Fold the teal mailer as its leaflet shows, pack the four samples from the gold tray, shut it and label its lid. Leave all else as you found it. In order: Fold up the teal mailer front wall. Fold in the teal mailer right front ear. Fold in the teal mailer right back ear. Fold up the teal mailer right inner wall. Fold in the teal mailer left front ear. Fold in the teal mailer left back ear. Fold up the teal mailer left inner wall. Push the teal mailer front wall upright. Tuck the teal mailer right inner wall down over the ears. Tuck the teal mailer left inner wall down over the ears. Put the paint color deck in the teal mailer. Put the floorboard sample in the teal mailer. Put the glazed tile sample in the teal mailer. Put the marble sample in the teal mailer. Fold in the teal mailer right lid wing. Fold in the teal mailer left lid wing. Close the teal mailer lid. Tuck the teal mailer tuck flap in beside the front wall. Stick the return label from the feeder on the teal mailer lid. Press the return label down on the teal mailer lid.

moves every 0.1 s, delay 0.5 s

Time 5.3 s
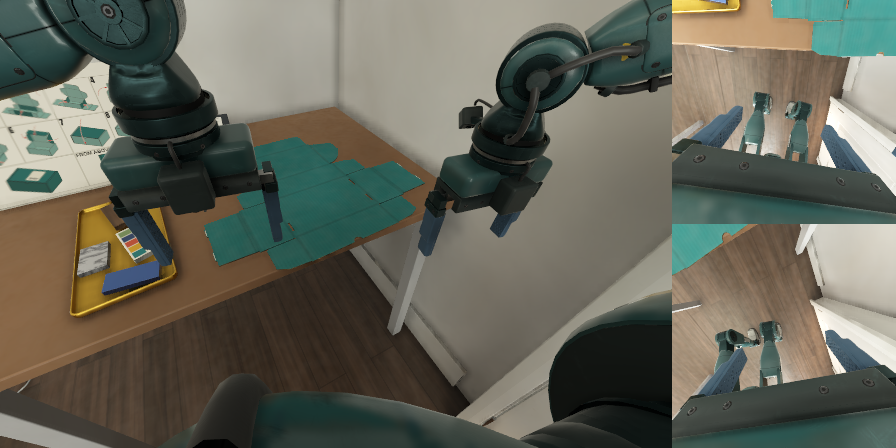C543 R546570318499600501595500530110e603486280 L469559303501600499595500530110e400520278 E483543

hold
R500498500 L500498500
R500492500e500492500 L500492500e500493500
R500485500e500484500 L500485500e500484500
R500478500e500479500 L500479500e500478500
R500474500e501478498 L500474500e501476500
R500474500e501478498 L500473500e501476500
R500478500e500478500 L500477500e500478500
R500479500e500478500 L500479500e500479500
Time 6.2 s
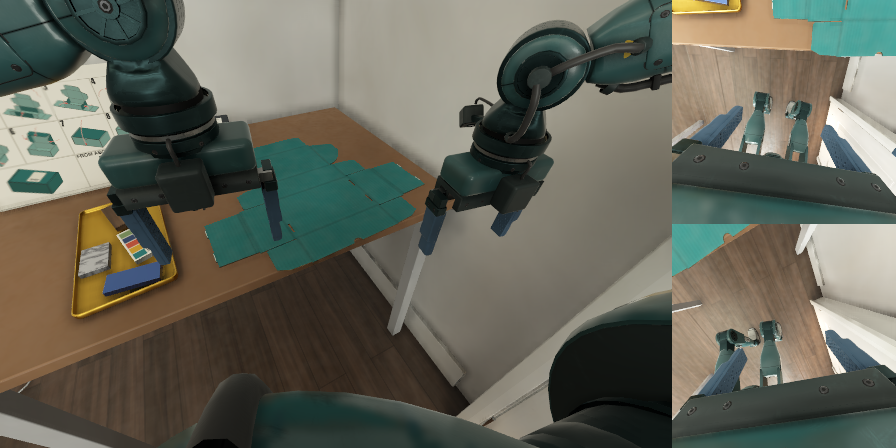C543 R546570318499600501595500530110e603487280 L469558303501600499595500530110e400521278 E483543

R500479500e500478500 L500479500e500479500
R500478500e500479500 L500478500e500478500
R500480500e500479501 L500480500e500479500
R500479500e500479500 L500479500e500479500
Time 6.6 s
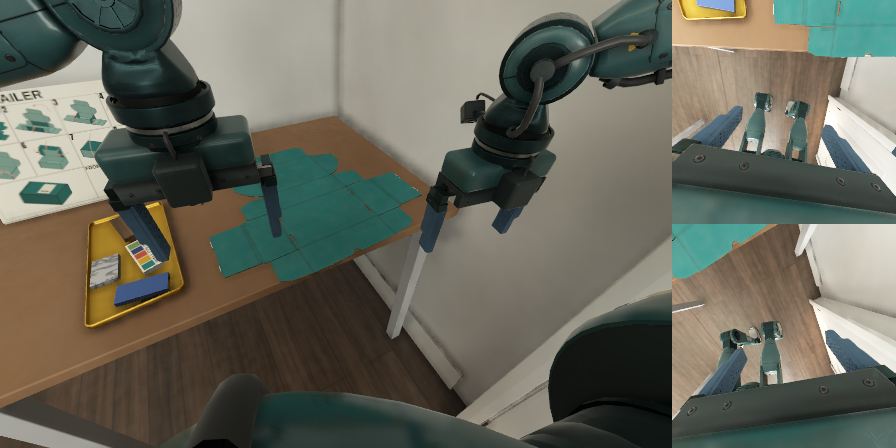C543 R546569318499600501595500530110e603487279 L469557303501600500595500530110e401520278 E483543

R500480500e500479500 L500480500e500479500
R500482500e499479501 L500482500e500481500
R500488500e499481503 L500488500e499485501
Le499492500
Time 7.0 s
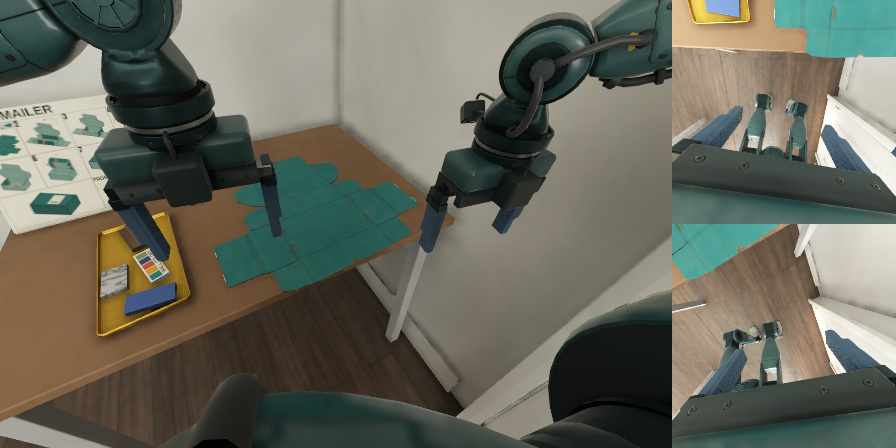C543 R546568318499600501595500530110e603487279 L469557303501600500595500530110e401520278 E483543

R500499500
hold
hold
hold
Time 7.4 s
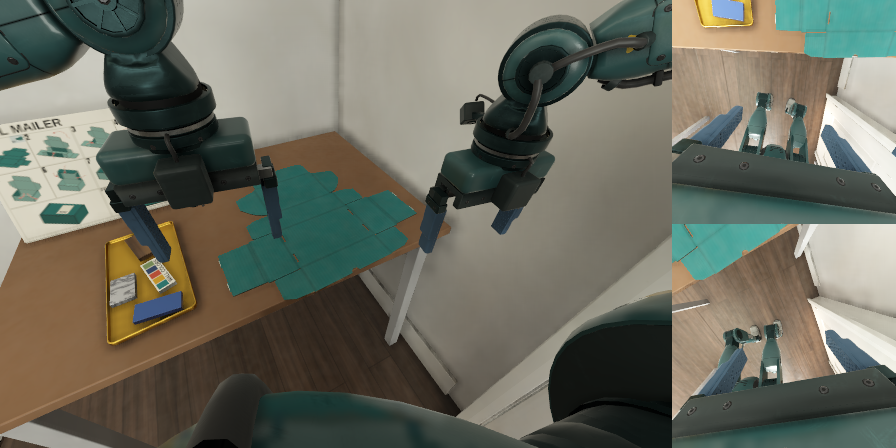C543 R545569318499600501595500530110e603487279 L469558303501600499595500530110e401520278 E483543

hold
B504504495
B511509487
B519515477
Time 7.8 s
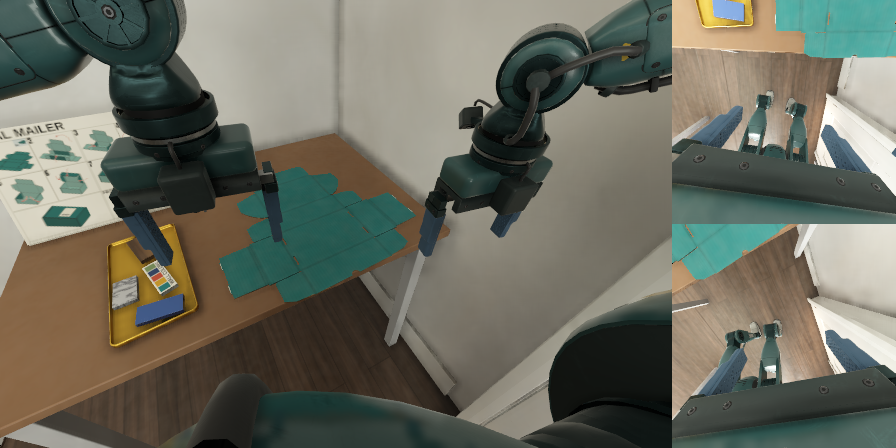C543 R546570318500600501595500530110e603486280 L469559303501600499595500530110e400520278 E483543

B525521469
B531526462
B536529456
B540531451
B542533448
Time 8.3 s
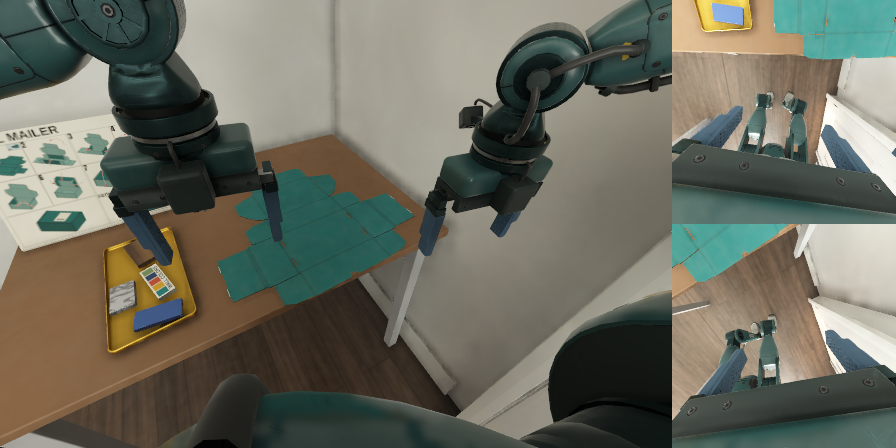C543 R545570318499600501595500530110e603486280 L469559303500600500595500530110e401520277 E483543

B543534447
B543534448
B541533450
B538530453
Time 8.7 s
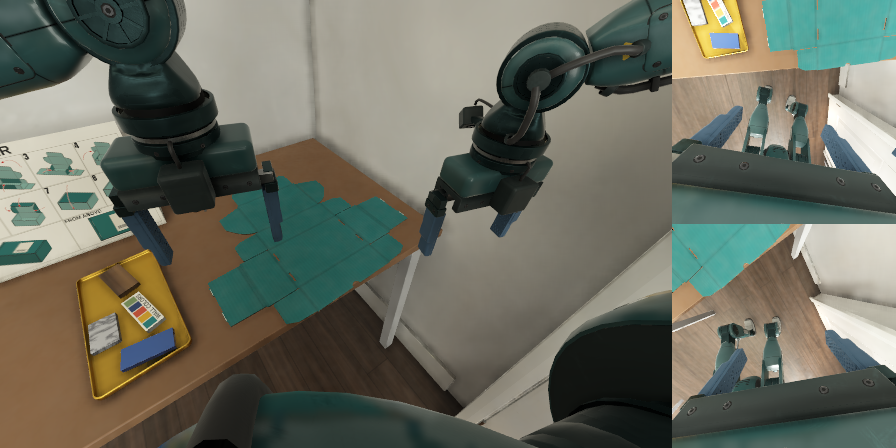C543 R546570318499600501595500530110e603486280 L469559303501600500595500530110e400520278 E483543

B534527458
B529523465
B522518473
B515512481
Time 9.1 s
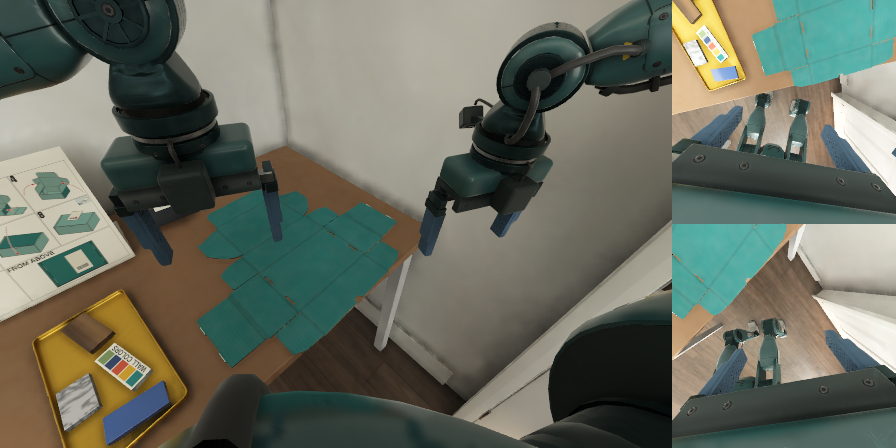C543 R546570318499600501595500530110e605486280 L469559303501600499595500530110e402520274 E483543

B507506490
hold
hold
hold
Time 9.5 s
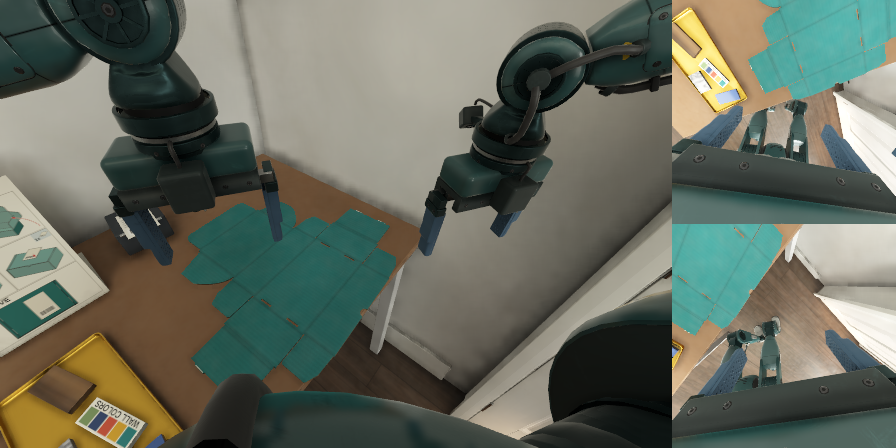C543 R546570318499600501595500530110e604486280 L469559303501600499595500530110e401520276 E483543

hold
hold
E510503
E532509
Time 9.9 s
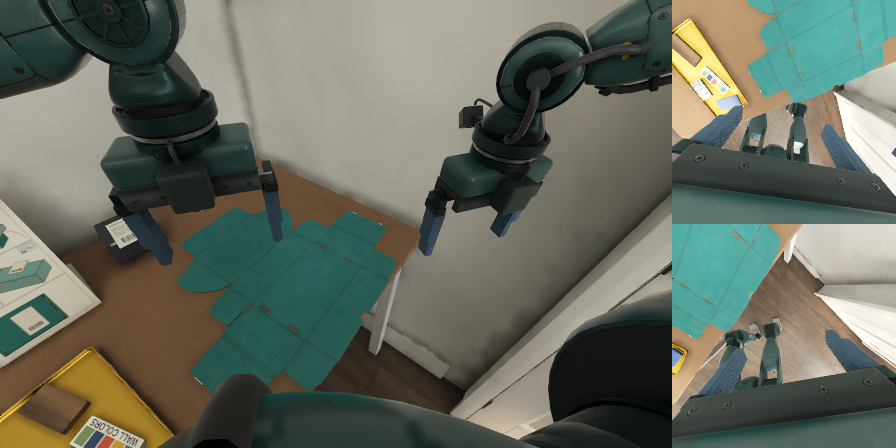C543 R546570318499600501595500530110e603486280 L469559303501600499595500530110e400520278 E483543

E557516
E569520
E557517
hold
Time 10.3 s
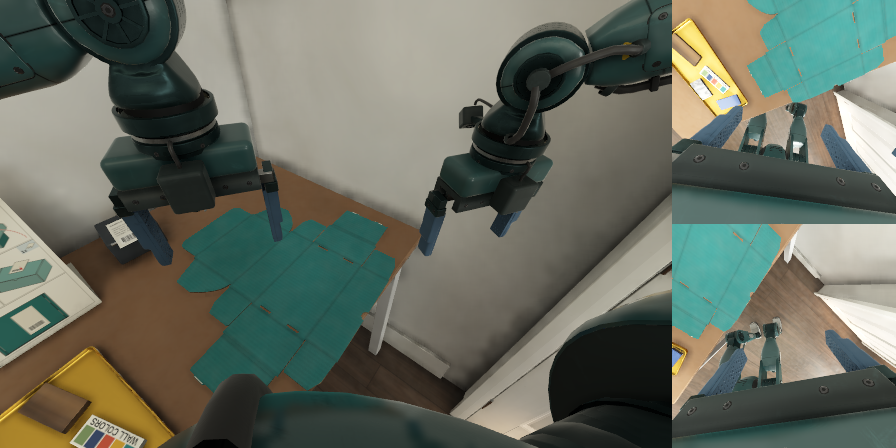C543 R546570318499600501596500530110e603486280 L469559303501600499595500530110e400520278 E483543

hold
hold
hold
hold
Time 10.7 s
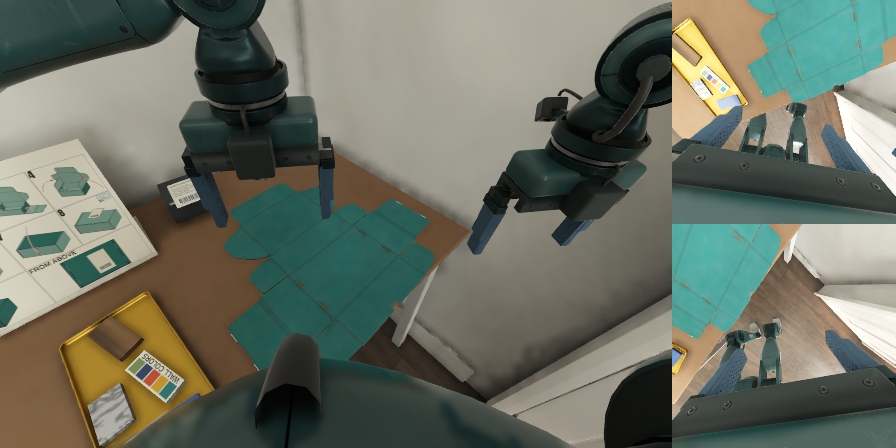C547 R564569307500600501600500508110e612484257 L486558309500600499600500509110e413518299 E495547

hold
hold
hold
R498500500500503503500
R495500501500506507500
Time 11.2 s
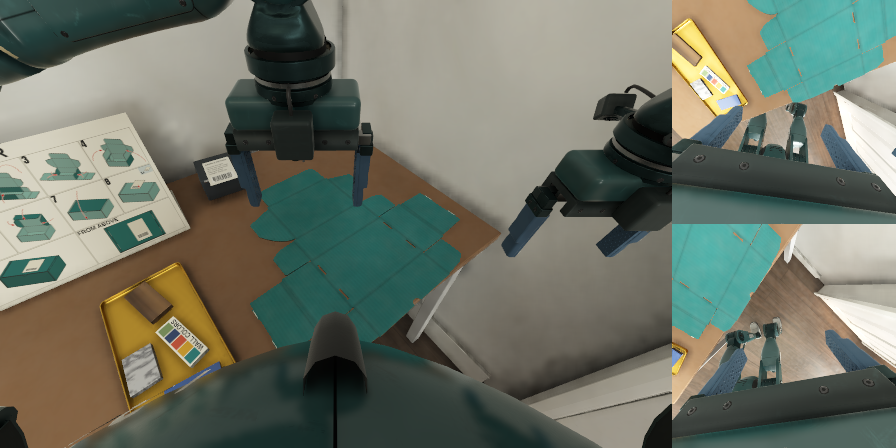C548 R570568302500600501600500500110e613484249 L492557310500600499600500500110e419518306 E500548

R492500503501511511500e508507493
R489499504501515515500e510509490
R485496507501519520500e513514488
R483493510500523524500e517519486
R481490515499527529500e519524486
R481486519498530533500e521529485
R482481525496533537500e521534486
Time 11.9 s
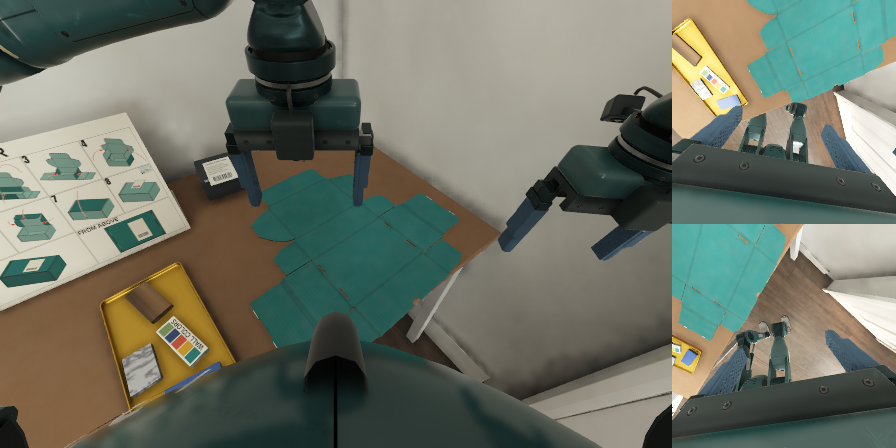C548 R568568303491600502599509492110e616486247 L492557310500600499600500500110e419518306 E500548

R485476530493534540500e521539488
R490474535490536543500e520544491
R497474539486536546500e518548495
R503478542482535549500e515551500
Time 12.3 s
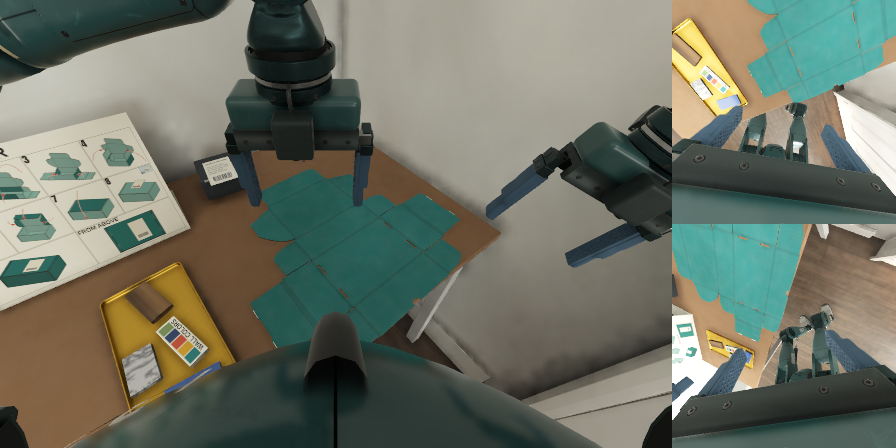C548 R561566307459591510582541461110e622493242 L492557310500600499600500500110e419518306 E500548

R508485545477534550500e511555507
R509495546472532550500e508555512
R506507546468528550500e504555520
R500522544463524549500e498552527
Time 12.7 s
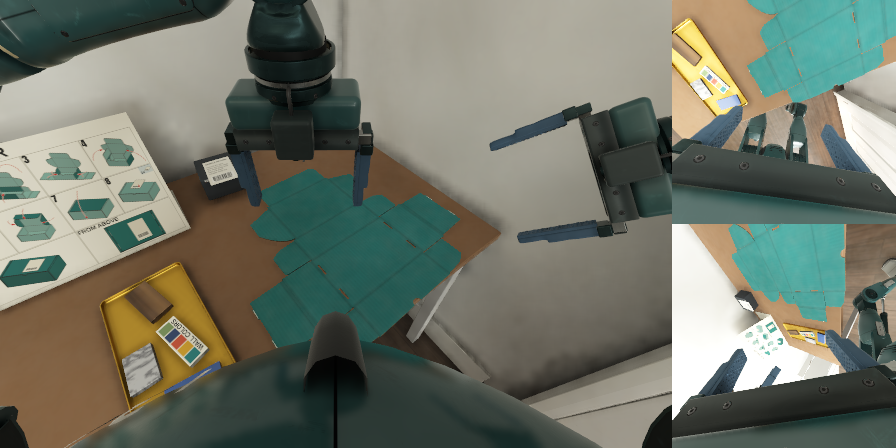C548 R555556319425558533520567428110e631509237 L492557310500600499600500500110e419518306 E500548

R492536541459521546500
R483546537457519539500
R479554532456518530500e486530540
R479556525457516520500
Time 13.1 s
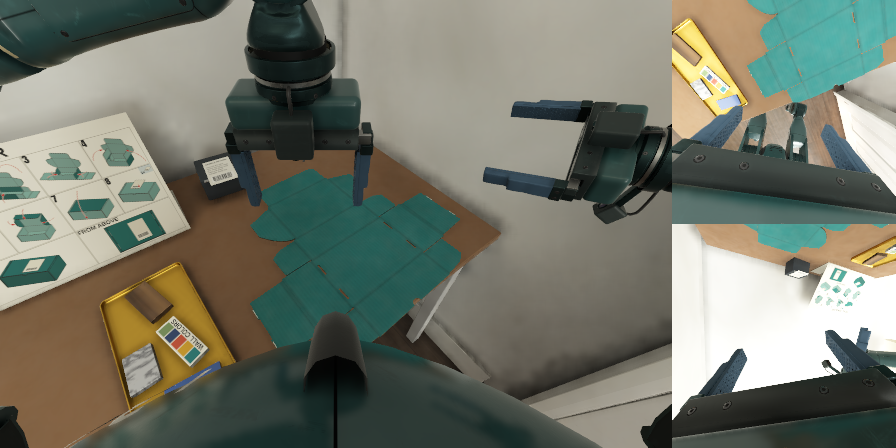C548 R557549338422515561444525421110e636532239 L492557310500600499600500500110e419518306 E500548

R480558514459513511500
R481554504461511504500e484500537
R480551494462509499500e484494537
R482546486464507495500e483489536
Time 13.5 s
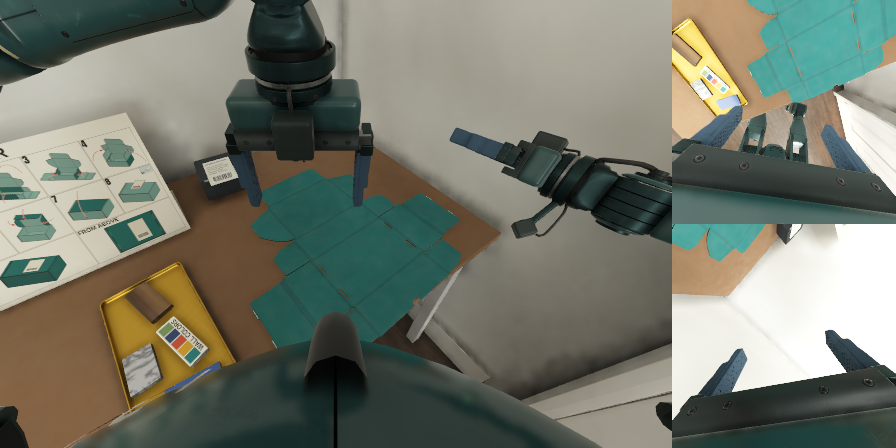C548 R555563355438509578434441454110e633552252 L492557310500600499600500500110e419518306 E500548

R485541478466505492500e483487533
R491534474468504490500e483484530
R496527471471504488500e484481527
R501519471474503487500e484481524
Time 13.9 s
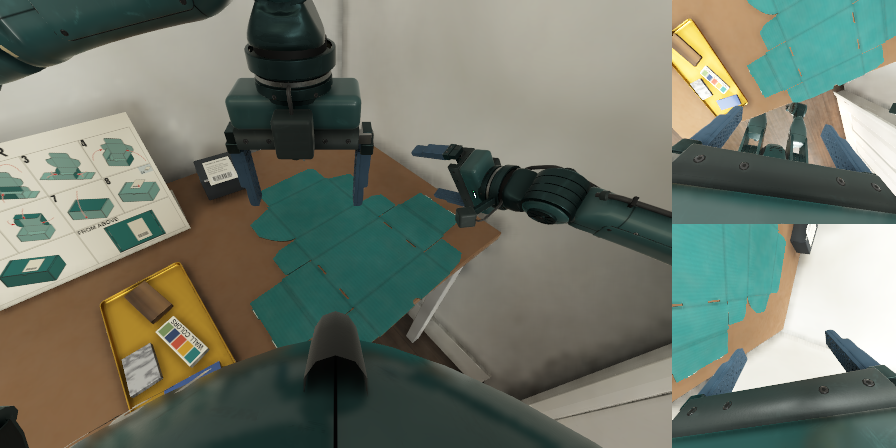C548 R545589362450549571445418518110e625556272 L492557311500600499600500500110e419518306 E500548

R505513472477503486500e486481520
R508508474479502486500e486480518
R510503477482502487500e487481515
R511500481486502489500e488484512
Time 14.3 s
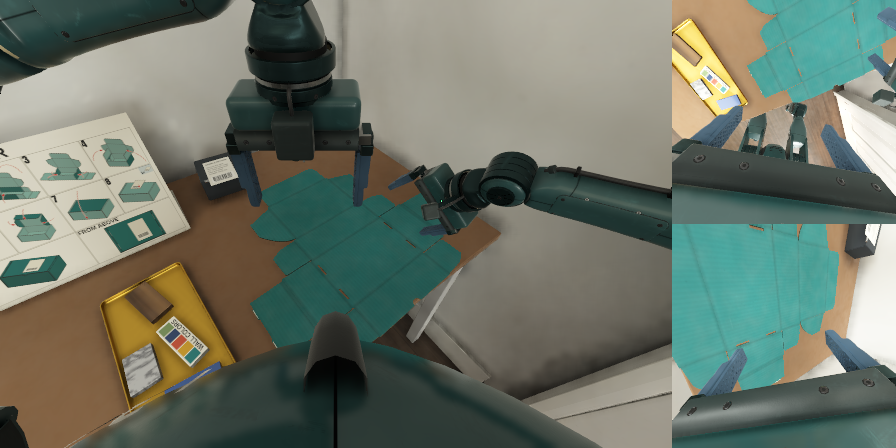C548 R539604354460579546441439553110e619552283 L492557311500600499600500500110e419518306 E500548

R510499484489502490500e491486509
R508498488491502492500e493490507
R506498492494501495500e495494505
R503498496497500497500e497497502
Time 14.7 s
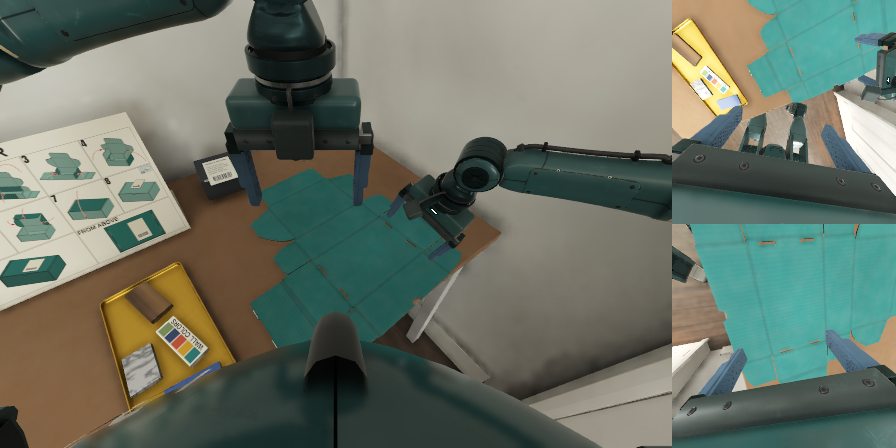C548 R541611341481597514435477572110e612542293 L492557310500600499600500500110e419518306 E500548

Re497498502
R500500500
hold
hold
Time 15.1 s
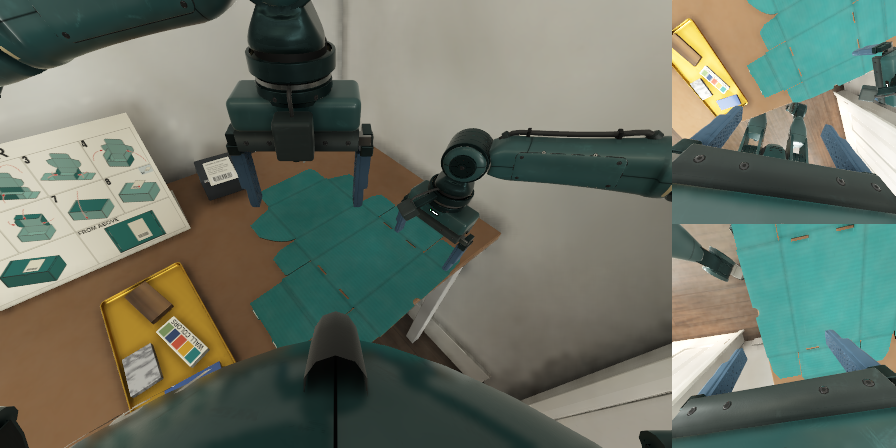C548 R545611336493600500435496576110e609538295 L492557310500600499600500500110e419518307 E500548

L502521510503510499500
L504541520506519498500
L504551524506524497500
R500500500 L504550524507524497500
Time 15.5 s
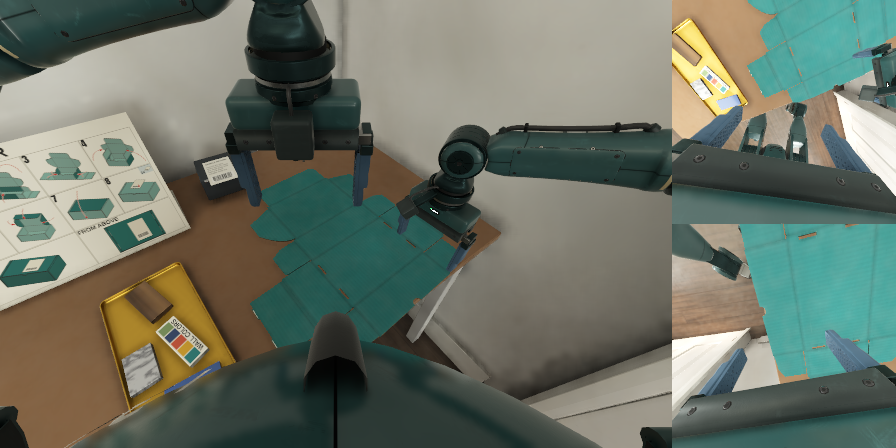C548 R545610334496600497435500576110e608537296 L492557310500600499600500500110e419518306 E500548

L504550524507524497500
L505550523507524497500e495527500
L505550524507523497500e494525498
L505550523508523497500e496524498
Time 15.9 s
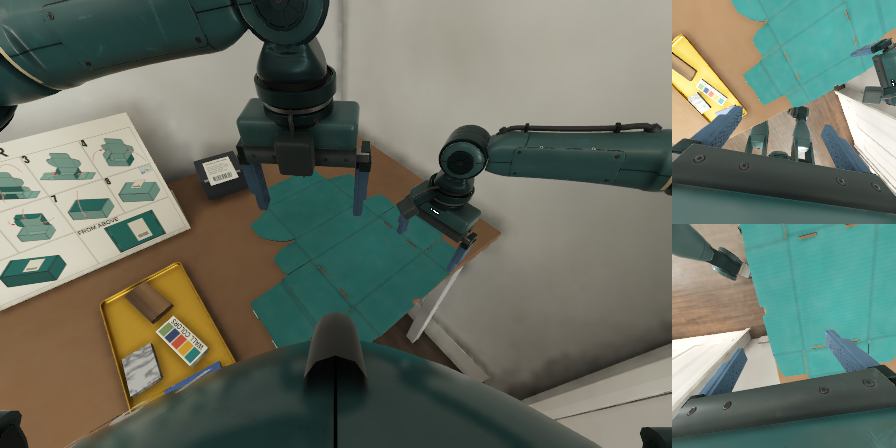C548 R545610335496600497435500576110e608537296 L493565315502600503599498487110e418523308 E500548

L505550523507524497500
L505546522507523497500
L503528514505514498500
L501510505502505499500
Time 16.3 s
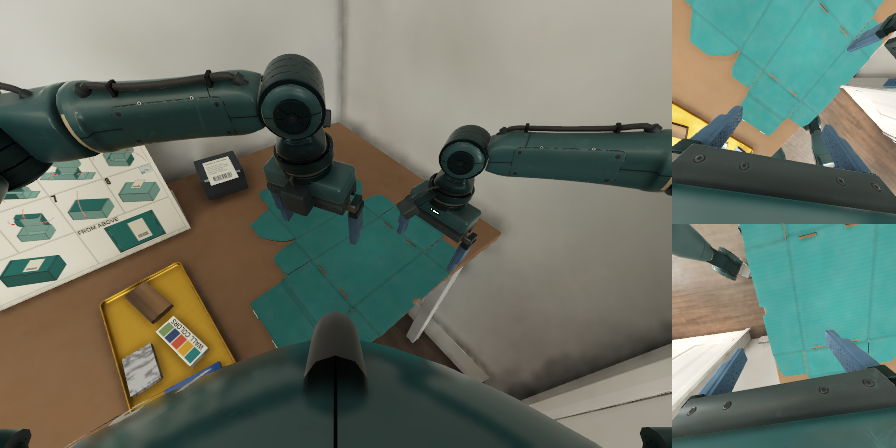C548 R545610334496600497435500576110e608537296 L496590326510599511586497450110e416539308 E500548

hold
hold
hold
hold
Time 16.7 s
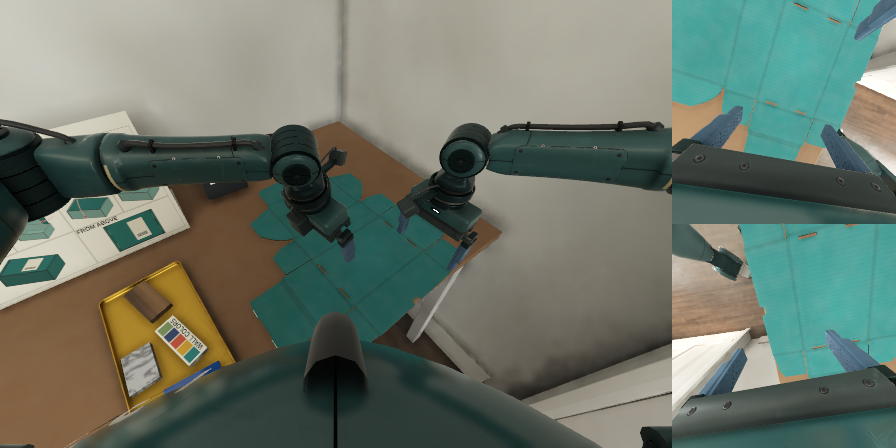C548 R545609334496600497435500576110e608536296 L498608335519597516566500425110e415548307 E500548

hold
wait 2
R502523500501504499500 L513517509502500498480
R503546500503507499500 L525534517504501496500
R504556500503507499500e495521503 L532544521504501495500
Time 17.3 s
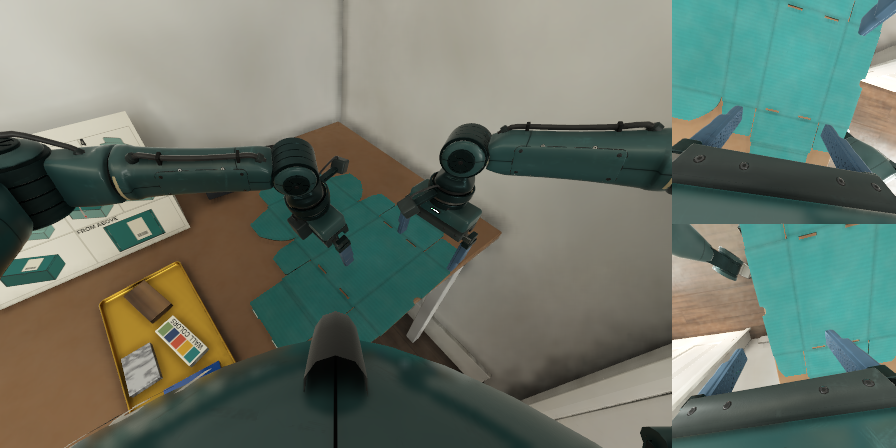C548 R545609334496600497435500576110e608536296 L498609335520597517565500424110e415548307 E500548

R503550500504506499500 L530543521504501495500
R501540499 L523540516504501495500
R501531499 L515535510503501497500
R500520500 L507528505
R500512500 L502522502501500499500e506509498
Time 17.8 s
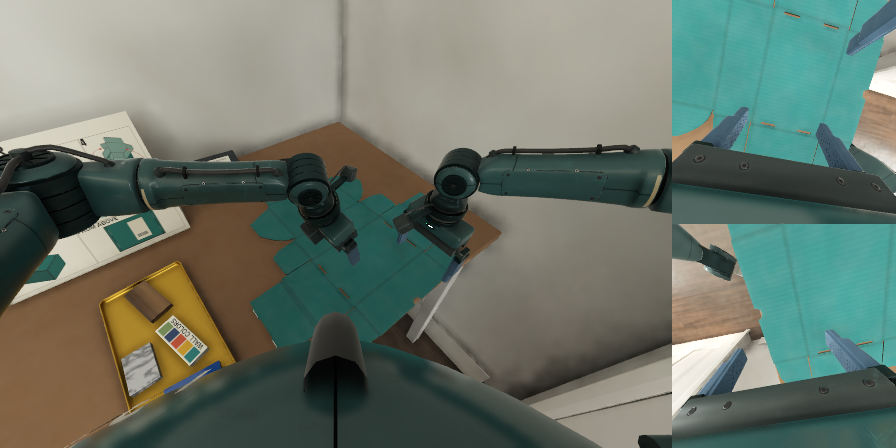C548 R546625335497600500441498581110e607543297 L506620341524595520564500423090e422555308 E500548

R500507499 L500517500
L500513501
R500506499498500499500 L500513500
hold
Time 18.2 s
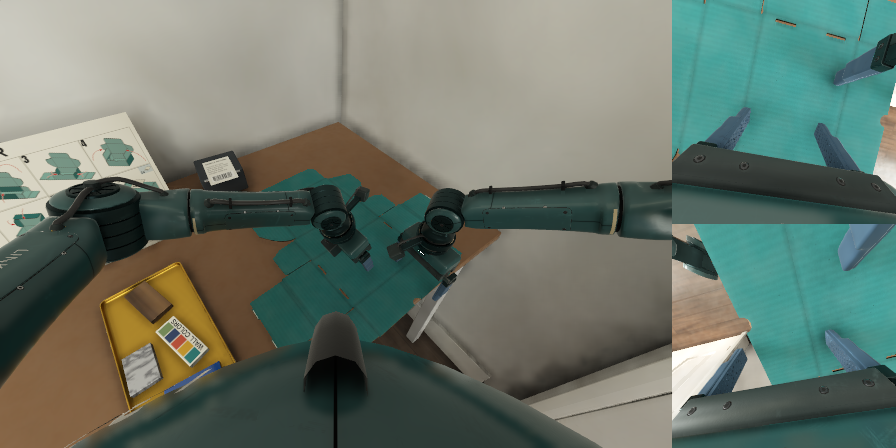C548 R547638335498600502443497582110e605549297 L513634346528593523563500423090e429563308 E500548

hold
R498503503
R496501507 L500513499
R494501510
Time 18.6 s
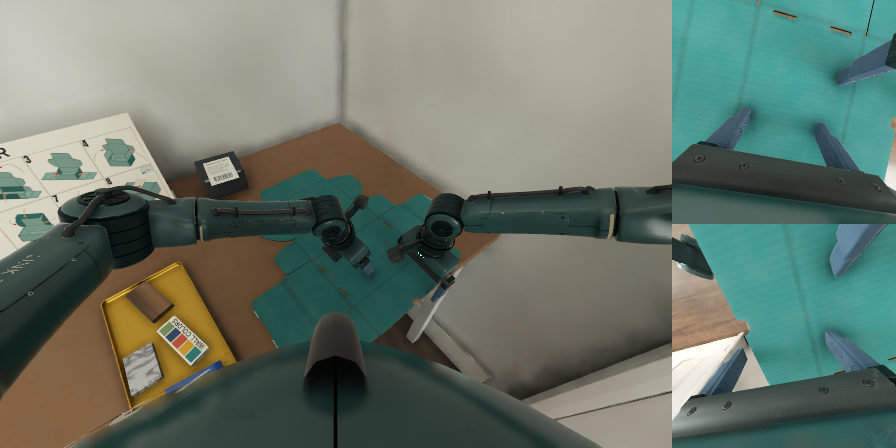C548 R547639336497600505444495582109e605550298 L514638347531592524563499422089e431566308 E500548

R495502509498500500500
R497501505494500506500
R498500504490500512500
R499500504489500515500
R499500504489499516500
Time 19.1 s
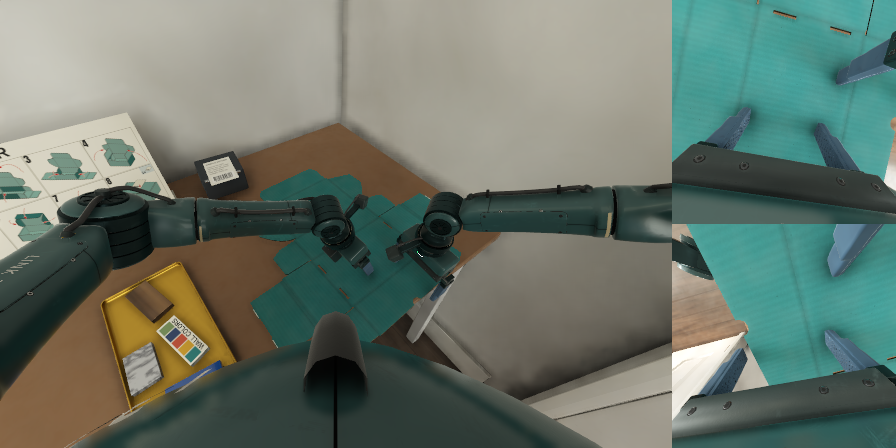C548 R546639337498600504444496583109e603550299 L514638347531592524563499422089e430566308 E500548

R499500504489499515500
R498500503490497513500
R496500501494492508500
R493498499498487503500
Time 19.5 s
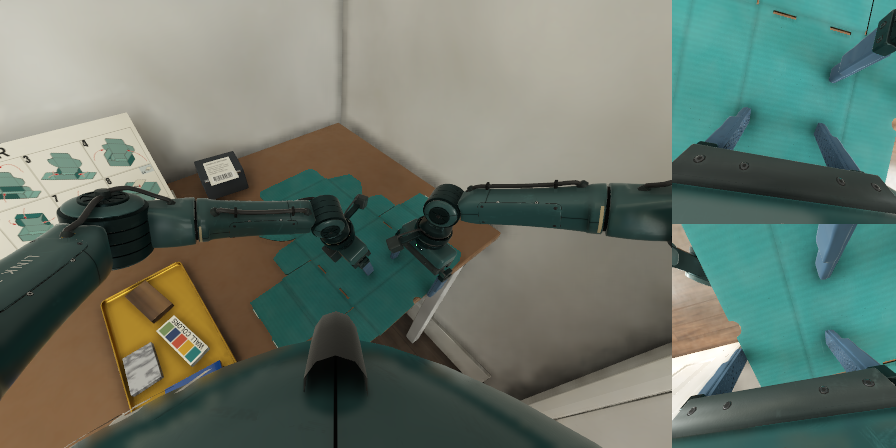C548 R545638338490599496444497583110e604552299 L514638347531592524563499423089e430566308 E500548

R492494499501489499500e493494507
R493488502504493496500e496487507
R492481507507497494500
R489476512510499492500
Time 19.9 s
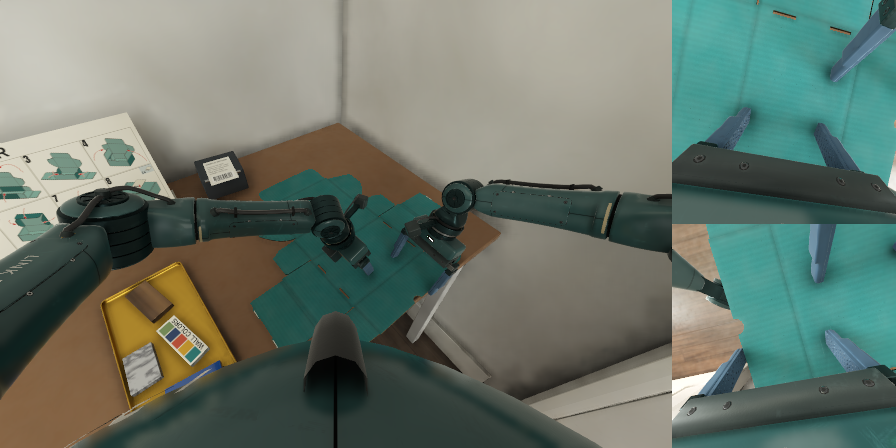C548 R545637338469593482442497581110e606556296 L514638347531592524563499423089e430566308 E500548

R485474518511501491500
R484477521511503490500 L501513498
R486488521509504491500
R487496522508504492500
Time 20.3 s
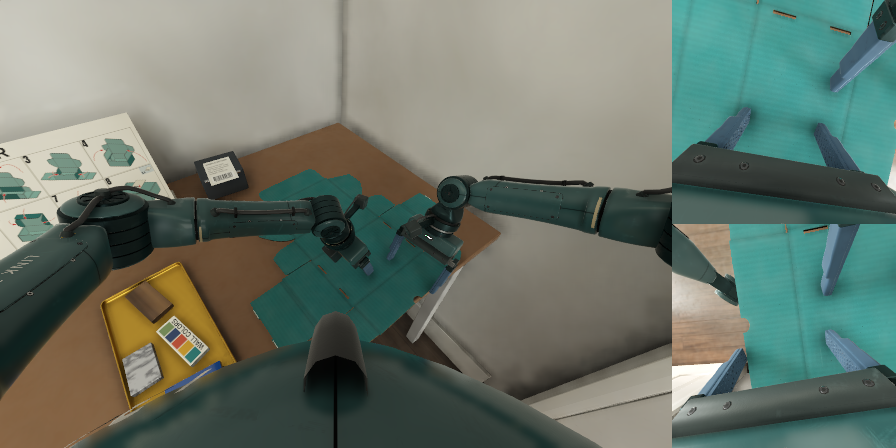C548 R544636337473594477431498572110e604555298 L514638347531592524563499423089e430566307 E500548

R488503521507505493500
R489506519505505494500
R492506514503503496500e483498508
R495504509
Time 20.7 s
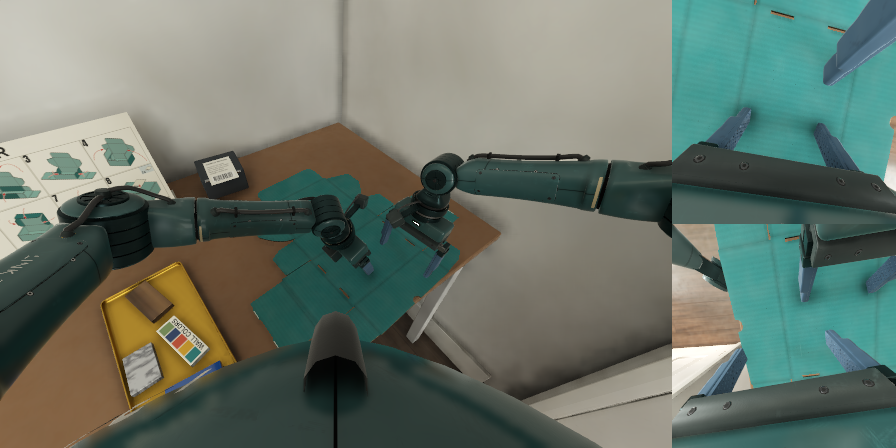C548 R539626342486599491431497573110e600547302 L514638347531592524563499423089e431566307 E500548

R498502505
hold
hold
hold
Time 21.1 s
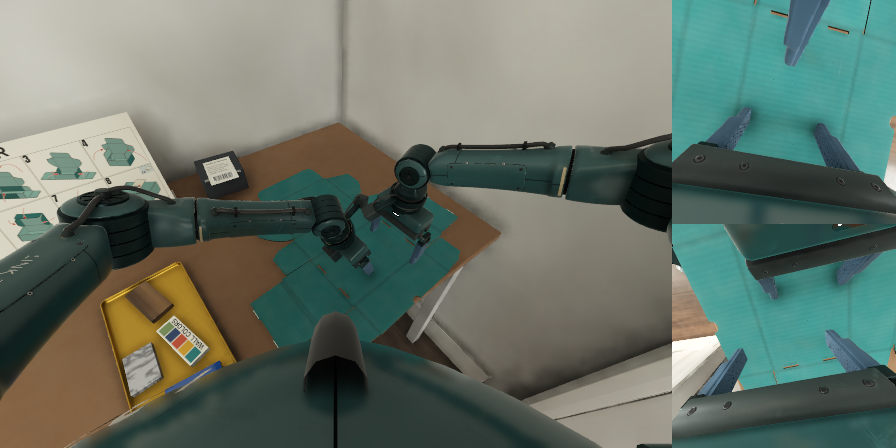C548 R533626351497600501436497577110e591546307 L514638347531592524563499423089e430566307 E500548

hold
hold
R501502502
R502502502
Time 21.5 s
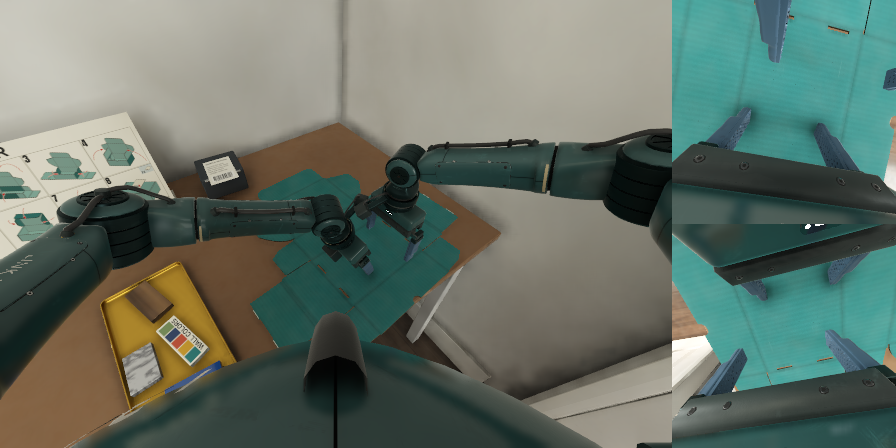C548 R532626353498600503437497577110e588546308 L514638347531592524563499423089e430565307 E500548

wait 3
R514494485500502500500
R528486470499504501500
R535484464499505501500
R532489467500504500500
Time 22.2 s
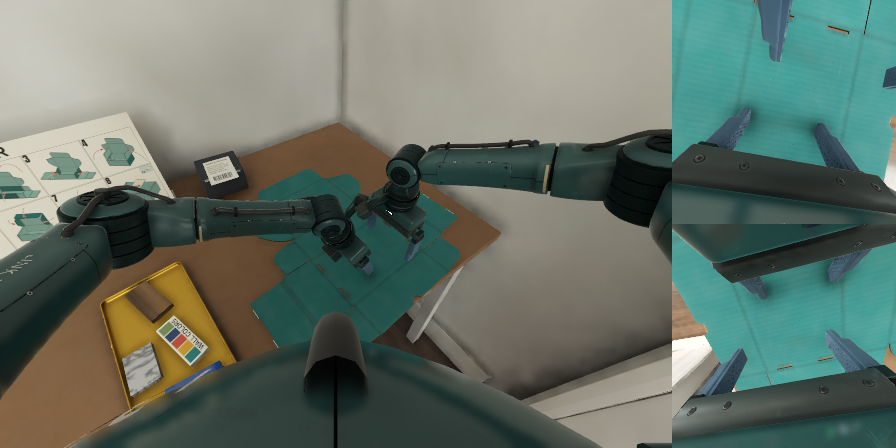C548 R532627353498600503437497577110e588546308 L514638347531592524563499423089e430565307 E500548

R521503477500502500500
R510517489499501500500
R503528497e496510502
R501531500e493511504
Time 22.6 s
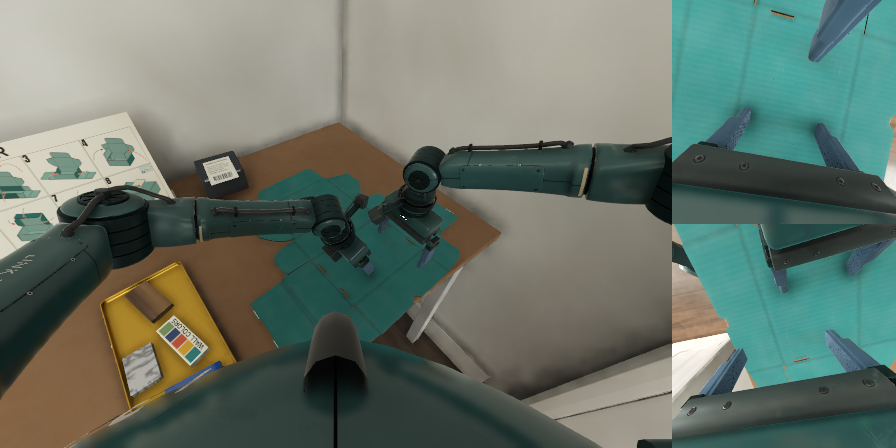C548 R541622343497600503440496580110e601542302 L514638347530592524563499423089e430565307 E500548

R501531500
R501529500
R500521501
R500513501
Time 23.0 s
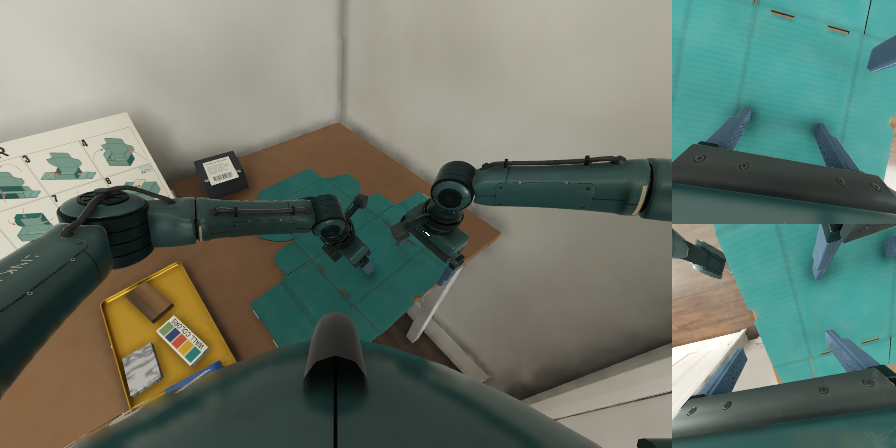C548 R547626336498600503442497581110e607543297 L514638347531592524563499423089e430566307 E500548

R500507501
hold
hold
R499503504 L500513499500499502500
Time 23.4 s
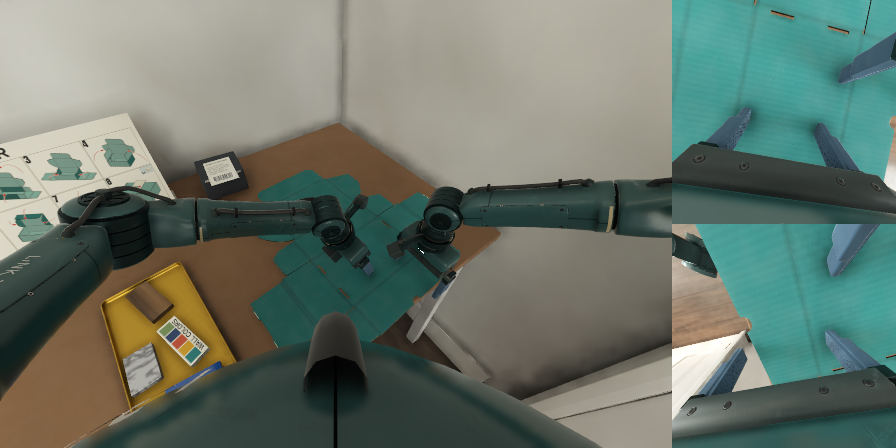C548 R547638336498600502442497581110e604549299 L514639347531592524563499423089e430566307 E500548

R497501507 L500513500500498502500
R494501510
R494501509498500501500
R497501505495500506500
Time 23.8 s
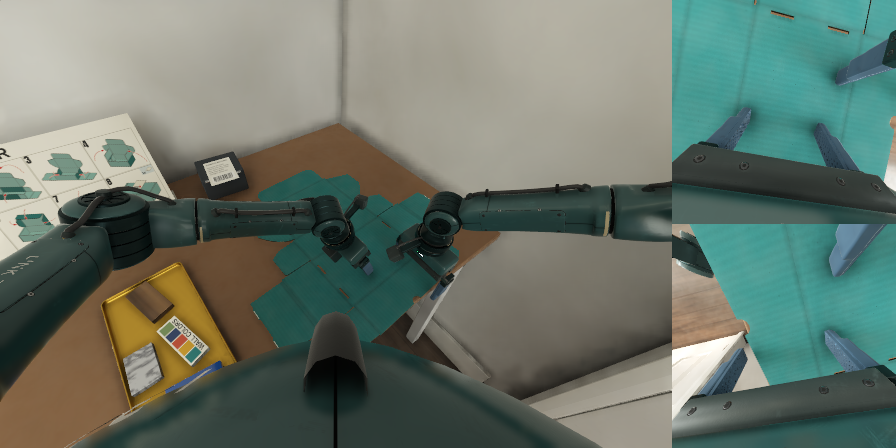C548 R547639337497600504442495581109e604550299 L514639347531592524563499423089e430566308 E500548

R499500503491500512500
R499500503489500515500
R499500503488500516500
R499500503489499515500
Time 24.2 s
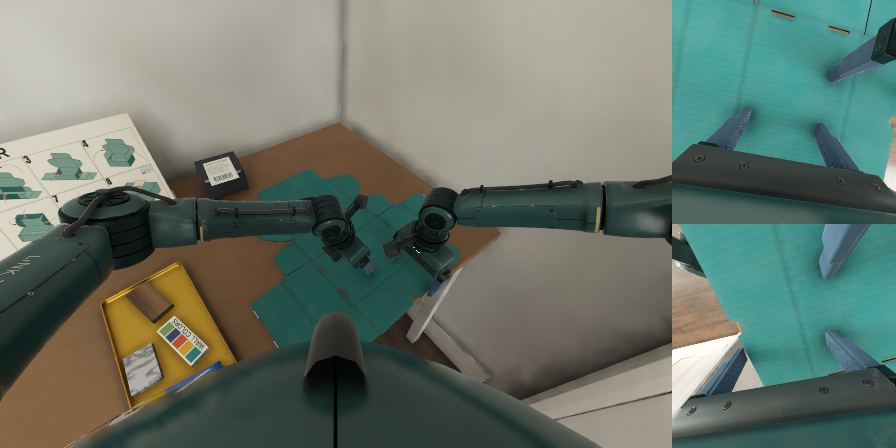C548 R545639339498600503442496581110e603550300 L514638347530592524564499423089e431566307 E500548

R498500503490497513500
R496499501494492508500
R493498499498488503500
R493493499501489499500e494493507
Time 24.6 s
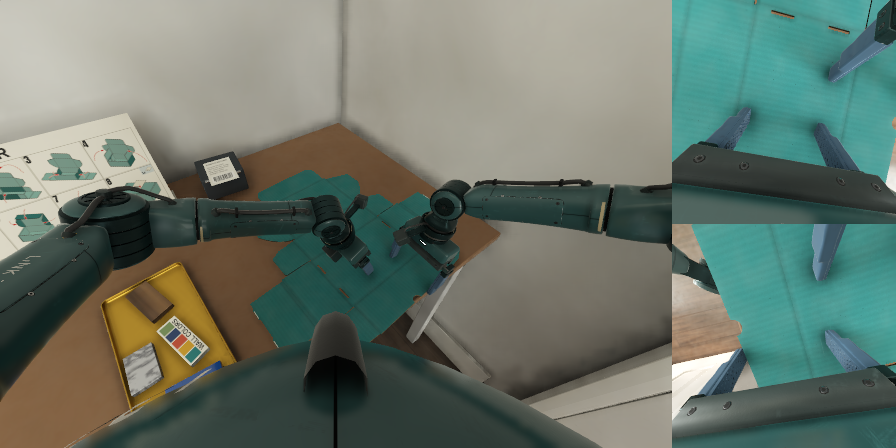C548 R545638339481598490442497581110e604553298 L514639347530592524564499423089e431566308 E500548

R494487502504493496500
R492481507508497494500
R490477512510499492500
R486476517511501491500 L500513499
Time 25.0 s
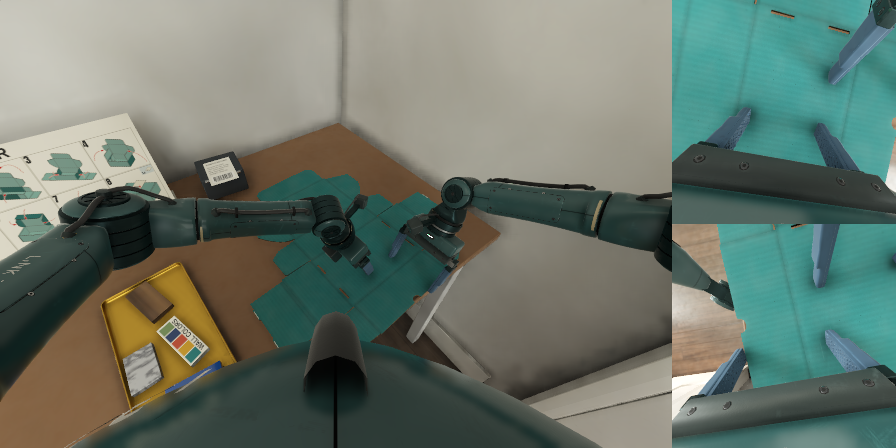C548 R544638339468592477436497577110e604557297 L514639347530592524564499423089e430566307 E500548

R483478521511503491500
R480486524511504492500
R479495526510505494500
R482504525508505495500e476496513
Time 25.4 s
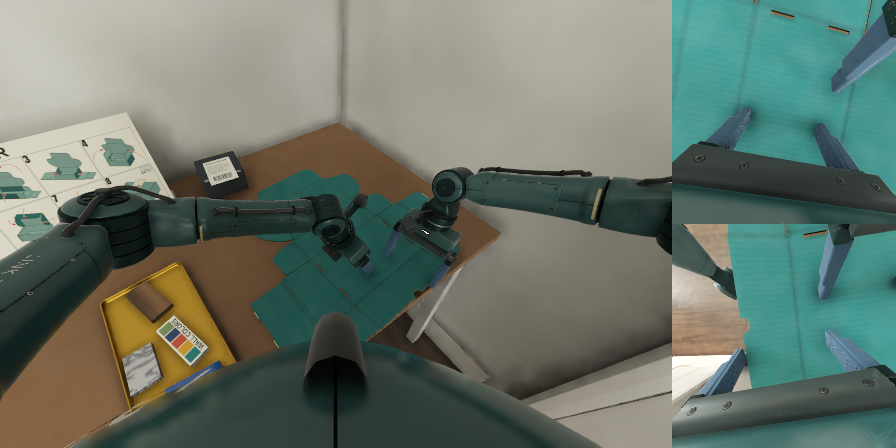C548 R542632339478596481429498570110e603553299 L513638347530592524564499423089e430566308 E500548

R486508521507504496500
R489507515505503498500
R493505510
hold
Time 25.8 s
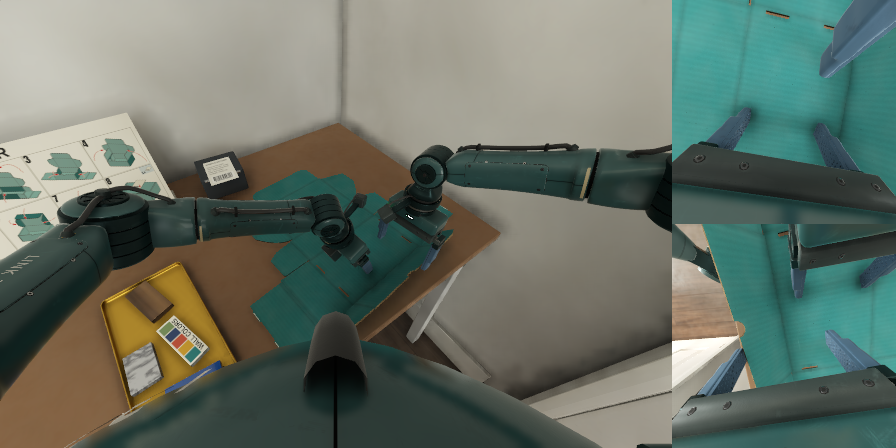C548 R536624347494600496432499573110e595545305 L513638348530592524565499424088e430566308 E500548

R499501504
hold
hold
R503502499500500500460
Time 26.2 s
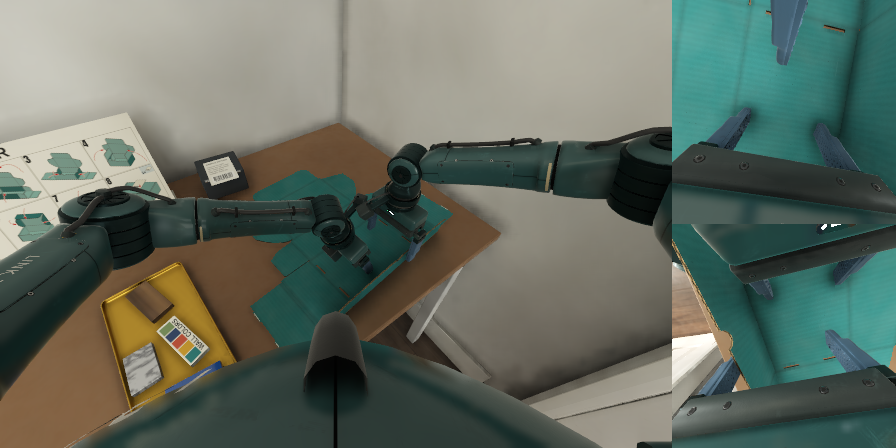C548 R532626352498600502435498576110e589545308 L513638347530592524565499424088e430566307 E500548

R505502496500499500460
R507502495499499500460
R506502495499499500460
R506502495499499500460
R506502495500499500460
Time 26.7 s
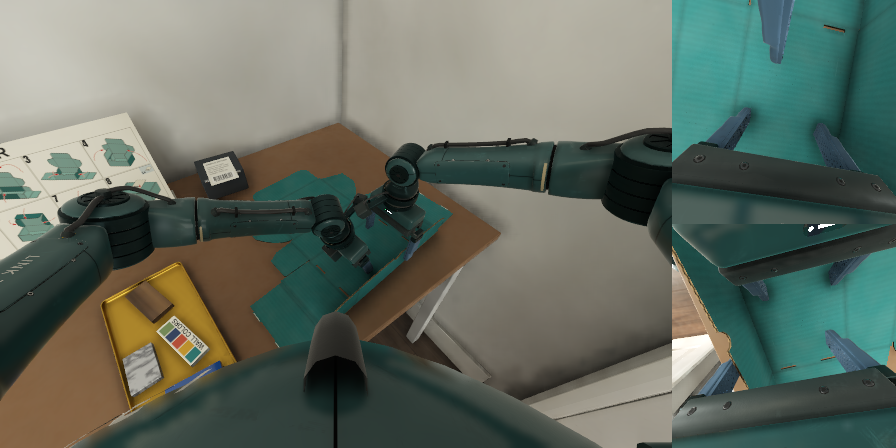C548 R531626353498600502435497576110e588546308 L513638347530592524565499424088e430566307 E500548

R507502495500499500460
R507502495499500499460
R507502495499500499460
R506502495499499500460
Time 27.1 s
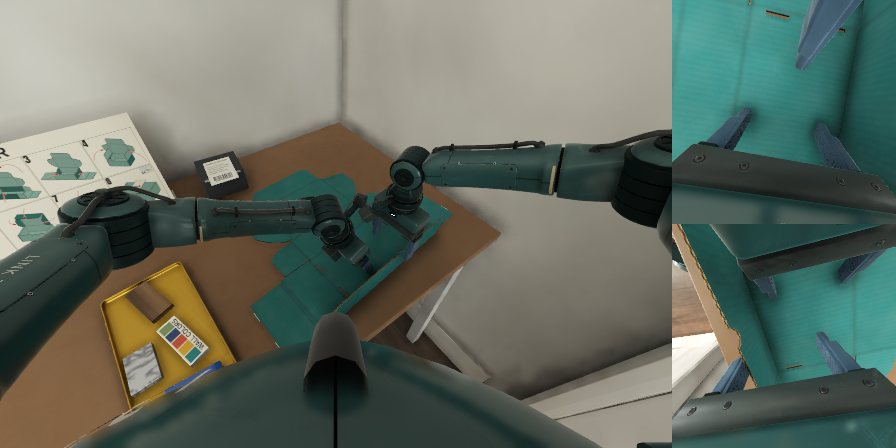C548 R534627351498600501434498575081e590546307 L513638347530592524565499424088e430566307 E500548

R506502495500499500464
R506503495
R506502495499499500500 L500512498
R506502496 L500510498
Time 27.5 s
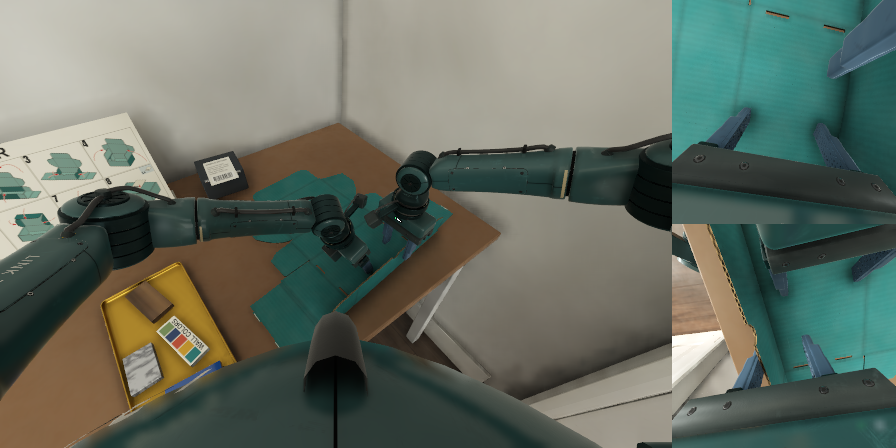C548 R536628348499600500434499575040e593545306 L513638347530592524565499424088e430566307 E500548

R505502497 L499504499500499502500
L498498500500498502500
L497491502500497501500
R502502498 L496486504501497500500
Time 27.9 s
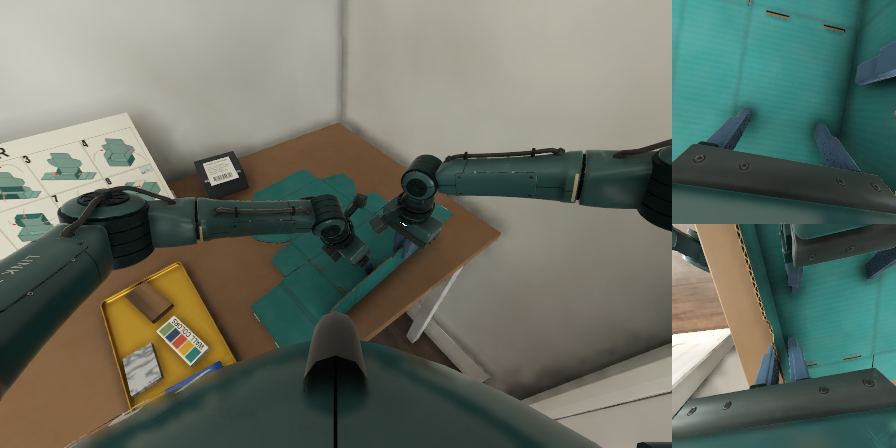C548 R539628345499600501433499574009e596545305 L513638347530592524565499424088e430566307 E500548

R499502497499502499500 L495490503501500501500
R497502496499504499500 L496496501500503501500
R495502496499505499500 L496500501500505500500
R494502496499506499500 L494501502500506500500
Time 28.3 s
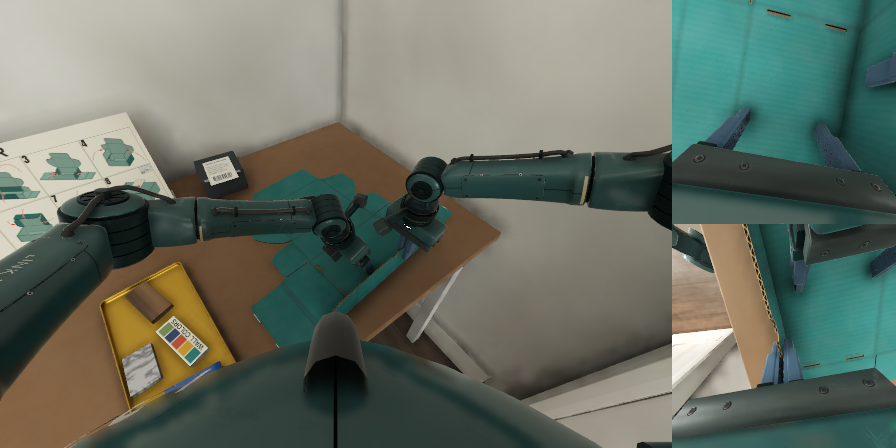C548 R540628344498600501432498574003e597545303 L513638347529593524566499425090e430565307 E500548

R490502494499508499500 L491501503500509500500
R486502492499511500500e491499505 L489501503500512500500
R483501490499513500500 L487500504500514500500
R483501490499513500500 L486500504500514500500
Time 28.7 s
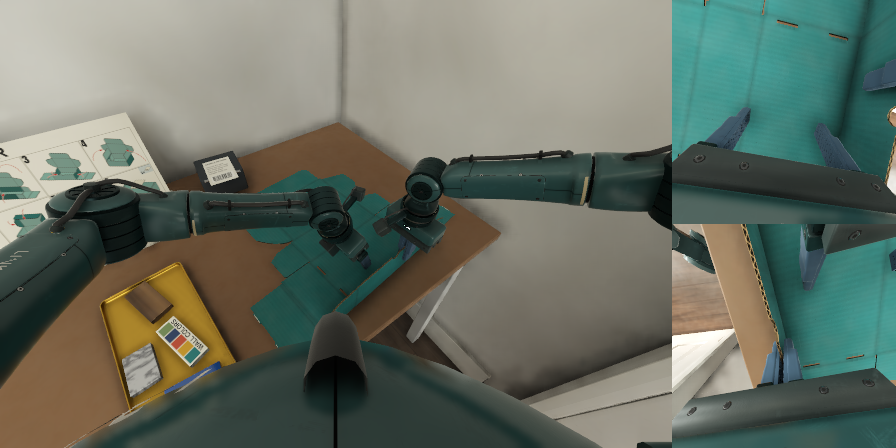C548 R539628343499600500434499575003e597545303 L511634348528593525566500425090e428563307 E500548

R480501491499515500500 L486500505500516500500
R477501490499517500500 L485501505500518500500
R475500490499518500500 L484500505499519500500
R475500490500517500500 L484500504499518501500
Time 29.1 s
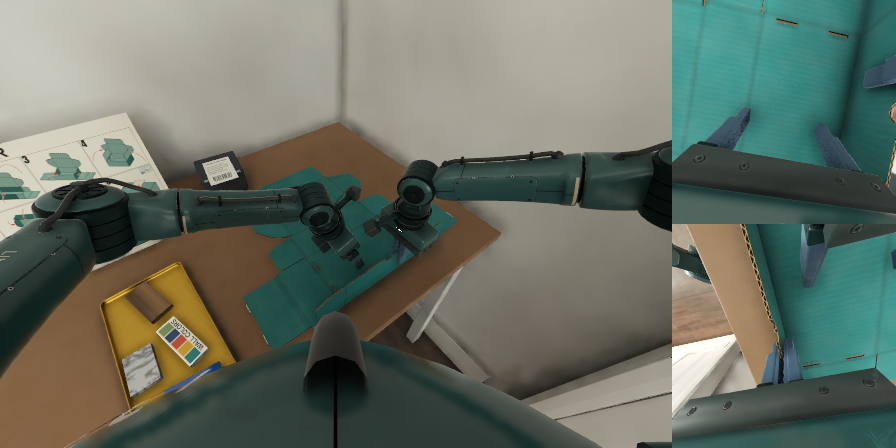C548 R535628341500600501443499582003e595545305 L508634349531593521556500417090e425563307 E500548

R477500492500515500500 L487500504500516501500
R480501494499514500500 L489501503500514500500
R482501495499513500500 L490502503500511500500e499499500
R482500495499511500500 L492503503500510500500e501499501
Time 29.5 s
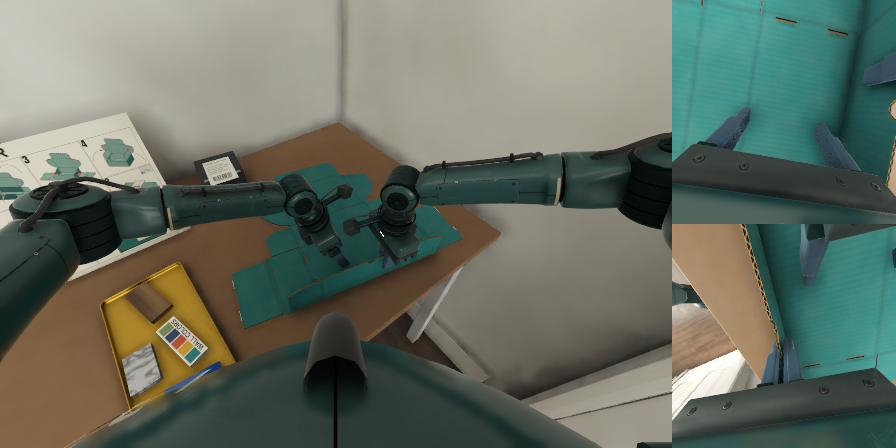C548 R526628336500600500465500594003e588546308 L501634351536593512532500405090e420562305 E500548

R486500496500509500500 L494504502500508500500
R490501497500507500500e490500503 L496506501500505500500
R493501498499505500500e493499502 L498509500500503500500
R494500499499504500500e493499502 L499511500500502500500
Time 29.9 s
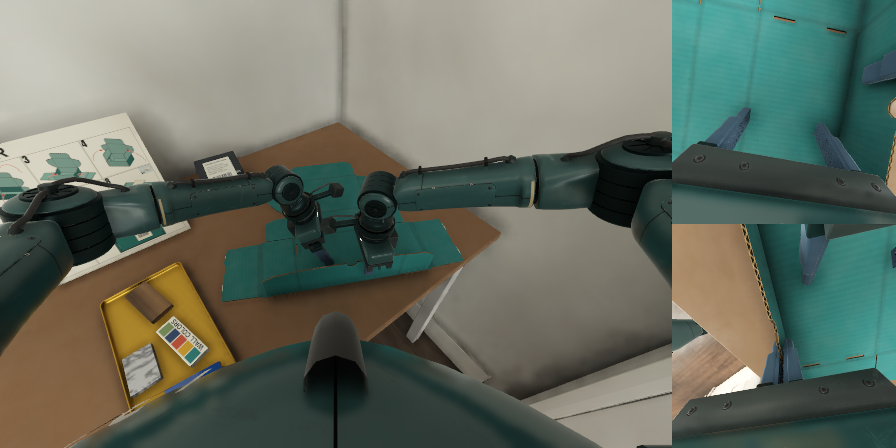C548 R517628334499600500484500599002e583548309 L496634352537593504512500401090e419562305 E500548

L499512500
L499512501
R499500500 L499512500
L499512500501500501500
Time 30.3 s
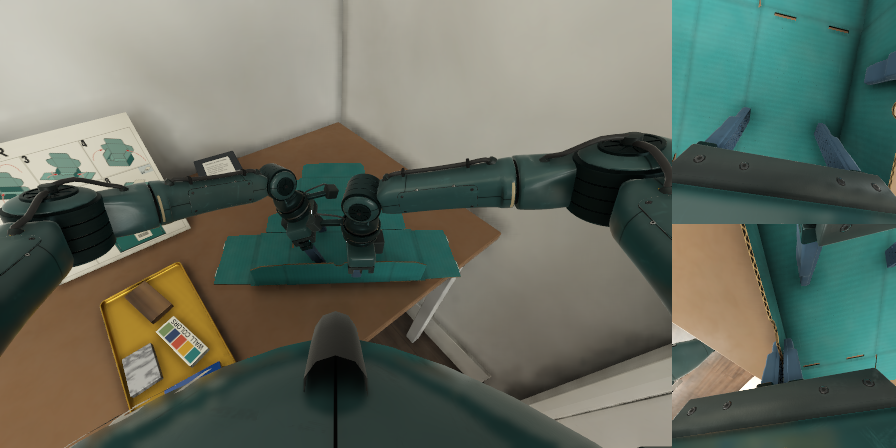C548 R511628332500600500498500600002e579548311 L493636353538593500500500400090e419562305 E500548

hold
hold
R499500500499500500517
hold
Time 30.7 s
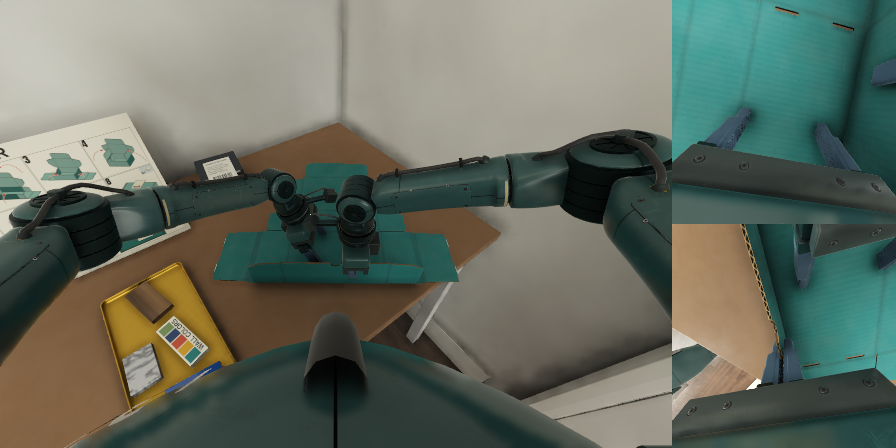C548 R510629332500600500502500600002e577548312 L493638353538592499498499400090e420564305 E500548

hold
hold
hold
hold
R503497501
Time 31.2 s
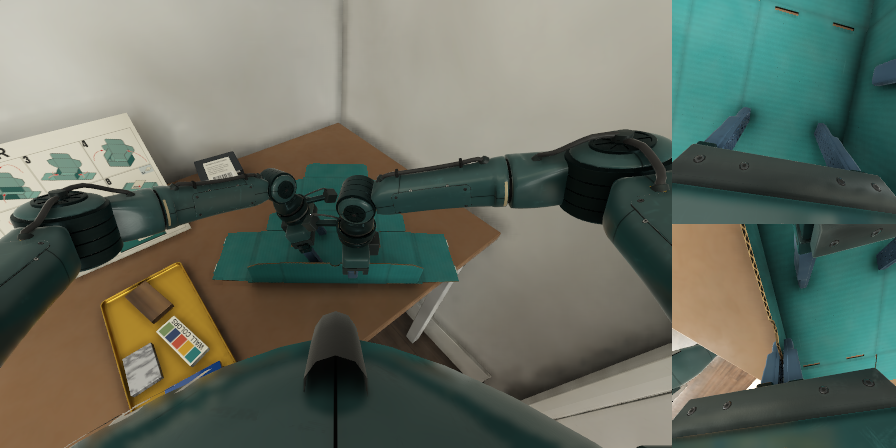C548 R510629332500600500502500600005e577548312 L493638354538592499498499400090e420564305 E500548

R508490500501500500500
R517481498502500500500
R526471496503499500500
R536473494
R545485493
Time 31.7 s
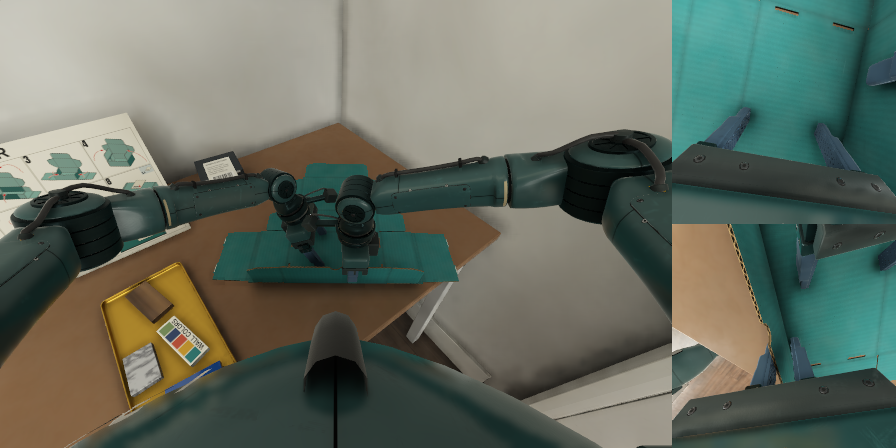C548 R509628332500600500502500600020e577548312 L493638354538592499498499400090e421564305 E500548

R550497492499499500500
R552503492498499500500e542496474
R551506492497500500500e538495473
R549508492497500500500
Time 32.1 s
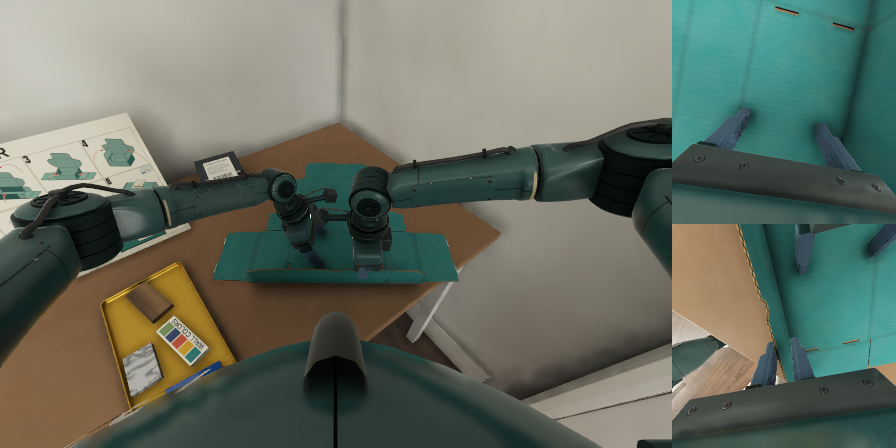C548 R516621330500600503501497600020e585543310 L493638354538592499498499400090e421564305 E500548

R541514493497500500500
R528522496
R514529498
R503534500
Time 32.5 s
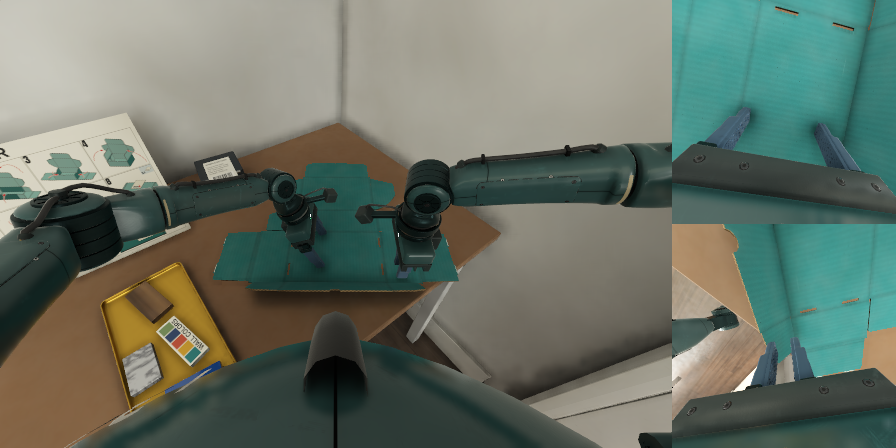C548 R536617327499600503500497600019e603540300 L493638354538592499498499400090e420564305 E500548

R495530500
R490517501
R488505502
R489501502
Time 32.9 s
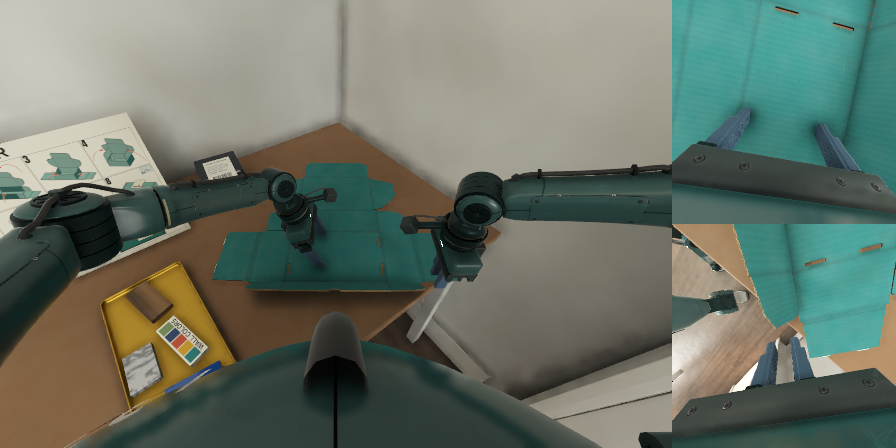C548 R554624324499600500500500600019e615542290 L493638354538592499498499400090e420564305 E500548

R492500502
R496497505
R495492509
R493488513e494492506
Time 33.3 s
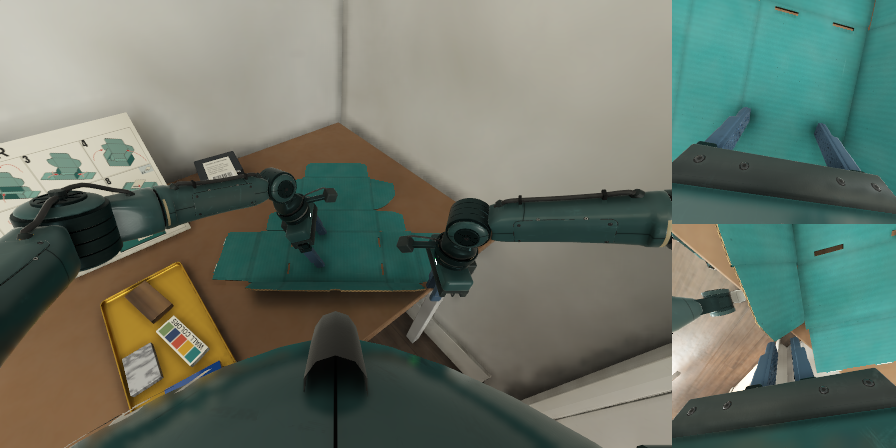C548 R552634323499600500500500600019e612546292 L493638354538592499498499400090e420564305 E500548

R489486515500499502500
R484484516500499505500
R478486516500500509500
R473488515500499513500
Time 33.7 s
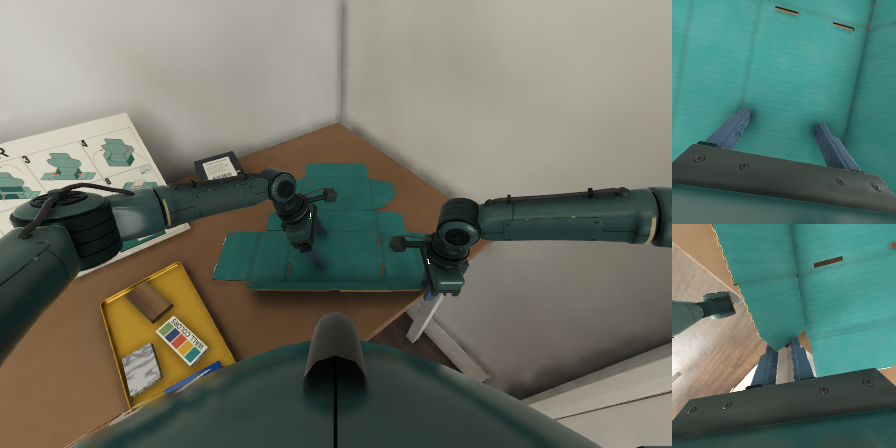C548 R549633324500600500501500600019e610546294 L493638354538592499498499400090e420564305 E500548

R471492511499499515500
R469495507499500515500 L499512500
R468500503500501514500
R469505498500500513500e496509502
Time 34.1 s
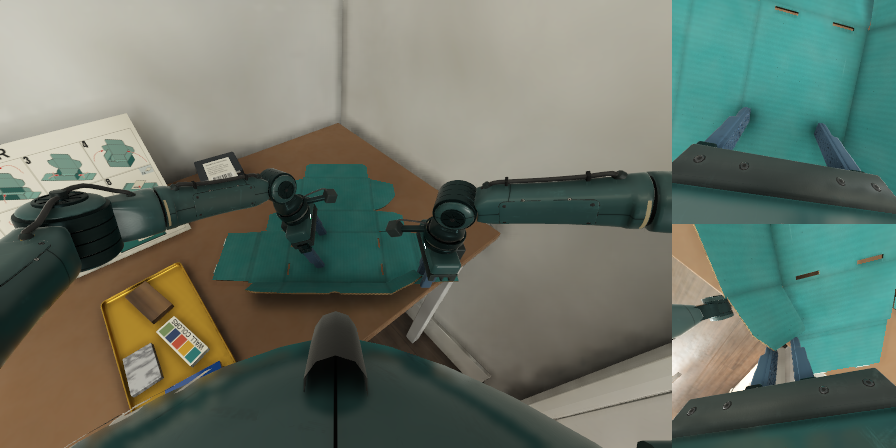C548 R547628330498600500501500600020e608544296 L493639354538592499498499400090e420564305 E500548

R473511492500500511500
R478517486500500508500
R488514498500500502500
R501503525500500495500
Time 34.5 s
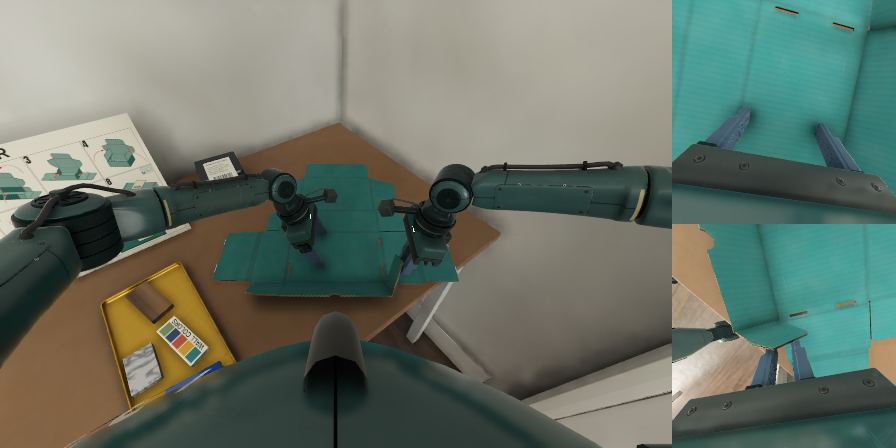C548 R535624334479598499500501600020e607546297 L493639354538592499498499400090e421564305 E500548

R512494547500500491500
R518495551500499489500
R525501548500498488500e477493515
R531506546500498487500
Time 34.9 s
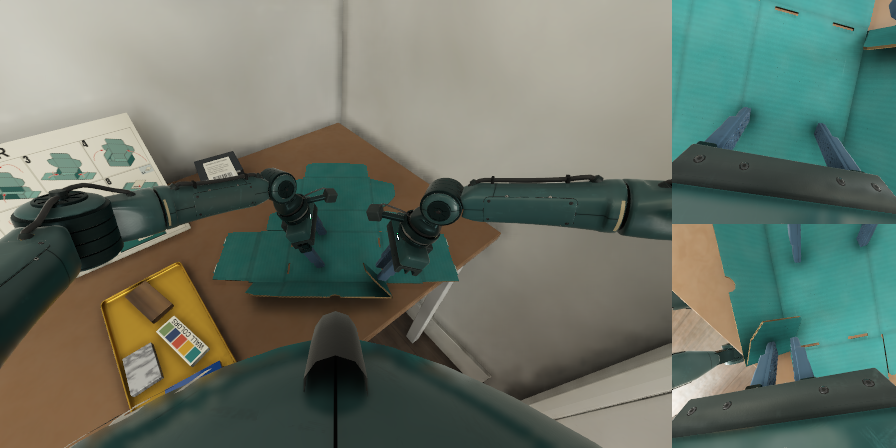C548 R524627331464593500500500600019e606550297 L493638354538592499498499400090e421564305 E500548

R536510545501498487500
R537511544501497487500
R537512543501497487500
R536512543501497487500
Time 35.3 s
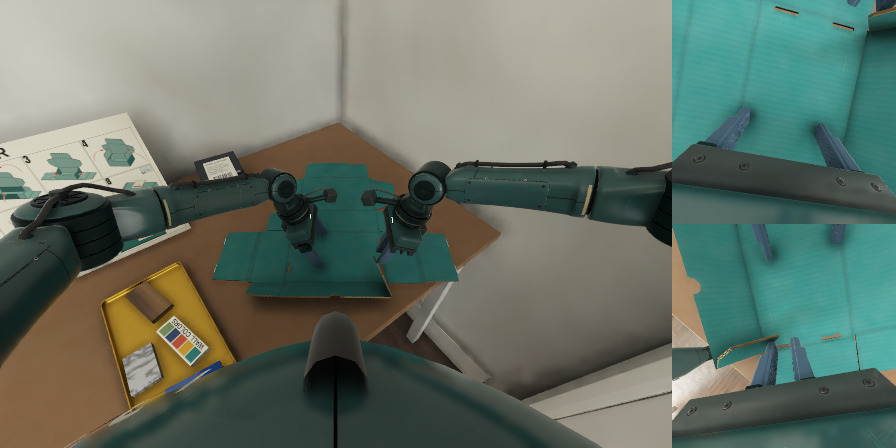C548 R528627347476597499499500600019e596549304 L493638354538592499498499400090e421564305 E500548

R530515535500498490500
R518519522500499494500
R508522510
R503519504501500498500
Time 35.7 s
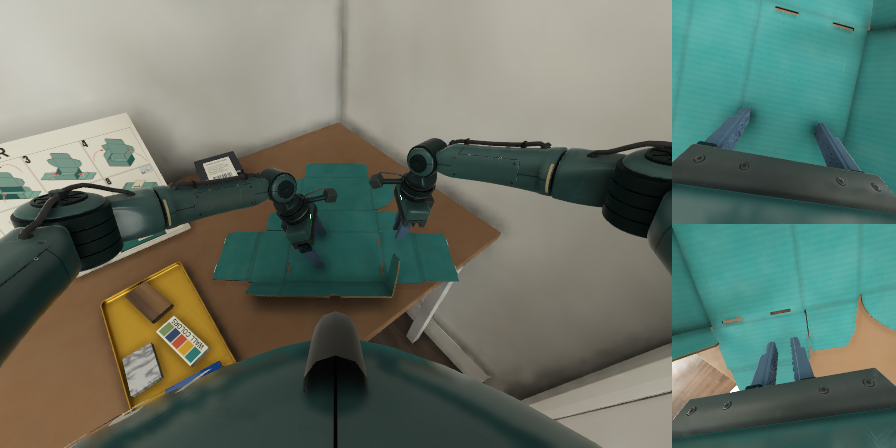C548 R541629363492600499496500600019e588550308 L493638354538592499498499400090e421564305 E500548

R501513502
hold
hold
R493505502
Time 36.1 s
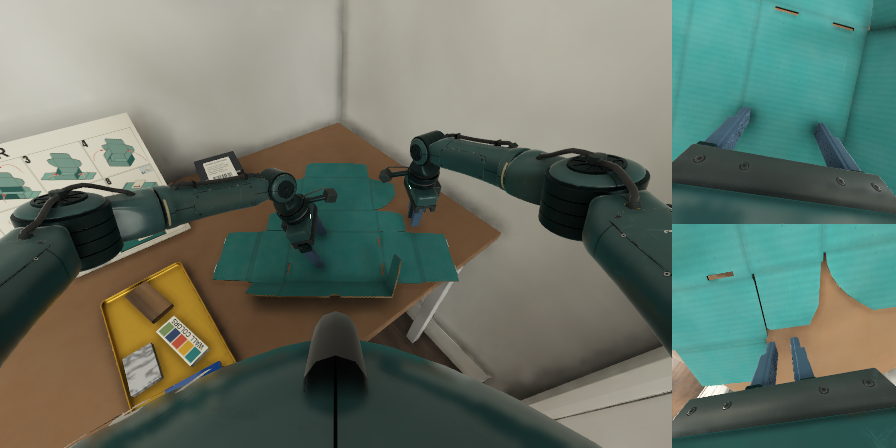C548 R553635377505600499493501600019e573556311 L493638354538592499498499400090e421564305 E500548

R486503502
R484503502
R487502501501500501500
R493501501506499500500e517490499
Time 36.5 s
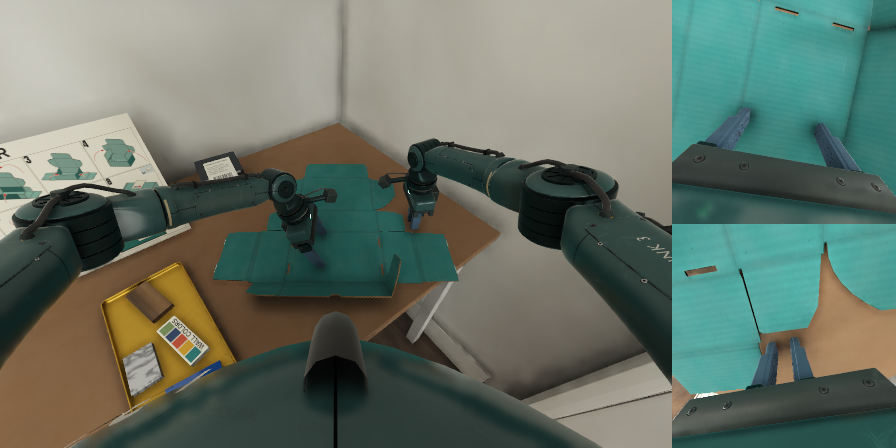C548 R553639378507600500493500600019e570559311 L493638354538592499498499400090e421564306 E500548

R493500501512498500500e532483498
R494498499516498499500
R493498499517498498500
R493498498512503499500
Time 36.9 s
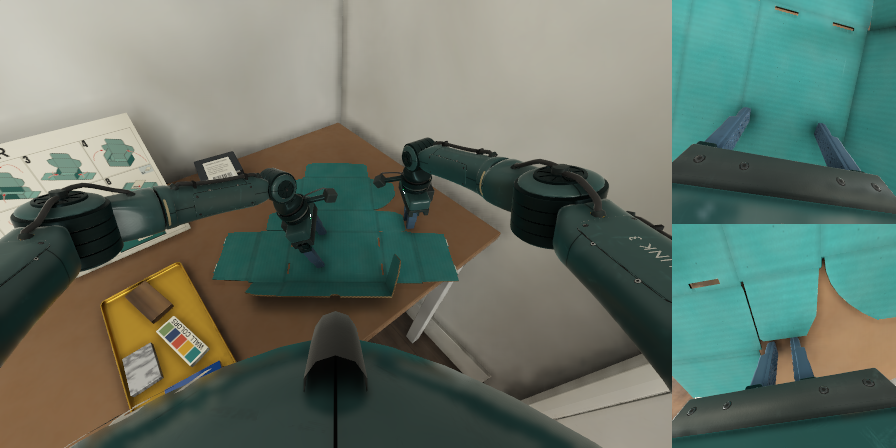C548 R550639378508600500494500600019e567559311 L493638354538592499498499400090e421564305 E500548

R493498497505509502500
R493496498498508509500
R491492499494503516500
R487489499491498521500
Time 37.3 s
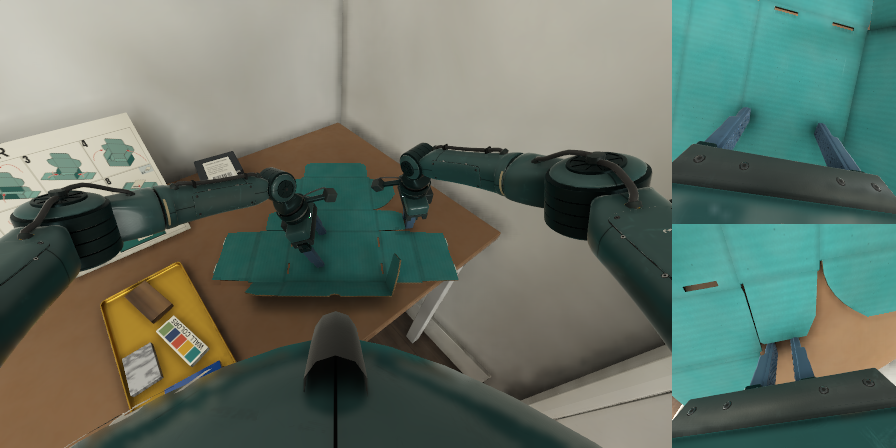C548 R550637379510598516493485599020e577553311 L493638354538592499499499400090e420564305 E500548

R483488500489495521500
R479490500488495517500
R475493500488497512500
R473495501490498502500
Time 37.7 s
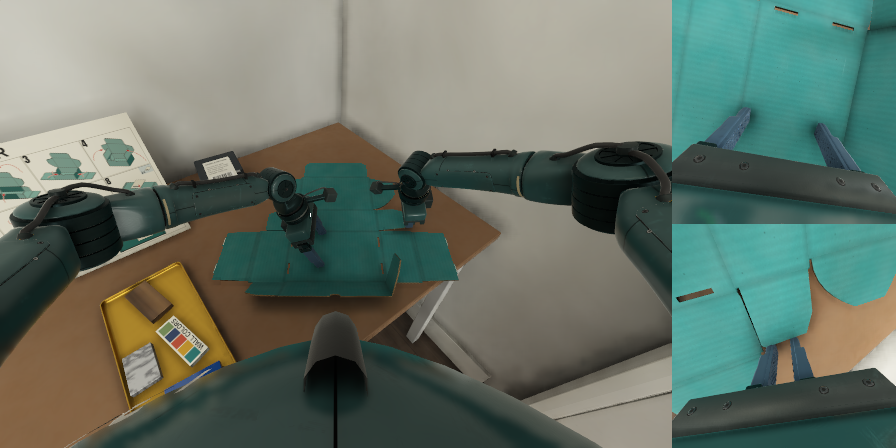C548 R549635378508597524503476597019e584551309 L493638354538592499499499400090e420564305 E500548

R473495501493499493500
R471495501496499487500
R471498501499500486500
R471505502500500490500
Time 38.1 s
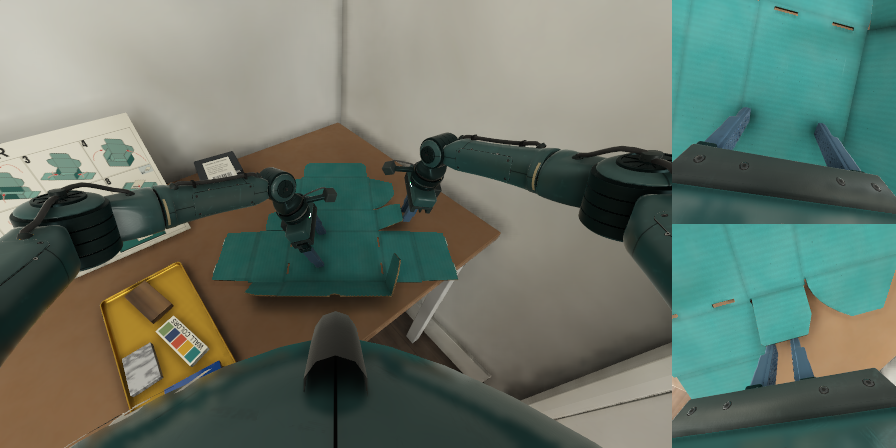C548 R545630378485598511502489599019e584553309 L493638354538593499499499400090e420564305 E500548

R473513501
R478518501
R485519502
R491515501e464511491
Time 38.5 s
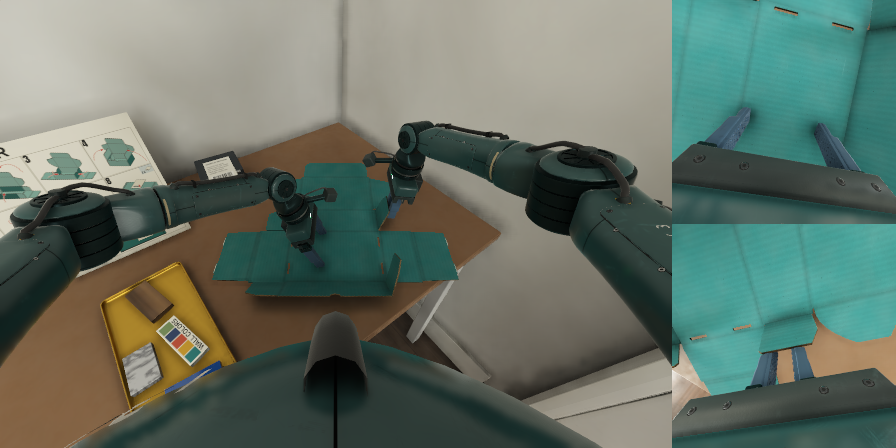C548 R535628378491600500500500600019e568553312 L493638354538592499499499400090e421564305 E500548

R500501501e501498501
R507488502
R512482502
R510481501
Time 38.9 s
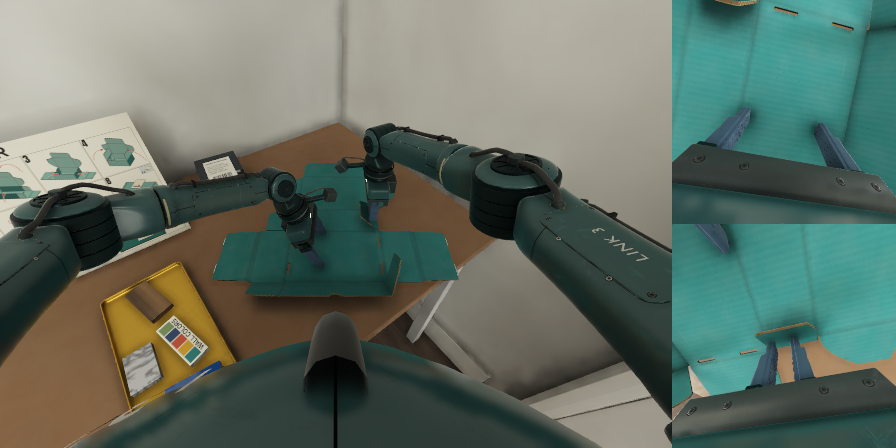C548 R524631378499600500500500600019e551556312 L493638354538592499499499400090e421564305 E500548

R513478500
R521472498
R530473494
R539483487
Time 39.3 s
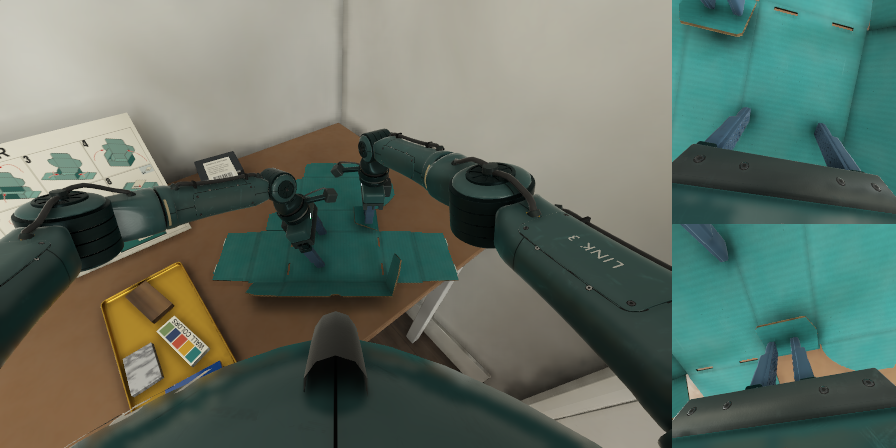C548 R523632378500600500500500600019e552555312 L493638354538592499499499400090e420564305 E500548

R544496481
R545505477499499499500
R542512475499498498500e544497484
R541517475499498498500e539498482
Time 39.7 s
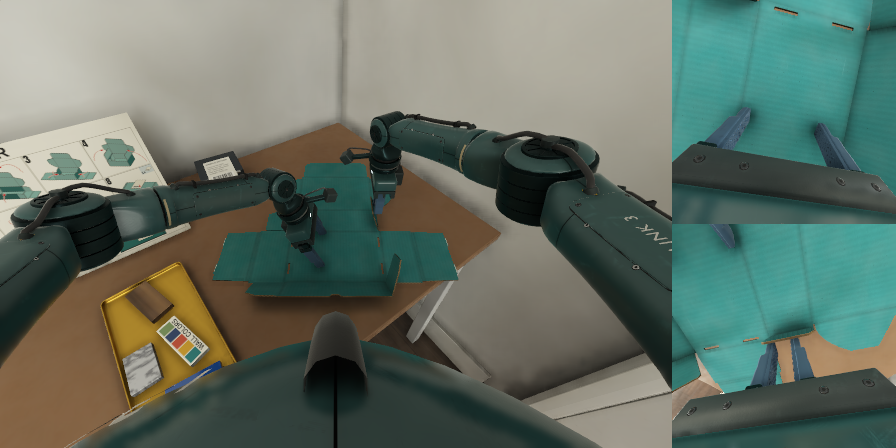C548 R529622378500600500500500600019e563549313 L493638354538592499499499400090e421564305 E500548

R541520475499498498500e535501482
R541522474499497497500e532502481
R540522474499497497500e531503478
R538521476500497498500e527503480
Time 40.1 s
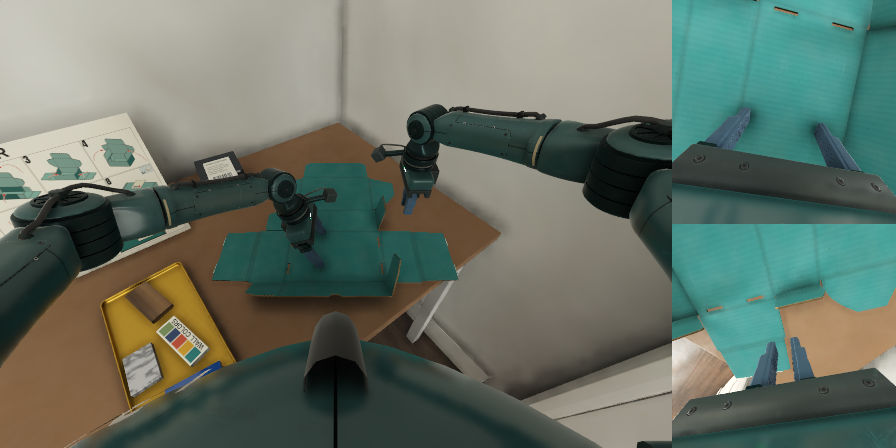C548 R546618370500600500500500600019e585545309 L493638354538592499499499400090e421564305 E500548

R532523480500498498500
R518524488
R507521496
R502518500
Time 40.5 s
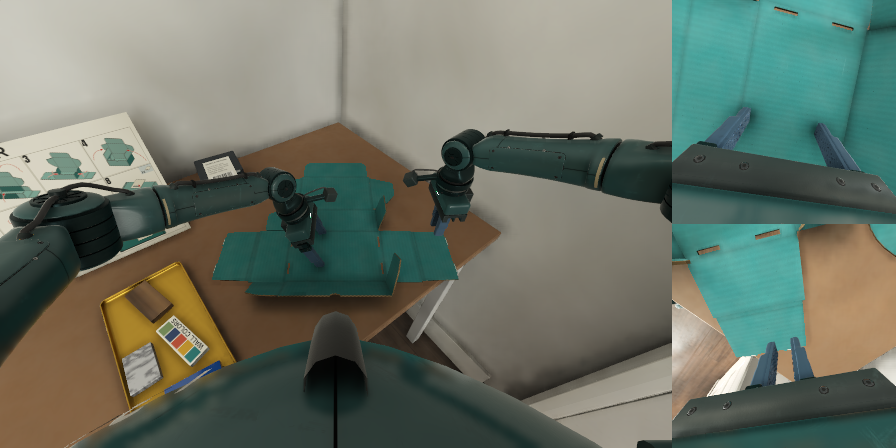C548 R564625359504600500497500600019e601544302 L493638354538592499498499400090e420564305 E500548

R501512501
R500506501
hold
hold
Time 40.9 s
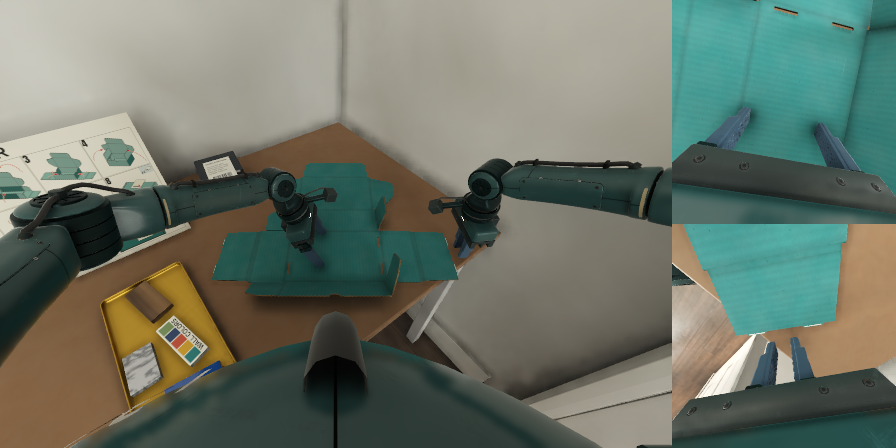C548 R577636351506600500494500600019e609547295 L493638354538592499498499400090e420564305 E500548

R496503504499499500500
R492501507499498500500
R489501507
R492501503501500500500
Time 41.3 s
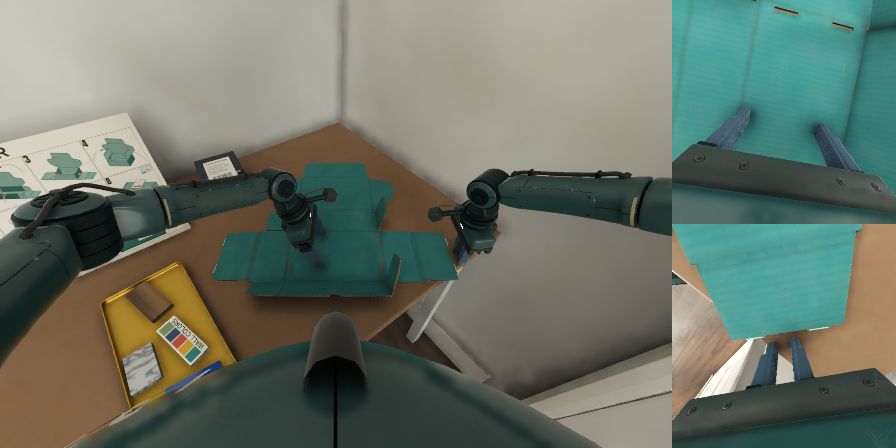C548 R577639351506600501494500600019e609549295 L493638354538592499498499400090e421564306 E500548

R496499501507500499500
R496498501514498499500
R496496501517497498500
R495496500517499497500
R495496500511505499500
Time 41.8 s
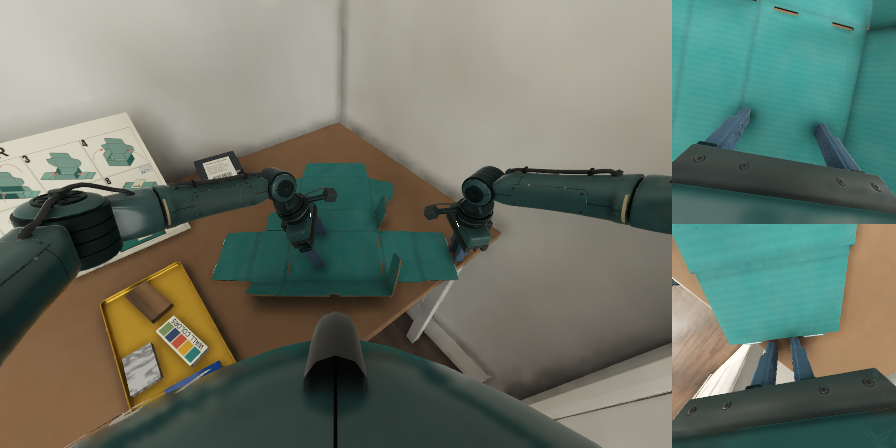C548 R575638352507600500492500600019e607549297 L493638354538592499498499400090e421564305 E500548

R495496500504510503500e502498498
R494492500499508510500e506494495
R493489501498502517500
R490487501497498521500
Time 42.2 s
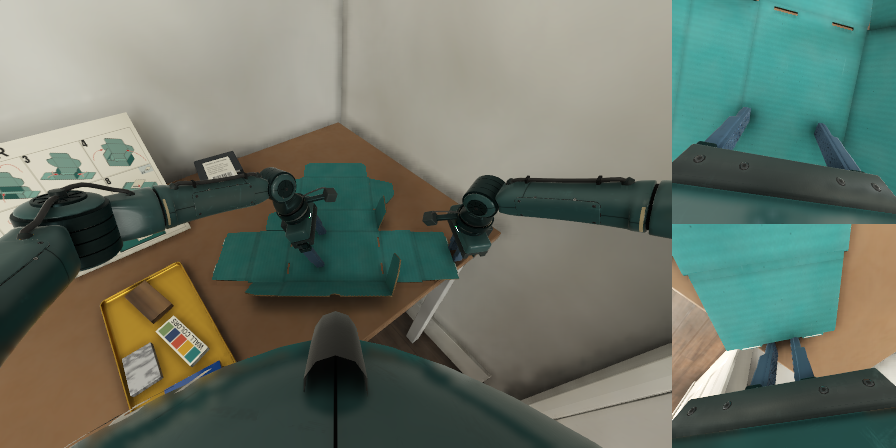C548 R574638352510598517491484598020e611547293 L493638354538592499498499400090e420564305 E500548

R488487501497497523500
R486489501498497523500
R483492501498497523500
R478495501498498522500
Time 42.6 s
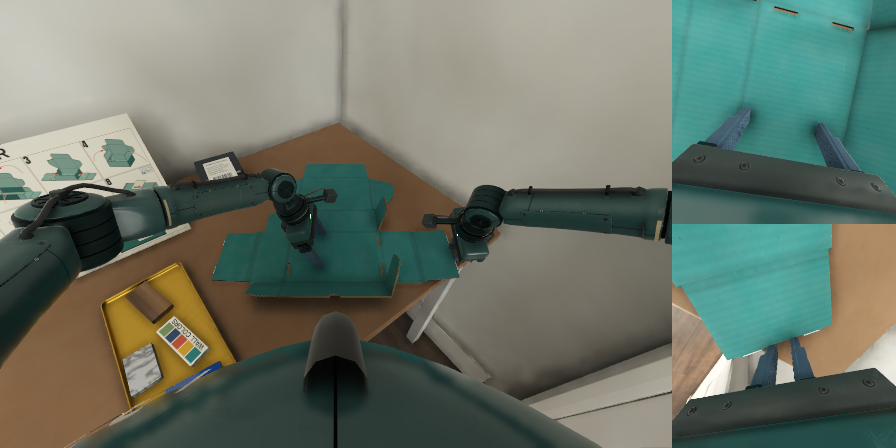C548 R574635352507597524502475597019e615546289 L493638354538593499498499400090e420564305 E500548

R475498501498499520500
R472501501497499515500
R469501501496498510500
R468495501494496506500
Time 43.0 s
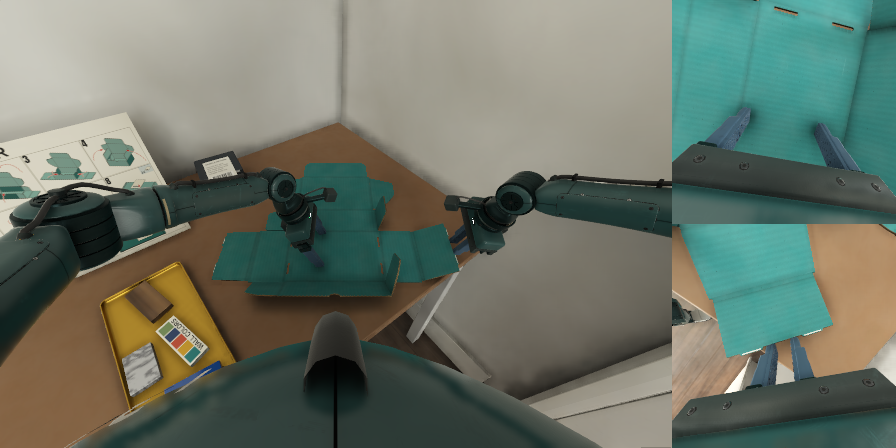C548 R571629352476595521505480598019e620547283 L493638354538593499498499400090e420564305 E500548

R473480503494496502500e490492514
R471472502492495500500e486487519
R464473502490494500500e479488525
R457479502492496500500
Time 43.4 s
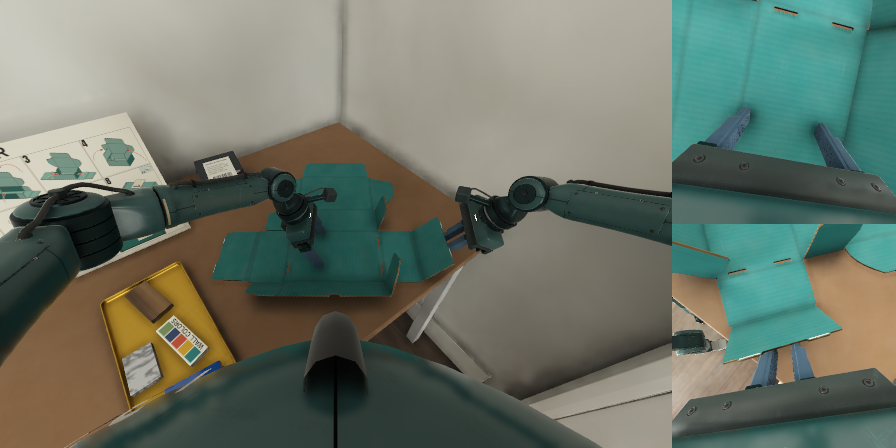C548 R563628352455587518508484598020e620550282 L493638354538593499498499400090e420564306 E500548

R453486501
R451497500
R456502501500500500500
R482493502500500496500e488490510
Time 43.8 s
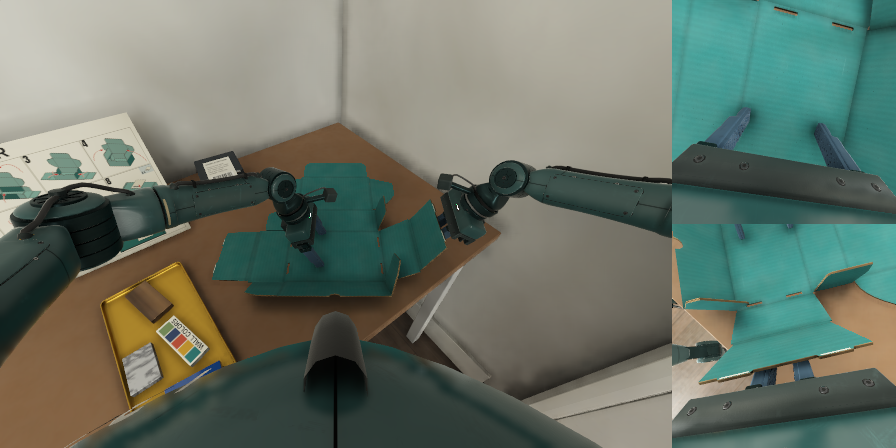C548 R550622352450586507503493600019e615549289 L493638354538593499498499400090e420564305 E500548

R509477502500500492500
R518468500500500489500
R512467498500500487500
R504467497500500486500
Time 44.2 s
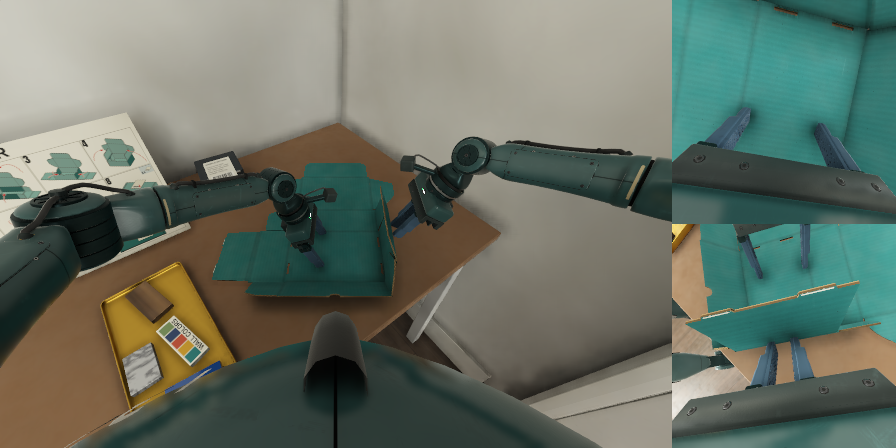C548 R531615352450587499499500600019e606547298 L493638354538593499498499400090e421564305 E500548

R500470496500500487500e489471506
R499482497500500491500e493480503
R500494500
hold
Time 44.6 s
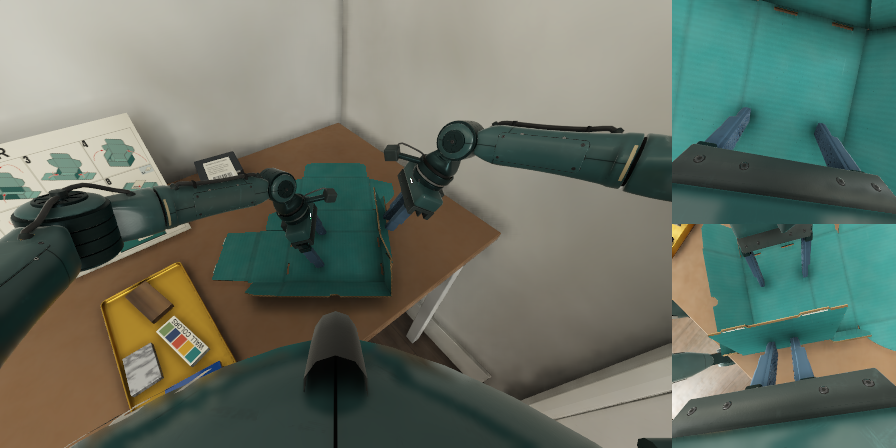C548 R530607352459591499499500600019e603541300 L493638354538593499498499400090e421564305 E500548

R500501502
hold
R500501501
R496506497499500499540 L495505498501500502460
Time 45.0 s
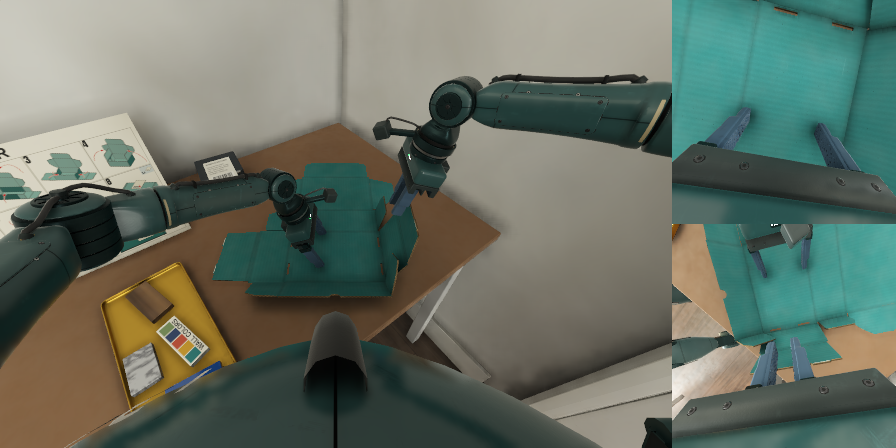C548 R530595350475597500500500600019e601530302 L493639354538592499498499400090e421564305 E500548

R488513489498500497540 L487494494501500504460
R482518482498499495540 L479482492501499505460
R479519479498499494540 L477471492501498505460
R480519479498500494540 L475472488500499506460
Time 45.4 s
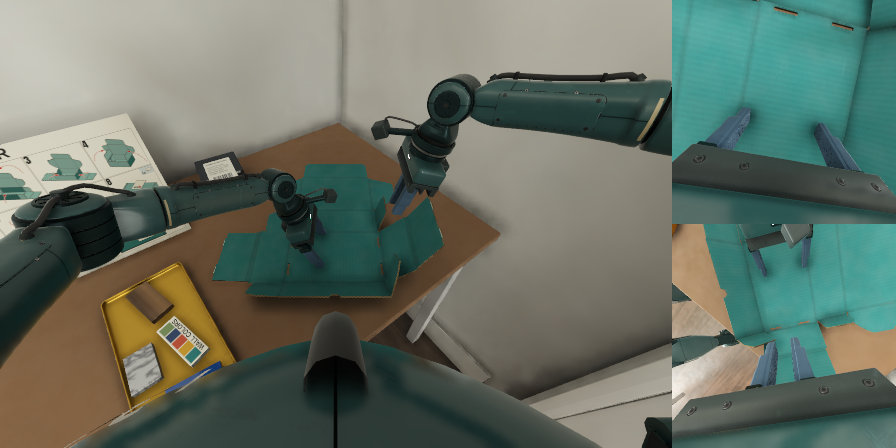C548 R530595350476597500499500600019e600530302 L493639354538592499498499400090e421564305 E500548

R481520479498500495540 L473476485500499507460
R480520480498500495540e479502510 L467482478500499508467e472480490
R480520480498500494540 L461488470500500510500e470482486
R480518480498500494532 L457493465500500511500e467483481
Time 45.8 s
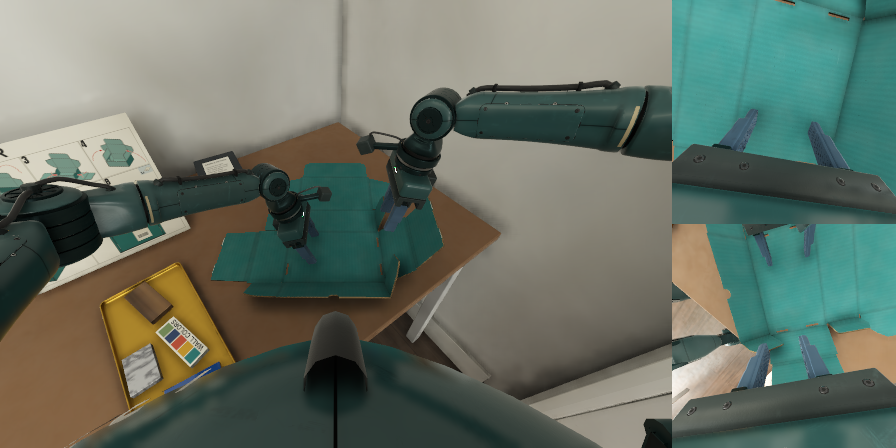C548 R525601344481598497499502600046e597531303 L487634351533594500499500400066e416561304 E500548

R481519479498500494500 L455495464499500511500
R482521481498500495500 L456497464499500510500
R483524484499500495500 L459499465499500510500
R488531490499500497500 L467508472499500509500
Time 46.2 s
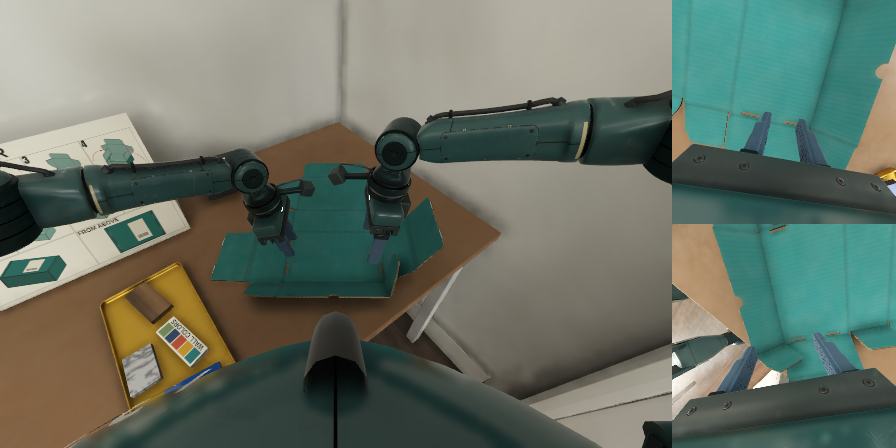C548 R515610334490599494499506600087e586532309 L472624341520598501500500400026e401551299 E500548

R494539499 L480520483499500506500
R499540506e489521501 L491529492
R500533509500499500500 L497533497500500501500
R500524507 L503526499
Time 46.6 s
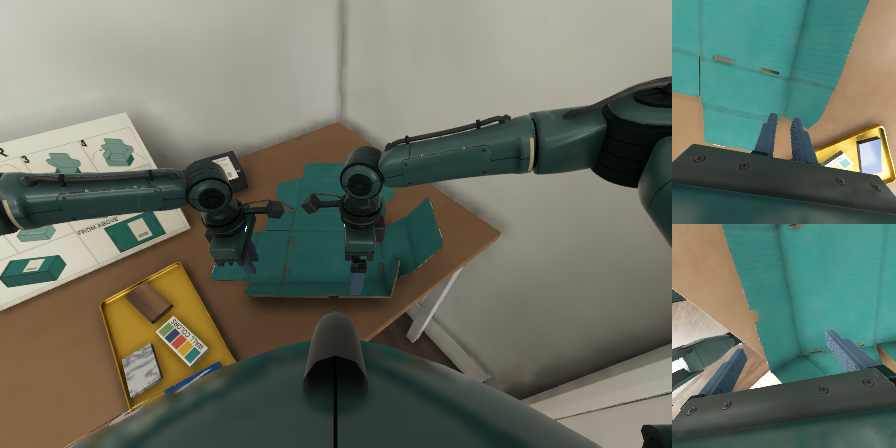C548 R509617327497600491500509600110e578535311 L456622328507600500500500400020e391547292 E500548

R500519502500500500500 L511513500
R500513499 L514503501
L512500501
R501511498 L510499503
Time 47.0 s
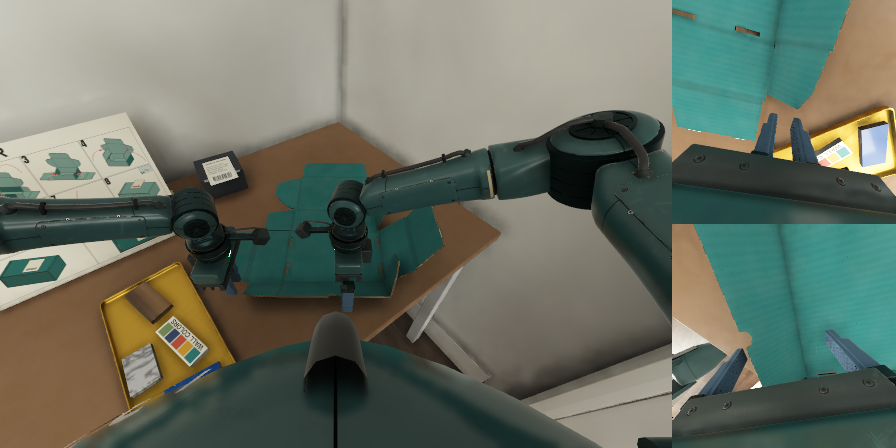C548 R506633327499600491500509600110e571543313 L448630321500600500500500400020e386548287 E500548

L510496505e505496506
R500510497 L509491509
L510487513
L514484515500501497500
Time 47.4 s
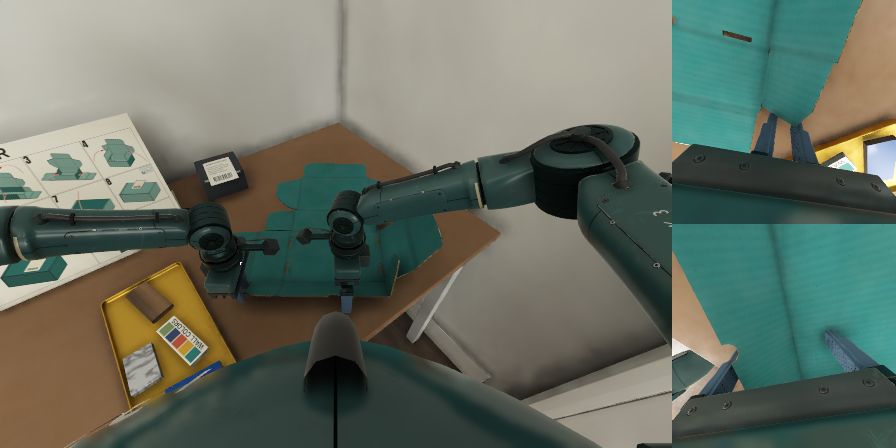C548 R506637329500600494500506600109e569547313 L451636322499600500501500400020e390552290 E500548

L519483516500501494500
L525485515500500490500
L529488513500501486500
L531492509499501485500
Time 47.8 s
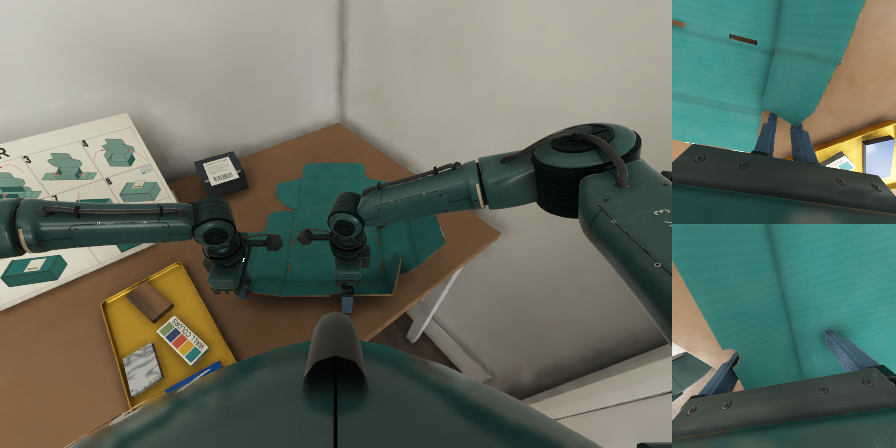C548 R506638329500600495501505600109e569547313 L453633323499600500501500400020e391551292 E500548

L532495507499500485500
L533500502500500485500
L531505499500500486500
L527512493500500489500e503510500
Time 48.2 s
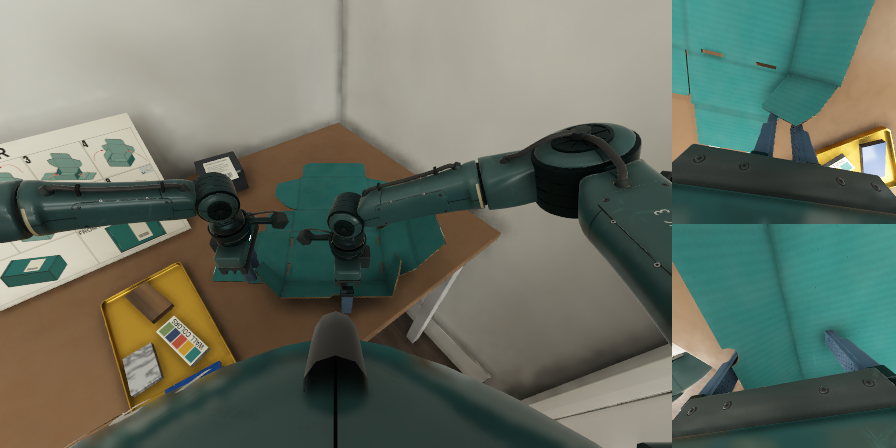C548 R506638329500600495501505600109e569547313 L459626329507600501501501400020e393549294 E500548

L522519487500500492500
L512515498500500498500
L499501525500500505500
L489491548500500509500
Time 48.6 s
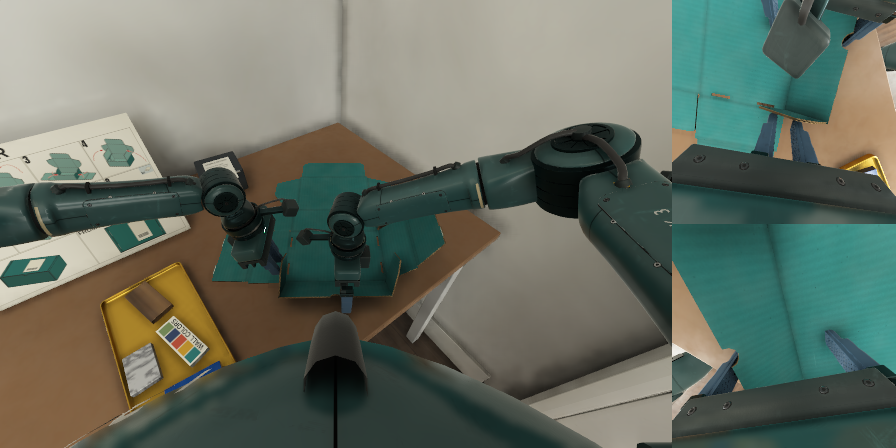C548 R506638329500600495501505600109e569547313 L472625331528596500500500400020e394552294 E500548

L483492552500501511500
L476498549500502512500
L468505546500502513500
L464509545501502513500e521495512
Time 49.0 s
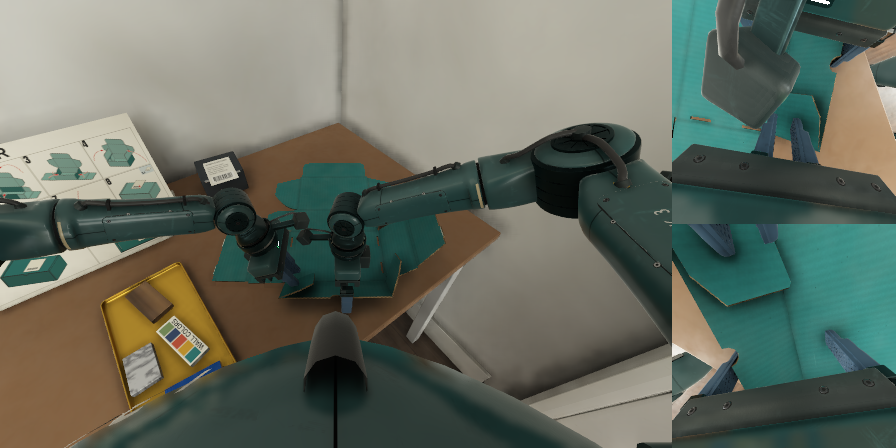C548 R506638329500600495501505600109e569547313 L480630329535594500500500400020e397556295 E500548

L462510545501502513500e525497513
L463510545501502513500e529500512
L463510544501503513500
L470513536501502511500
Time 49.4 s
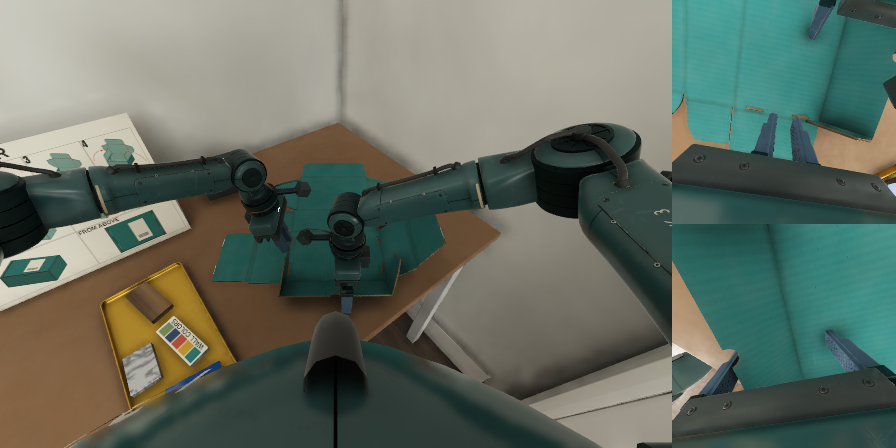C548 R506638329500600495501505600109e569547313 L471627350520598499498500400020e405553302 E500548

L481519522501501507500
L491522510
L496519505
L499513502
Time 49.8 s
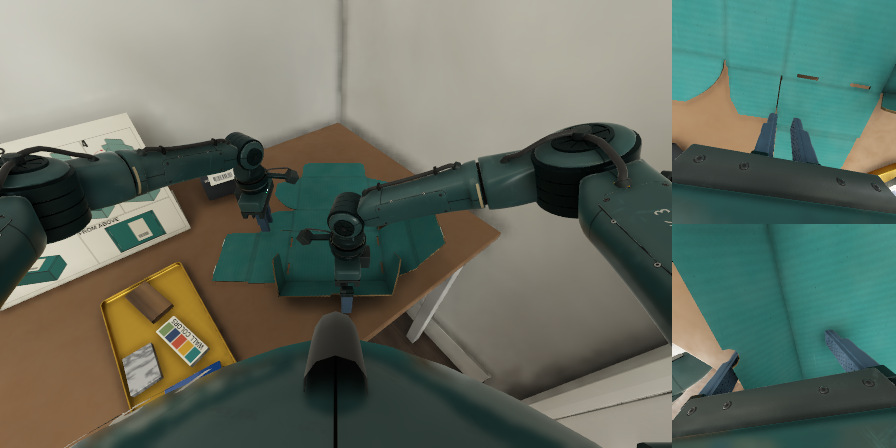C548 R506638329500600495501505600109e569547313 L456631368502600500495500400020e416553307 E500548

hold
hold
hold
hold
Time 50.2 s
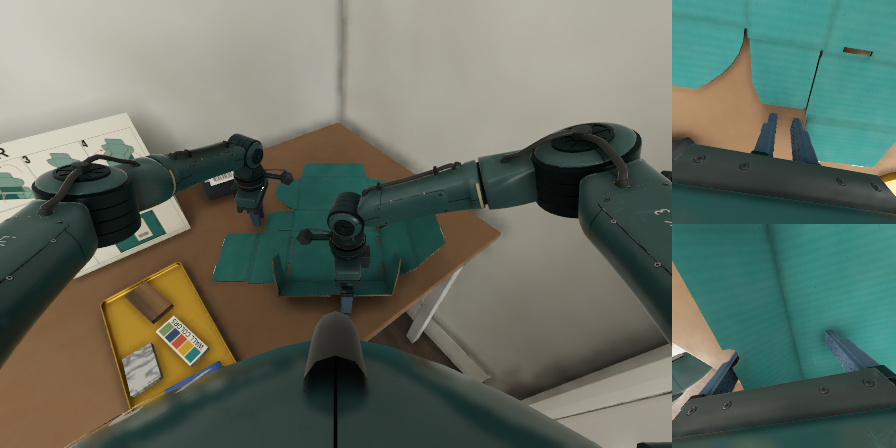C548 R506638329500600495501505600109e569547313 L449638376494600500493500400020e428557310 E500548

L499502502
L499503502
L500504502
hold
hold
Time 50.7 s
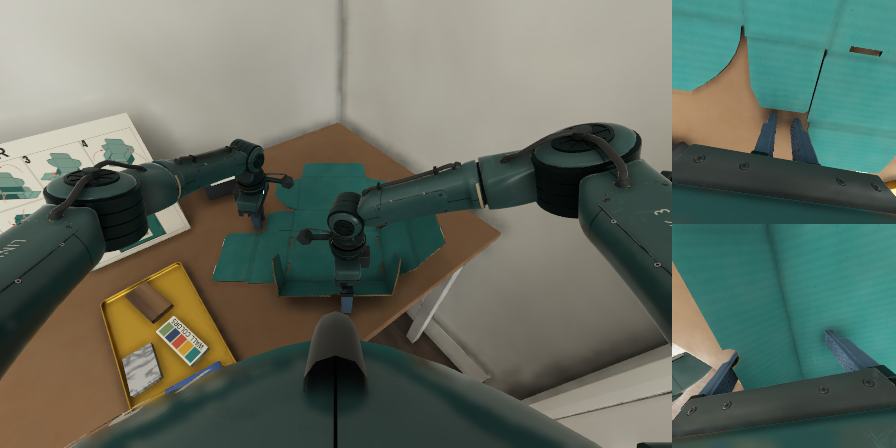C548 R506638329500600495501505600109e569547313 L449640376493600501493500400020e430559310 E500548

L506503502500499500500
L511502502500498500500
L514502501
L510502501501500500500
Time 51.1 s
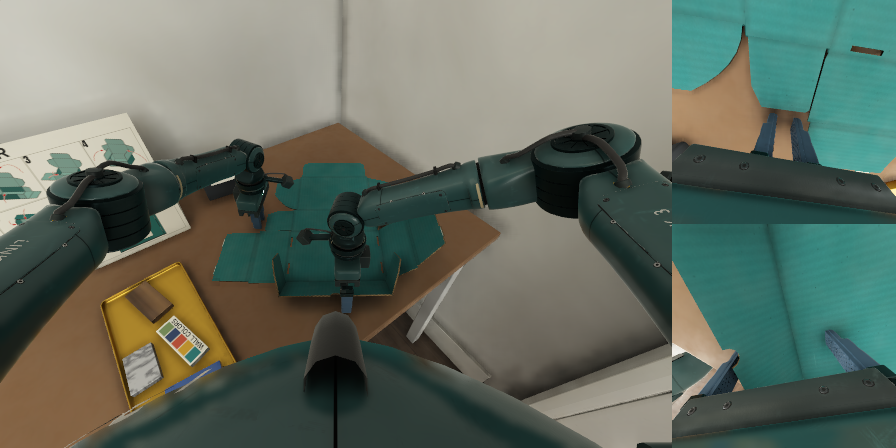C548 R506638329500600495501505600109e569547313 L449640377493600501493500400020e431559310 E500548

L509500501507501500500
L508499501514502500500
L508498499517503502500e465486495
L508498499516502503500e476486495
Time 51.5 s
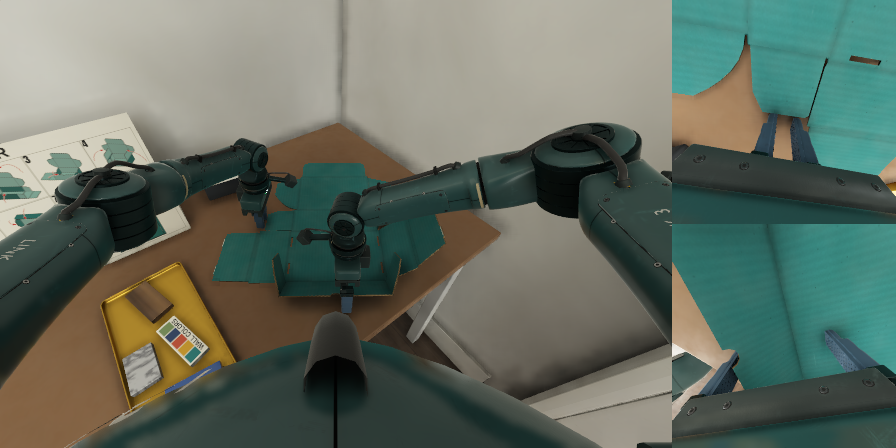C548 R506638329500600495501505600109e569547313 L451640377493600500495500400020e433560310 E500548

L508498498510496501500
L508498497503490496500
L509495497497493489500
L511491498494499482500
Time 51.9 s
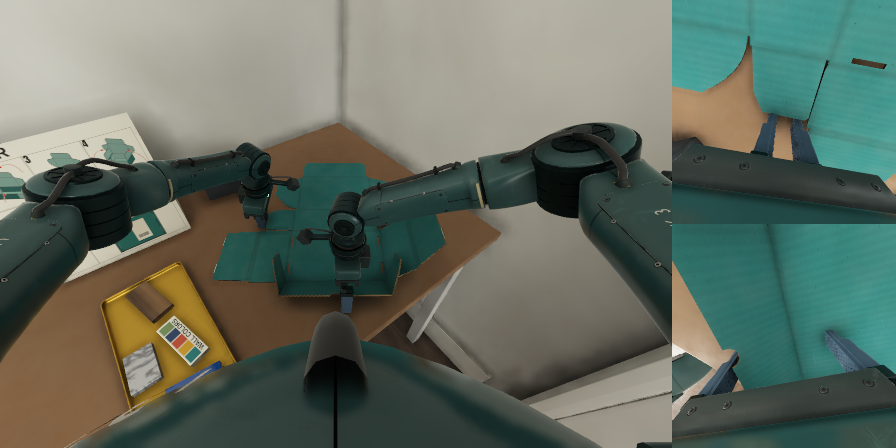C548 R506638329500600495501505600109e569547313 L452639377490598514495514401020e426558309 E500548

L515489499491504479500
L519490499489505479500
L523491500488504484500
L527494500488504490500
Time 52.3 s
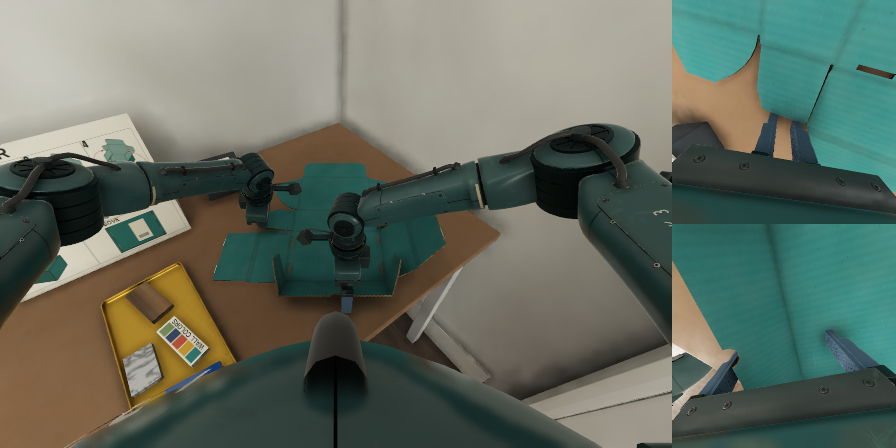C548 R506638329500600495501505600109e569547313 L452638377486596525503526403019e420554308 E500548

L527495501490502500500
L527496501493501508500
L529496501497500513500
L530499502499500513500
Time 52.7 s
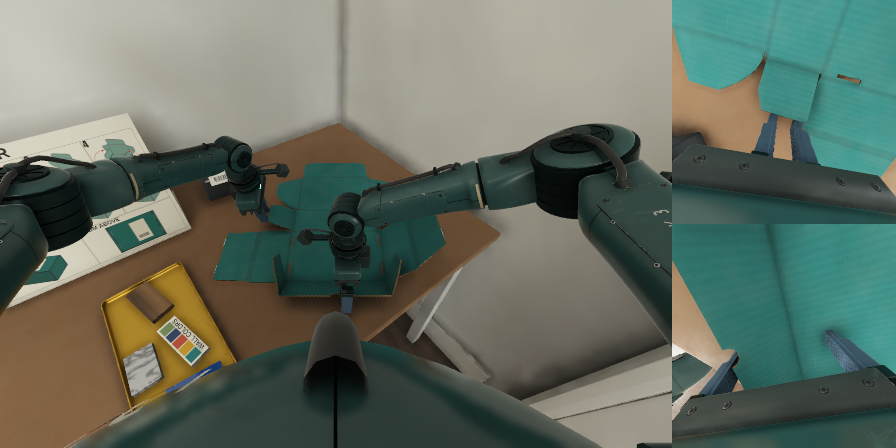C548 R506638329500600495501505600109e569547313 L456633377513598513505513401020e416555306 E500548

L529506502500500509500
L527514502
L520520502
L514520502
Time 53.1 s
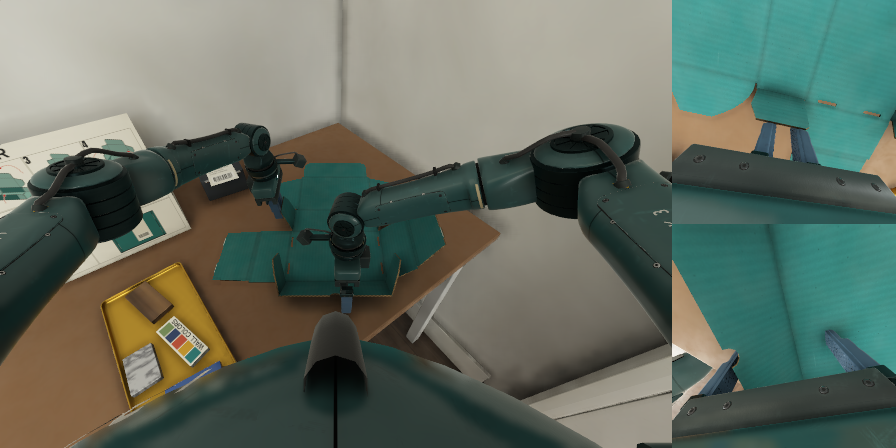C548 R506638329500600495501505600109e569547313 L466630377511599500502500400020e429556310 E500548

L502503501
L492483500
L483472501e459478509
L480469499
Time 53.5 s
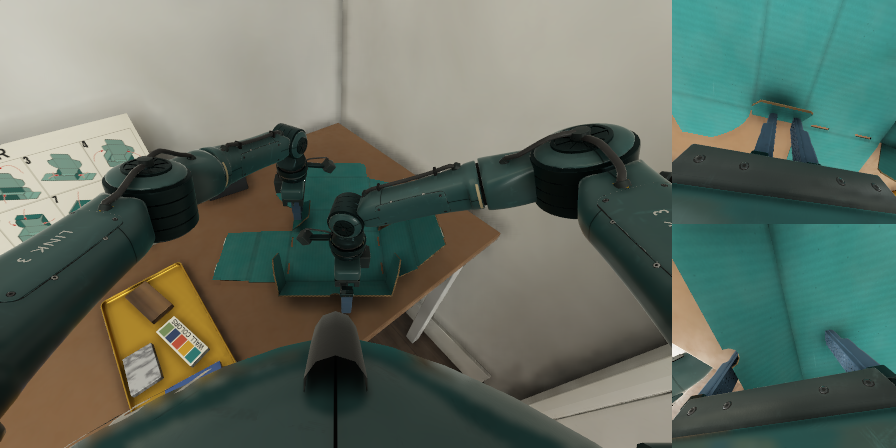C548 R506638329500600495501505600109e569547313 L478633377500600500502500400020e447557311 E500548

L474468496
L465477489
L458490483
L455501478499500500500
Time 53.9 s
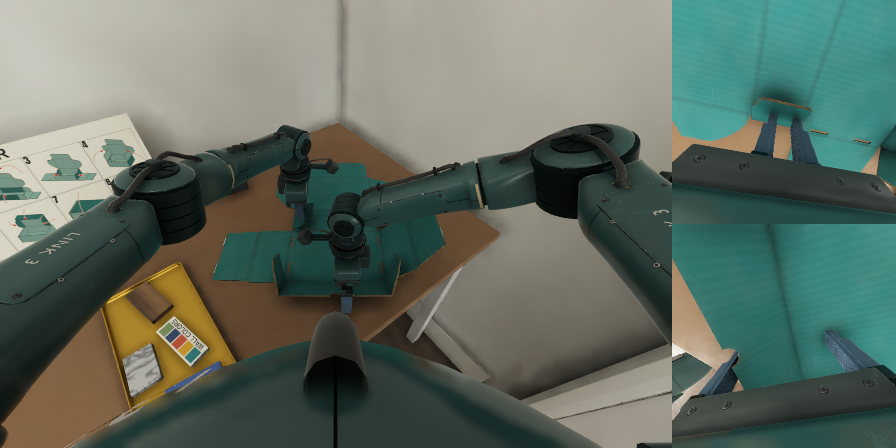C548 R506638329500600495501505600109e569547313 L478631377500600500502500400020e449557311 E500548

L456508477499501501500
L458515475499502502500e458498481
L459520474499503502500e463499481
L459522474499503502500
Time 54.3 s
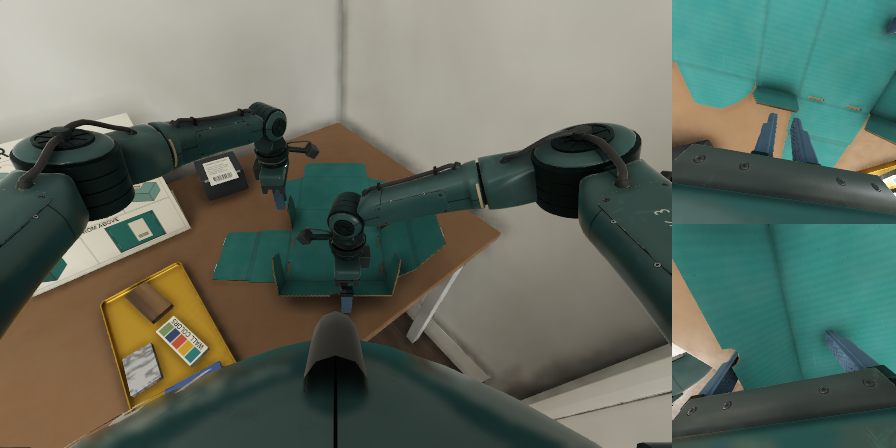C548 R506638329500600495501505600109e569547313 L463619372500600501502501400020e424547311 E500548

L460522474499503503500
L461522475499502503500
L463522477499502503500
L474523484
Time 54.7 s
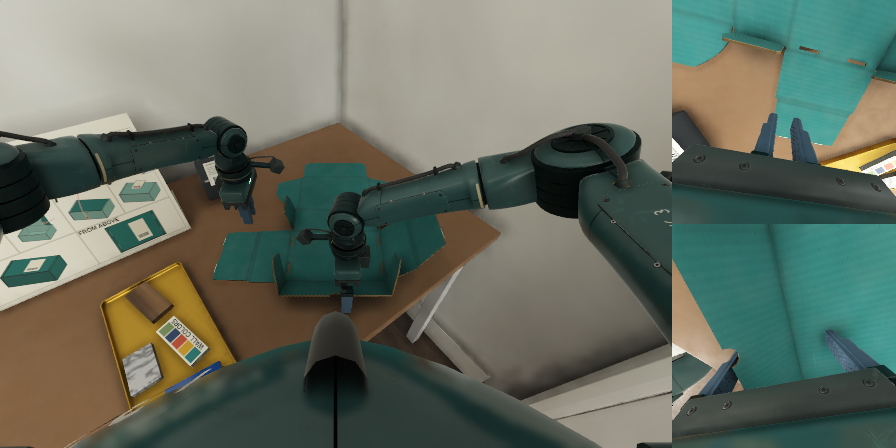C548 R506638329500600495501505600109e569547313 L445624362498600501499501400020e405546303 E500548

L487524492500501501500
L497521499
L500515501
L500508501
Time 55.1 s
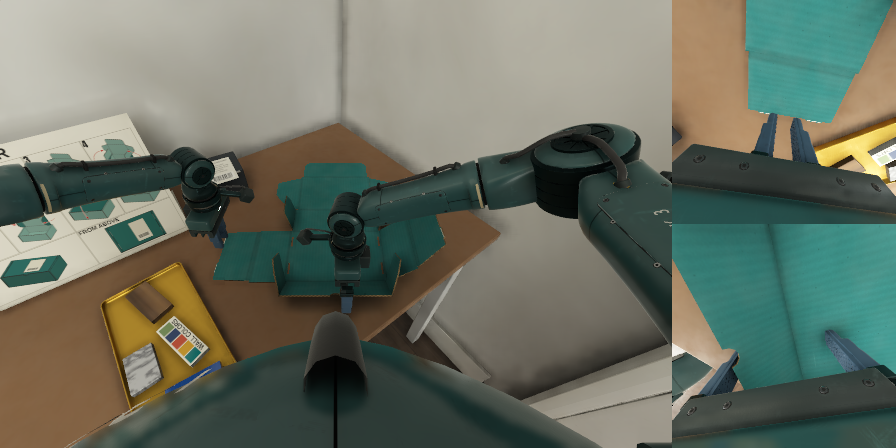C548 R506638329500600495501505600109e569547313 L430632352494600500496500400020e396548296 E500548

hold
hold
L504505502500501500500
L507502504
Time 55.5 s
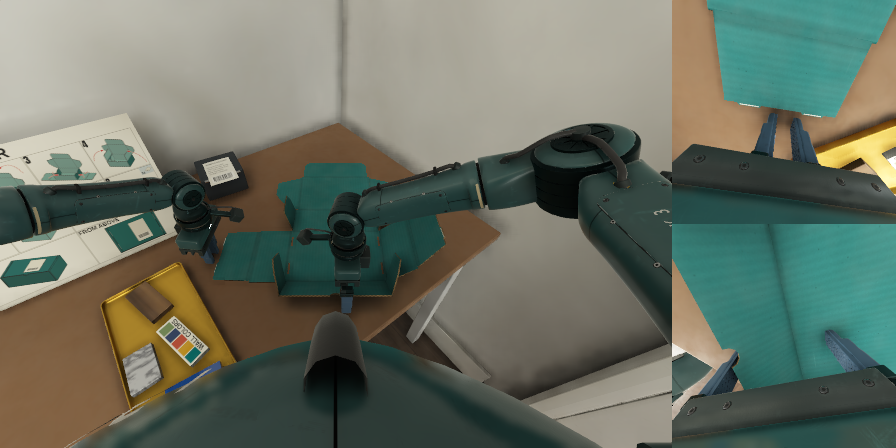C548 R506638329500600495501505600109e569547313 L425640349493600501495500400020e392552292 E500548

L510501504e505498505
L510501503501500499500e504496505
L506500502507501500500e496496498
L505498501514502501500
L505497501518502502500
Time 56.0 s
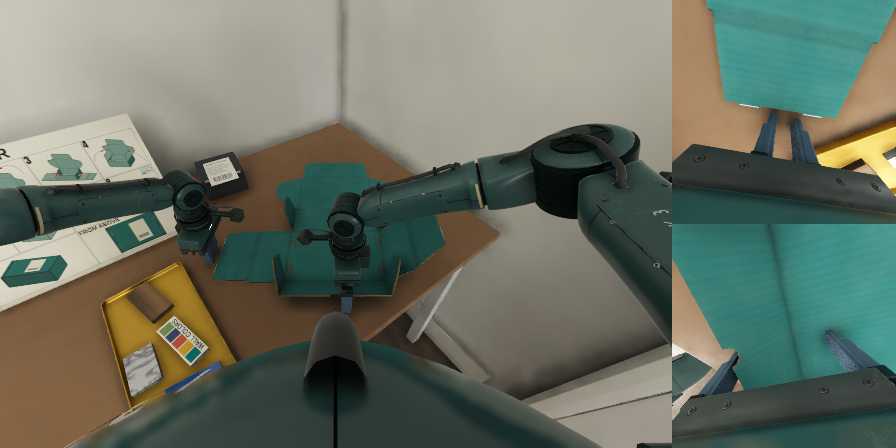C548 R506638330500600495501505600109e569547313 L425640349493600500495500400020e393552293 E500548

L506496500517502503500
L506497500510496501500
L506497499503490497500
L507493499500492489500
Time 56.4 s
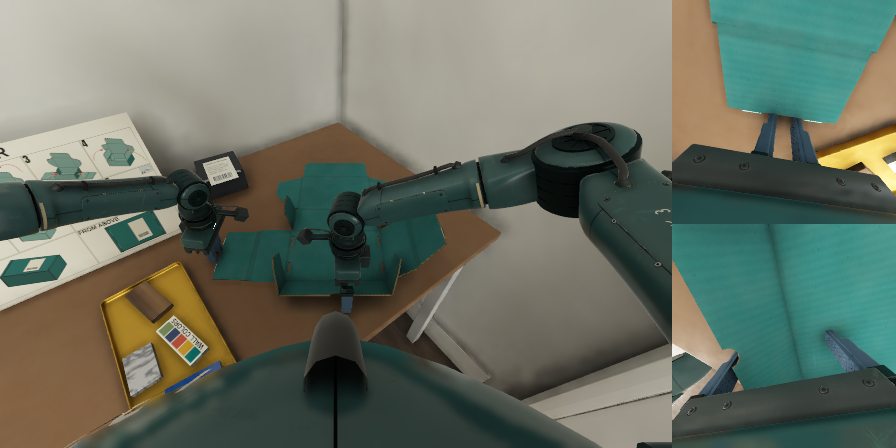C548 R506637329500600495501505600109e569547313 L428640349492600504494504400020e393550293 E500548

L509489500498498482500
L511487500498502479500
L513488500498503478500
L515490500498504477500
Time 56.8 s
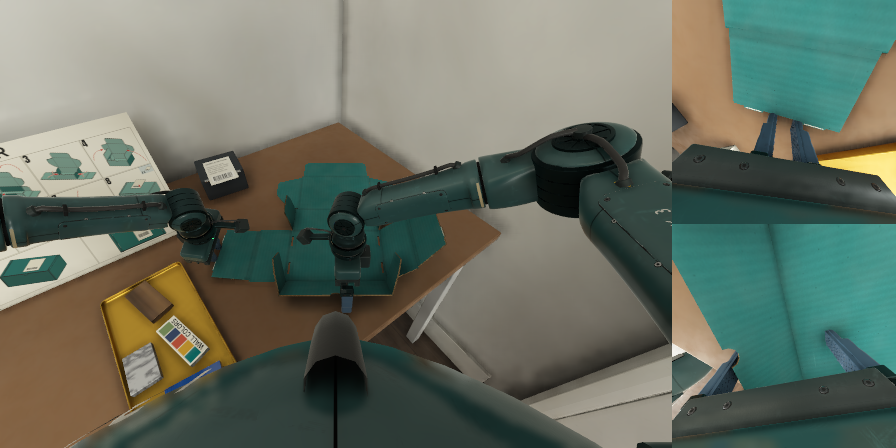C548 R506637329500600495501505600109e569547313 L428638349486596526497526403020e388549289 E500548

L518492500497504476500
L523496501497503478500
L528500501498502480500
L530503500497501485500
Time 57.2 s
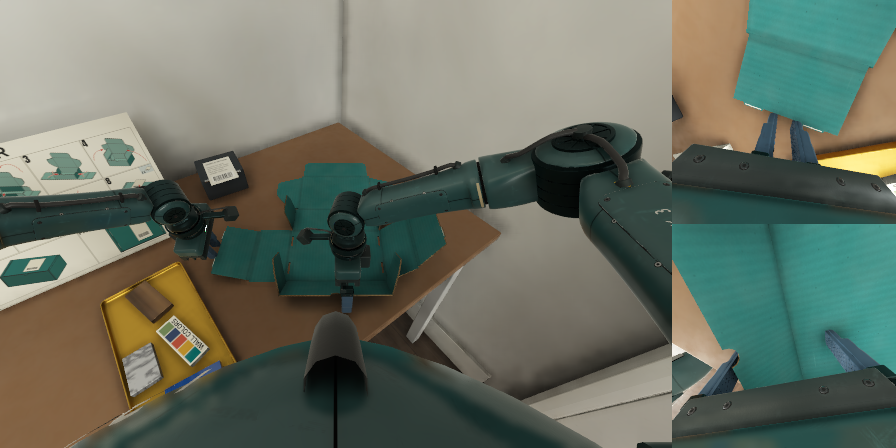C548 R506637329500600495501505600109e569547313 L429633349507597524506524403019e382548282 E500548

L531502501496502490500e510506512
L530494502495503495500
L525479503494503498500
L529473502491505499500
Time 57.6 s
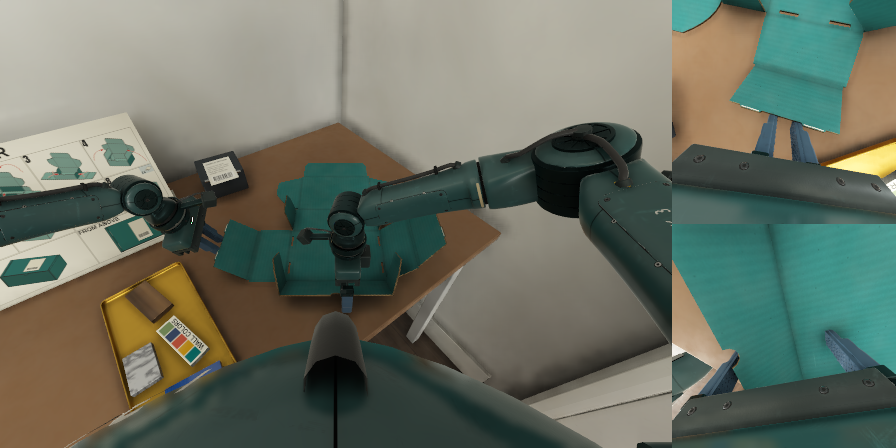C548 R506637329500600495501505600109e569547313 L436630349537591520508518402020e381551279 E500548

L536473502490506500500
L543479502493504500500
L547486502e522493523
L549496501
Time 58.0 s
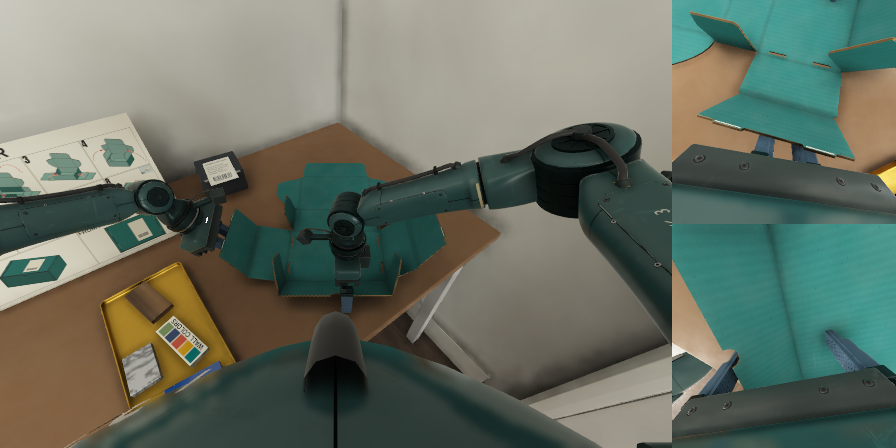C548 R506638329500600495501505600109e569547313 L446629349549586515508512401020e383553282 E500548

L544502501
L519493501499500504500
L492477501500500508500
L483467500500500511500
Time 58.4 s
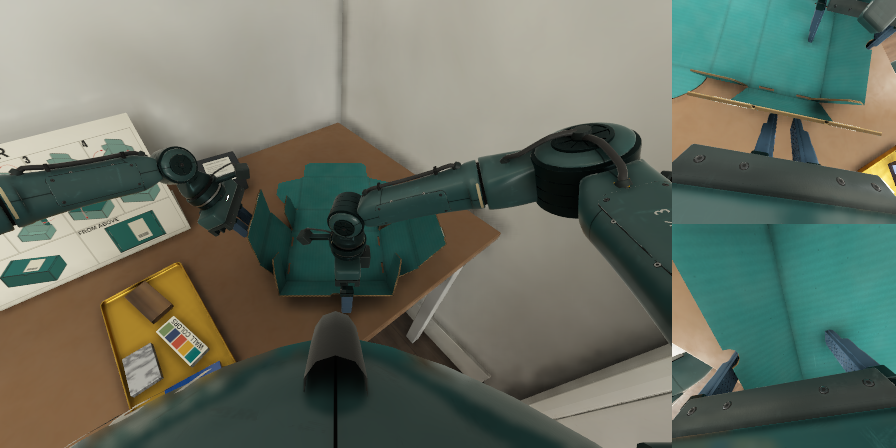C548 R506638329500600495501505600109e569547313 L461618349550587501501501400020e390550291 E500548

L488467497500500513500
Re498508499 L496467496500500514500e507470506
L500469495499500513500e512471508
L501481498499500508500
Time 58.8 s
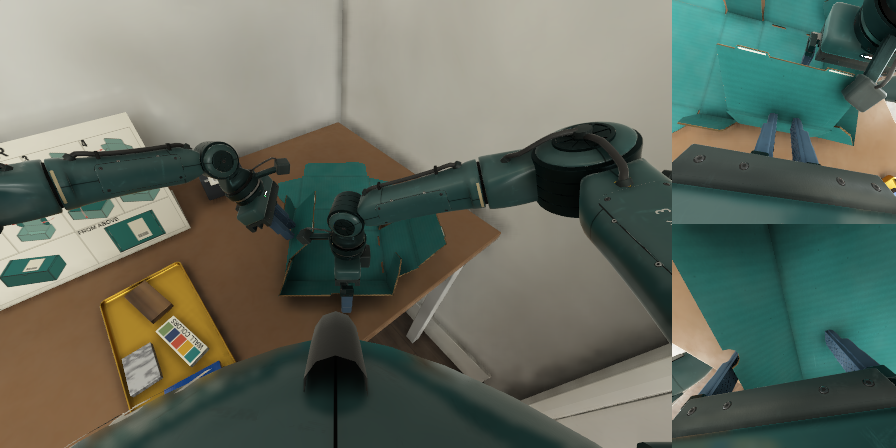C548 R506637329500600495501505600109e569547313 L476616349548588500501500400020e399548298 E500548

L500494500
hold
L499501501500500500500
hold
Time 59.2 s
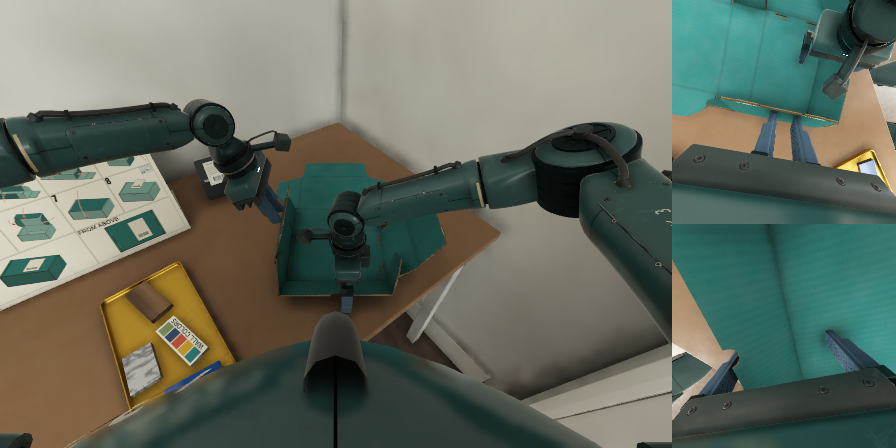C548 R506637329500600495501505600109e569547313 L472601348531595501501501400020e399537299 E500548

hold
R503510497495498500460 L500505519500500504540
R506510499495497500460 L500509536500500507540
R506510501494498500460 L501511544499500509540
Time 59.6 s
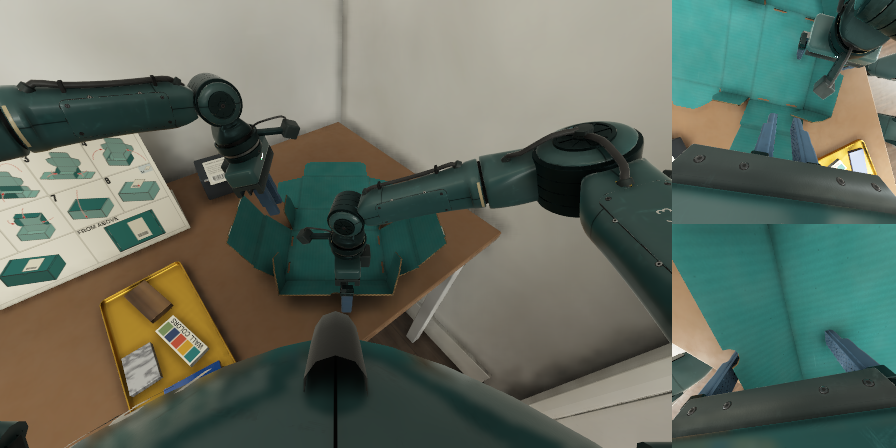C548 R506637329500600495501505600109e569547313 L472596347524597500501500400020e401532300 E500548

R505511502495498500460 L500510544500499509540
R504511503496499499462 L500509543500499509540e546502518
R504510503 L500510541500500509540
R504510503 L500512535501500508532
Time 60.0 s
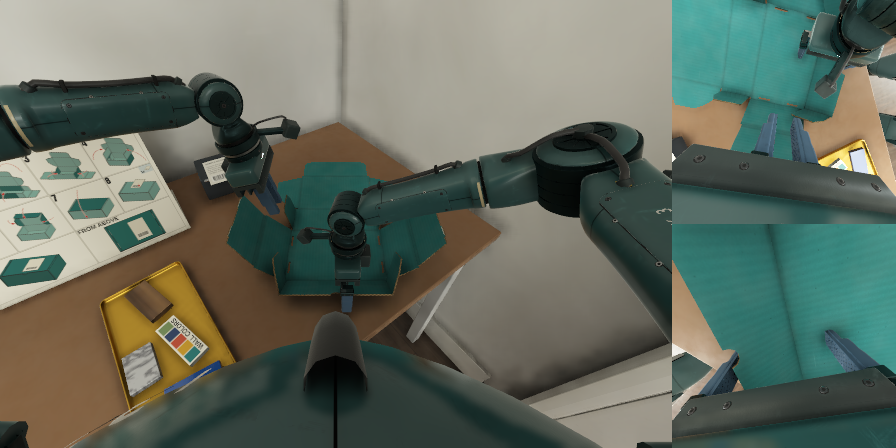C548 R506637330500600496501504600105e570547313 L472596350522597501501501400021e403532302 E500548

R504510502 L500518526501500506500
R503510502 L500522518501500504500
R503510504 L500525511500500503500
R503510504 L500528506
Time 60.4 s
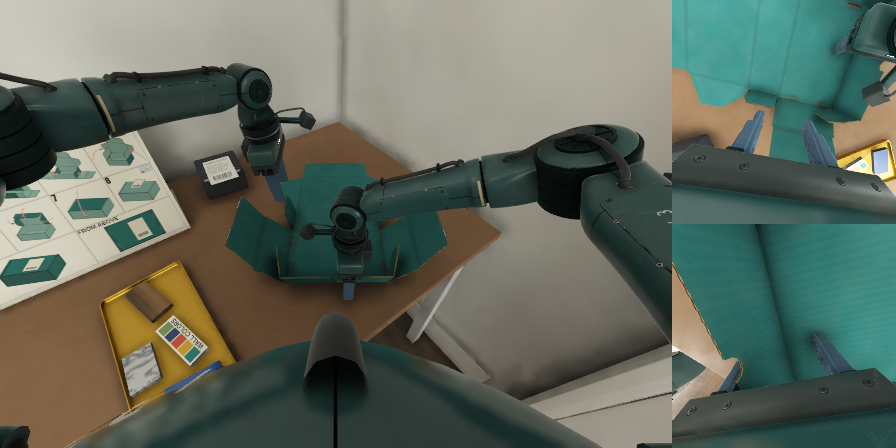C548 R507637333499600495499505600070e570547313 L472601367510599499502499400057e420534310 E500548

L500531504
L500532503
L500532502
L500532502
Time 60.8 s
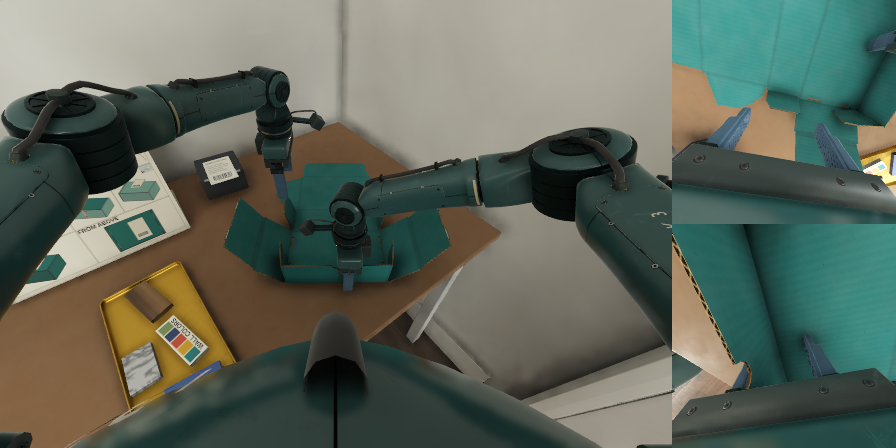C548 R507637335499600494498506600050e569548313 L472607378502600500501500400089e436540314 E500548

L500530501
L500520501
hold
hold
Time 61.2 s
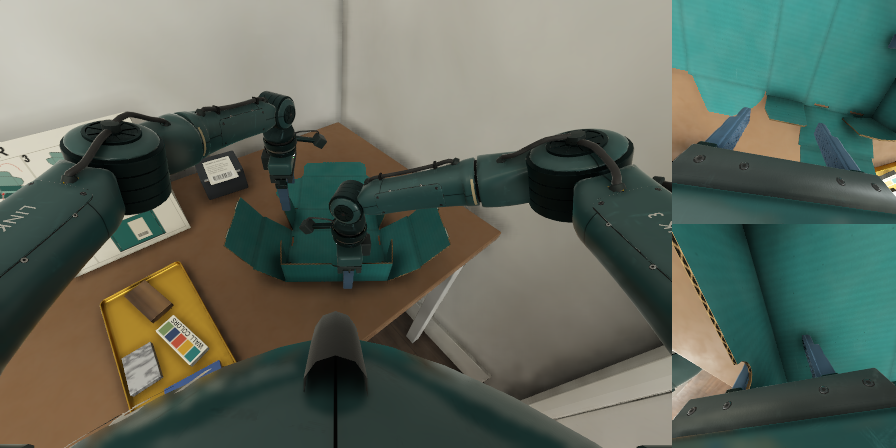C548 R507637336500600493498507600050e568549313 L472619380500600500502499400089e443547313 E500548

hold
L499504496500499500500e486495501
L499506490e475492501
L498503490
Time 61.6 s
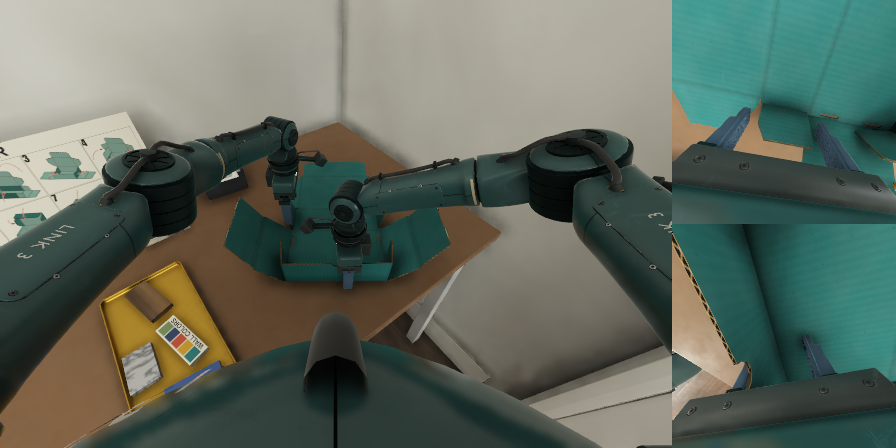C548 R507637336500600493498507600050e568549313 L472630380500600500502500400089e448555312 E500548

L500496493
L501490491
L501486487
L501484479
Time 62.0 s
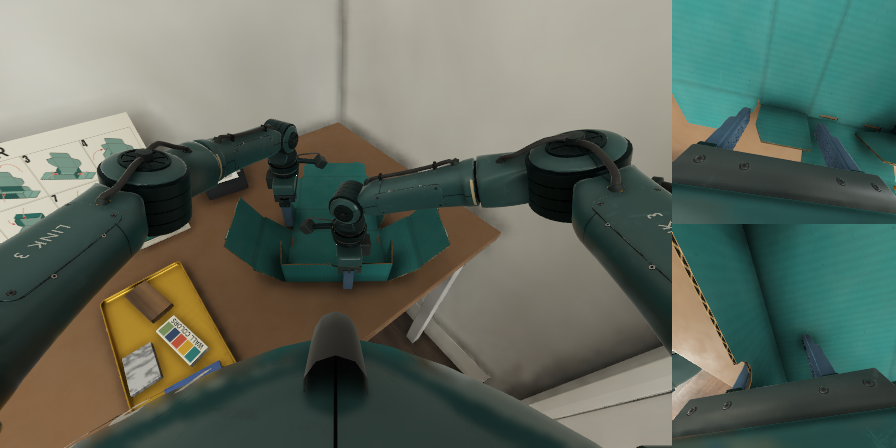C548 R507638336500600493498507600050e568549313 L472631378500600500502500400089e446554312 E500548

L502485473
L502489466
L502494463
L501500462e479490495
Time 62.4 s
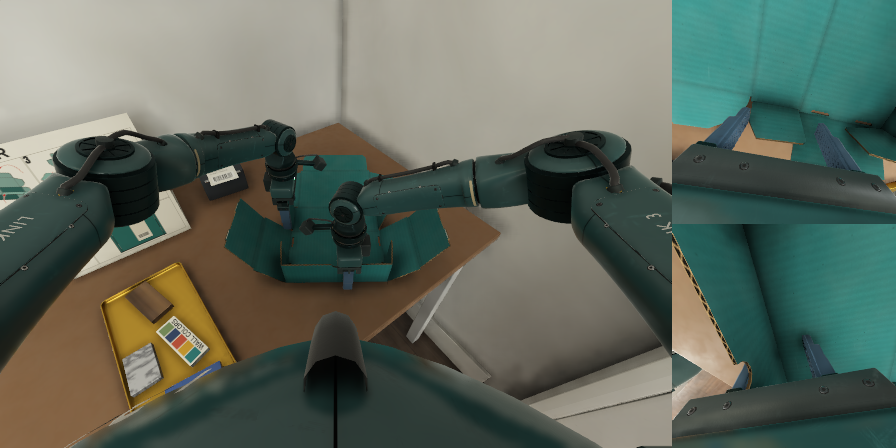C548 R507638336500600493498507600050e568549313 L472627374500600502503502400091e434549313 E500548

L501505464e483494495
L501508469e488497496
L501510476
L501511488
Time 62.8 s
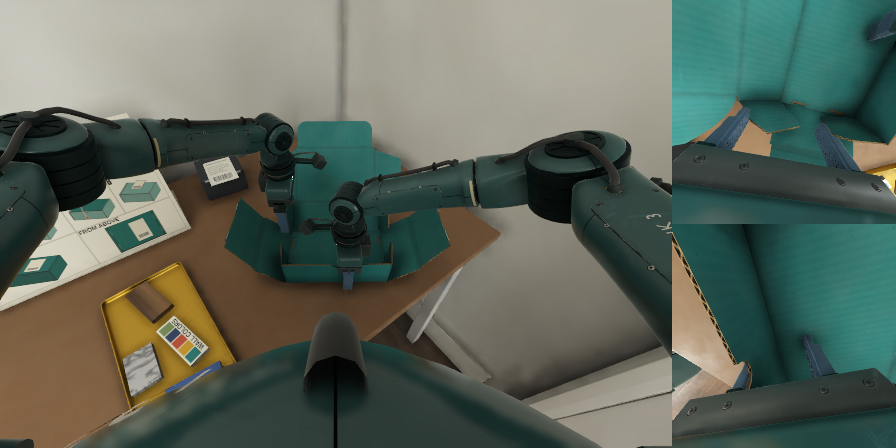C548 R507638336500600493498507600050e568549313 L472620364500600503503503400091e425543311 E500548

L500513495
hold
L500513498
hold
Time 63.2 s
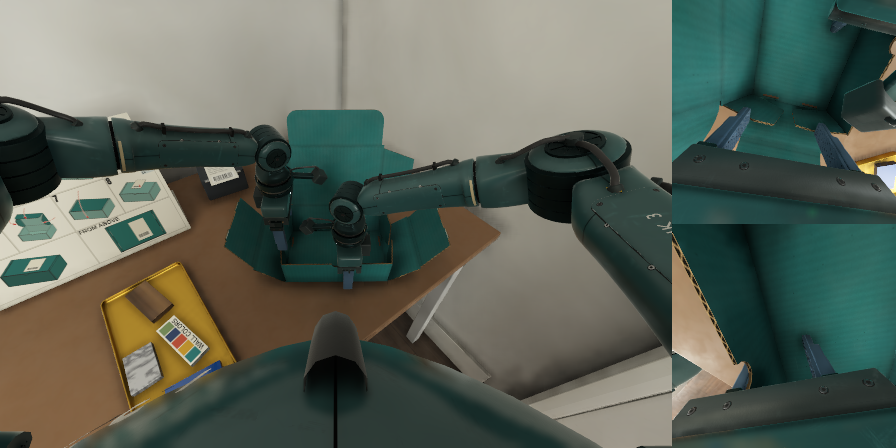C548 R507638336500600493498507600050e568549313 L473620351500600503503503400089e416539309 E500548

hold
R503483502497500500516
R504457503497501500500e510473502
R504439504498504501500
R508441503499508501500
R517451507500516503500
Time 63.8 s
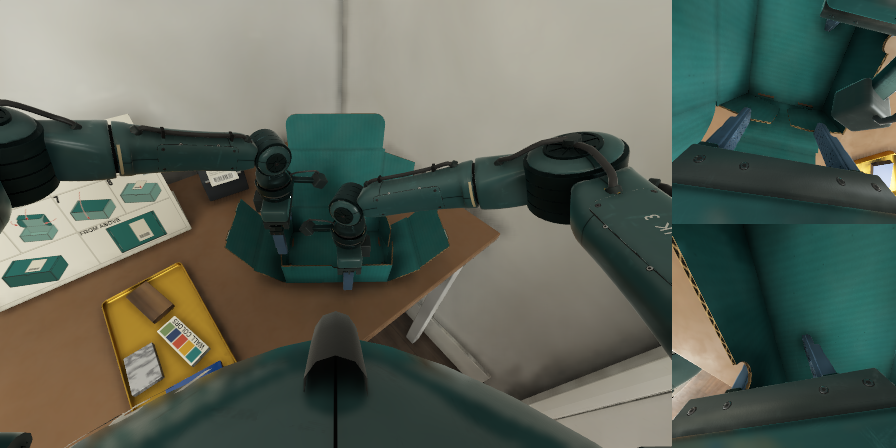C548 R507638336500600494498506600051e568549314 L473620350500600502503502400088e416539309 E500548

R526462510501525505500e536478489
R531469512501529506500e539479485
R533473512500529505500e539483482
R540479513499530505500
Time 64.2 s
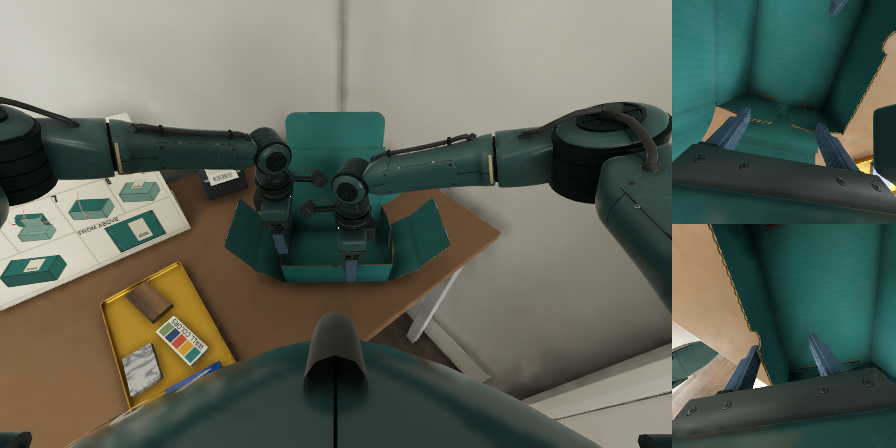C548 R508623336499600492501508600067e572540313 L473619350500600502502502400089e416539308 E500548

R549485514497530506500
R557493514494530507500
R561498514493529507500e538505472
R562500515492529507500e533504472
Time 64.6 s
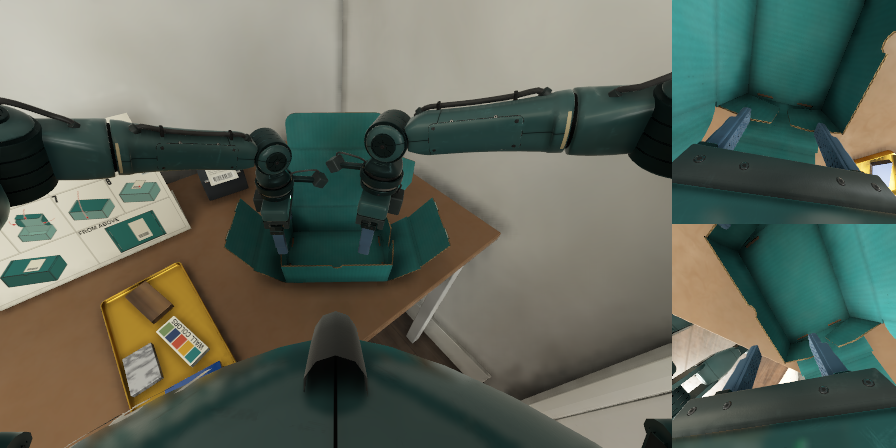C548 R518605340490599495531507595067e587529309 L473620350500600502503502400089e415539308 E500548

R561501516492529507500
R556507514492528507500
R548515511492526507500
R533530507492523508500
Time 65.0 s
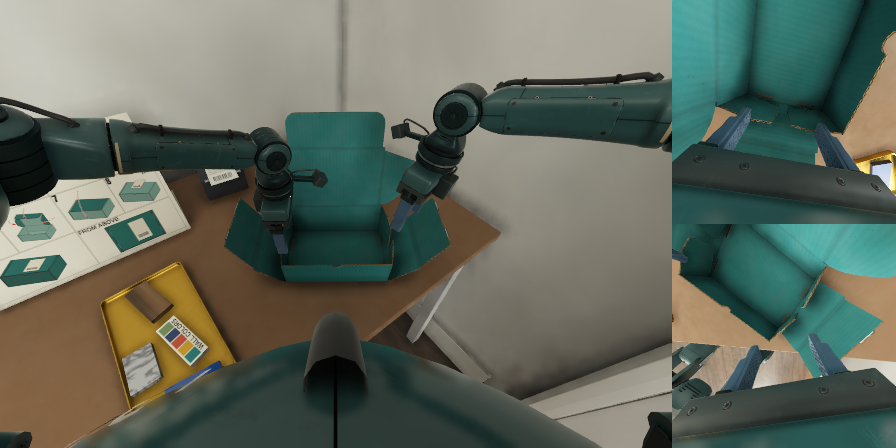C548 R538597345480598498567516572067e605528299 L473619350500600501503502400089e416539308 E500548

R517542504492520509500
R502546502493515509500e498523502
R490544501495510510500e494522506
R480540501498505511500e492523507
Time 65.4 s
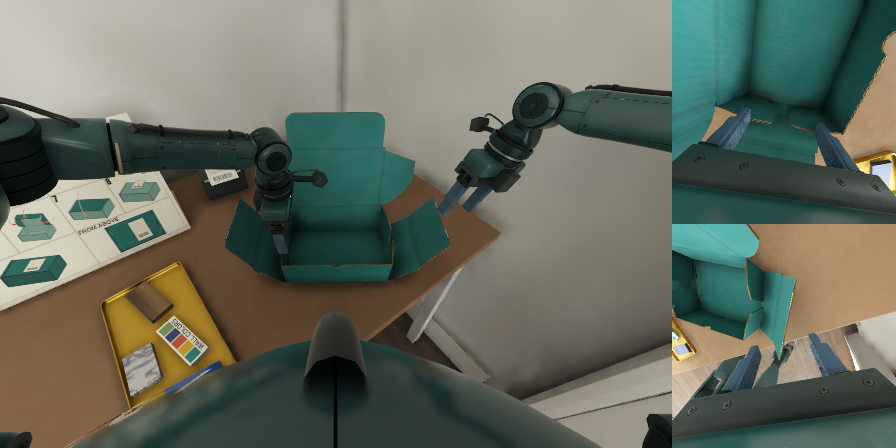C548 R563598351468595498588531536067e617531288 L473619350500600501503501400089e415539308 E500548

R476533500500502511500
R483519501500500507500
R493508501
hold
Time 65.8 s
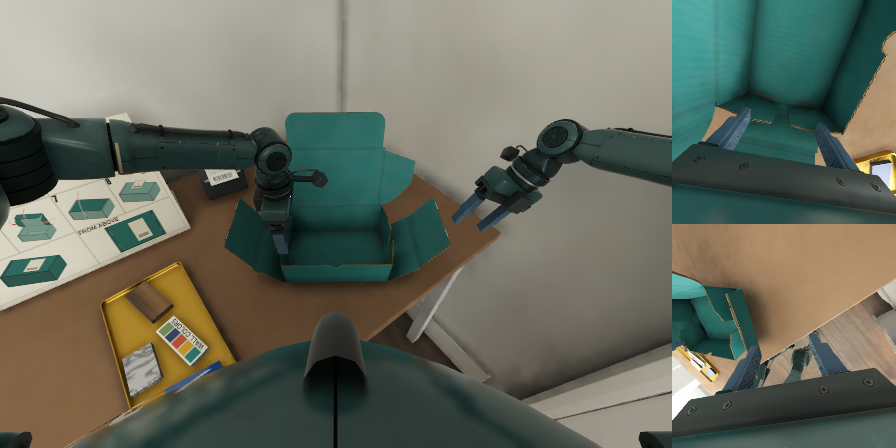C548 R572613352455589498589545506067e619540286 L473619350500600501503501400089e415539308 E500548

R500501501500500500500
R498500501
R485495502
R470490503
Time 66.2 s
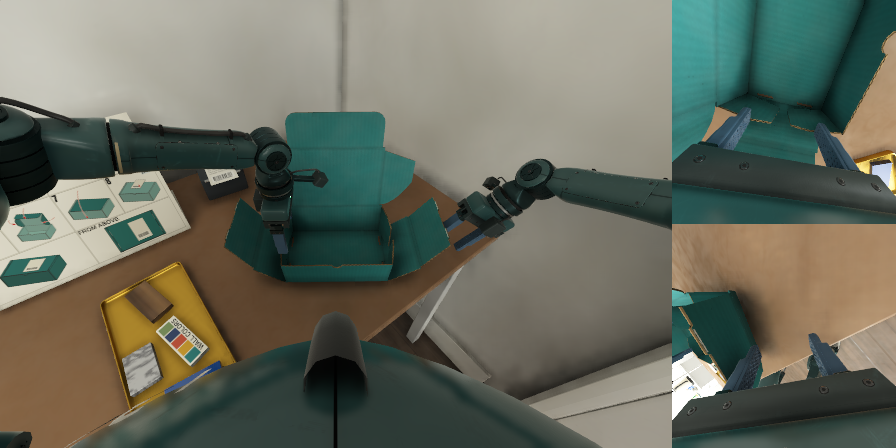C548 R565626352443582499582557501067e616549288 L473619350500600501503501400089e415539308 E500548

R462486503
R462484502e491489511
R462487501e490490511
R460492501e486494514
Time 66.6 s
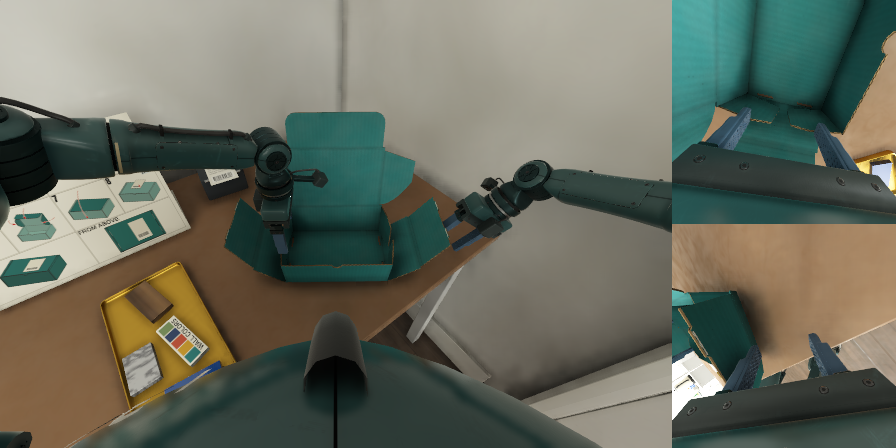C548 R563626352442582499582558501067e615549289 L473619350500600501503501400089e416539308 E500548

R460499501e484498514
R460503501500500499500e480499517
R463506501500500496500
R466507501500499492500
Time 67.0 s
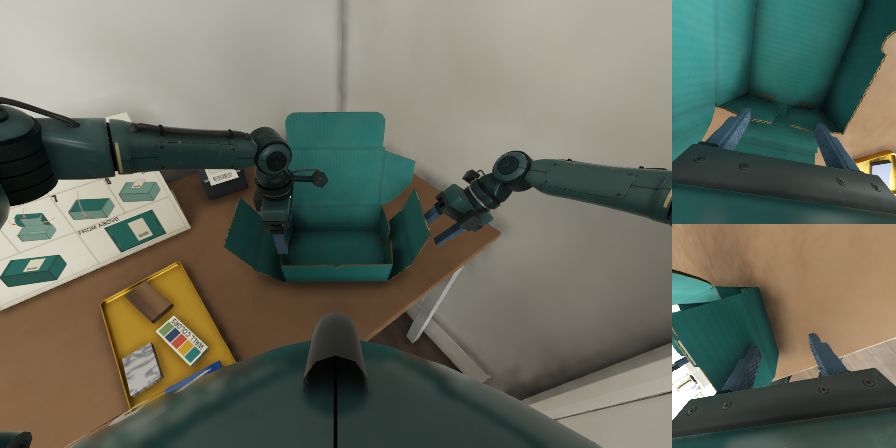C548 R550620353443582499582557501067e613546292 L473619350500600501503501400089e416539308 E500548

R476508500500499487500
R488507500500500484500
R496507501500500482500
R498507501500500481500e469481515
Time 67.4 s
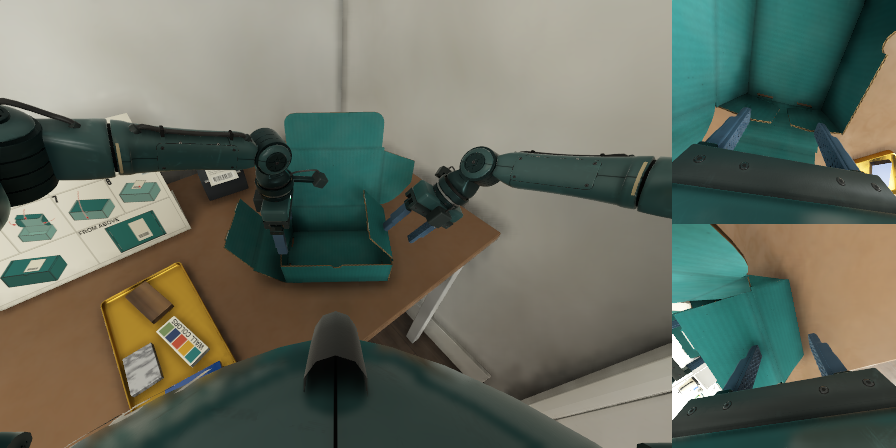C548 R534619353443582499582557501066e606545298 L473620350499600501503501400089e416539309 E500548

R499508501500500481500e465482515
R499509501500499481500e466487512
R500510501500499480500e466497511
R500510502500500481500e469504509
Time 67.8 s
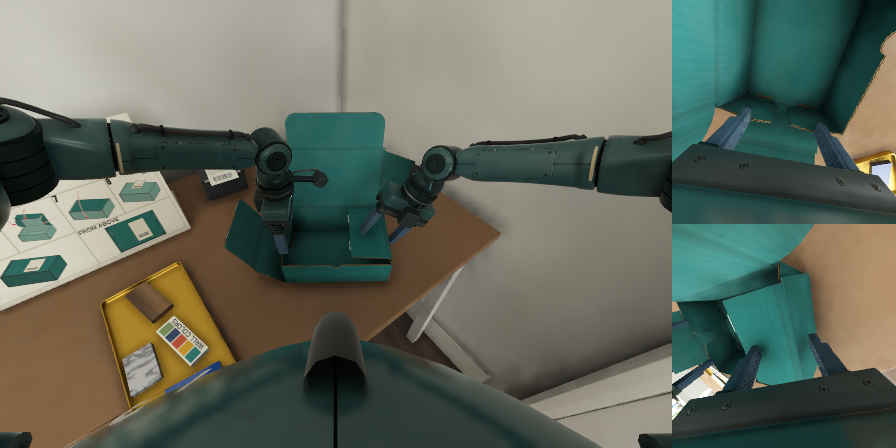C548 R524620352457590499590543501067e596540305 L473620350500600501503501400089e416539309 E500548

R500507502500500488500
hold
hold
R501502501
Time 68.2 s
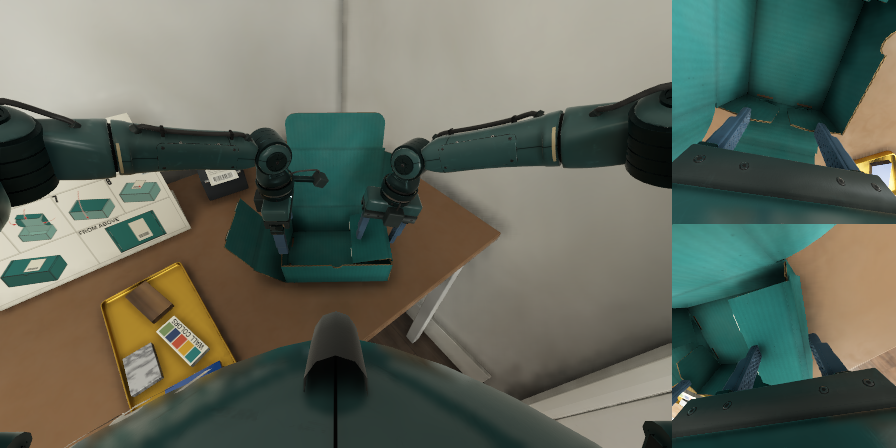C548 R523623352482598500598518502067e583533311 L473620350500600501503501400089e416539309 E500548

hold
hold
R500503501500500500492
R501504501501500500500
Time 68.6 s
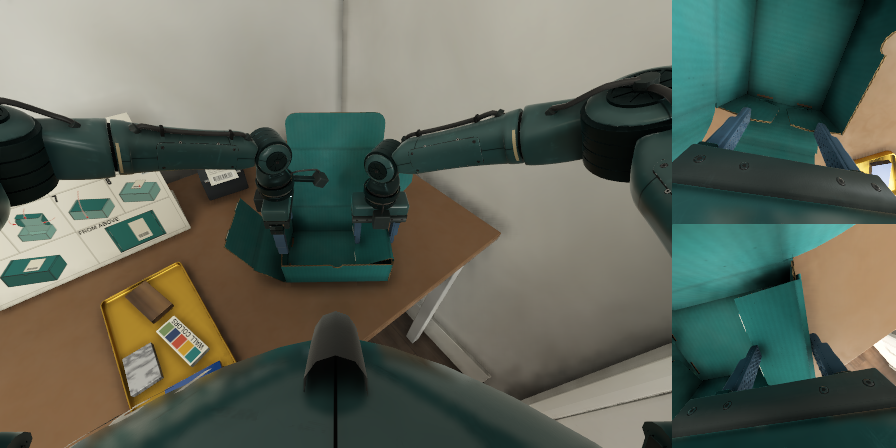C548 R523625352499600500600501502067e575533313 L473619350500600501503501400089e416539308 E500548

R504507503504500499492
R505509504507500500492e507504499
R507510505508500500500e510505498
R507511504508500500492e510507498
R508512505508500499500e508505498
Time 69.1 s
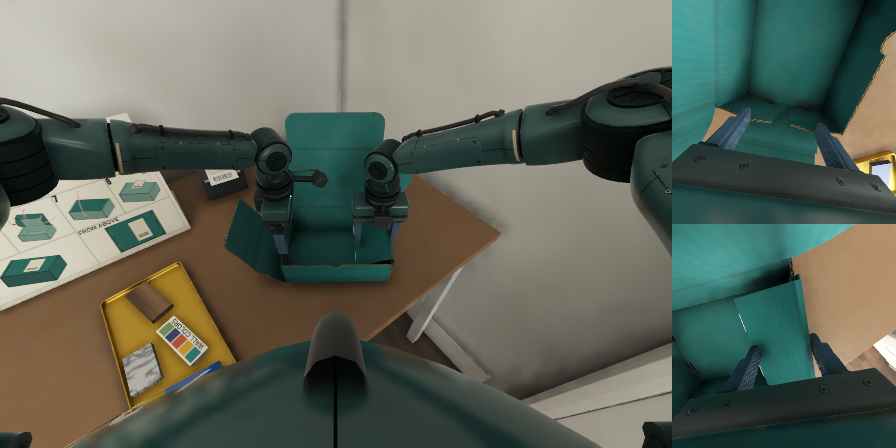C548 R523625352499600500600501502066e575534313 L473620350500600501503501400089e416539309 E500548

R509514505508500499492e508507498
R511516506508500499500e508509498
R512518506508500498492e508510498
R514520507508500497500
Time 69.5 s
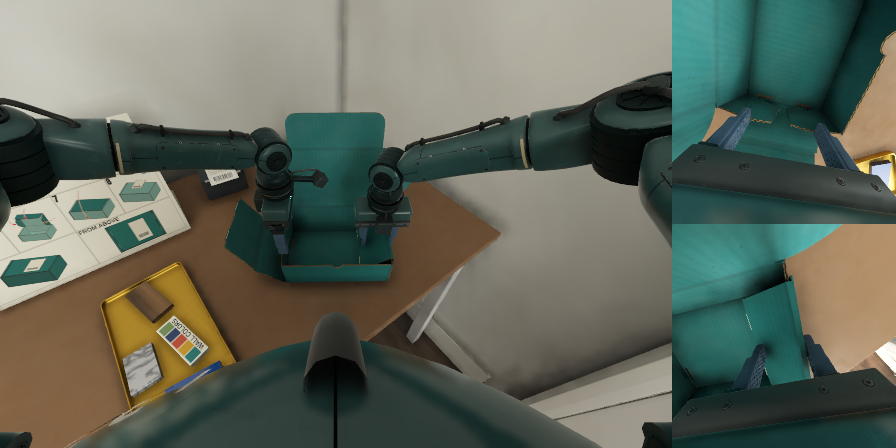C548 R524627353499600509600501502052e577534312 L473620350500600501503501400089e416539309 E500548

R515521507507501497492e505514498
R514519505504501497500e505514498
Re502513499
R511515502500501495492
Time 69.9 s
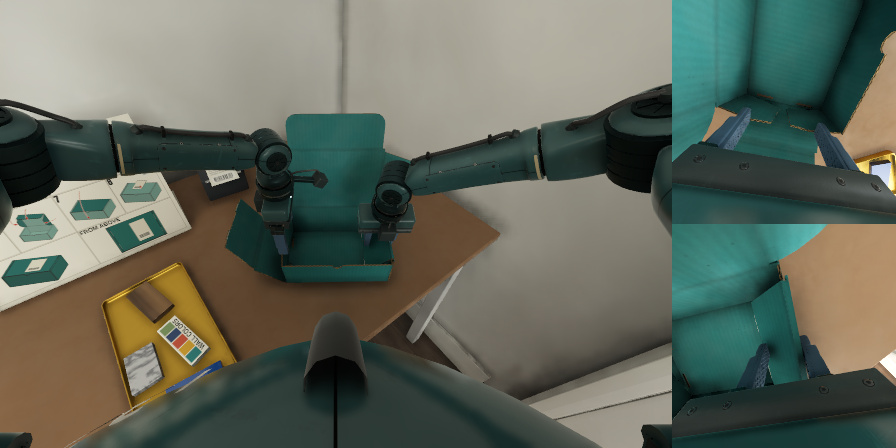C548 R526629355497598521600503502043e582536312 L473620350500600501503501400089e416539309 E500548

R511515502
R510514502499501496500
R510514502 L499513500499500500500
R510514502499501496492
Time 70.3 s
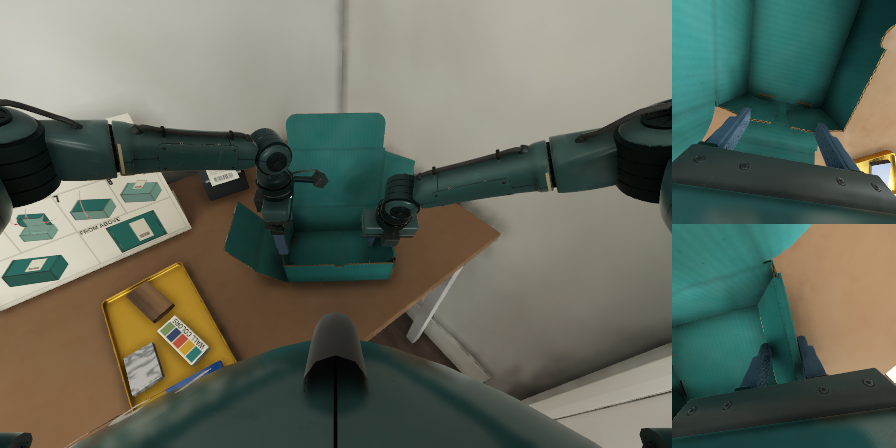C548 R527632356495595531600504503036e586540310 L473621350500600501503501400089e416540309 E500548

R510513502499501496490
R509510502499500496490
R508505502499500497490
R508501502499501497490
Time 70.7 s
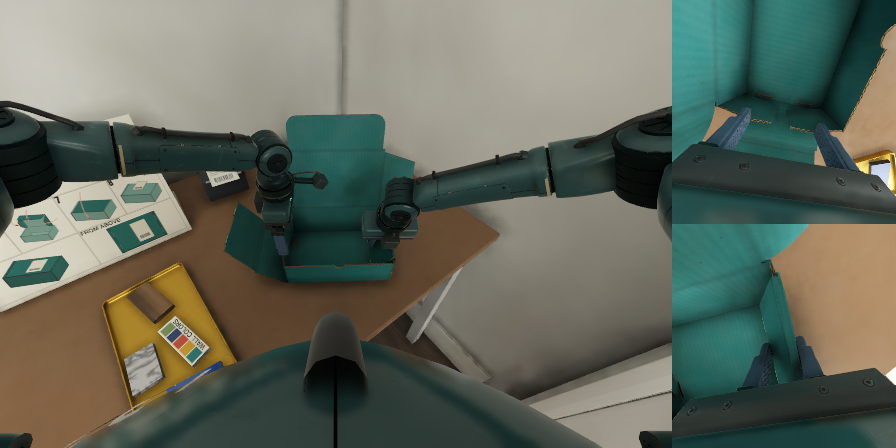C548 R527632356496595531600504503033e586540310 L473621350500600501503501400089e416540309 E500548

R507496502500501497490
R505495502500500498490
R503497502500500498490 L498512499
hold
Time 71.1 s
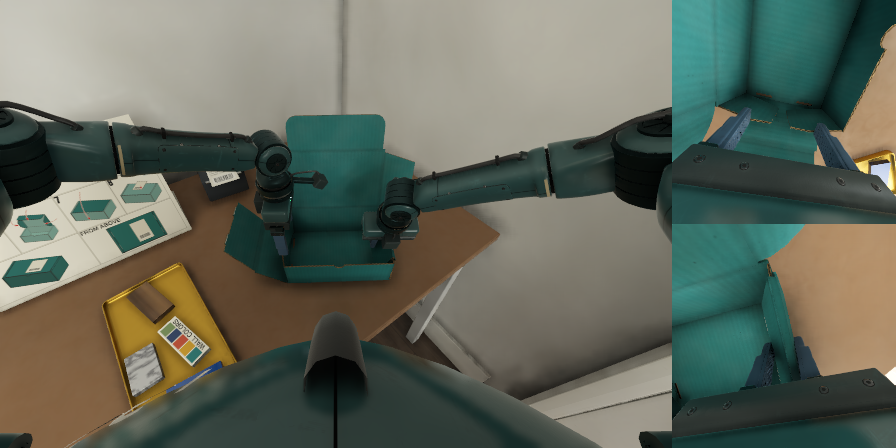C548 R528632356497595531600503502028e586540310 L473621350500600501503501400088e416540309 E500548

L499512499
R503500502500500499490
R500501501500500500500
R499501501500500500490
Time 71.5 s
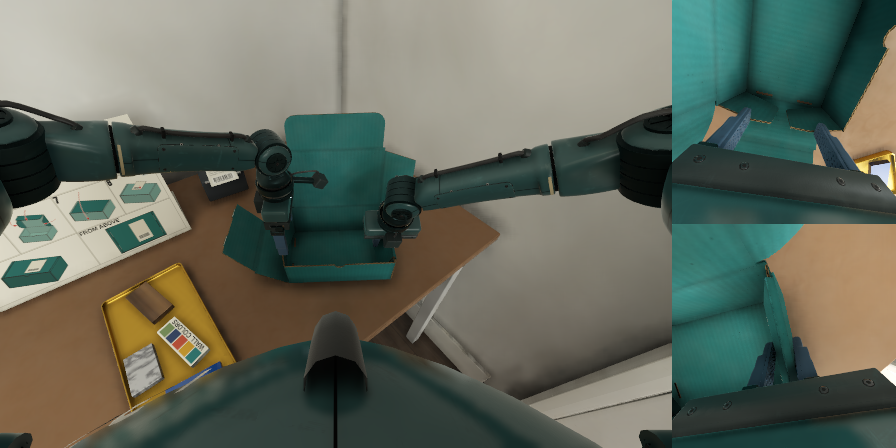C548 R529631356498595531600502502024e586539309 L473621349500600500503500400088e416540308 E500548

R499501501500500500490
R498500501500500500490
R500501501500500500490
R499501501500500500491
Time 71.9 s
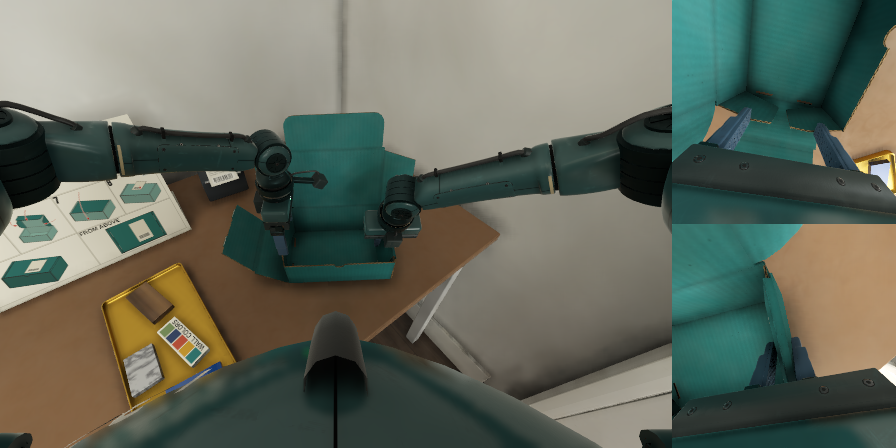C548 R529631356499595531600501502021e586539309 L473621349500600500503500400088e416540308 E500548

hold
hold
R498501501500500500510
R498500501500500500509
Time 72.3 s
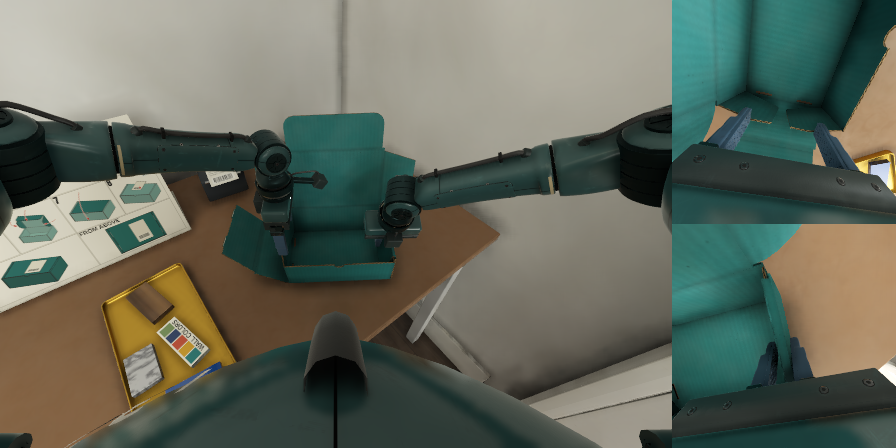C548 R529631356499595531600500502018e586539309 L473621349500600500503500400088e416540308 E500548

R503500502
hold
hold
hold
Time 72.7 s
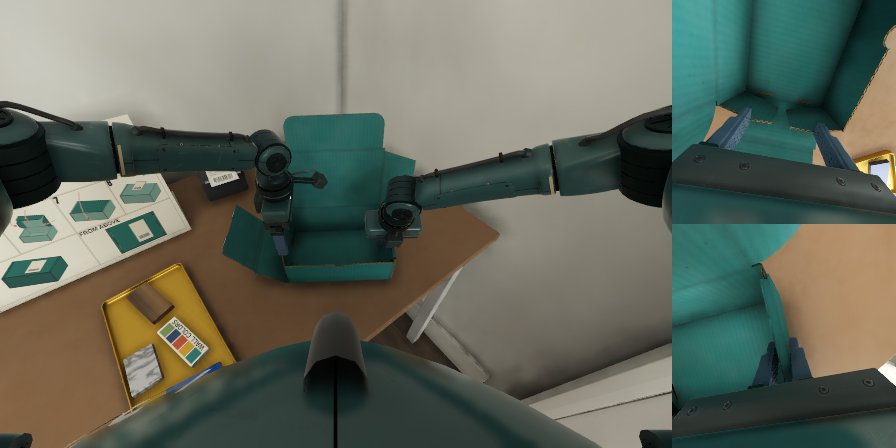C548 R530631356499595531600500502016e586539309 L473621349500600500503500400088e416540308 E500548

R503502503500500499492
R503505503500499499500
R503510505500499500492
R505515506500499500500
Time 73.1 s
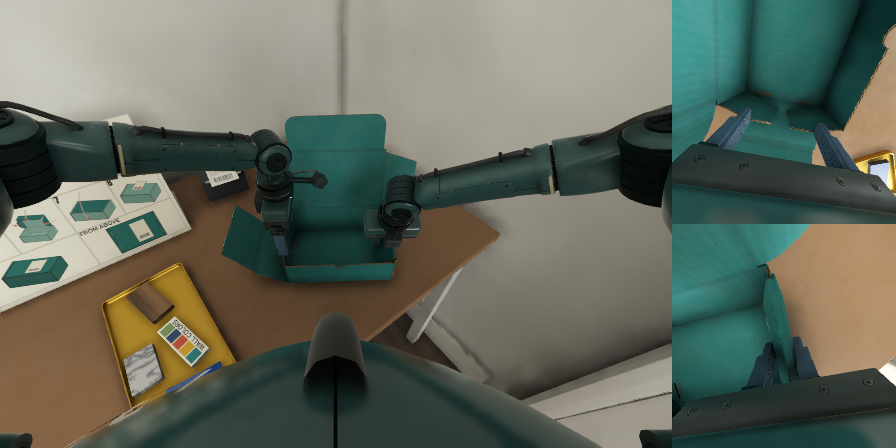C548 R529631355499595531600501502026e586539309 L473621349501600500503500400088e416540308 E500548

R503513505500499499493
R503510503
R502507502500500499494
hold
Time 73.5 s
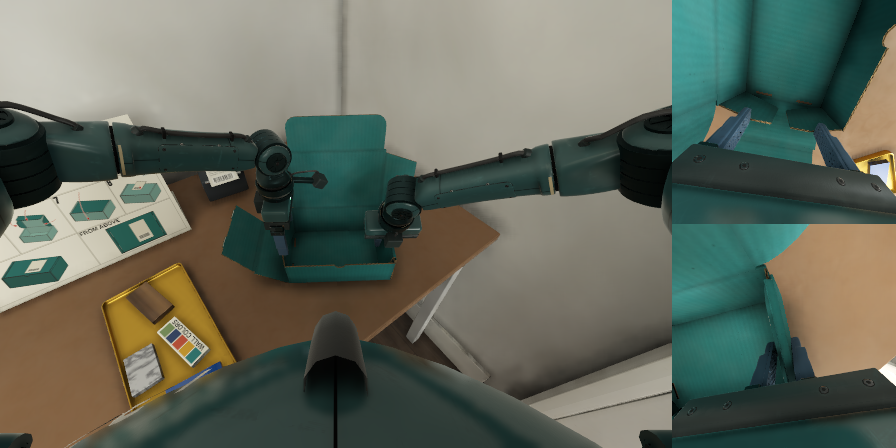C548 R529631356499595531600501502021e586540309 L473621349501600500503500400088e416540309 E500548

hold
R500505502499500500496
R500507502
R500512501500500500507
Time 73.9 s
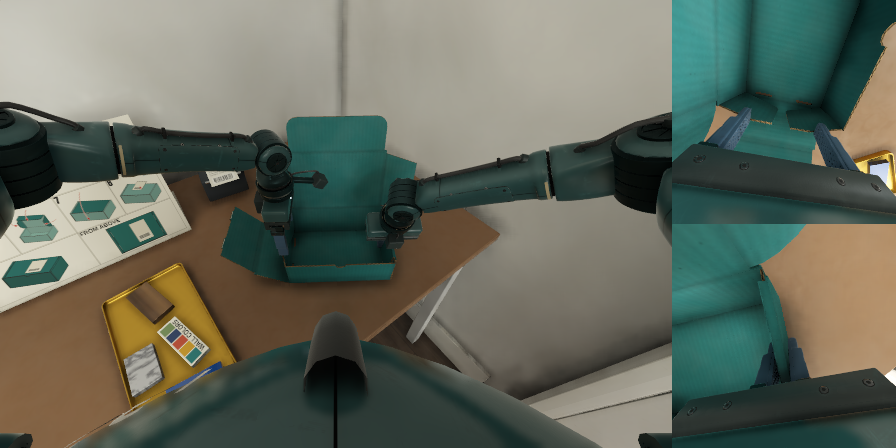C548 R531634357498595531600501504010e586541309 L473621349501600500503500400088e416540309 E500548

R500516501
R500520501499500500507
R500518500
R500518500
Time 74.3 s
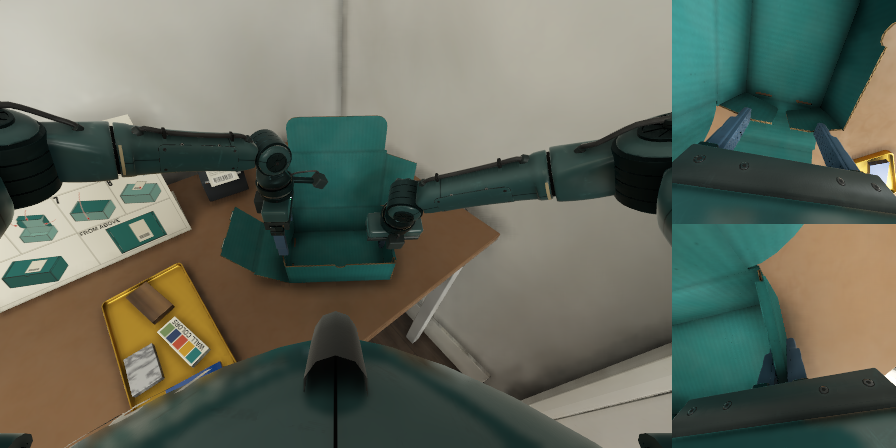C548 R531634357498595531600501504009e586541309 L473621350501600500503500400088e416540309 E500548

R500519500
R500519500
hold
hold
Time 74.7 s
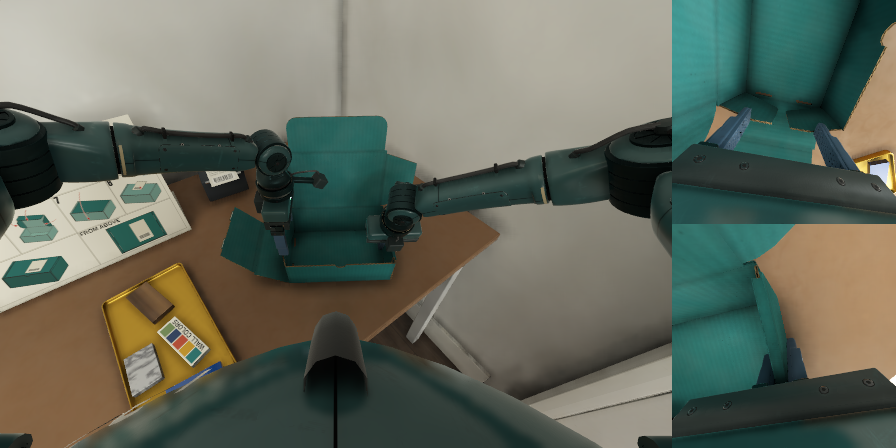C548 R531637358498595531600501504010e586544310 L473621350501600500503500400088e416540309 E500548

R500520500
R500521500
hold
R500521501
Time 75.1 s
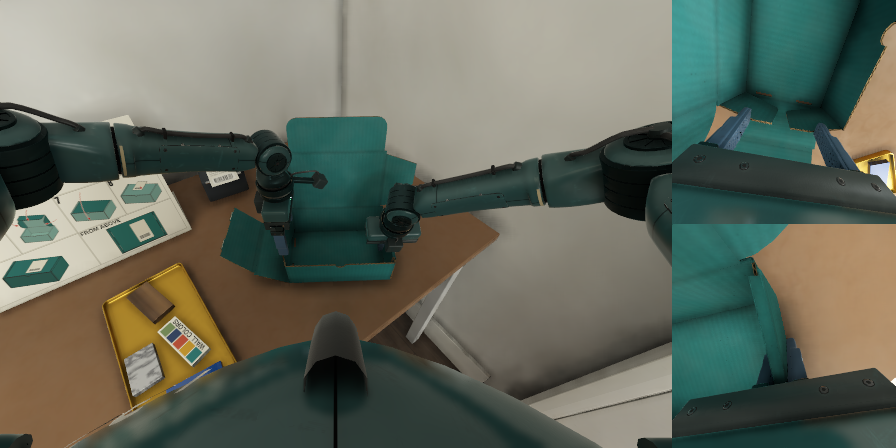C548 R531638358498595530600501503009e585544310 L473621350501600500503500400088e416540309 E500548

hold
hold
R500522501
R500524501
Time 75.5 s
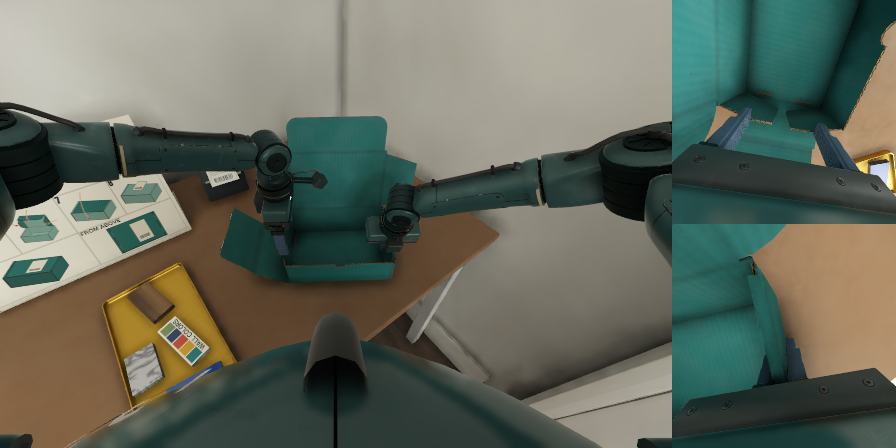C548 R531638358498595530600501503009e585544310 L473621350501600500503500400088e416540309 E500548

Re492510502
hold
hold
R500523501501499500517
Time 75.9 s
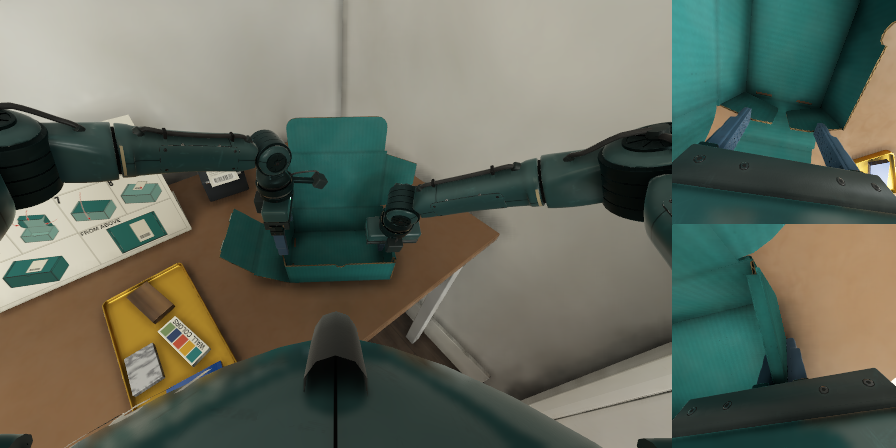C548 R531638358498595530600501503009e585545310 L473621350501600500503500400088e416540309 E500548

R500518501
R500512501
R501506502
R501501502
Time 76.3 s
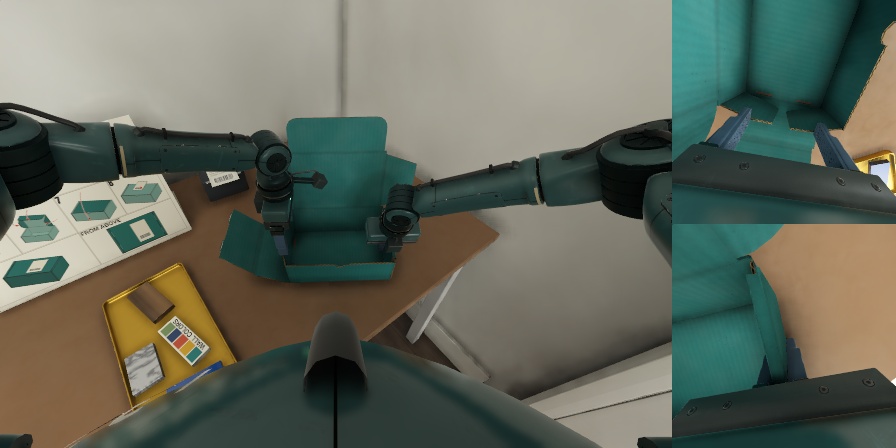C548 R531638358498596530600501503009e585544311 L473621350501600500503500400088e416540309 E500548

R501501502
R500502502
hold
hold
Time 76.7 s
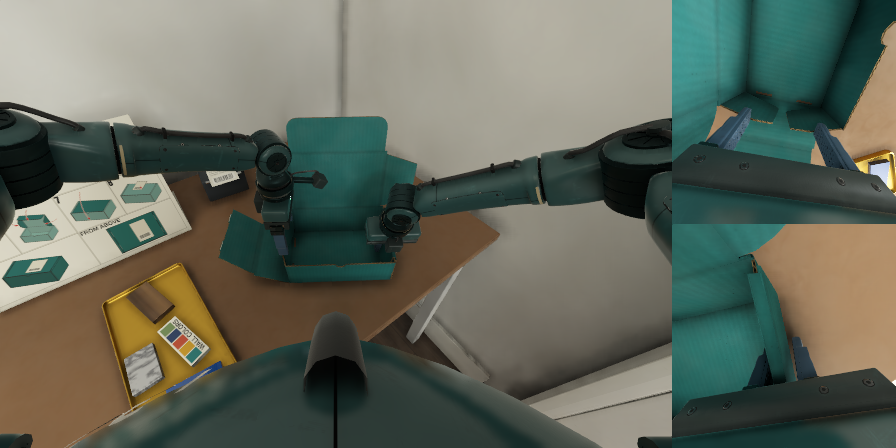C548 R531638357497596528600502504026e585544310 L473621350501600500503500400088e416540309 E500548

R500503501501500499492
R501501501
R501498501
R502496501500501500492
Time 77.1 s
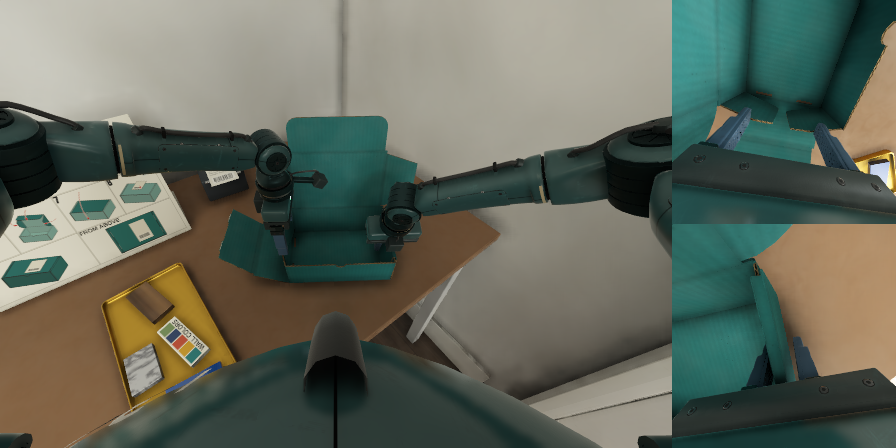C548 R531637357498595530600501504026e586543309 L473621349500600500503500400088e416540308 E500548

R502496501
R501498501500500500496
R502499501
R501499502500500500497
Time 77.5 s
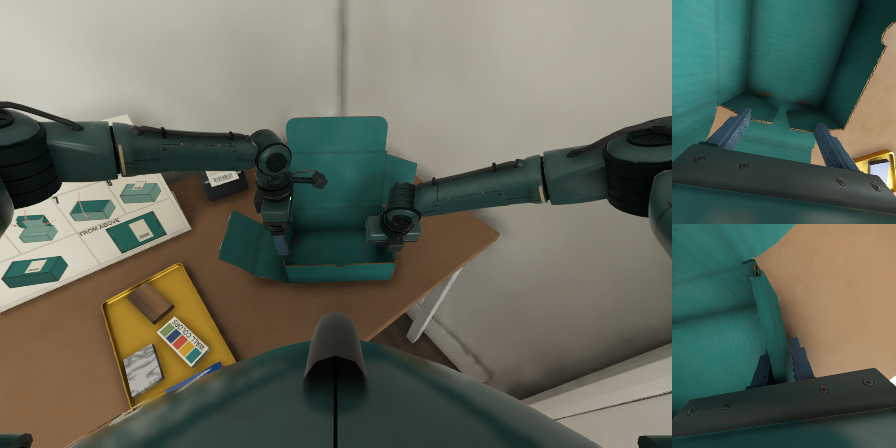C548 R531637357498595530600500504018e586543309 L473621349500600499503499400089e416540308 E500548

hold
R501500502500500501497
R501501502
R501505501
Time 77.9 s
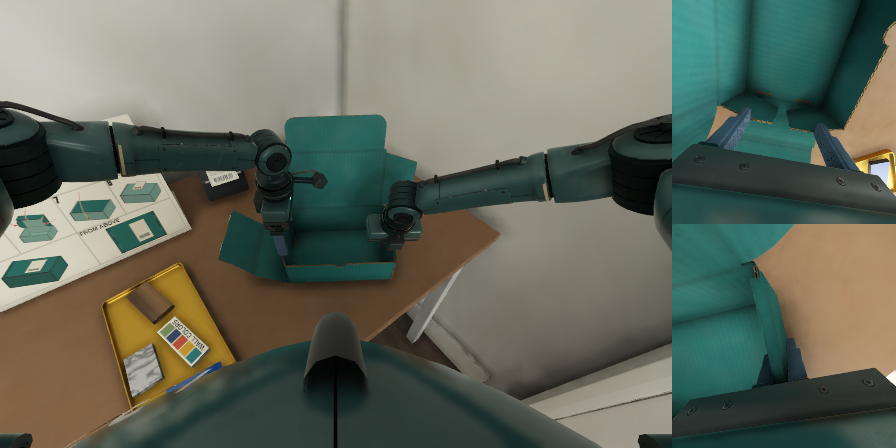C548 R531635357499595530600500504009e586542309 L473621349500600500503500400089e416540308 E500548

R501510501
R501512501
R501514501500500500507
R501518501
R501520501
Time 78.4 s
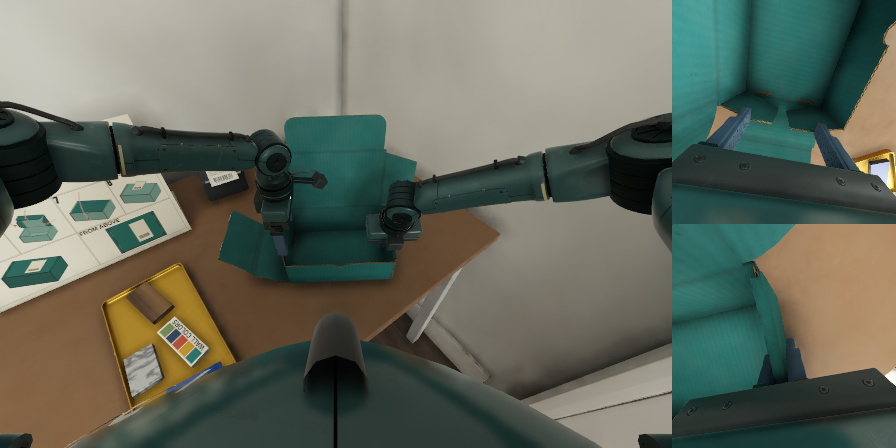C548 R531635357500595530600499503009e586542309 L473621349500600500503500400089e416540308 E500548

R501519501
hold
hold
hold
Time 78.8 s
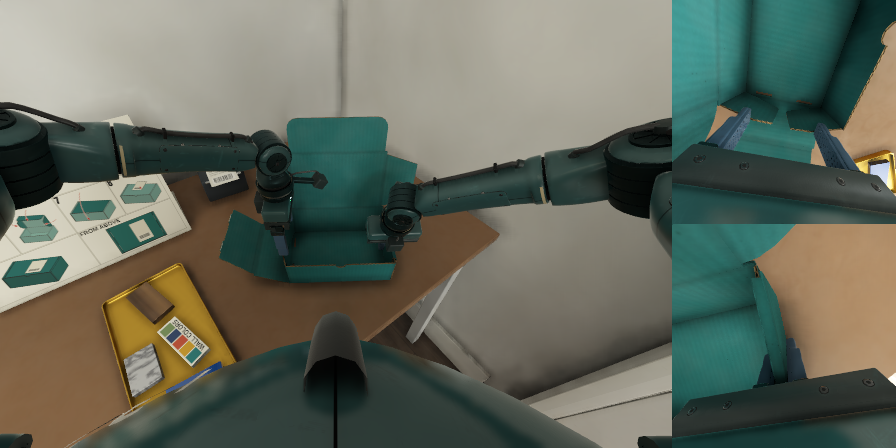C548 R531637357498595531600501503009e586543310 L473621350501600500503500400089e416540309 E500548

R501517501
hold
hold
R501519501
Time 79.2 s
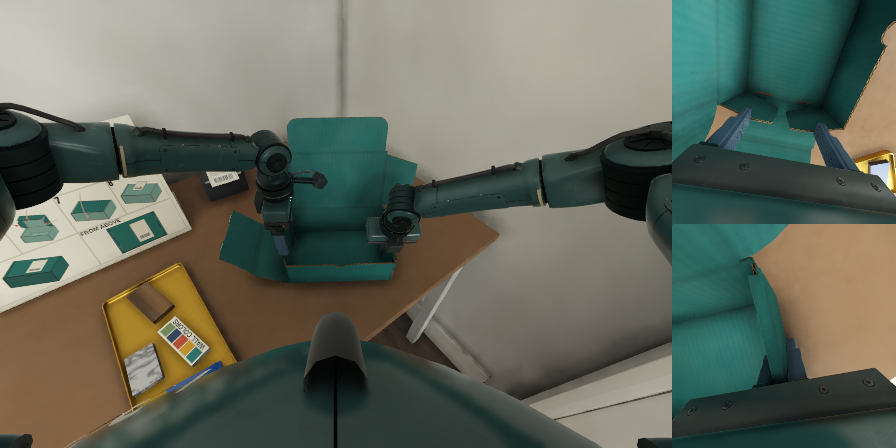C548 R531638358499595530600500503009e586544310 L473621350501600500503500400088e416540309 E500548

R501521501
hold
hold
hold
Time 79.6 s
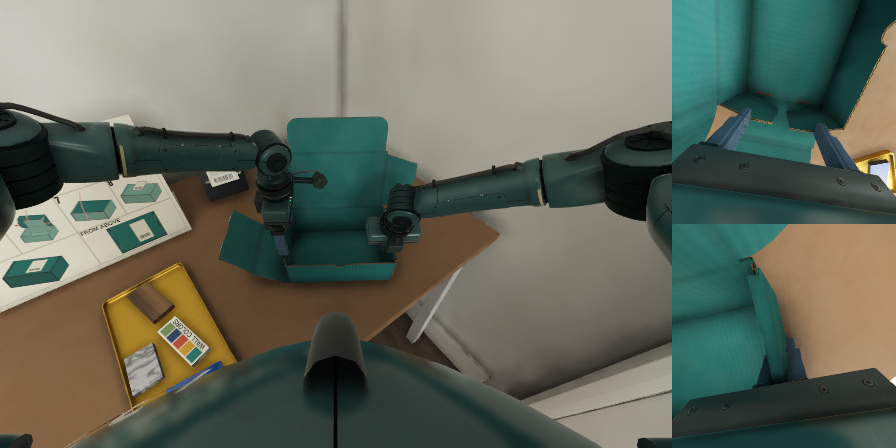C548 R531638358499595530600501503009e586544310 L473621350501600500503500400088e416540309 E500548

R501522501
R501524501
hold
hold
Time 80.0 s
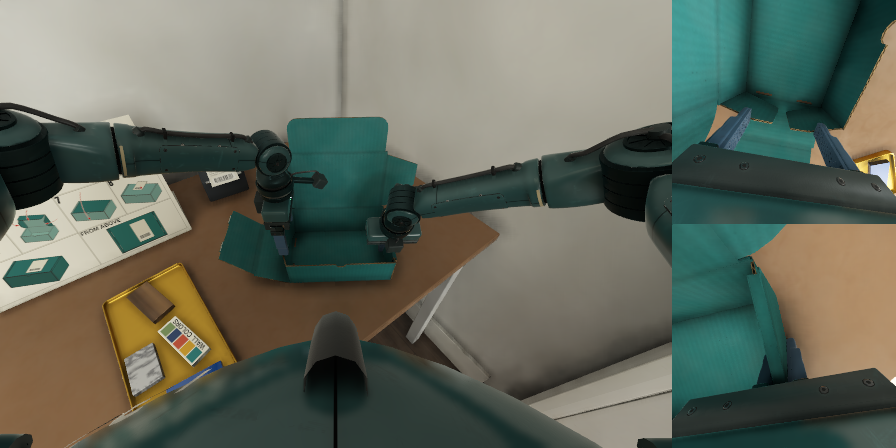C548 R531638358499595530600500503009e586545310 L473621350501600500503500400088e416540309 E500548

hold
hold
hold
hold
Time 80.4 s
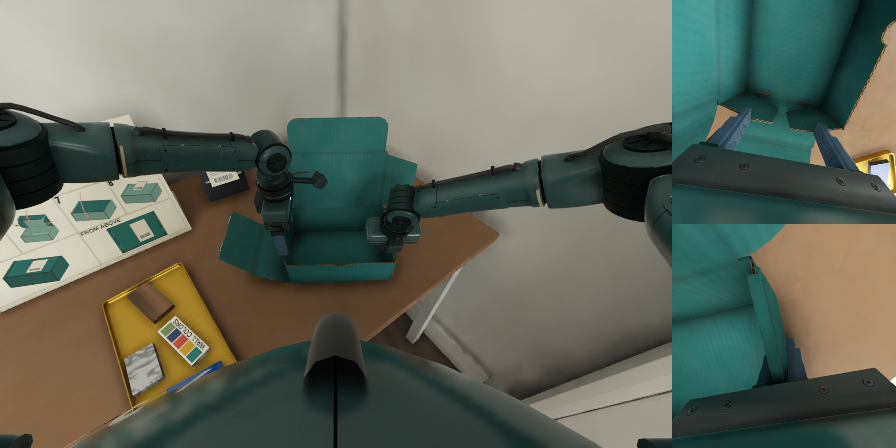C548 R531638358499595530600500503009e585545310 L473621350501600500503500400088e416540309 E500548

hold
R501523501501499500500
Re494509501
hold
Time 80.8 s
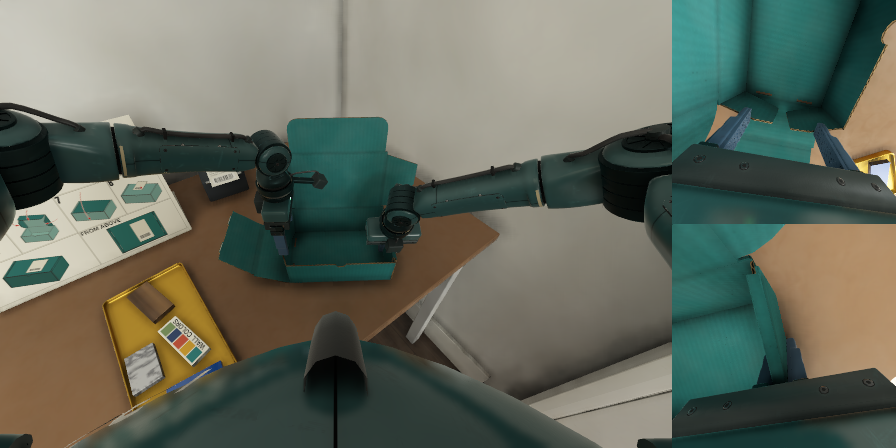C548 R531638358499595530600500503009e585545310 L473621350501600500503500400088e416540309 E500548

hold
hold
hold
hold
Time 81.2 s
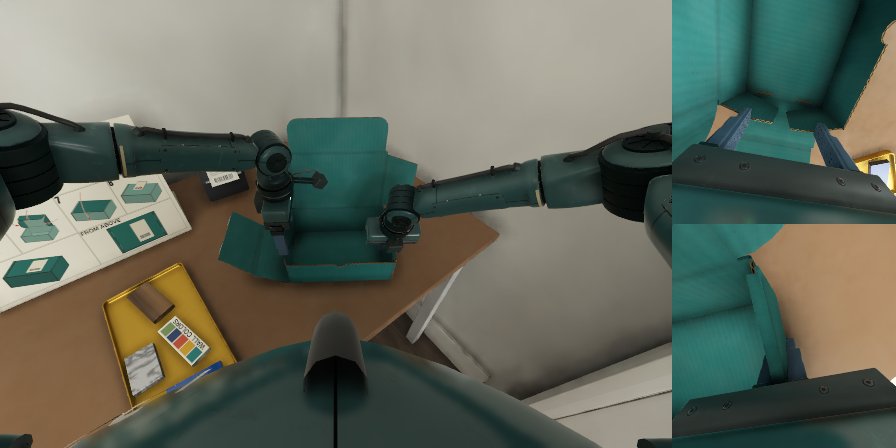C548 R531638358499596530600500503009e585544310 L473621350501600500503500400088e416540309 E500548

hold
hold
hold
hold
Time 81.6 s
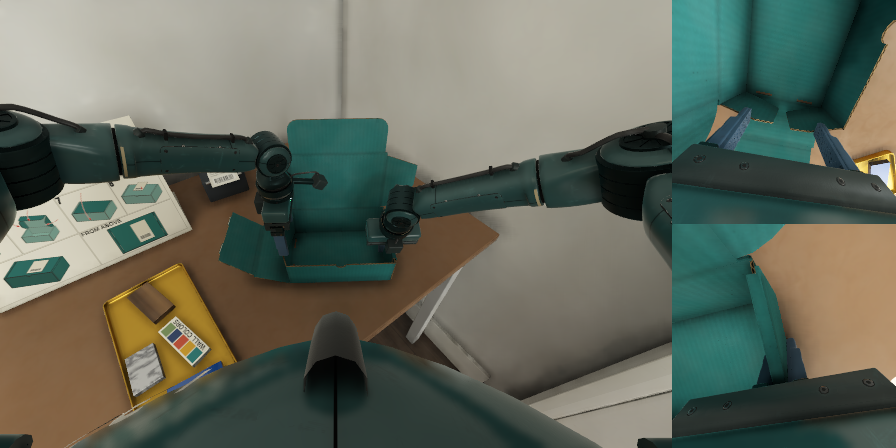C548 R531639358499596529600500503009e585544310 L473621350501600500503500400088e416541309 E500548

hold
hold
hold
L501512500
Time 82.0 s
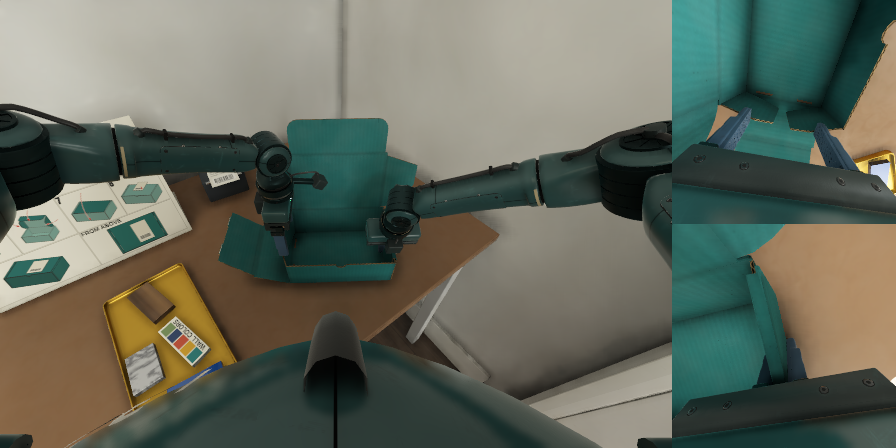C548 R531639358499596529600500503009e585544310 L473621350501600500503500400088e416541309 E500548

R501523501 L503512500500499501500
R501523500 L504513500
L504514500
R501523499 L504515500
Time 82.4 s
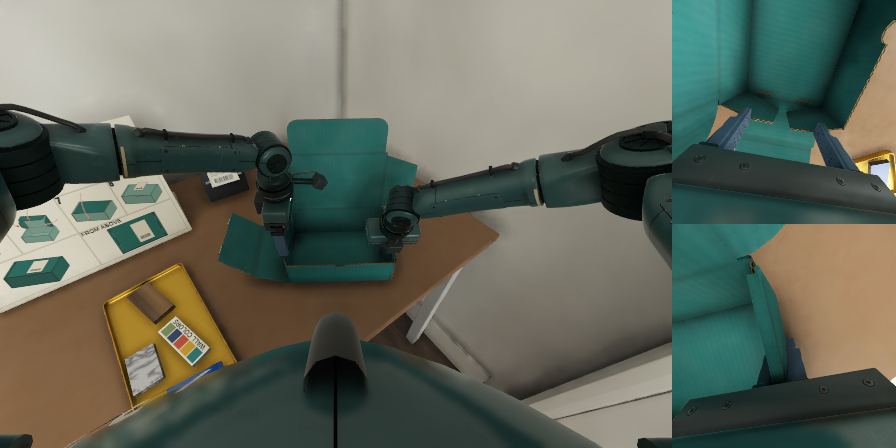C548 R531639357499596529600500503009e585544310 L473621350501600500503500400088e416541309 E500548

L503516500
hold
L502517499
hold
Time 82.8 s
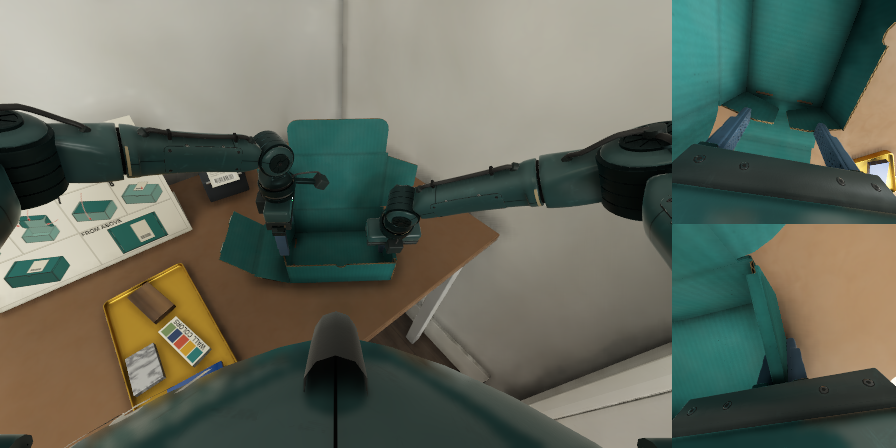C548 R531639358499596529600500503009e585544310 L474622350500600500503500400088e417541310 E500548

hold
hold
hold
R501524499502499500508
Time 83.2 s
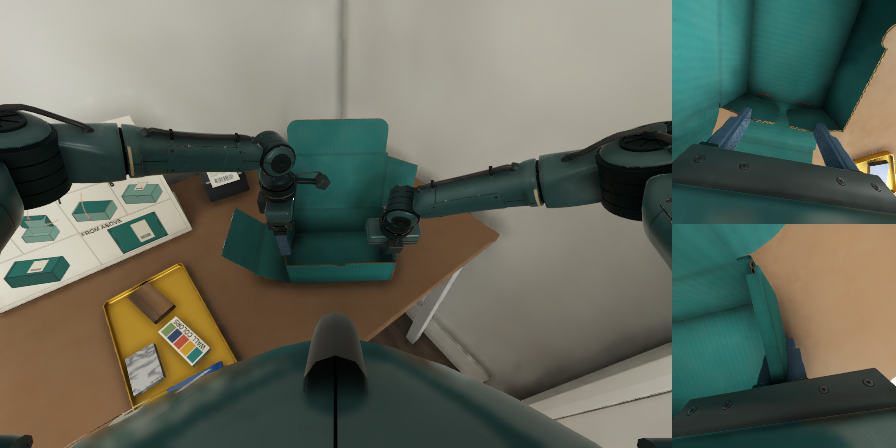C548 R531639358499596529600500503009e585545310 L474622351500600500503500400088e418541310 E500548

R501525499
R501526499
R501527499
hold
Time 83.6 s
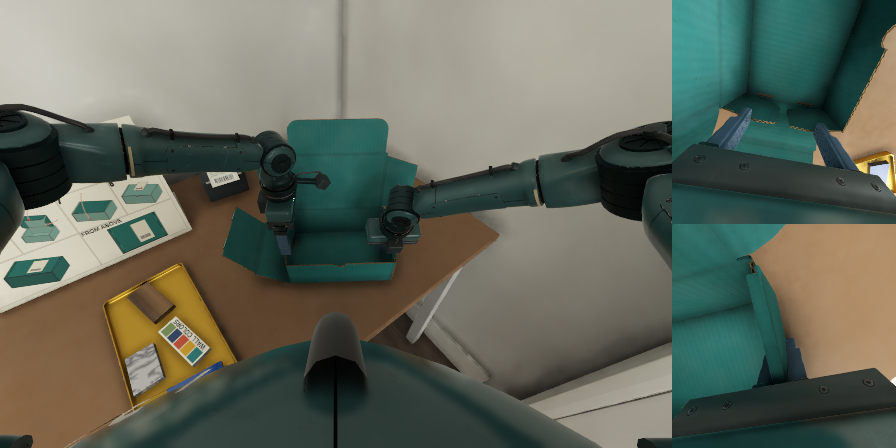C548 R531639358499596529600500503009e585544310 L474622351500600500503500400088e418541310 E500548

R501527499
hold
hold
hold
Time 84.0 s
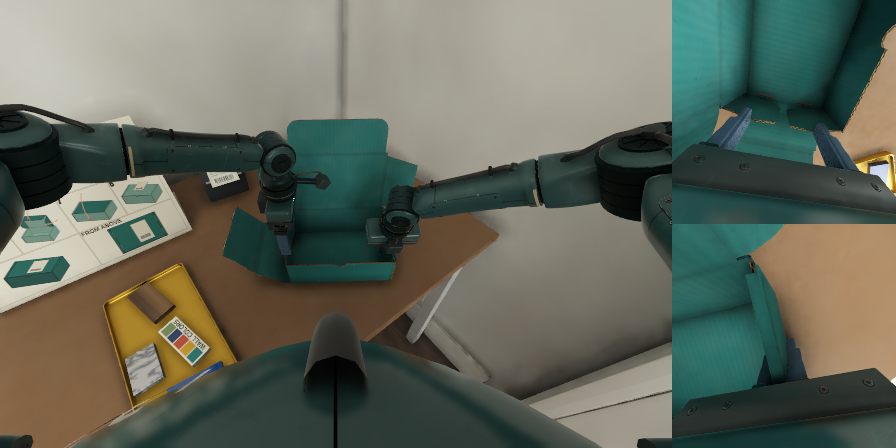C548 R531639358499596529600500503010e585545311 L474622351500600500503500400088e418541310 E500548

R501527499502499500490
hold
hold
R502527499
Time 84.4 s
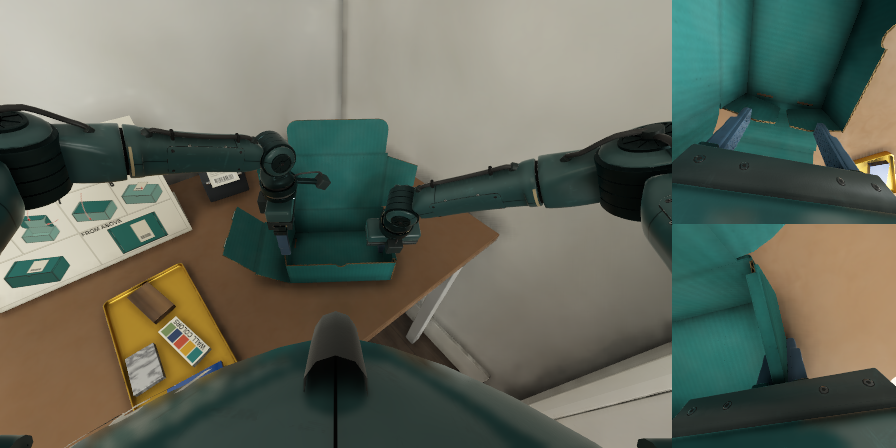C548 R531639358499596529600500503009e585545311 L474622351500600500503500400088e418541310 E500548

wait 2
R501519500502499500531 L501516499
R501512500 L501515499
R500505501 L500514499
R500499502 L500513499
R499495502503500500500
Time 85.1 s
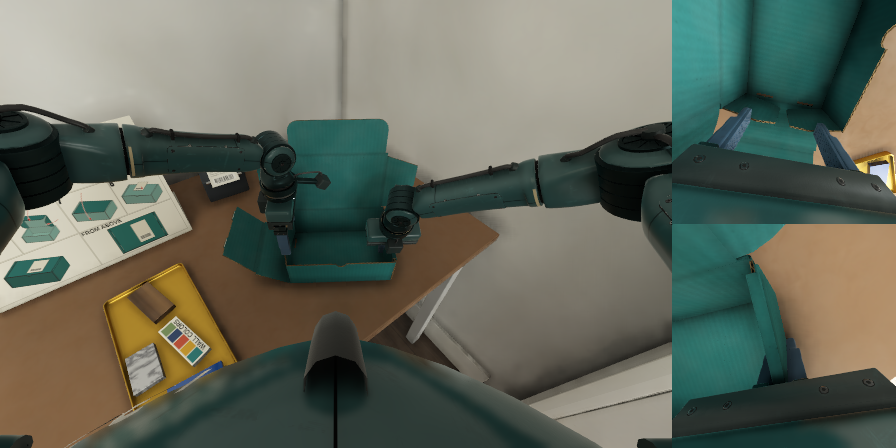C548 R531639358499596528600500503009e585545311 L474622351500600500503500400088e418541310 E500548

R497492502
R497490502
R498491502
R498496501
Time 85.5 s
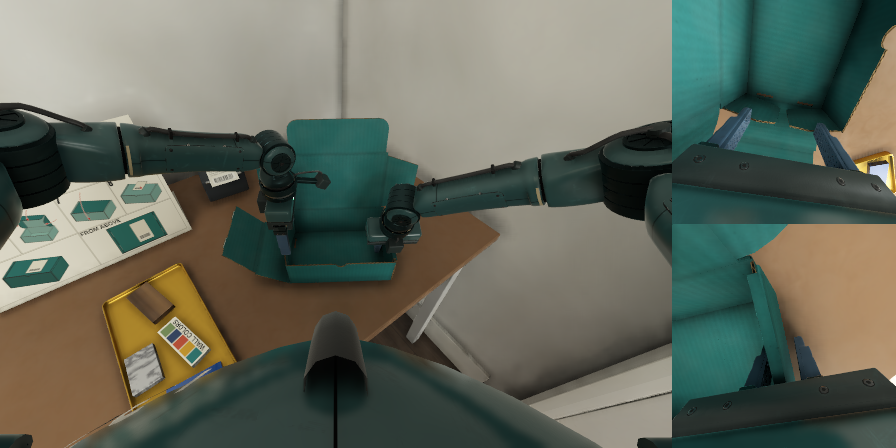C548 R531638357499596528600500504034e585544310 L474621350500600500503500400088e418540309 E500548

R499500501
hold
hold
hold
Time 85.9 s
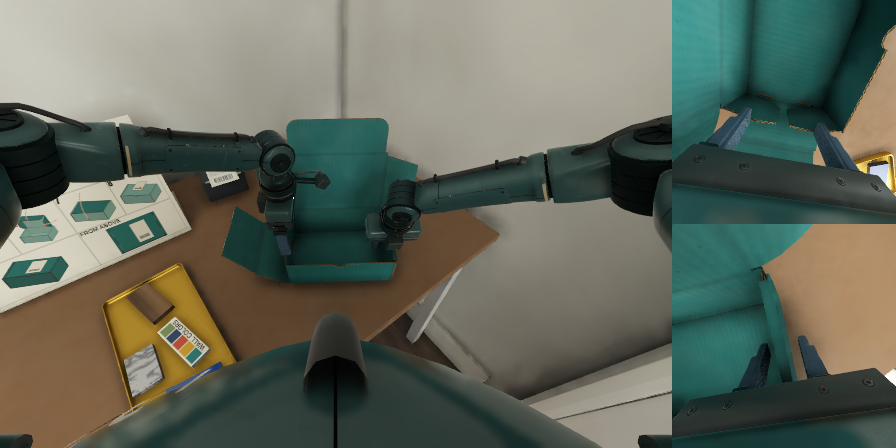C548 R530634357499595530600500504040e586542309 L474621350500600500504500400088e417540309 E500548

hold
hold
R499502502
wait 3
R501503500500500500497e498497501 L498494499500494498497
R502505501e500499500 L495476499500487496500
R503504501500500500497e502501499 L490463502500480494500
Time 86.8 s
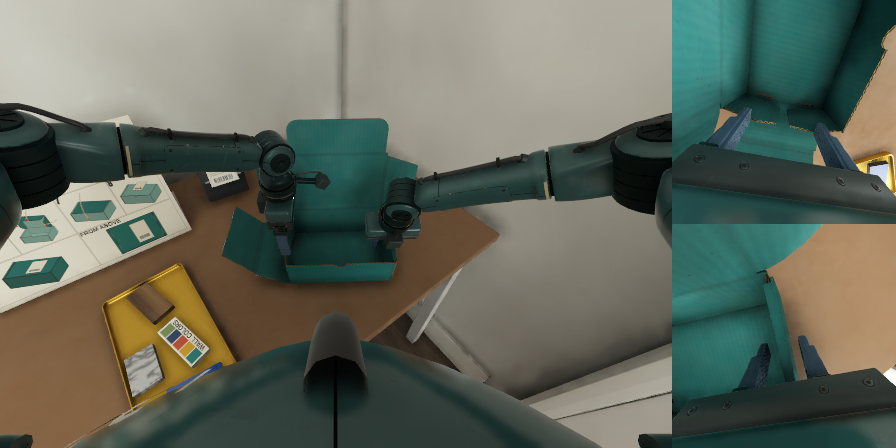C548 R530634357499595530600500504040e586542309 L474622350500600500504500400088e417541309 E500548

R503503500e502501499 L485464501499475493497
R503504501500500500497 L478473500498472492500
R502505501 L472482500496471492497
R502503500500499500497 L465491499494471491500
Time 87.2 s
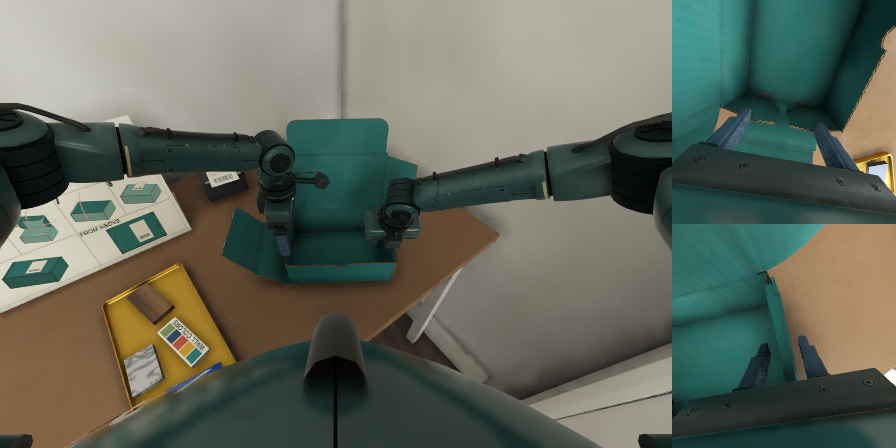C548 R530634357499595530600500504038e586541309 L474621349500600499506499400089e416540308 E500548

R501503500 L460498498493472491497e467503476
R501504500500500500497 L457502497493472491500e469503475
R500505500 L456502498493473491497
R500507500500500500497 L457501499493473491500
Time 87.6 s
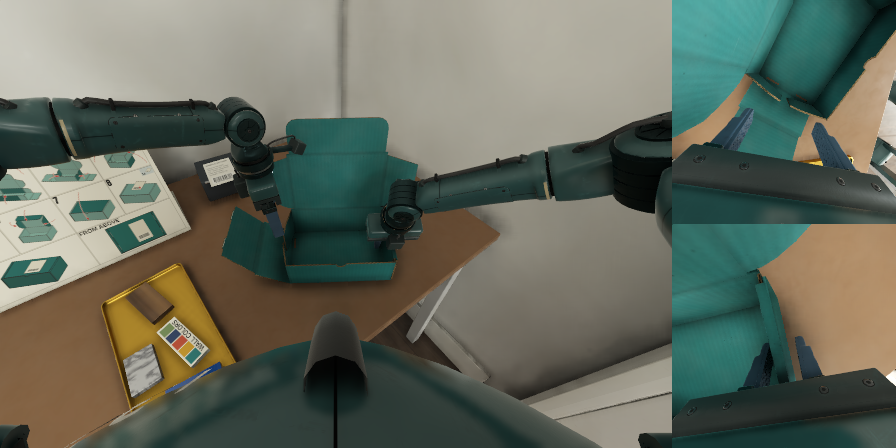C548 R531635357499595530600500504032e586541309 L468606349510599499539495408082e406534303 E500548

R500508500 L458501498493473491497
R500509500500500500497 L462507498493474491500
R500511499 L467515499493476491497
R501511500500500500497 L477529501492478490500
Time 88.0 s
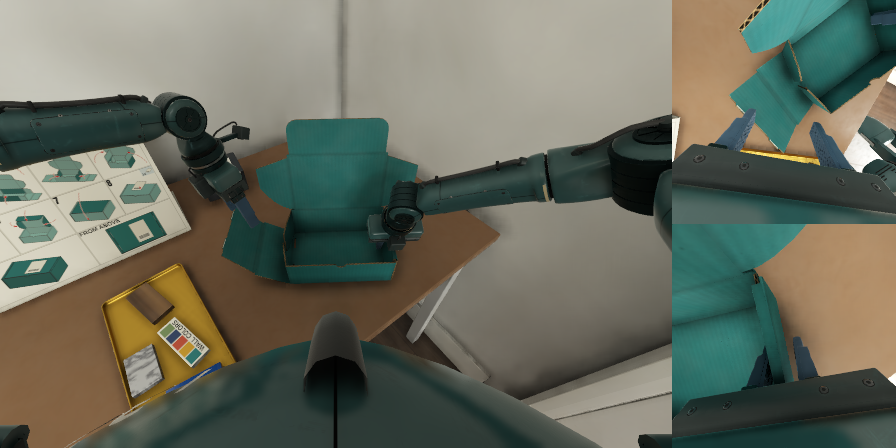C548 R532636357498595530600500504026e586542309 L452604349524597497572481433076e392535293 E500548

L485540501492481490500e498516496
R502510500501500499497 L496545501493485490500
L507544501495489491500
R501510500501500499497 L519539502497494493500
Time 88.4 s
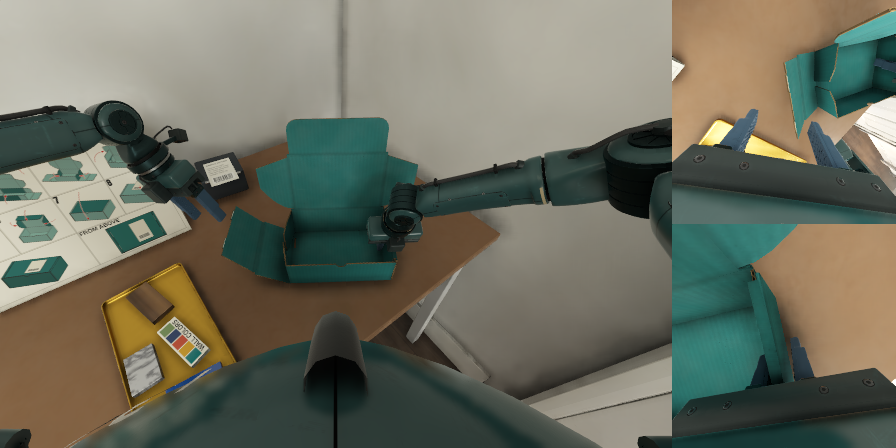C548 R532638358498595530600501504020e586543309 L434605348537593499588464468070e382538282 E500548

L525530502499498495500
R501510500501501500497 L518517502
R502510500 L507506501
R502510500501501499497
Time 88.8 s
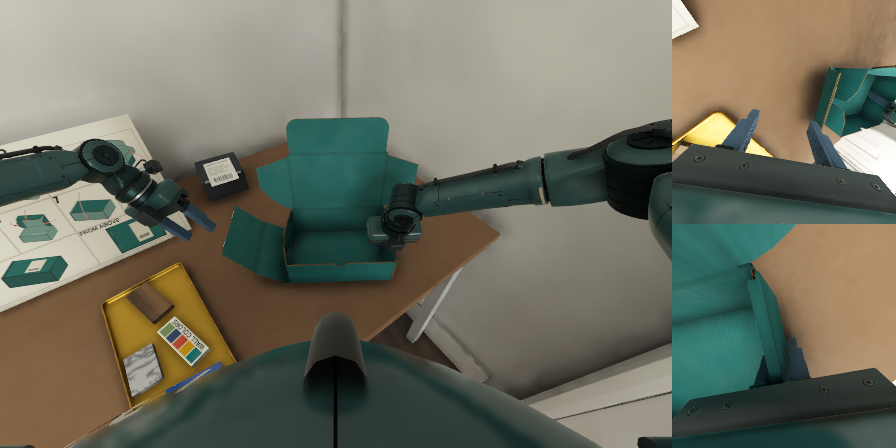C548 R531638357498595530600501504014e586544309 L428621348552585502585448500067e381547280 E500548

hold
hold
L500501501
hold
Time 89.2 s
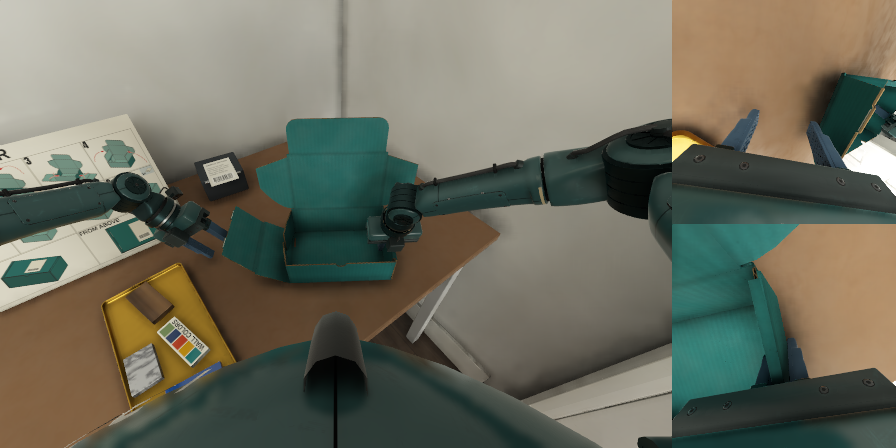C548 R531638357497596529600501505011e586544309 L435631348557582502582443504067e384552283 E500548

L509498502
L524494503
L534488503500500499500e506492509
L535484503
L534482503500499500500
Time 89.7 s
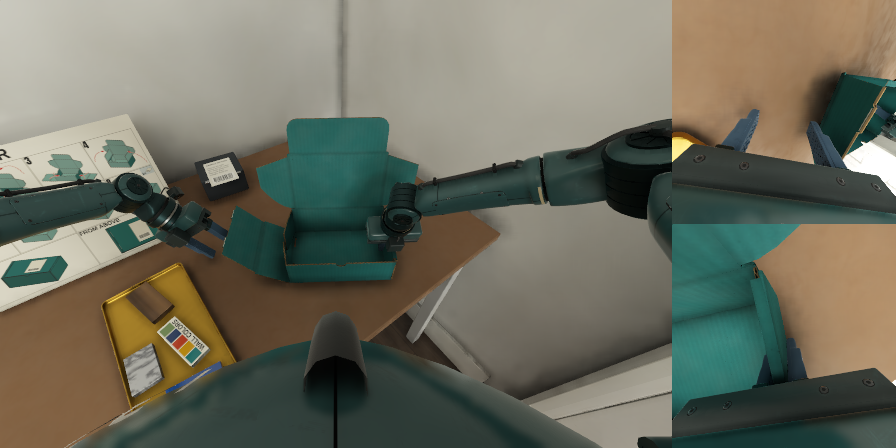C548 R531638357498596529600501505010e586544309 L435631348557582502582443504067e384552283 E500548

L535483503
L537487503
L538492503
L539498503e518495518
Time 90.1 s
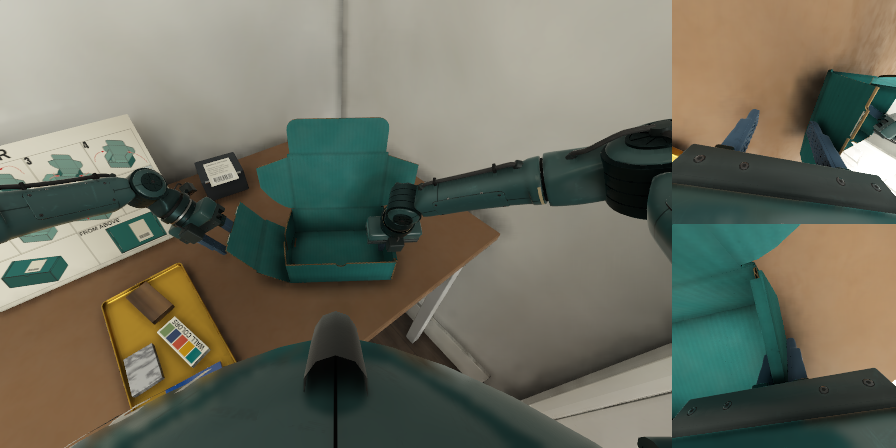C548 R531638357498596529600501505009e586544309 L445628349558582502582442504067e386551285 E500548

L539503503
L536505503500500503500
L533506503500500508500
L526508502500501512500
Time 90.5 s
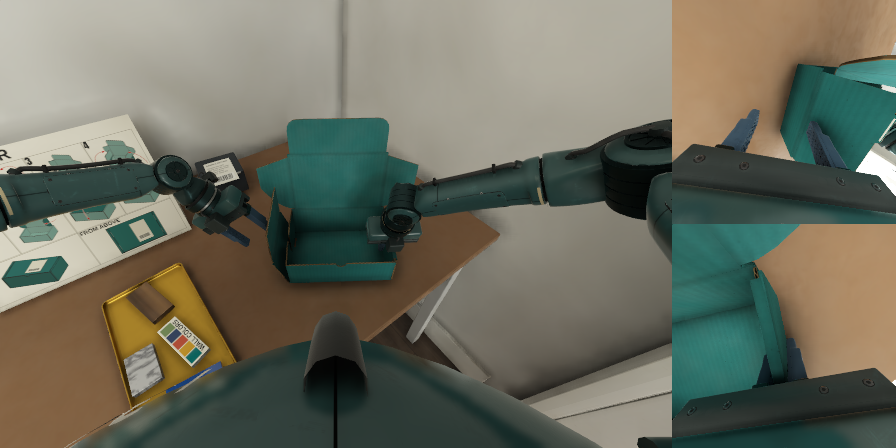C548 R531638357498596529600501505009e586544309 L460621350557582503582443505067e389548290 E500548

L515507502499500515500
L506506502499500516500
L502506502499500518500
L502507502499500519500
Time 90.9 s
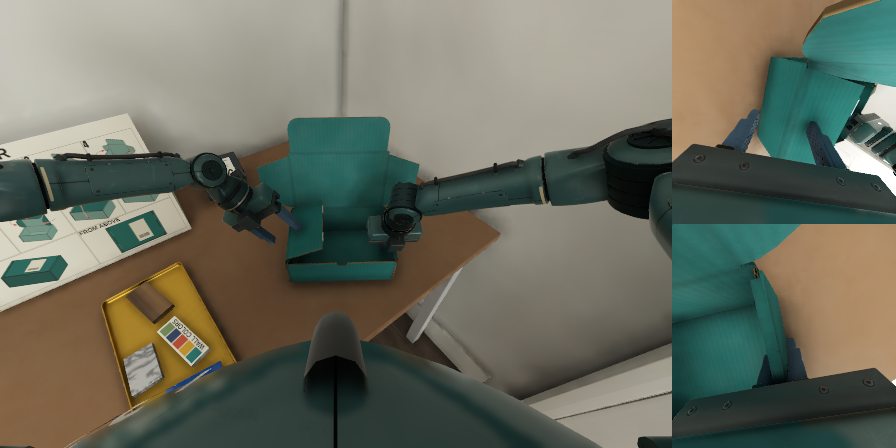C548 R532637358498596529600501504010e586543309 L475621351555584503583445505067e397546297 E500548

L502507502499500519500e534486513
L501508502499500518500e536488512
L501508501499499518500e535494510
L501506501500500514500e528497507
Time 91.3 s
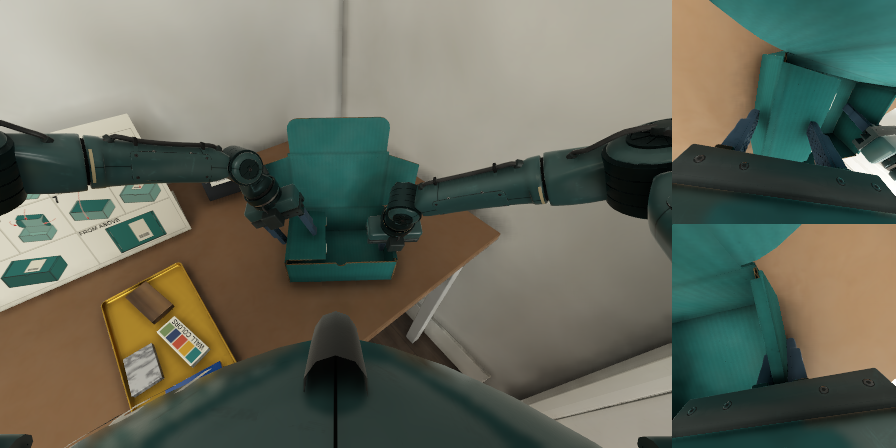C548 R531637358498596529600501504009e586543309 L481624351533595501594467505067e411539307 E500548

L500505501500500507500
hold
hold
L500501501
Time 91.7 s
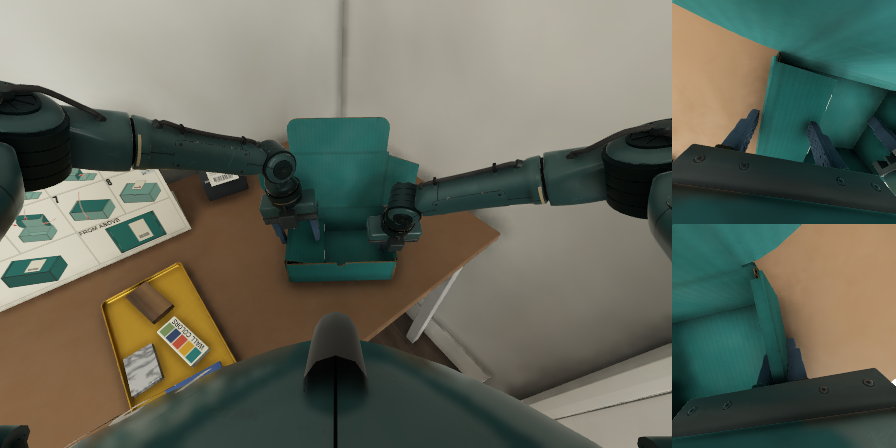C548 R531638357498596529600501504009e586544309 L482626351510600500599490505067e422535311 E500548

R501510500501500500495 L500501501500500501460
R501510500501500500495 L499502501501500501460
R501510500501500500495 L498505502503500500460
L497508503505500500460
R501510500 L499511504507501500460e495504499
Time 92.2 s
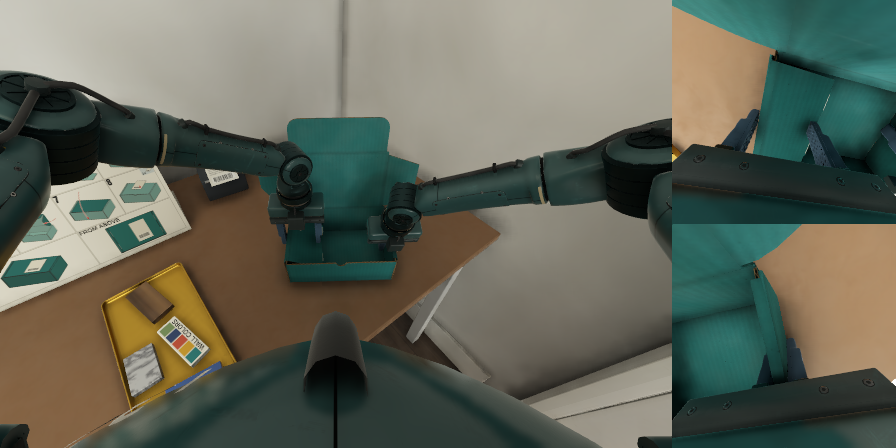C548 R531638357498596529600501504009e586543309 L482627351501600500600499505067e429535312 E500548

L500512504508501500490e493509499
L501513503508501499490e494508499
L498513503508500500469e494508499
L498513504509500500500e494507499
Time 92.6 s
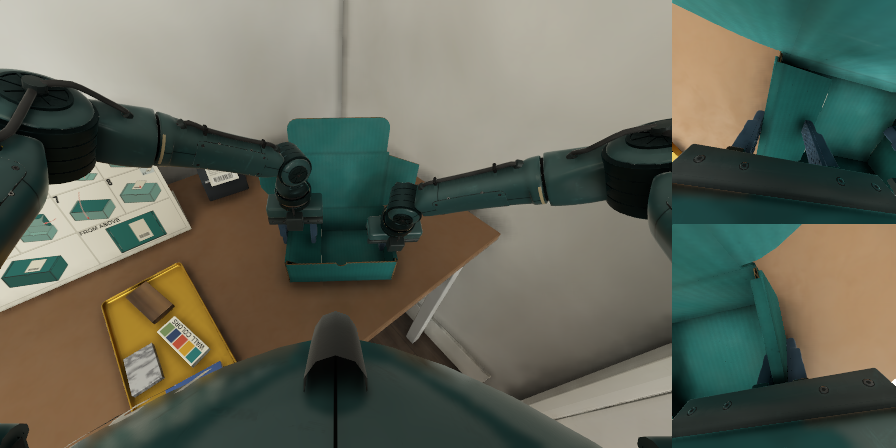C548 R532638358498596529600500504009e586544310 L480628351499600503600500506044e428534312 E500548

Re499506500 L498515504509500500500e495510499
L496518505508500501500e497512499
L493521505508500502500e497516499
L493522505506500502500e498515499
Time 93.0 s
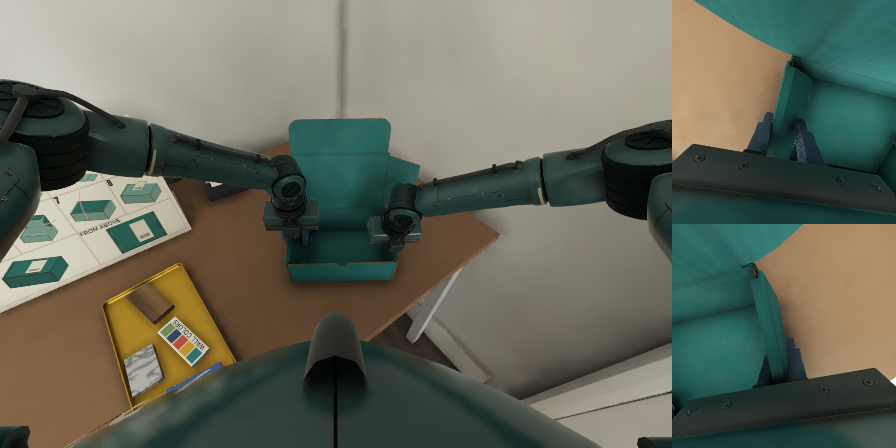C548 R532638358499596529600500504009e586544310 L477631353499599515600501505023e424536311 E500548

L493521505e499516499
Le501515500
L493520504500500503500
hold
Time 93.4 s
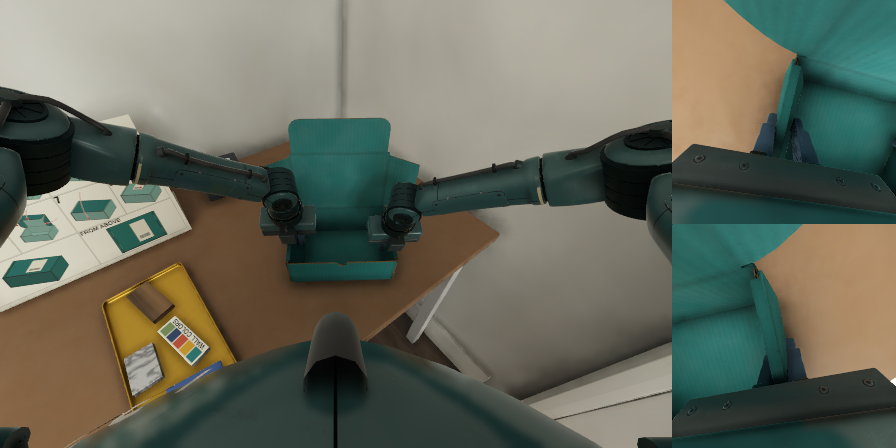C548 R532638358498596529600501504009e585544310 L477631354501597525600498504021e421537311 E500548

L493519504
hold
L495515504499499504510
L498507504499499504509
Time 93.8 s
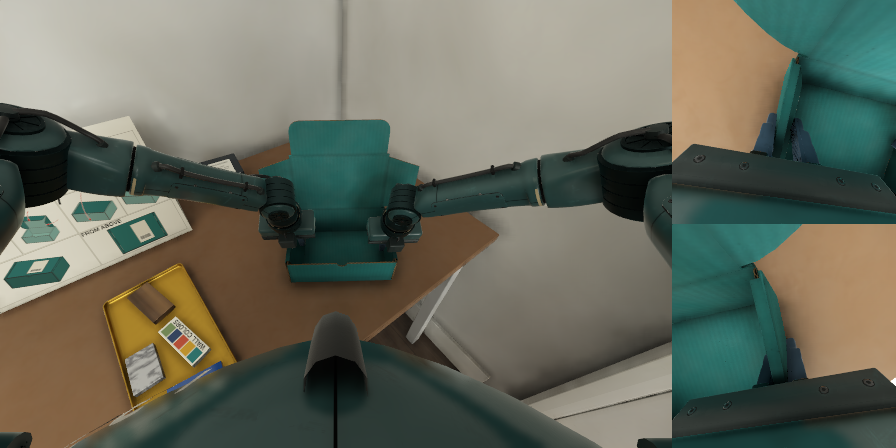C548 R532638358498596529600501504009e585544310 L477632354502595531600497504021e419540311 E500548

L501502503500500503500
L502501502
L500507501
L500512501
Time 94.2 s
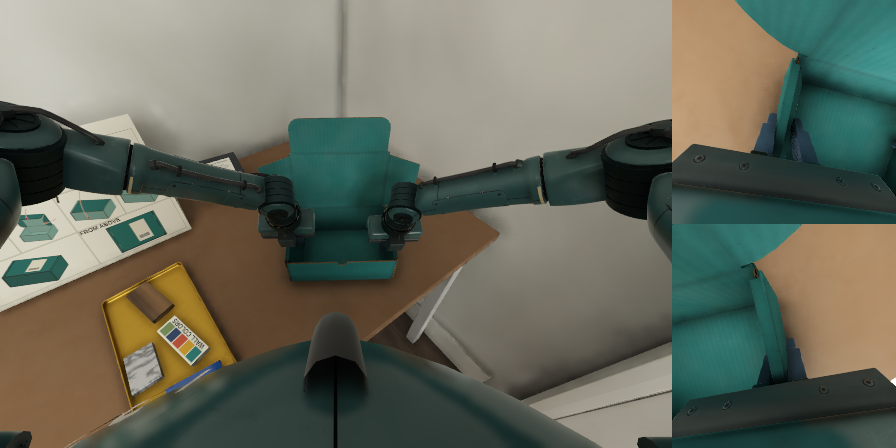C548 R532637358498596529600501504009e585544310 L477632354502595531600497504021e418539310 E500548

L500510501
hold
hold
hold
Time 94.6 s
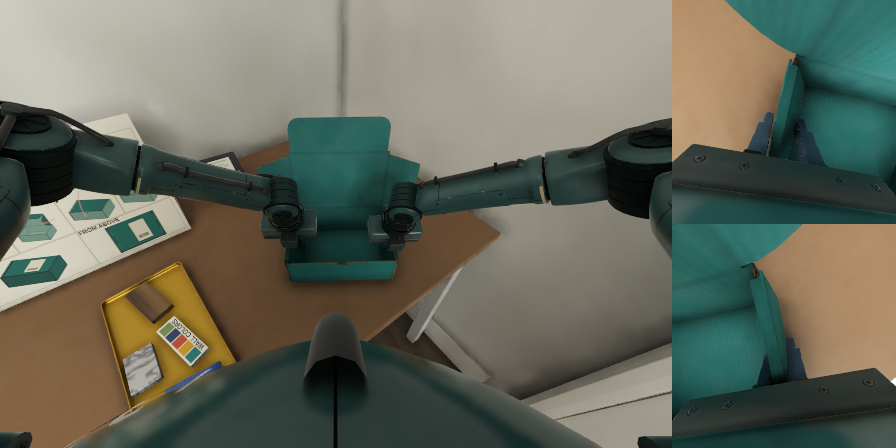C548 R532637358498596529600500504009e586543309 L477634354499595531600500504030e421541310 E500548

L497502500500500500469
L496502500
L494502501
L494502501
L497502501
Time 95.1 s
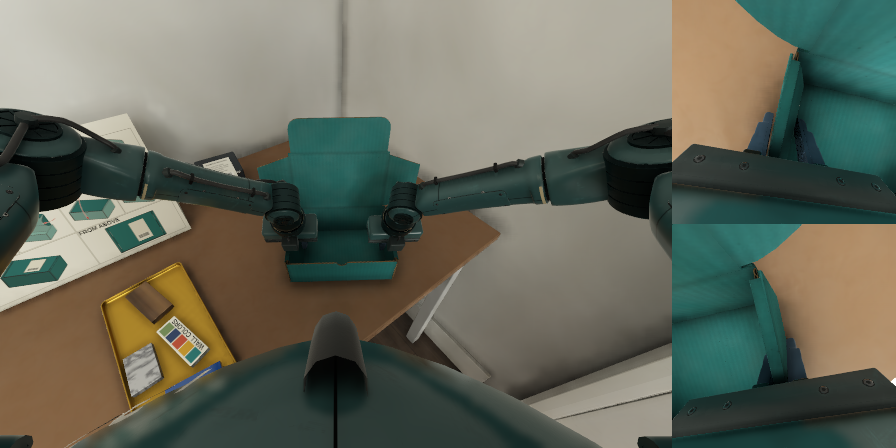C548 R532637358498596529600500504009e586543309 L477636354499595531600500504030e421542310 E500548

hold
hold
R501510500501500500508 L501508501500500501497
L501514501
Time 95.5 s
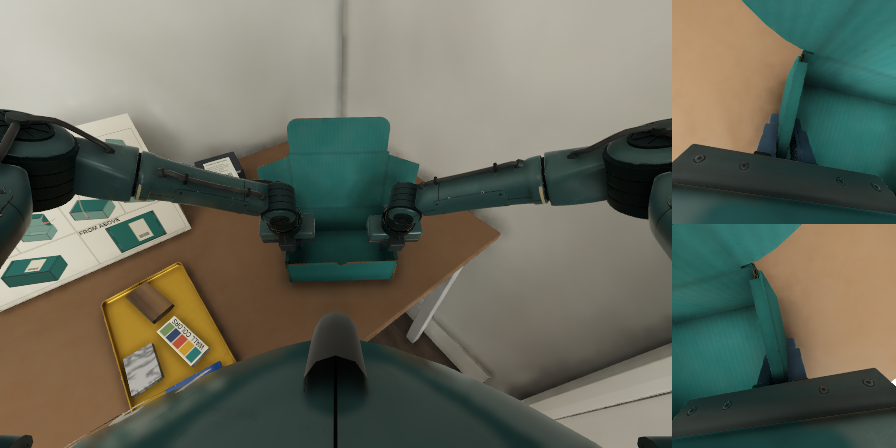C548 R532637358498596529600501504009e586543309 L475636354499595531600499505010e420542310 E500548

L501519501
R500510500 L500522501499501500508
L500524500
L500520502e509509502
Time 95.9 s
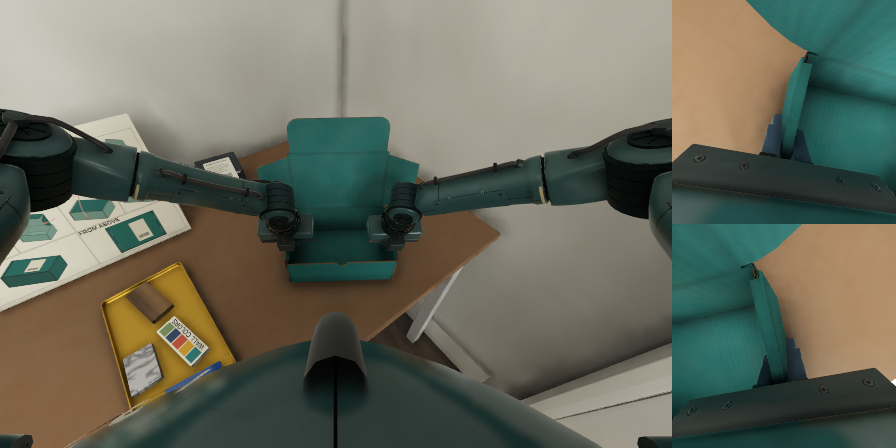C548 R532637358498596529600501504009e586543309 L475635354499595531600500505008e419542310 E500548

L500520502e507508501
L500520502
hold
hold
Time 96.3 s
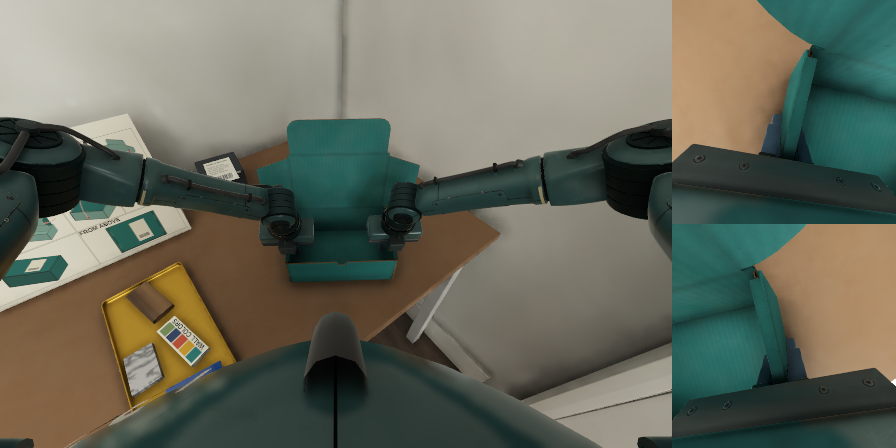C548 R532637358498596529600501504009e586544310 L475639354499595531600500505009e420544310 E500548

hold
hold
R501513500 L500516503
R501516500 L500513503
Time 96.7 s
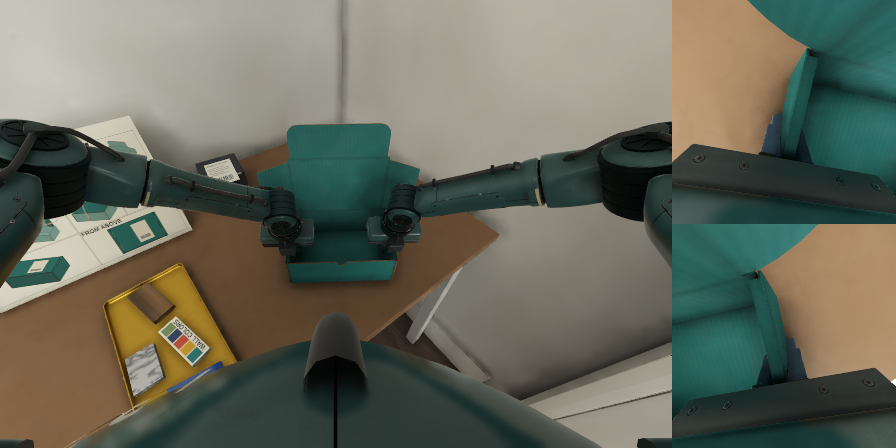C548 R532638358498596529600501504009e585545310 L475640354499595530600500505009e421545311 E500548

R501518500 L501510503
R501521500 L501507503
L501506503
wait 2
R500502502499500500500 L500502502499500500500
hold
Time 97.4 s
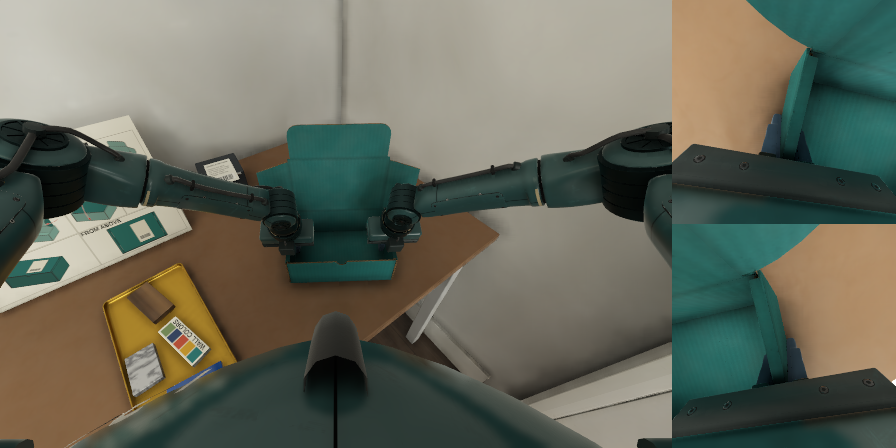C548 R532638358498596529600501504010e585545310 L475640354499596529600500505009e421545311 E500548

hold
R500503501
hold
R500500500500500500500 L500500501500500500500
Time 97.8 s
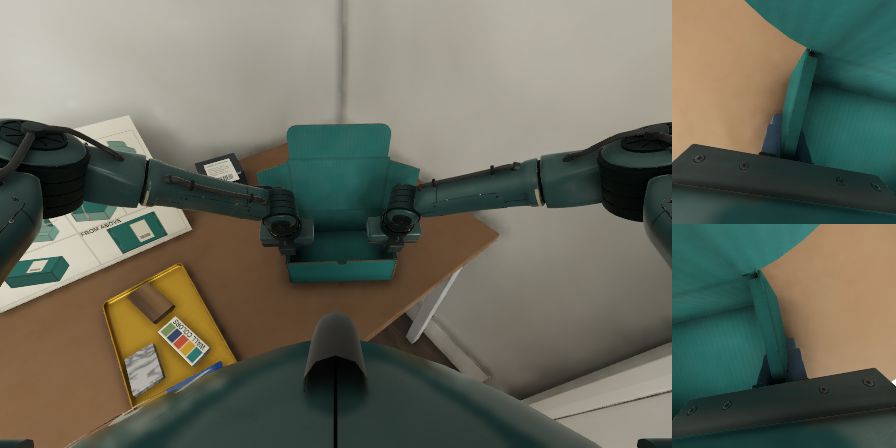C548 R532638357498596528600501504010e585544310 L475639353499596529600500505009e421544310 E500548

hold
hold
hold
R500501500 L500501500
R500501500500500500531 L500501500500500500540
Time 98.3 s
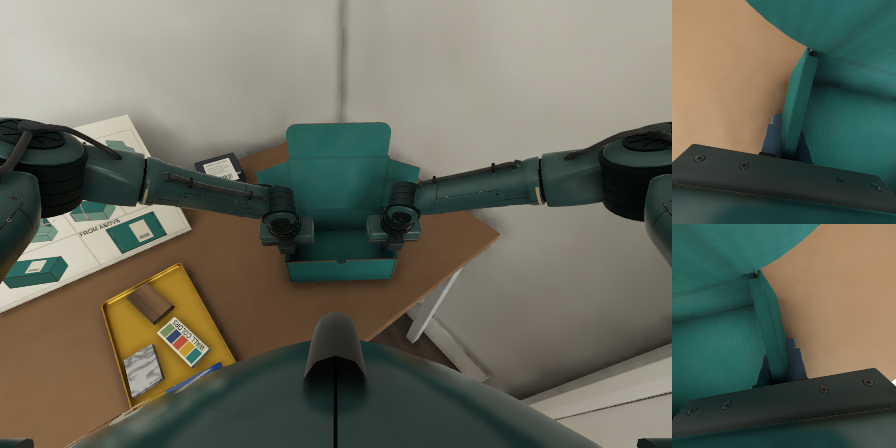C548 R531638358498596528600501504009e585544309 L475639353499596528600500505009e420544310 E500548

L500501500500500500540
L500501500500500500540
L500501500500500500539
hold
hold
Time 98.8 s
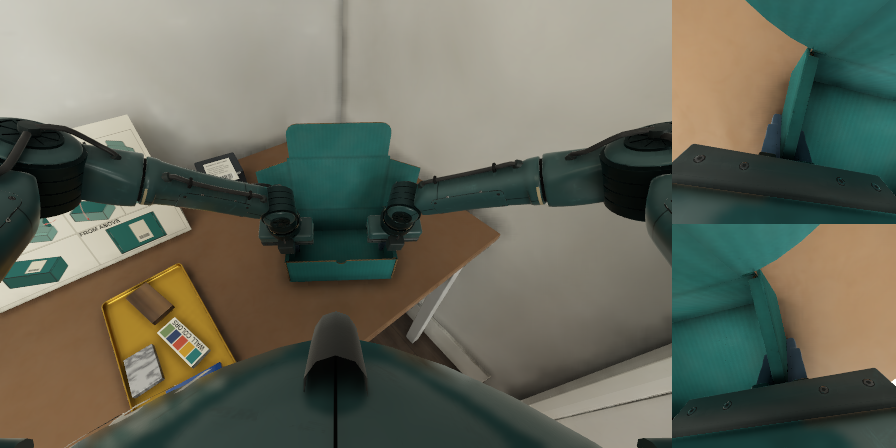C548 R531638358498596528600501504010e586544309 L475639353499596528600499505010e420544309 E500548

hold
hold
hold
hold
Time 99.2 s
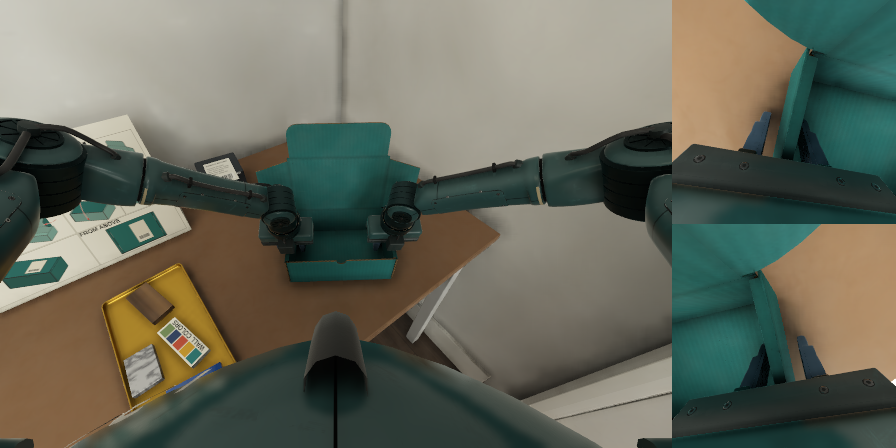C548 R531638358498596528600501504040e586544309 L475639353499596527600499505041e420544309 E500548

R500501500501500500500 L501497500502500501500
R501500498502500500500 L501487500
R501490496500500499500 L502473498499501500500
R501470495497500499500 L501458495495500499500
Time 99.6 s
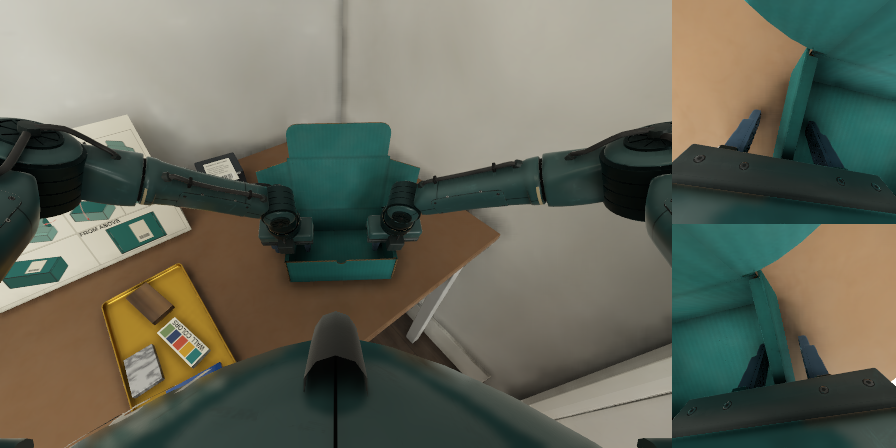C548 R531638358498596528600501504040e585544309 L475639353499596527600499505062e420544309 E500548

R501453496494500500500 L497451492491499499500
R501449495493500500500e510470496 L489453491489496499500e486472493
R507454492492500500500e511474494 L476466490488490499500
R518462489492500499500e519478489 L457483489488483498500
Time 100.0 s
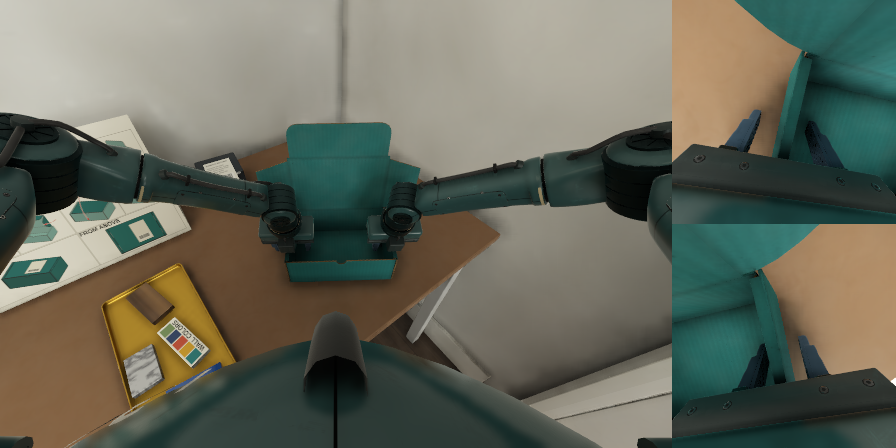C548 R532637356499596528600500504040e586543309 L475634353499596528600500505062e419541309 E500548

R530470485493500499500e527484484 L447496483489477497500
R538476482493500500500e532486479 L448502474491475498500
R543481480493500500500 L456506463494476499500
R545482480493500500500 L463509452497476499500
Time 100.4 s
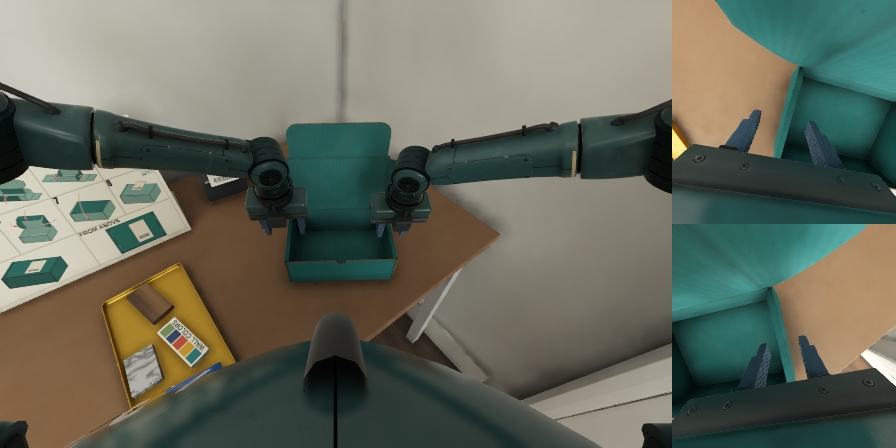C548 R532619355499598521600501504040e590535307 L472616350499599517600499508062e414532307 E500548

R545481480493500499500 L468511445499476499500
R545480480494500499500 L470511442499477500500
R536485483495499500500 L472512443499477500500e465514455
R519493491497500500500 L473513444499478500500
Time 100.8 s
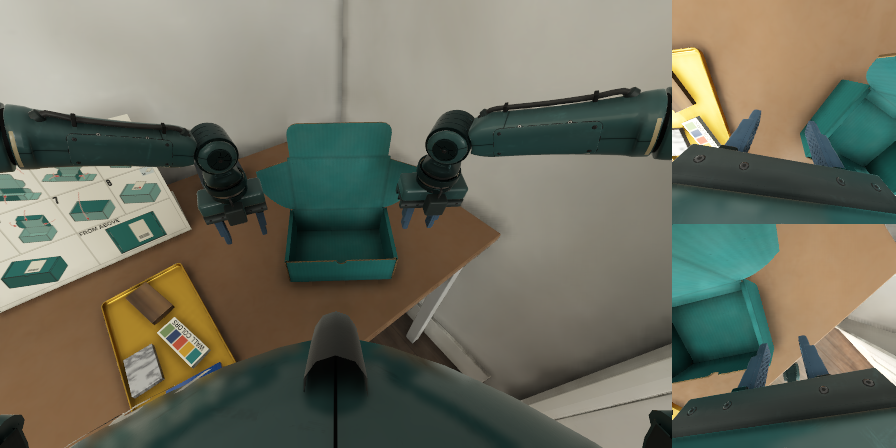C548 R546606348499599510600501504040e600527301 L452614341500600502592499540062e400529299 E500548

L475517449500482500500e473519452
L479522459500490500500e482517460
Re498497502 L486521472499496500500
L494511486e497504490
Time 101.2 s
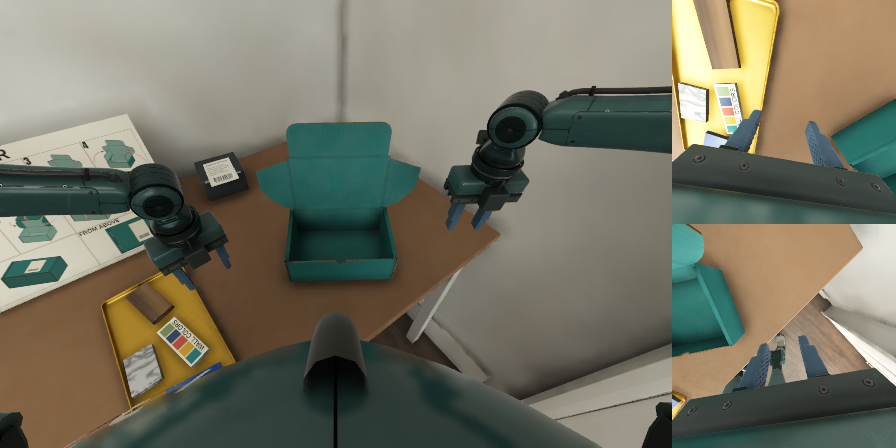C548 R564598339499600502600501504040e614524289 L438618318500600500573500568062e383531283 E500548

Le499502497
hold
R500500500 L500500501
hold
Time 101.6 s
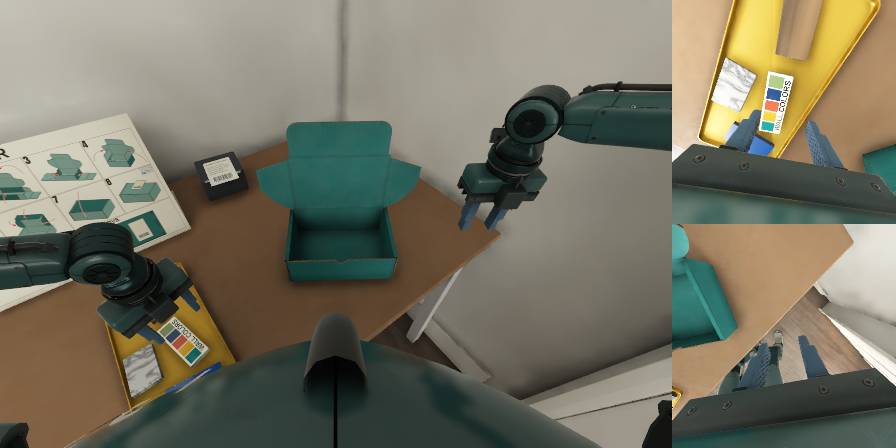C548 R567597338499600500600501504040e617524285 L428626298500600500556500583062e371539261 E500548

hold
R500499500 L500500500
R500498499 L500499500
hold
hold
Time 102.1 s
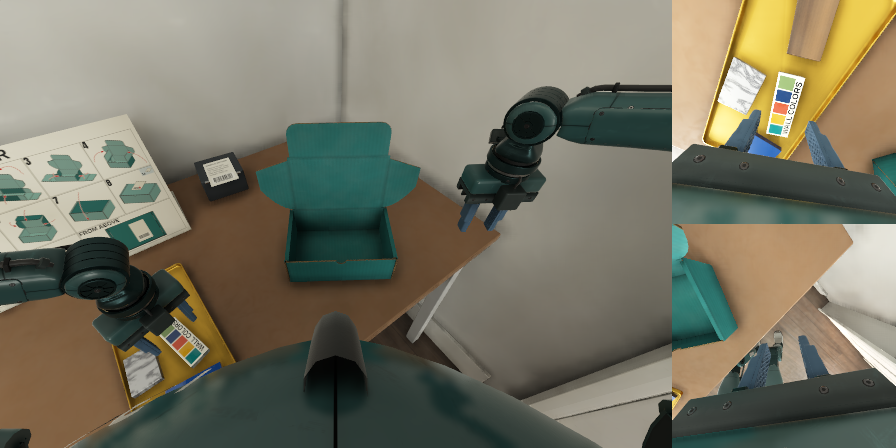C548 R567598338500600500600500504040e617524285 L428627297500600500556500583062e371540260 E500548

hold
L498510500
L497520500e502510503
L498522500
L499519500
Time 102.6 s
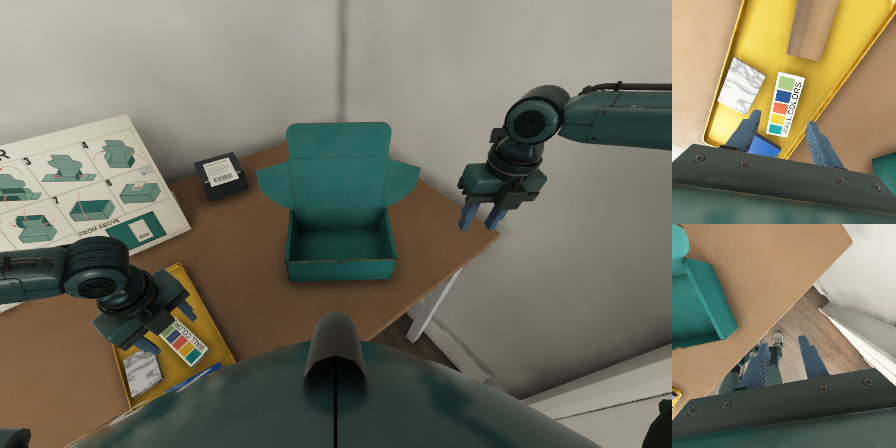C548 R567597338500600500600500504040e617524285 L428627297500600500556500583062e371540260 E500548

L500517500
L500515500
L500509500
hold
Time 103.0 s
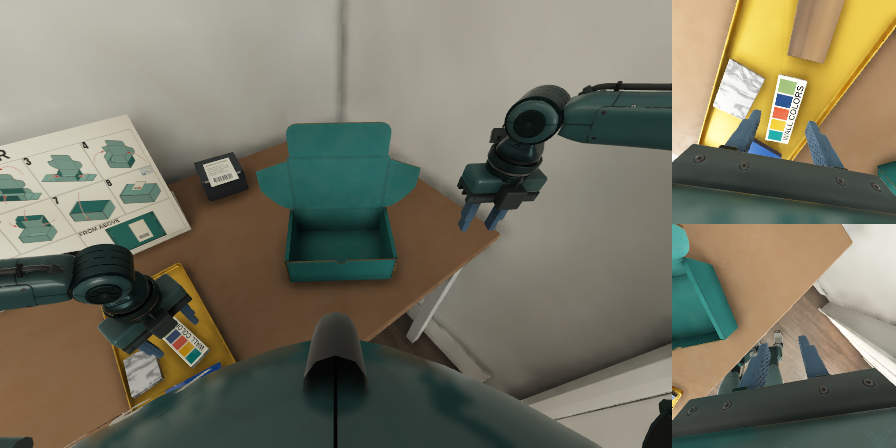C548 R567597338500600500600500504040e617524285 L427634297500600499556500583062e371543262 E500548

hold
L500500500
L500500500500500500493
hold
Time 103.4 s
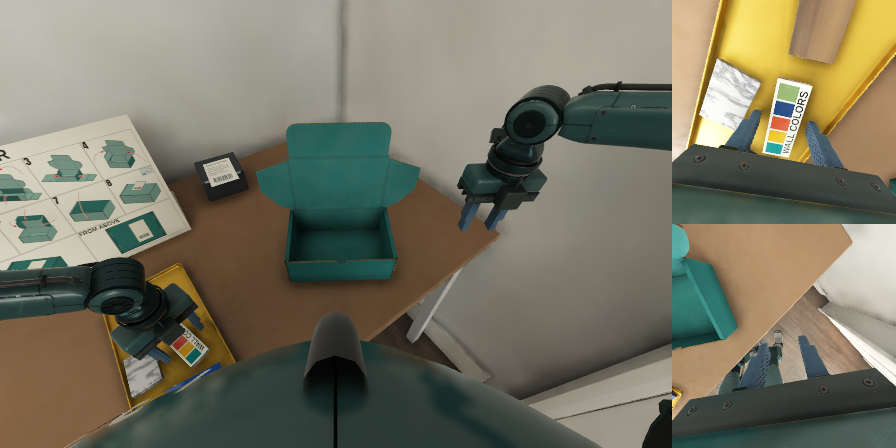C548 R567597338500600500600500504040e617524285 L427639297500600499556500583062e372544264 E500548

hold
L500500500500500500493
hold
L500500500500500500493
hold
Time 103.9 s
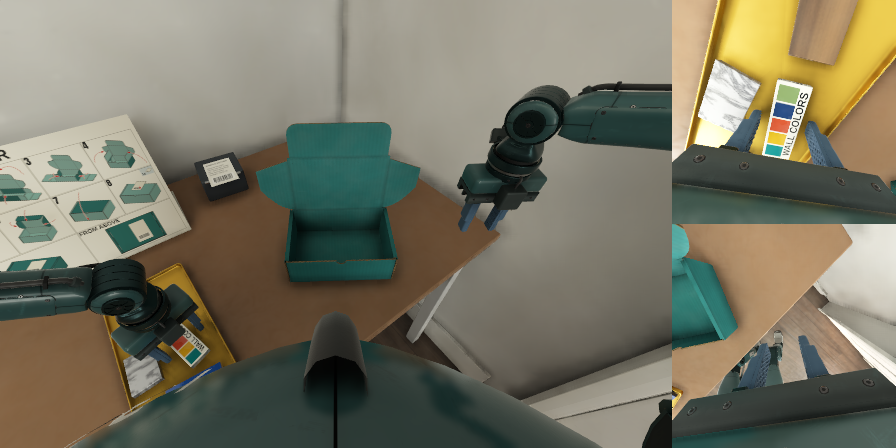C548 R567597338500600500600500504040e617524285 L427640297500600500556500583057e372545264 E500548

L500500500500500500493
hold
hold
L500498501
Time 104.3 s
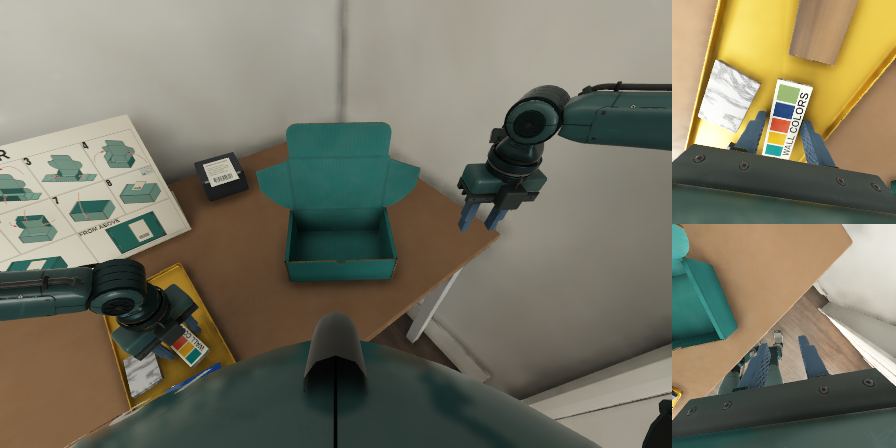C548 R567597338500600500600500504040e617524285 L427640297500600500556500583041e372545264 E500548

L502485504500501500493
L505471510500504500504
L513469527500512500500
L522474544500519500500
L527478554500522501500e525491548
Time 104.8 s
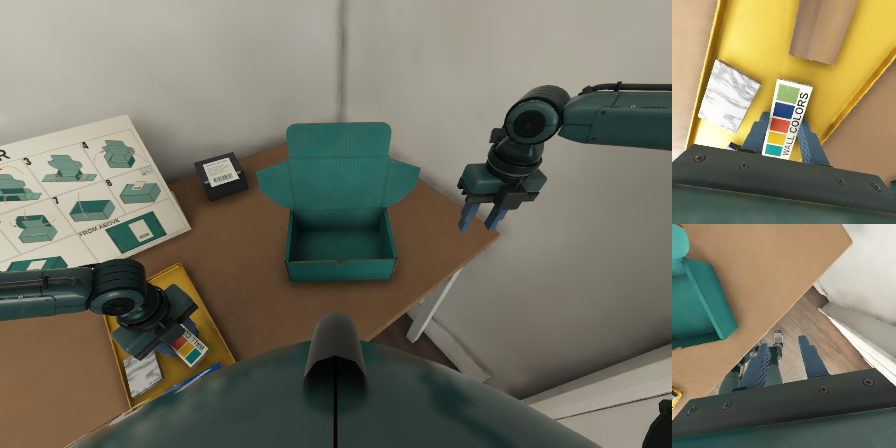C548 R567597338500600500600500504040e617524285 L427640297500600500556500583039e372545264 E500548

L528479555500523501500e528488547
L528479555501524500500e530489542
L528479554501523500500
L530480551500522500500
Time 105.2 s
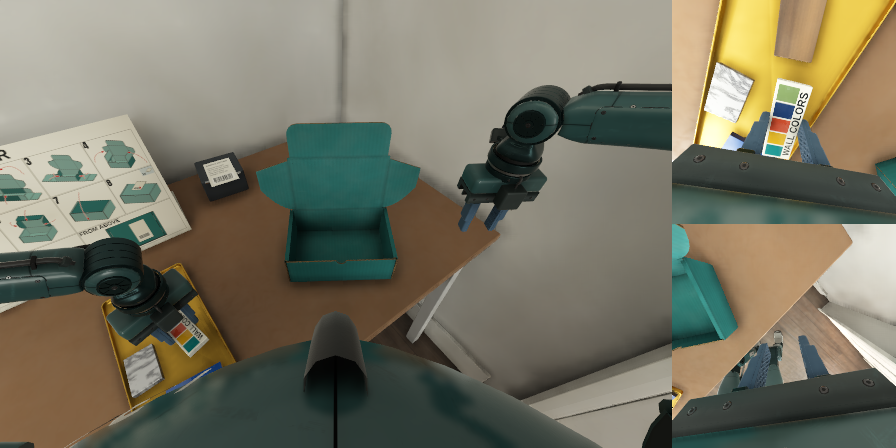C548 R567597338500600500600500504040e617524286 L431629305501600500566500576039e375541271 E500548

L534483546500520500500
L541487537501517500500
L548491528501514500500e543499529
L556495518501510500500e547498527
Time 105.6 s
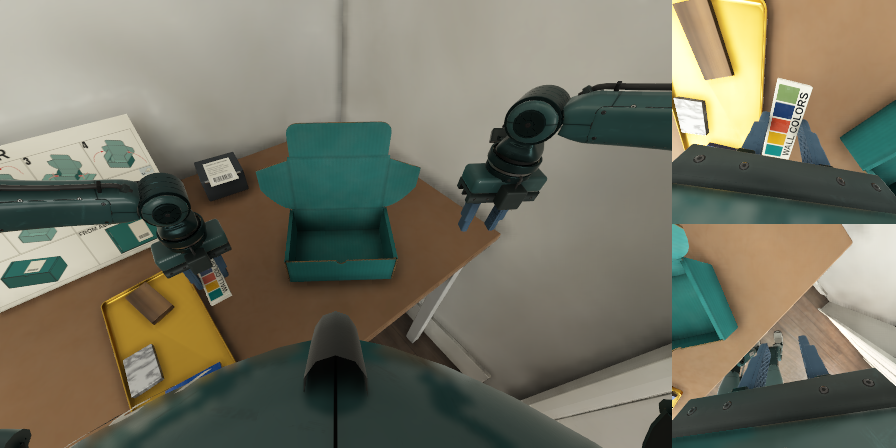C548 R567597338500600500600500504040e617524285 L441621325500600499585500553039e384538285 E500548

L561498512501507500500
L563500508500505500500
L563500508500505500500
L564499508501505500500e557506512
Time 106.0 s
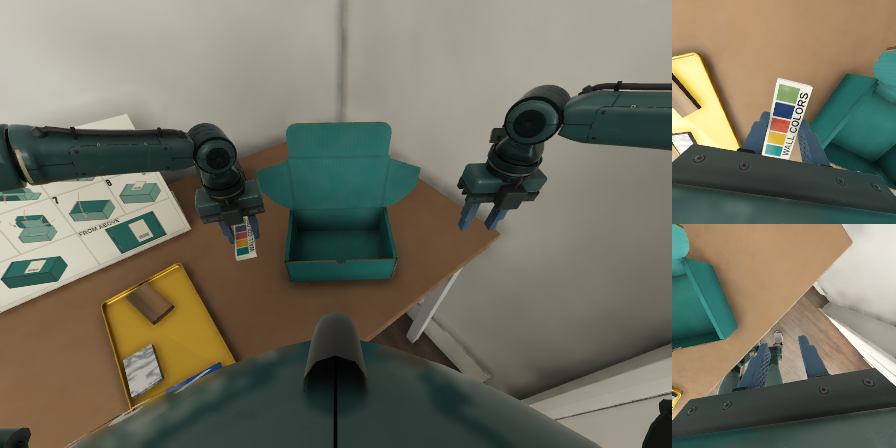C548 R567597338500600500600500504040e617524285 L455614344500600500596500526039e400537299 E500548

L563500507501506500500e559504507
L558505507501505499500e558507503
L549512506501504499500
L531527504
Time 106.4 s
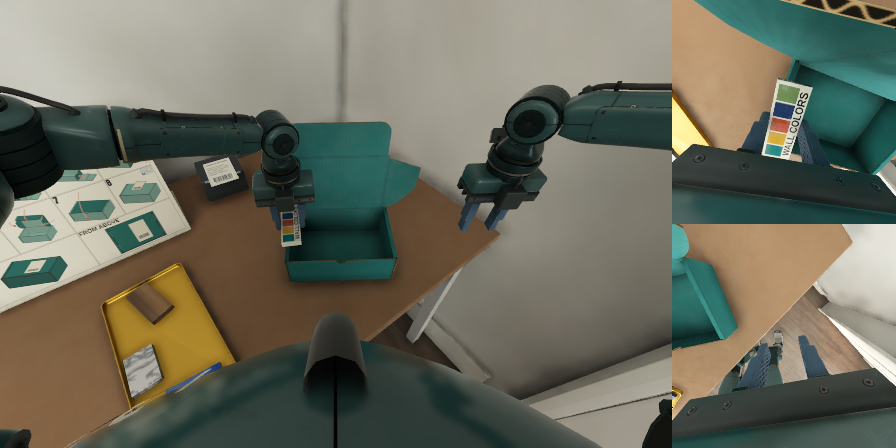C548 R567597338500600500600500504040e617524285 L480613350500600499599500515039e421537310 E500548

L514538503500501500500
L502547501500501500500
L499548500
L499538500
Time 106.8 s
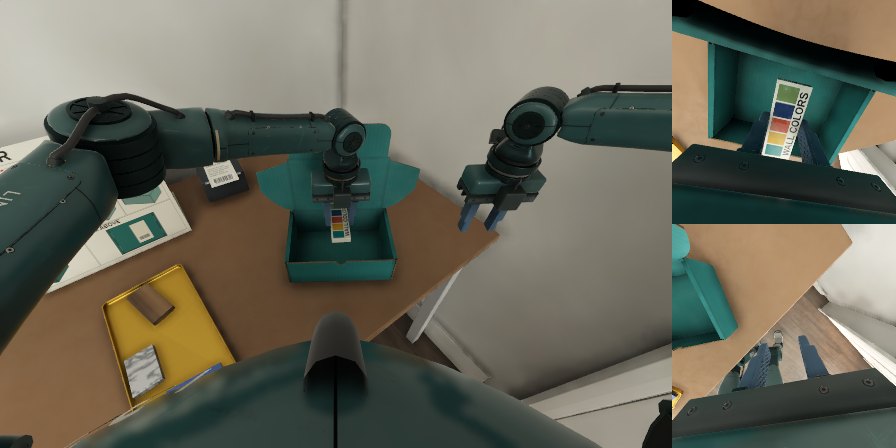C548 R567598338500600500600500504040e617524285 L506614353500600500600500507039e445541313 E500548

L500525500501500500500
L500511501
hold
hold
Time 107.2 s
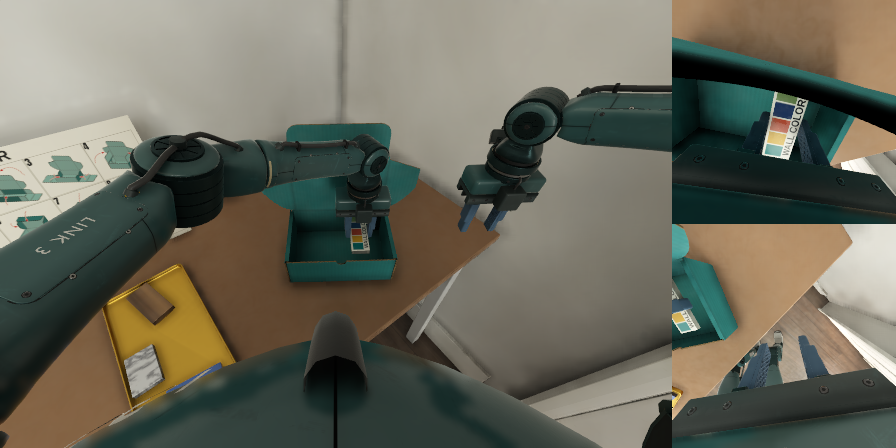C548 R567598338500600500600500504040e617524285 L515631354500600499600500504039e459555310 E500548

hold
hold
hold
hold
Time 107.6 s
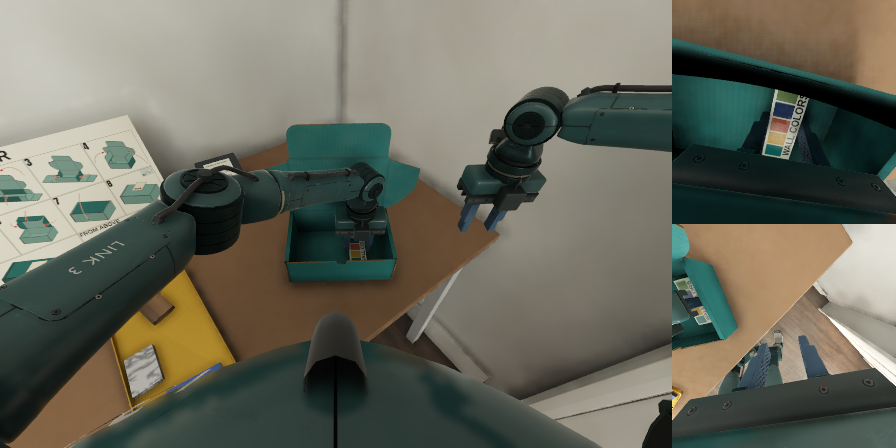C548 R567598338500600500600500504040e617524285 L515641354500600500600500504039e462559308 E500548

L500499499
hold
hold
hold
L500500500500500500526
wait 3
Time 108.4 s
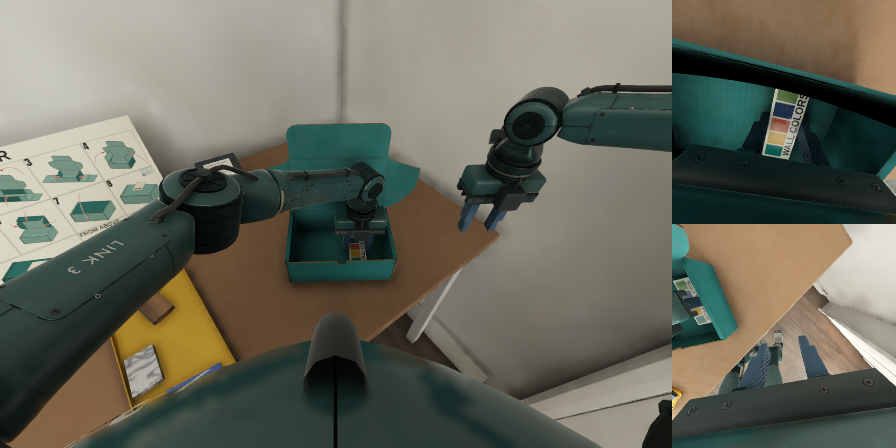C548 R567598338500600500600500504040e617524285 L515640354500600500600500504039e461559309 E500548

hold
hold
L500493500
L500481500e493485506
L500466499e489475509
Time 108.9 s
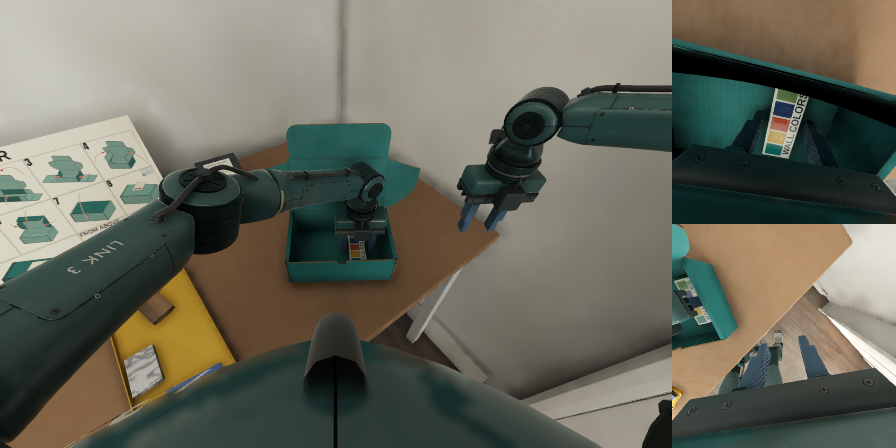C548 R567598338500600500600500504040e617524285 L515640354500600500600500505058e461559309 E500548

L500453496
L495450495499499500500
L486456495499498500500
L469470495499495500500
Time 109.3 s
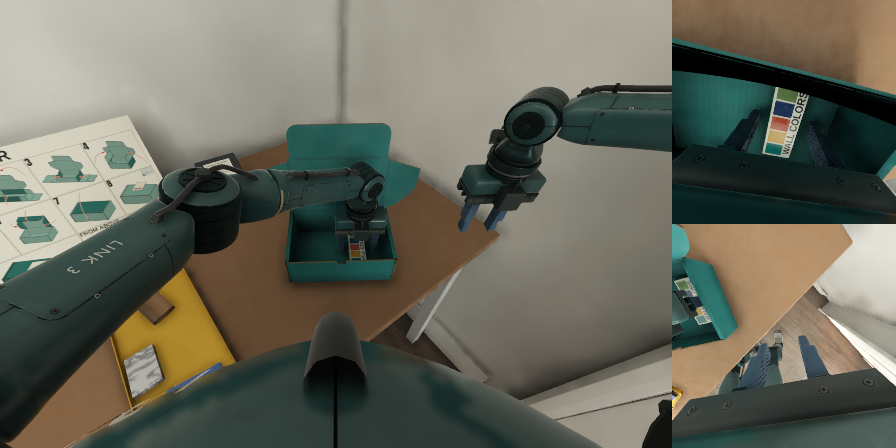C548 R567598338500600500600500504040e617524285 L515639354500600500600500504065e461558309 E500548

L450486495500492500500e447482501
L437497494500490500500
L434500493499490500500
L434500494499490500500
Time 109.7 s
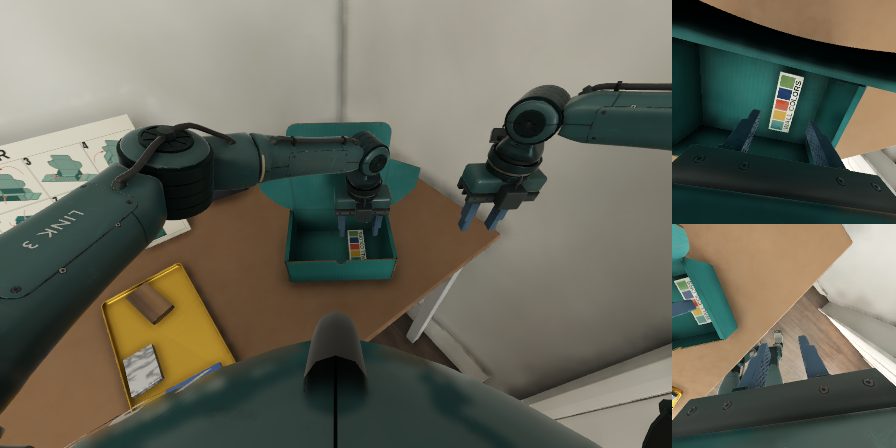C548 R567597338499600500600501504040e617524285 L514621353500600500600500505065e454546312 E500548

Re500501500 L434500494499490500500e445493482
L434500493500490500500e447494478
L435500491500489500500e451494475
L436503487499487500500
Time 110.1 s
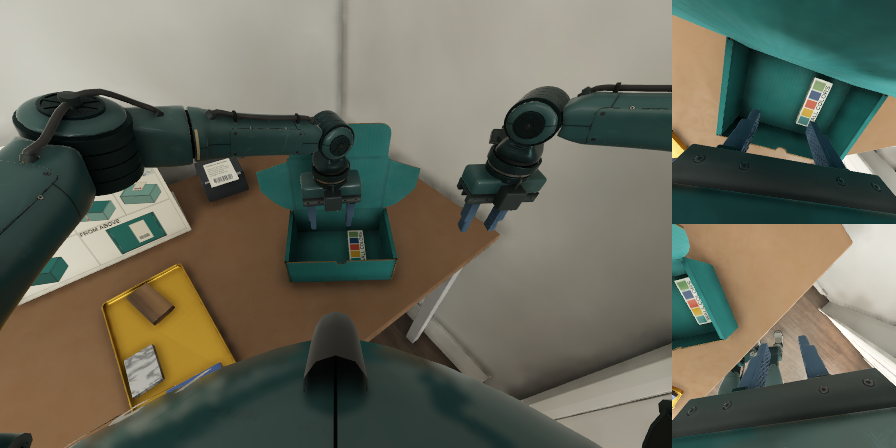C548 R567598338499600500600501504040e617524285 L495614351500600501599500515065e434539313 E500548

L438505482499484500500
L439508476500482500500
L441509472500480501500
L442510470499478501500e464501457
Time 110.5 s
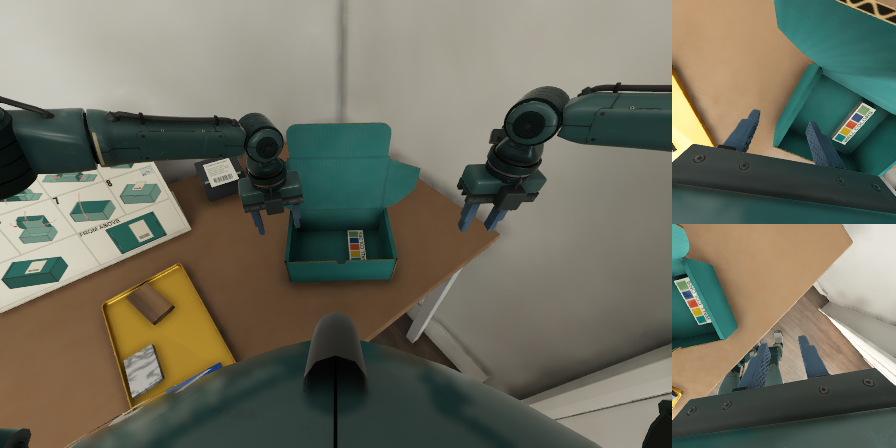C548 R567597338499600500600501504040e617524285 L468613348500600500596499529065e409536305 E500548

L443511469499478500500e467501454
L444511470500479500500e471503452
L445513470500480500500e476505453
L451516474500484500500e483505460
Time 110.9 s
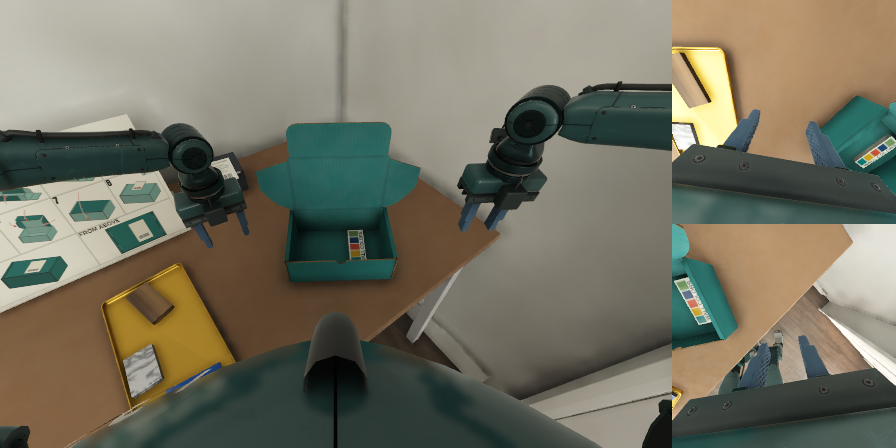C548 R567597338499600500600501504040e617524285 L438615339501600500585499553065e385537286 E500548

L461521478499491500500
L474519486
L487510494
L497502499
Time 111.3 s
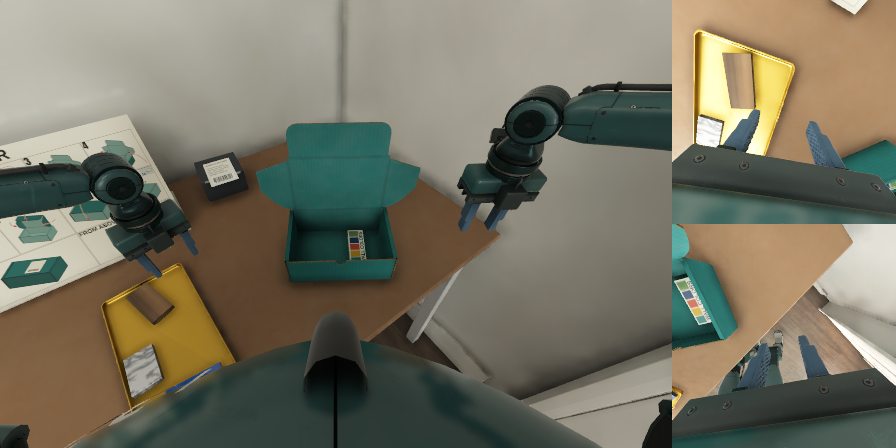C548 R567597338499600500600501504040e617524285 L417619328500600500567500574065e375537271 E500548

hold
hold
hold
L503510499
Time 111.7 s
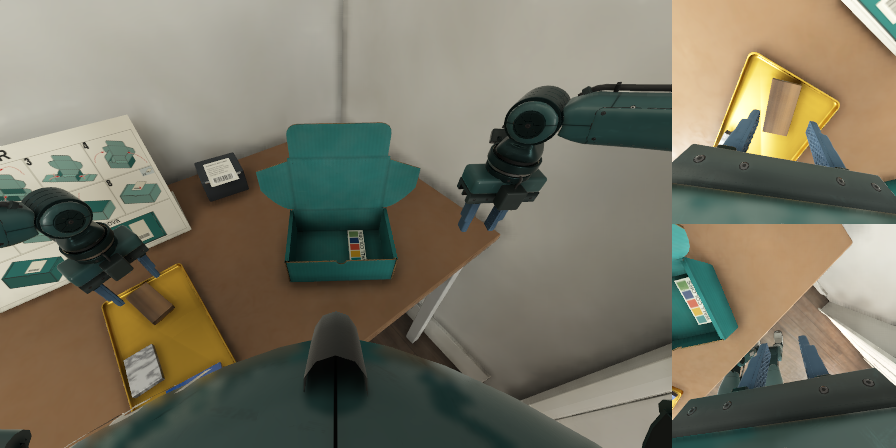C548 R567597338499600500600501504040e617524285 L400627319501600499555500584065e370539258 E500548

L506519497
L506522497
L503519499
L501517500
L500515500
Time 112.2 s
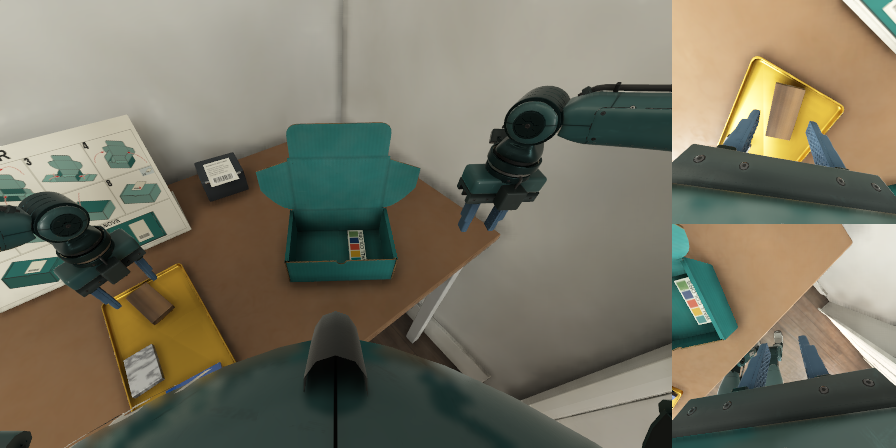C548 R567597338500600500600500504040e617524285 L399628318500600500555500584065e370540258 E500548

L500509500
hold
hold
hold
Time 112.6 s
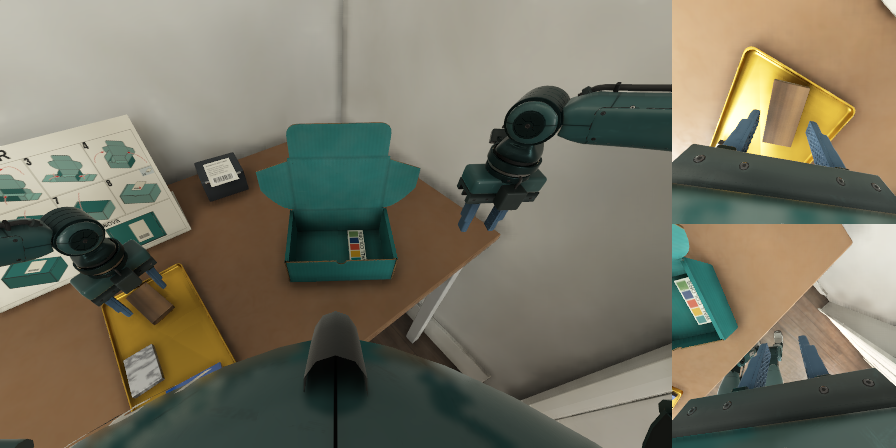C548 R567597338500600500600500504040e617524285 L401635317500600499555500584065e371542261 E500548

L500500500500500500493
hold
hold
L500500500500500500493
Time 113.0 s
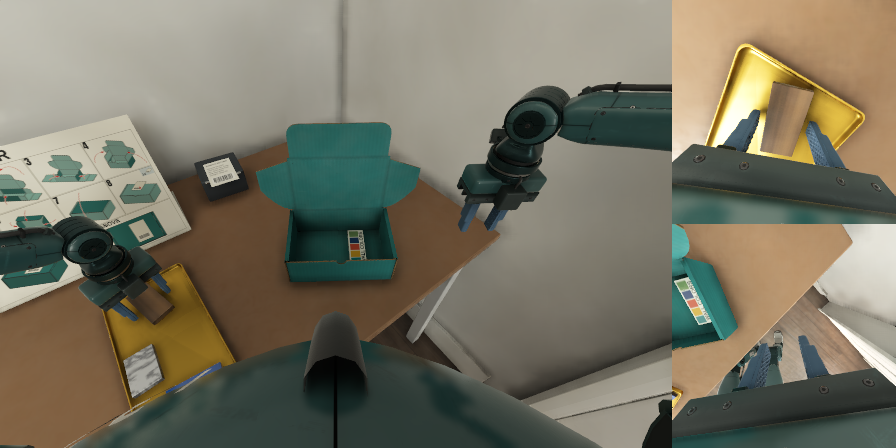C548 R567597338500600500600500504040e617524285 L401640317500600499555500584065e372543263 E500548

hold
L500500500500500500493
hold
L500500500500500500493
hold
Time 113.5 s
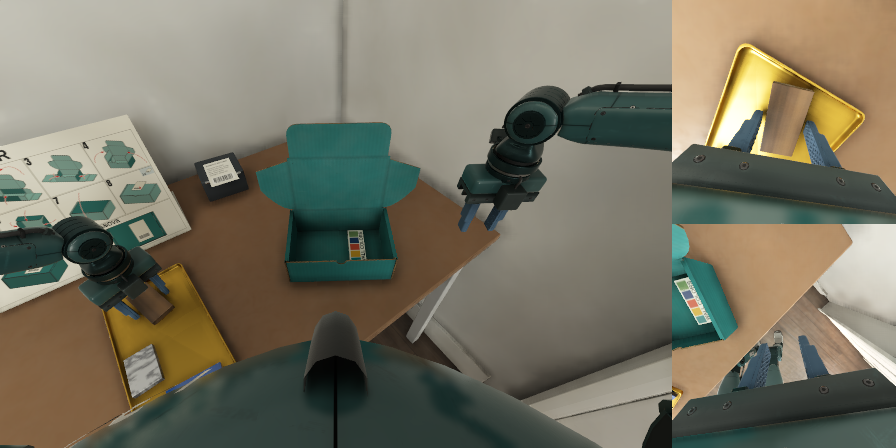C548 R567597338500600500600500504040e617524285 L401640317500600499555500584058e372543263 E500548

hold
L502492501500501500500
L505478502500502500500
L516470510501507500500
L533472520500514500500e508491522
L547478527500520500500e517492539
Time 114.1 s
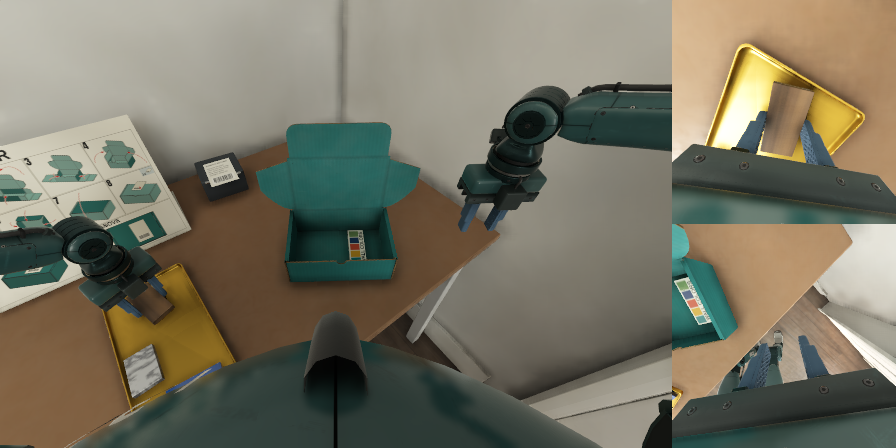C548 R567597338500600500600500504040e617524285 L401640317500600499555500584047e372543263 E500548

L551480530500522500500
L551480530500522500500
L551480530500522500500
L552481529500521500500
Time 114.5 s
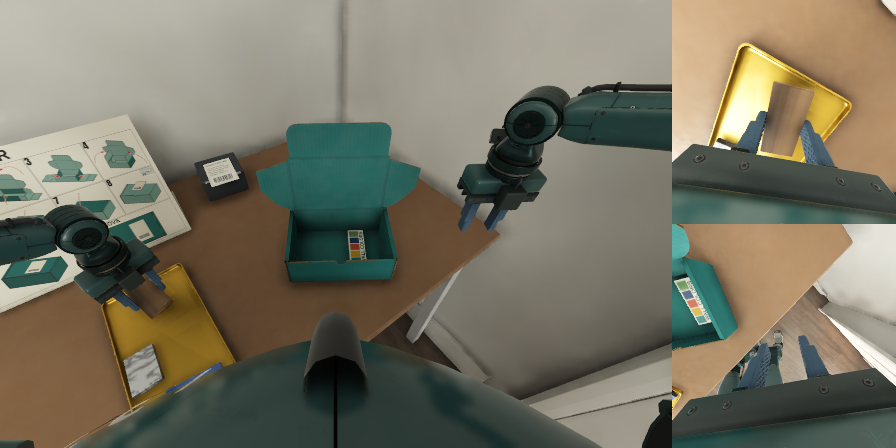C548 R567597338500600500600500504040e617524285 L406631320500600500561499579047e372540265 E500548

L552482529500521500500e535493538
L553483526500520500500e538493536
L555486523501517500500e542495534
L557491519501514500500e543498530
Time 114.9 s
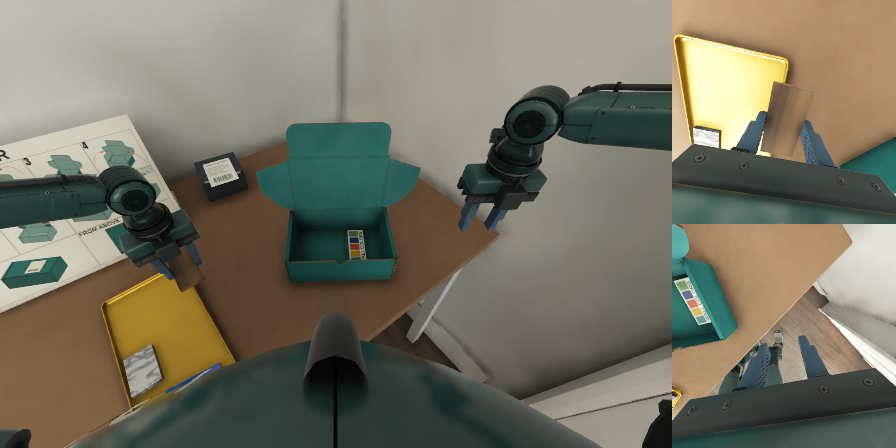C548 R567597338500600500600500504040e617524285 L424623331500600500580500560047e379538279 E500548

L558495516500512500500e544501526
L560497513500510499500e549503525
L561500510500508500500
L557503509501507500500
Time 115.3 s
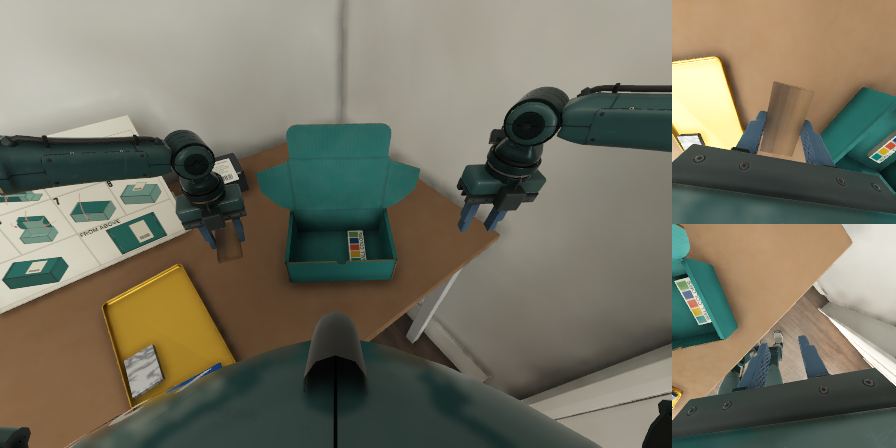C548 R567598338500600500600500504040e617524285 L447616343500600499595500532047e394537295 E500548

L549510507501507500500
L535520506501505499500
L518534503
L505544501e513523500
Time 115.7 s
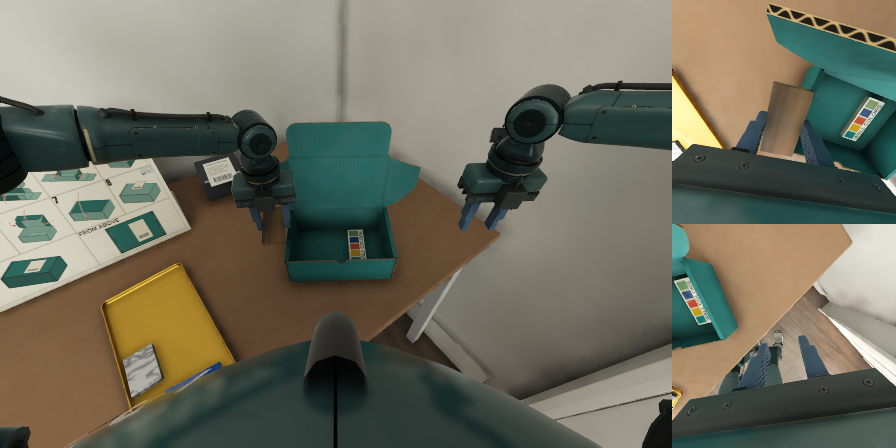C548 R567597338500600500600500504040e617524285 L471613350500600499599500514047e414536307 E500548

L500548500e512524499
L499541500
L500529500
L499517501
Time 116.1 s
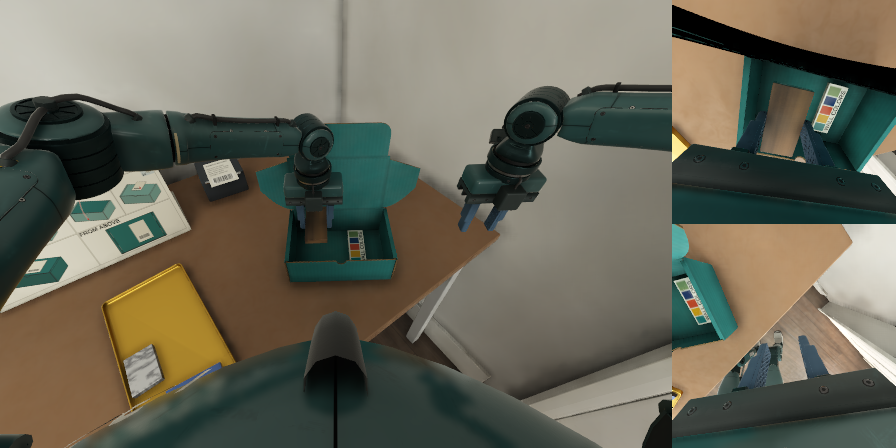C548 R567597338500600500600500504040e617524285 L492617353500600500600500505047e432541312 E500548

hold
L500501500
hold
hold
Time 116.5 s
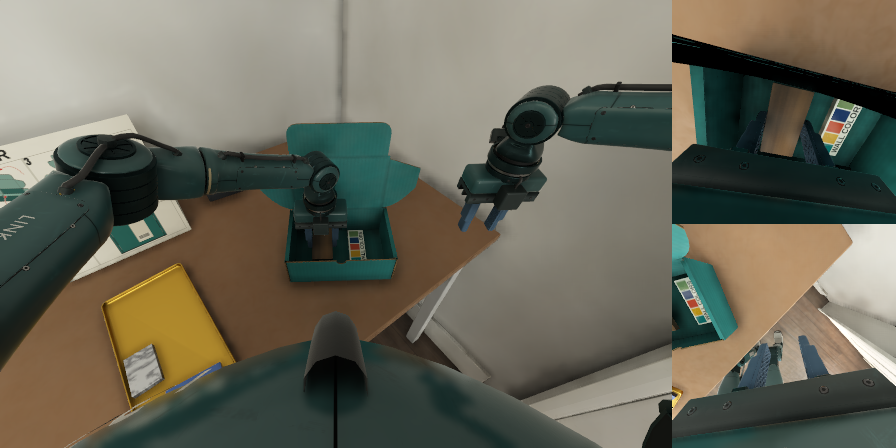C548 R567597338500600500600500504040e617524285 L493637353500600500600500505047e438553312 E500548

L500500500500501500512
hold
hold
hold
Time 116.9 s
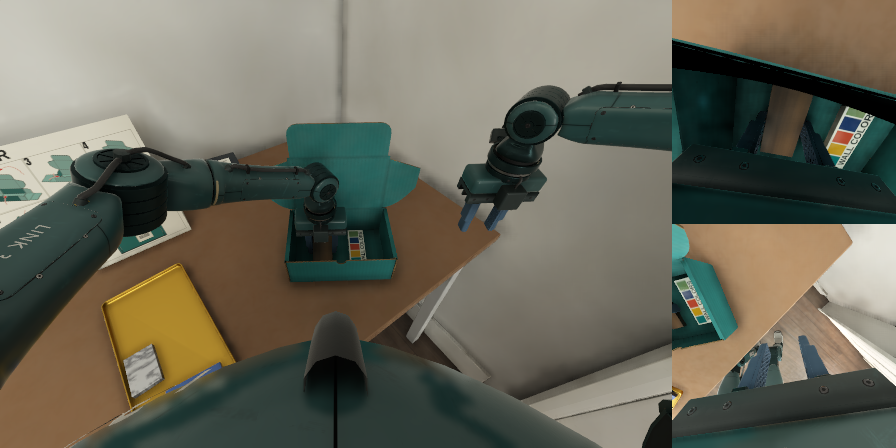C548 R567597338500600500600500504040e617524285 L493640353500600500600500505047e439554311 E500548

L500493500
L500481499
L500466498
L500454497e488471503
L496450496e486467502
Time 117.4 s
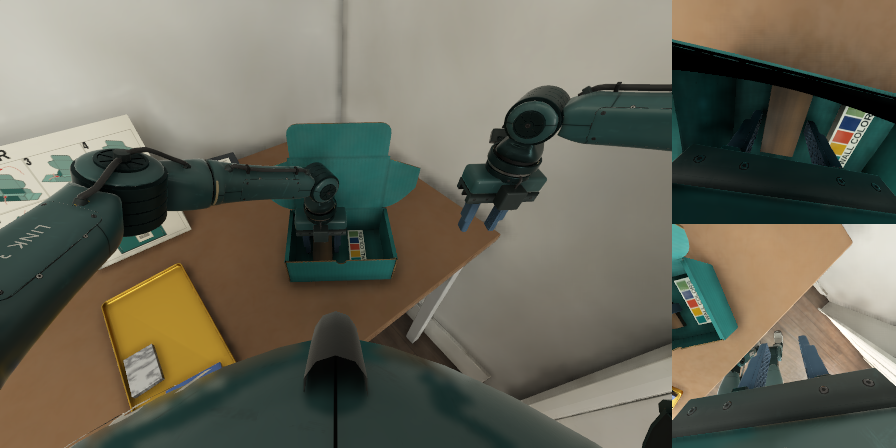C548 R567597338500600500600500504040e617524285 L493640353500600500600500504059e439554311 E500548

L487455495499503501500
L472469494499507500500
L453485493499512500500
L439496493499515500500
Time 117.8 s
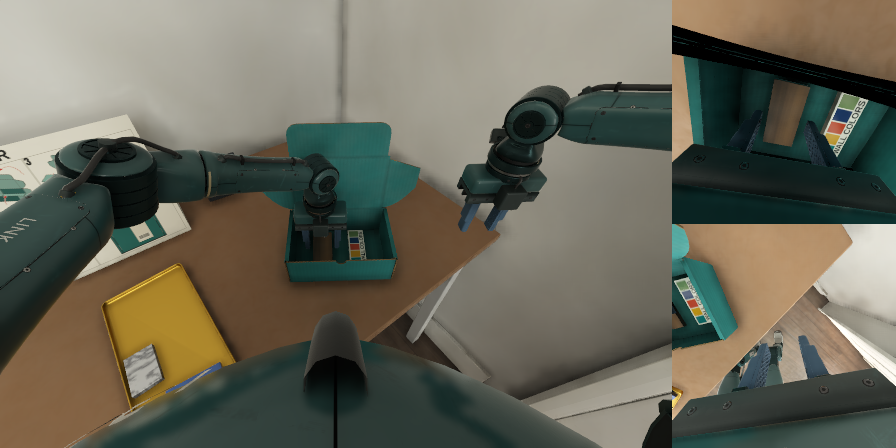C548 R567597338500600500600501504040e617524285 L493633353500600500600500504059e436550312 E500548

L435499492500517500500e448495479
L439500488500518500500e450494475
L446502480499518501500e455495473
L457505468499519501500e460498472
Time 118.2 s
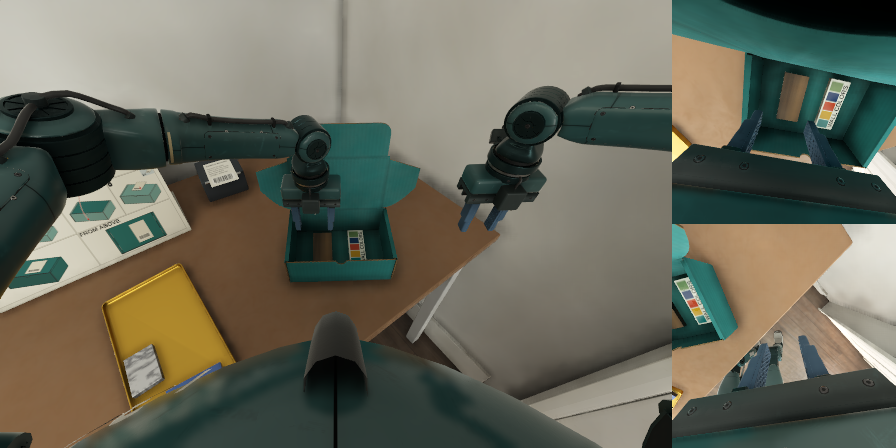C548 R567597338499600500600501504040e617524285 L487615351500600500600500499059e427538311 E500548

L468506455499521500500e463499470
L476508445499522500500e464500467
L480509441500522500500e466501465
L482510439500522500500
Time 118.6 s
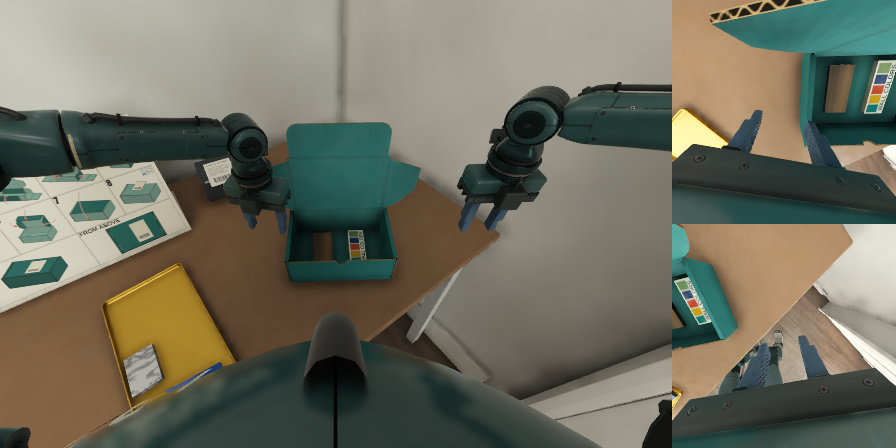C548 R567597338499600500600501504040e617524285 L459613346501600500596499472059e400536300 E500548

L482510438499523501500
L482511438499522501500
L483512442499520500500
L486515448499515500500
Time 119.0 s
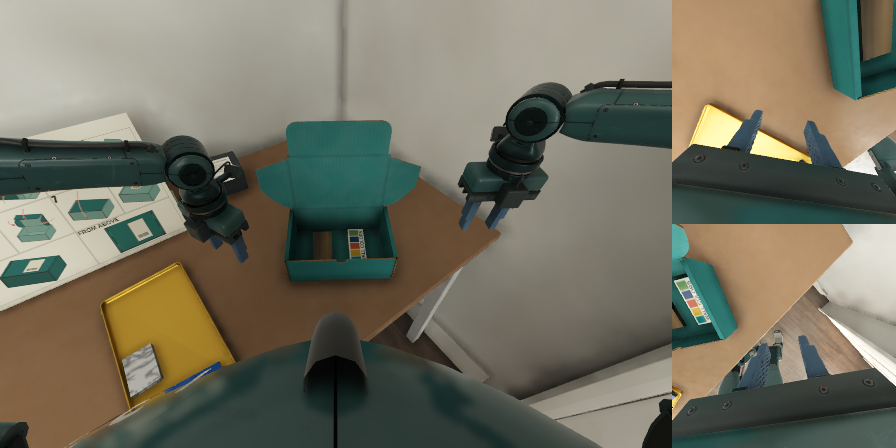C548 R567596338499600500600501504040e617524285 L447615329500600500585500448059e388534289 E500548

L489520457499508500500
L492518472
L496510487
L499503497500500500500
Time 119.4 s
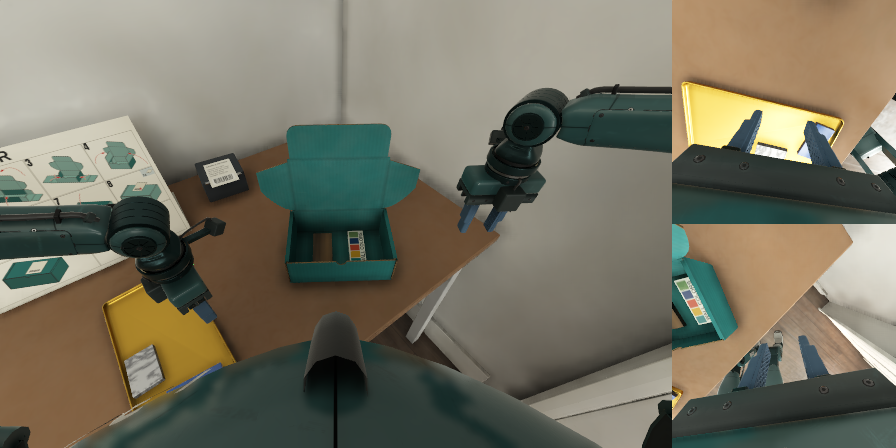C548 R567598338499600500600501504040e617524285 L439620304500600500564500423059e376538273 E500548

hold
hold
L502505492
L504511484
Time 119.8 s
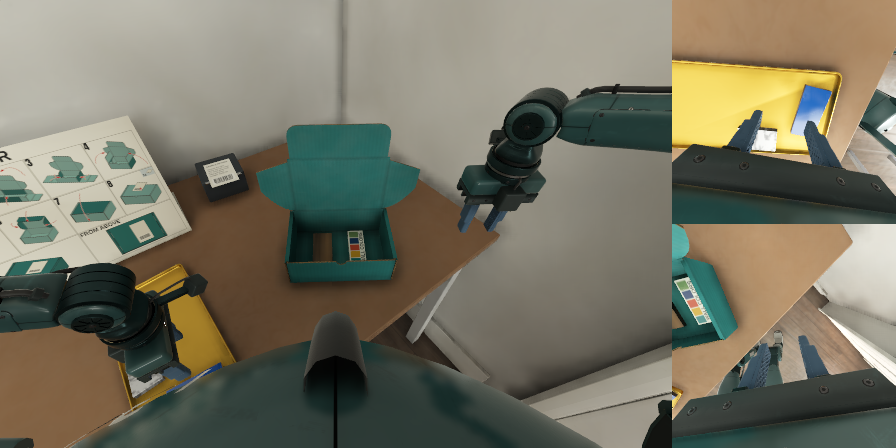C548 R567598338499600500600501504040e617524285 L434627286500600500552500415059e370542260 E500548

L505515479500501500500e501513498
L505515481e500514497
L504514485e501511500
L502513491e503507504
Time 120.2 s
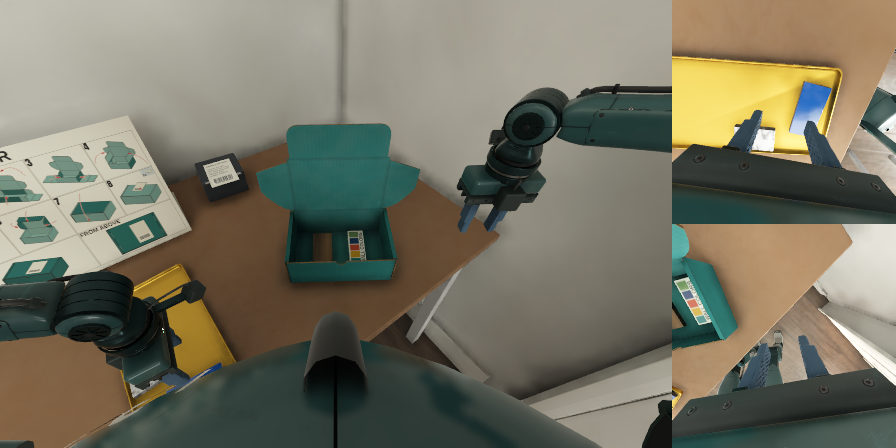C548 R567598338500600500600500504040e617524285 L434628285500600500552500415059e370542259 E500548

L501514496e504507506
L500514499
L500509500
hold
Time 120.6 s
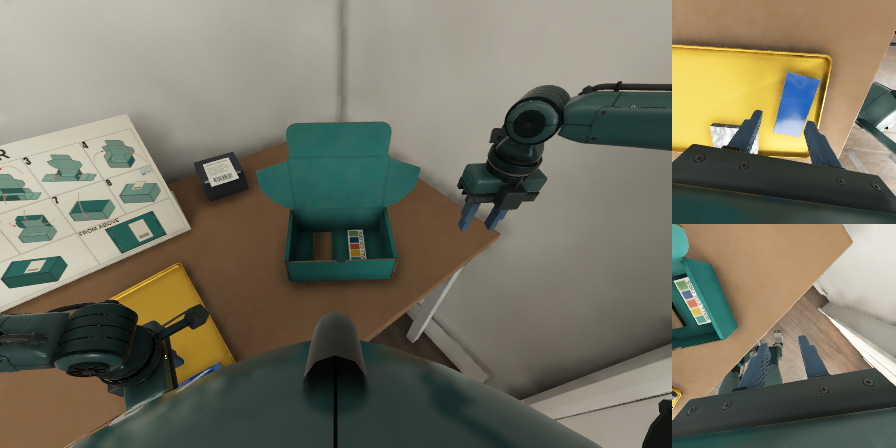C548 R567597338500600500600500504040e617524285 L436633277500600500552500414059e370545259 E500548

hold
hold
L500500500500500500493
hold
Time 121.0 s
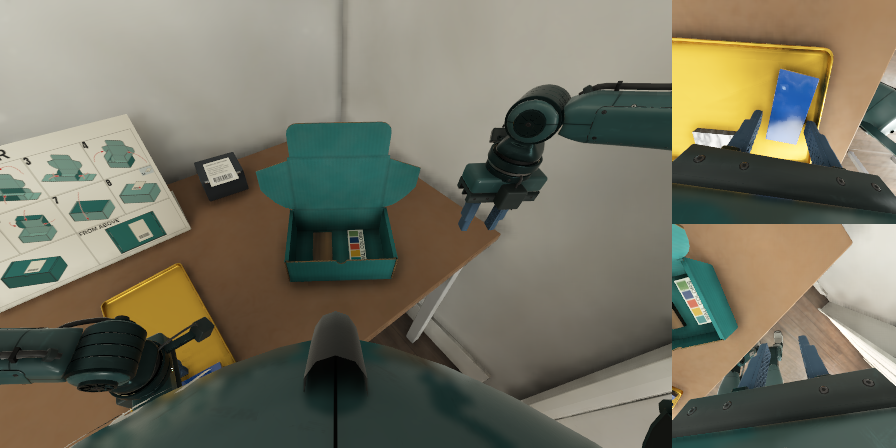C548 R567597338500600500600500504040e617524285 L436639275500600500552500414059e372549261 E500548

hold
L500500500500500500493
hold
L500500500500500500493
hold
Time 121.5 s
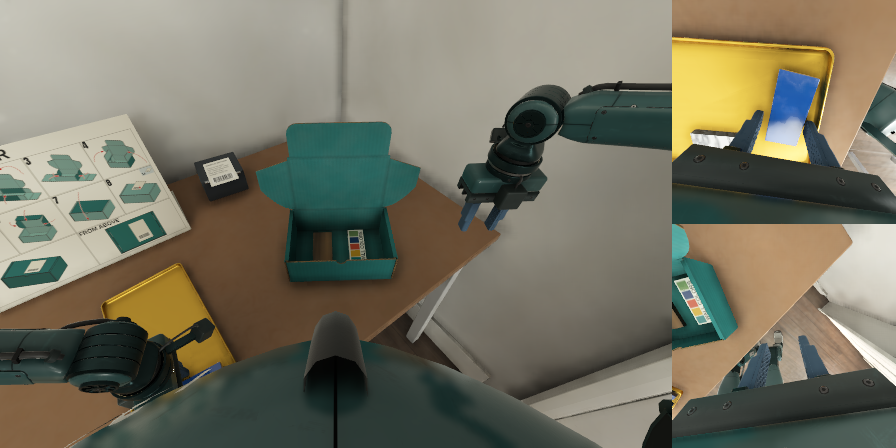C548 R567597338500600500600500504040e617524285 L436639275500600500552500414052e372549261 E500548

hold
L500492503
L501478508500498500500
L504472522500493500500
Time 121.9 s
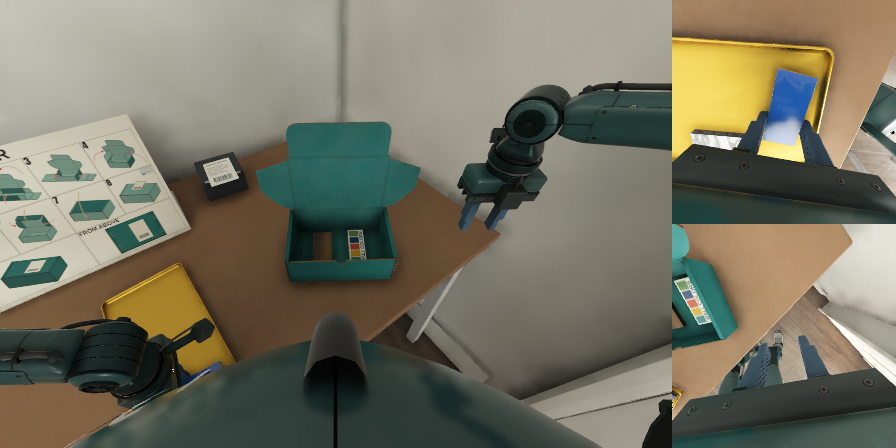C548 R567597338500600500600500504040e617524285 L436639275500600500552500414044e372549261 E500548

L509475540500486500500
L512480554500481500500
L514482560500479500500e517493538
L514483561500479500500e519494537
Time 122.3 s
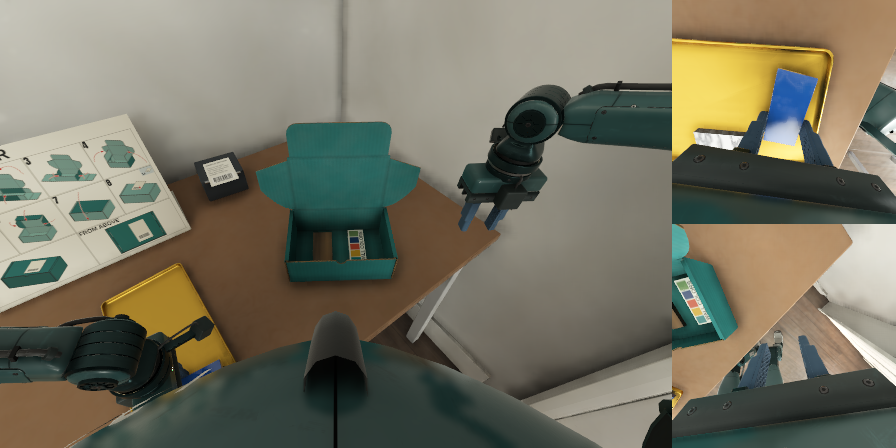C548 R567597338500600500600500504040e617524285 L436637276500600500552500414044e371548260 E500548

L513483561501479500500e521494535
L513484560501479500500e521494532
L513483561501479500500e524494532
L514483560501480500500e528497532
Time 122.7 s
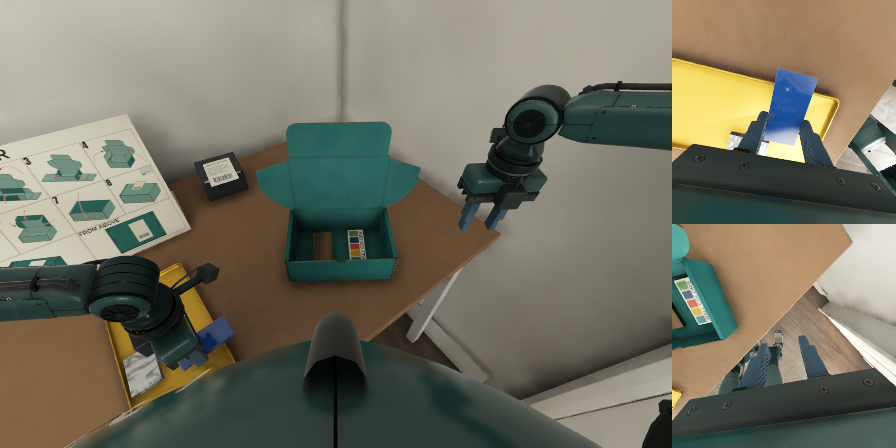C548 R567597338500600500600500504040e617524285 L440627293500600500569500427044e373545267 E500548

L516484557501480500500e529497530
L523487549501482500500e534497531
L532490539501484500500
L542493527501488500500
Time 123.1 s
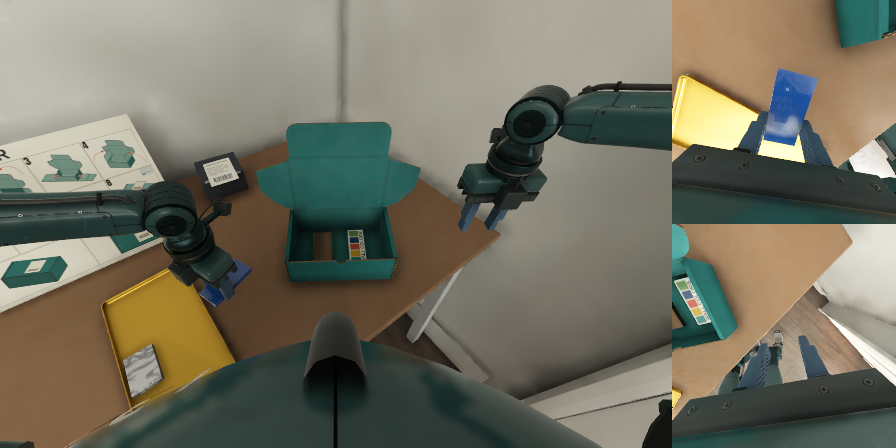C548 R567597338500600500600500504040e617524285 L446620319500600499588500452044e382543282 E500548

L552496516501491500500
L560498508501493500500
L563499504501493500500e550502521
L564500502501494500500e553500518
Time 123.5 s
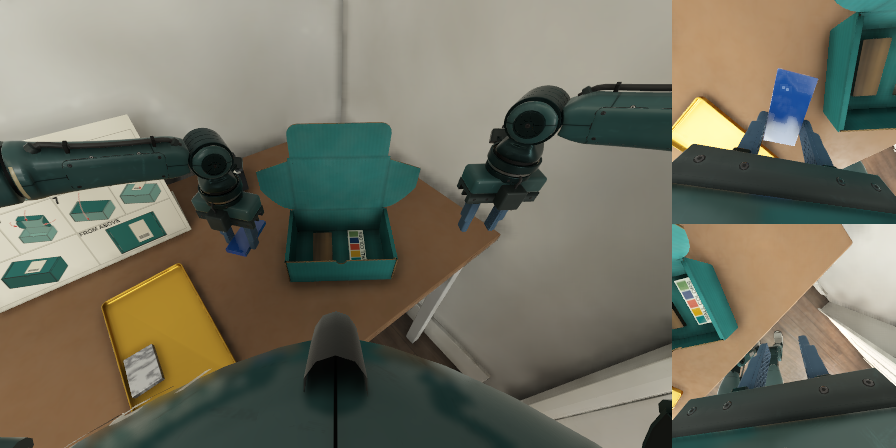C548 R567597338500600500600500504040e617524285 L454614341500600499598500478044e395541295 E500548

L564500502500494500500e556502514
L562501502500494499500e557505510
L560502503501494499500
R500500500 L549512502501496500500
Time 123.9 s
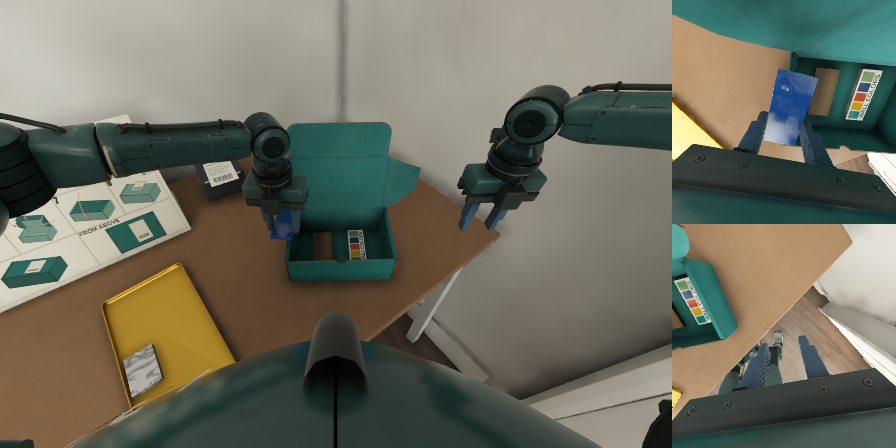C548 R567597338500600500600500504040e617524285 L477613348500600500600500491044e413543306 E500548

L530526501501498500500
L513539501
L503547502
L500543500
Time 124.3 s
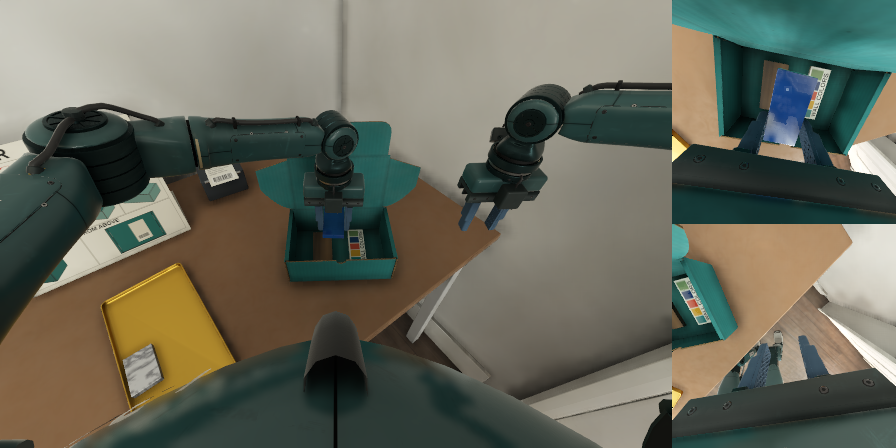C548 R567597338500600500600500504040e617524285 L503613348500600499600500501044e436543313 E500548

L499531500e507514496
L499517500
hold
L500501500
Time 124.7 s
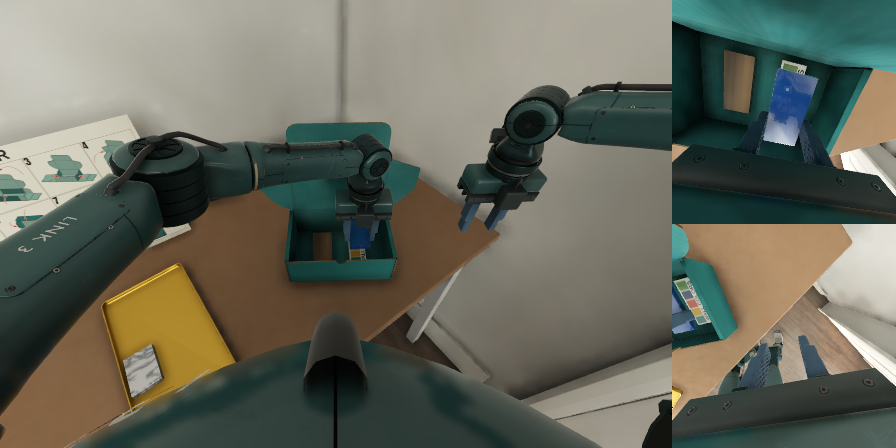C548 R567597338500600500600500504040e617524285 L515625349500600500600500504044e452550312 E500548

L500500500500499500500
L500500500
hold
L500500500500500500525
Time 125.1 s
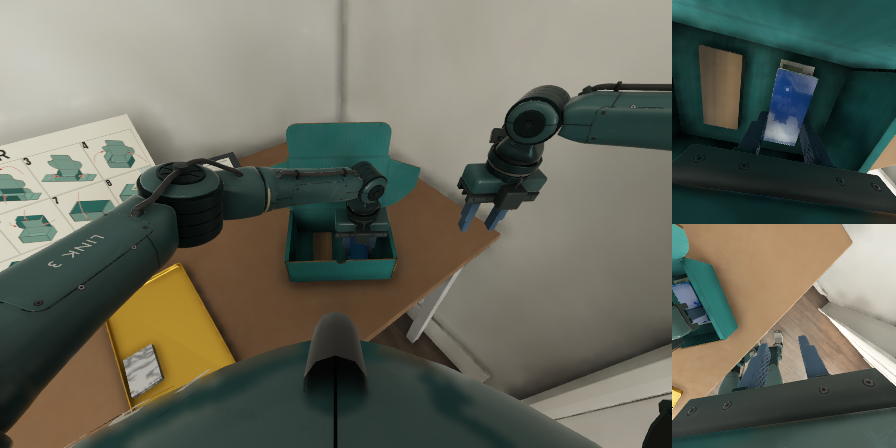C548 R567597338500600500600500504040e617524285 L515637349500600500600500504044e455558310 E500548

hold
hold
hold
hold
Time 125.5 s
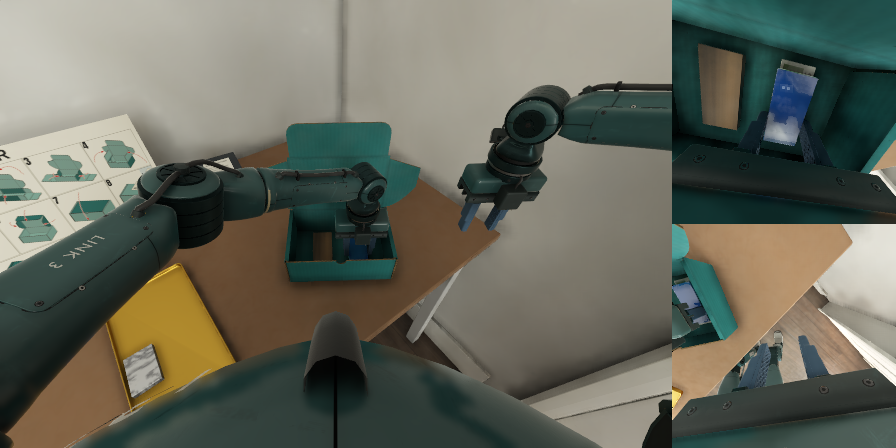C548 R567597338500600500600500504040e617524285 L515637349500600500600500505044e455558310 E500548

hold
L500493500
L500481500
L500466501
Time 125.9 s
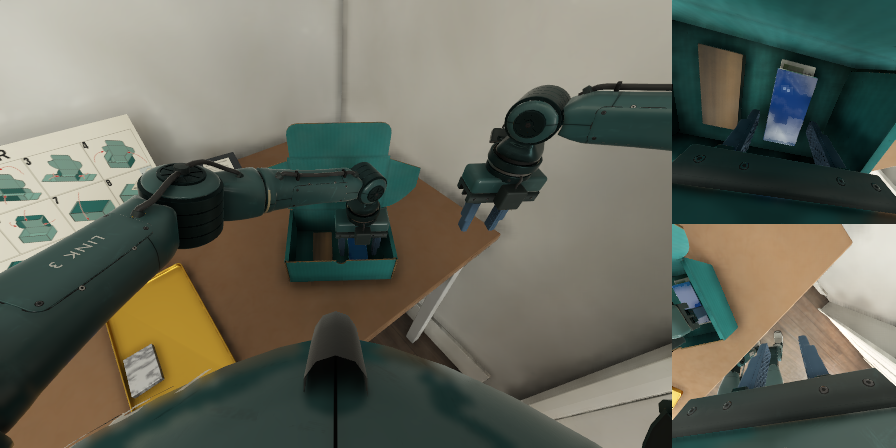C548 R567597338500600500600500504040e617524285 L515637349500600500600500505069e456558310 E500548

L500454501
L492454500500501500500
L478464499499503500500e472476505
L460478498499506500500
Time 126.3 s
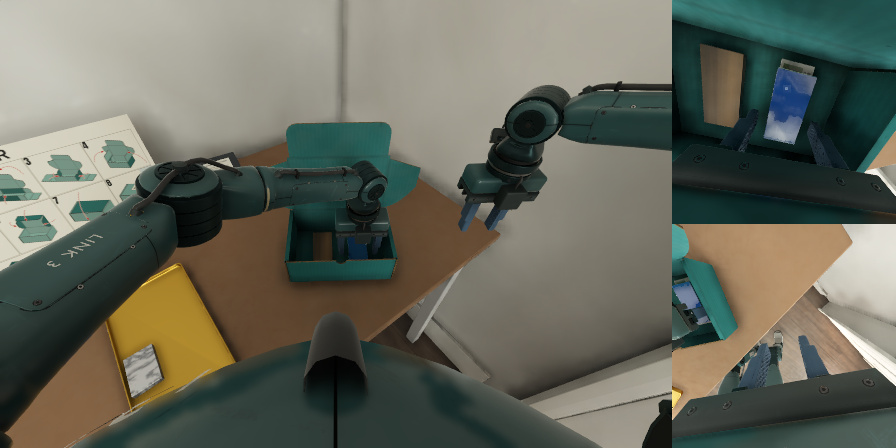C548 R567597338500600500600501504040e617524285 L515635349500600500600500505069e455557310 E500548

L446490498499508500500
L437497497499509500500
L435500497500510500500e443494489
L435500497500510500500e446493485
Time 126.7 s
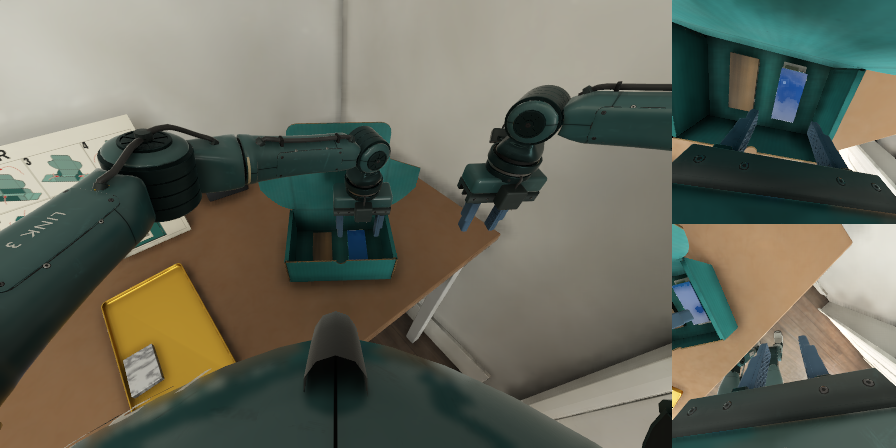C548 R567597338499600500600501504040e617524285 L513617349500600500600500503069e450549312 E500548

L435500497499510501500e448495480
L436500495499510501500e451497477
L439501491499511500500e455497475
L445503482500512500500e455497470
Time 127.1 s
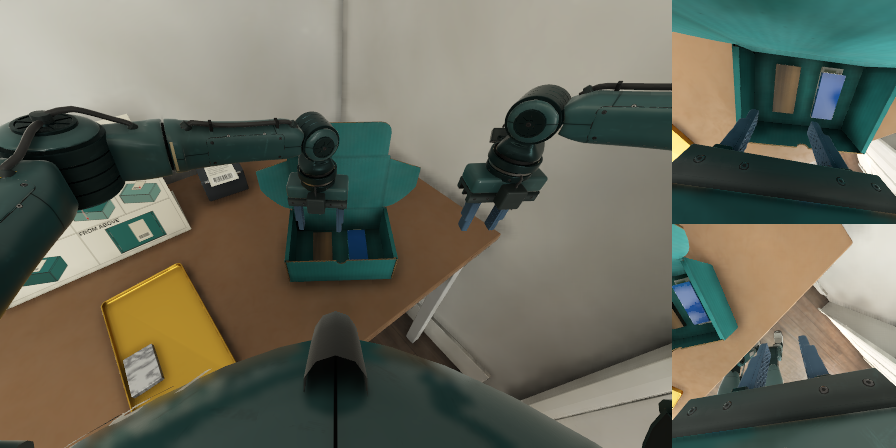C548 R567597338499600500600501504040e617524285 L490613348501600500600499492069e429544312 E500548

L452504470500513501500
L459506458499515501500
L464508450499517500500
L466508446499518500500
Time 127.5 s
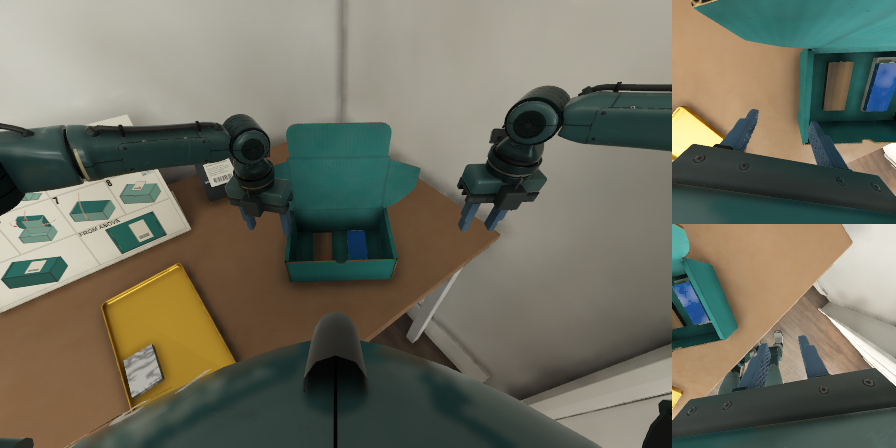C548 R567597338499600500600501504040e617524285 L463613346500600500597500477069e407541303 E500548

L466508445500518500500
L466509445499517500500
L467509445499517500500
L468510447499516500500
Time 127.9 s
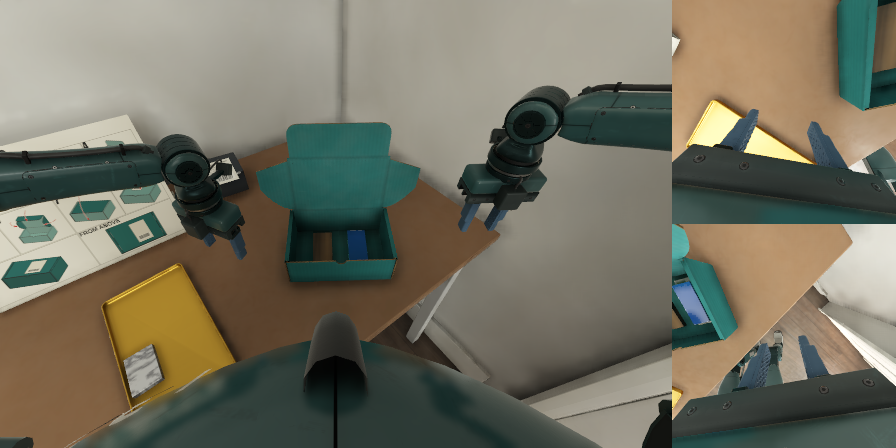C548 R567597338499600500600501504040e617524285 L441616329500600500589500454069e384541285 E500548

L469511449500515500500
L472515455500511501500
L477519462499506501500
L485517475
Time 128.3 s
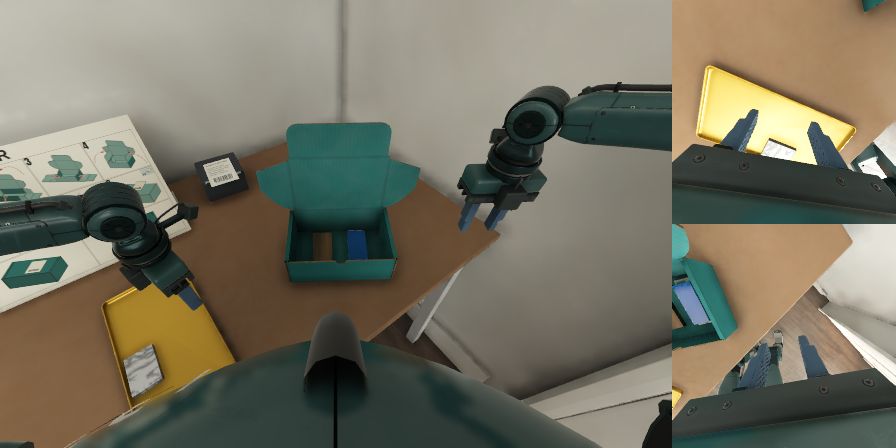C548 R567597338499600500600501504040e617524285 L427619306501600500574500433069e371541261 E500548

L493509489
hold
hold
hold
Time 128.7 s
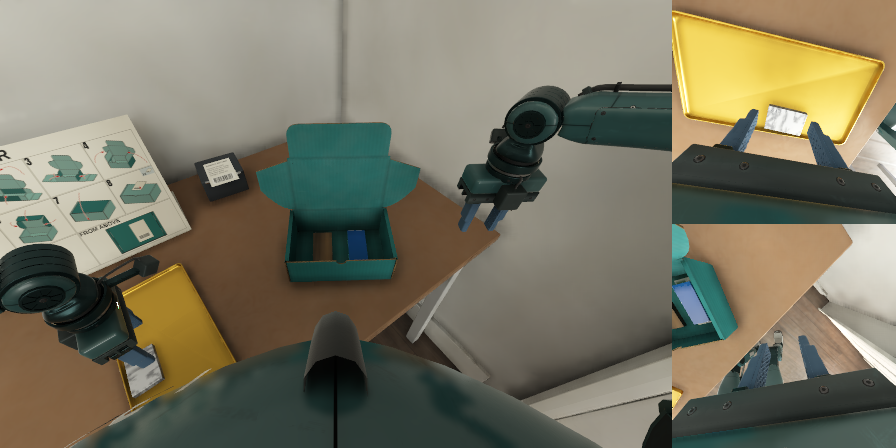C548 R567597338499600500600501504040e617524285 L416624289500600500562500422069e367541243 E500548

L500509501500499500527
L499517501
L499521501
L500519500
L500518500
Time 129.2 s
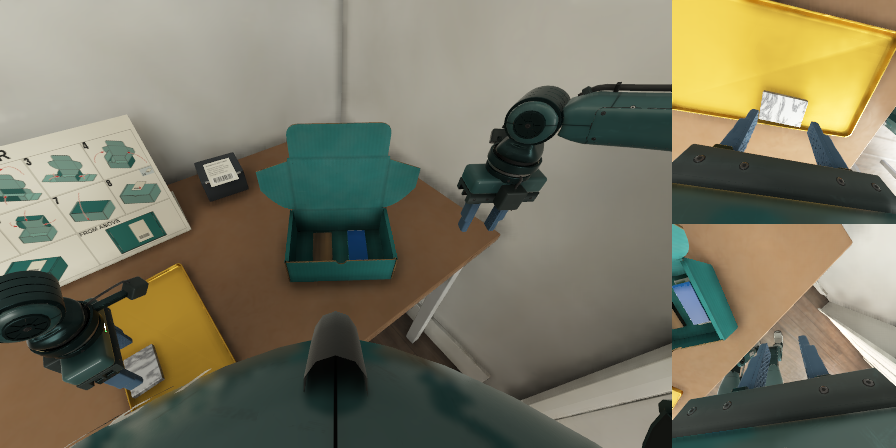C548 R567597338500600500600501504040e617524285 L414627284500600500562500421069e367540236 E500548

L500516500
L500510500
hold
L500500500
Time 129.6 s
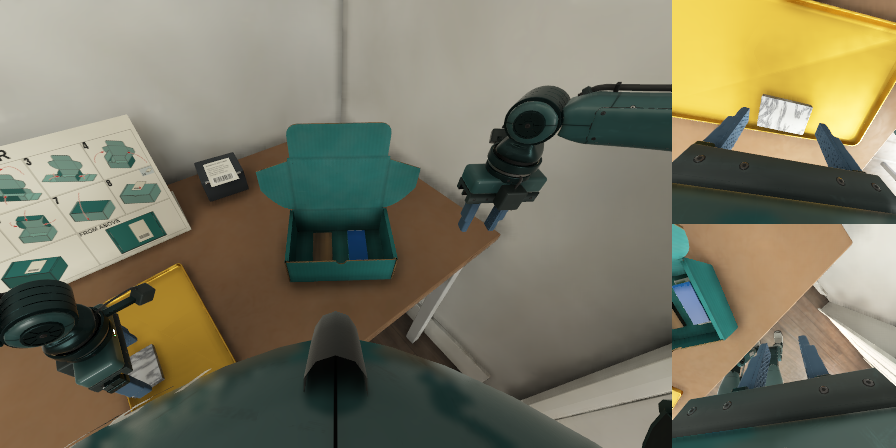C548 R567597338500600500600500504040e617524285 L413634285500600499563500422096e367541239 E500548

hold
L500500500500500500493
hold
L500500500500500500493
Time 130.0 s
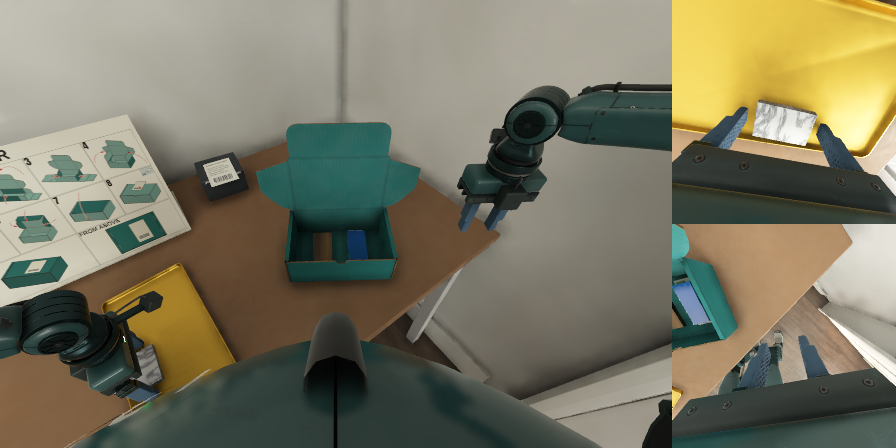C548 R567597338500600500600500504040e617524285 L413640285500600499563500422096e367543243 E500548

hold
L500500500500500500493
hold
L500500500500500500493
hold
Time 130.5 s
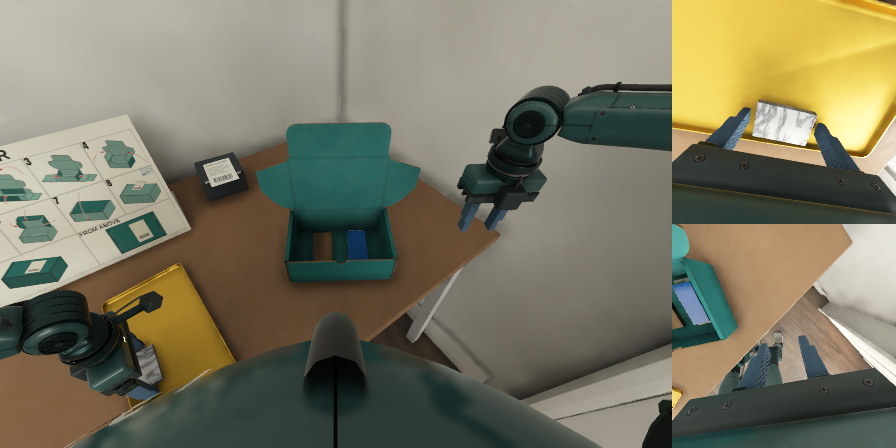C548 R567597338500600500600500504040e617524285 L413640285500600500563500422089e367543243 E500548

L500497501
L501485504
L502472512500501500493
L505472531500504500504
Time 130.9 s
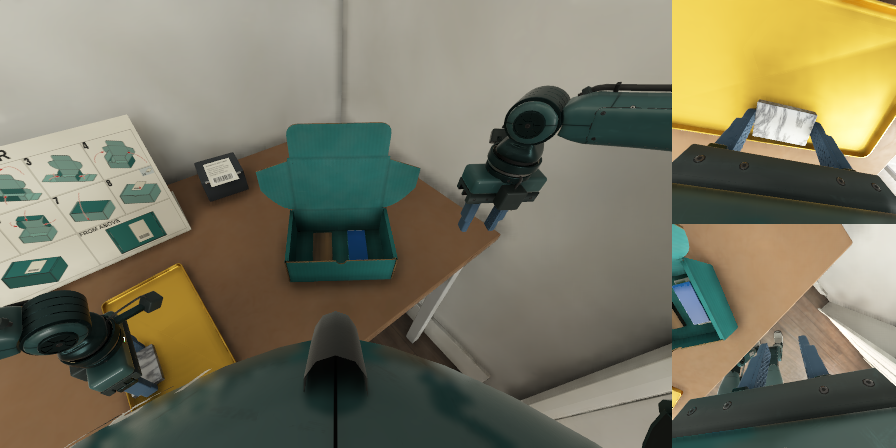C548 R567597338500600500600500504040e617524285 L413640285500600500563500422075e367543243 E500548

L509480550500506500500e504500538
L511485561500507500500
L510485564501507501500
L511486562501507500500
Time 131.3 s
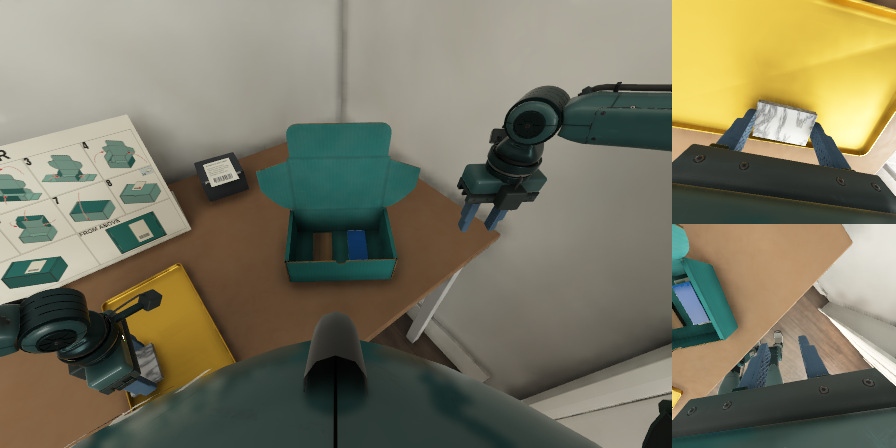C548 R567597338500600500600500504040e617524285 L414637285500600499563500422074e367542242 E500548

L511485562501507500500
L511485562500508500500
L511485562500508501500e527496545
L511486562501507500500e530494543
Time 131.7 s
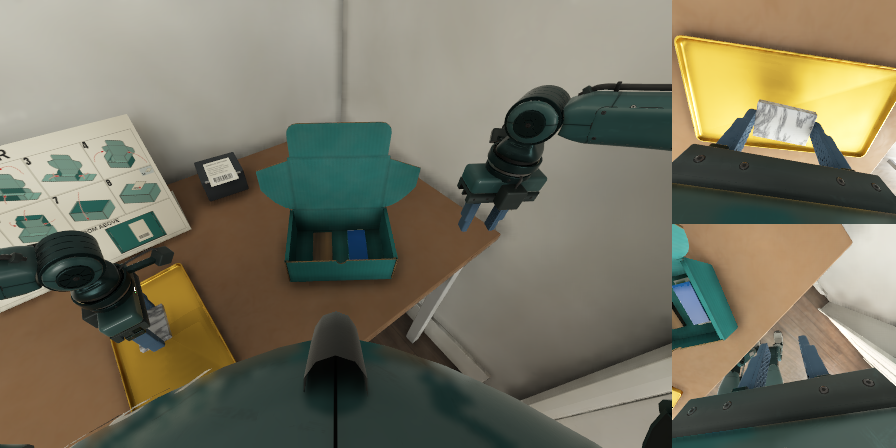C548 R567597338500600500600500504040e617524285 L417627303500600499557499417074e369541255 E500548

L511485561501507500500
L512486554501507500500
L515488544501508501500
L519491523501508501500
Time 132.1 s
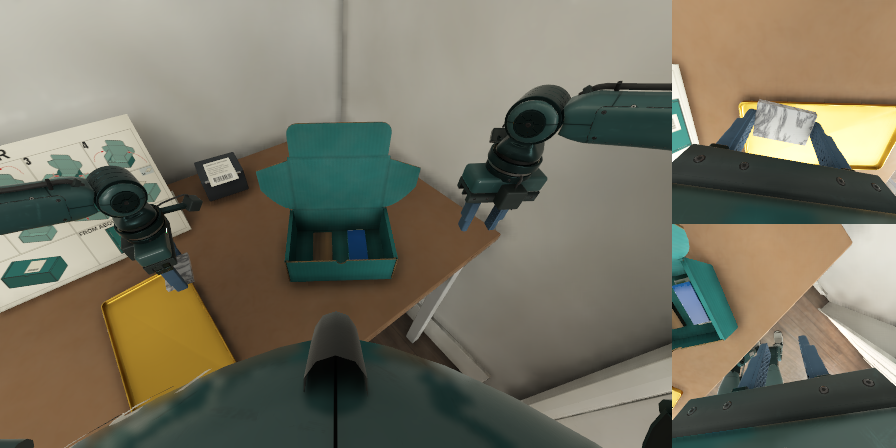C548 R567597338500600500600500504040e617524285 L422621333500600499546499411074e380541280 E500548

L524493500500508500500
L530496477500508500500
L536499463500508500500e493493495
L542500463500508500500
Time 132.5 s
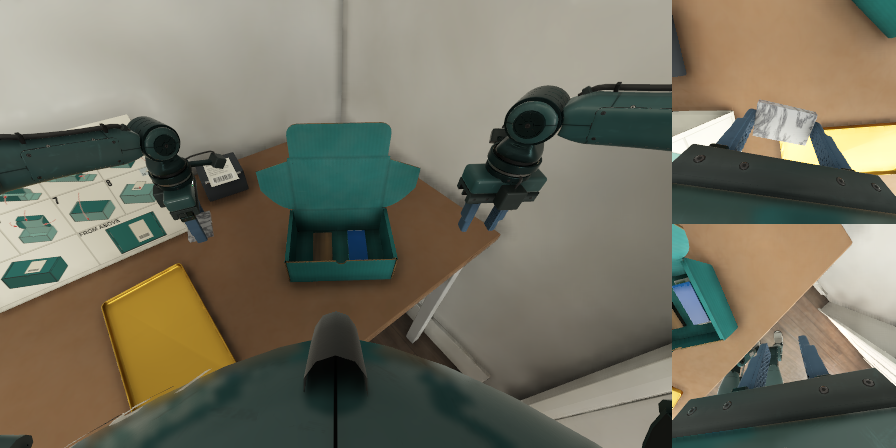C548 R567597338500600500600500504040e617524285 L426616354501600499537499407074e391540292 E500548

L547500472500507500500
L553500486500507500500
L558500498500506500500
L561500507500505499500e545501526
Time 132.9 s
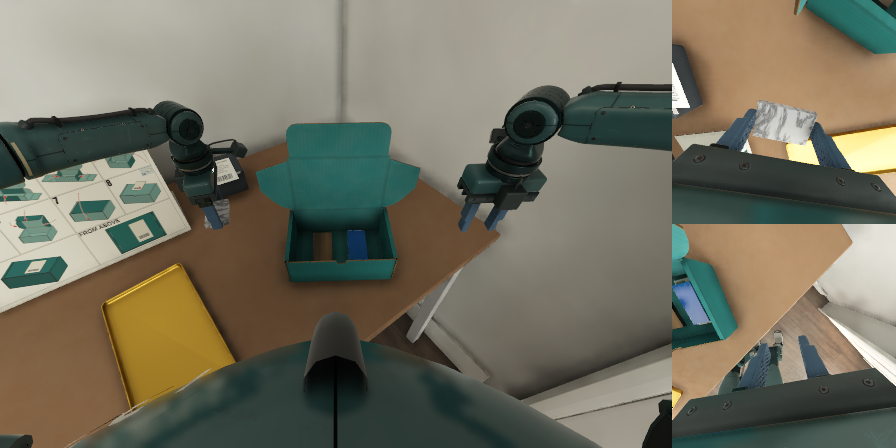C548 R567597338500600500600500504040e617524285 L437613357500600500526500403074e396540296 E500548

L562500510500505499500e551500525
L561501512500505500500
R500500500 L556506511500504500500
L540518508501503500500
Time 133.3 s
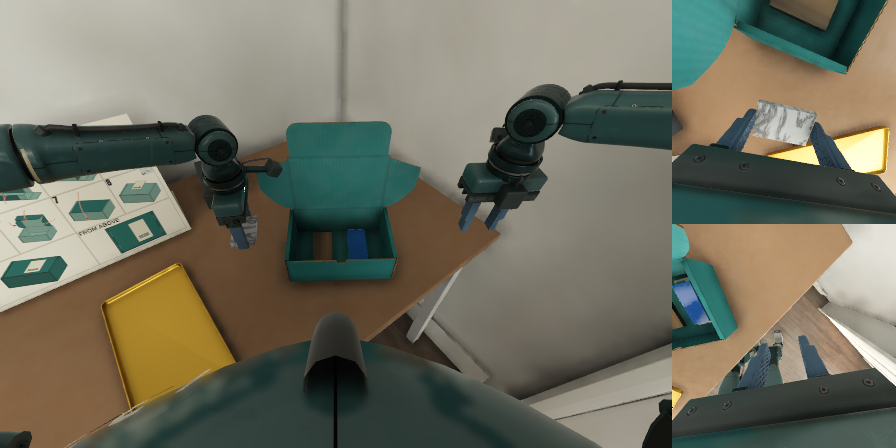C548 R567597338500600500600500504040e617524285 L456612345499600500515500401074e400538299 E500548

L521532504501502500500
L507543502
L501547501e511524498
L499538500e507518497
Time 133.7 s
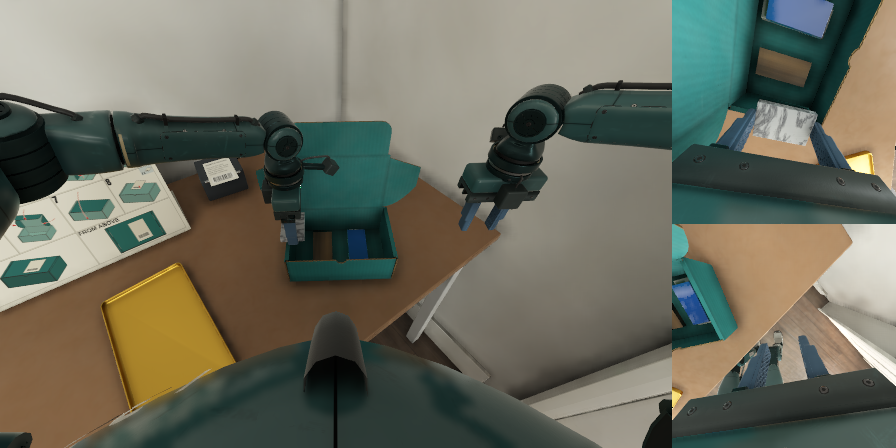C548 R567596338500600500600500504040e617524285 L485613349500600499507499400074e426540311 E500548

L500524500e504512497
L499511500e502506499
L500504500
hold
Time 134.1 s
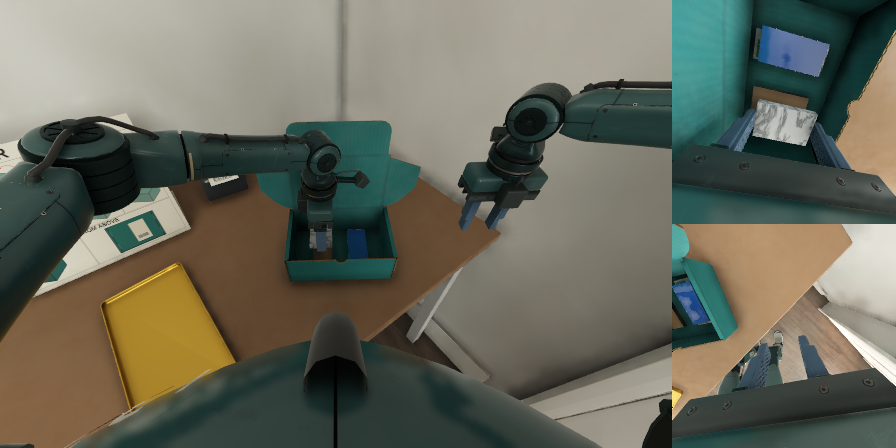C548 R567596338500600500600500504040e617524285 L494624351500600500505500400074e433547312 E500548

hold
R497497508500488501504 L500500500500500500512
R493495517500475501500 L500498500
R491494521500470501500 L500489500
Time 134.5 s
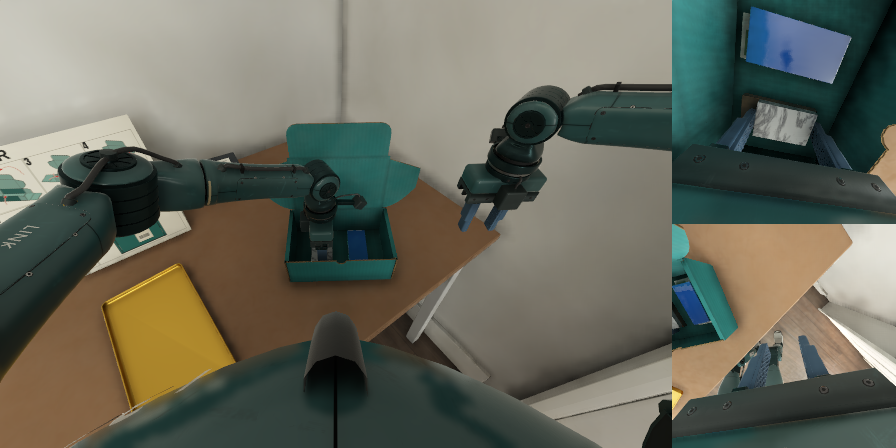C548 R567597338500600500600501504040e617524285 L493637351500600500505500400074e436554311 E500548

R491494521500470502500e488498512 L500477500
R492493520501470502500 L500463500
R492493520501470502500 L498454500
R492494520501470502500 L492453499e484473500
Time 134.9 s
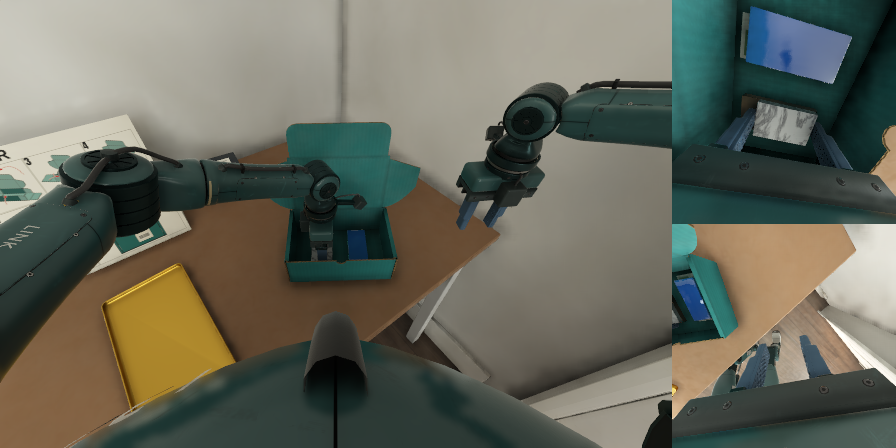C548 R566596340499600500599501516044e617524286 L493637351500600500505500400080e436554311 E500548

R492494520500471502500 L483459498499500499500e478474498
R491494520501472501500 L471467497
R491494521501473501500 L460474495499500499500
R488493527501471502500 L454477494499500499500
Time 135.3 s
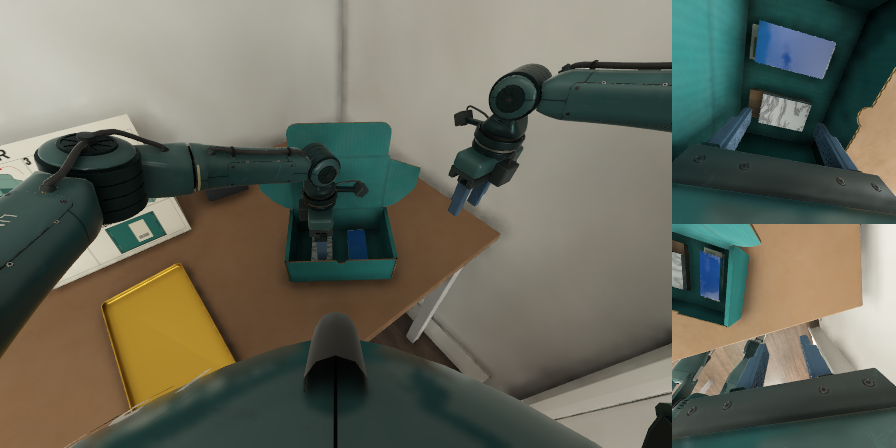C548 R563593349497600500583503556044e611524291 L493625351500600500505500400086e434549312 E500548

R486493532500468502500e469504521 L453479494499500498500
R484494534501468502500e463502523 L453478494
R483497532501472501500 L454478495499500499500
R482504523501480501500 L459479500499500499500
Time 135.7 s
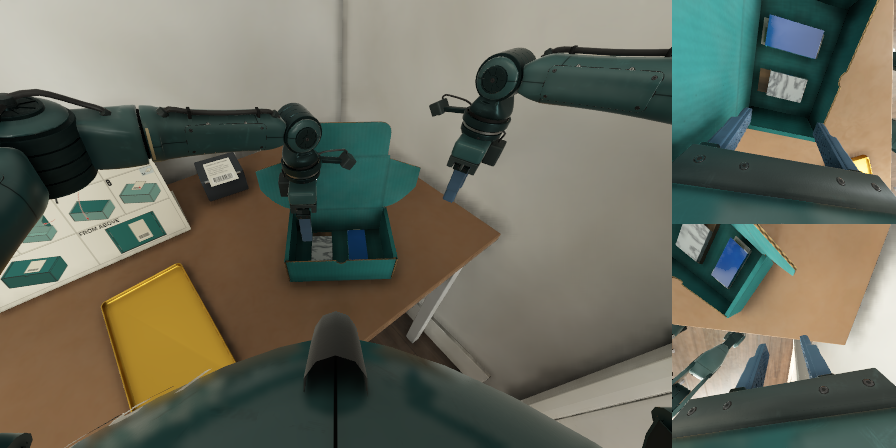C548 R559591357495600499553503585044e606525297 L484609350501600500504500400086e424539311 E500548

R480511513501488501500 L467481508499500499500
R480518505 L482484524499500499500e502494501
R481520501501498500500 L495486538499500499500e520494513
R488514500 L504489546499500499500e532496519
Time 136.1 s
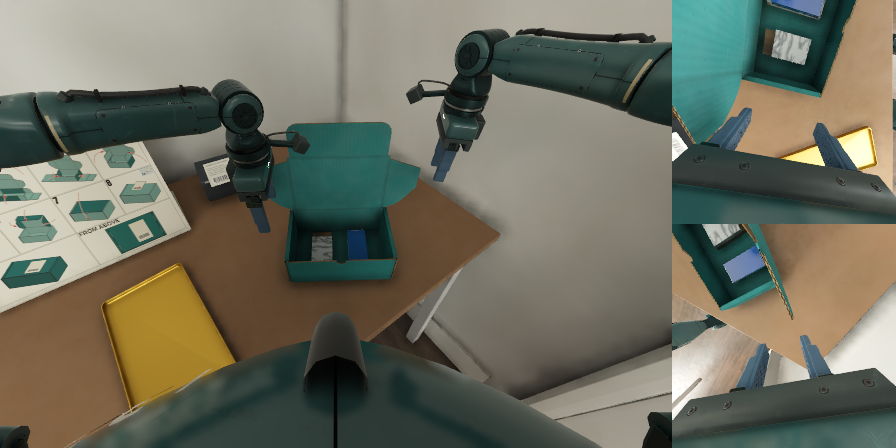C548 R553588370493600497511504599044e594526305 L465599347503600499504499400086e406534303 E500548

L508493544
R500500500 L513501531500500499500
L517510517
L519518507
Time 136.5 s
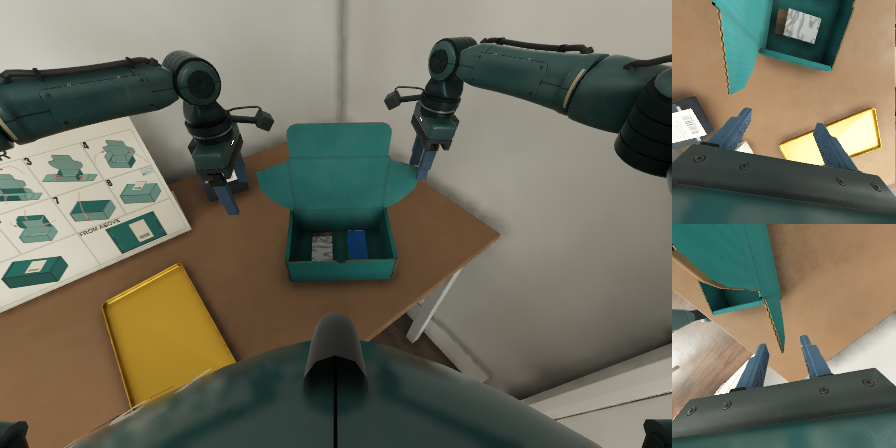C548 R544595375493600497495503600044e581532310 L453591356506600498504498400086e402531300 E500548

L519519503
L513514500
hold
hold
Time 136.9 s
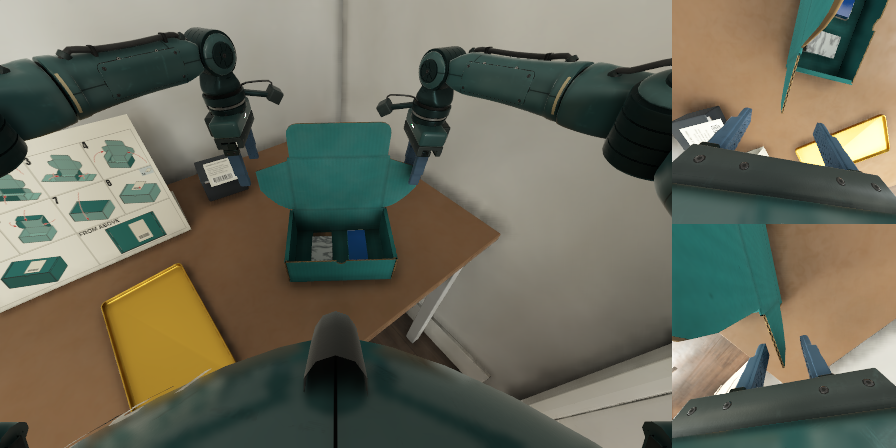C548 R542596375493600497495502600044e581532311 L457590369507600496504496400086e413532306 E500548

hold
R500500500500500500460 L500500500500500500460
R500500500500500500460 L500500500500500500460
R500500500500500500460 L500500500500500500460
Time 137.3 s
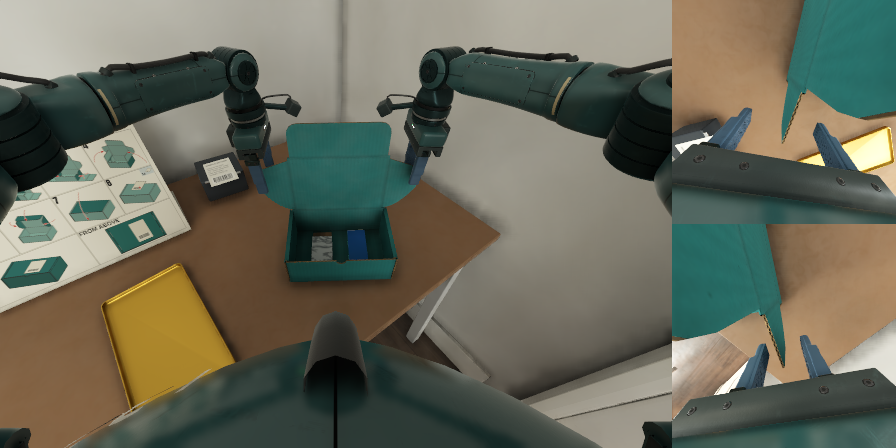C548 R542596375493600497495502600044e581532311 L464597370507600497504497400086e419535309 E500548

L500500500500500500460
L500500500500500500460
L500500500500500500460
L500500500500500500460
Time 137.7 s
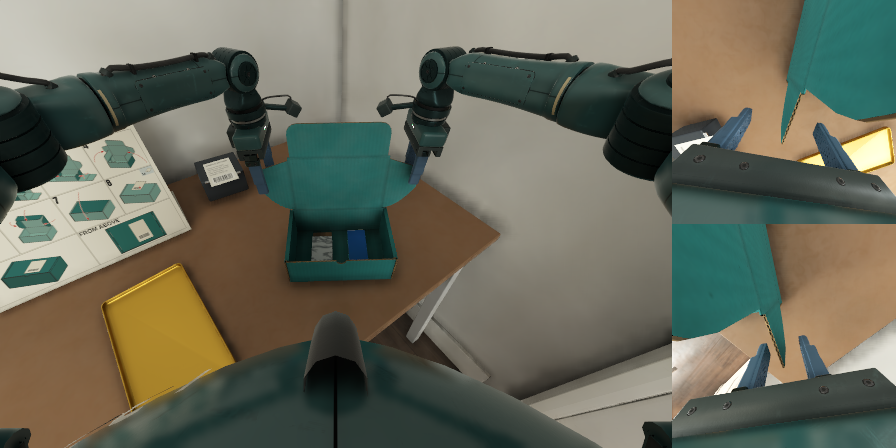C548 R542596375493600497495503600037e581532311 L463597370507600497504497400081e419535309 E500548

L500500500500500500460
hold
hold
hold
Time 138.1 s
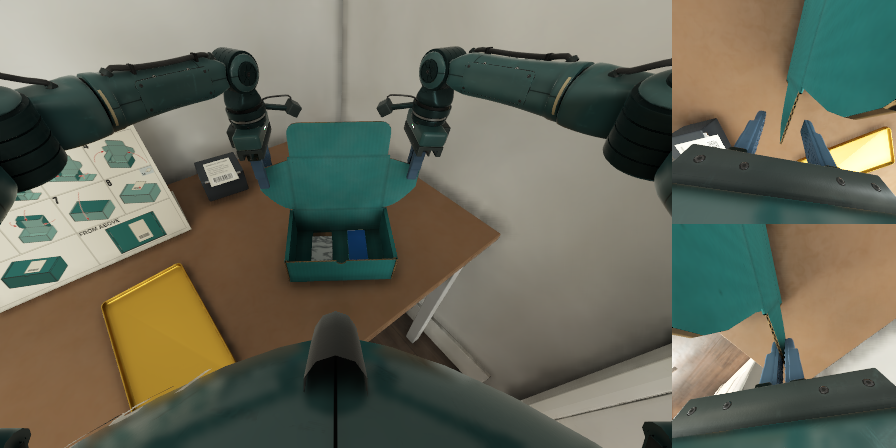C548 R542596375493600497495503600003e581532311 L463597370507600497504497400045e419535309 E500548

hold
R500500499500502500500 L500500500501499500500
R498500495501508500500 L502500497502493500500
R497500489502515500500 L503500494503487500500
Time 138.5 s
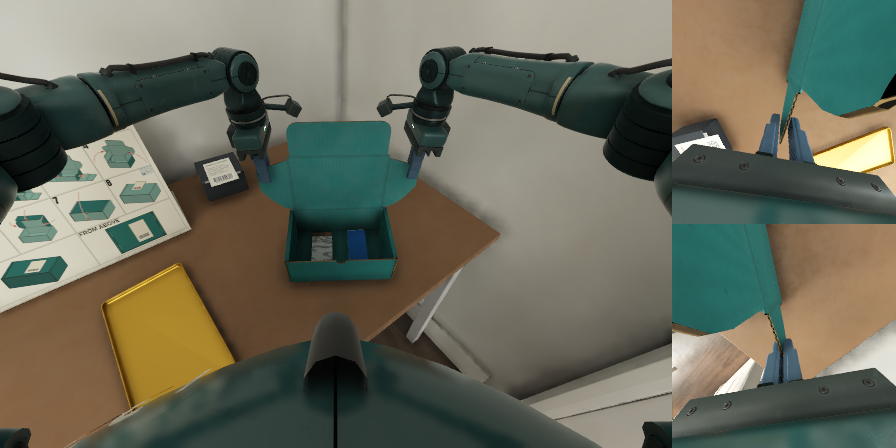C548 R542596375493600497495503600002e581532311 L464597370507600497504497400005e419535309 E500548

R495501486502522500500 L505501491503479500500
R494501485501528500500 L506501489502472500500e490495496
R492501485500531500500 L508501488501468500500e493494497
R490502486499532500500 L510502488501467500500e496494498
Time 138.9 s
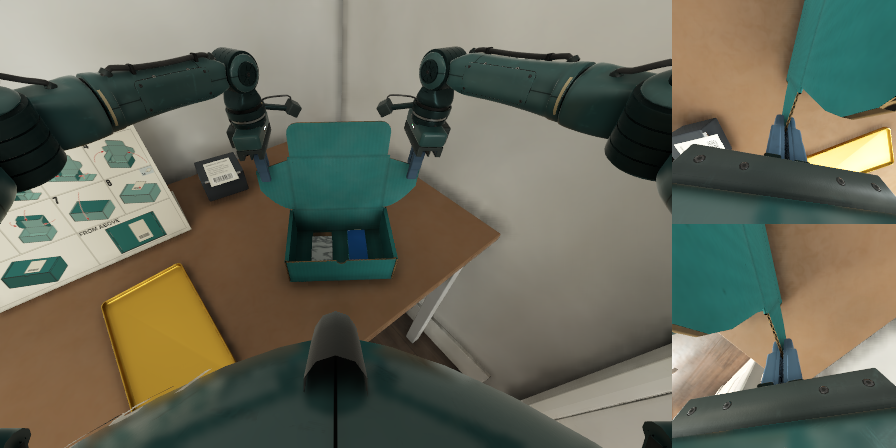C548 R542596375493600498497502600002e581532310 L463597370507600497506497400002e419535309 E500548

R489502487499533500500e500492498 L512502488501466499500e497495500
R487502487499534500500 L513502489500466499500e502496501
R486502489499533499500 L514503491500467499500e503497501
R486503490499533499500 L515503492501467500500e507497503
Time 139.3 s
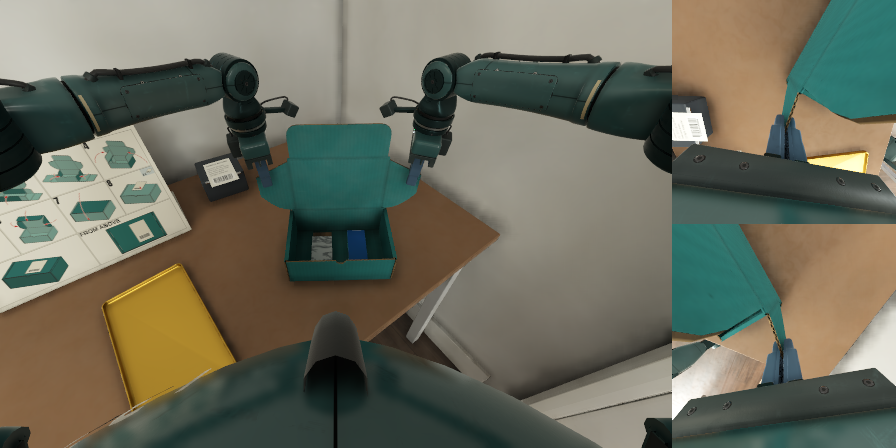C548 R541597369494600504537499593002e589529307 L465597365506600503543500410002e413534307 E500548

R485503490501532500500 L516504492502468499500e507497503
R485504490503531500500 L516505492504470499500
R486506490506528501500 L516506492507472499500
R487507490508526502500 L515507491509474498500
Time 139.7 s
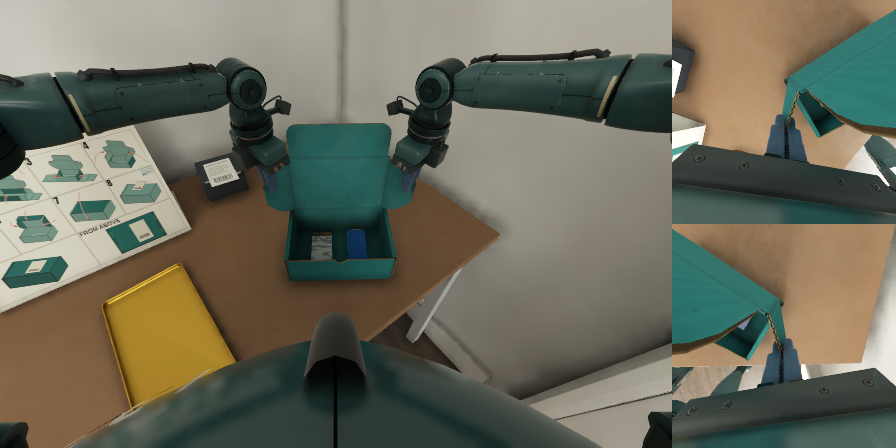C548 R537596364495600506577499564002e590525307 L469597360504600505581500441002e412532307 E500548

R488508489510523503500 L514509490511477497500
R490509489512519503500e500491498 L512510490513481497500
R493511489515514503500e500491498 L509512489516487498500
R495513488517509502500 L506514488518492499500
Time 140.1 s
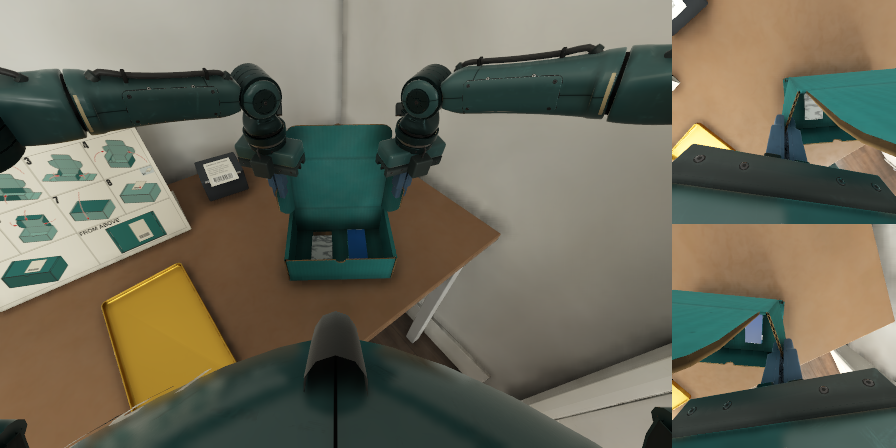C548 R533596360498599512596499529002e589523307 L474597357502599511598501478002e414530307 E500548

R497514488518504501500 L504515488519496500500
R498514488517500501500 L503516489518499501500e503507502
R499515489517499500500e503519503 L502517489518501501500e505510502
R498515489518499500500e506529503 L502517490518501501500
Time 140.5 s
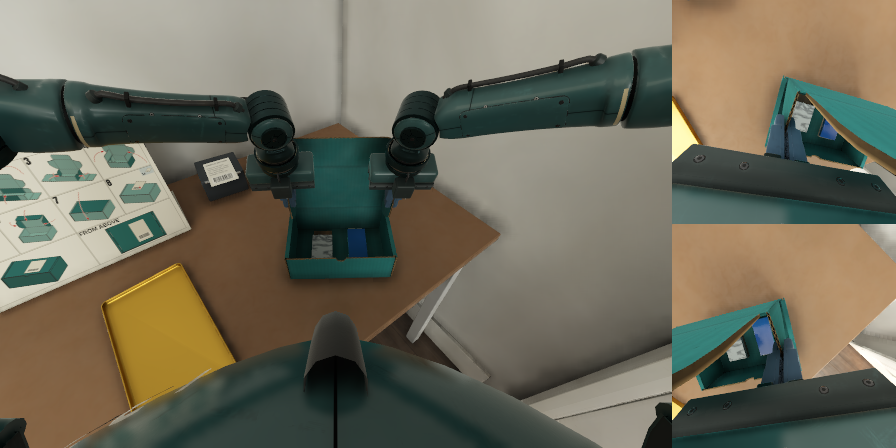C548 R529600356499596529600502497002e590520305 L478600353499596528599498510002e413530306 E500548

R498516491518499501500e504534503 L502518491519500502500
R497516493518499501500e501538503 L502518492519500502500
R497516494519498500500 L501519494519501502500
R497514494517498499500e501541499 L501518495517502503500
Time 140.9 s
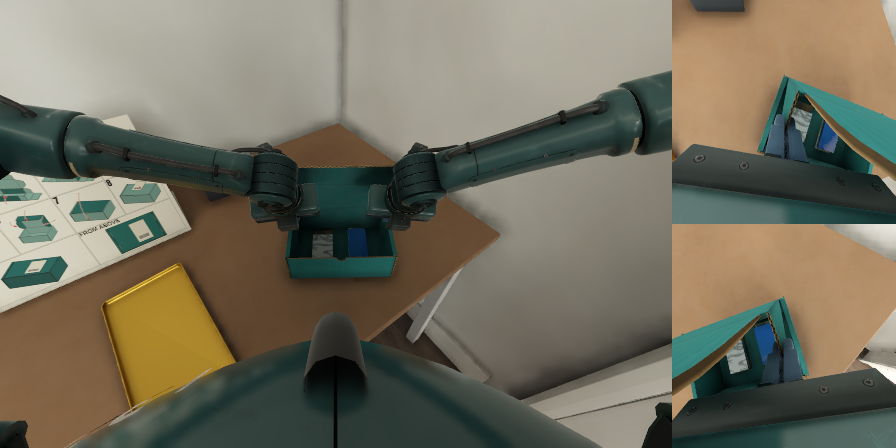C548 R529606351499584554600506492002e591521305 L479606349497585553599494515002e412532306 E500548

R497508496511498499500e501528498 L501512497511501502500
R497503498504498500500
L502502500
hold
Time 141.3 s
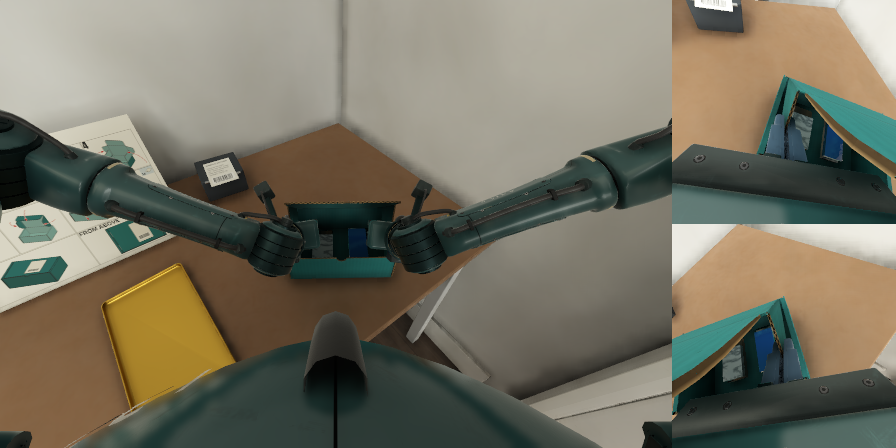C548 R529614347499564577600508495002e592538306 L479614345497564577599491512002e415542308 E500548

R497498499500498500540
R497498499500498500540
R498498499500499499540
R500499499500499499540
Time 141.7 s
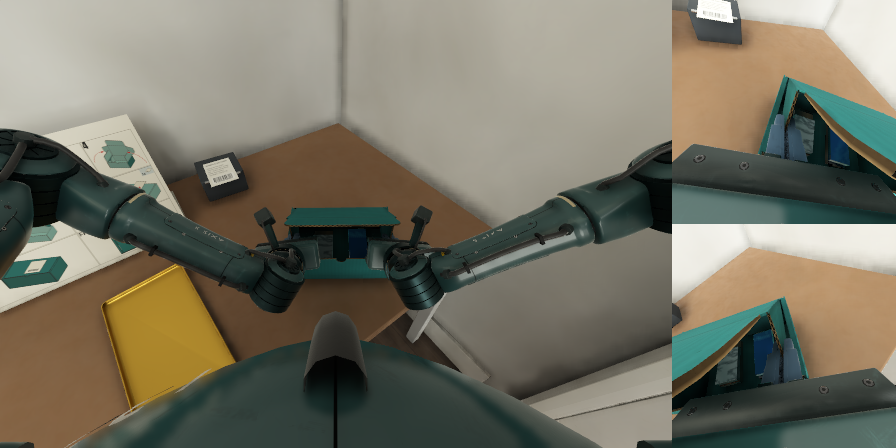C548 R529616347499556583600508496002e593546305 L479616344497556583599491511002e417546308 E500548

R500498497500499500540
R502493487500500500540
R505487478500500500540
R516488478497501499540e521499488
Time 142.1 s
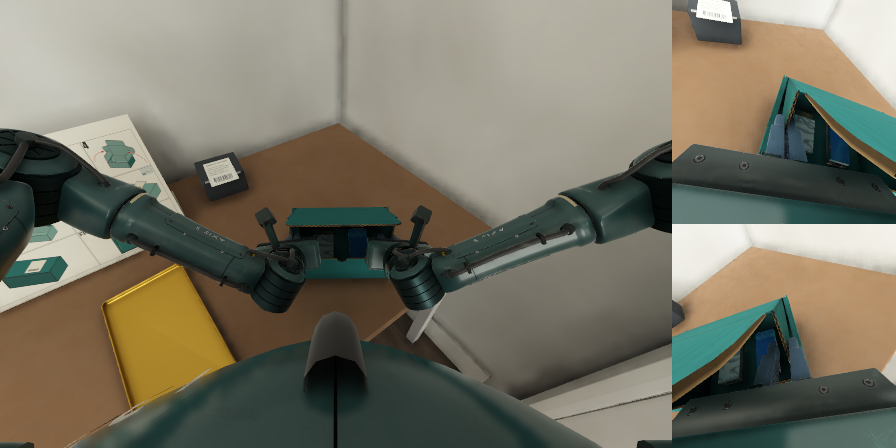C548 R528616346498556583600508497019e593546306 L479616344497556583599491510002e418546308 E500548

R531494485494502497540e533497480
R545501493491502496536e542495470
R551503501489500495500e548489462
R541499511485495498500
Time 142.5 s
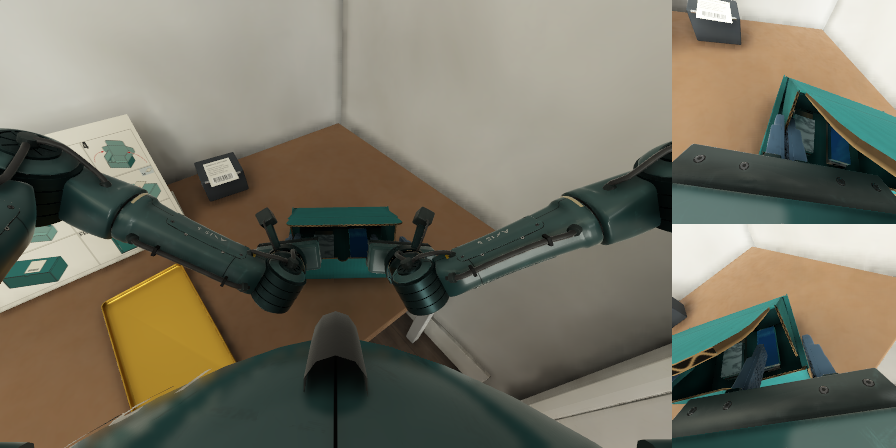C548 R529614342498556583600508497055e594545305 L479616344496556583599491510002e418546308 E500548

R525492520482490502500
R511487525482487505500 L500501500
R504486525483486506500
R501486524483485507500e500478497
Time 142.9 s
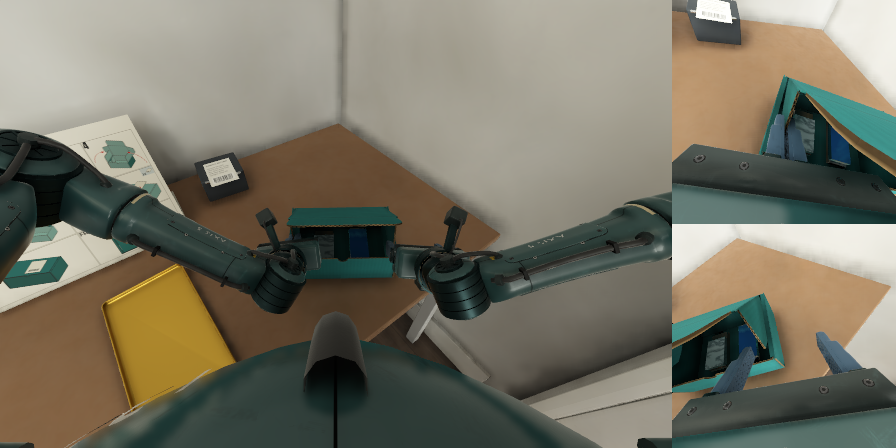C548 R543612337502564577600503495091e606544297 L479617344497556583599491510002e418547308 E500548

R500485524484486507500e498490501
R500485524484486506500e494501507
R496488524483485506500e488511516
R486490526482484507500e477516528
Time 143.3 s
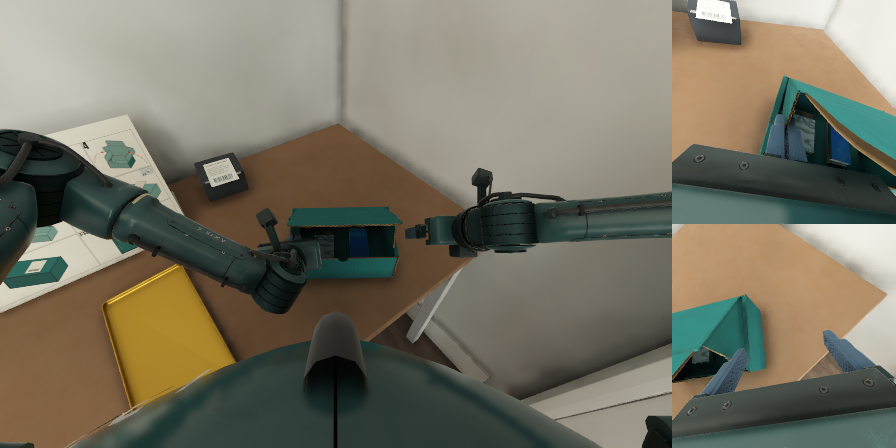C548 R553608345489580558599507509104e619533285 L479617344496556583599491510002e418547308 E500548

R472496526482484508500e464515537
R457504526484485507500
R450510525487488506500
R450512522489490504500
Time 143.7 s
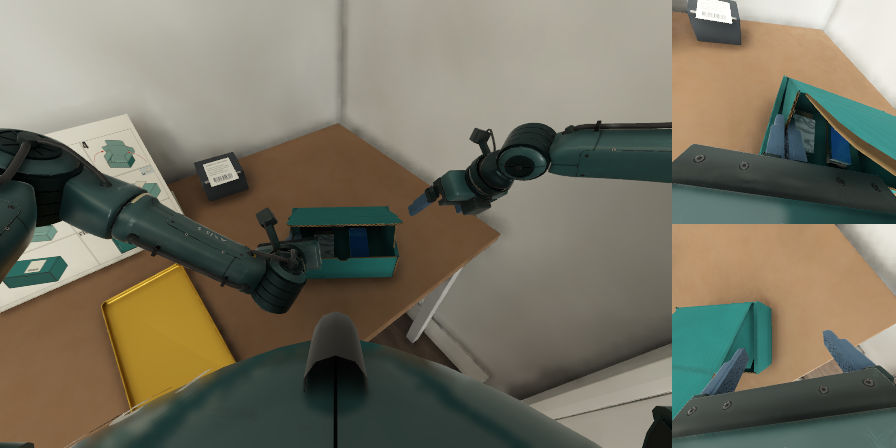C548 R553600357470590531594522528104e617529287 L479616344496556583599491510002e418546308 E500548

R452512519491492503500
R451513514495495502500
R451515510498498501500e445513512
R451516507e448511507
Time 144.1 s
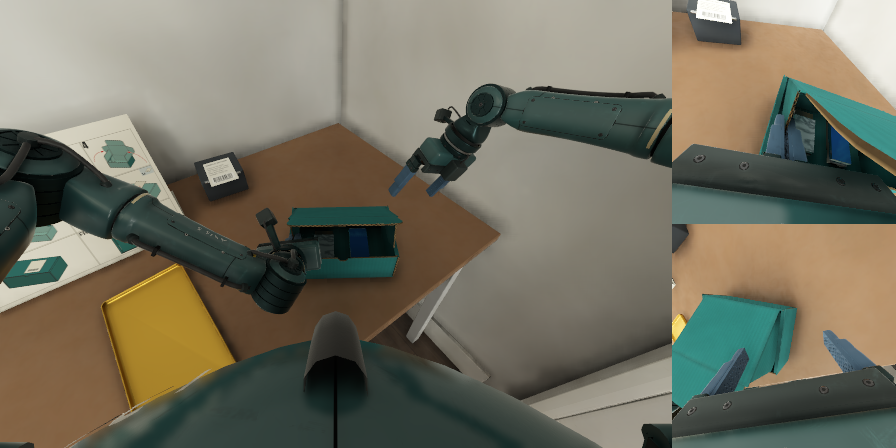C548 R537601368457590501583539540104e597537304 L480616344496556583599491510002e418546308 E500548

R454516504e453512503
R469520496e477511500
R485521490
R496520490
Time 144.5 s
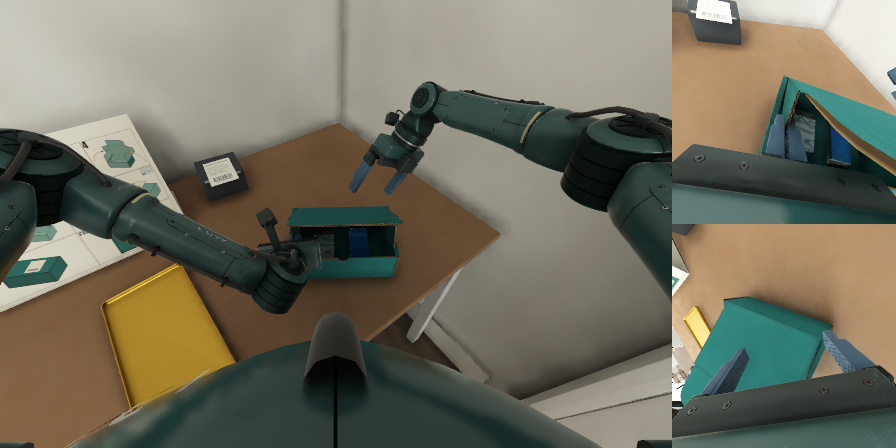C548 R518606373454588489578546543104e577544311 L480616344496556583599491510002e418546308 E500548

R500515493
R501509497
hold
hold
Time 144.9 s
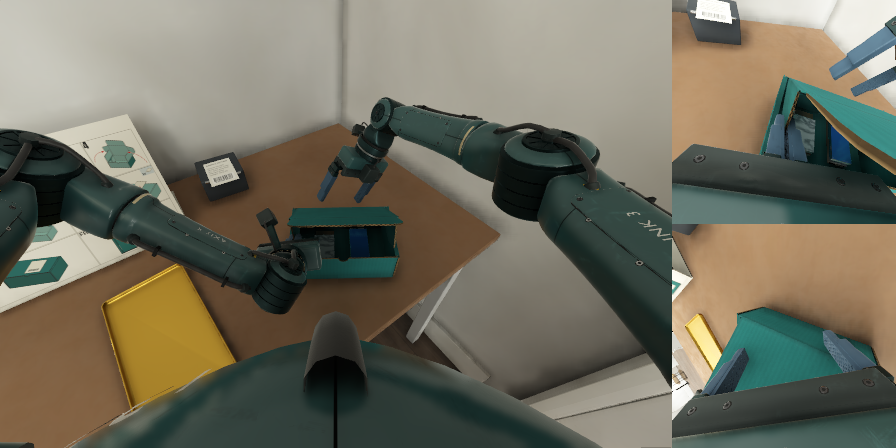C548 R502614373455588489578545543104e559549313 L480616344496556583599491510002e418546308 E500548

L500500500499500500540
L500500500499500500540
L500500500499500500540
L500499499499500500540
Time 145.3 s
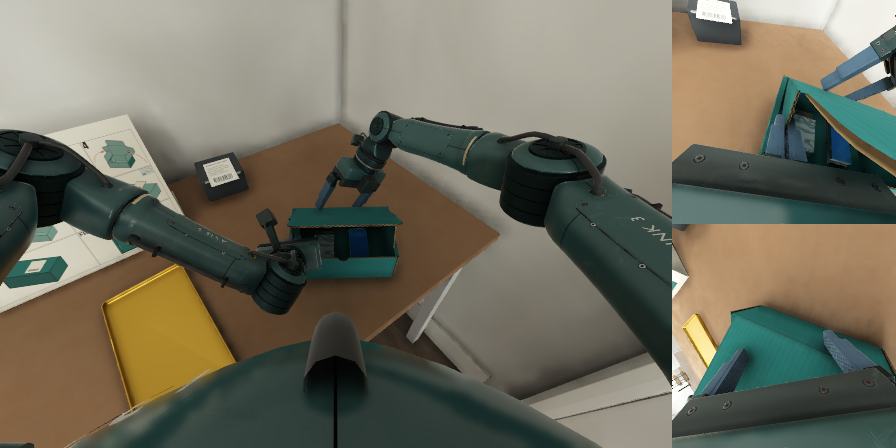C548 R501617371453588490578547542105e562551313 L479617344496555583599491510002e418547308 E500548

L500498496500500500540
L500491485500500500540
L497486474499500500540e497495499
L480489476496499502540e482487495
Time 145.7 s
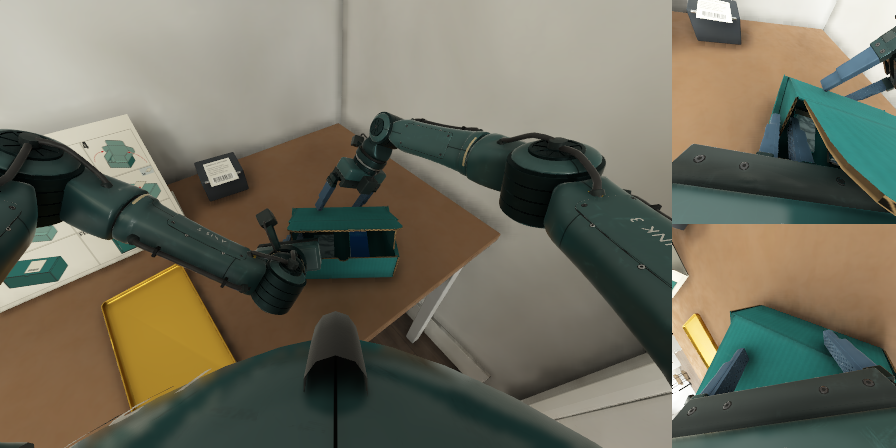C548 R501618371453588489578547542105e562551313 L479617344496556583599491510021e418547308 E500548

L461496485492498503540
R501507498 L449501491488498504540e449489474
R501510498 L449500492485498504534e445486468
R501514498 L464493490483500502500
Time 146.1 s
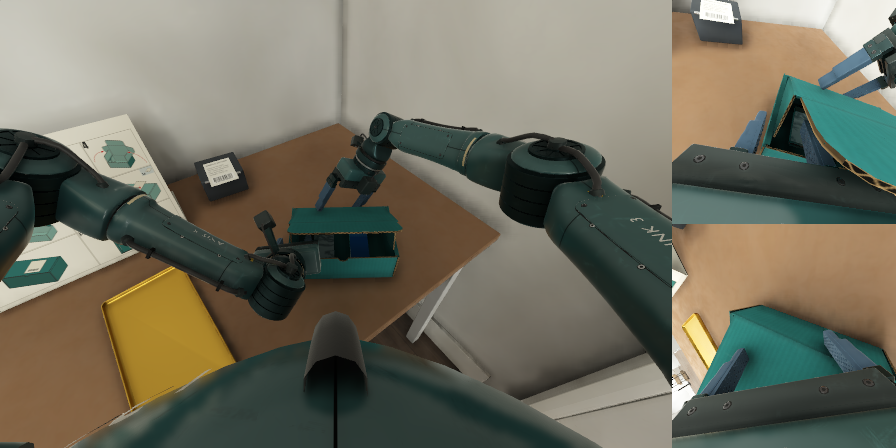C548 R501618371453588489578547542105e562551313 L479614339497556583599491510053e417546308 E500548

R501516499 L483486488482501500500
R501517499 L494481485481502499500
R501518499 L498479484481503499500
R501518499500500499500 L502480485481503499500
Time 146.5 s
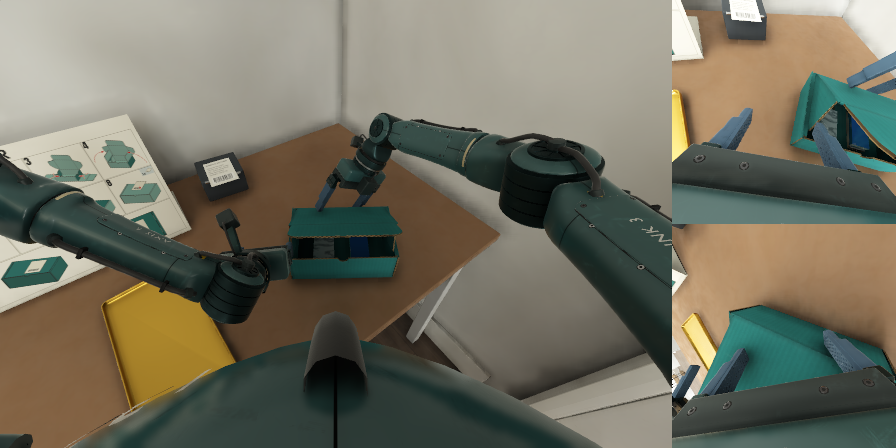C548 R501618371453588490578546543105e562551313 L463612333492566574599498512089e404541302 E500548

R501517499 L509484486482502499500e502479499
R501513499 L526490489483502498500e521484515
L543496492484502498500e535489528
R501511499 L555503495485502499500e549497536
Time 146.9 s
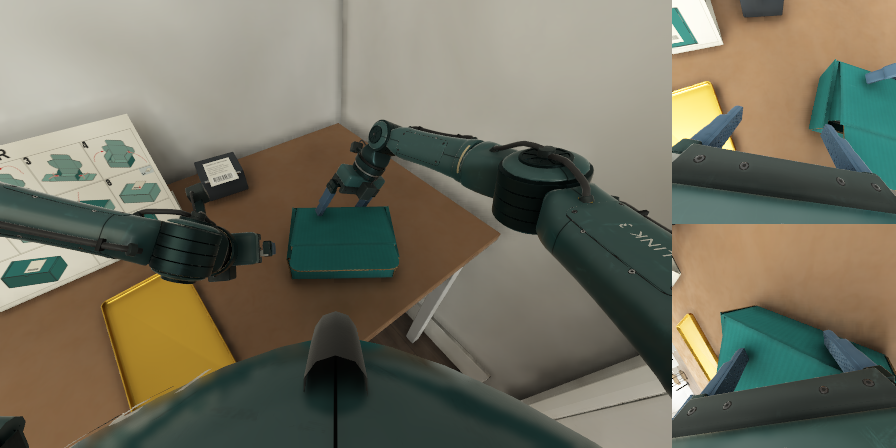C548 R501622371453588489578546543105e560554312 L456605327494583555599501510109e391532292 E500548

L559508497488502499500e555504535
L557514499492501499500e555509530
L554519500496500499500
L551524500
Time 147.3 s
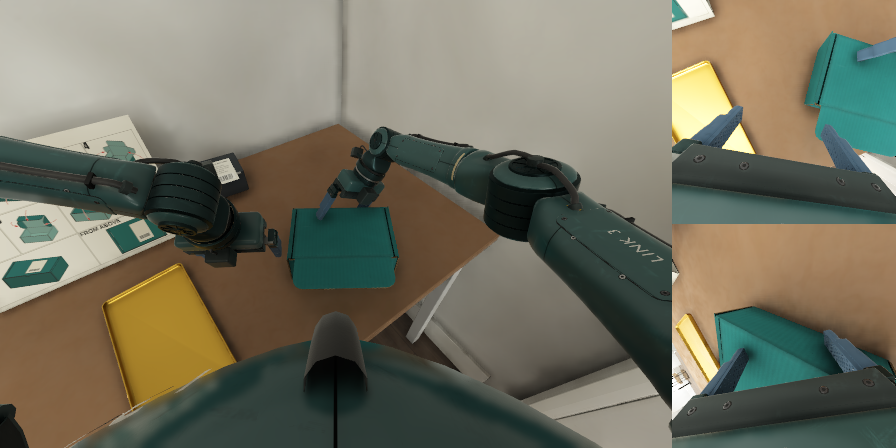C548 R502625371452587489577548543106e559556312 L463600322498594533600500506109e392524292 E500548

L547524500
L529516501
L510506501
hold
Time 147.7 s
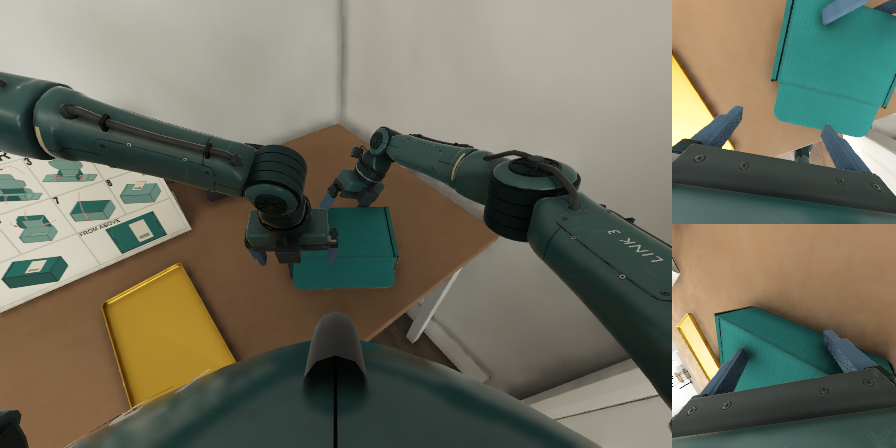C548 R501625371451587489576548543106e559556312 L487604320499598518600500504109e414524306 E500548

hold
hold
hold
L499501502
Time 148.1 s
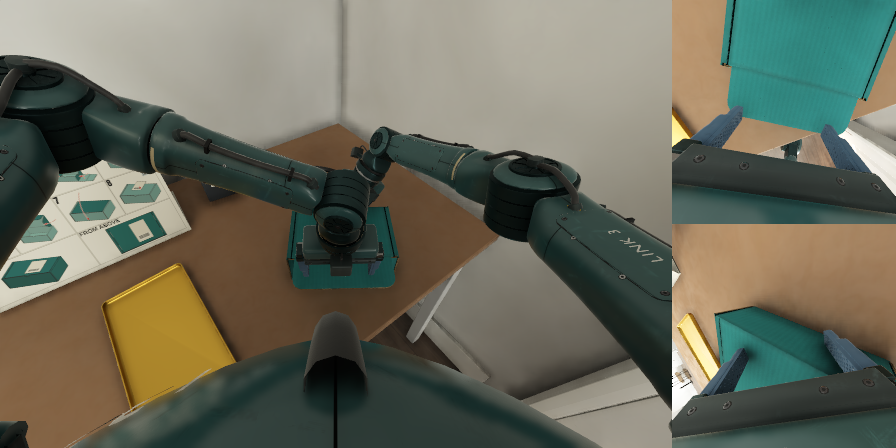C548 R501625371451587489576549543106e558557312 L503611320499598517600500504109e432531313 E500548

hold
hold
L500501501
hold
hold
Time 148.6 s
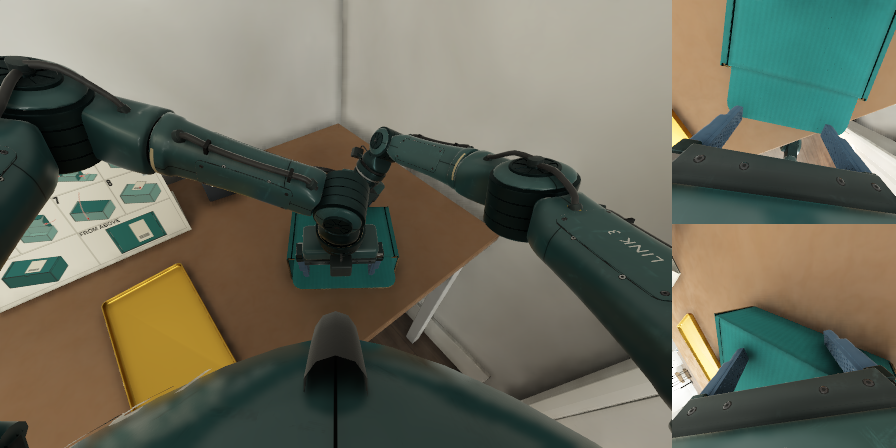C548 R501625371451587489576549543106e559557312 L503611320500598518600500504109e432531313 E500548

L501516501e505505501
L501531500500501500500
L501537501
L501533502501500500500
L500532503502500500500
L500533502502500501500
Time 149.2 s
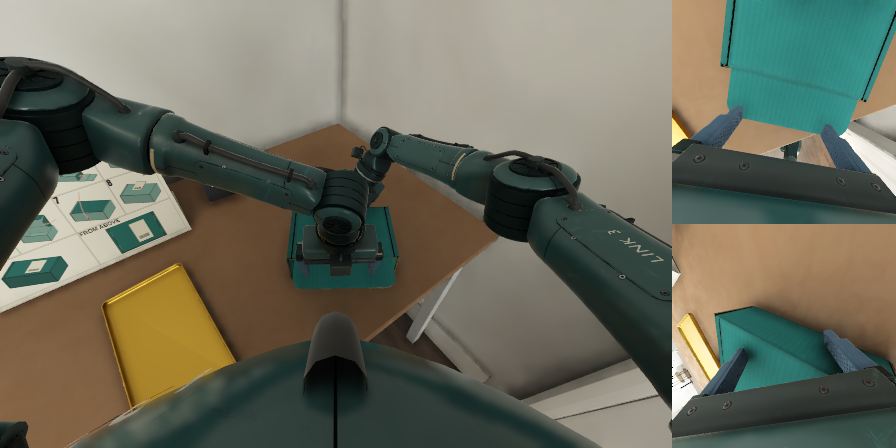C548 R501625371451587489576549543106e559557312 L503613320500598518600500504109e433532313 E500548

L499532502
L498528502500500501500e506515499
L497521504500500501500e505510499
R501510499 L497513507502500501500e504504500
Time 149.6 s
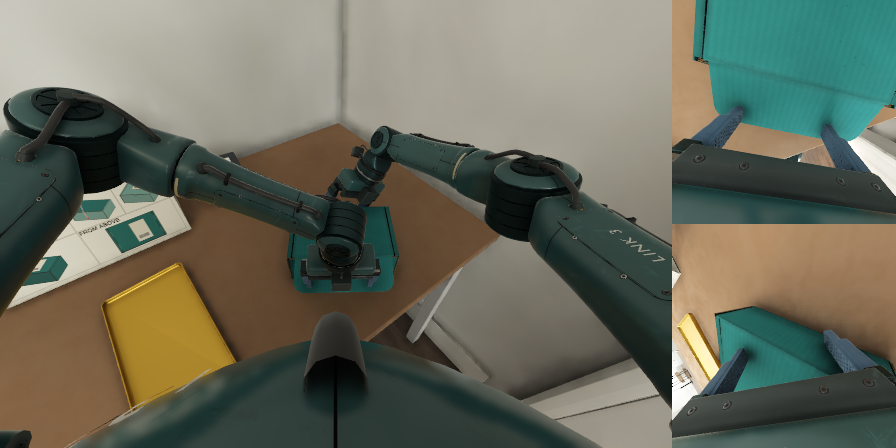C548 R502624371451586489576549543106e559556312 L504625321500598519600499504109e435538313 E500548

R502504499 L499501508506500500500
R504497499 L500492508510500500500
R504494499 L500481509511500500500
R503492498 L499473508509500501500
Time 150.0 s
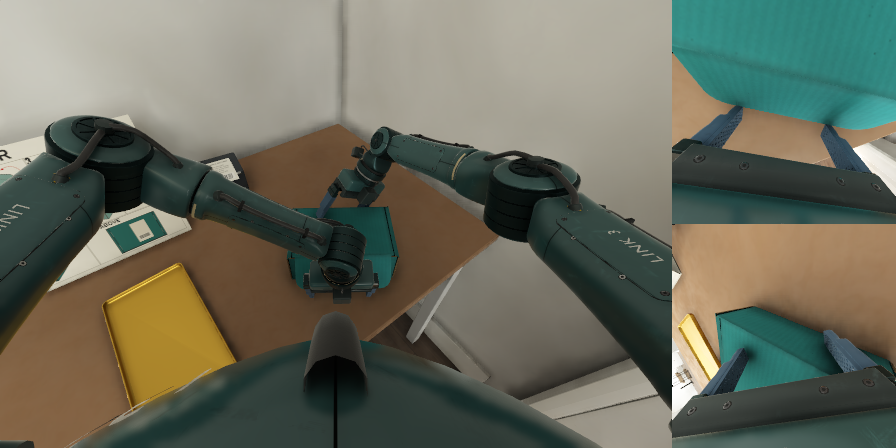C548 R501625371451586489576549542106e559557312 L504636321500598521600499503109e437546313 E500548

R501492498 L499469510507499500500
R500492499 L499469513504499500500e495478501
R500491499 L499471516501499500500e495479499
R500492498 L499475518498499500500e493483499
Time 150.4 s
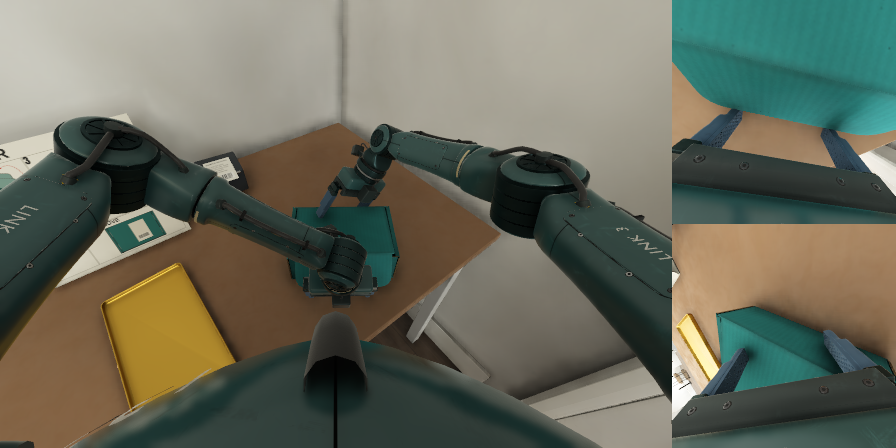C548 R502623371453587489577547543105e561555312 L504634322500595531600500503109e439544313 E500548

R500494498e502492501 L499483519495499500500e493489498
R500496498 L499489519494499500500
L499495519495499500500
L499499518496499500500
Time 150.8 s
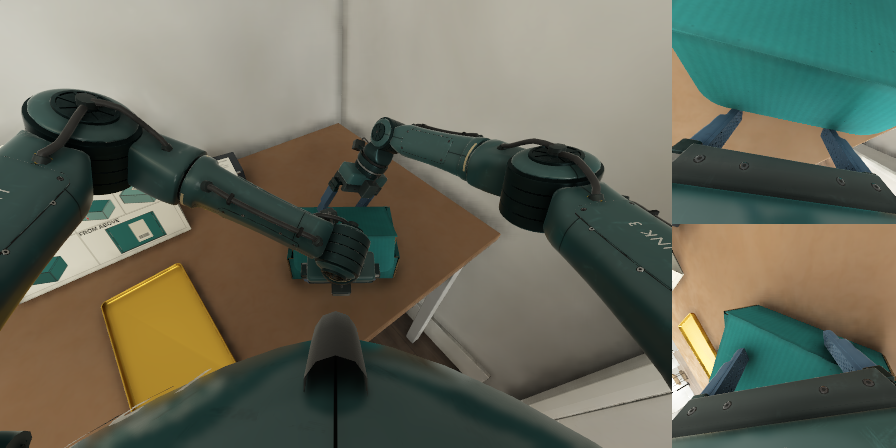C548 R502620371453588490577547543105e563553312 L503624325499593536600500502109e438539313 E500548

L499499513497500500500
hold
L499497503
hold
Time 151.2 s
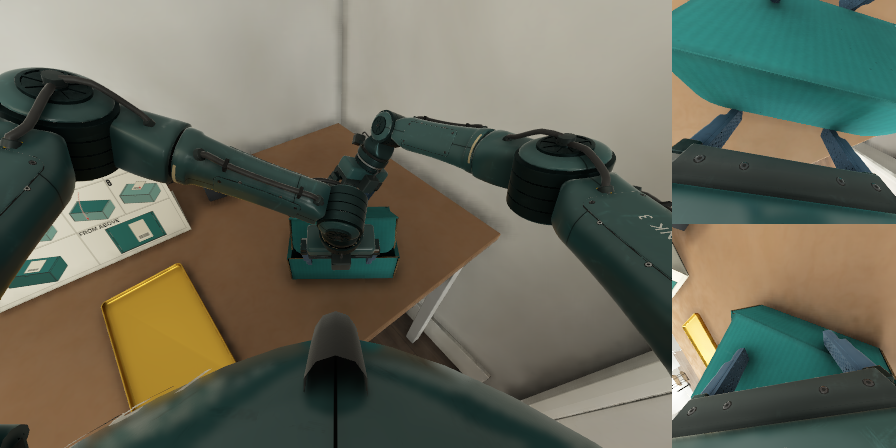C548 R502616371453588490578546542104e564550313 L503618332499596529600500503109e435534313 E500548

R501503498 L499498502501500500460
R501504498 L498498502501500500460
R501505499500500499500 L499498502501501500460
R501507499 L499499502501501500460
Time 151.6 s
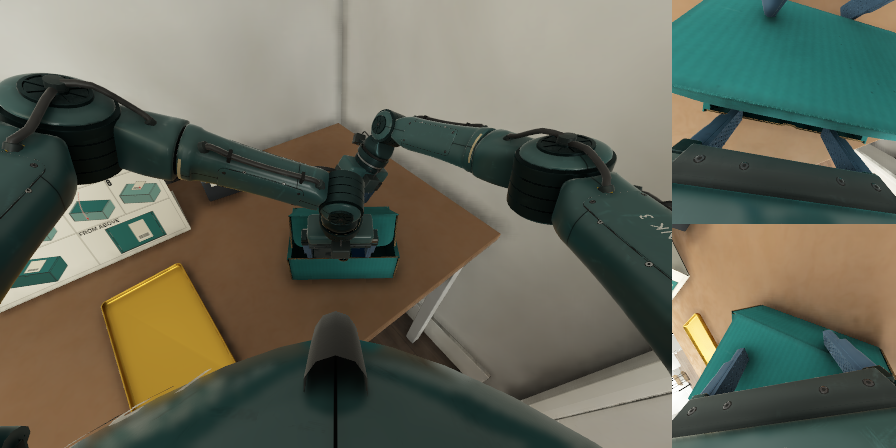C548 R502616371453588490578547542104e564550313 L503619335499597525600500503109e435535313 E500548

R501510499 L500499503500501500460
R501513498 L501499503499501500460
R501515498 L502499504499501500461
R501516498 L501498504499500500500
R501514499 L500499503498500500500
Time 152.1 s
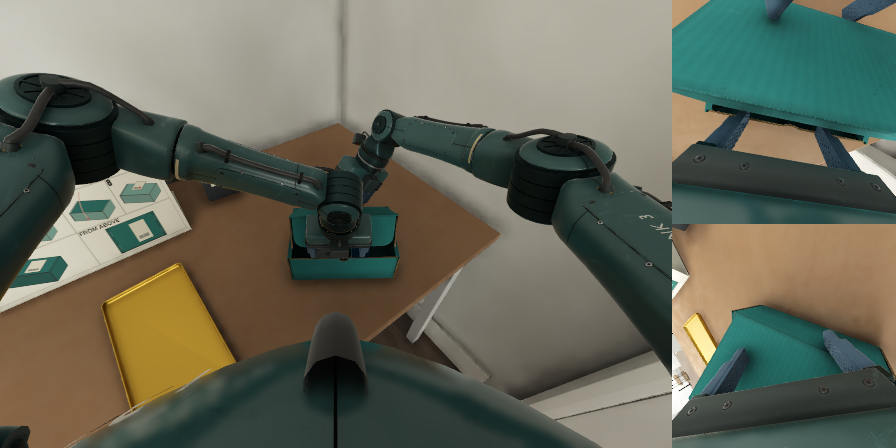C548 R502616371453588490578547542105e564550313 L502619335499597525600500503086e435535313 E500548

R501513499500500498500 L500498501498500500500
R501514499 L500498500498500500500
R501515499 L500497498
R501516499 L499495495
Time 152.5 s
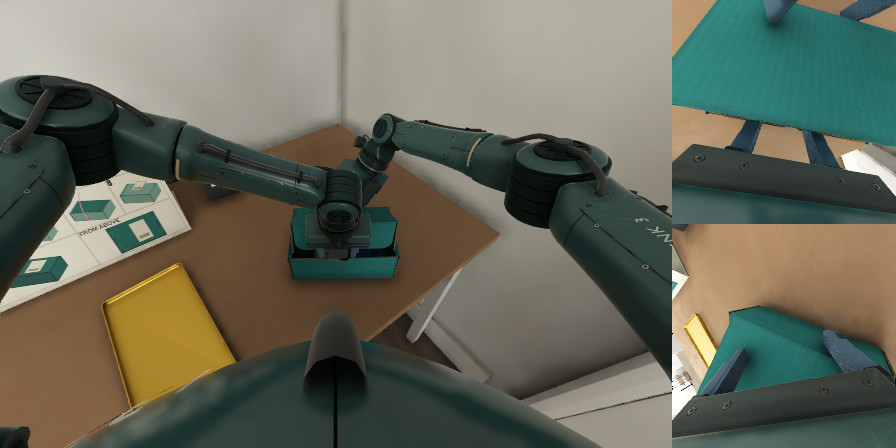C548 R503619371452587490578547542105e563552313 L502619336500597524600500502050e435536313 E500548

R501517498 L499491487
R501517498 L500488482
R501515498 L501487481e497487499
R500513499 L501488481
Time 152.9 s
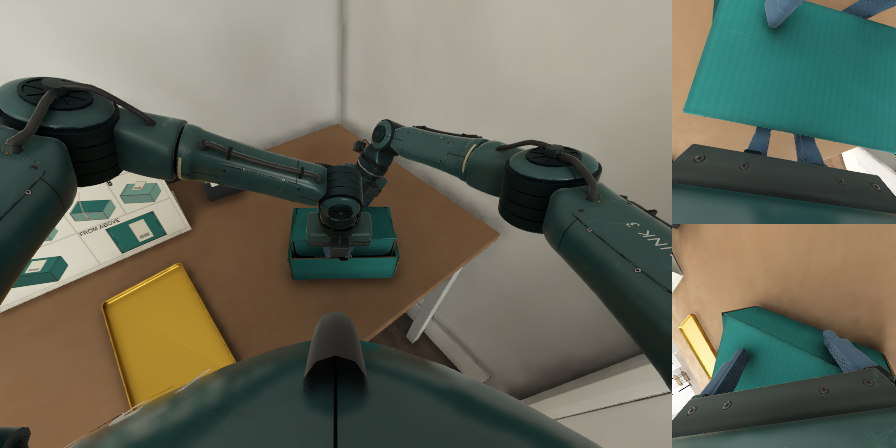C548 R502621371452587490577547542106e562554313 L503619335499598520600500502029e434536313 E500548

R500514499 L500488482
R500515499 L500489484
R501515499 L500493491
L500498497
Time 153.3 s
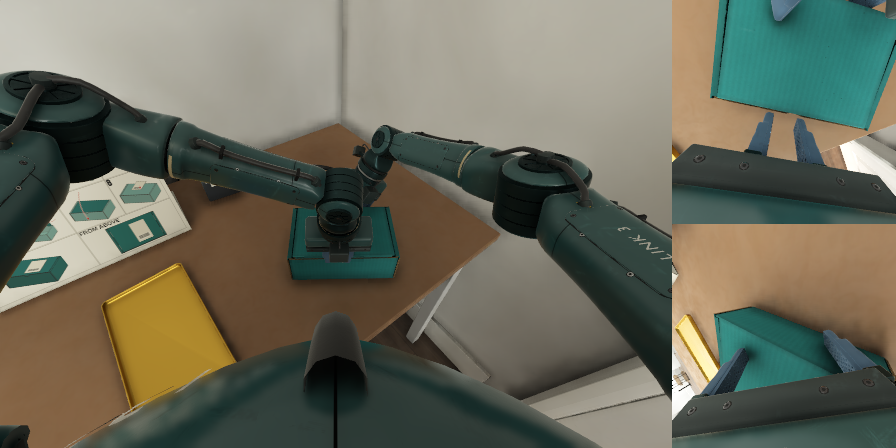C548 R503625371452587490578547542105e561556312 L503615329500598521600500502029e433533313 E500548

hold
hold
R501503503 L485490509502507508510
R501491506 L471481517505513517500
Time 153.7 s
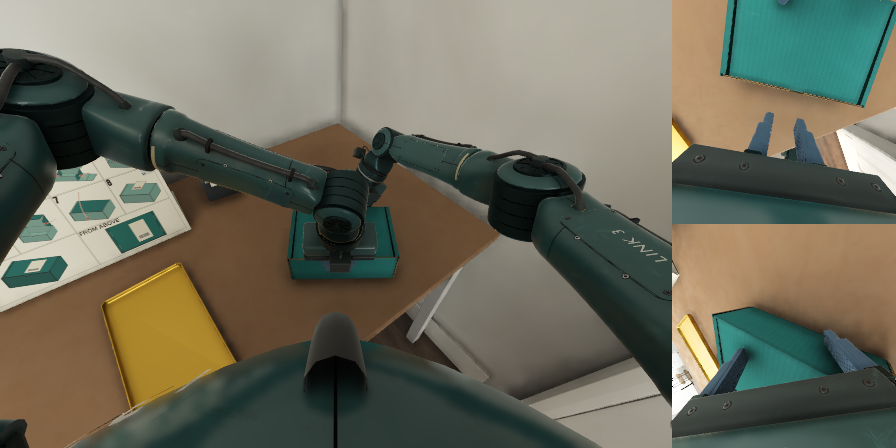C548 R502625371451586489577549542106e560557312 L503611322499598521600500502029e433530313 E500548

R501473508 L464479523507515520500e499471495
R503458506501502497500 L462484526507515520500
R518460499500505494500e529466503 L458492534507515519500
R533470490499508489500e541464500 L454502542507515519500
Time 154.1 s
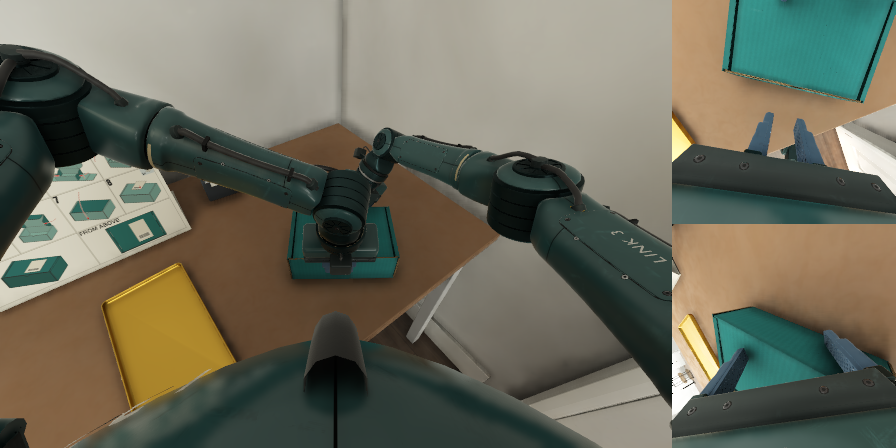C548 R502625371450586489576550541106e560557312 L502610321499598521600501501029e433529313 E500548

R549482483497511485500e546463495 L453506546506514518500
R559489477497514482500 L453507546506513518500
R565492475496515480500 L453507547507513518500e482517500
R565492474496515480500 L454508547507514518500e476528500
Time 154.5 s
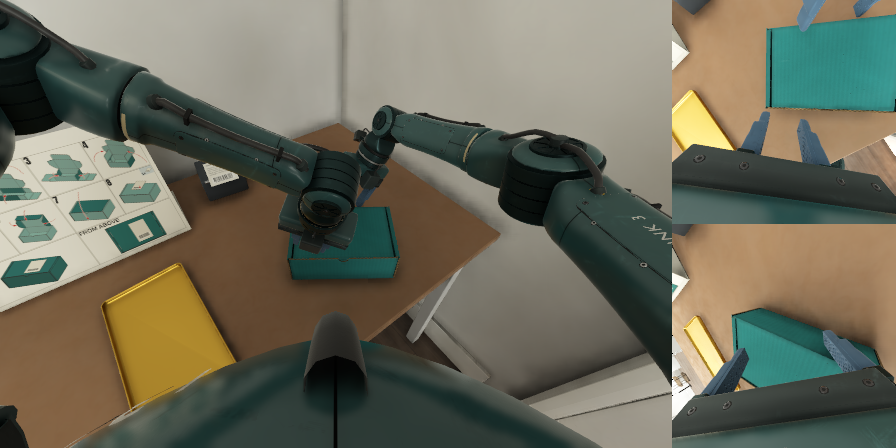C548 R504613373454588490579546540104e562551313 L487602331478592533594530481039e432520310 E500548

R565492475496515480500 L454509547506514517500e471533497
R561492476496514481500 L455508547506514517500e473532495
R539494484497509488500 L455507546506514518500e477530494
L455507546507514518500e479528493
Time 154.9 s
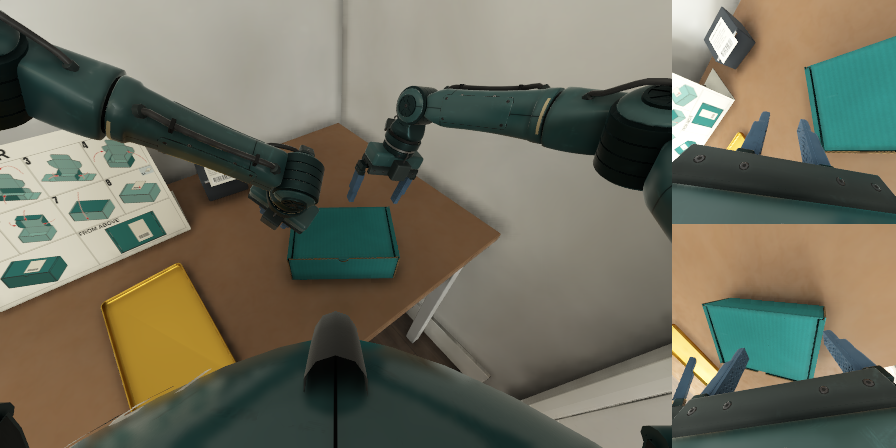C548 R528606364477597494595524521104e584532310 L465605353462578549574558466039e425520309 E500548

Re499501501 L456508547507514517500e483526493
R500501501 L459507544506513516500e488524494
L474505527504509510500e493514496
L491502510502504504500e497506498
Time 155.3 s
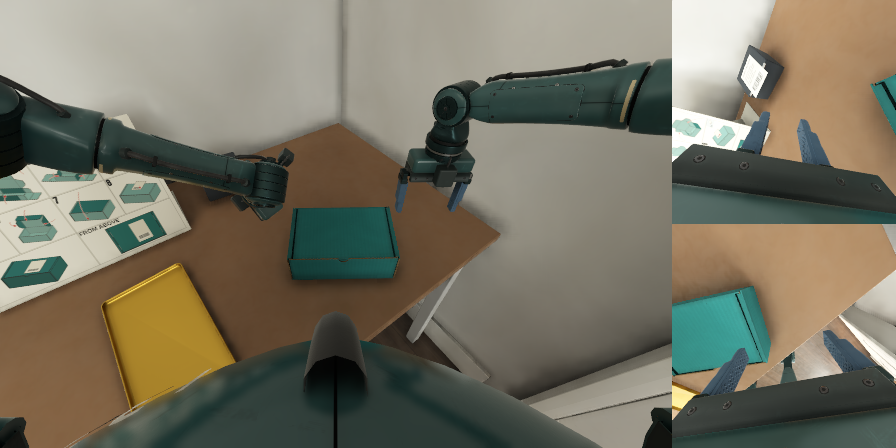C548 R551602355499600492600501502104e595523303 L445608372455563563549577459039e414533307 E500548

hold
hold
hold
hold
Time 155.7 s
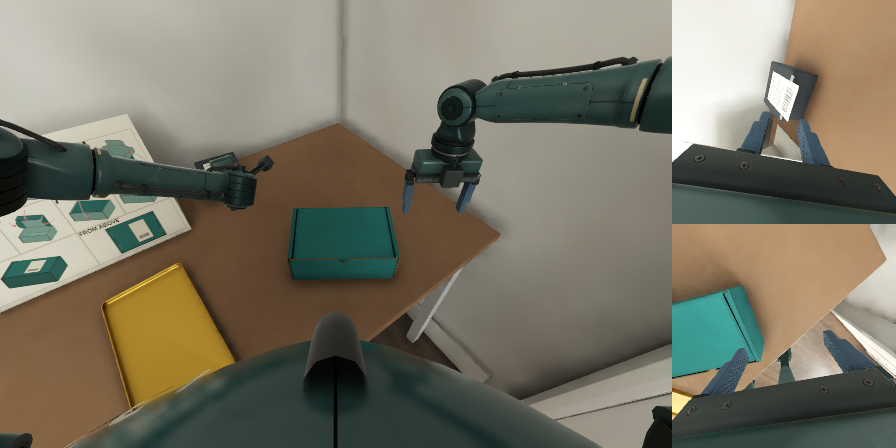C548 R552603354500600491600500502104e595523303 L430611388454548575525587459039e410541305 E500548

L501500499
hold
L501500499
hold
hold
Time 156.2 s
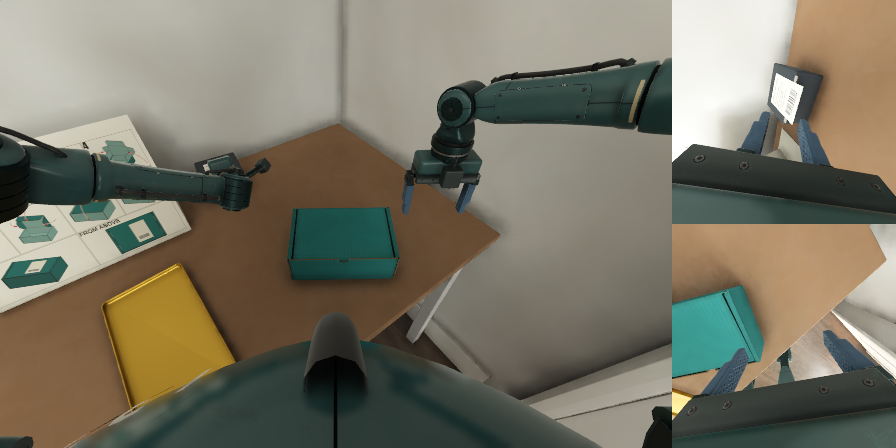C548 R552603354500600491600500502104e595524304 L429611389455547576523588459039e409543305 E500548

hold
L499513505
L497524510
R500500500 L495526512
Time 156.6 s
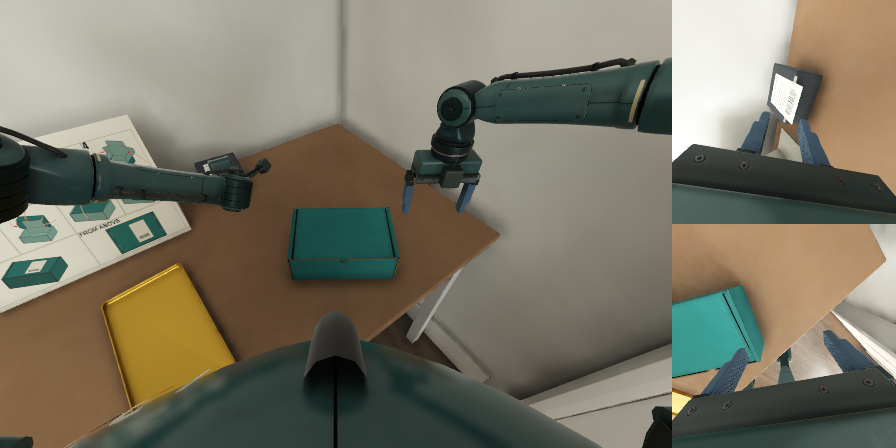C548 R552603354500600491600500502104e595524303 L429611389455547576523588459039e409543305 E500548

L495520513
L494511513
L494505513
L493500513
L493500512
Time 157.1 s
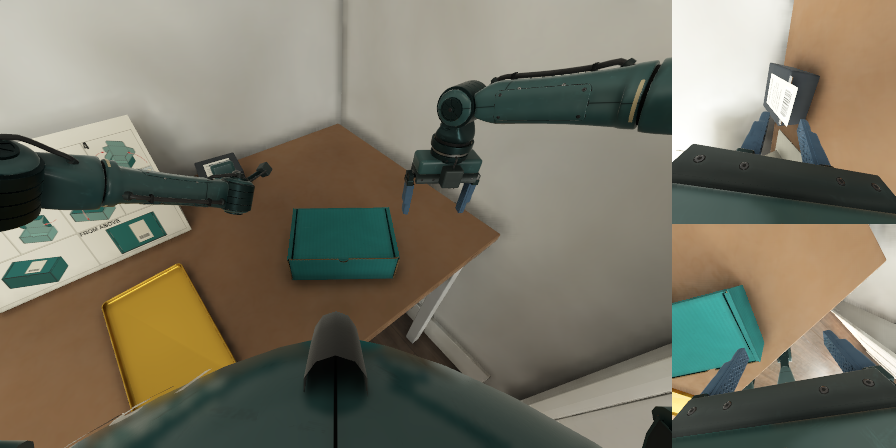C548 R552603354500600491600500502104e595524303 L428618392455547576524588459039e412548306 E500548

L495499508
hold
hold
hold
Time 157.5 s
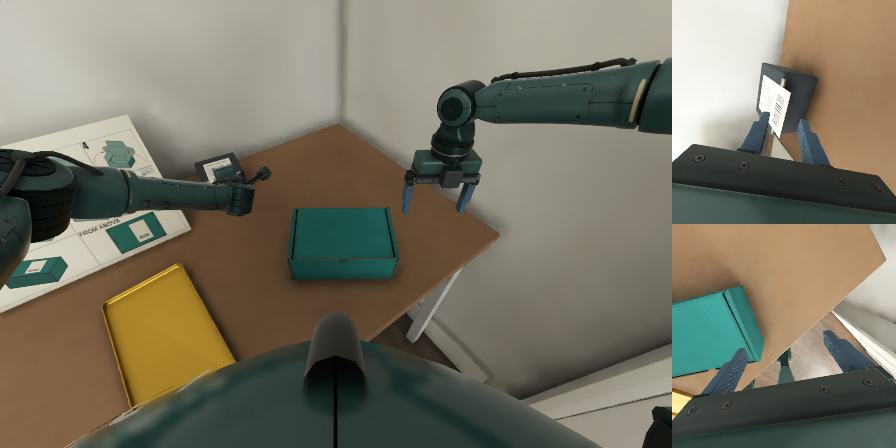C548 R552603354500600491600500502104e595524303 L426622397455547576524588459039e415552306 E500548

L499500500500500500460
hold
hold
hold
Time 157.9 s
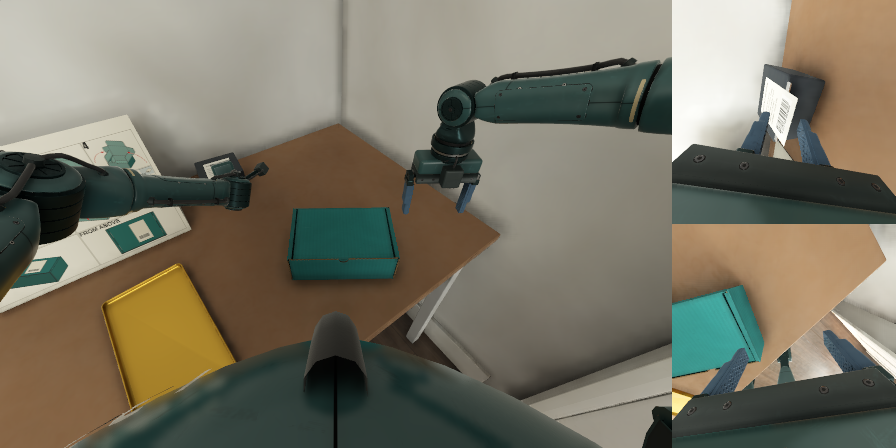C548 R552603354500600491600500502104e595524303 L424622400455547576524588459039e416552307 E500548

hold
hold
hold
hold
L502501496
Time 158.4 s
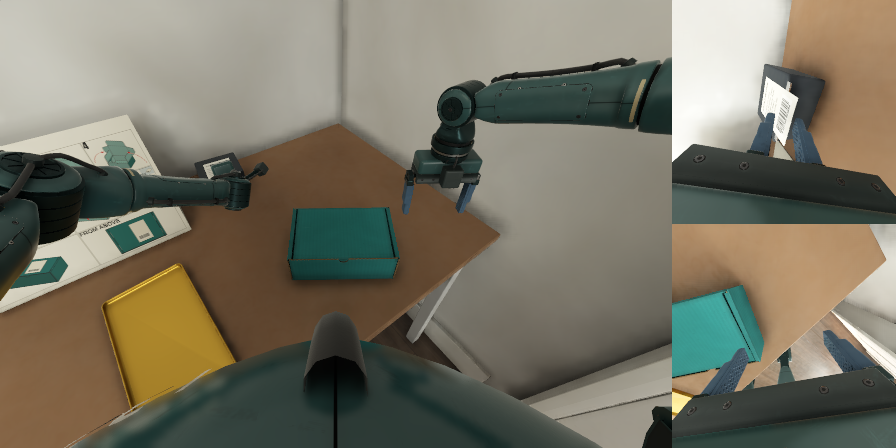C548 R552603354500600491600500502104e595524303 L424622400455547576524588459022e416552306 E500548

L505496491
L508488484e490485499
L510478480e487480498
L509472482e486477496
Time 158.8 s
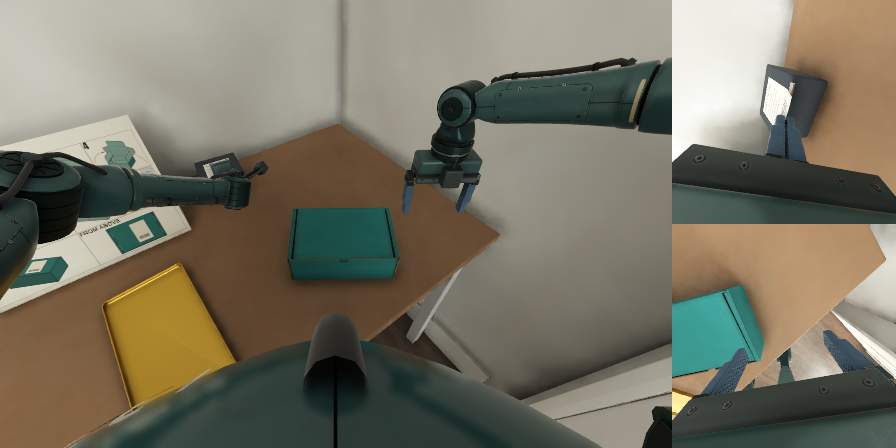C548 R552603354500600491600500502104e595524304 L424621400455546576524589460001e415552307 E500548

L511471481498500499500e486477495
L513469477496499497500e486475495
L516468472493499496500e486473492
L519468469492500495500
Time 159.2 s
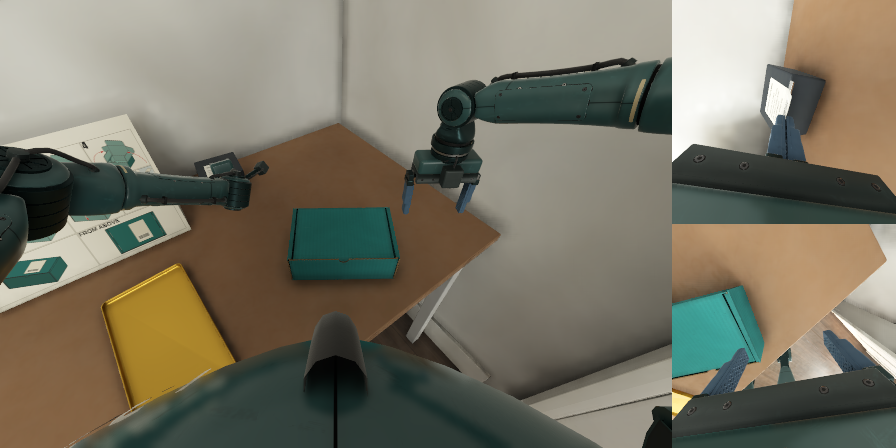C548 R552603354500600491600500502104e595523303 L426618397455547576523588460000e413549306 E500548

L520468467491500495500
L515475474492500496500
L507488487
L502498498
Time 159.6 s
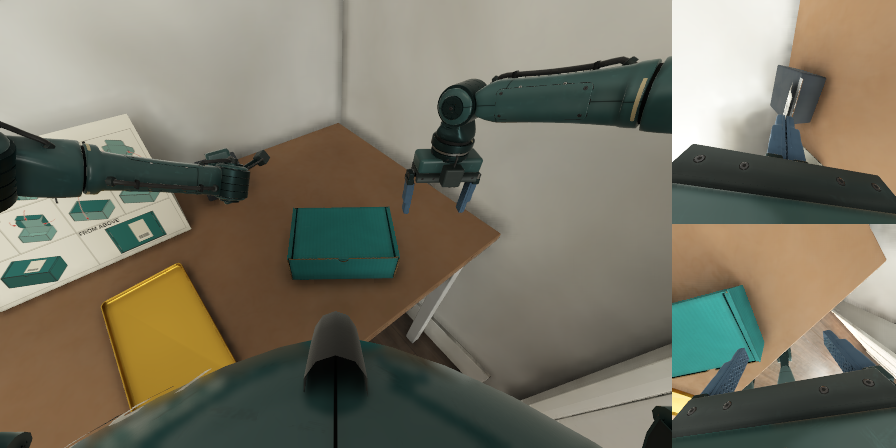C548 R552602354500600491600500502104e595523303 L430606388456550575525587457000e407539304 E500548

hold
hold
hold
R492509516496500500460 L527501495499505499500
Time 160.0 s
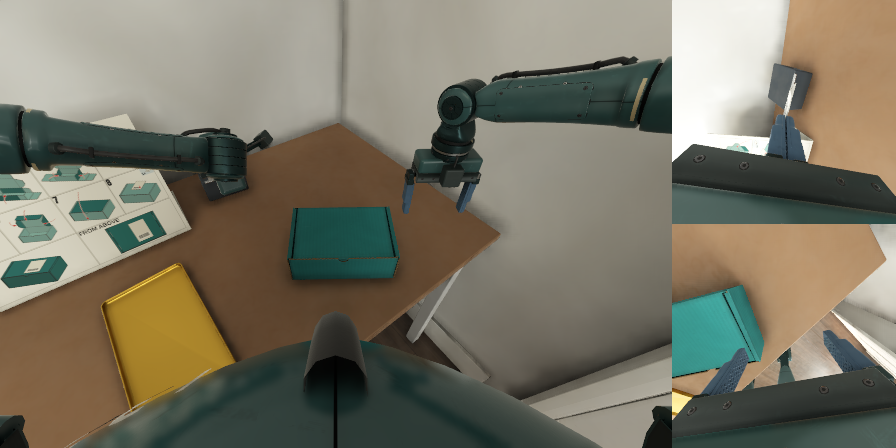C548 R552602354500600491600500502104e595523304 L438593376460561569530579447000e402529300 E500548

R484518530493499499460 L554501491499510499500e524498514
R484517525494499500460 L568502489498513500500e532497517
R491508512497499500460 L568502489498514500500e534498516
R497502504499500500460 L568502487498514499500e536502515
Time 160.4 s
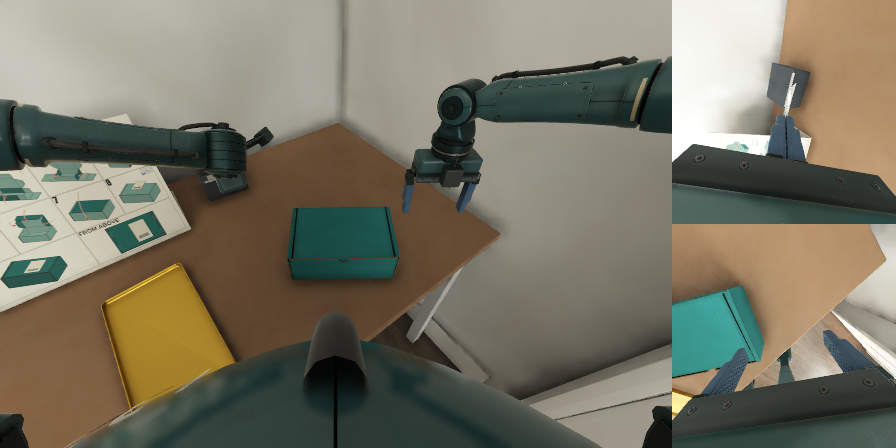C548 R552602354500600491600500502104e595523303 L438592375460562568531579447000e402529300 E500548

R498501503499500500461 L567502488498513499500e536502513
L566503489498513499500e539505512
R500501501 L567502489499514500500e540505510
L565501487499514500500e538503507
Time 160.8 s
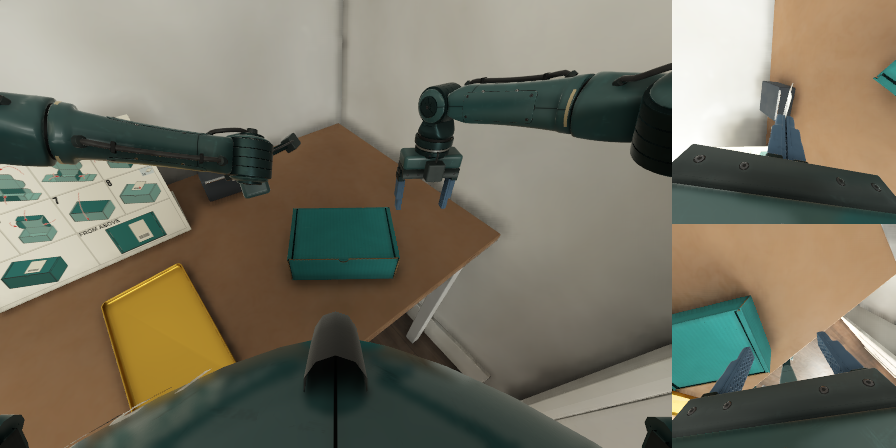C548 R547608362501599484600500503084e583531309 L456593372469563571525578442000e410528304 E500548

R500501500 L560504484498512499500e537505505
L542510480499508499500e527507503
R499500500 L523517474499505499500
R495501499 L508523470
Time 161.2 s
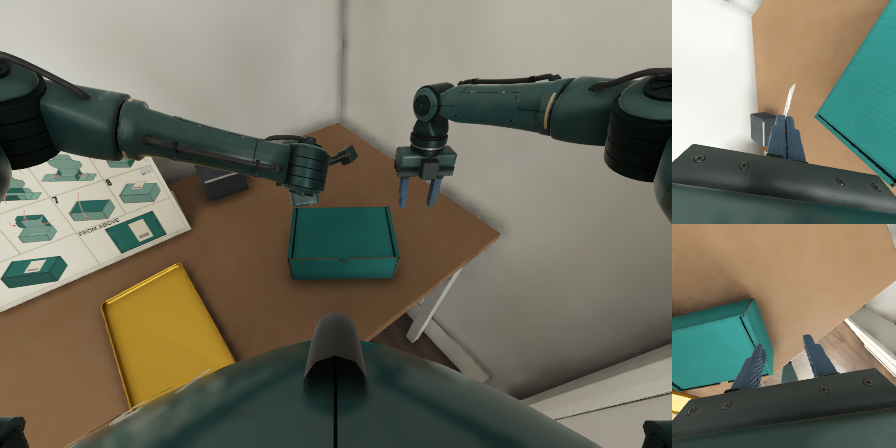C548 R546608364501598482600500503048e580532311 L484594367484565574514576436000e426529310 E500548

R487502500 L503525471500501500500
R470504500 L501528475
R454506499 L500530479
R446507499 L500527483e508516499
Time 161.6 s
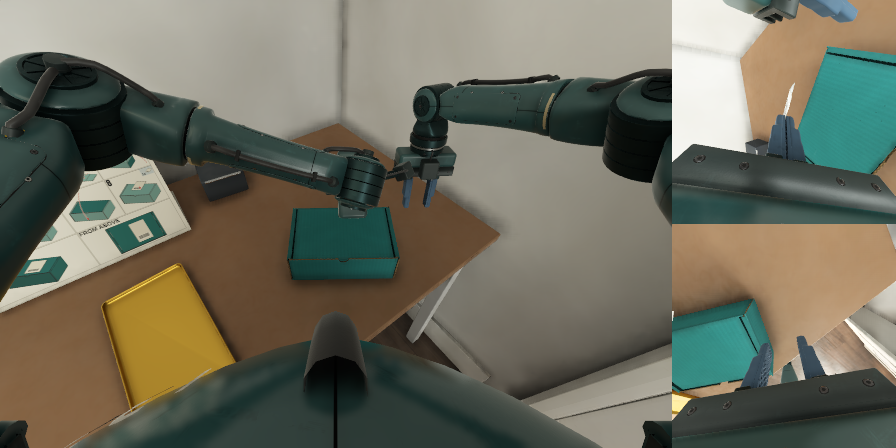C548 R546609364501598482600500503036e579533311 L509597359497567574503574433000e441533313 E500548

R445508498 L500521488e508512499
R445507499501500500500 L500512494e503505500
R448508498
R467503500
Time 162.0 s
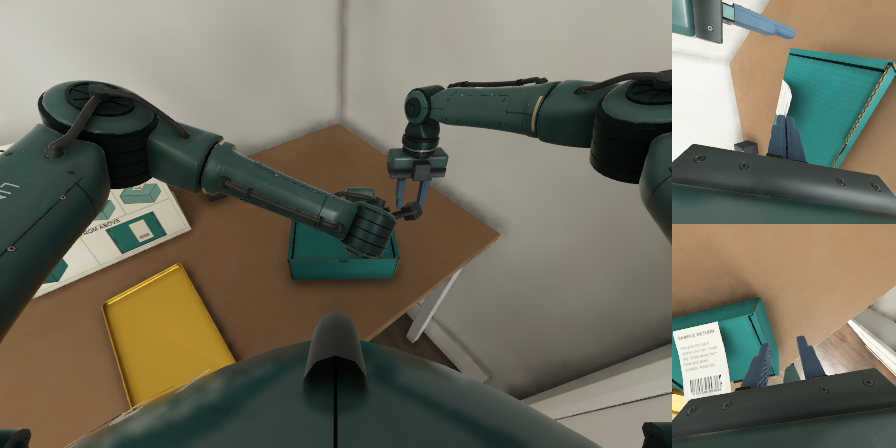C548 R540610364501598482600500503036e575534312 L511606349498567574502574433000e443538313 E500548

R488501499
hold
hold
hold
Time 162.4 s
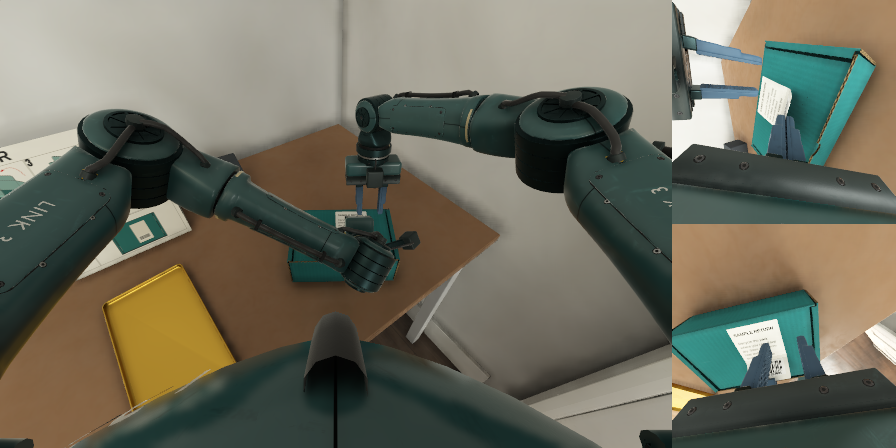C548 R514613363501598482600500503036e553540314 L511615343498567574502574433000e446543313 E500548

hold
L499493499
L499487497500499500500
L499491494500498500500
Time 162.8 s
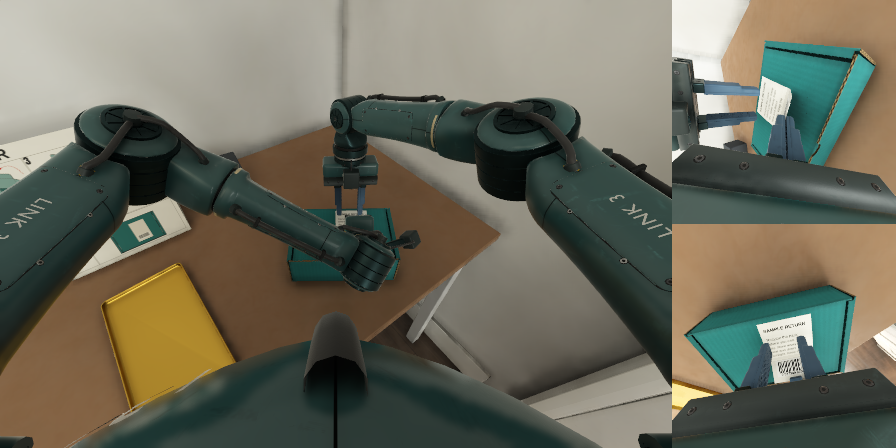C548 R508613363501598482600500503036e550541313 L511615343498567574502574433000e446543313 E500548

R500500500 L499499491500498500500
L500507491
L500511492
L500509495
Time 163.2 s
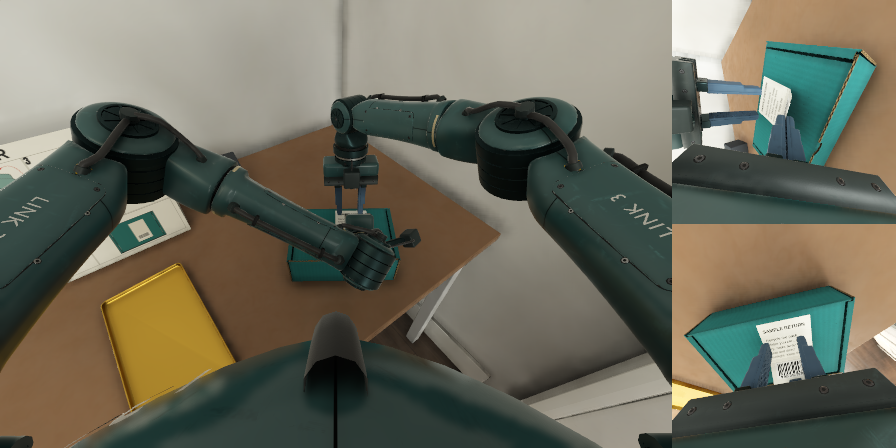C548 R508613363501598482600500503036e550541313 L510612343498567574502574433000e445541313 E500548

hold
hold
L500500499
hold
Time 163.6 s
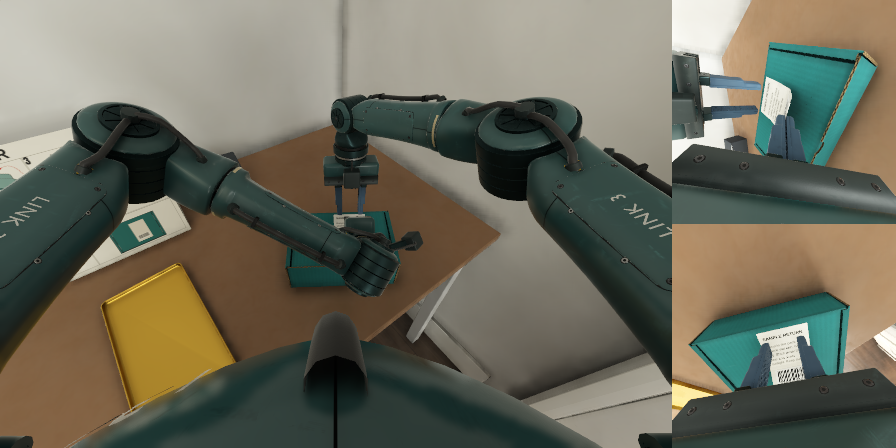C548 R509613363501598482600500503036e550541313 L510614339496567574503574433000e447543313 E500548

hold
R510501498501500506464e526492501
R520502496503501513500e552488502
R527502495503502516500e562490498
R525502493503502516500
R523501494503502516500
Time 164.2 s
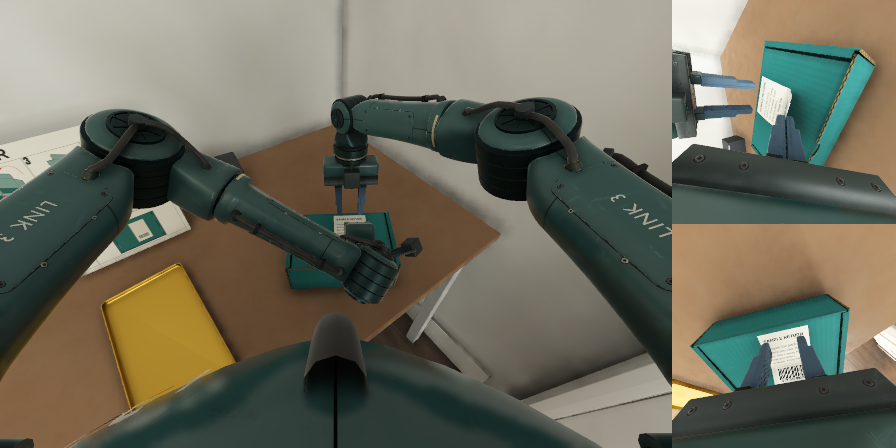C548 R508613363501598482600500503036e550541313 L510615339496567574503574433000e447544313 E500548

R521502495503501514500
R515506497502501510500
R507509498
R501511499
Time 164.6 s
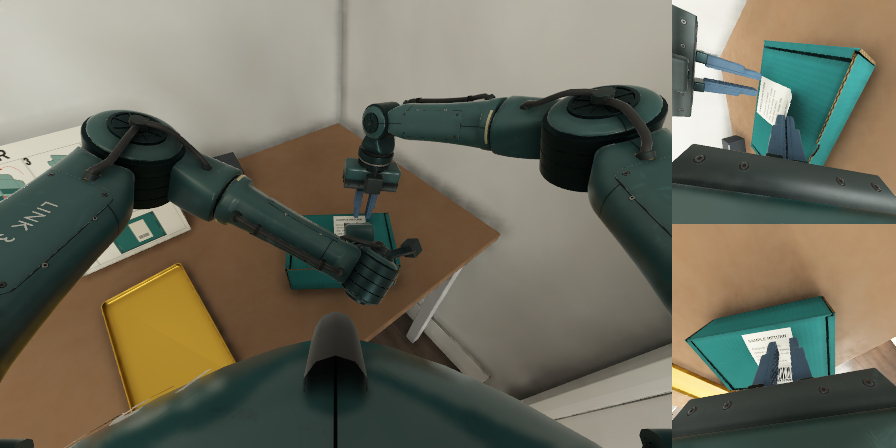C548 R516614361484598486599517502012e567538313 L510615339496567574503574433000e447544313 E500548

R500511500
R500508500
hold
R501505500499500500500
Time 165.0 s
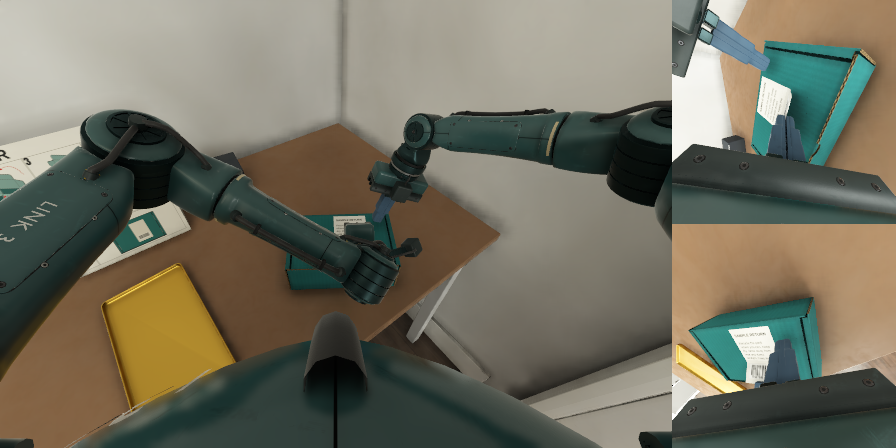C548 R524616360466594491594534501000e586540309 L510615339496567574503574433000e447544313 E500548

hold
hold
L500500501
L500499502
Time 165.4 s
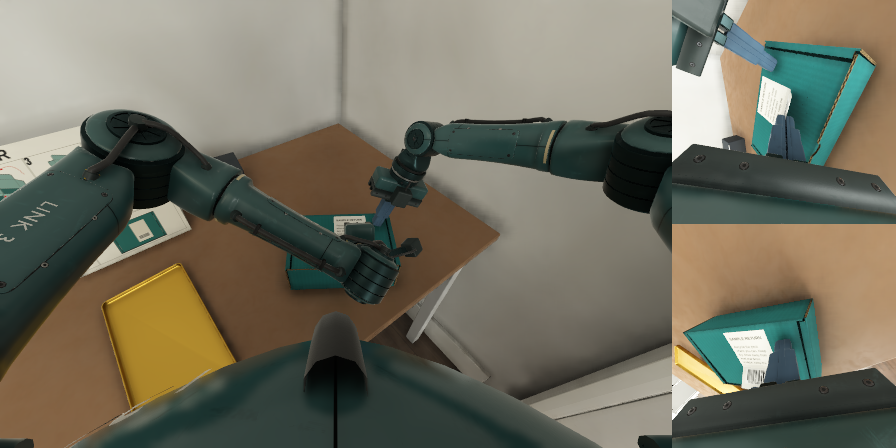C548 R524618360466594491594534501000e586542309 L510615339496567574503574433000e447544313 E500548

L500497504
L500496506
L500496507
R500501500500500500500 L500502500500500500500
hold
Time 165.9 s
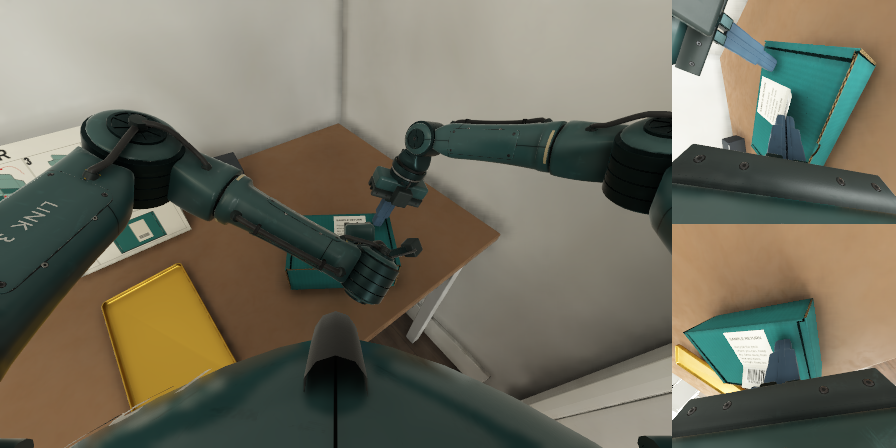C548 R524618360466594490594534501000e586542309 L510615339496567574503574433000e447544313 E500548

hold
hold
hold
hold
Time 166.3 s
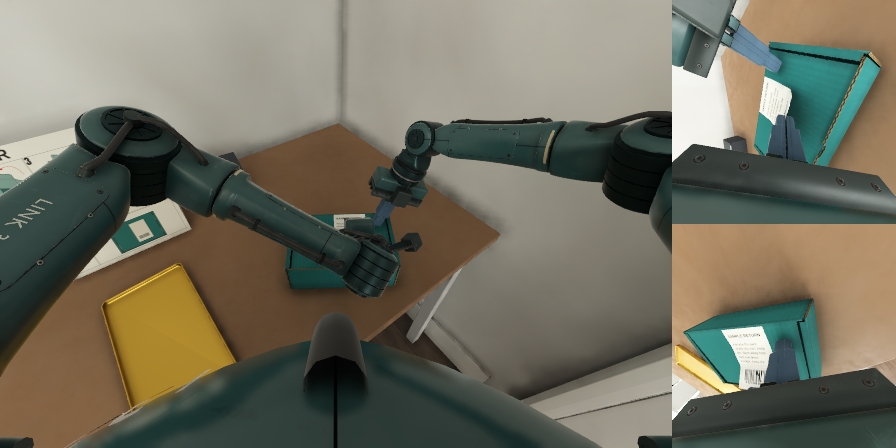C548 R524618360466593491594534501000e586542309 L510614340496567574503574433000e446543313 E500548

hold
R500503500
R500504500
L500499501
L500497501
L500495501
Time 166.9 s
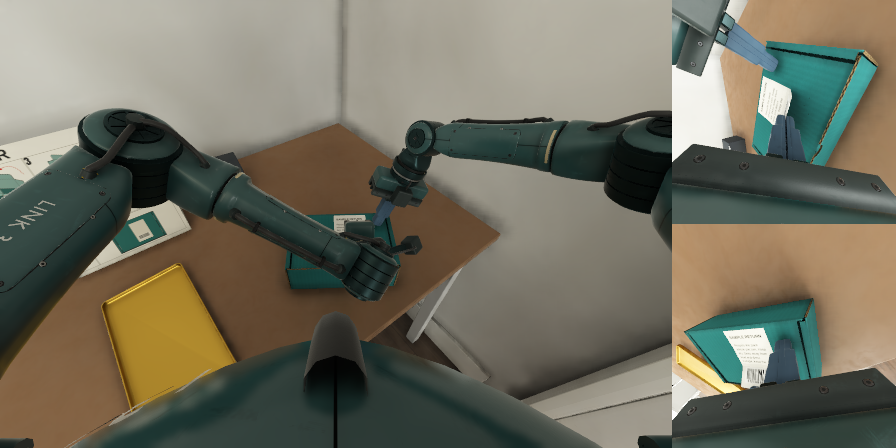C548 R524618360466593491594535501000e586542309 L510615340496567574503574433000e447544313 E500548

L500494500
L500495500
L500495500
L500495500500500500500
L500495499
L500495500
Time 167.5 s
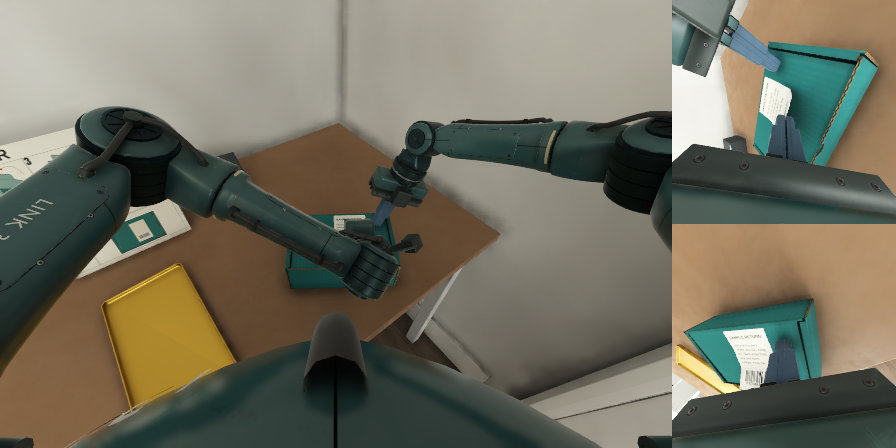C548 R524618360466593491594535501000e586542309 L510613340496567574503574433000e446543313 E500548

R500504500 L500496499
L499497498
L499499497
L499499496
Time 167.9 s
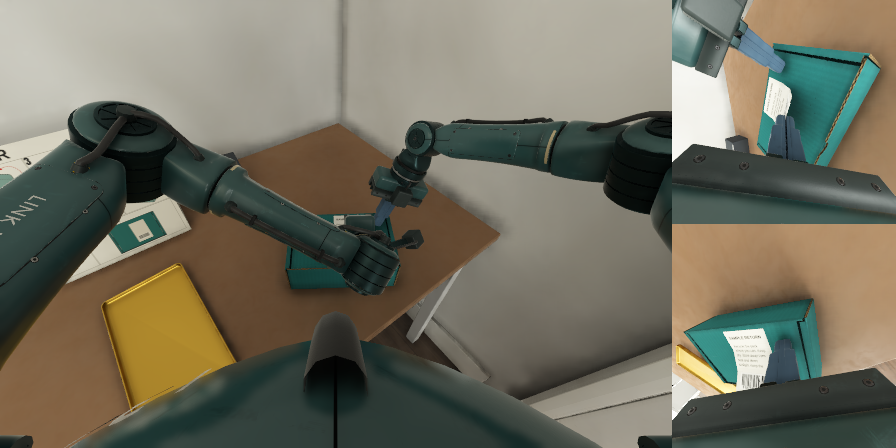C548 R524618360466593491594535501000e586542309 L510611340496567574503574433000e446542313 E500548

L499500496
L498500496
L498500496
hold
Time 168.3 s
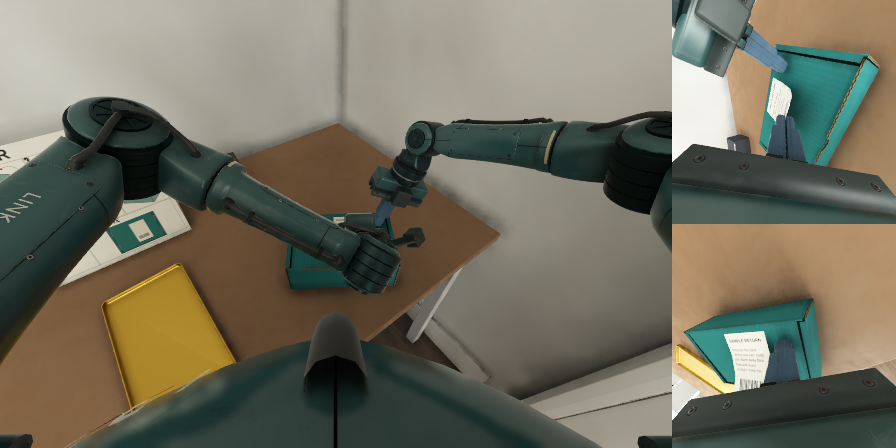C548 R524618360466593491594535501000e586542309 L510609339496567574503574433000e445541314 E500548

hold
R500502500499500500536 L500501500
R498494500499500498500 L500504500
R496488500499500496500 L500508499
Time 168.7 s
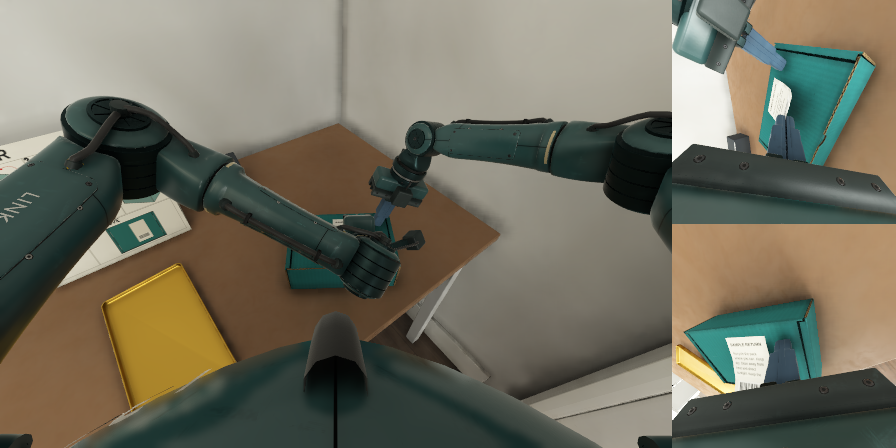C548 R524618360466593491594535501000e586542309 L509609338496567574503574433000e445541314 E500548

R486488499498499491500 L500510498
R476494497497497485500 L500510498
R470499496497497481500 L500510499
R471501496497498482500 L500510500
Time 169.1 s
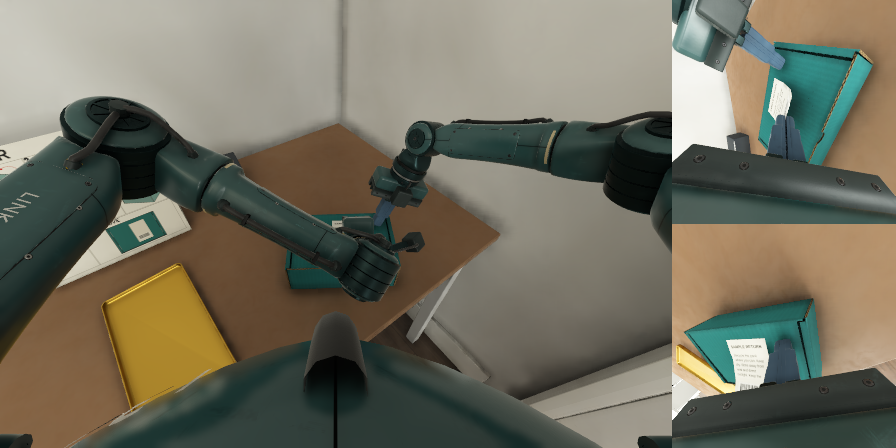C548 R524618360465593490594535501002e586542309 L509609337496567574503574433000e445541313 E500548

R477505497497498485500 L500507499
R484511498498498490500
R491513499499499495500e477507499 L500500500
R498512500500500498500
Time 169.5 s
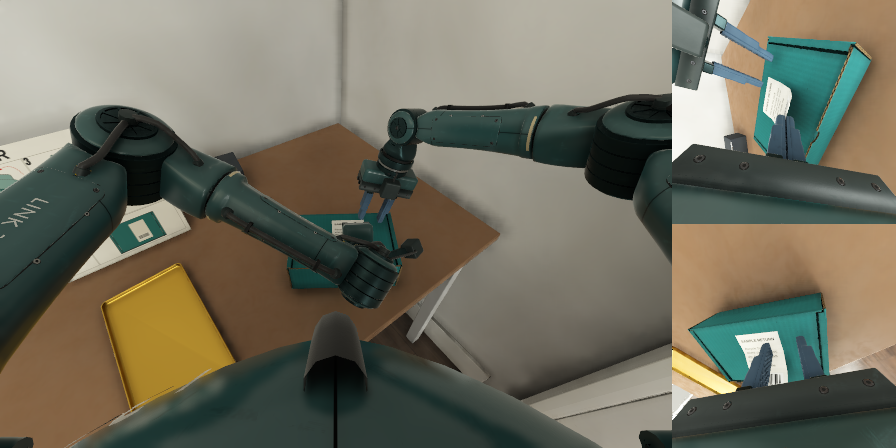C548 R517614359481597486598519502036e571538313 L509613336496567574503574433000e446544313 E500548

R500507500
hold
hold
L500500500500500500518
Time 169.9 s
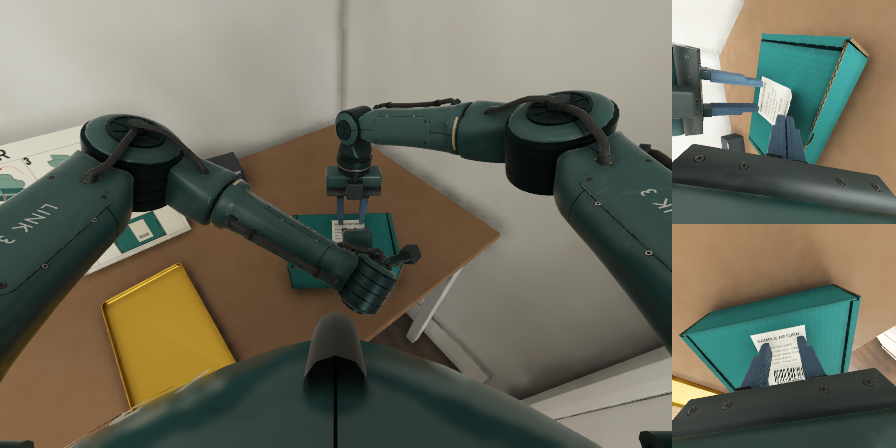C548 R508616358499598483600501504036e556540314 L509615336496567574503574433000e446545313 E500548

hold
hold
hold
L500496496498500500500e499493501
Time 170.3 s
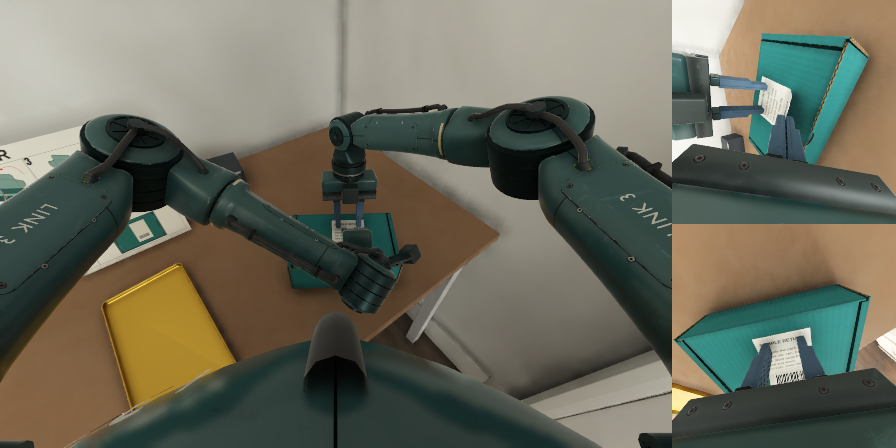C548 R508619358501598483600500504036e554541314 L509615336496567574503574433000e446545313 E500548

L500489491494500500500
L492487491490500499500
L477490497486500498500
L463494504483501498500
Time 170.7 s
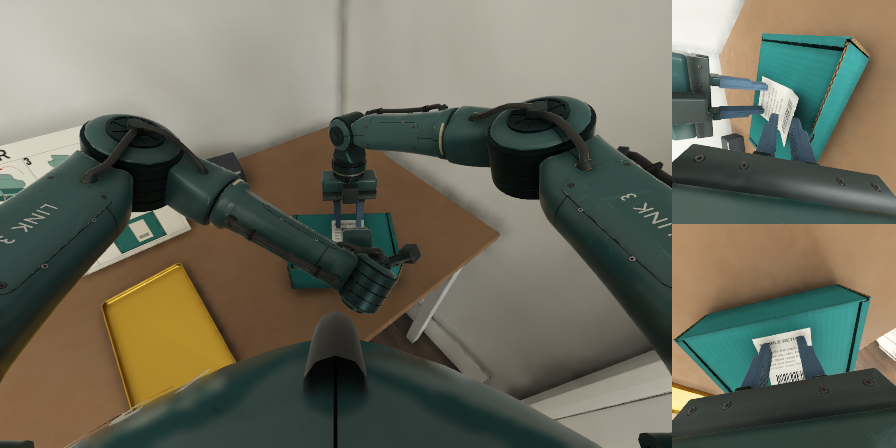C548 R508618358501598483600500504036e554541314 L509615336496567574503574433018e446545313 E500548

L455495507482502497500
R500502498 L452496508482502497500e439484484
R500494494501500500500 L452497509481501497500
R501491484503500500500 L452496508481501497500
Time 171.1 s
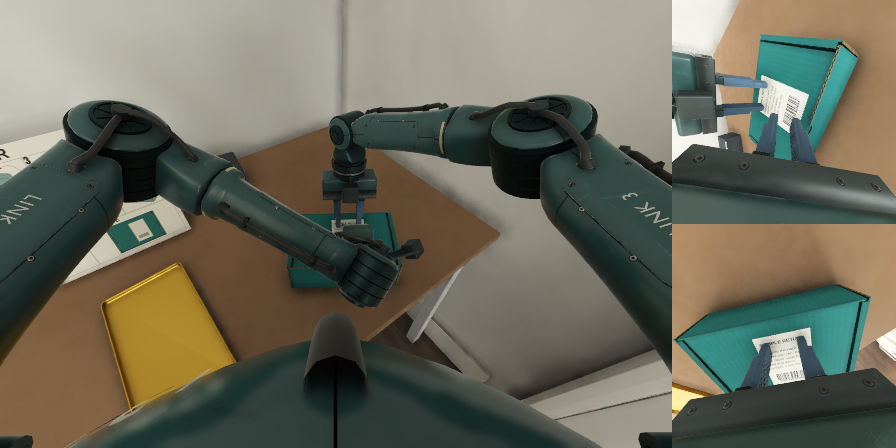C548 R507618358501598483600500504036e554540314 L508611333497573569504569428018e443541314 E500548

R502494472505500500500 L452494504482501497500
R502503471505500500500 L452491500483501498500
R501511482 L452490494483501499500
R500511494e500501500 L452489490483500500500
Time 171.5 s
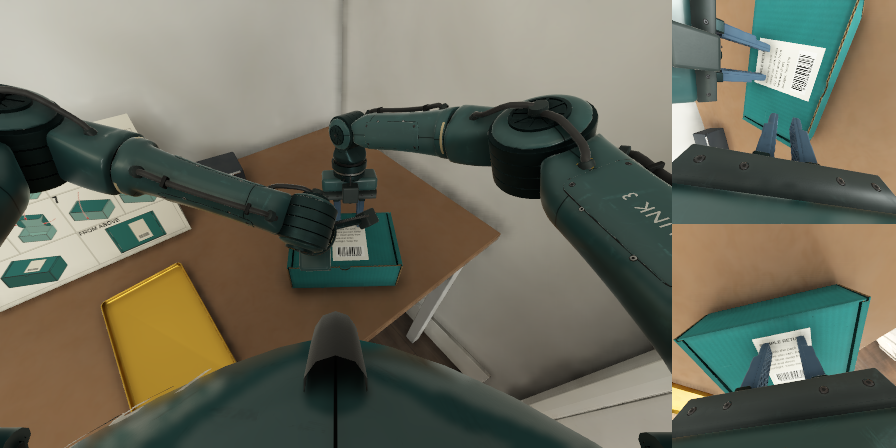C548 R508618358501599483600500504036e554540314 L491609335502587549504549413018e419535309 E500548

R500505499 L452488488483500500500
R500498498501500500500 L463490490487500500500
R500492494502500500500 L482495495
R501491487505500500500 L496499499498500500500
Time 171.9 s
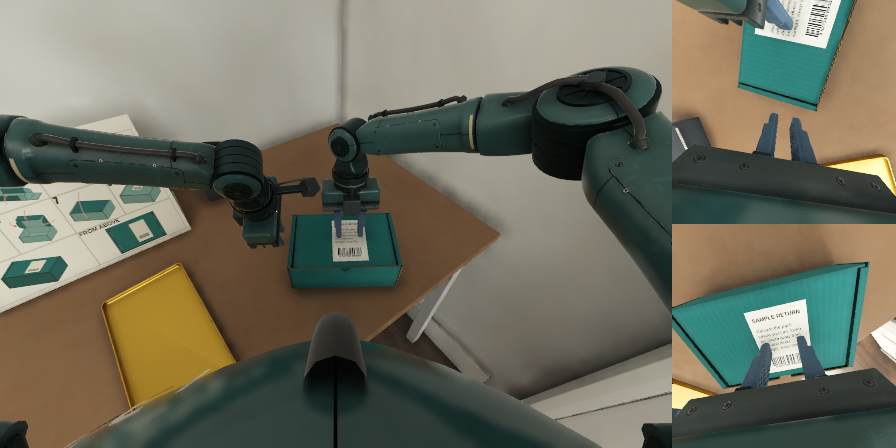C548 R508618347501599489600500504036e564534314 L468606336506597521504521402018e396532296 E500548

R501497479507500501500
R501505480507500501500
R501511489504500500500
R500510497
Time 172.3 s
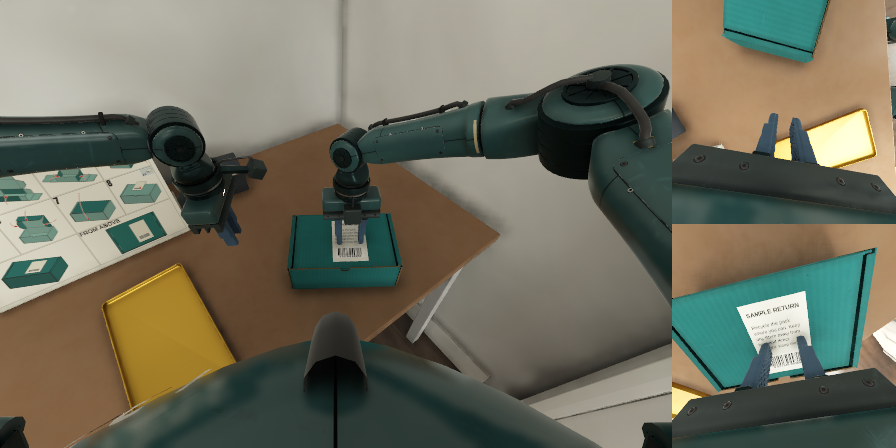C548 R508619346501599490600500504036e564533314 L452602332507600502504502400018e388531289 E500548

R500502499
R502491500e502490498
R505480501
R517475501
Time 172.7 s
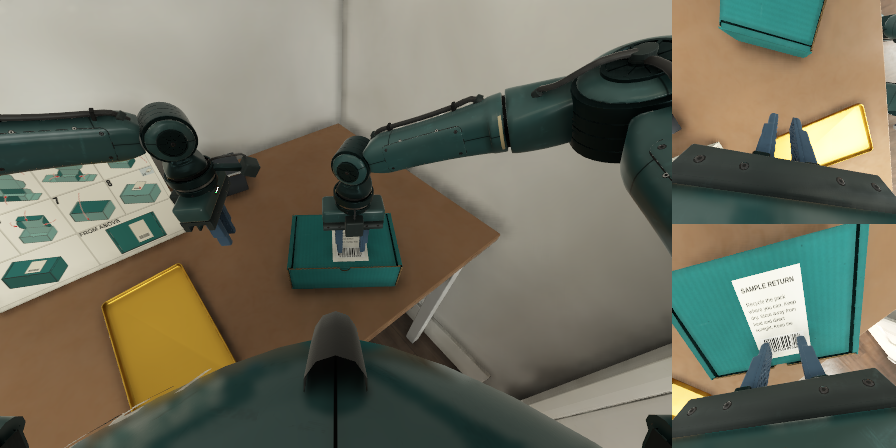C548 R508618339500600499600500504036e569528313 L451601332508600500504500400018e387531288 E500548

R536478500
R550483500
R554485500e547487481
R554485499e543488479
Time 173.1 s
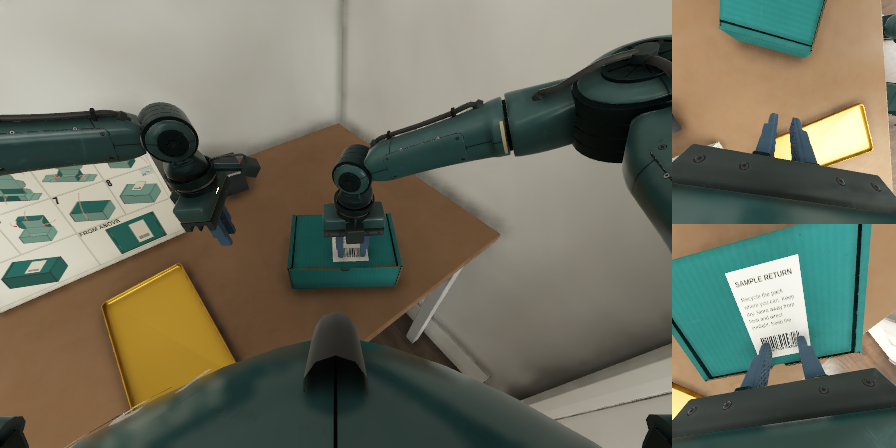C548 R509618338500600500600500504036e569527312 L451601332507600500504500400018e387531288 E500548

R553485499e545496476
R554485500e546504474 Le501496500
R554485500
R542489500
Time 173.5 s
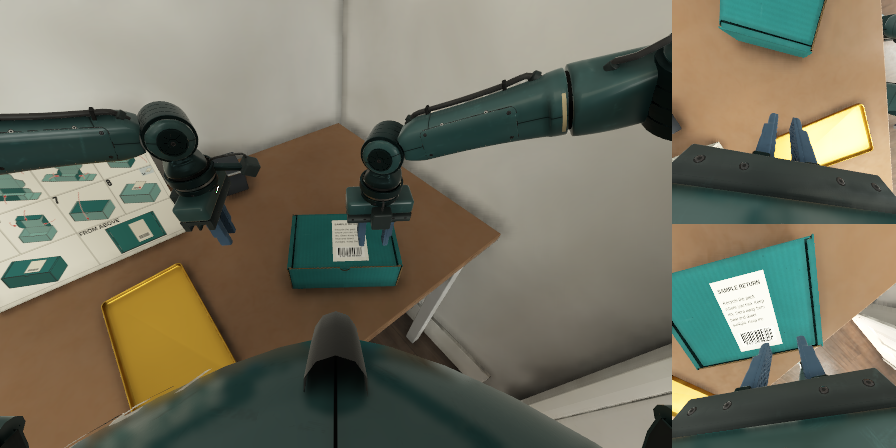C548 R525608339500600500600500504036e586519306 L451601332507600500504500400018e387531288 E500548

R520495499
hold
hold
R500500501
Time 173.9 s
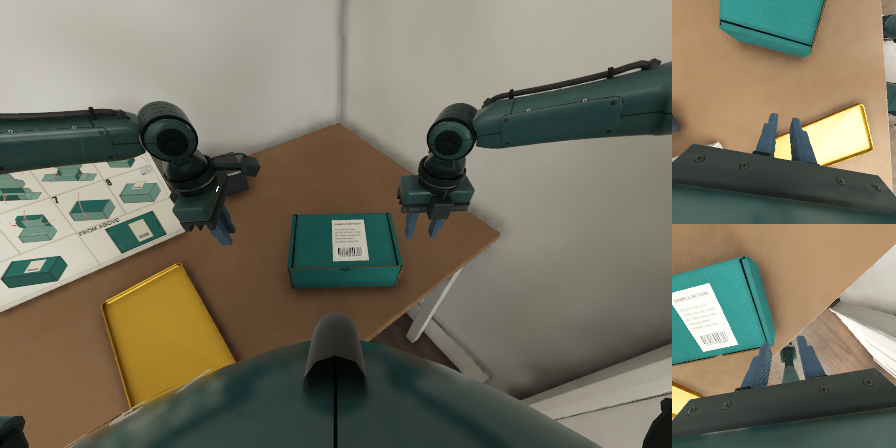C548 R545603339500600500600500504036e601518298 L451601332508600500504500400018e387530288 E500548

hold
hold
hold
hold
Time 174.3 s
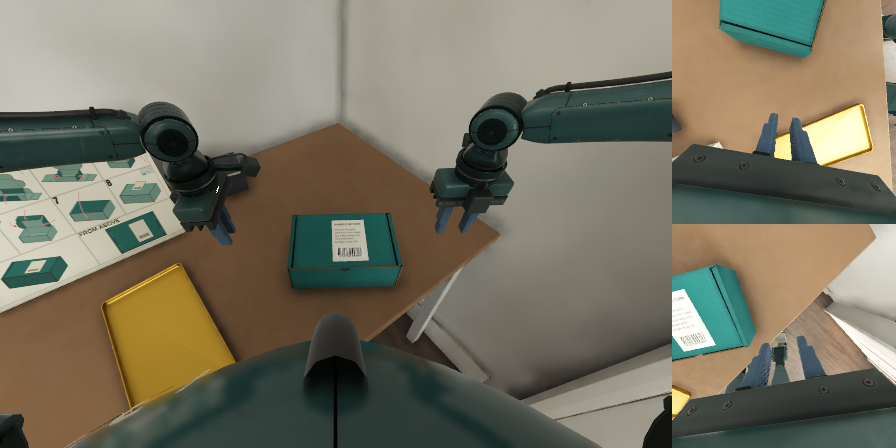C548 R556600338500600500600500504036e609519292 L451601332507600500504500400018e388530288 E500548

hold
hold
hold
hold
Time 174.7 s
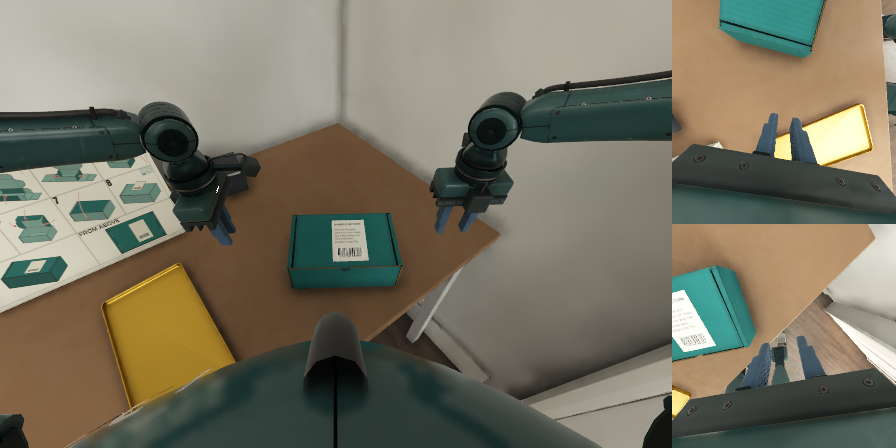C548 R556600339500600500600500504036e609519292 L451601332507600500504500400018e388530288 E500548

hold
hold
hold
hold
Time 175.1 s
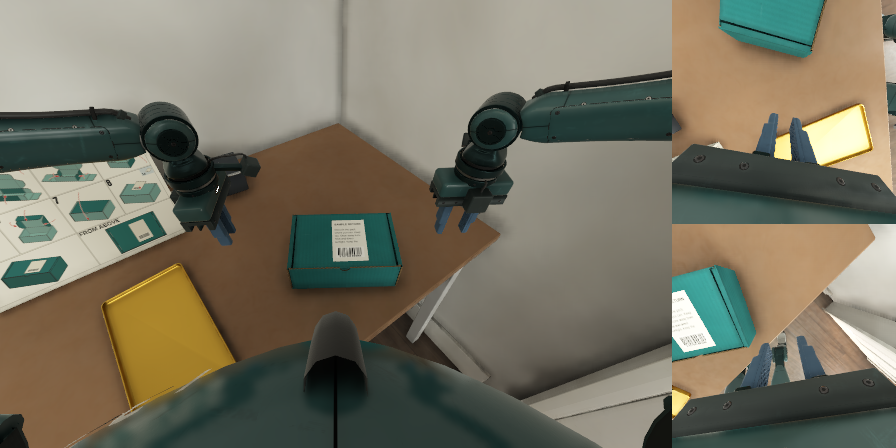C548 R556600339500600500600500504036e609519293 L451601332507600500504500400018e388530288 E500548

hold
hold
hold
hold
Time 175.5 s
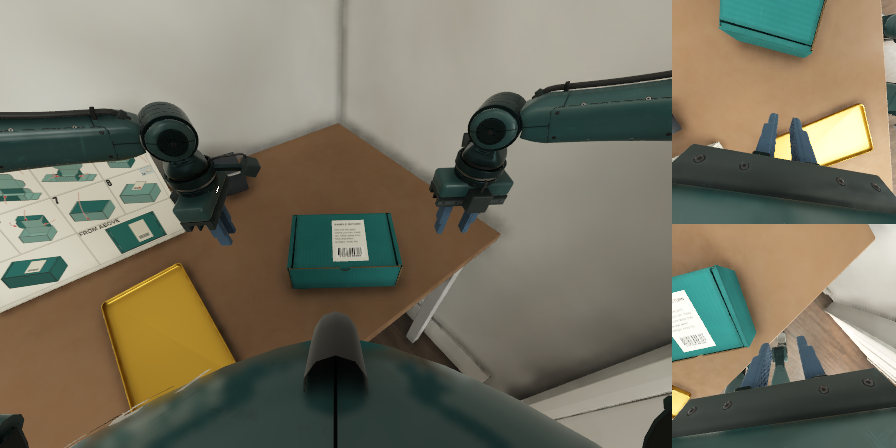C548 R556600339500600500600500504036e609519293 L451601332507600500504500400018e388530288 E500548

done
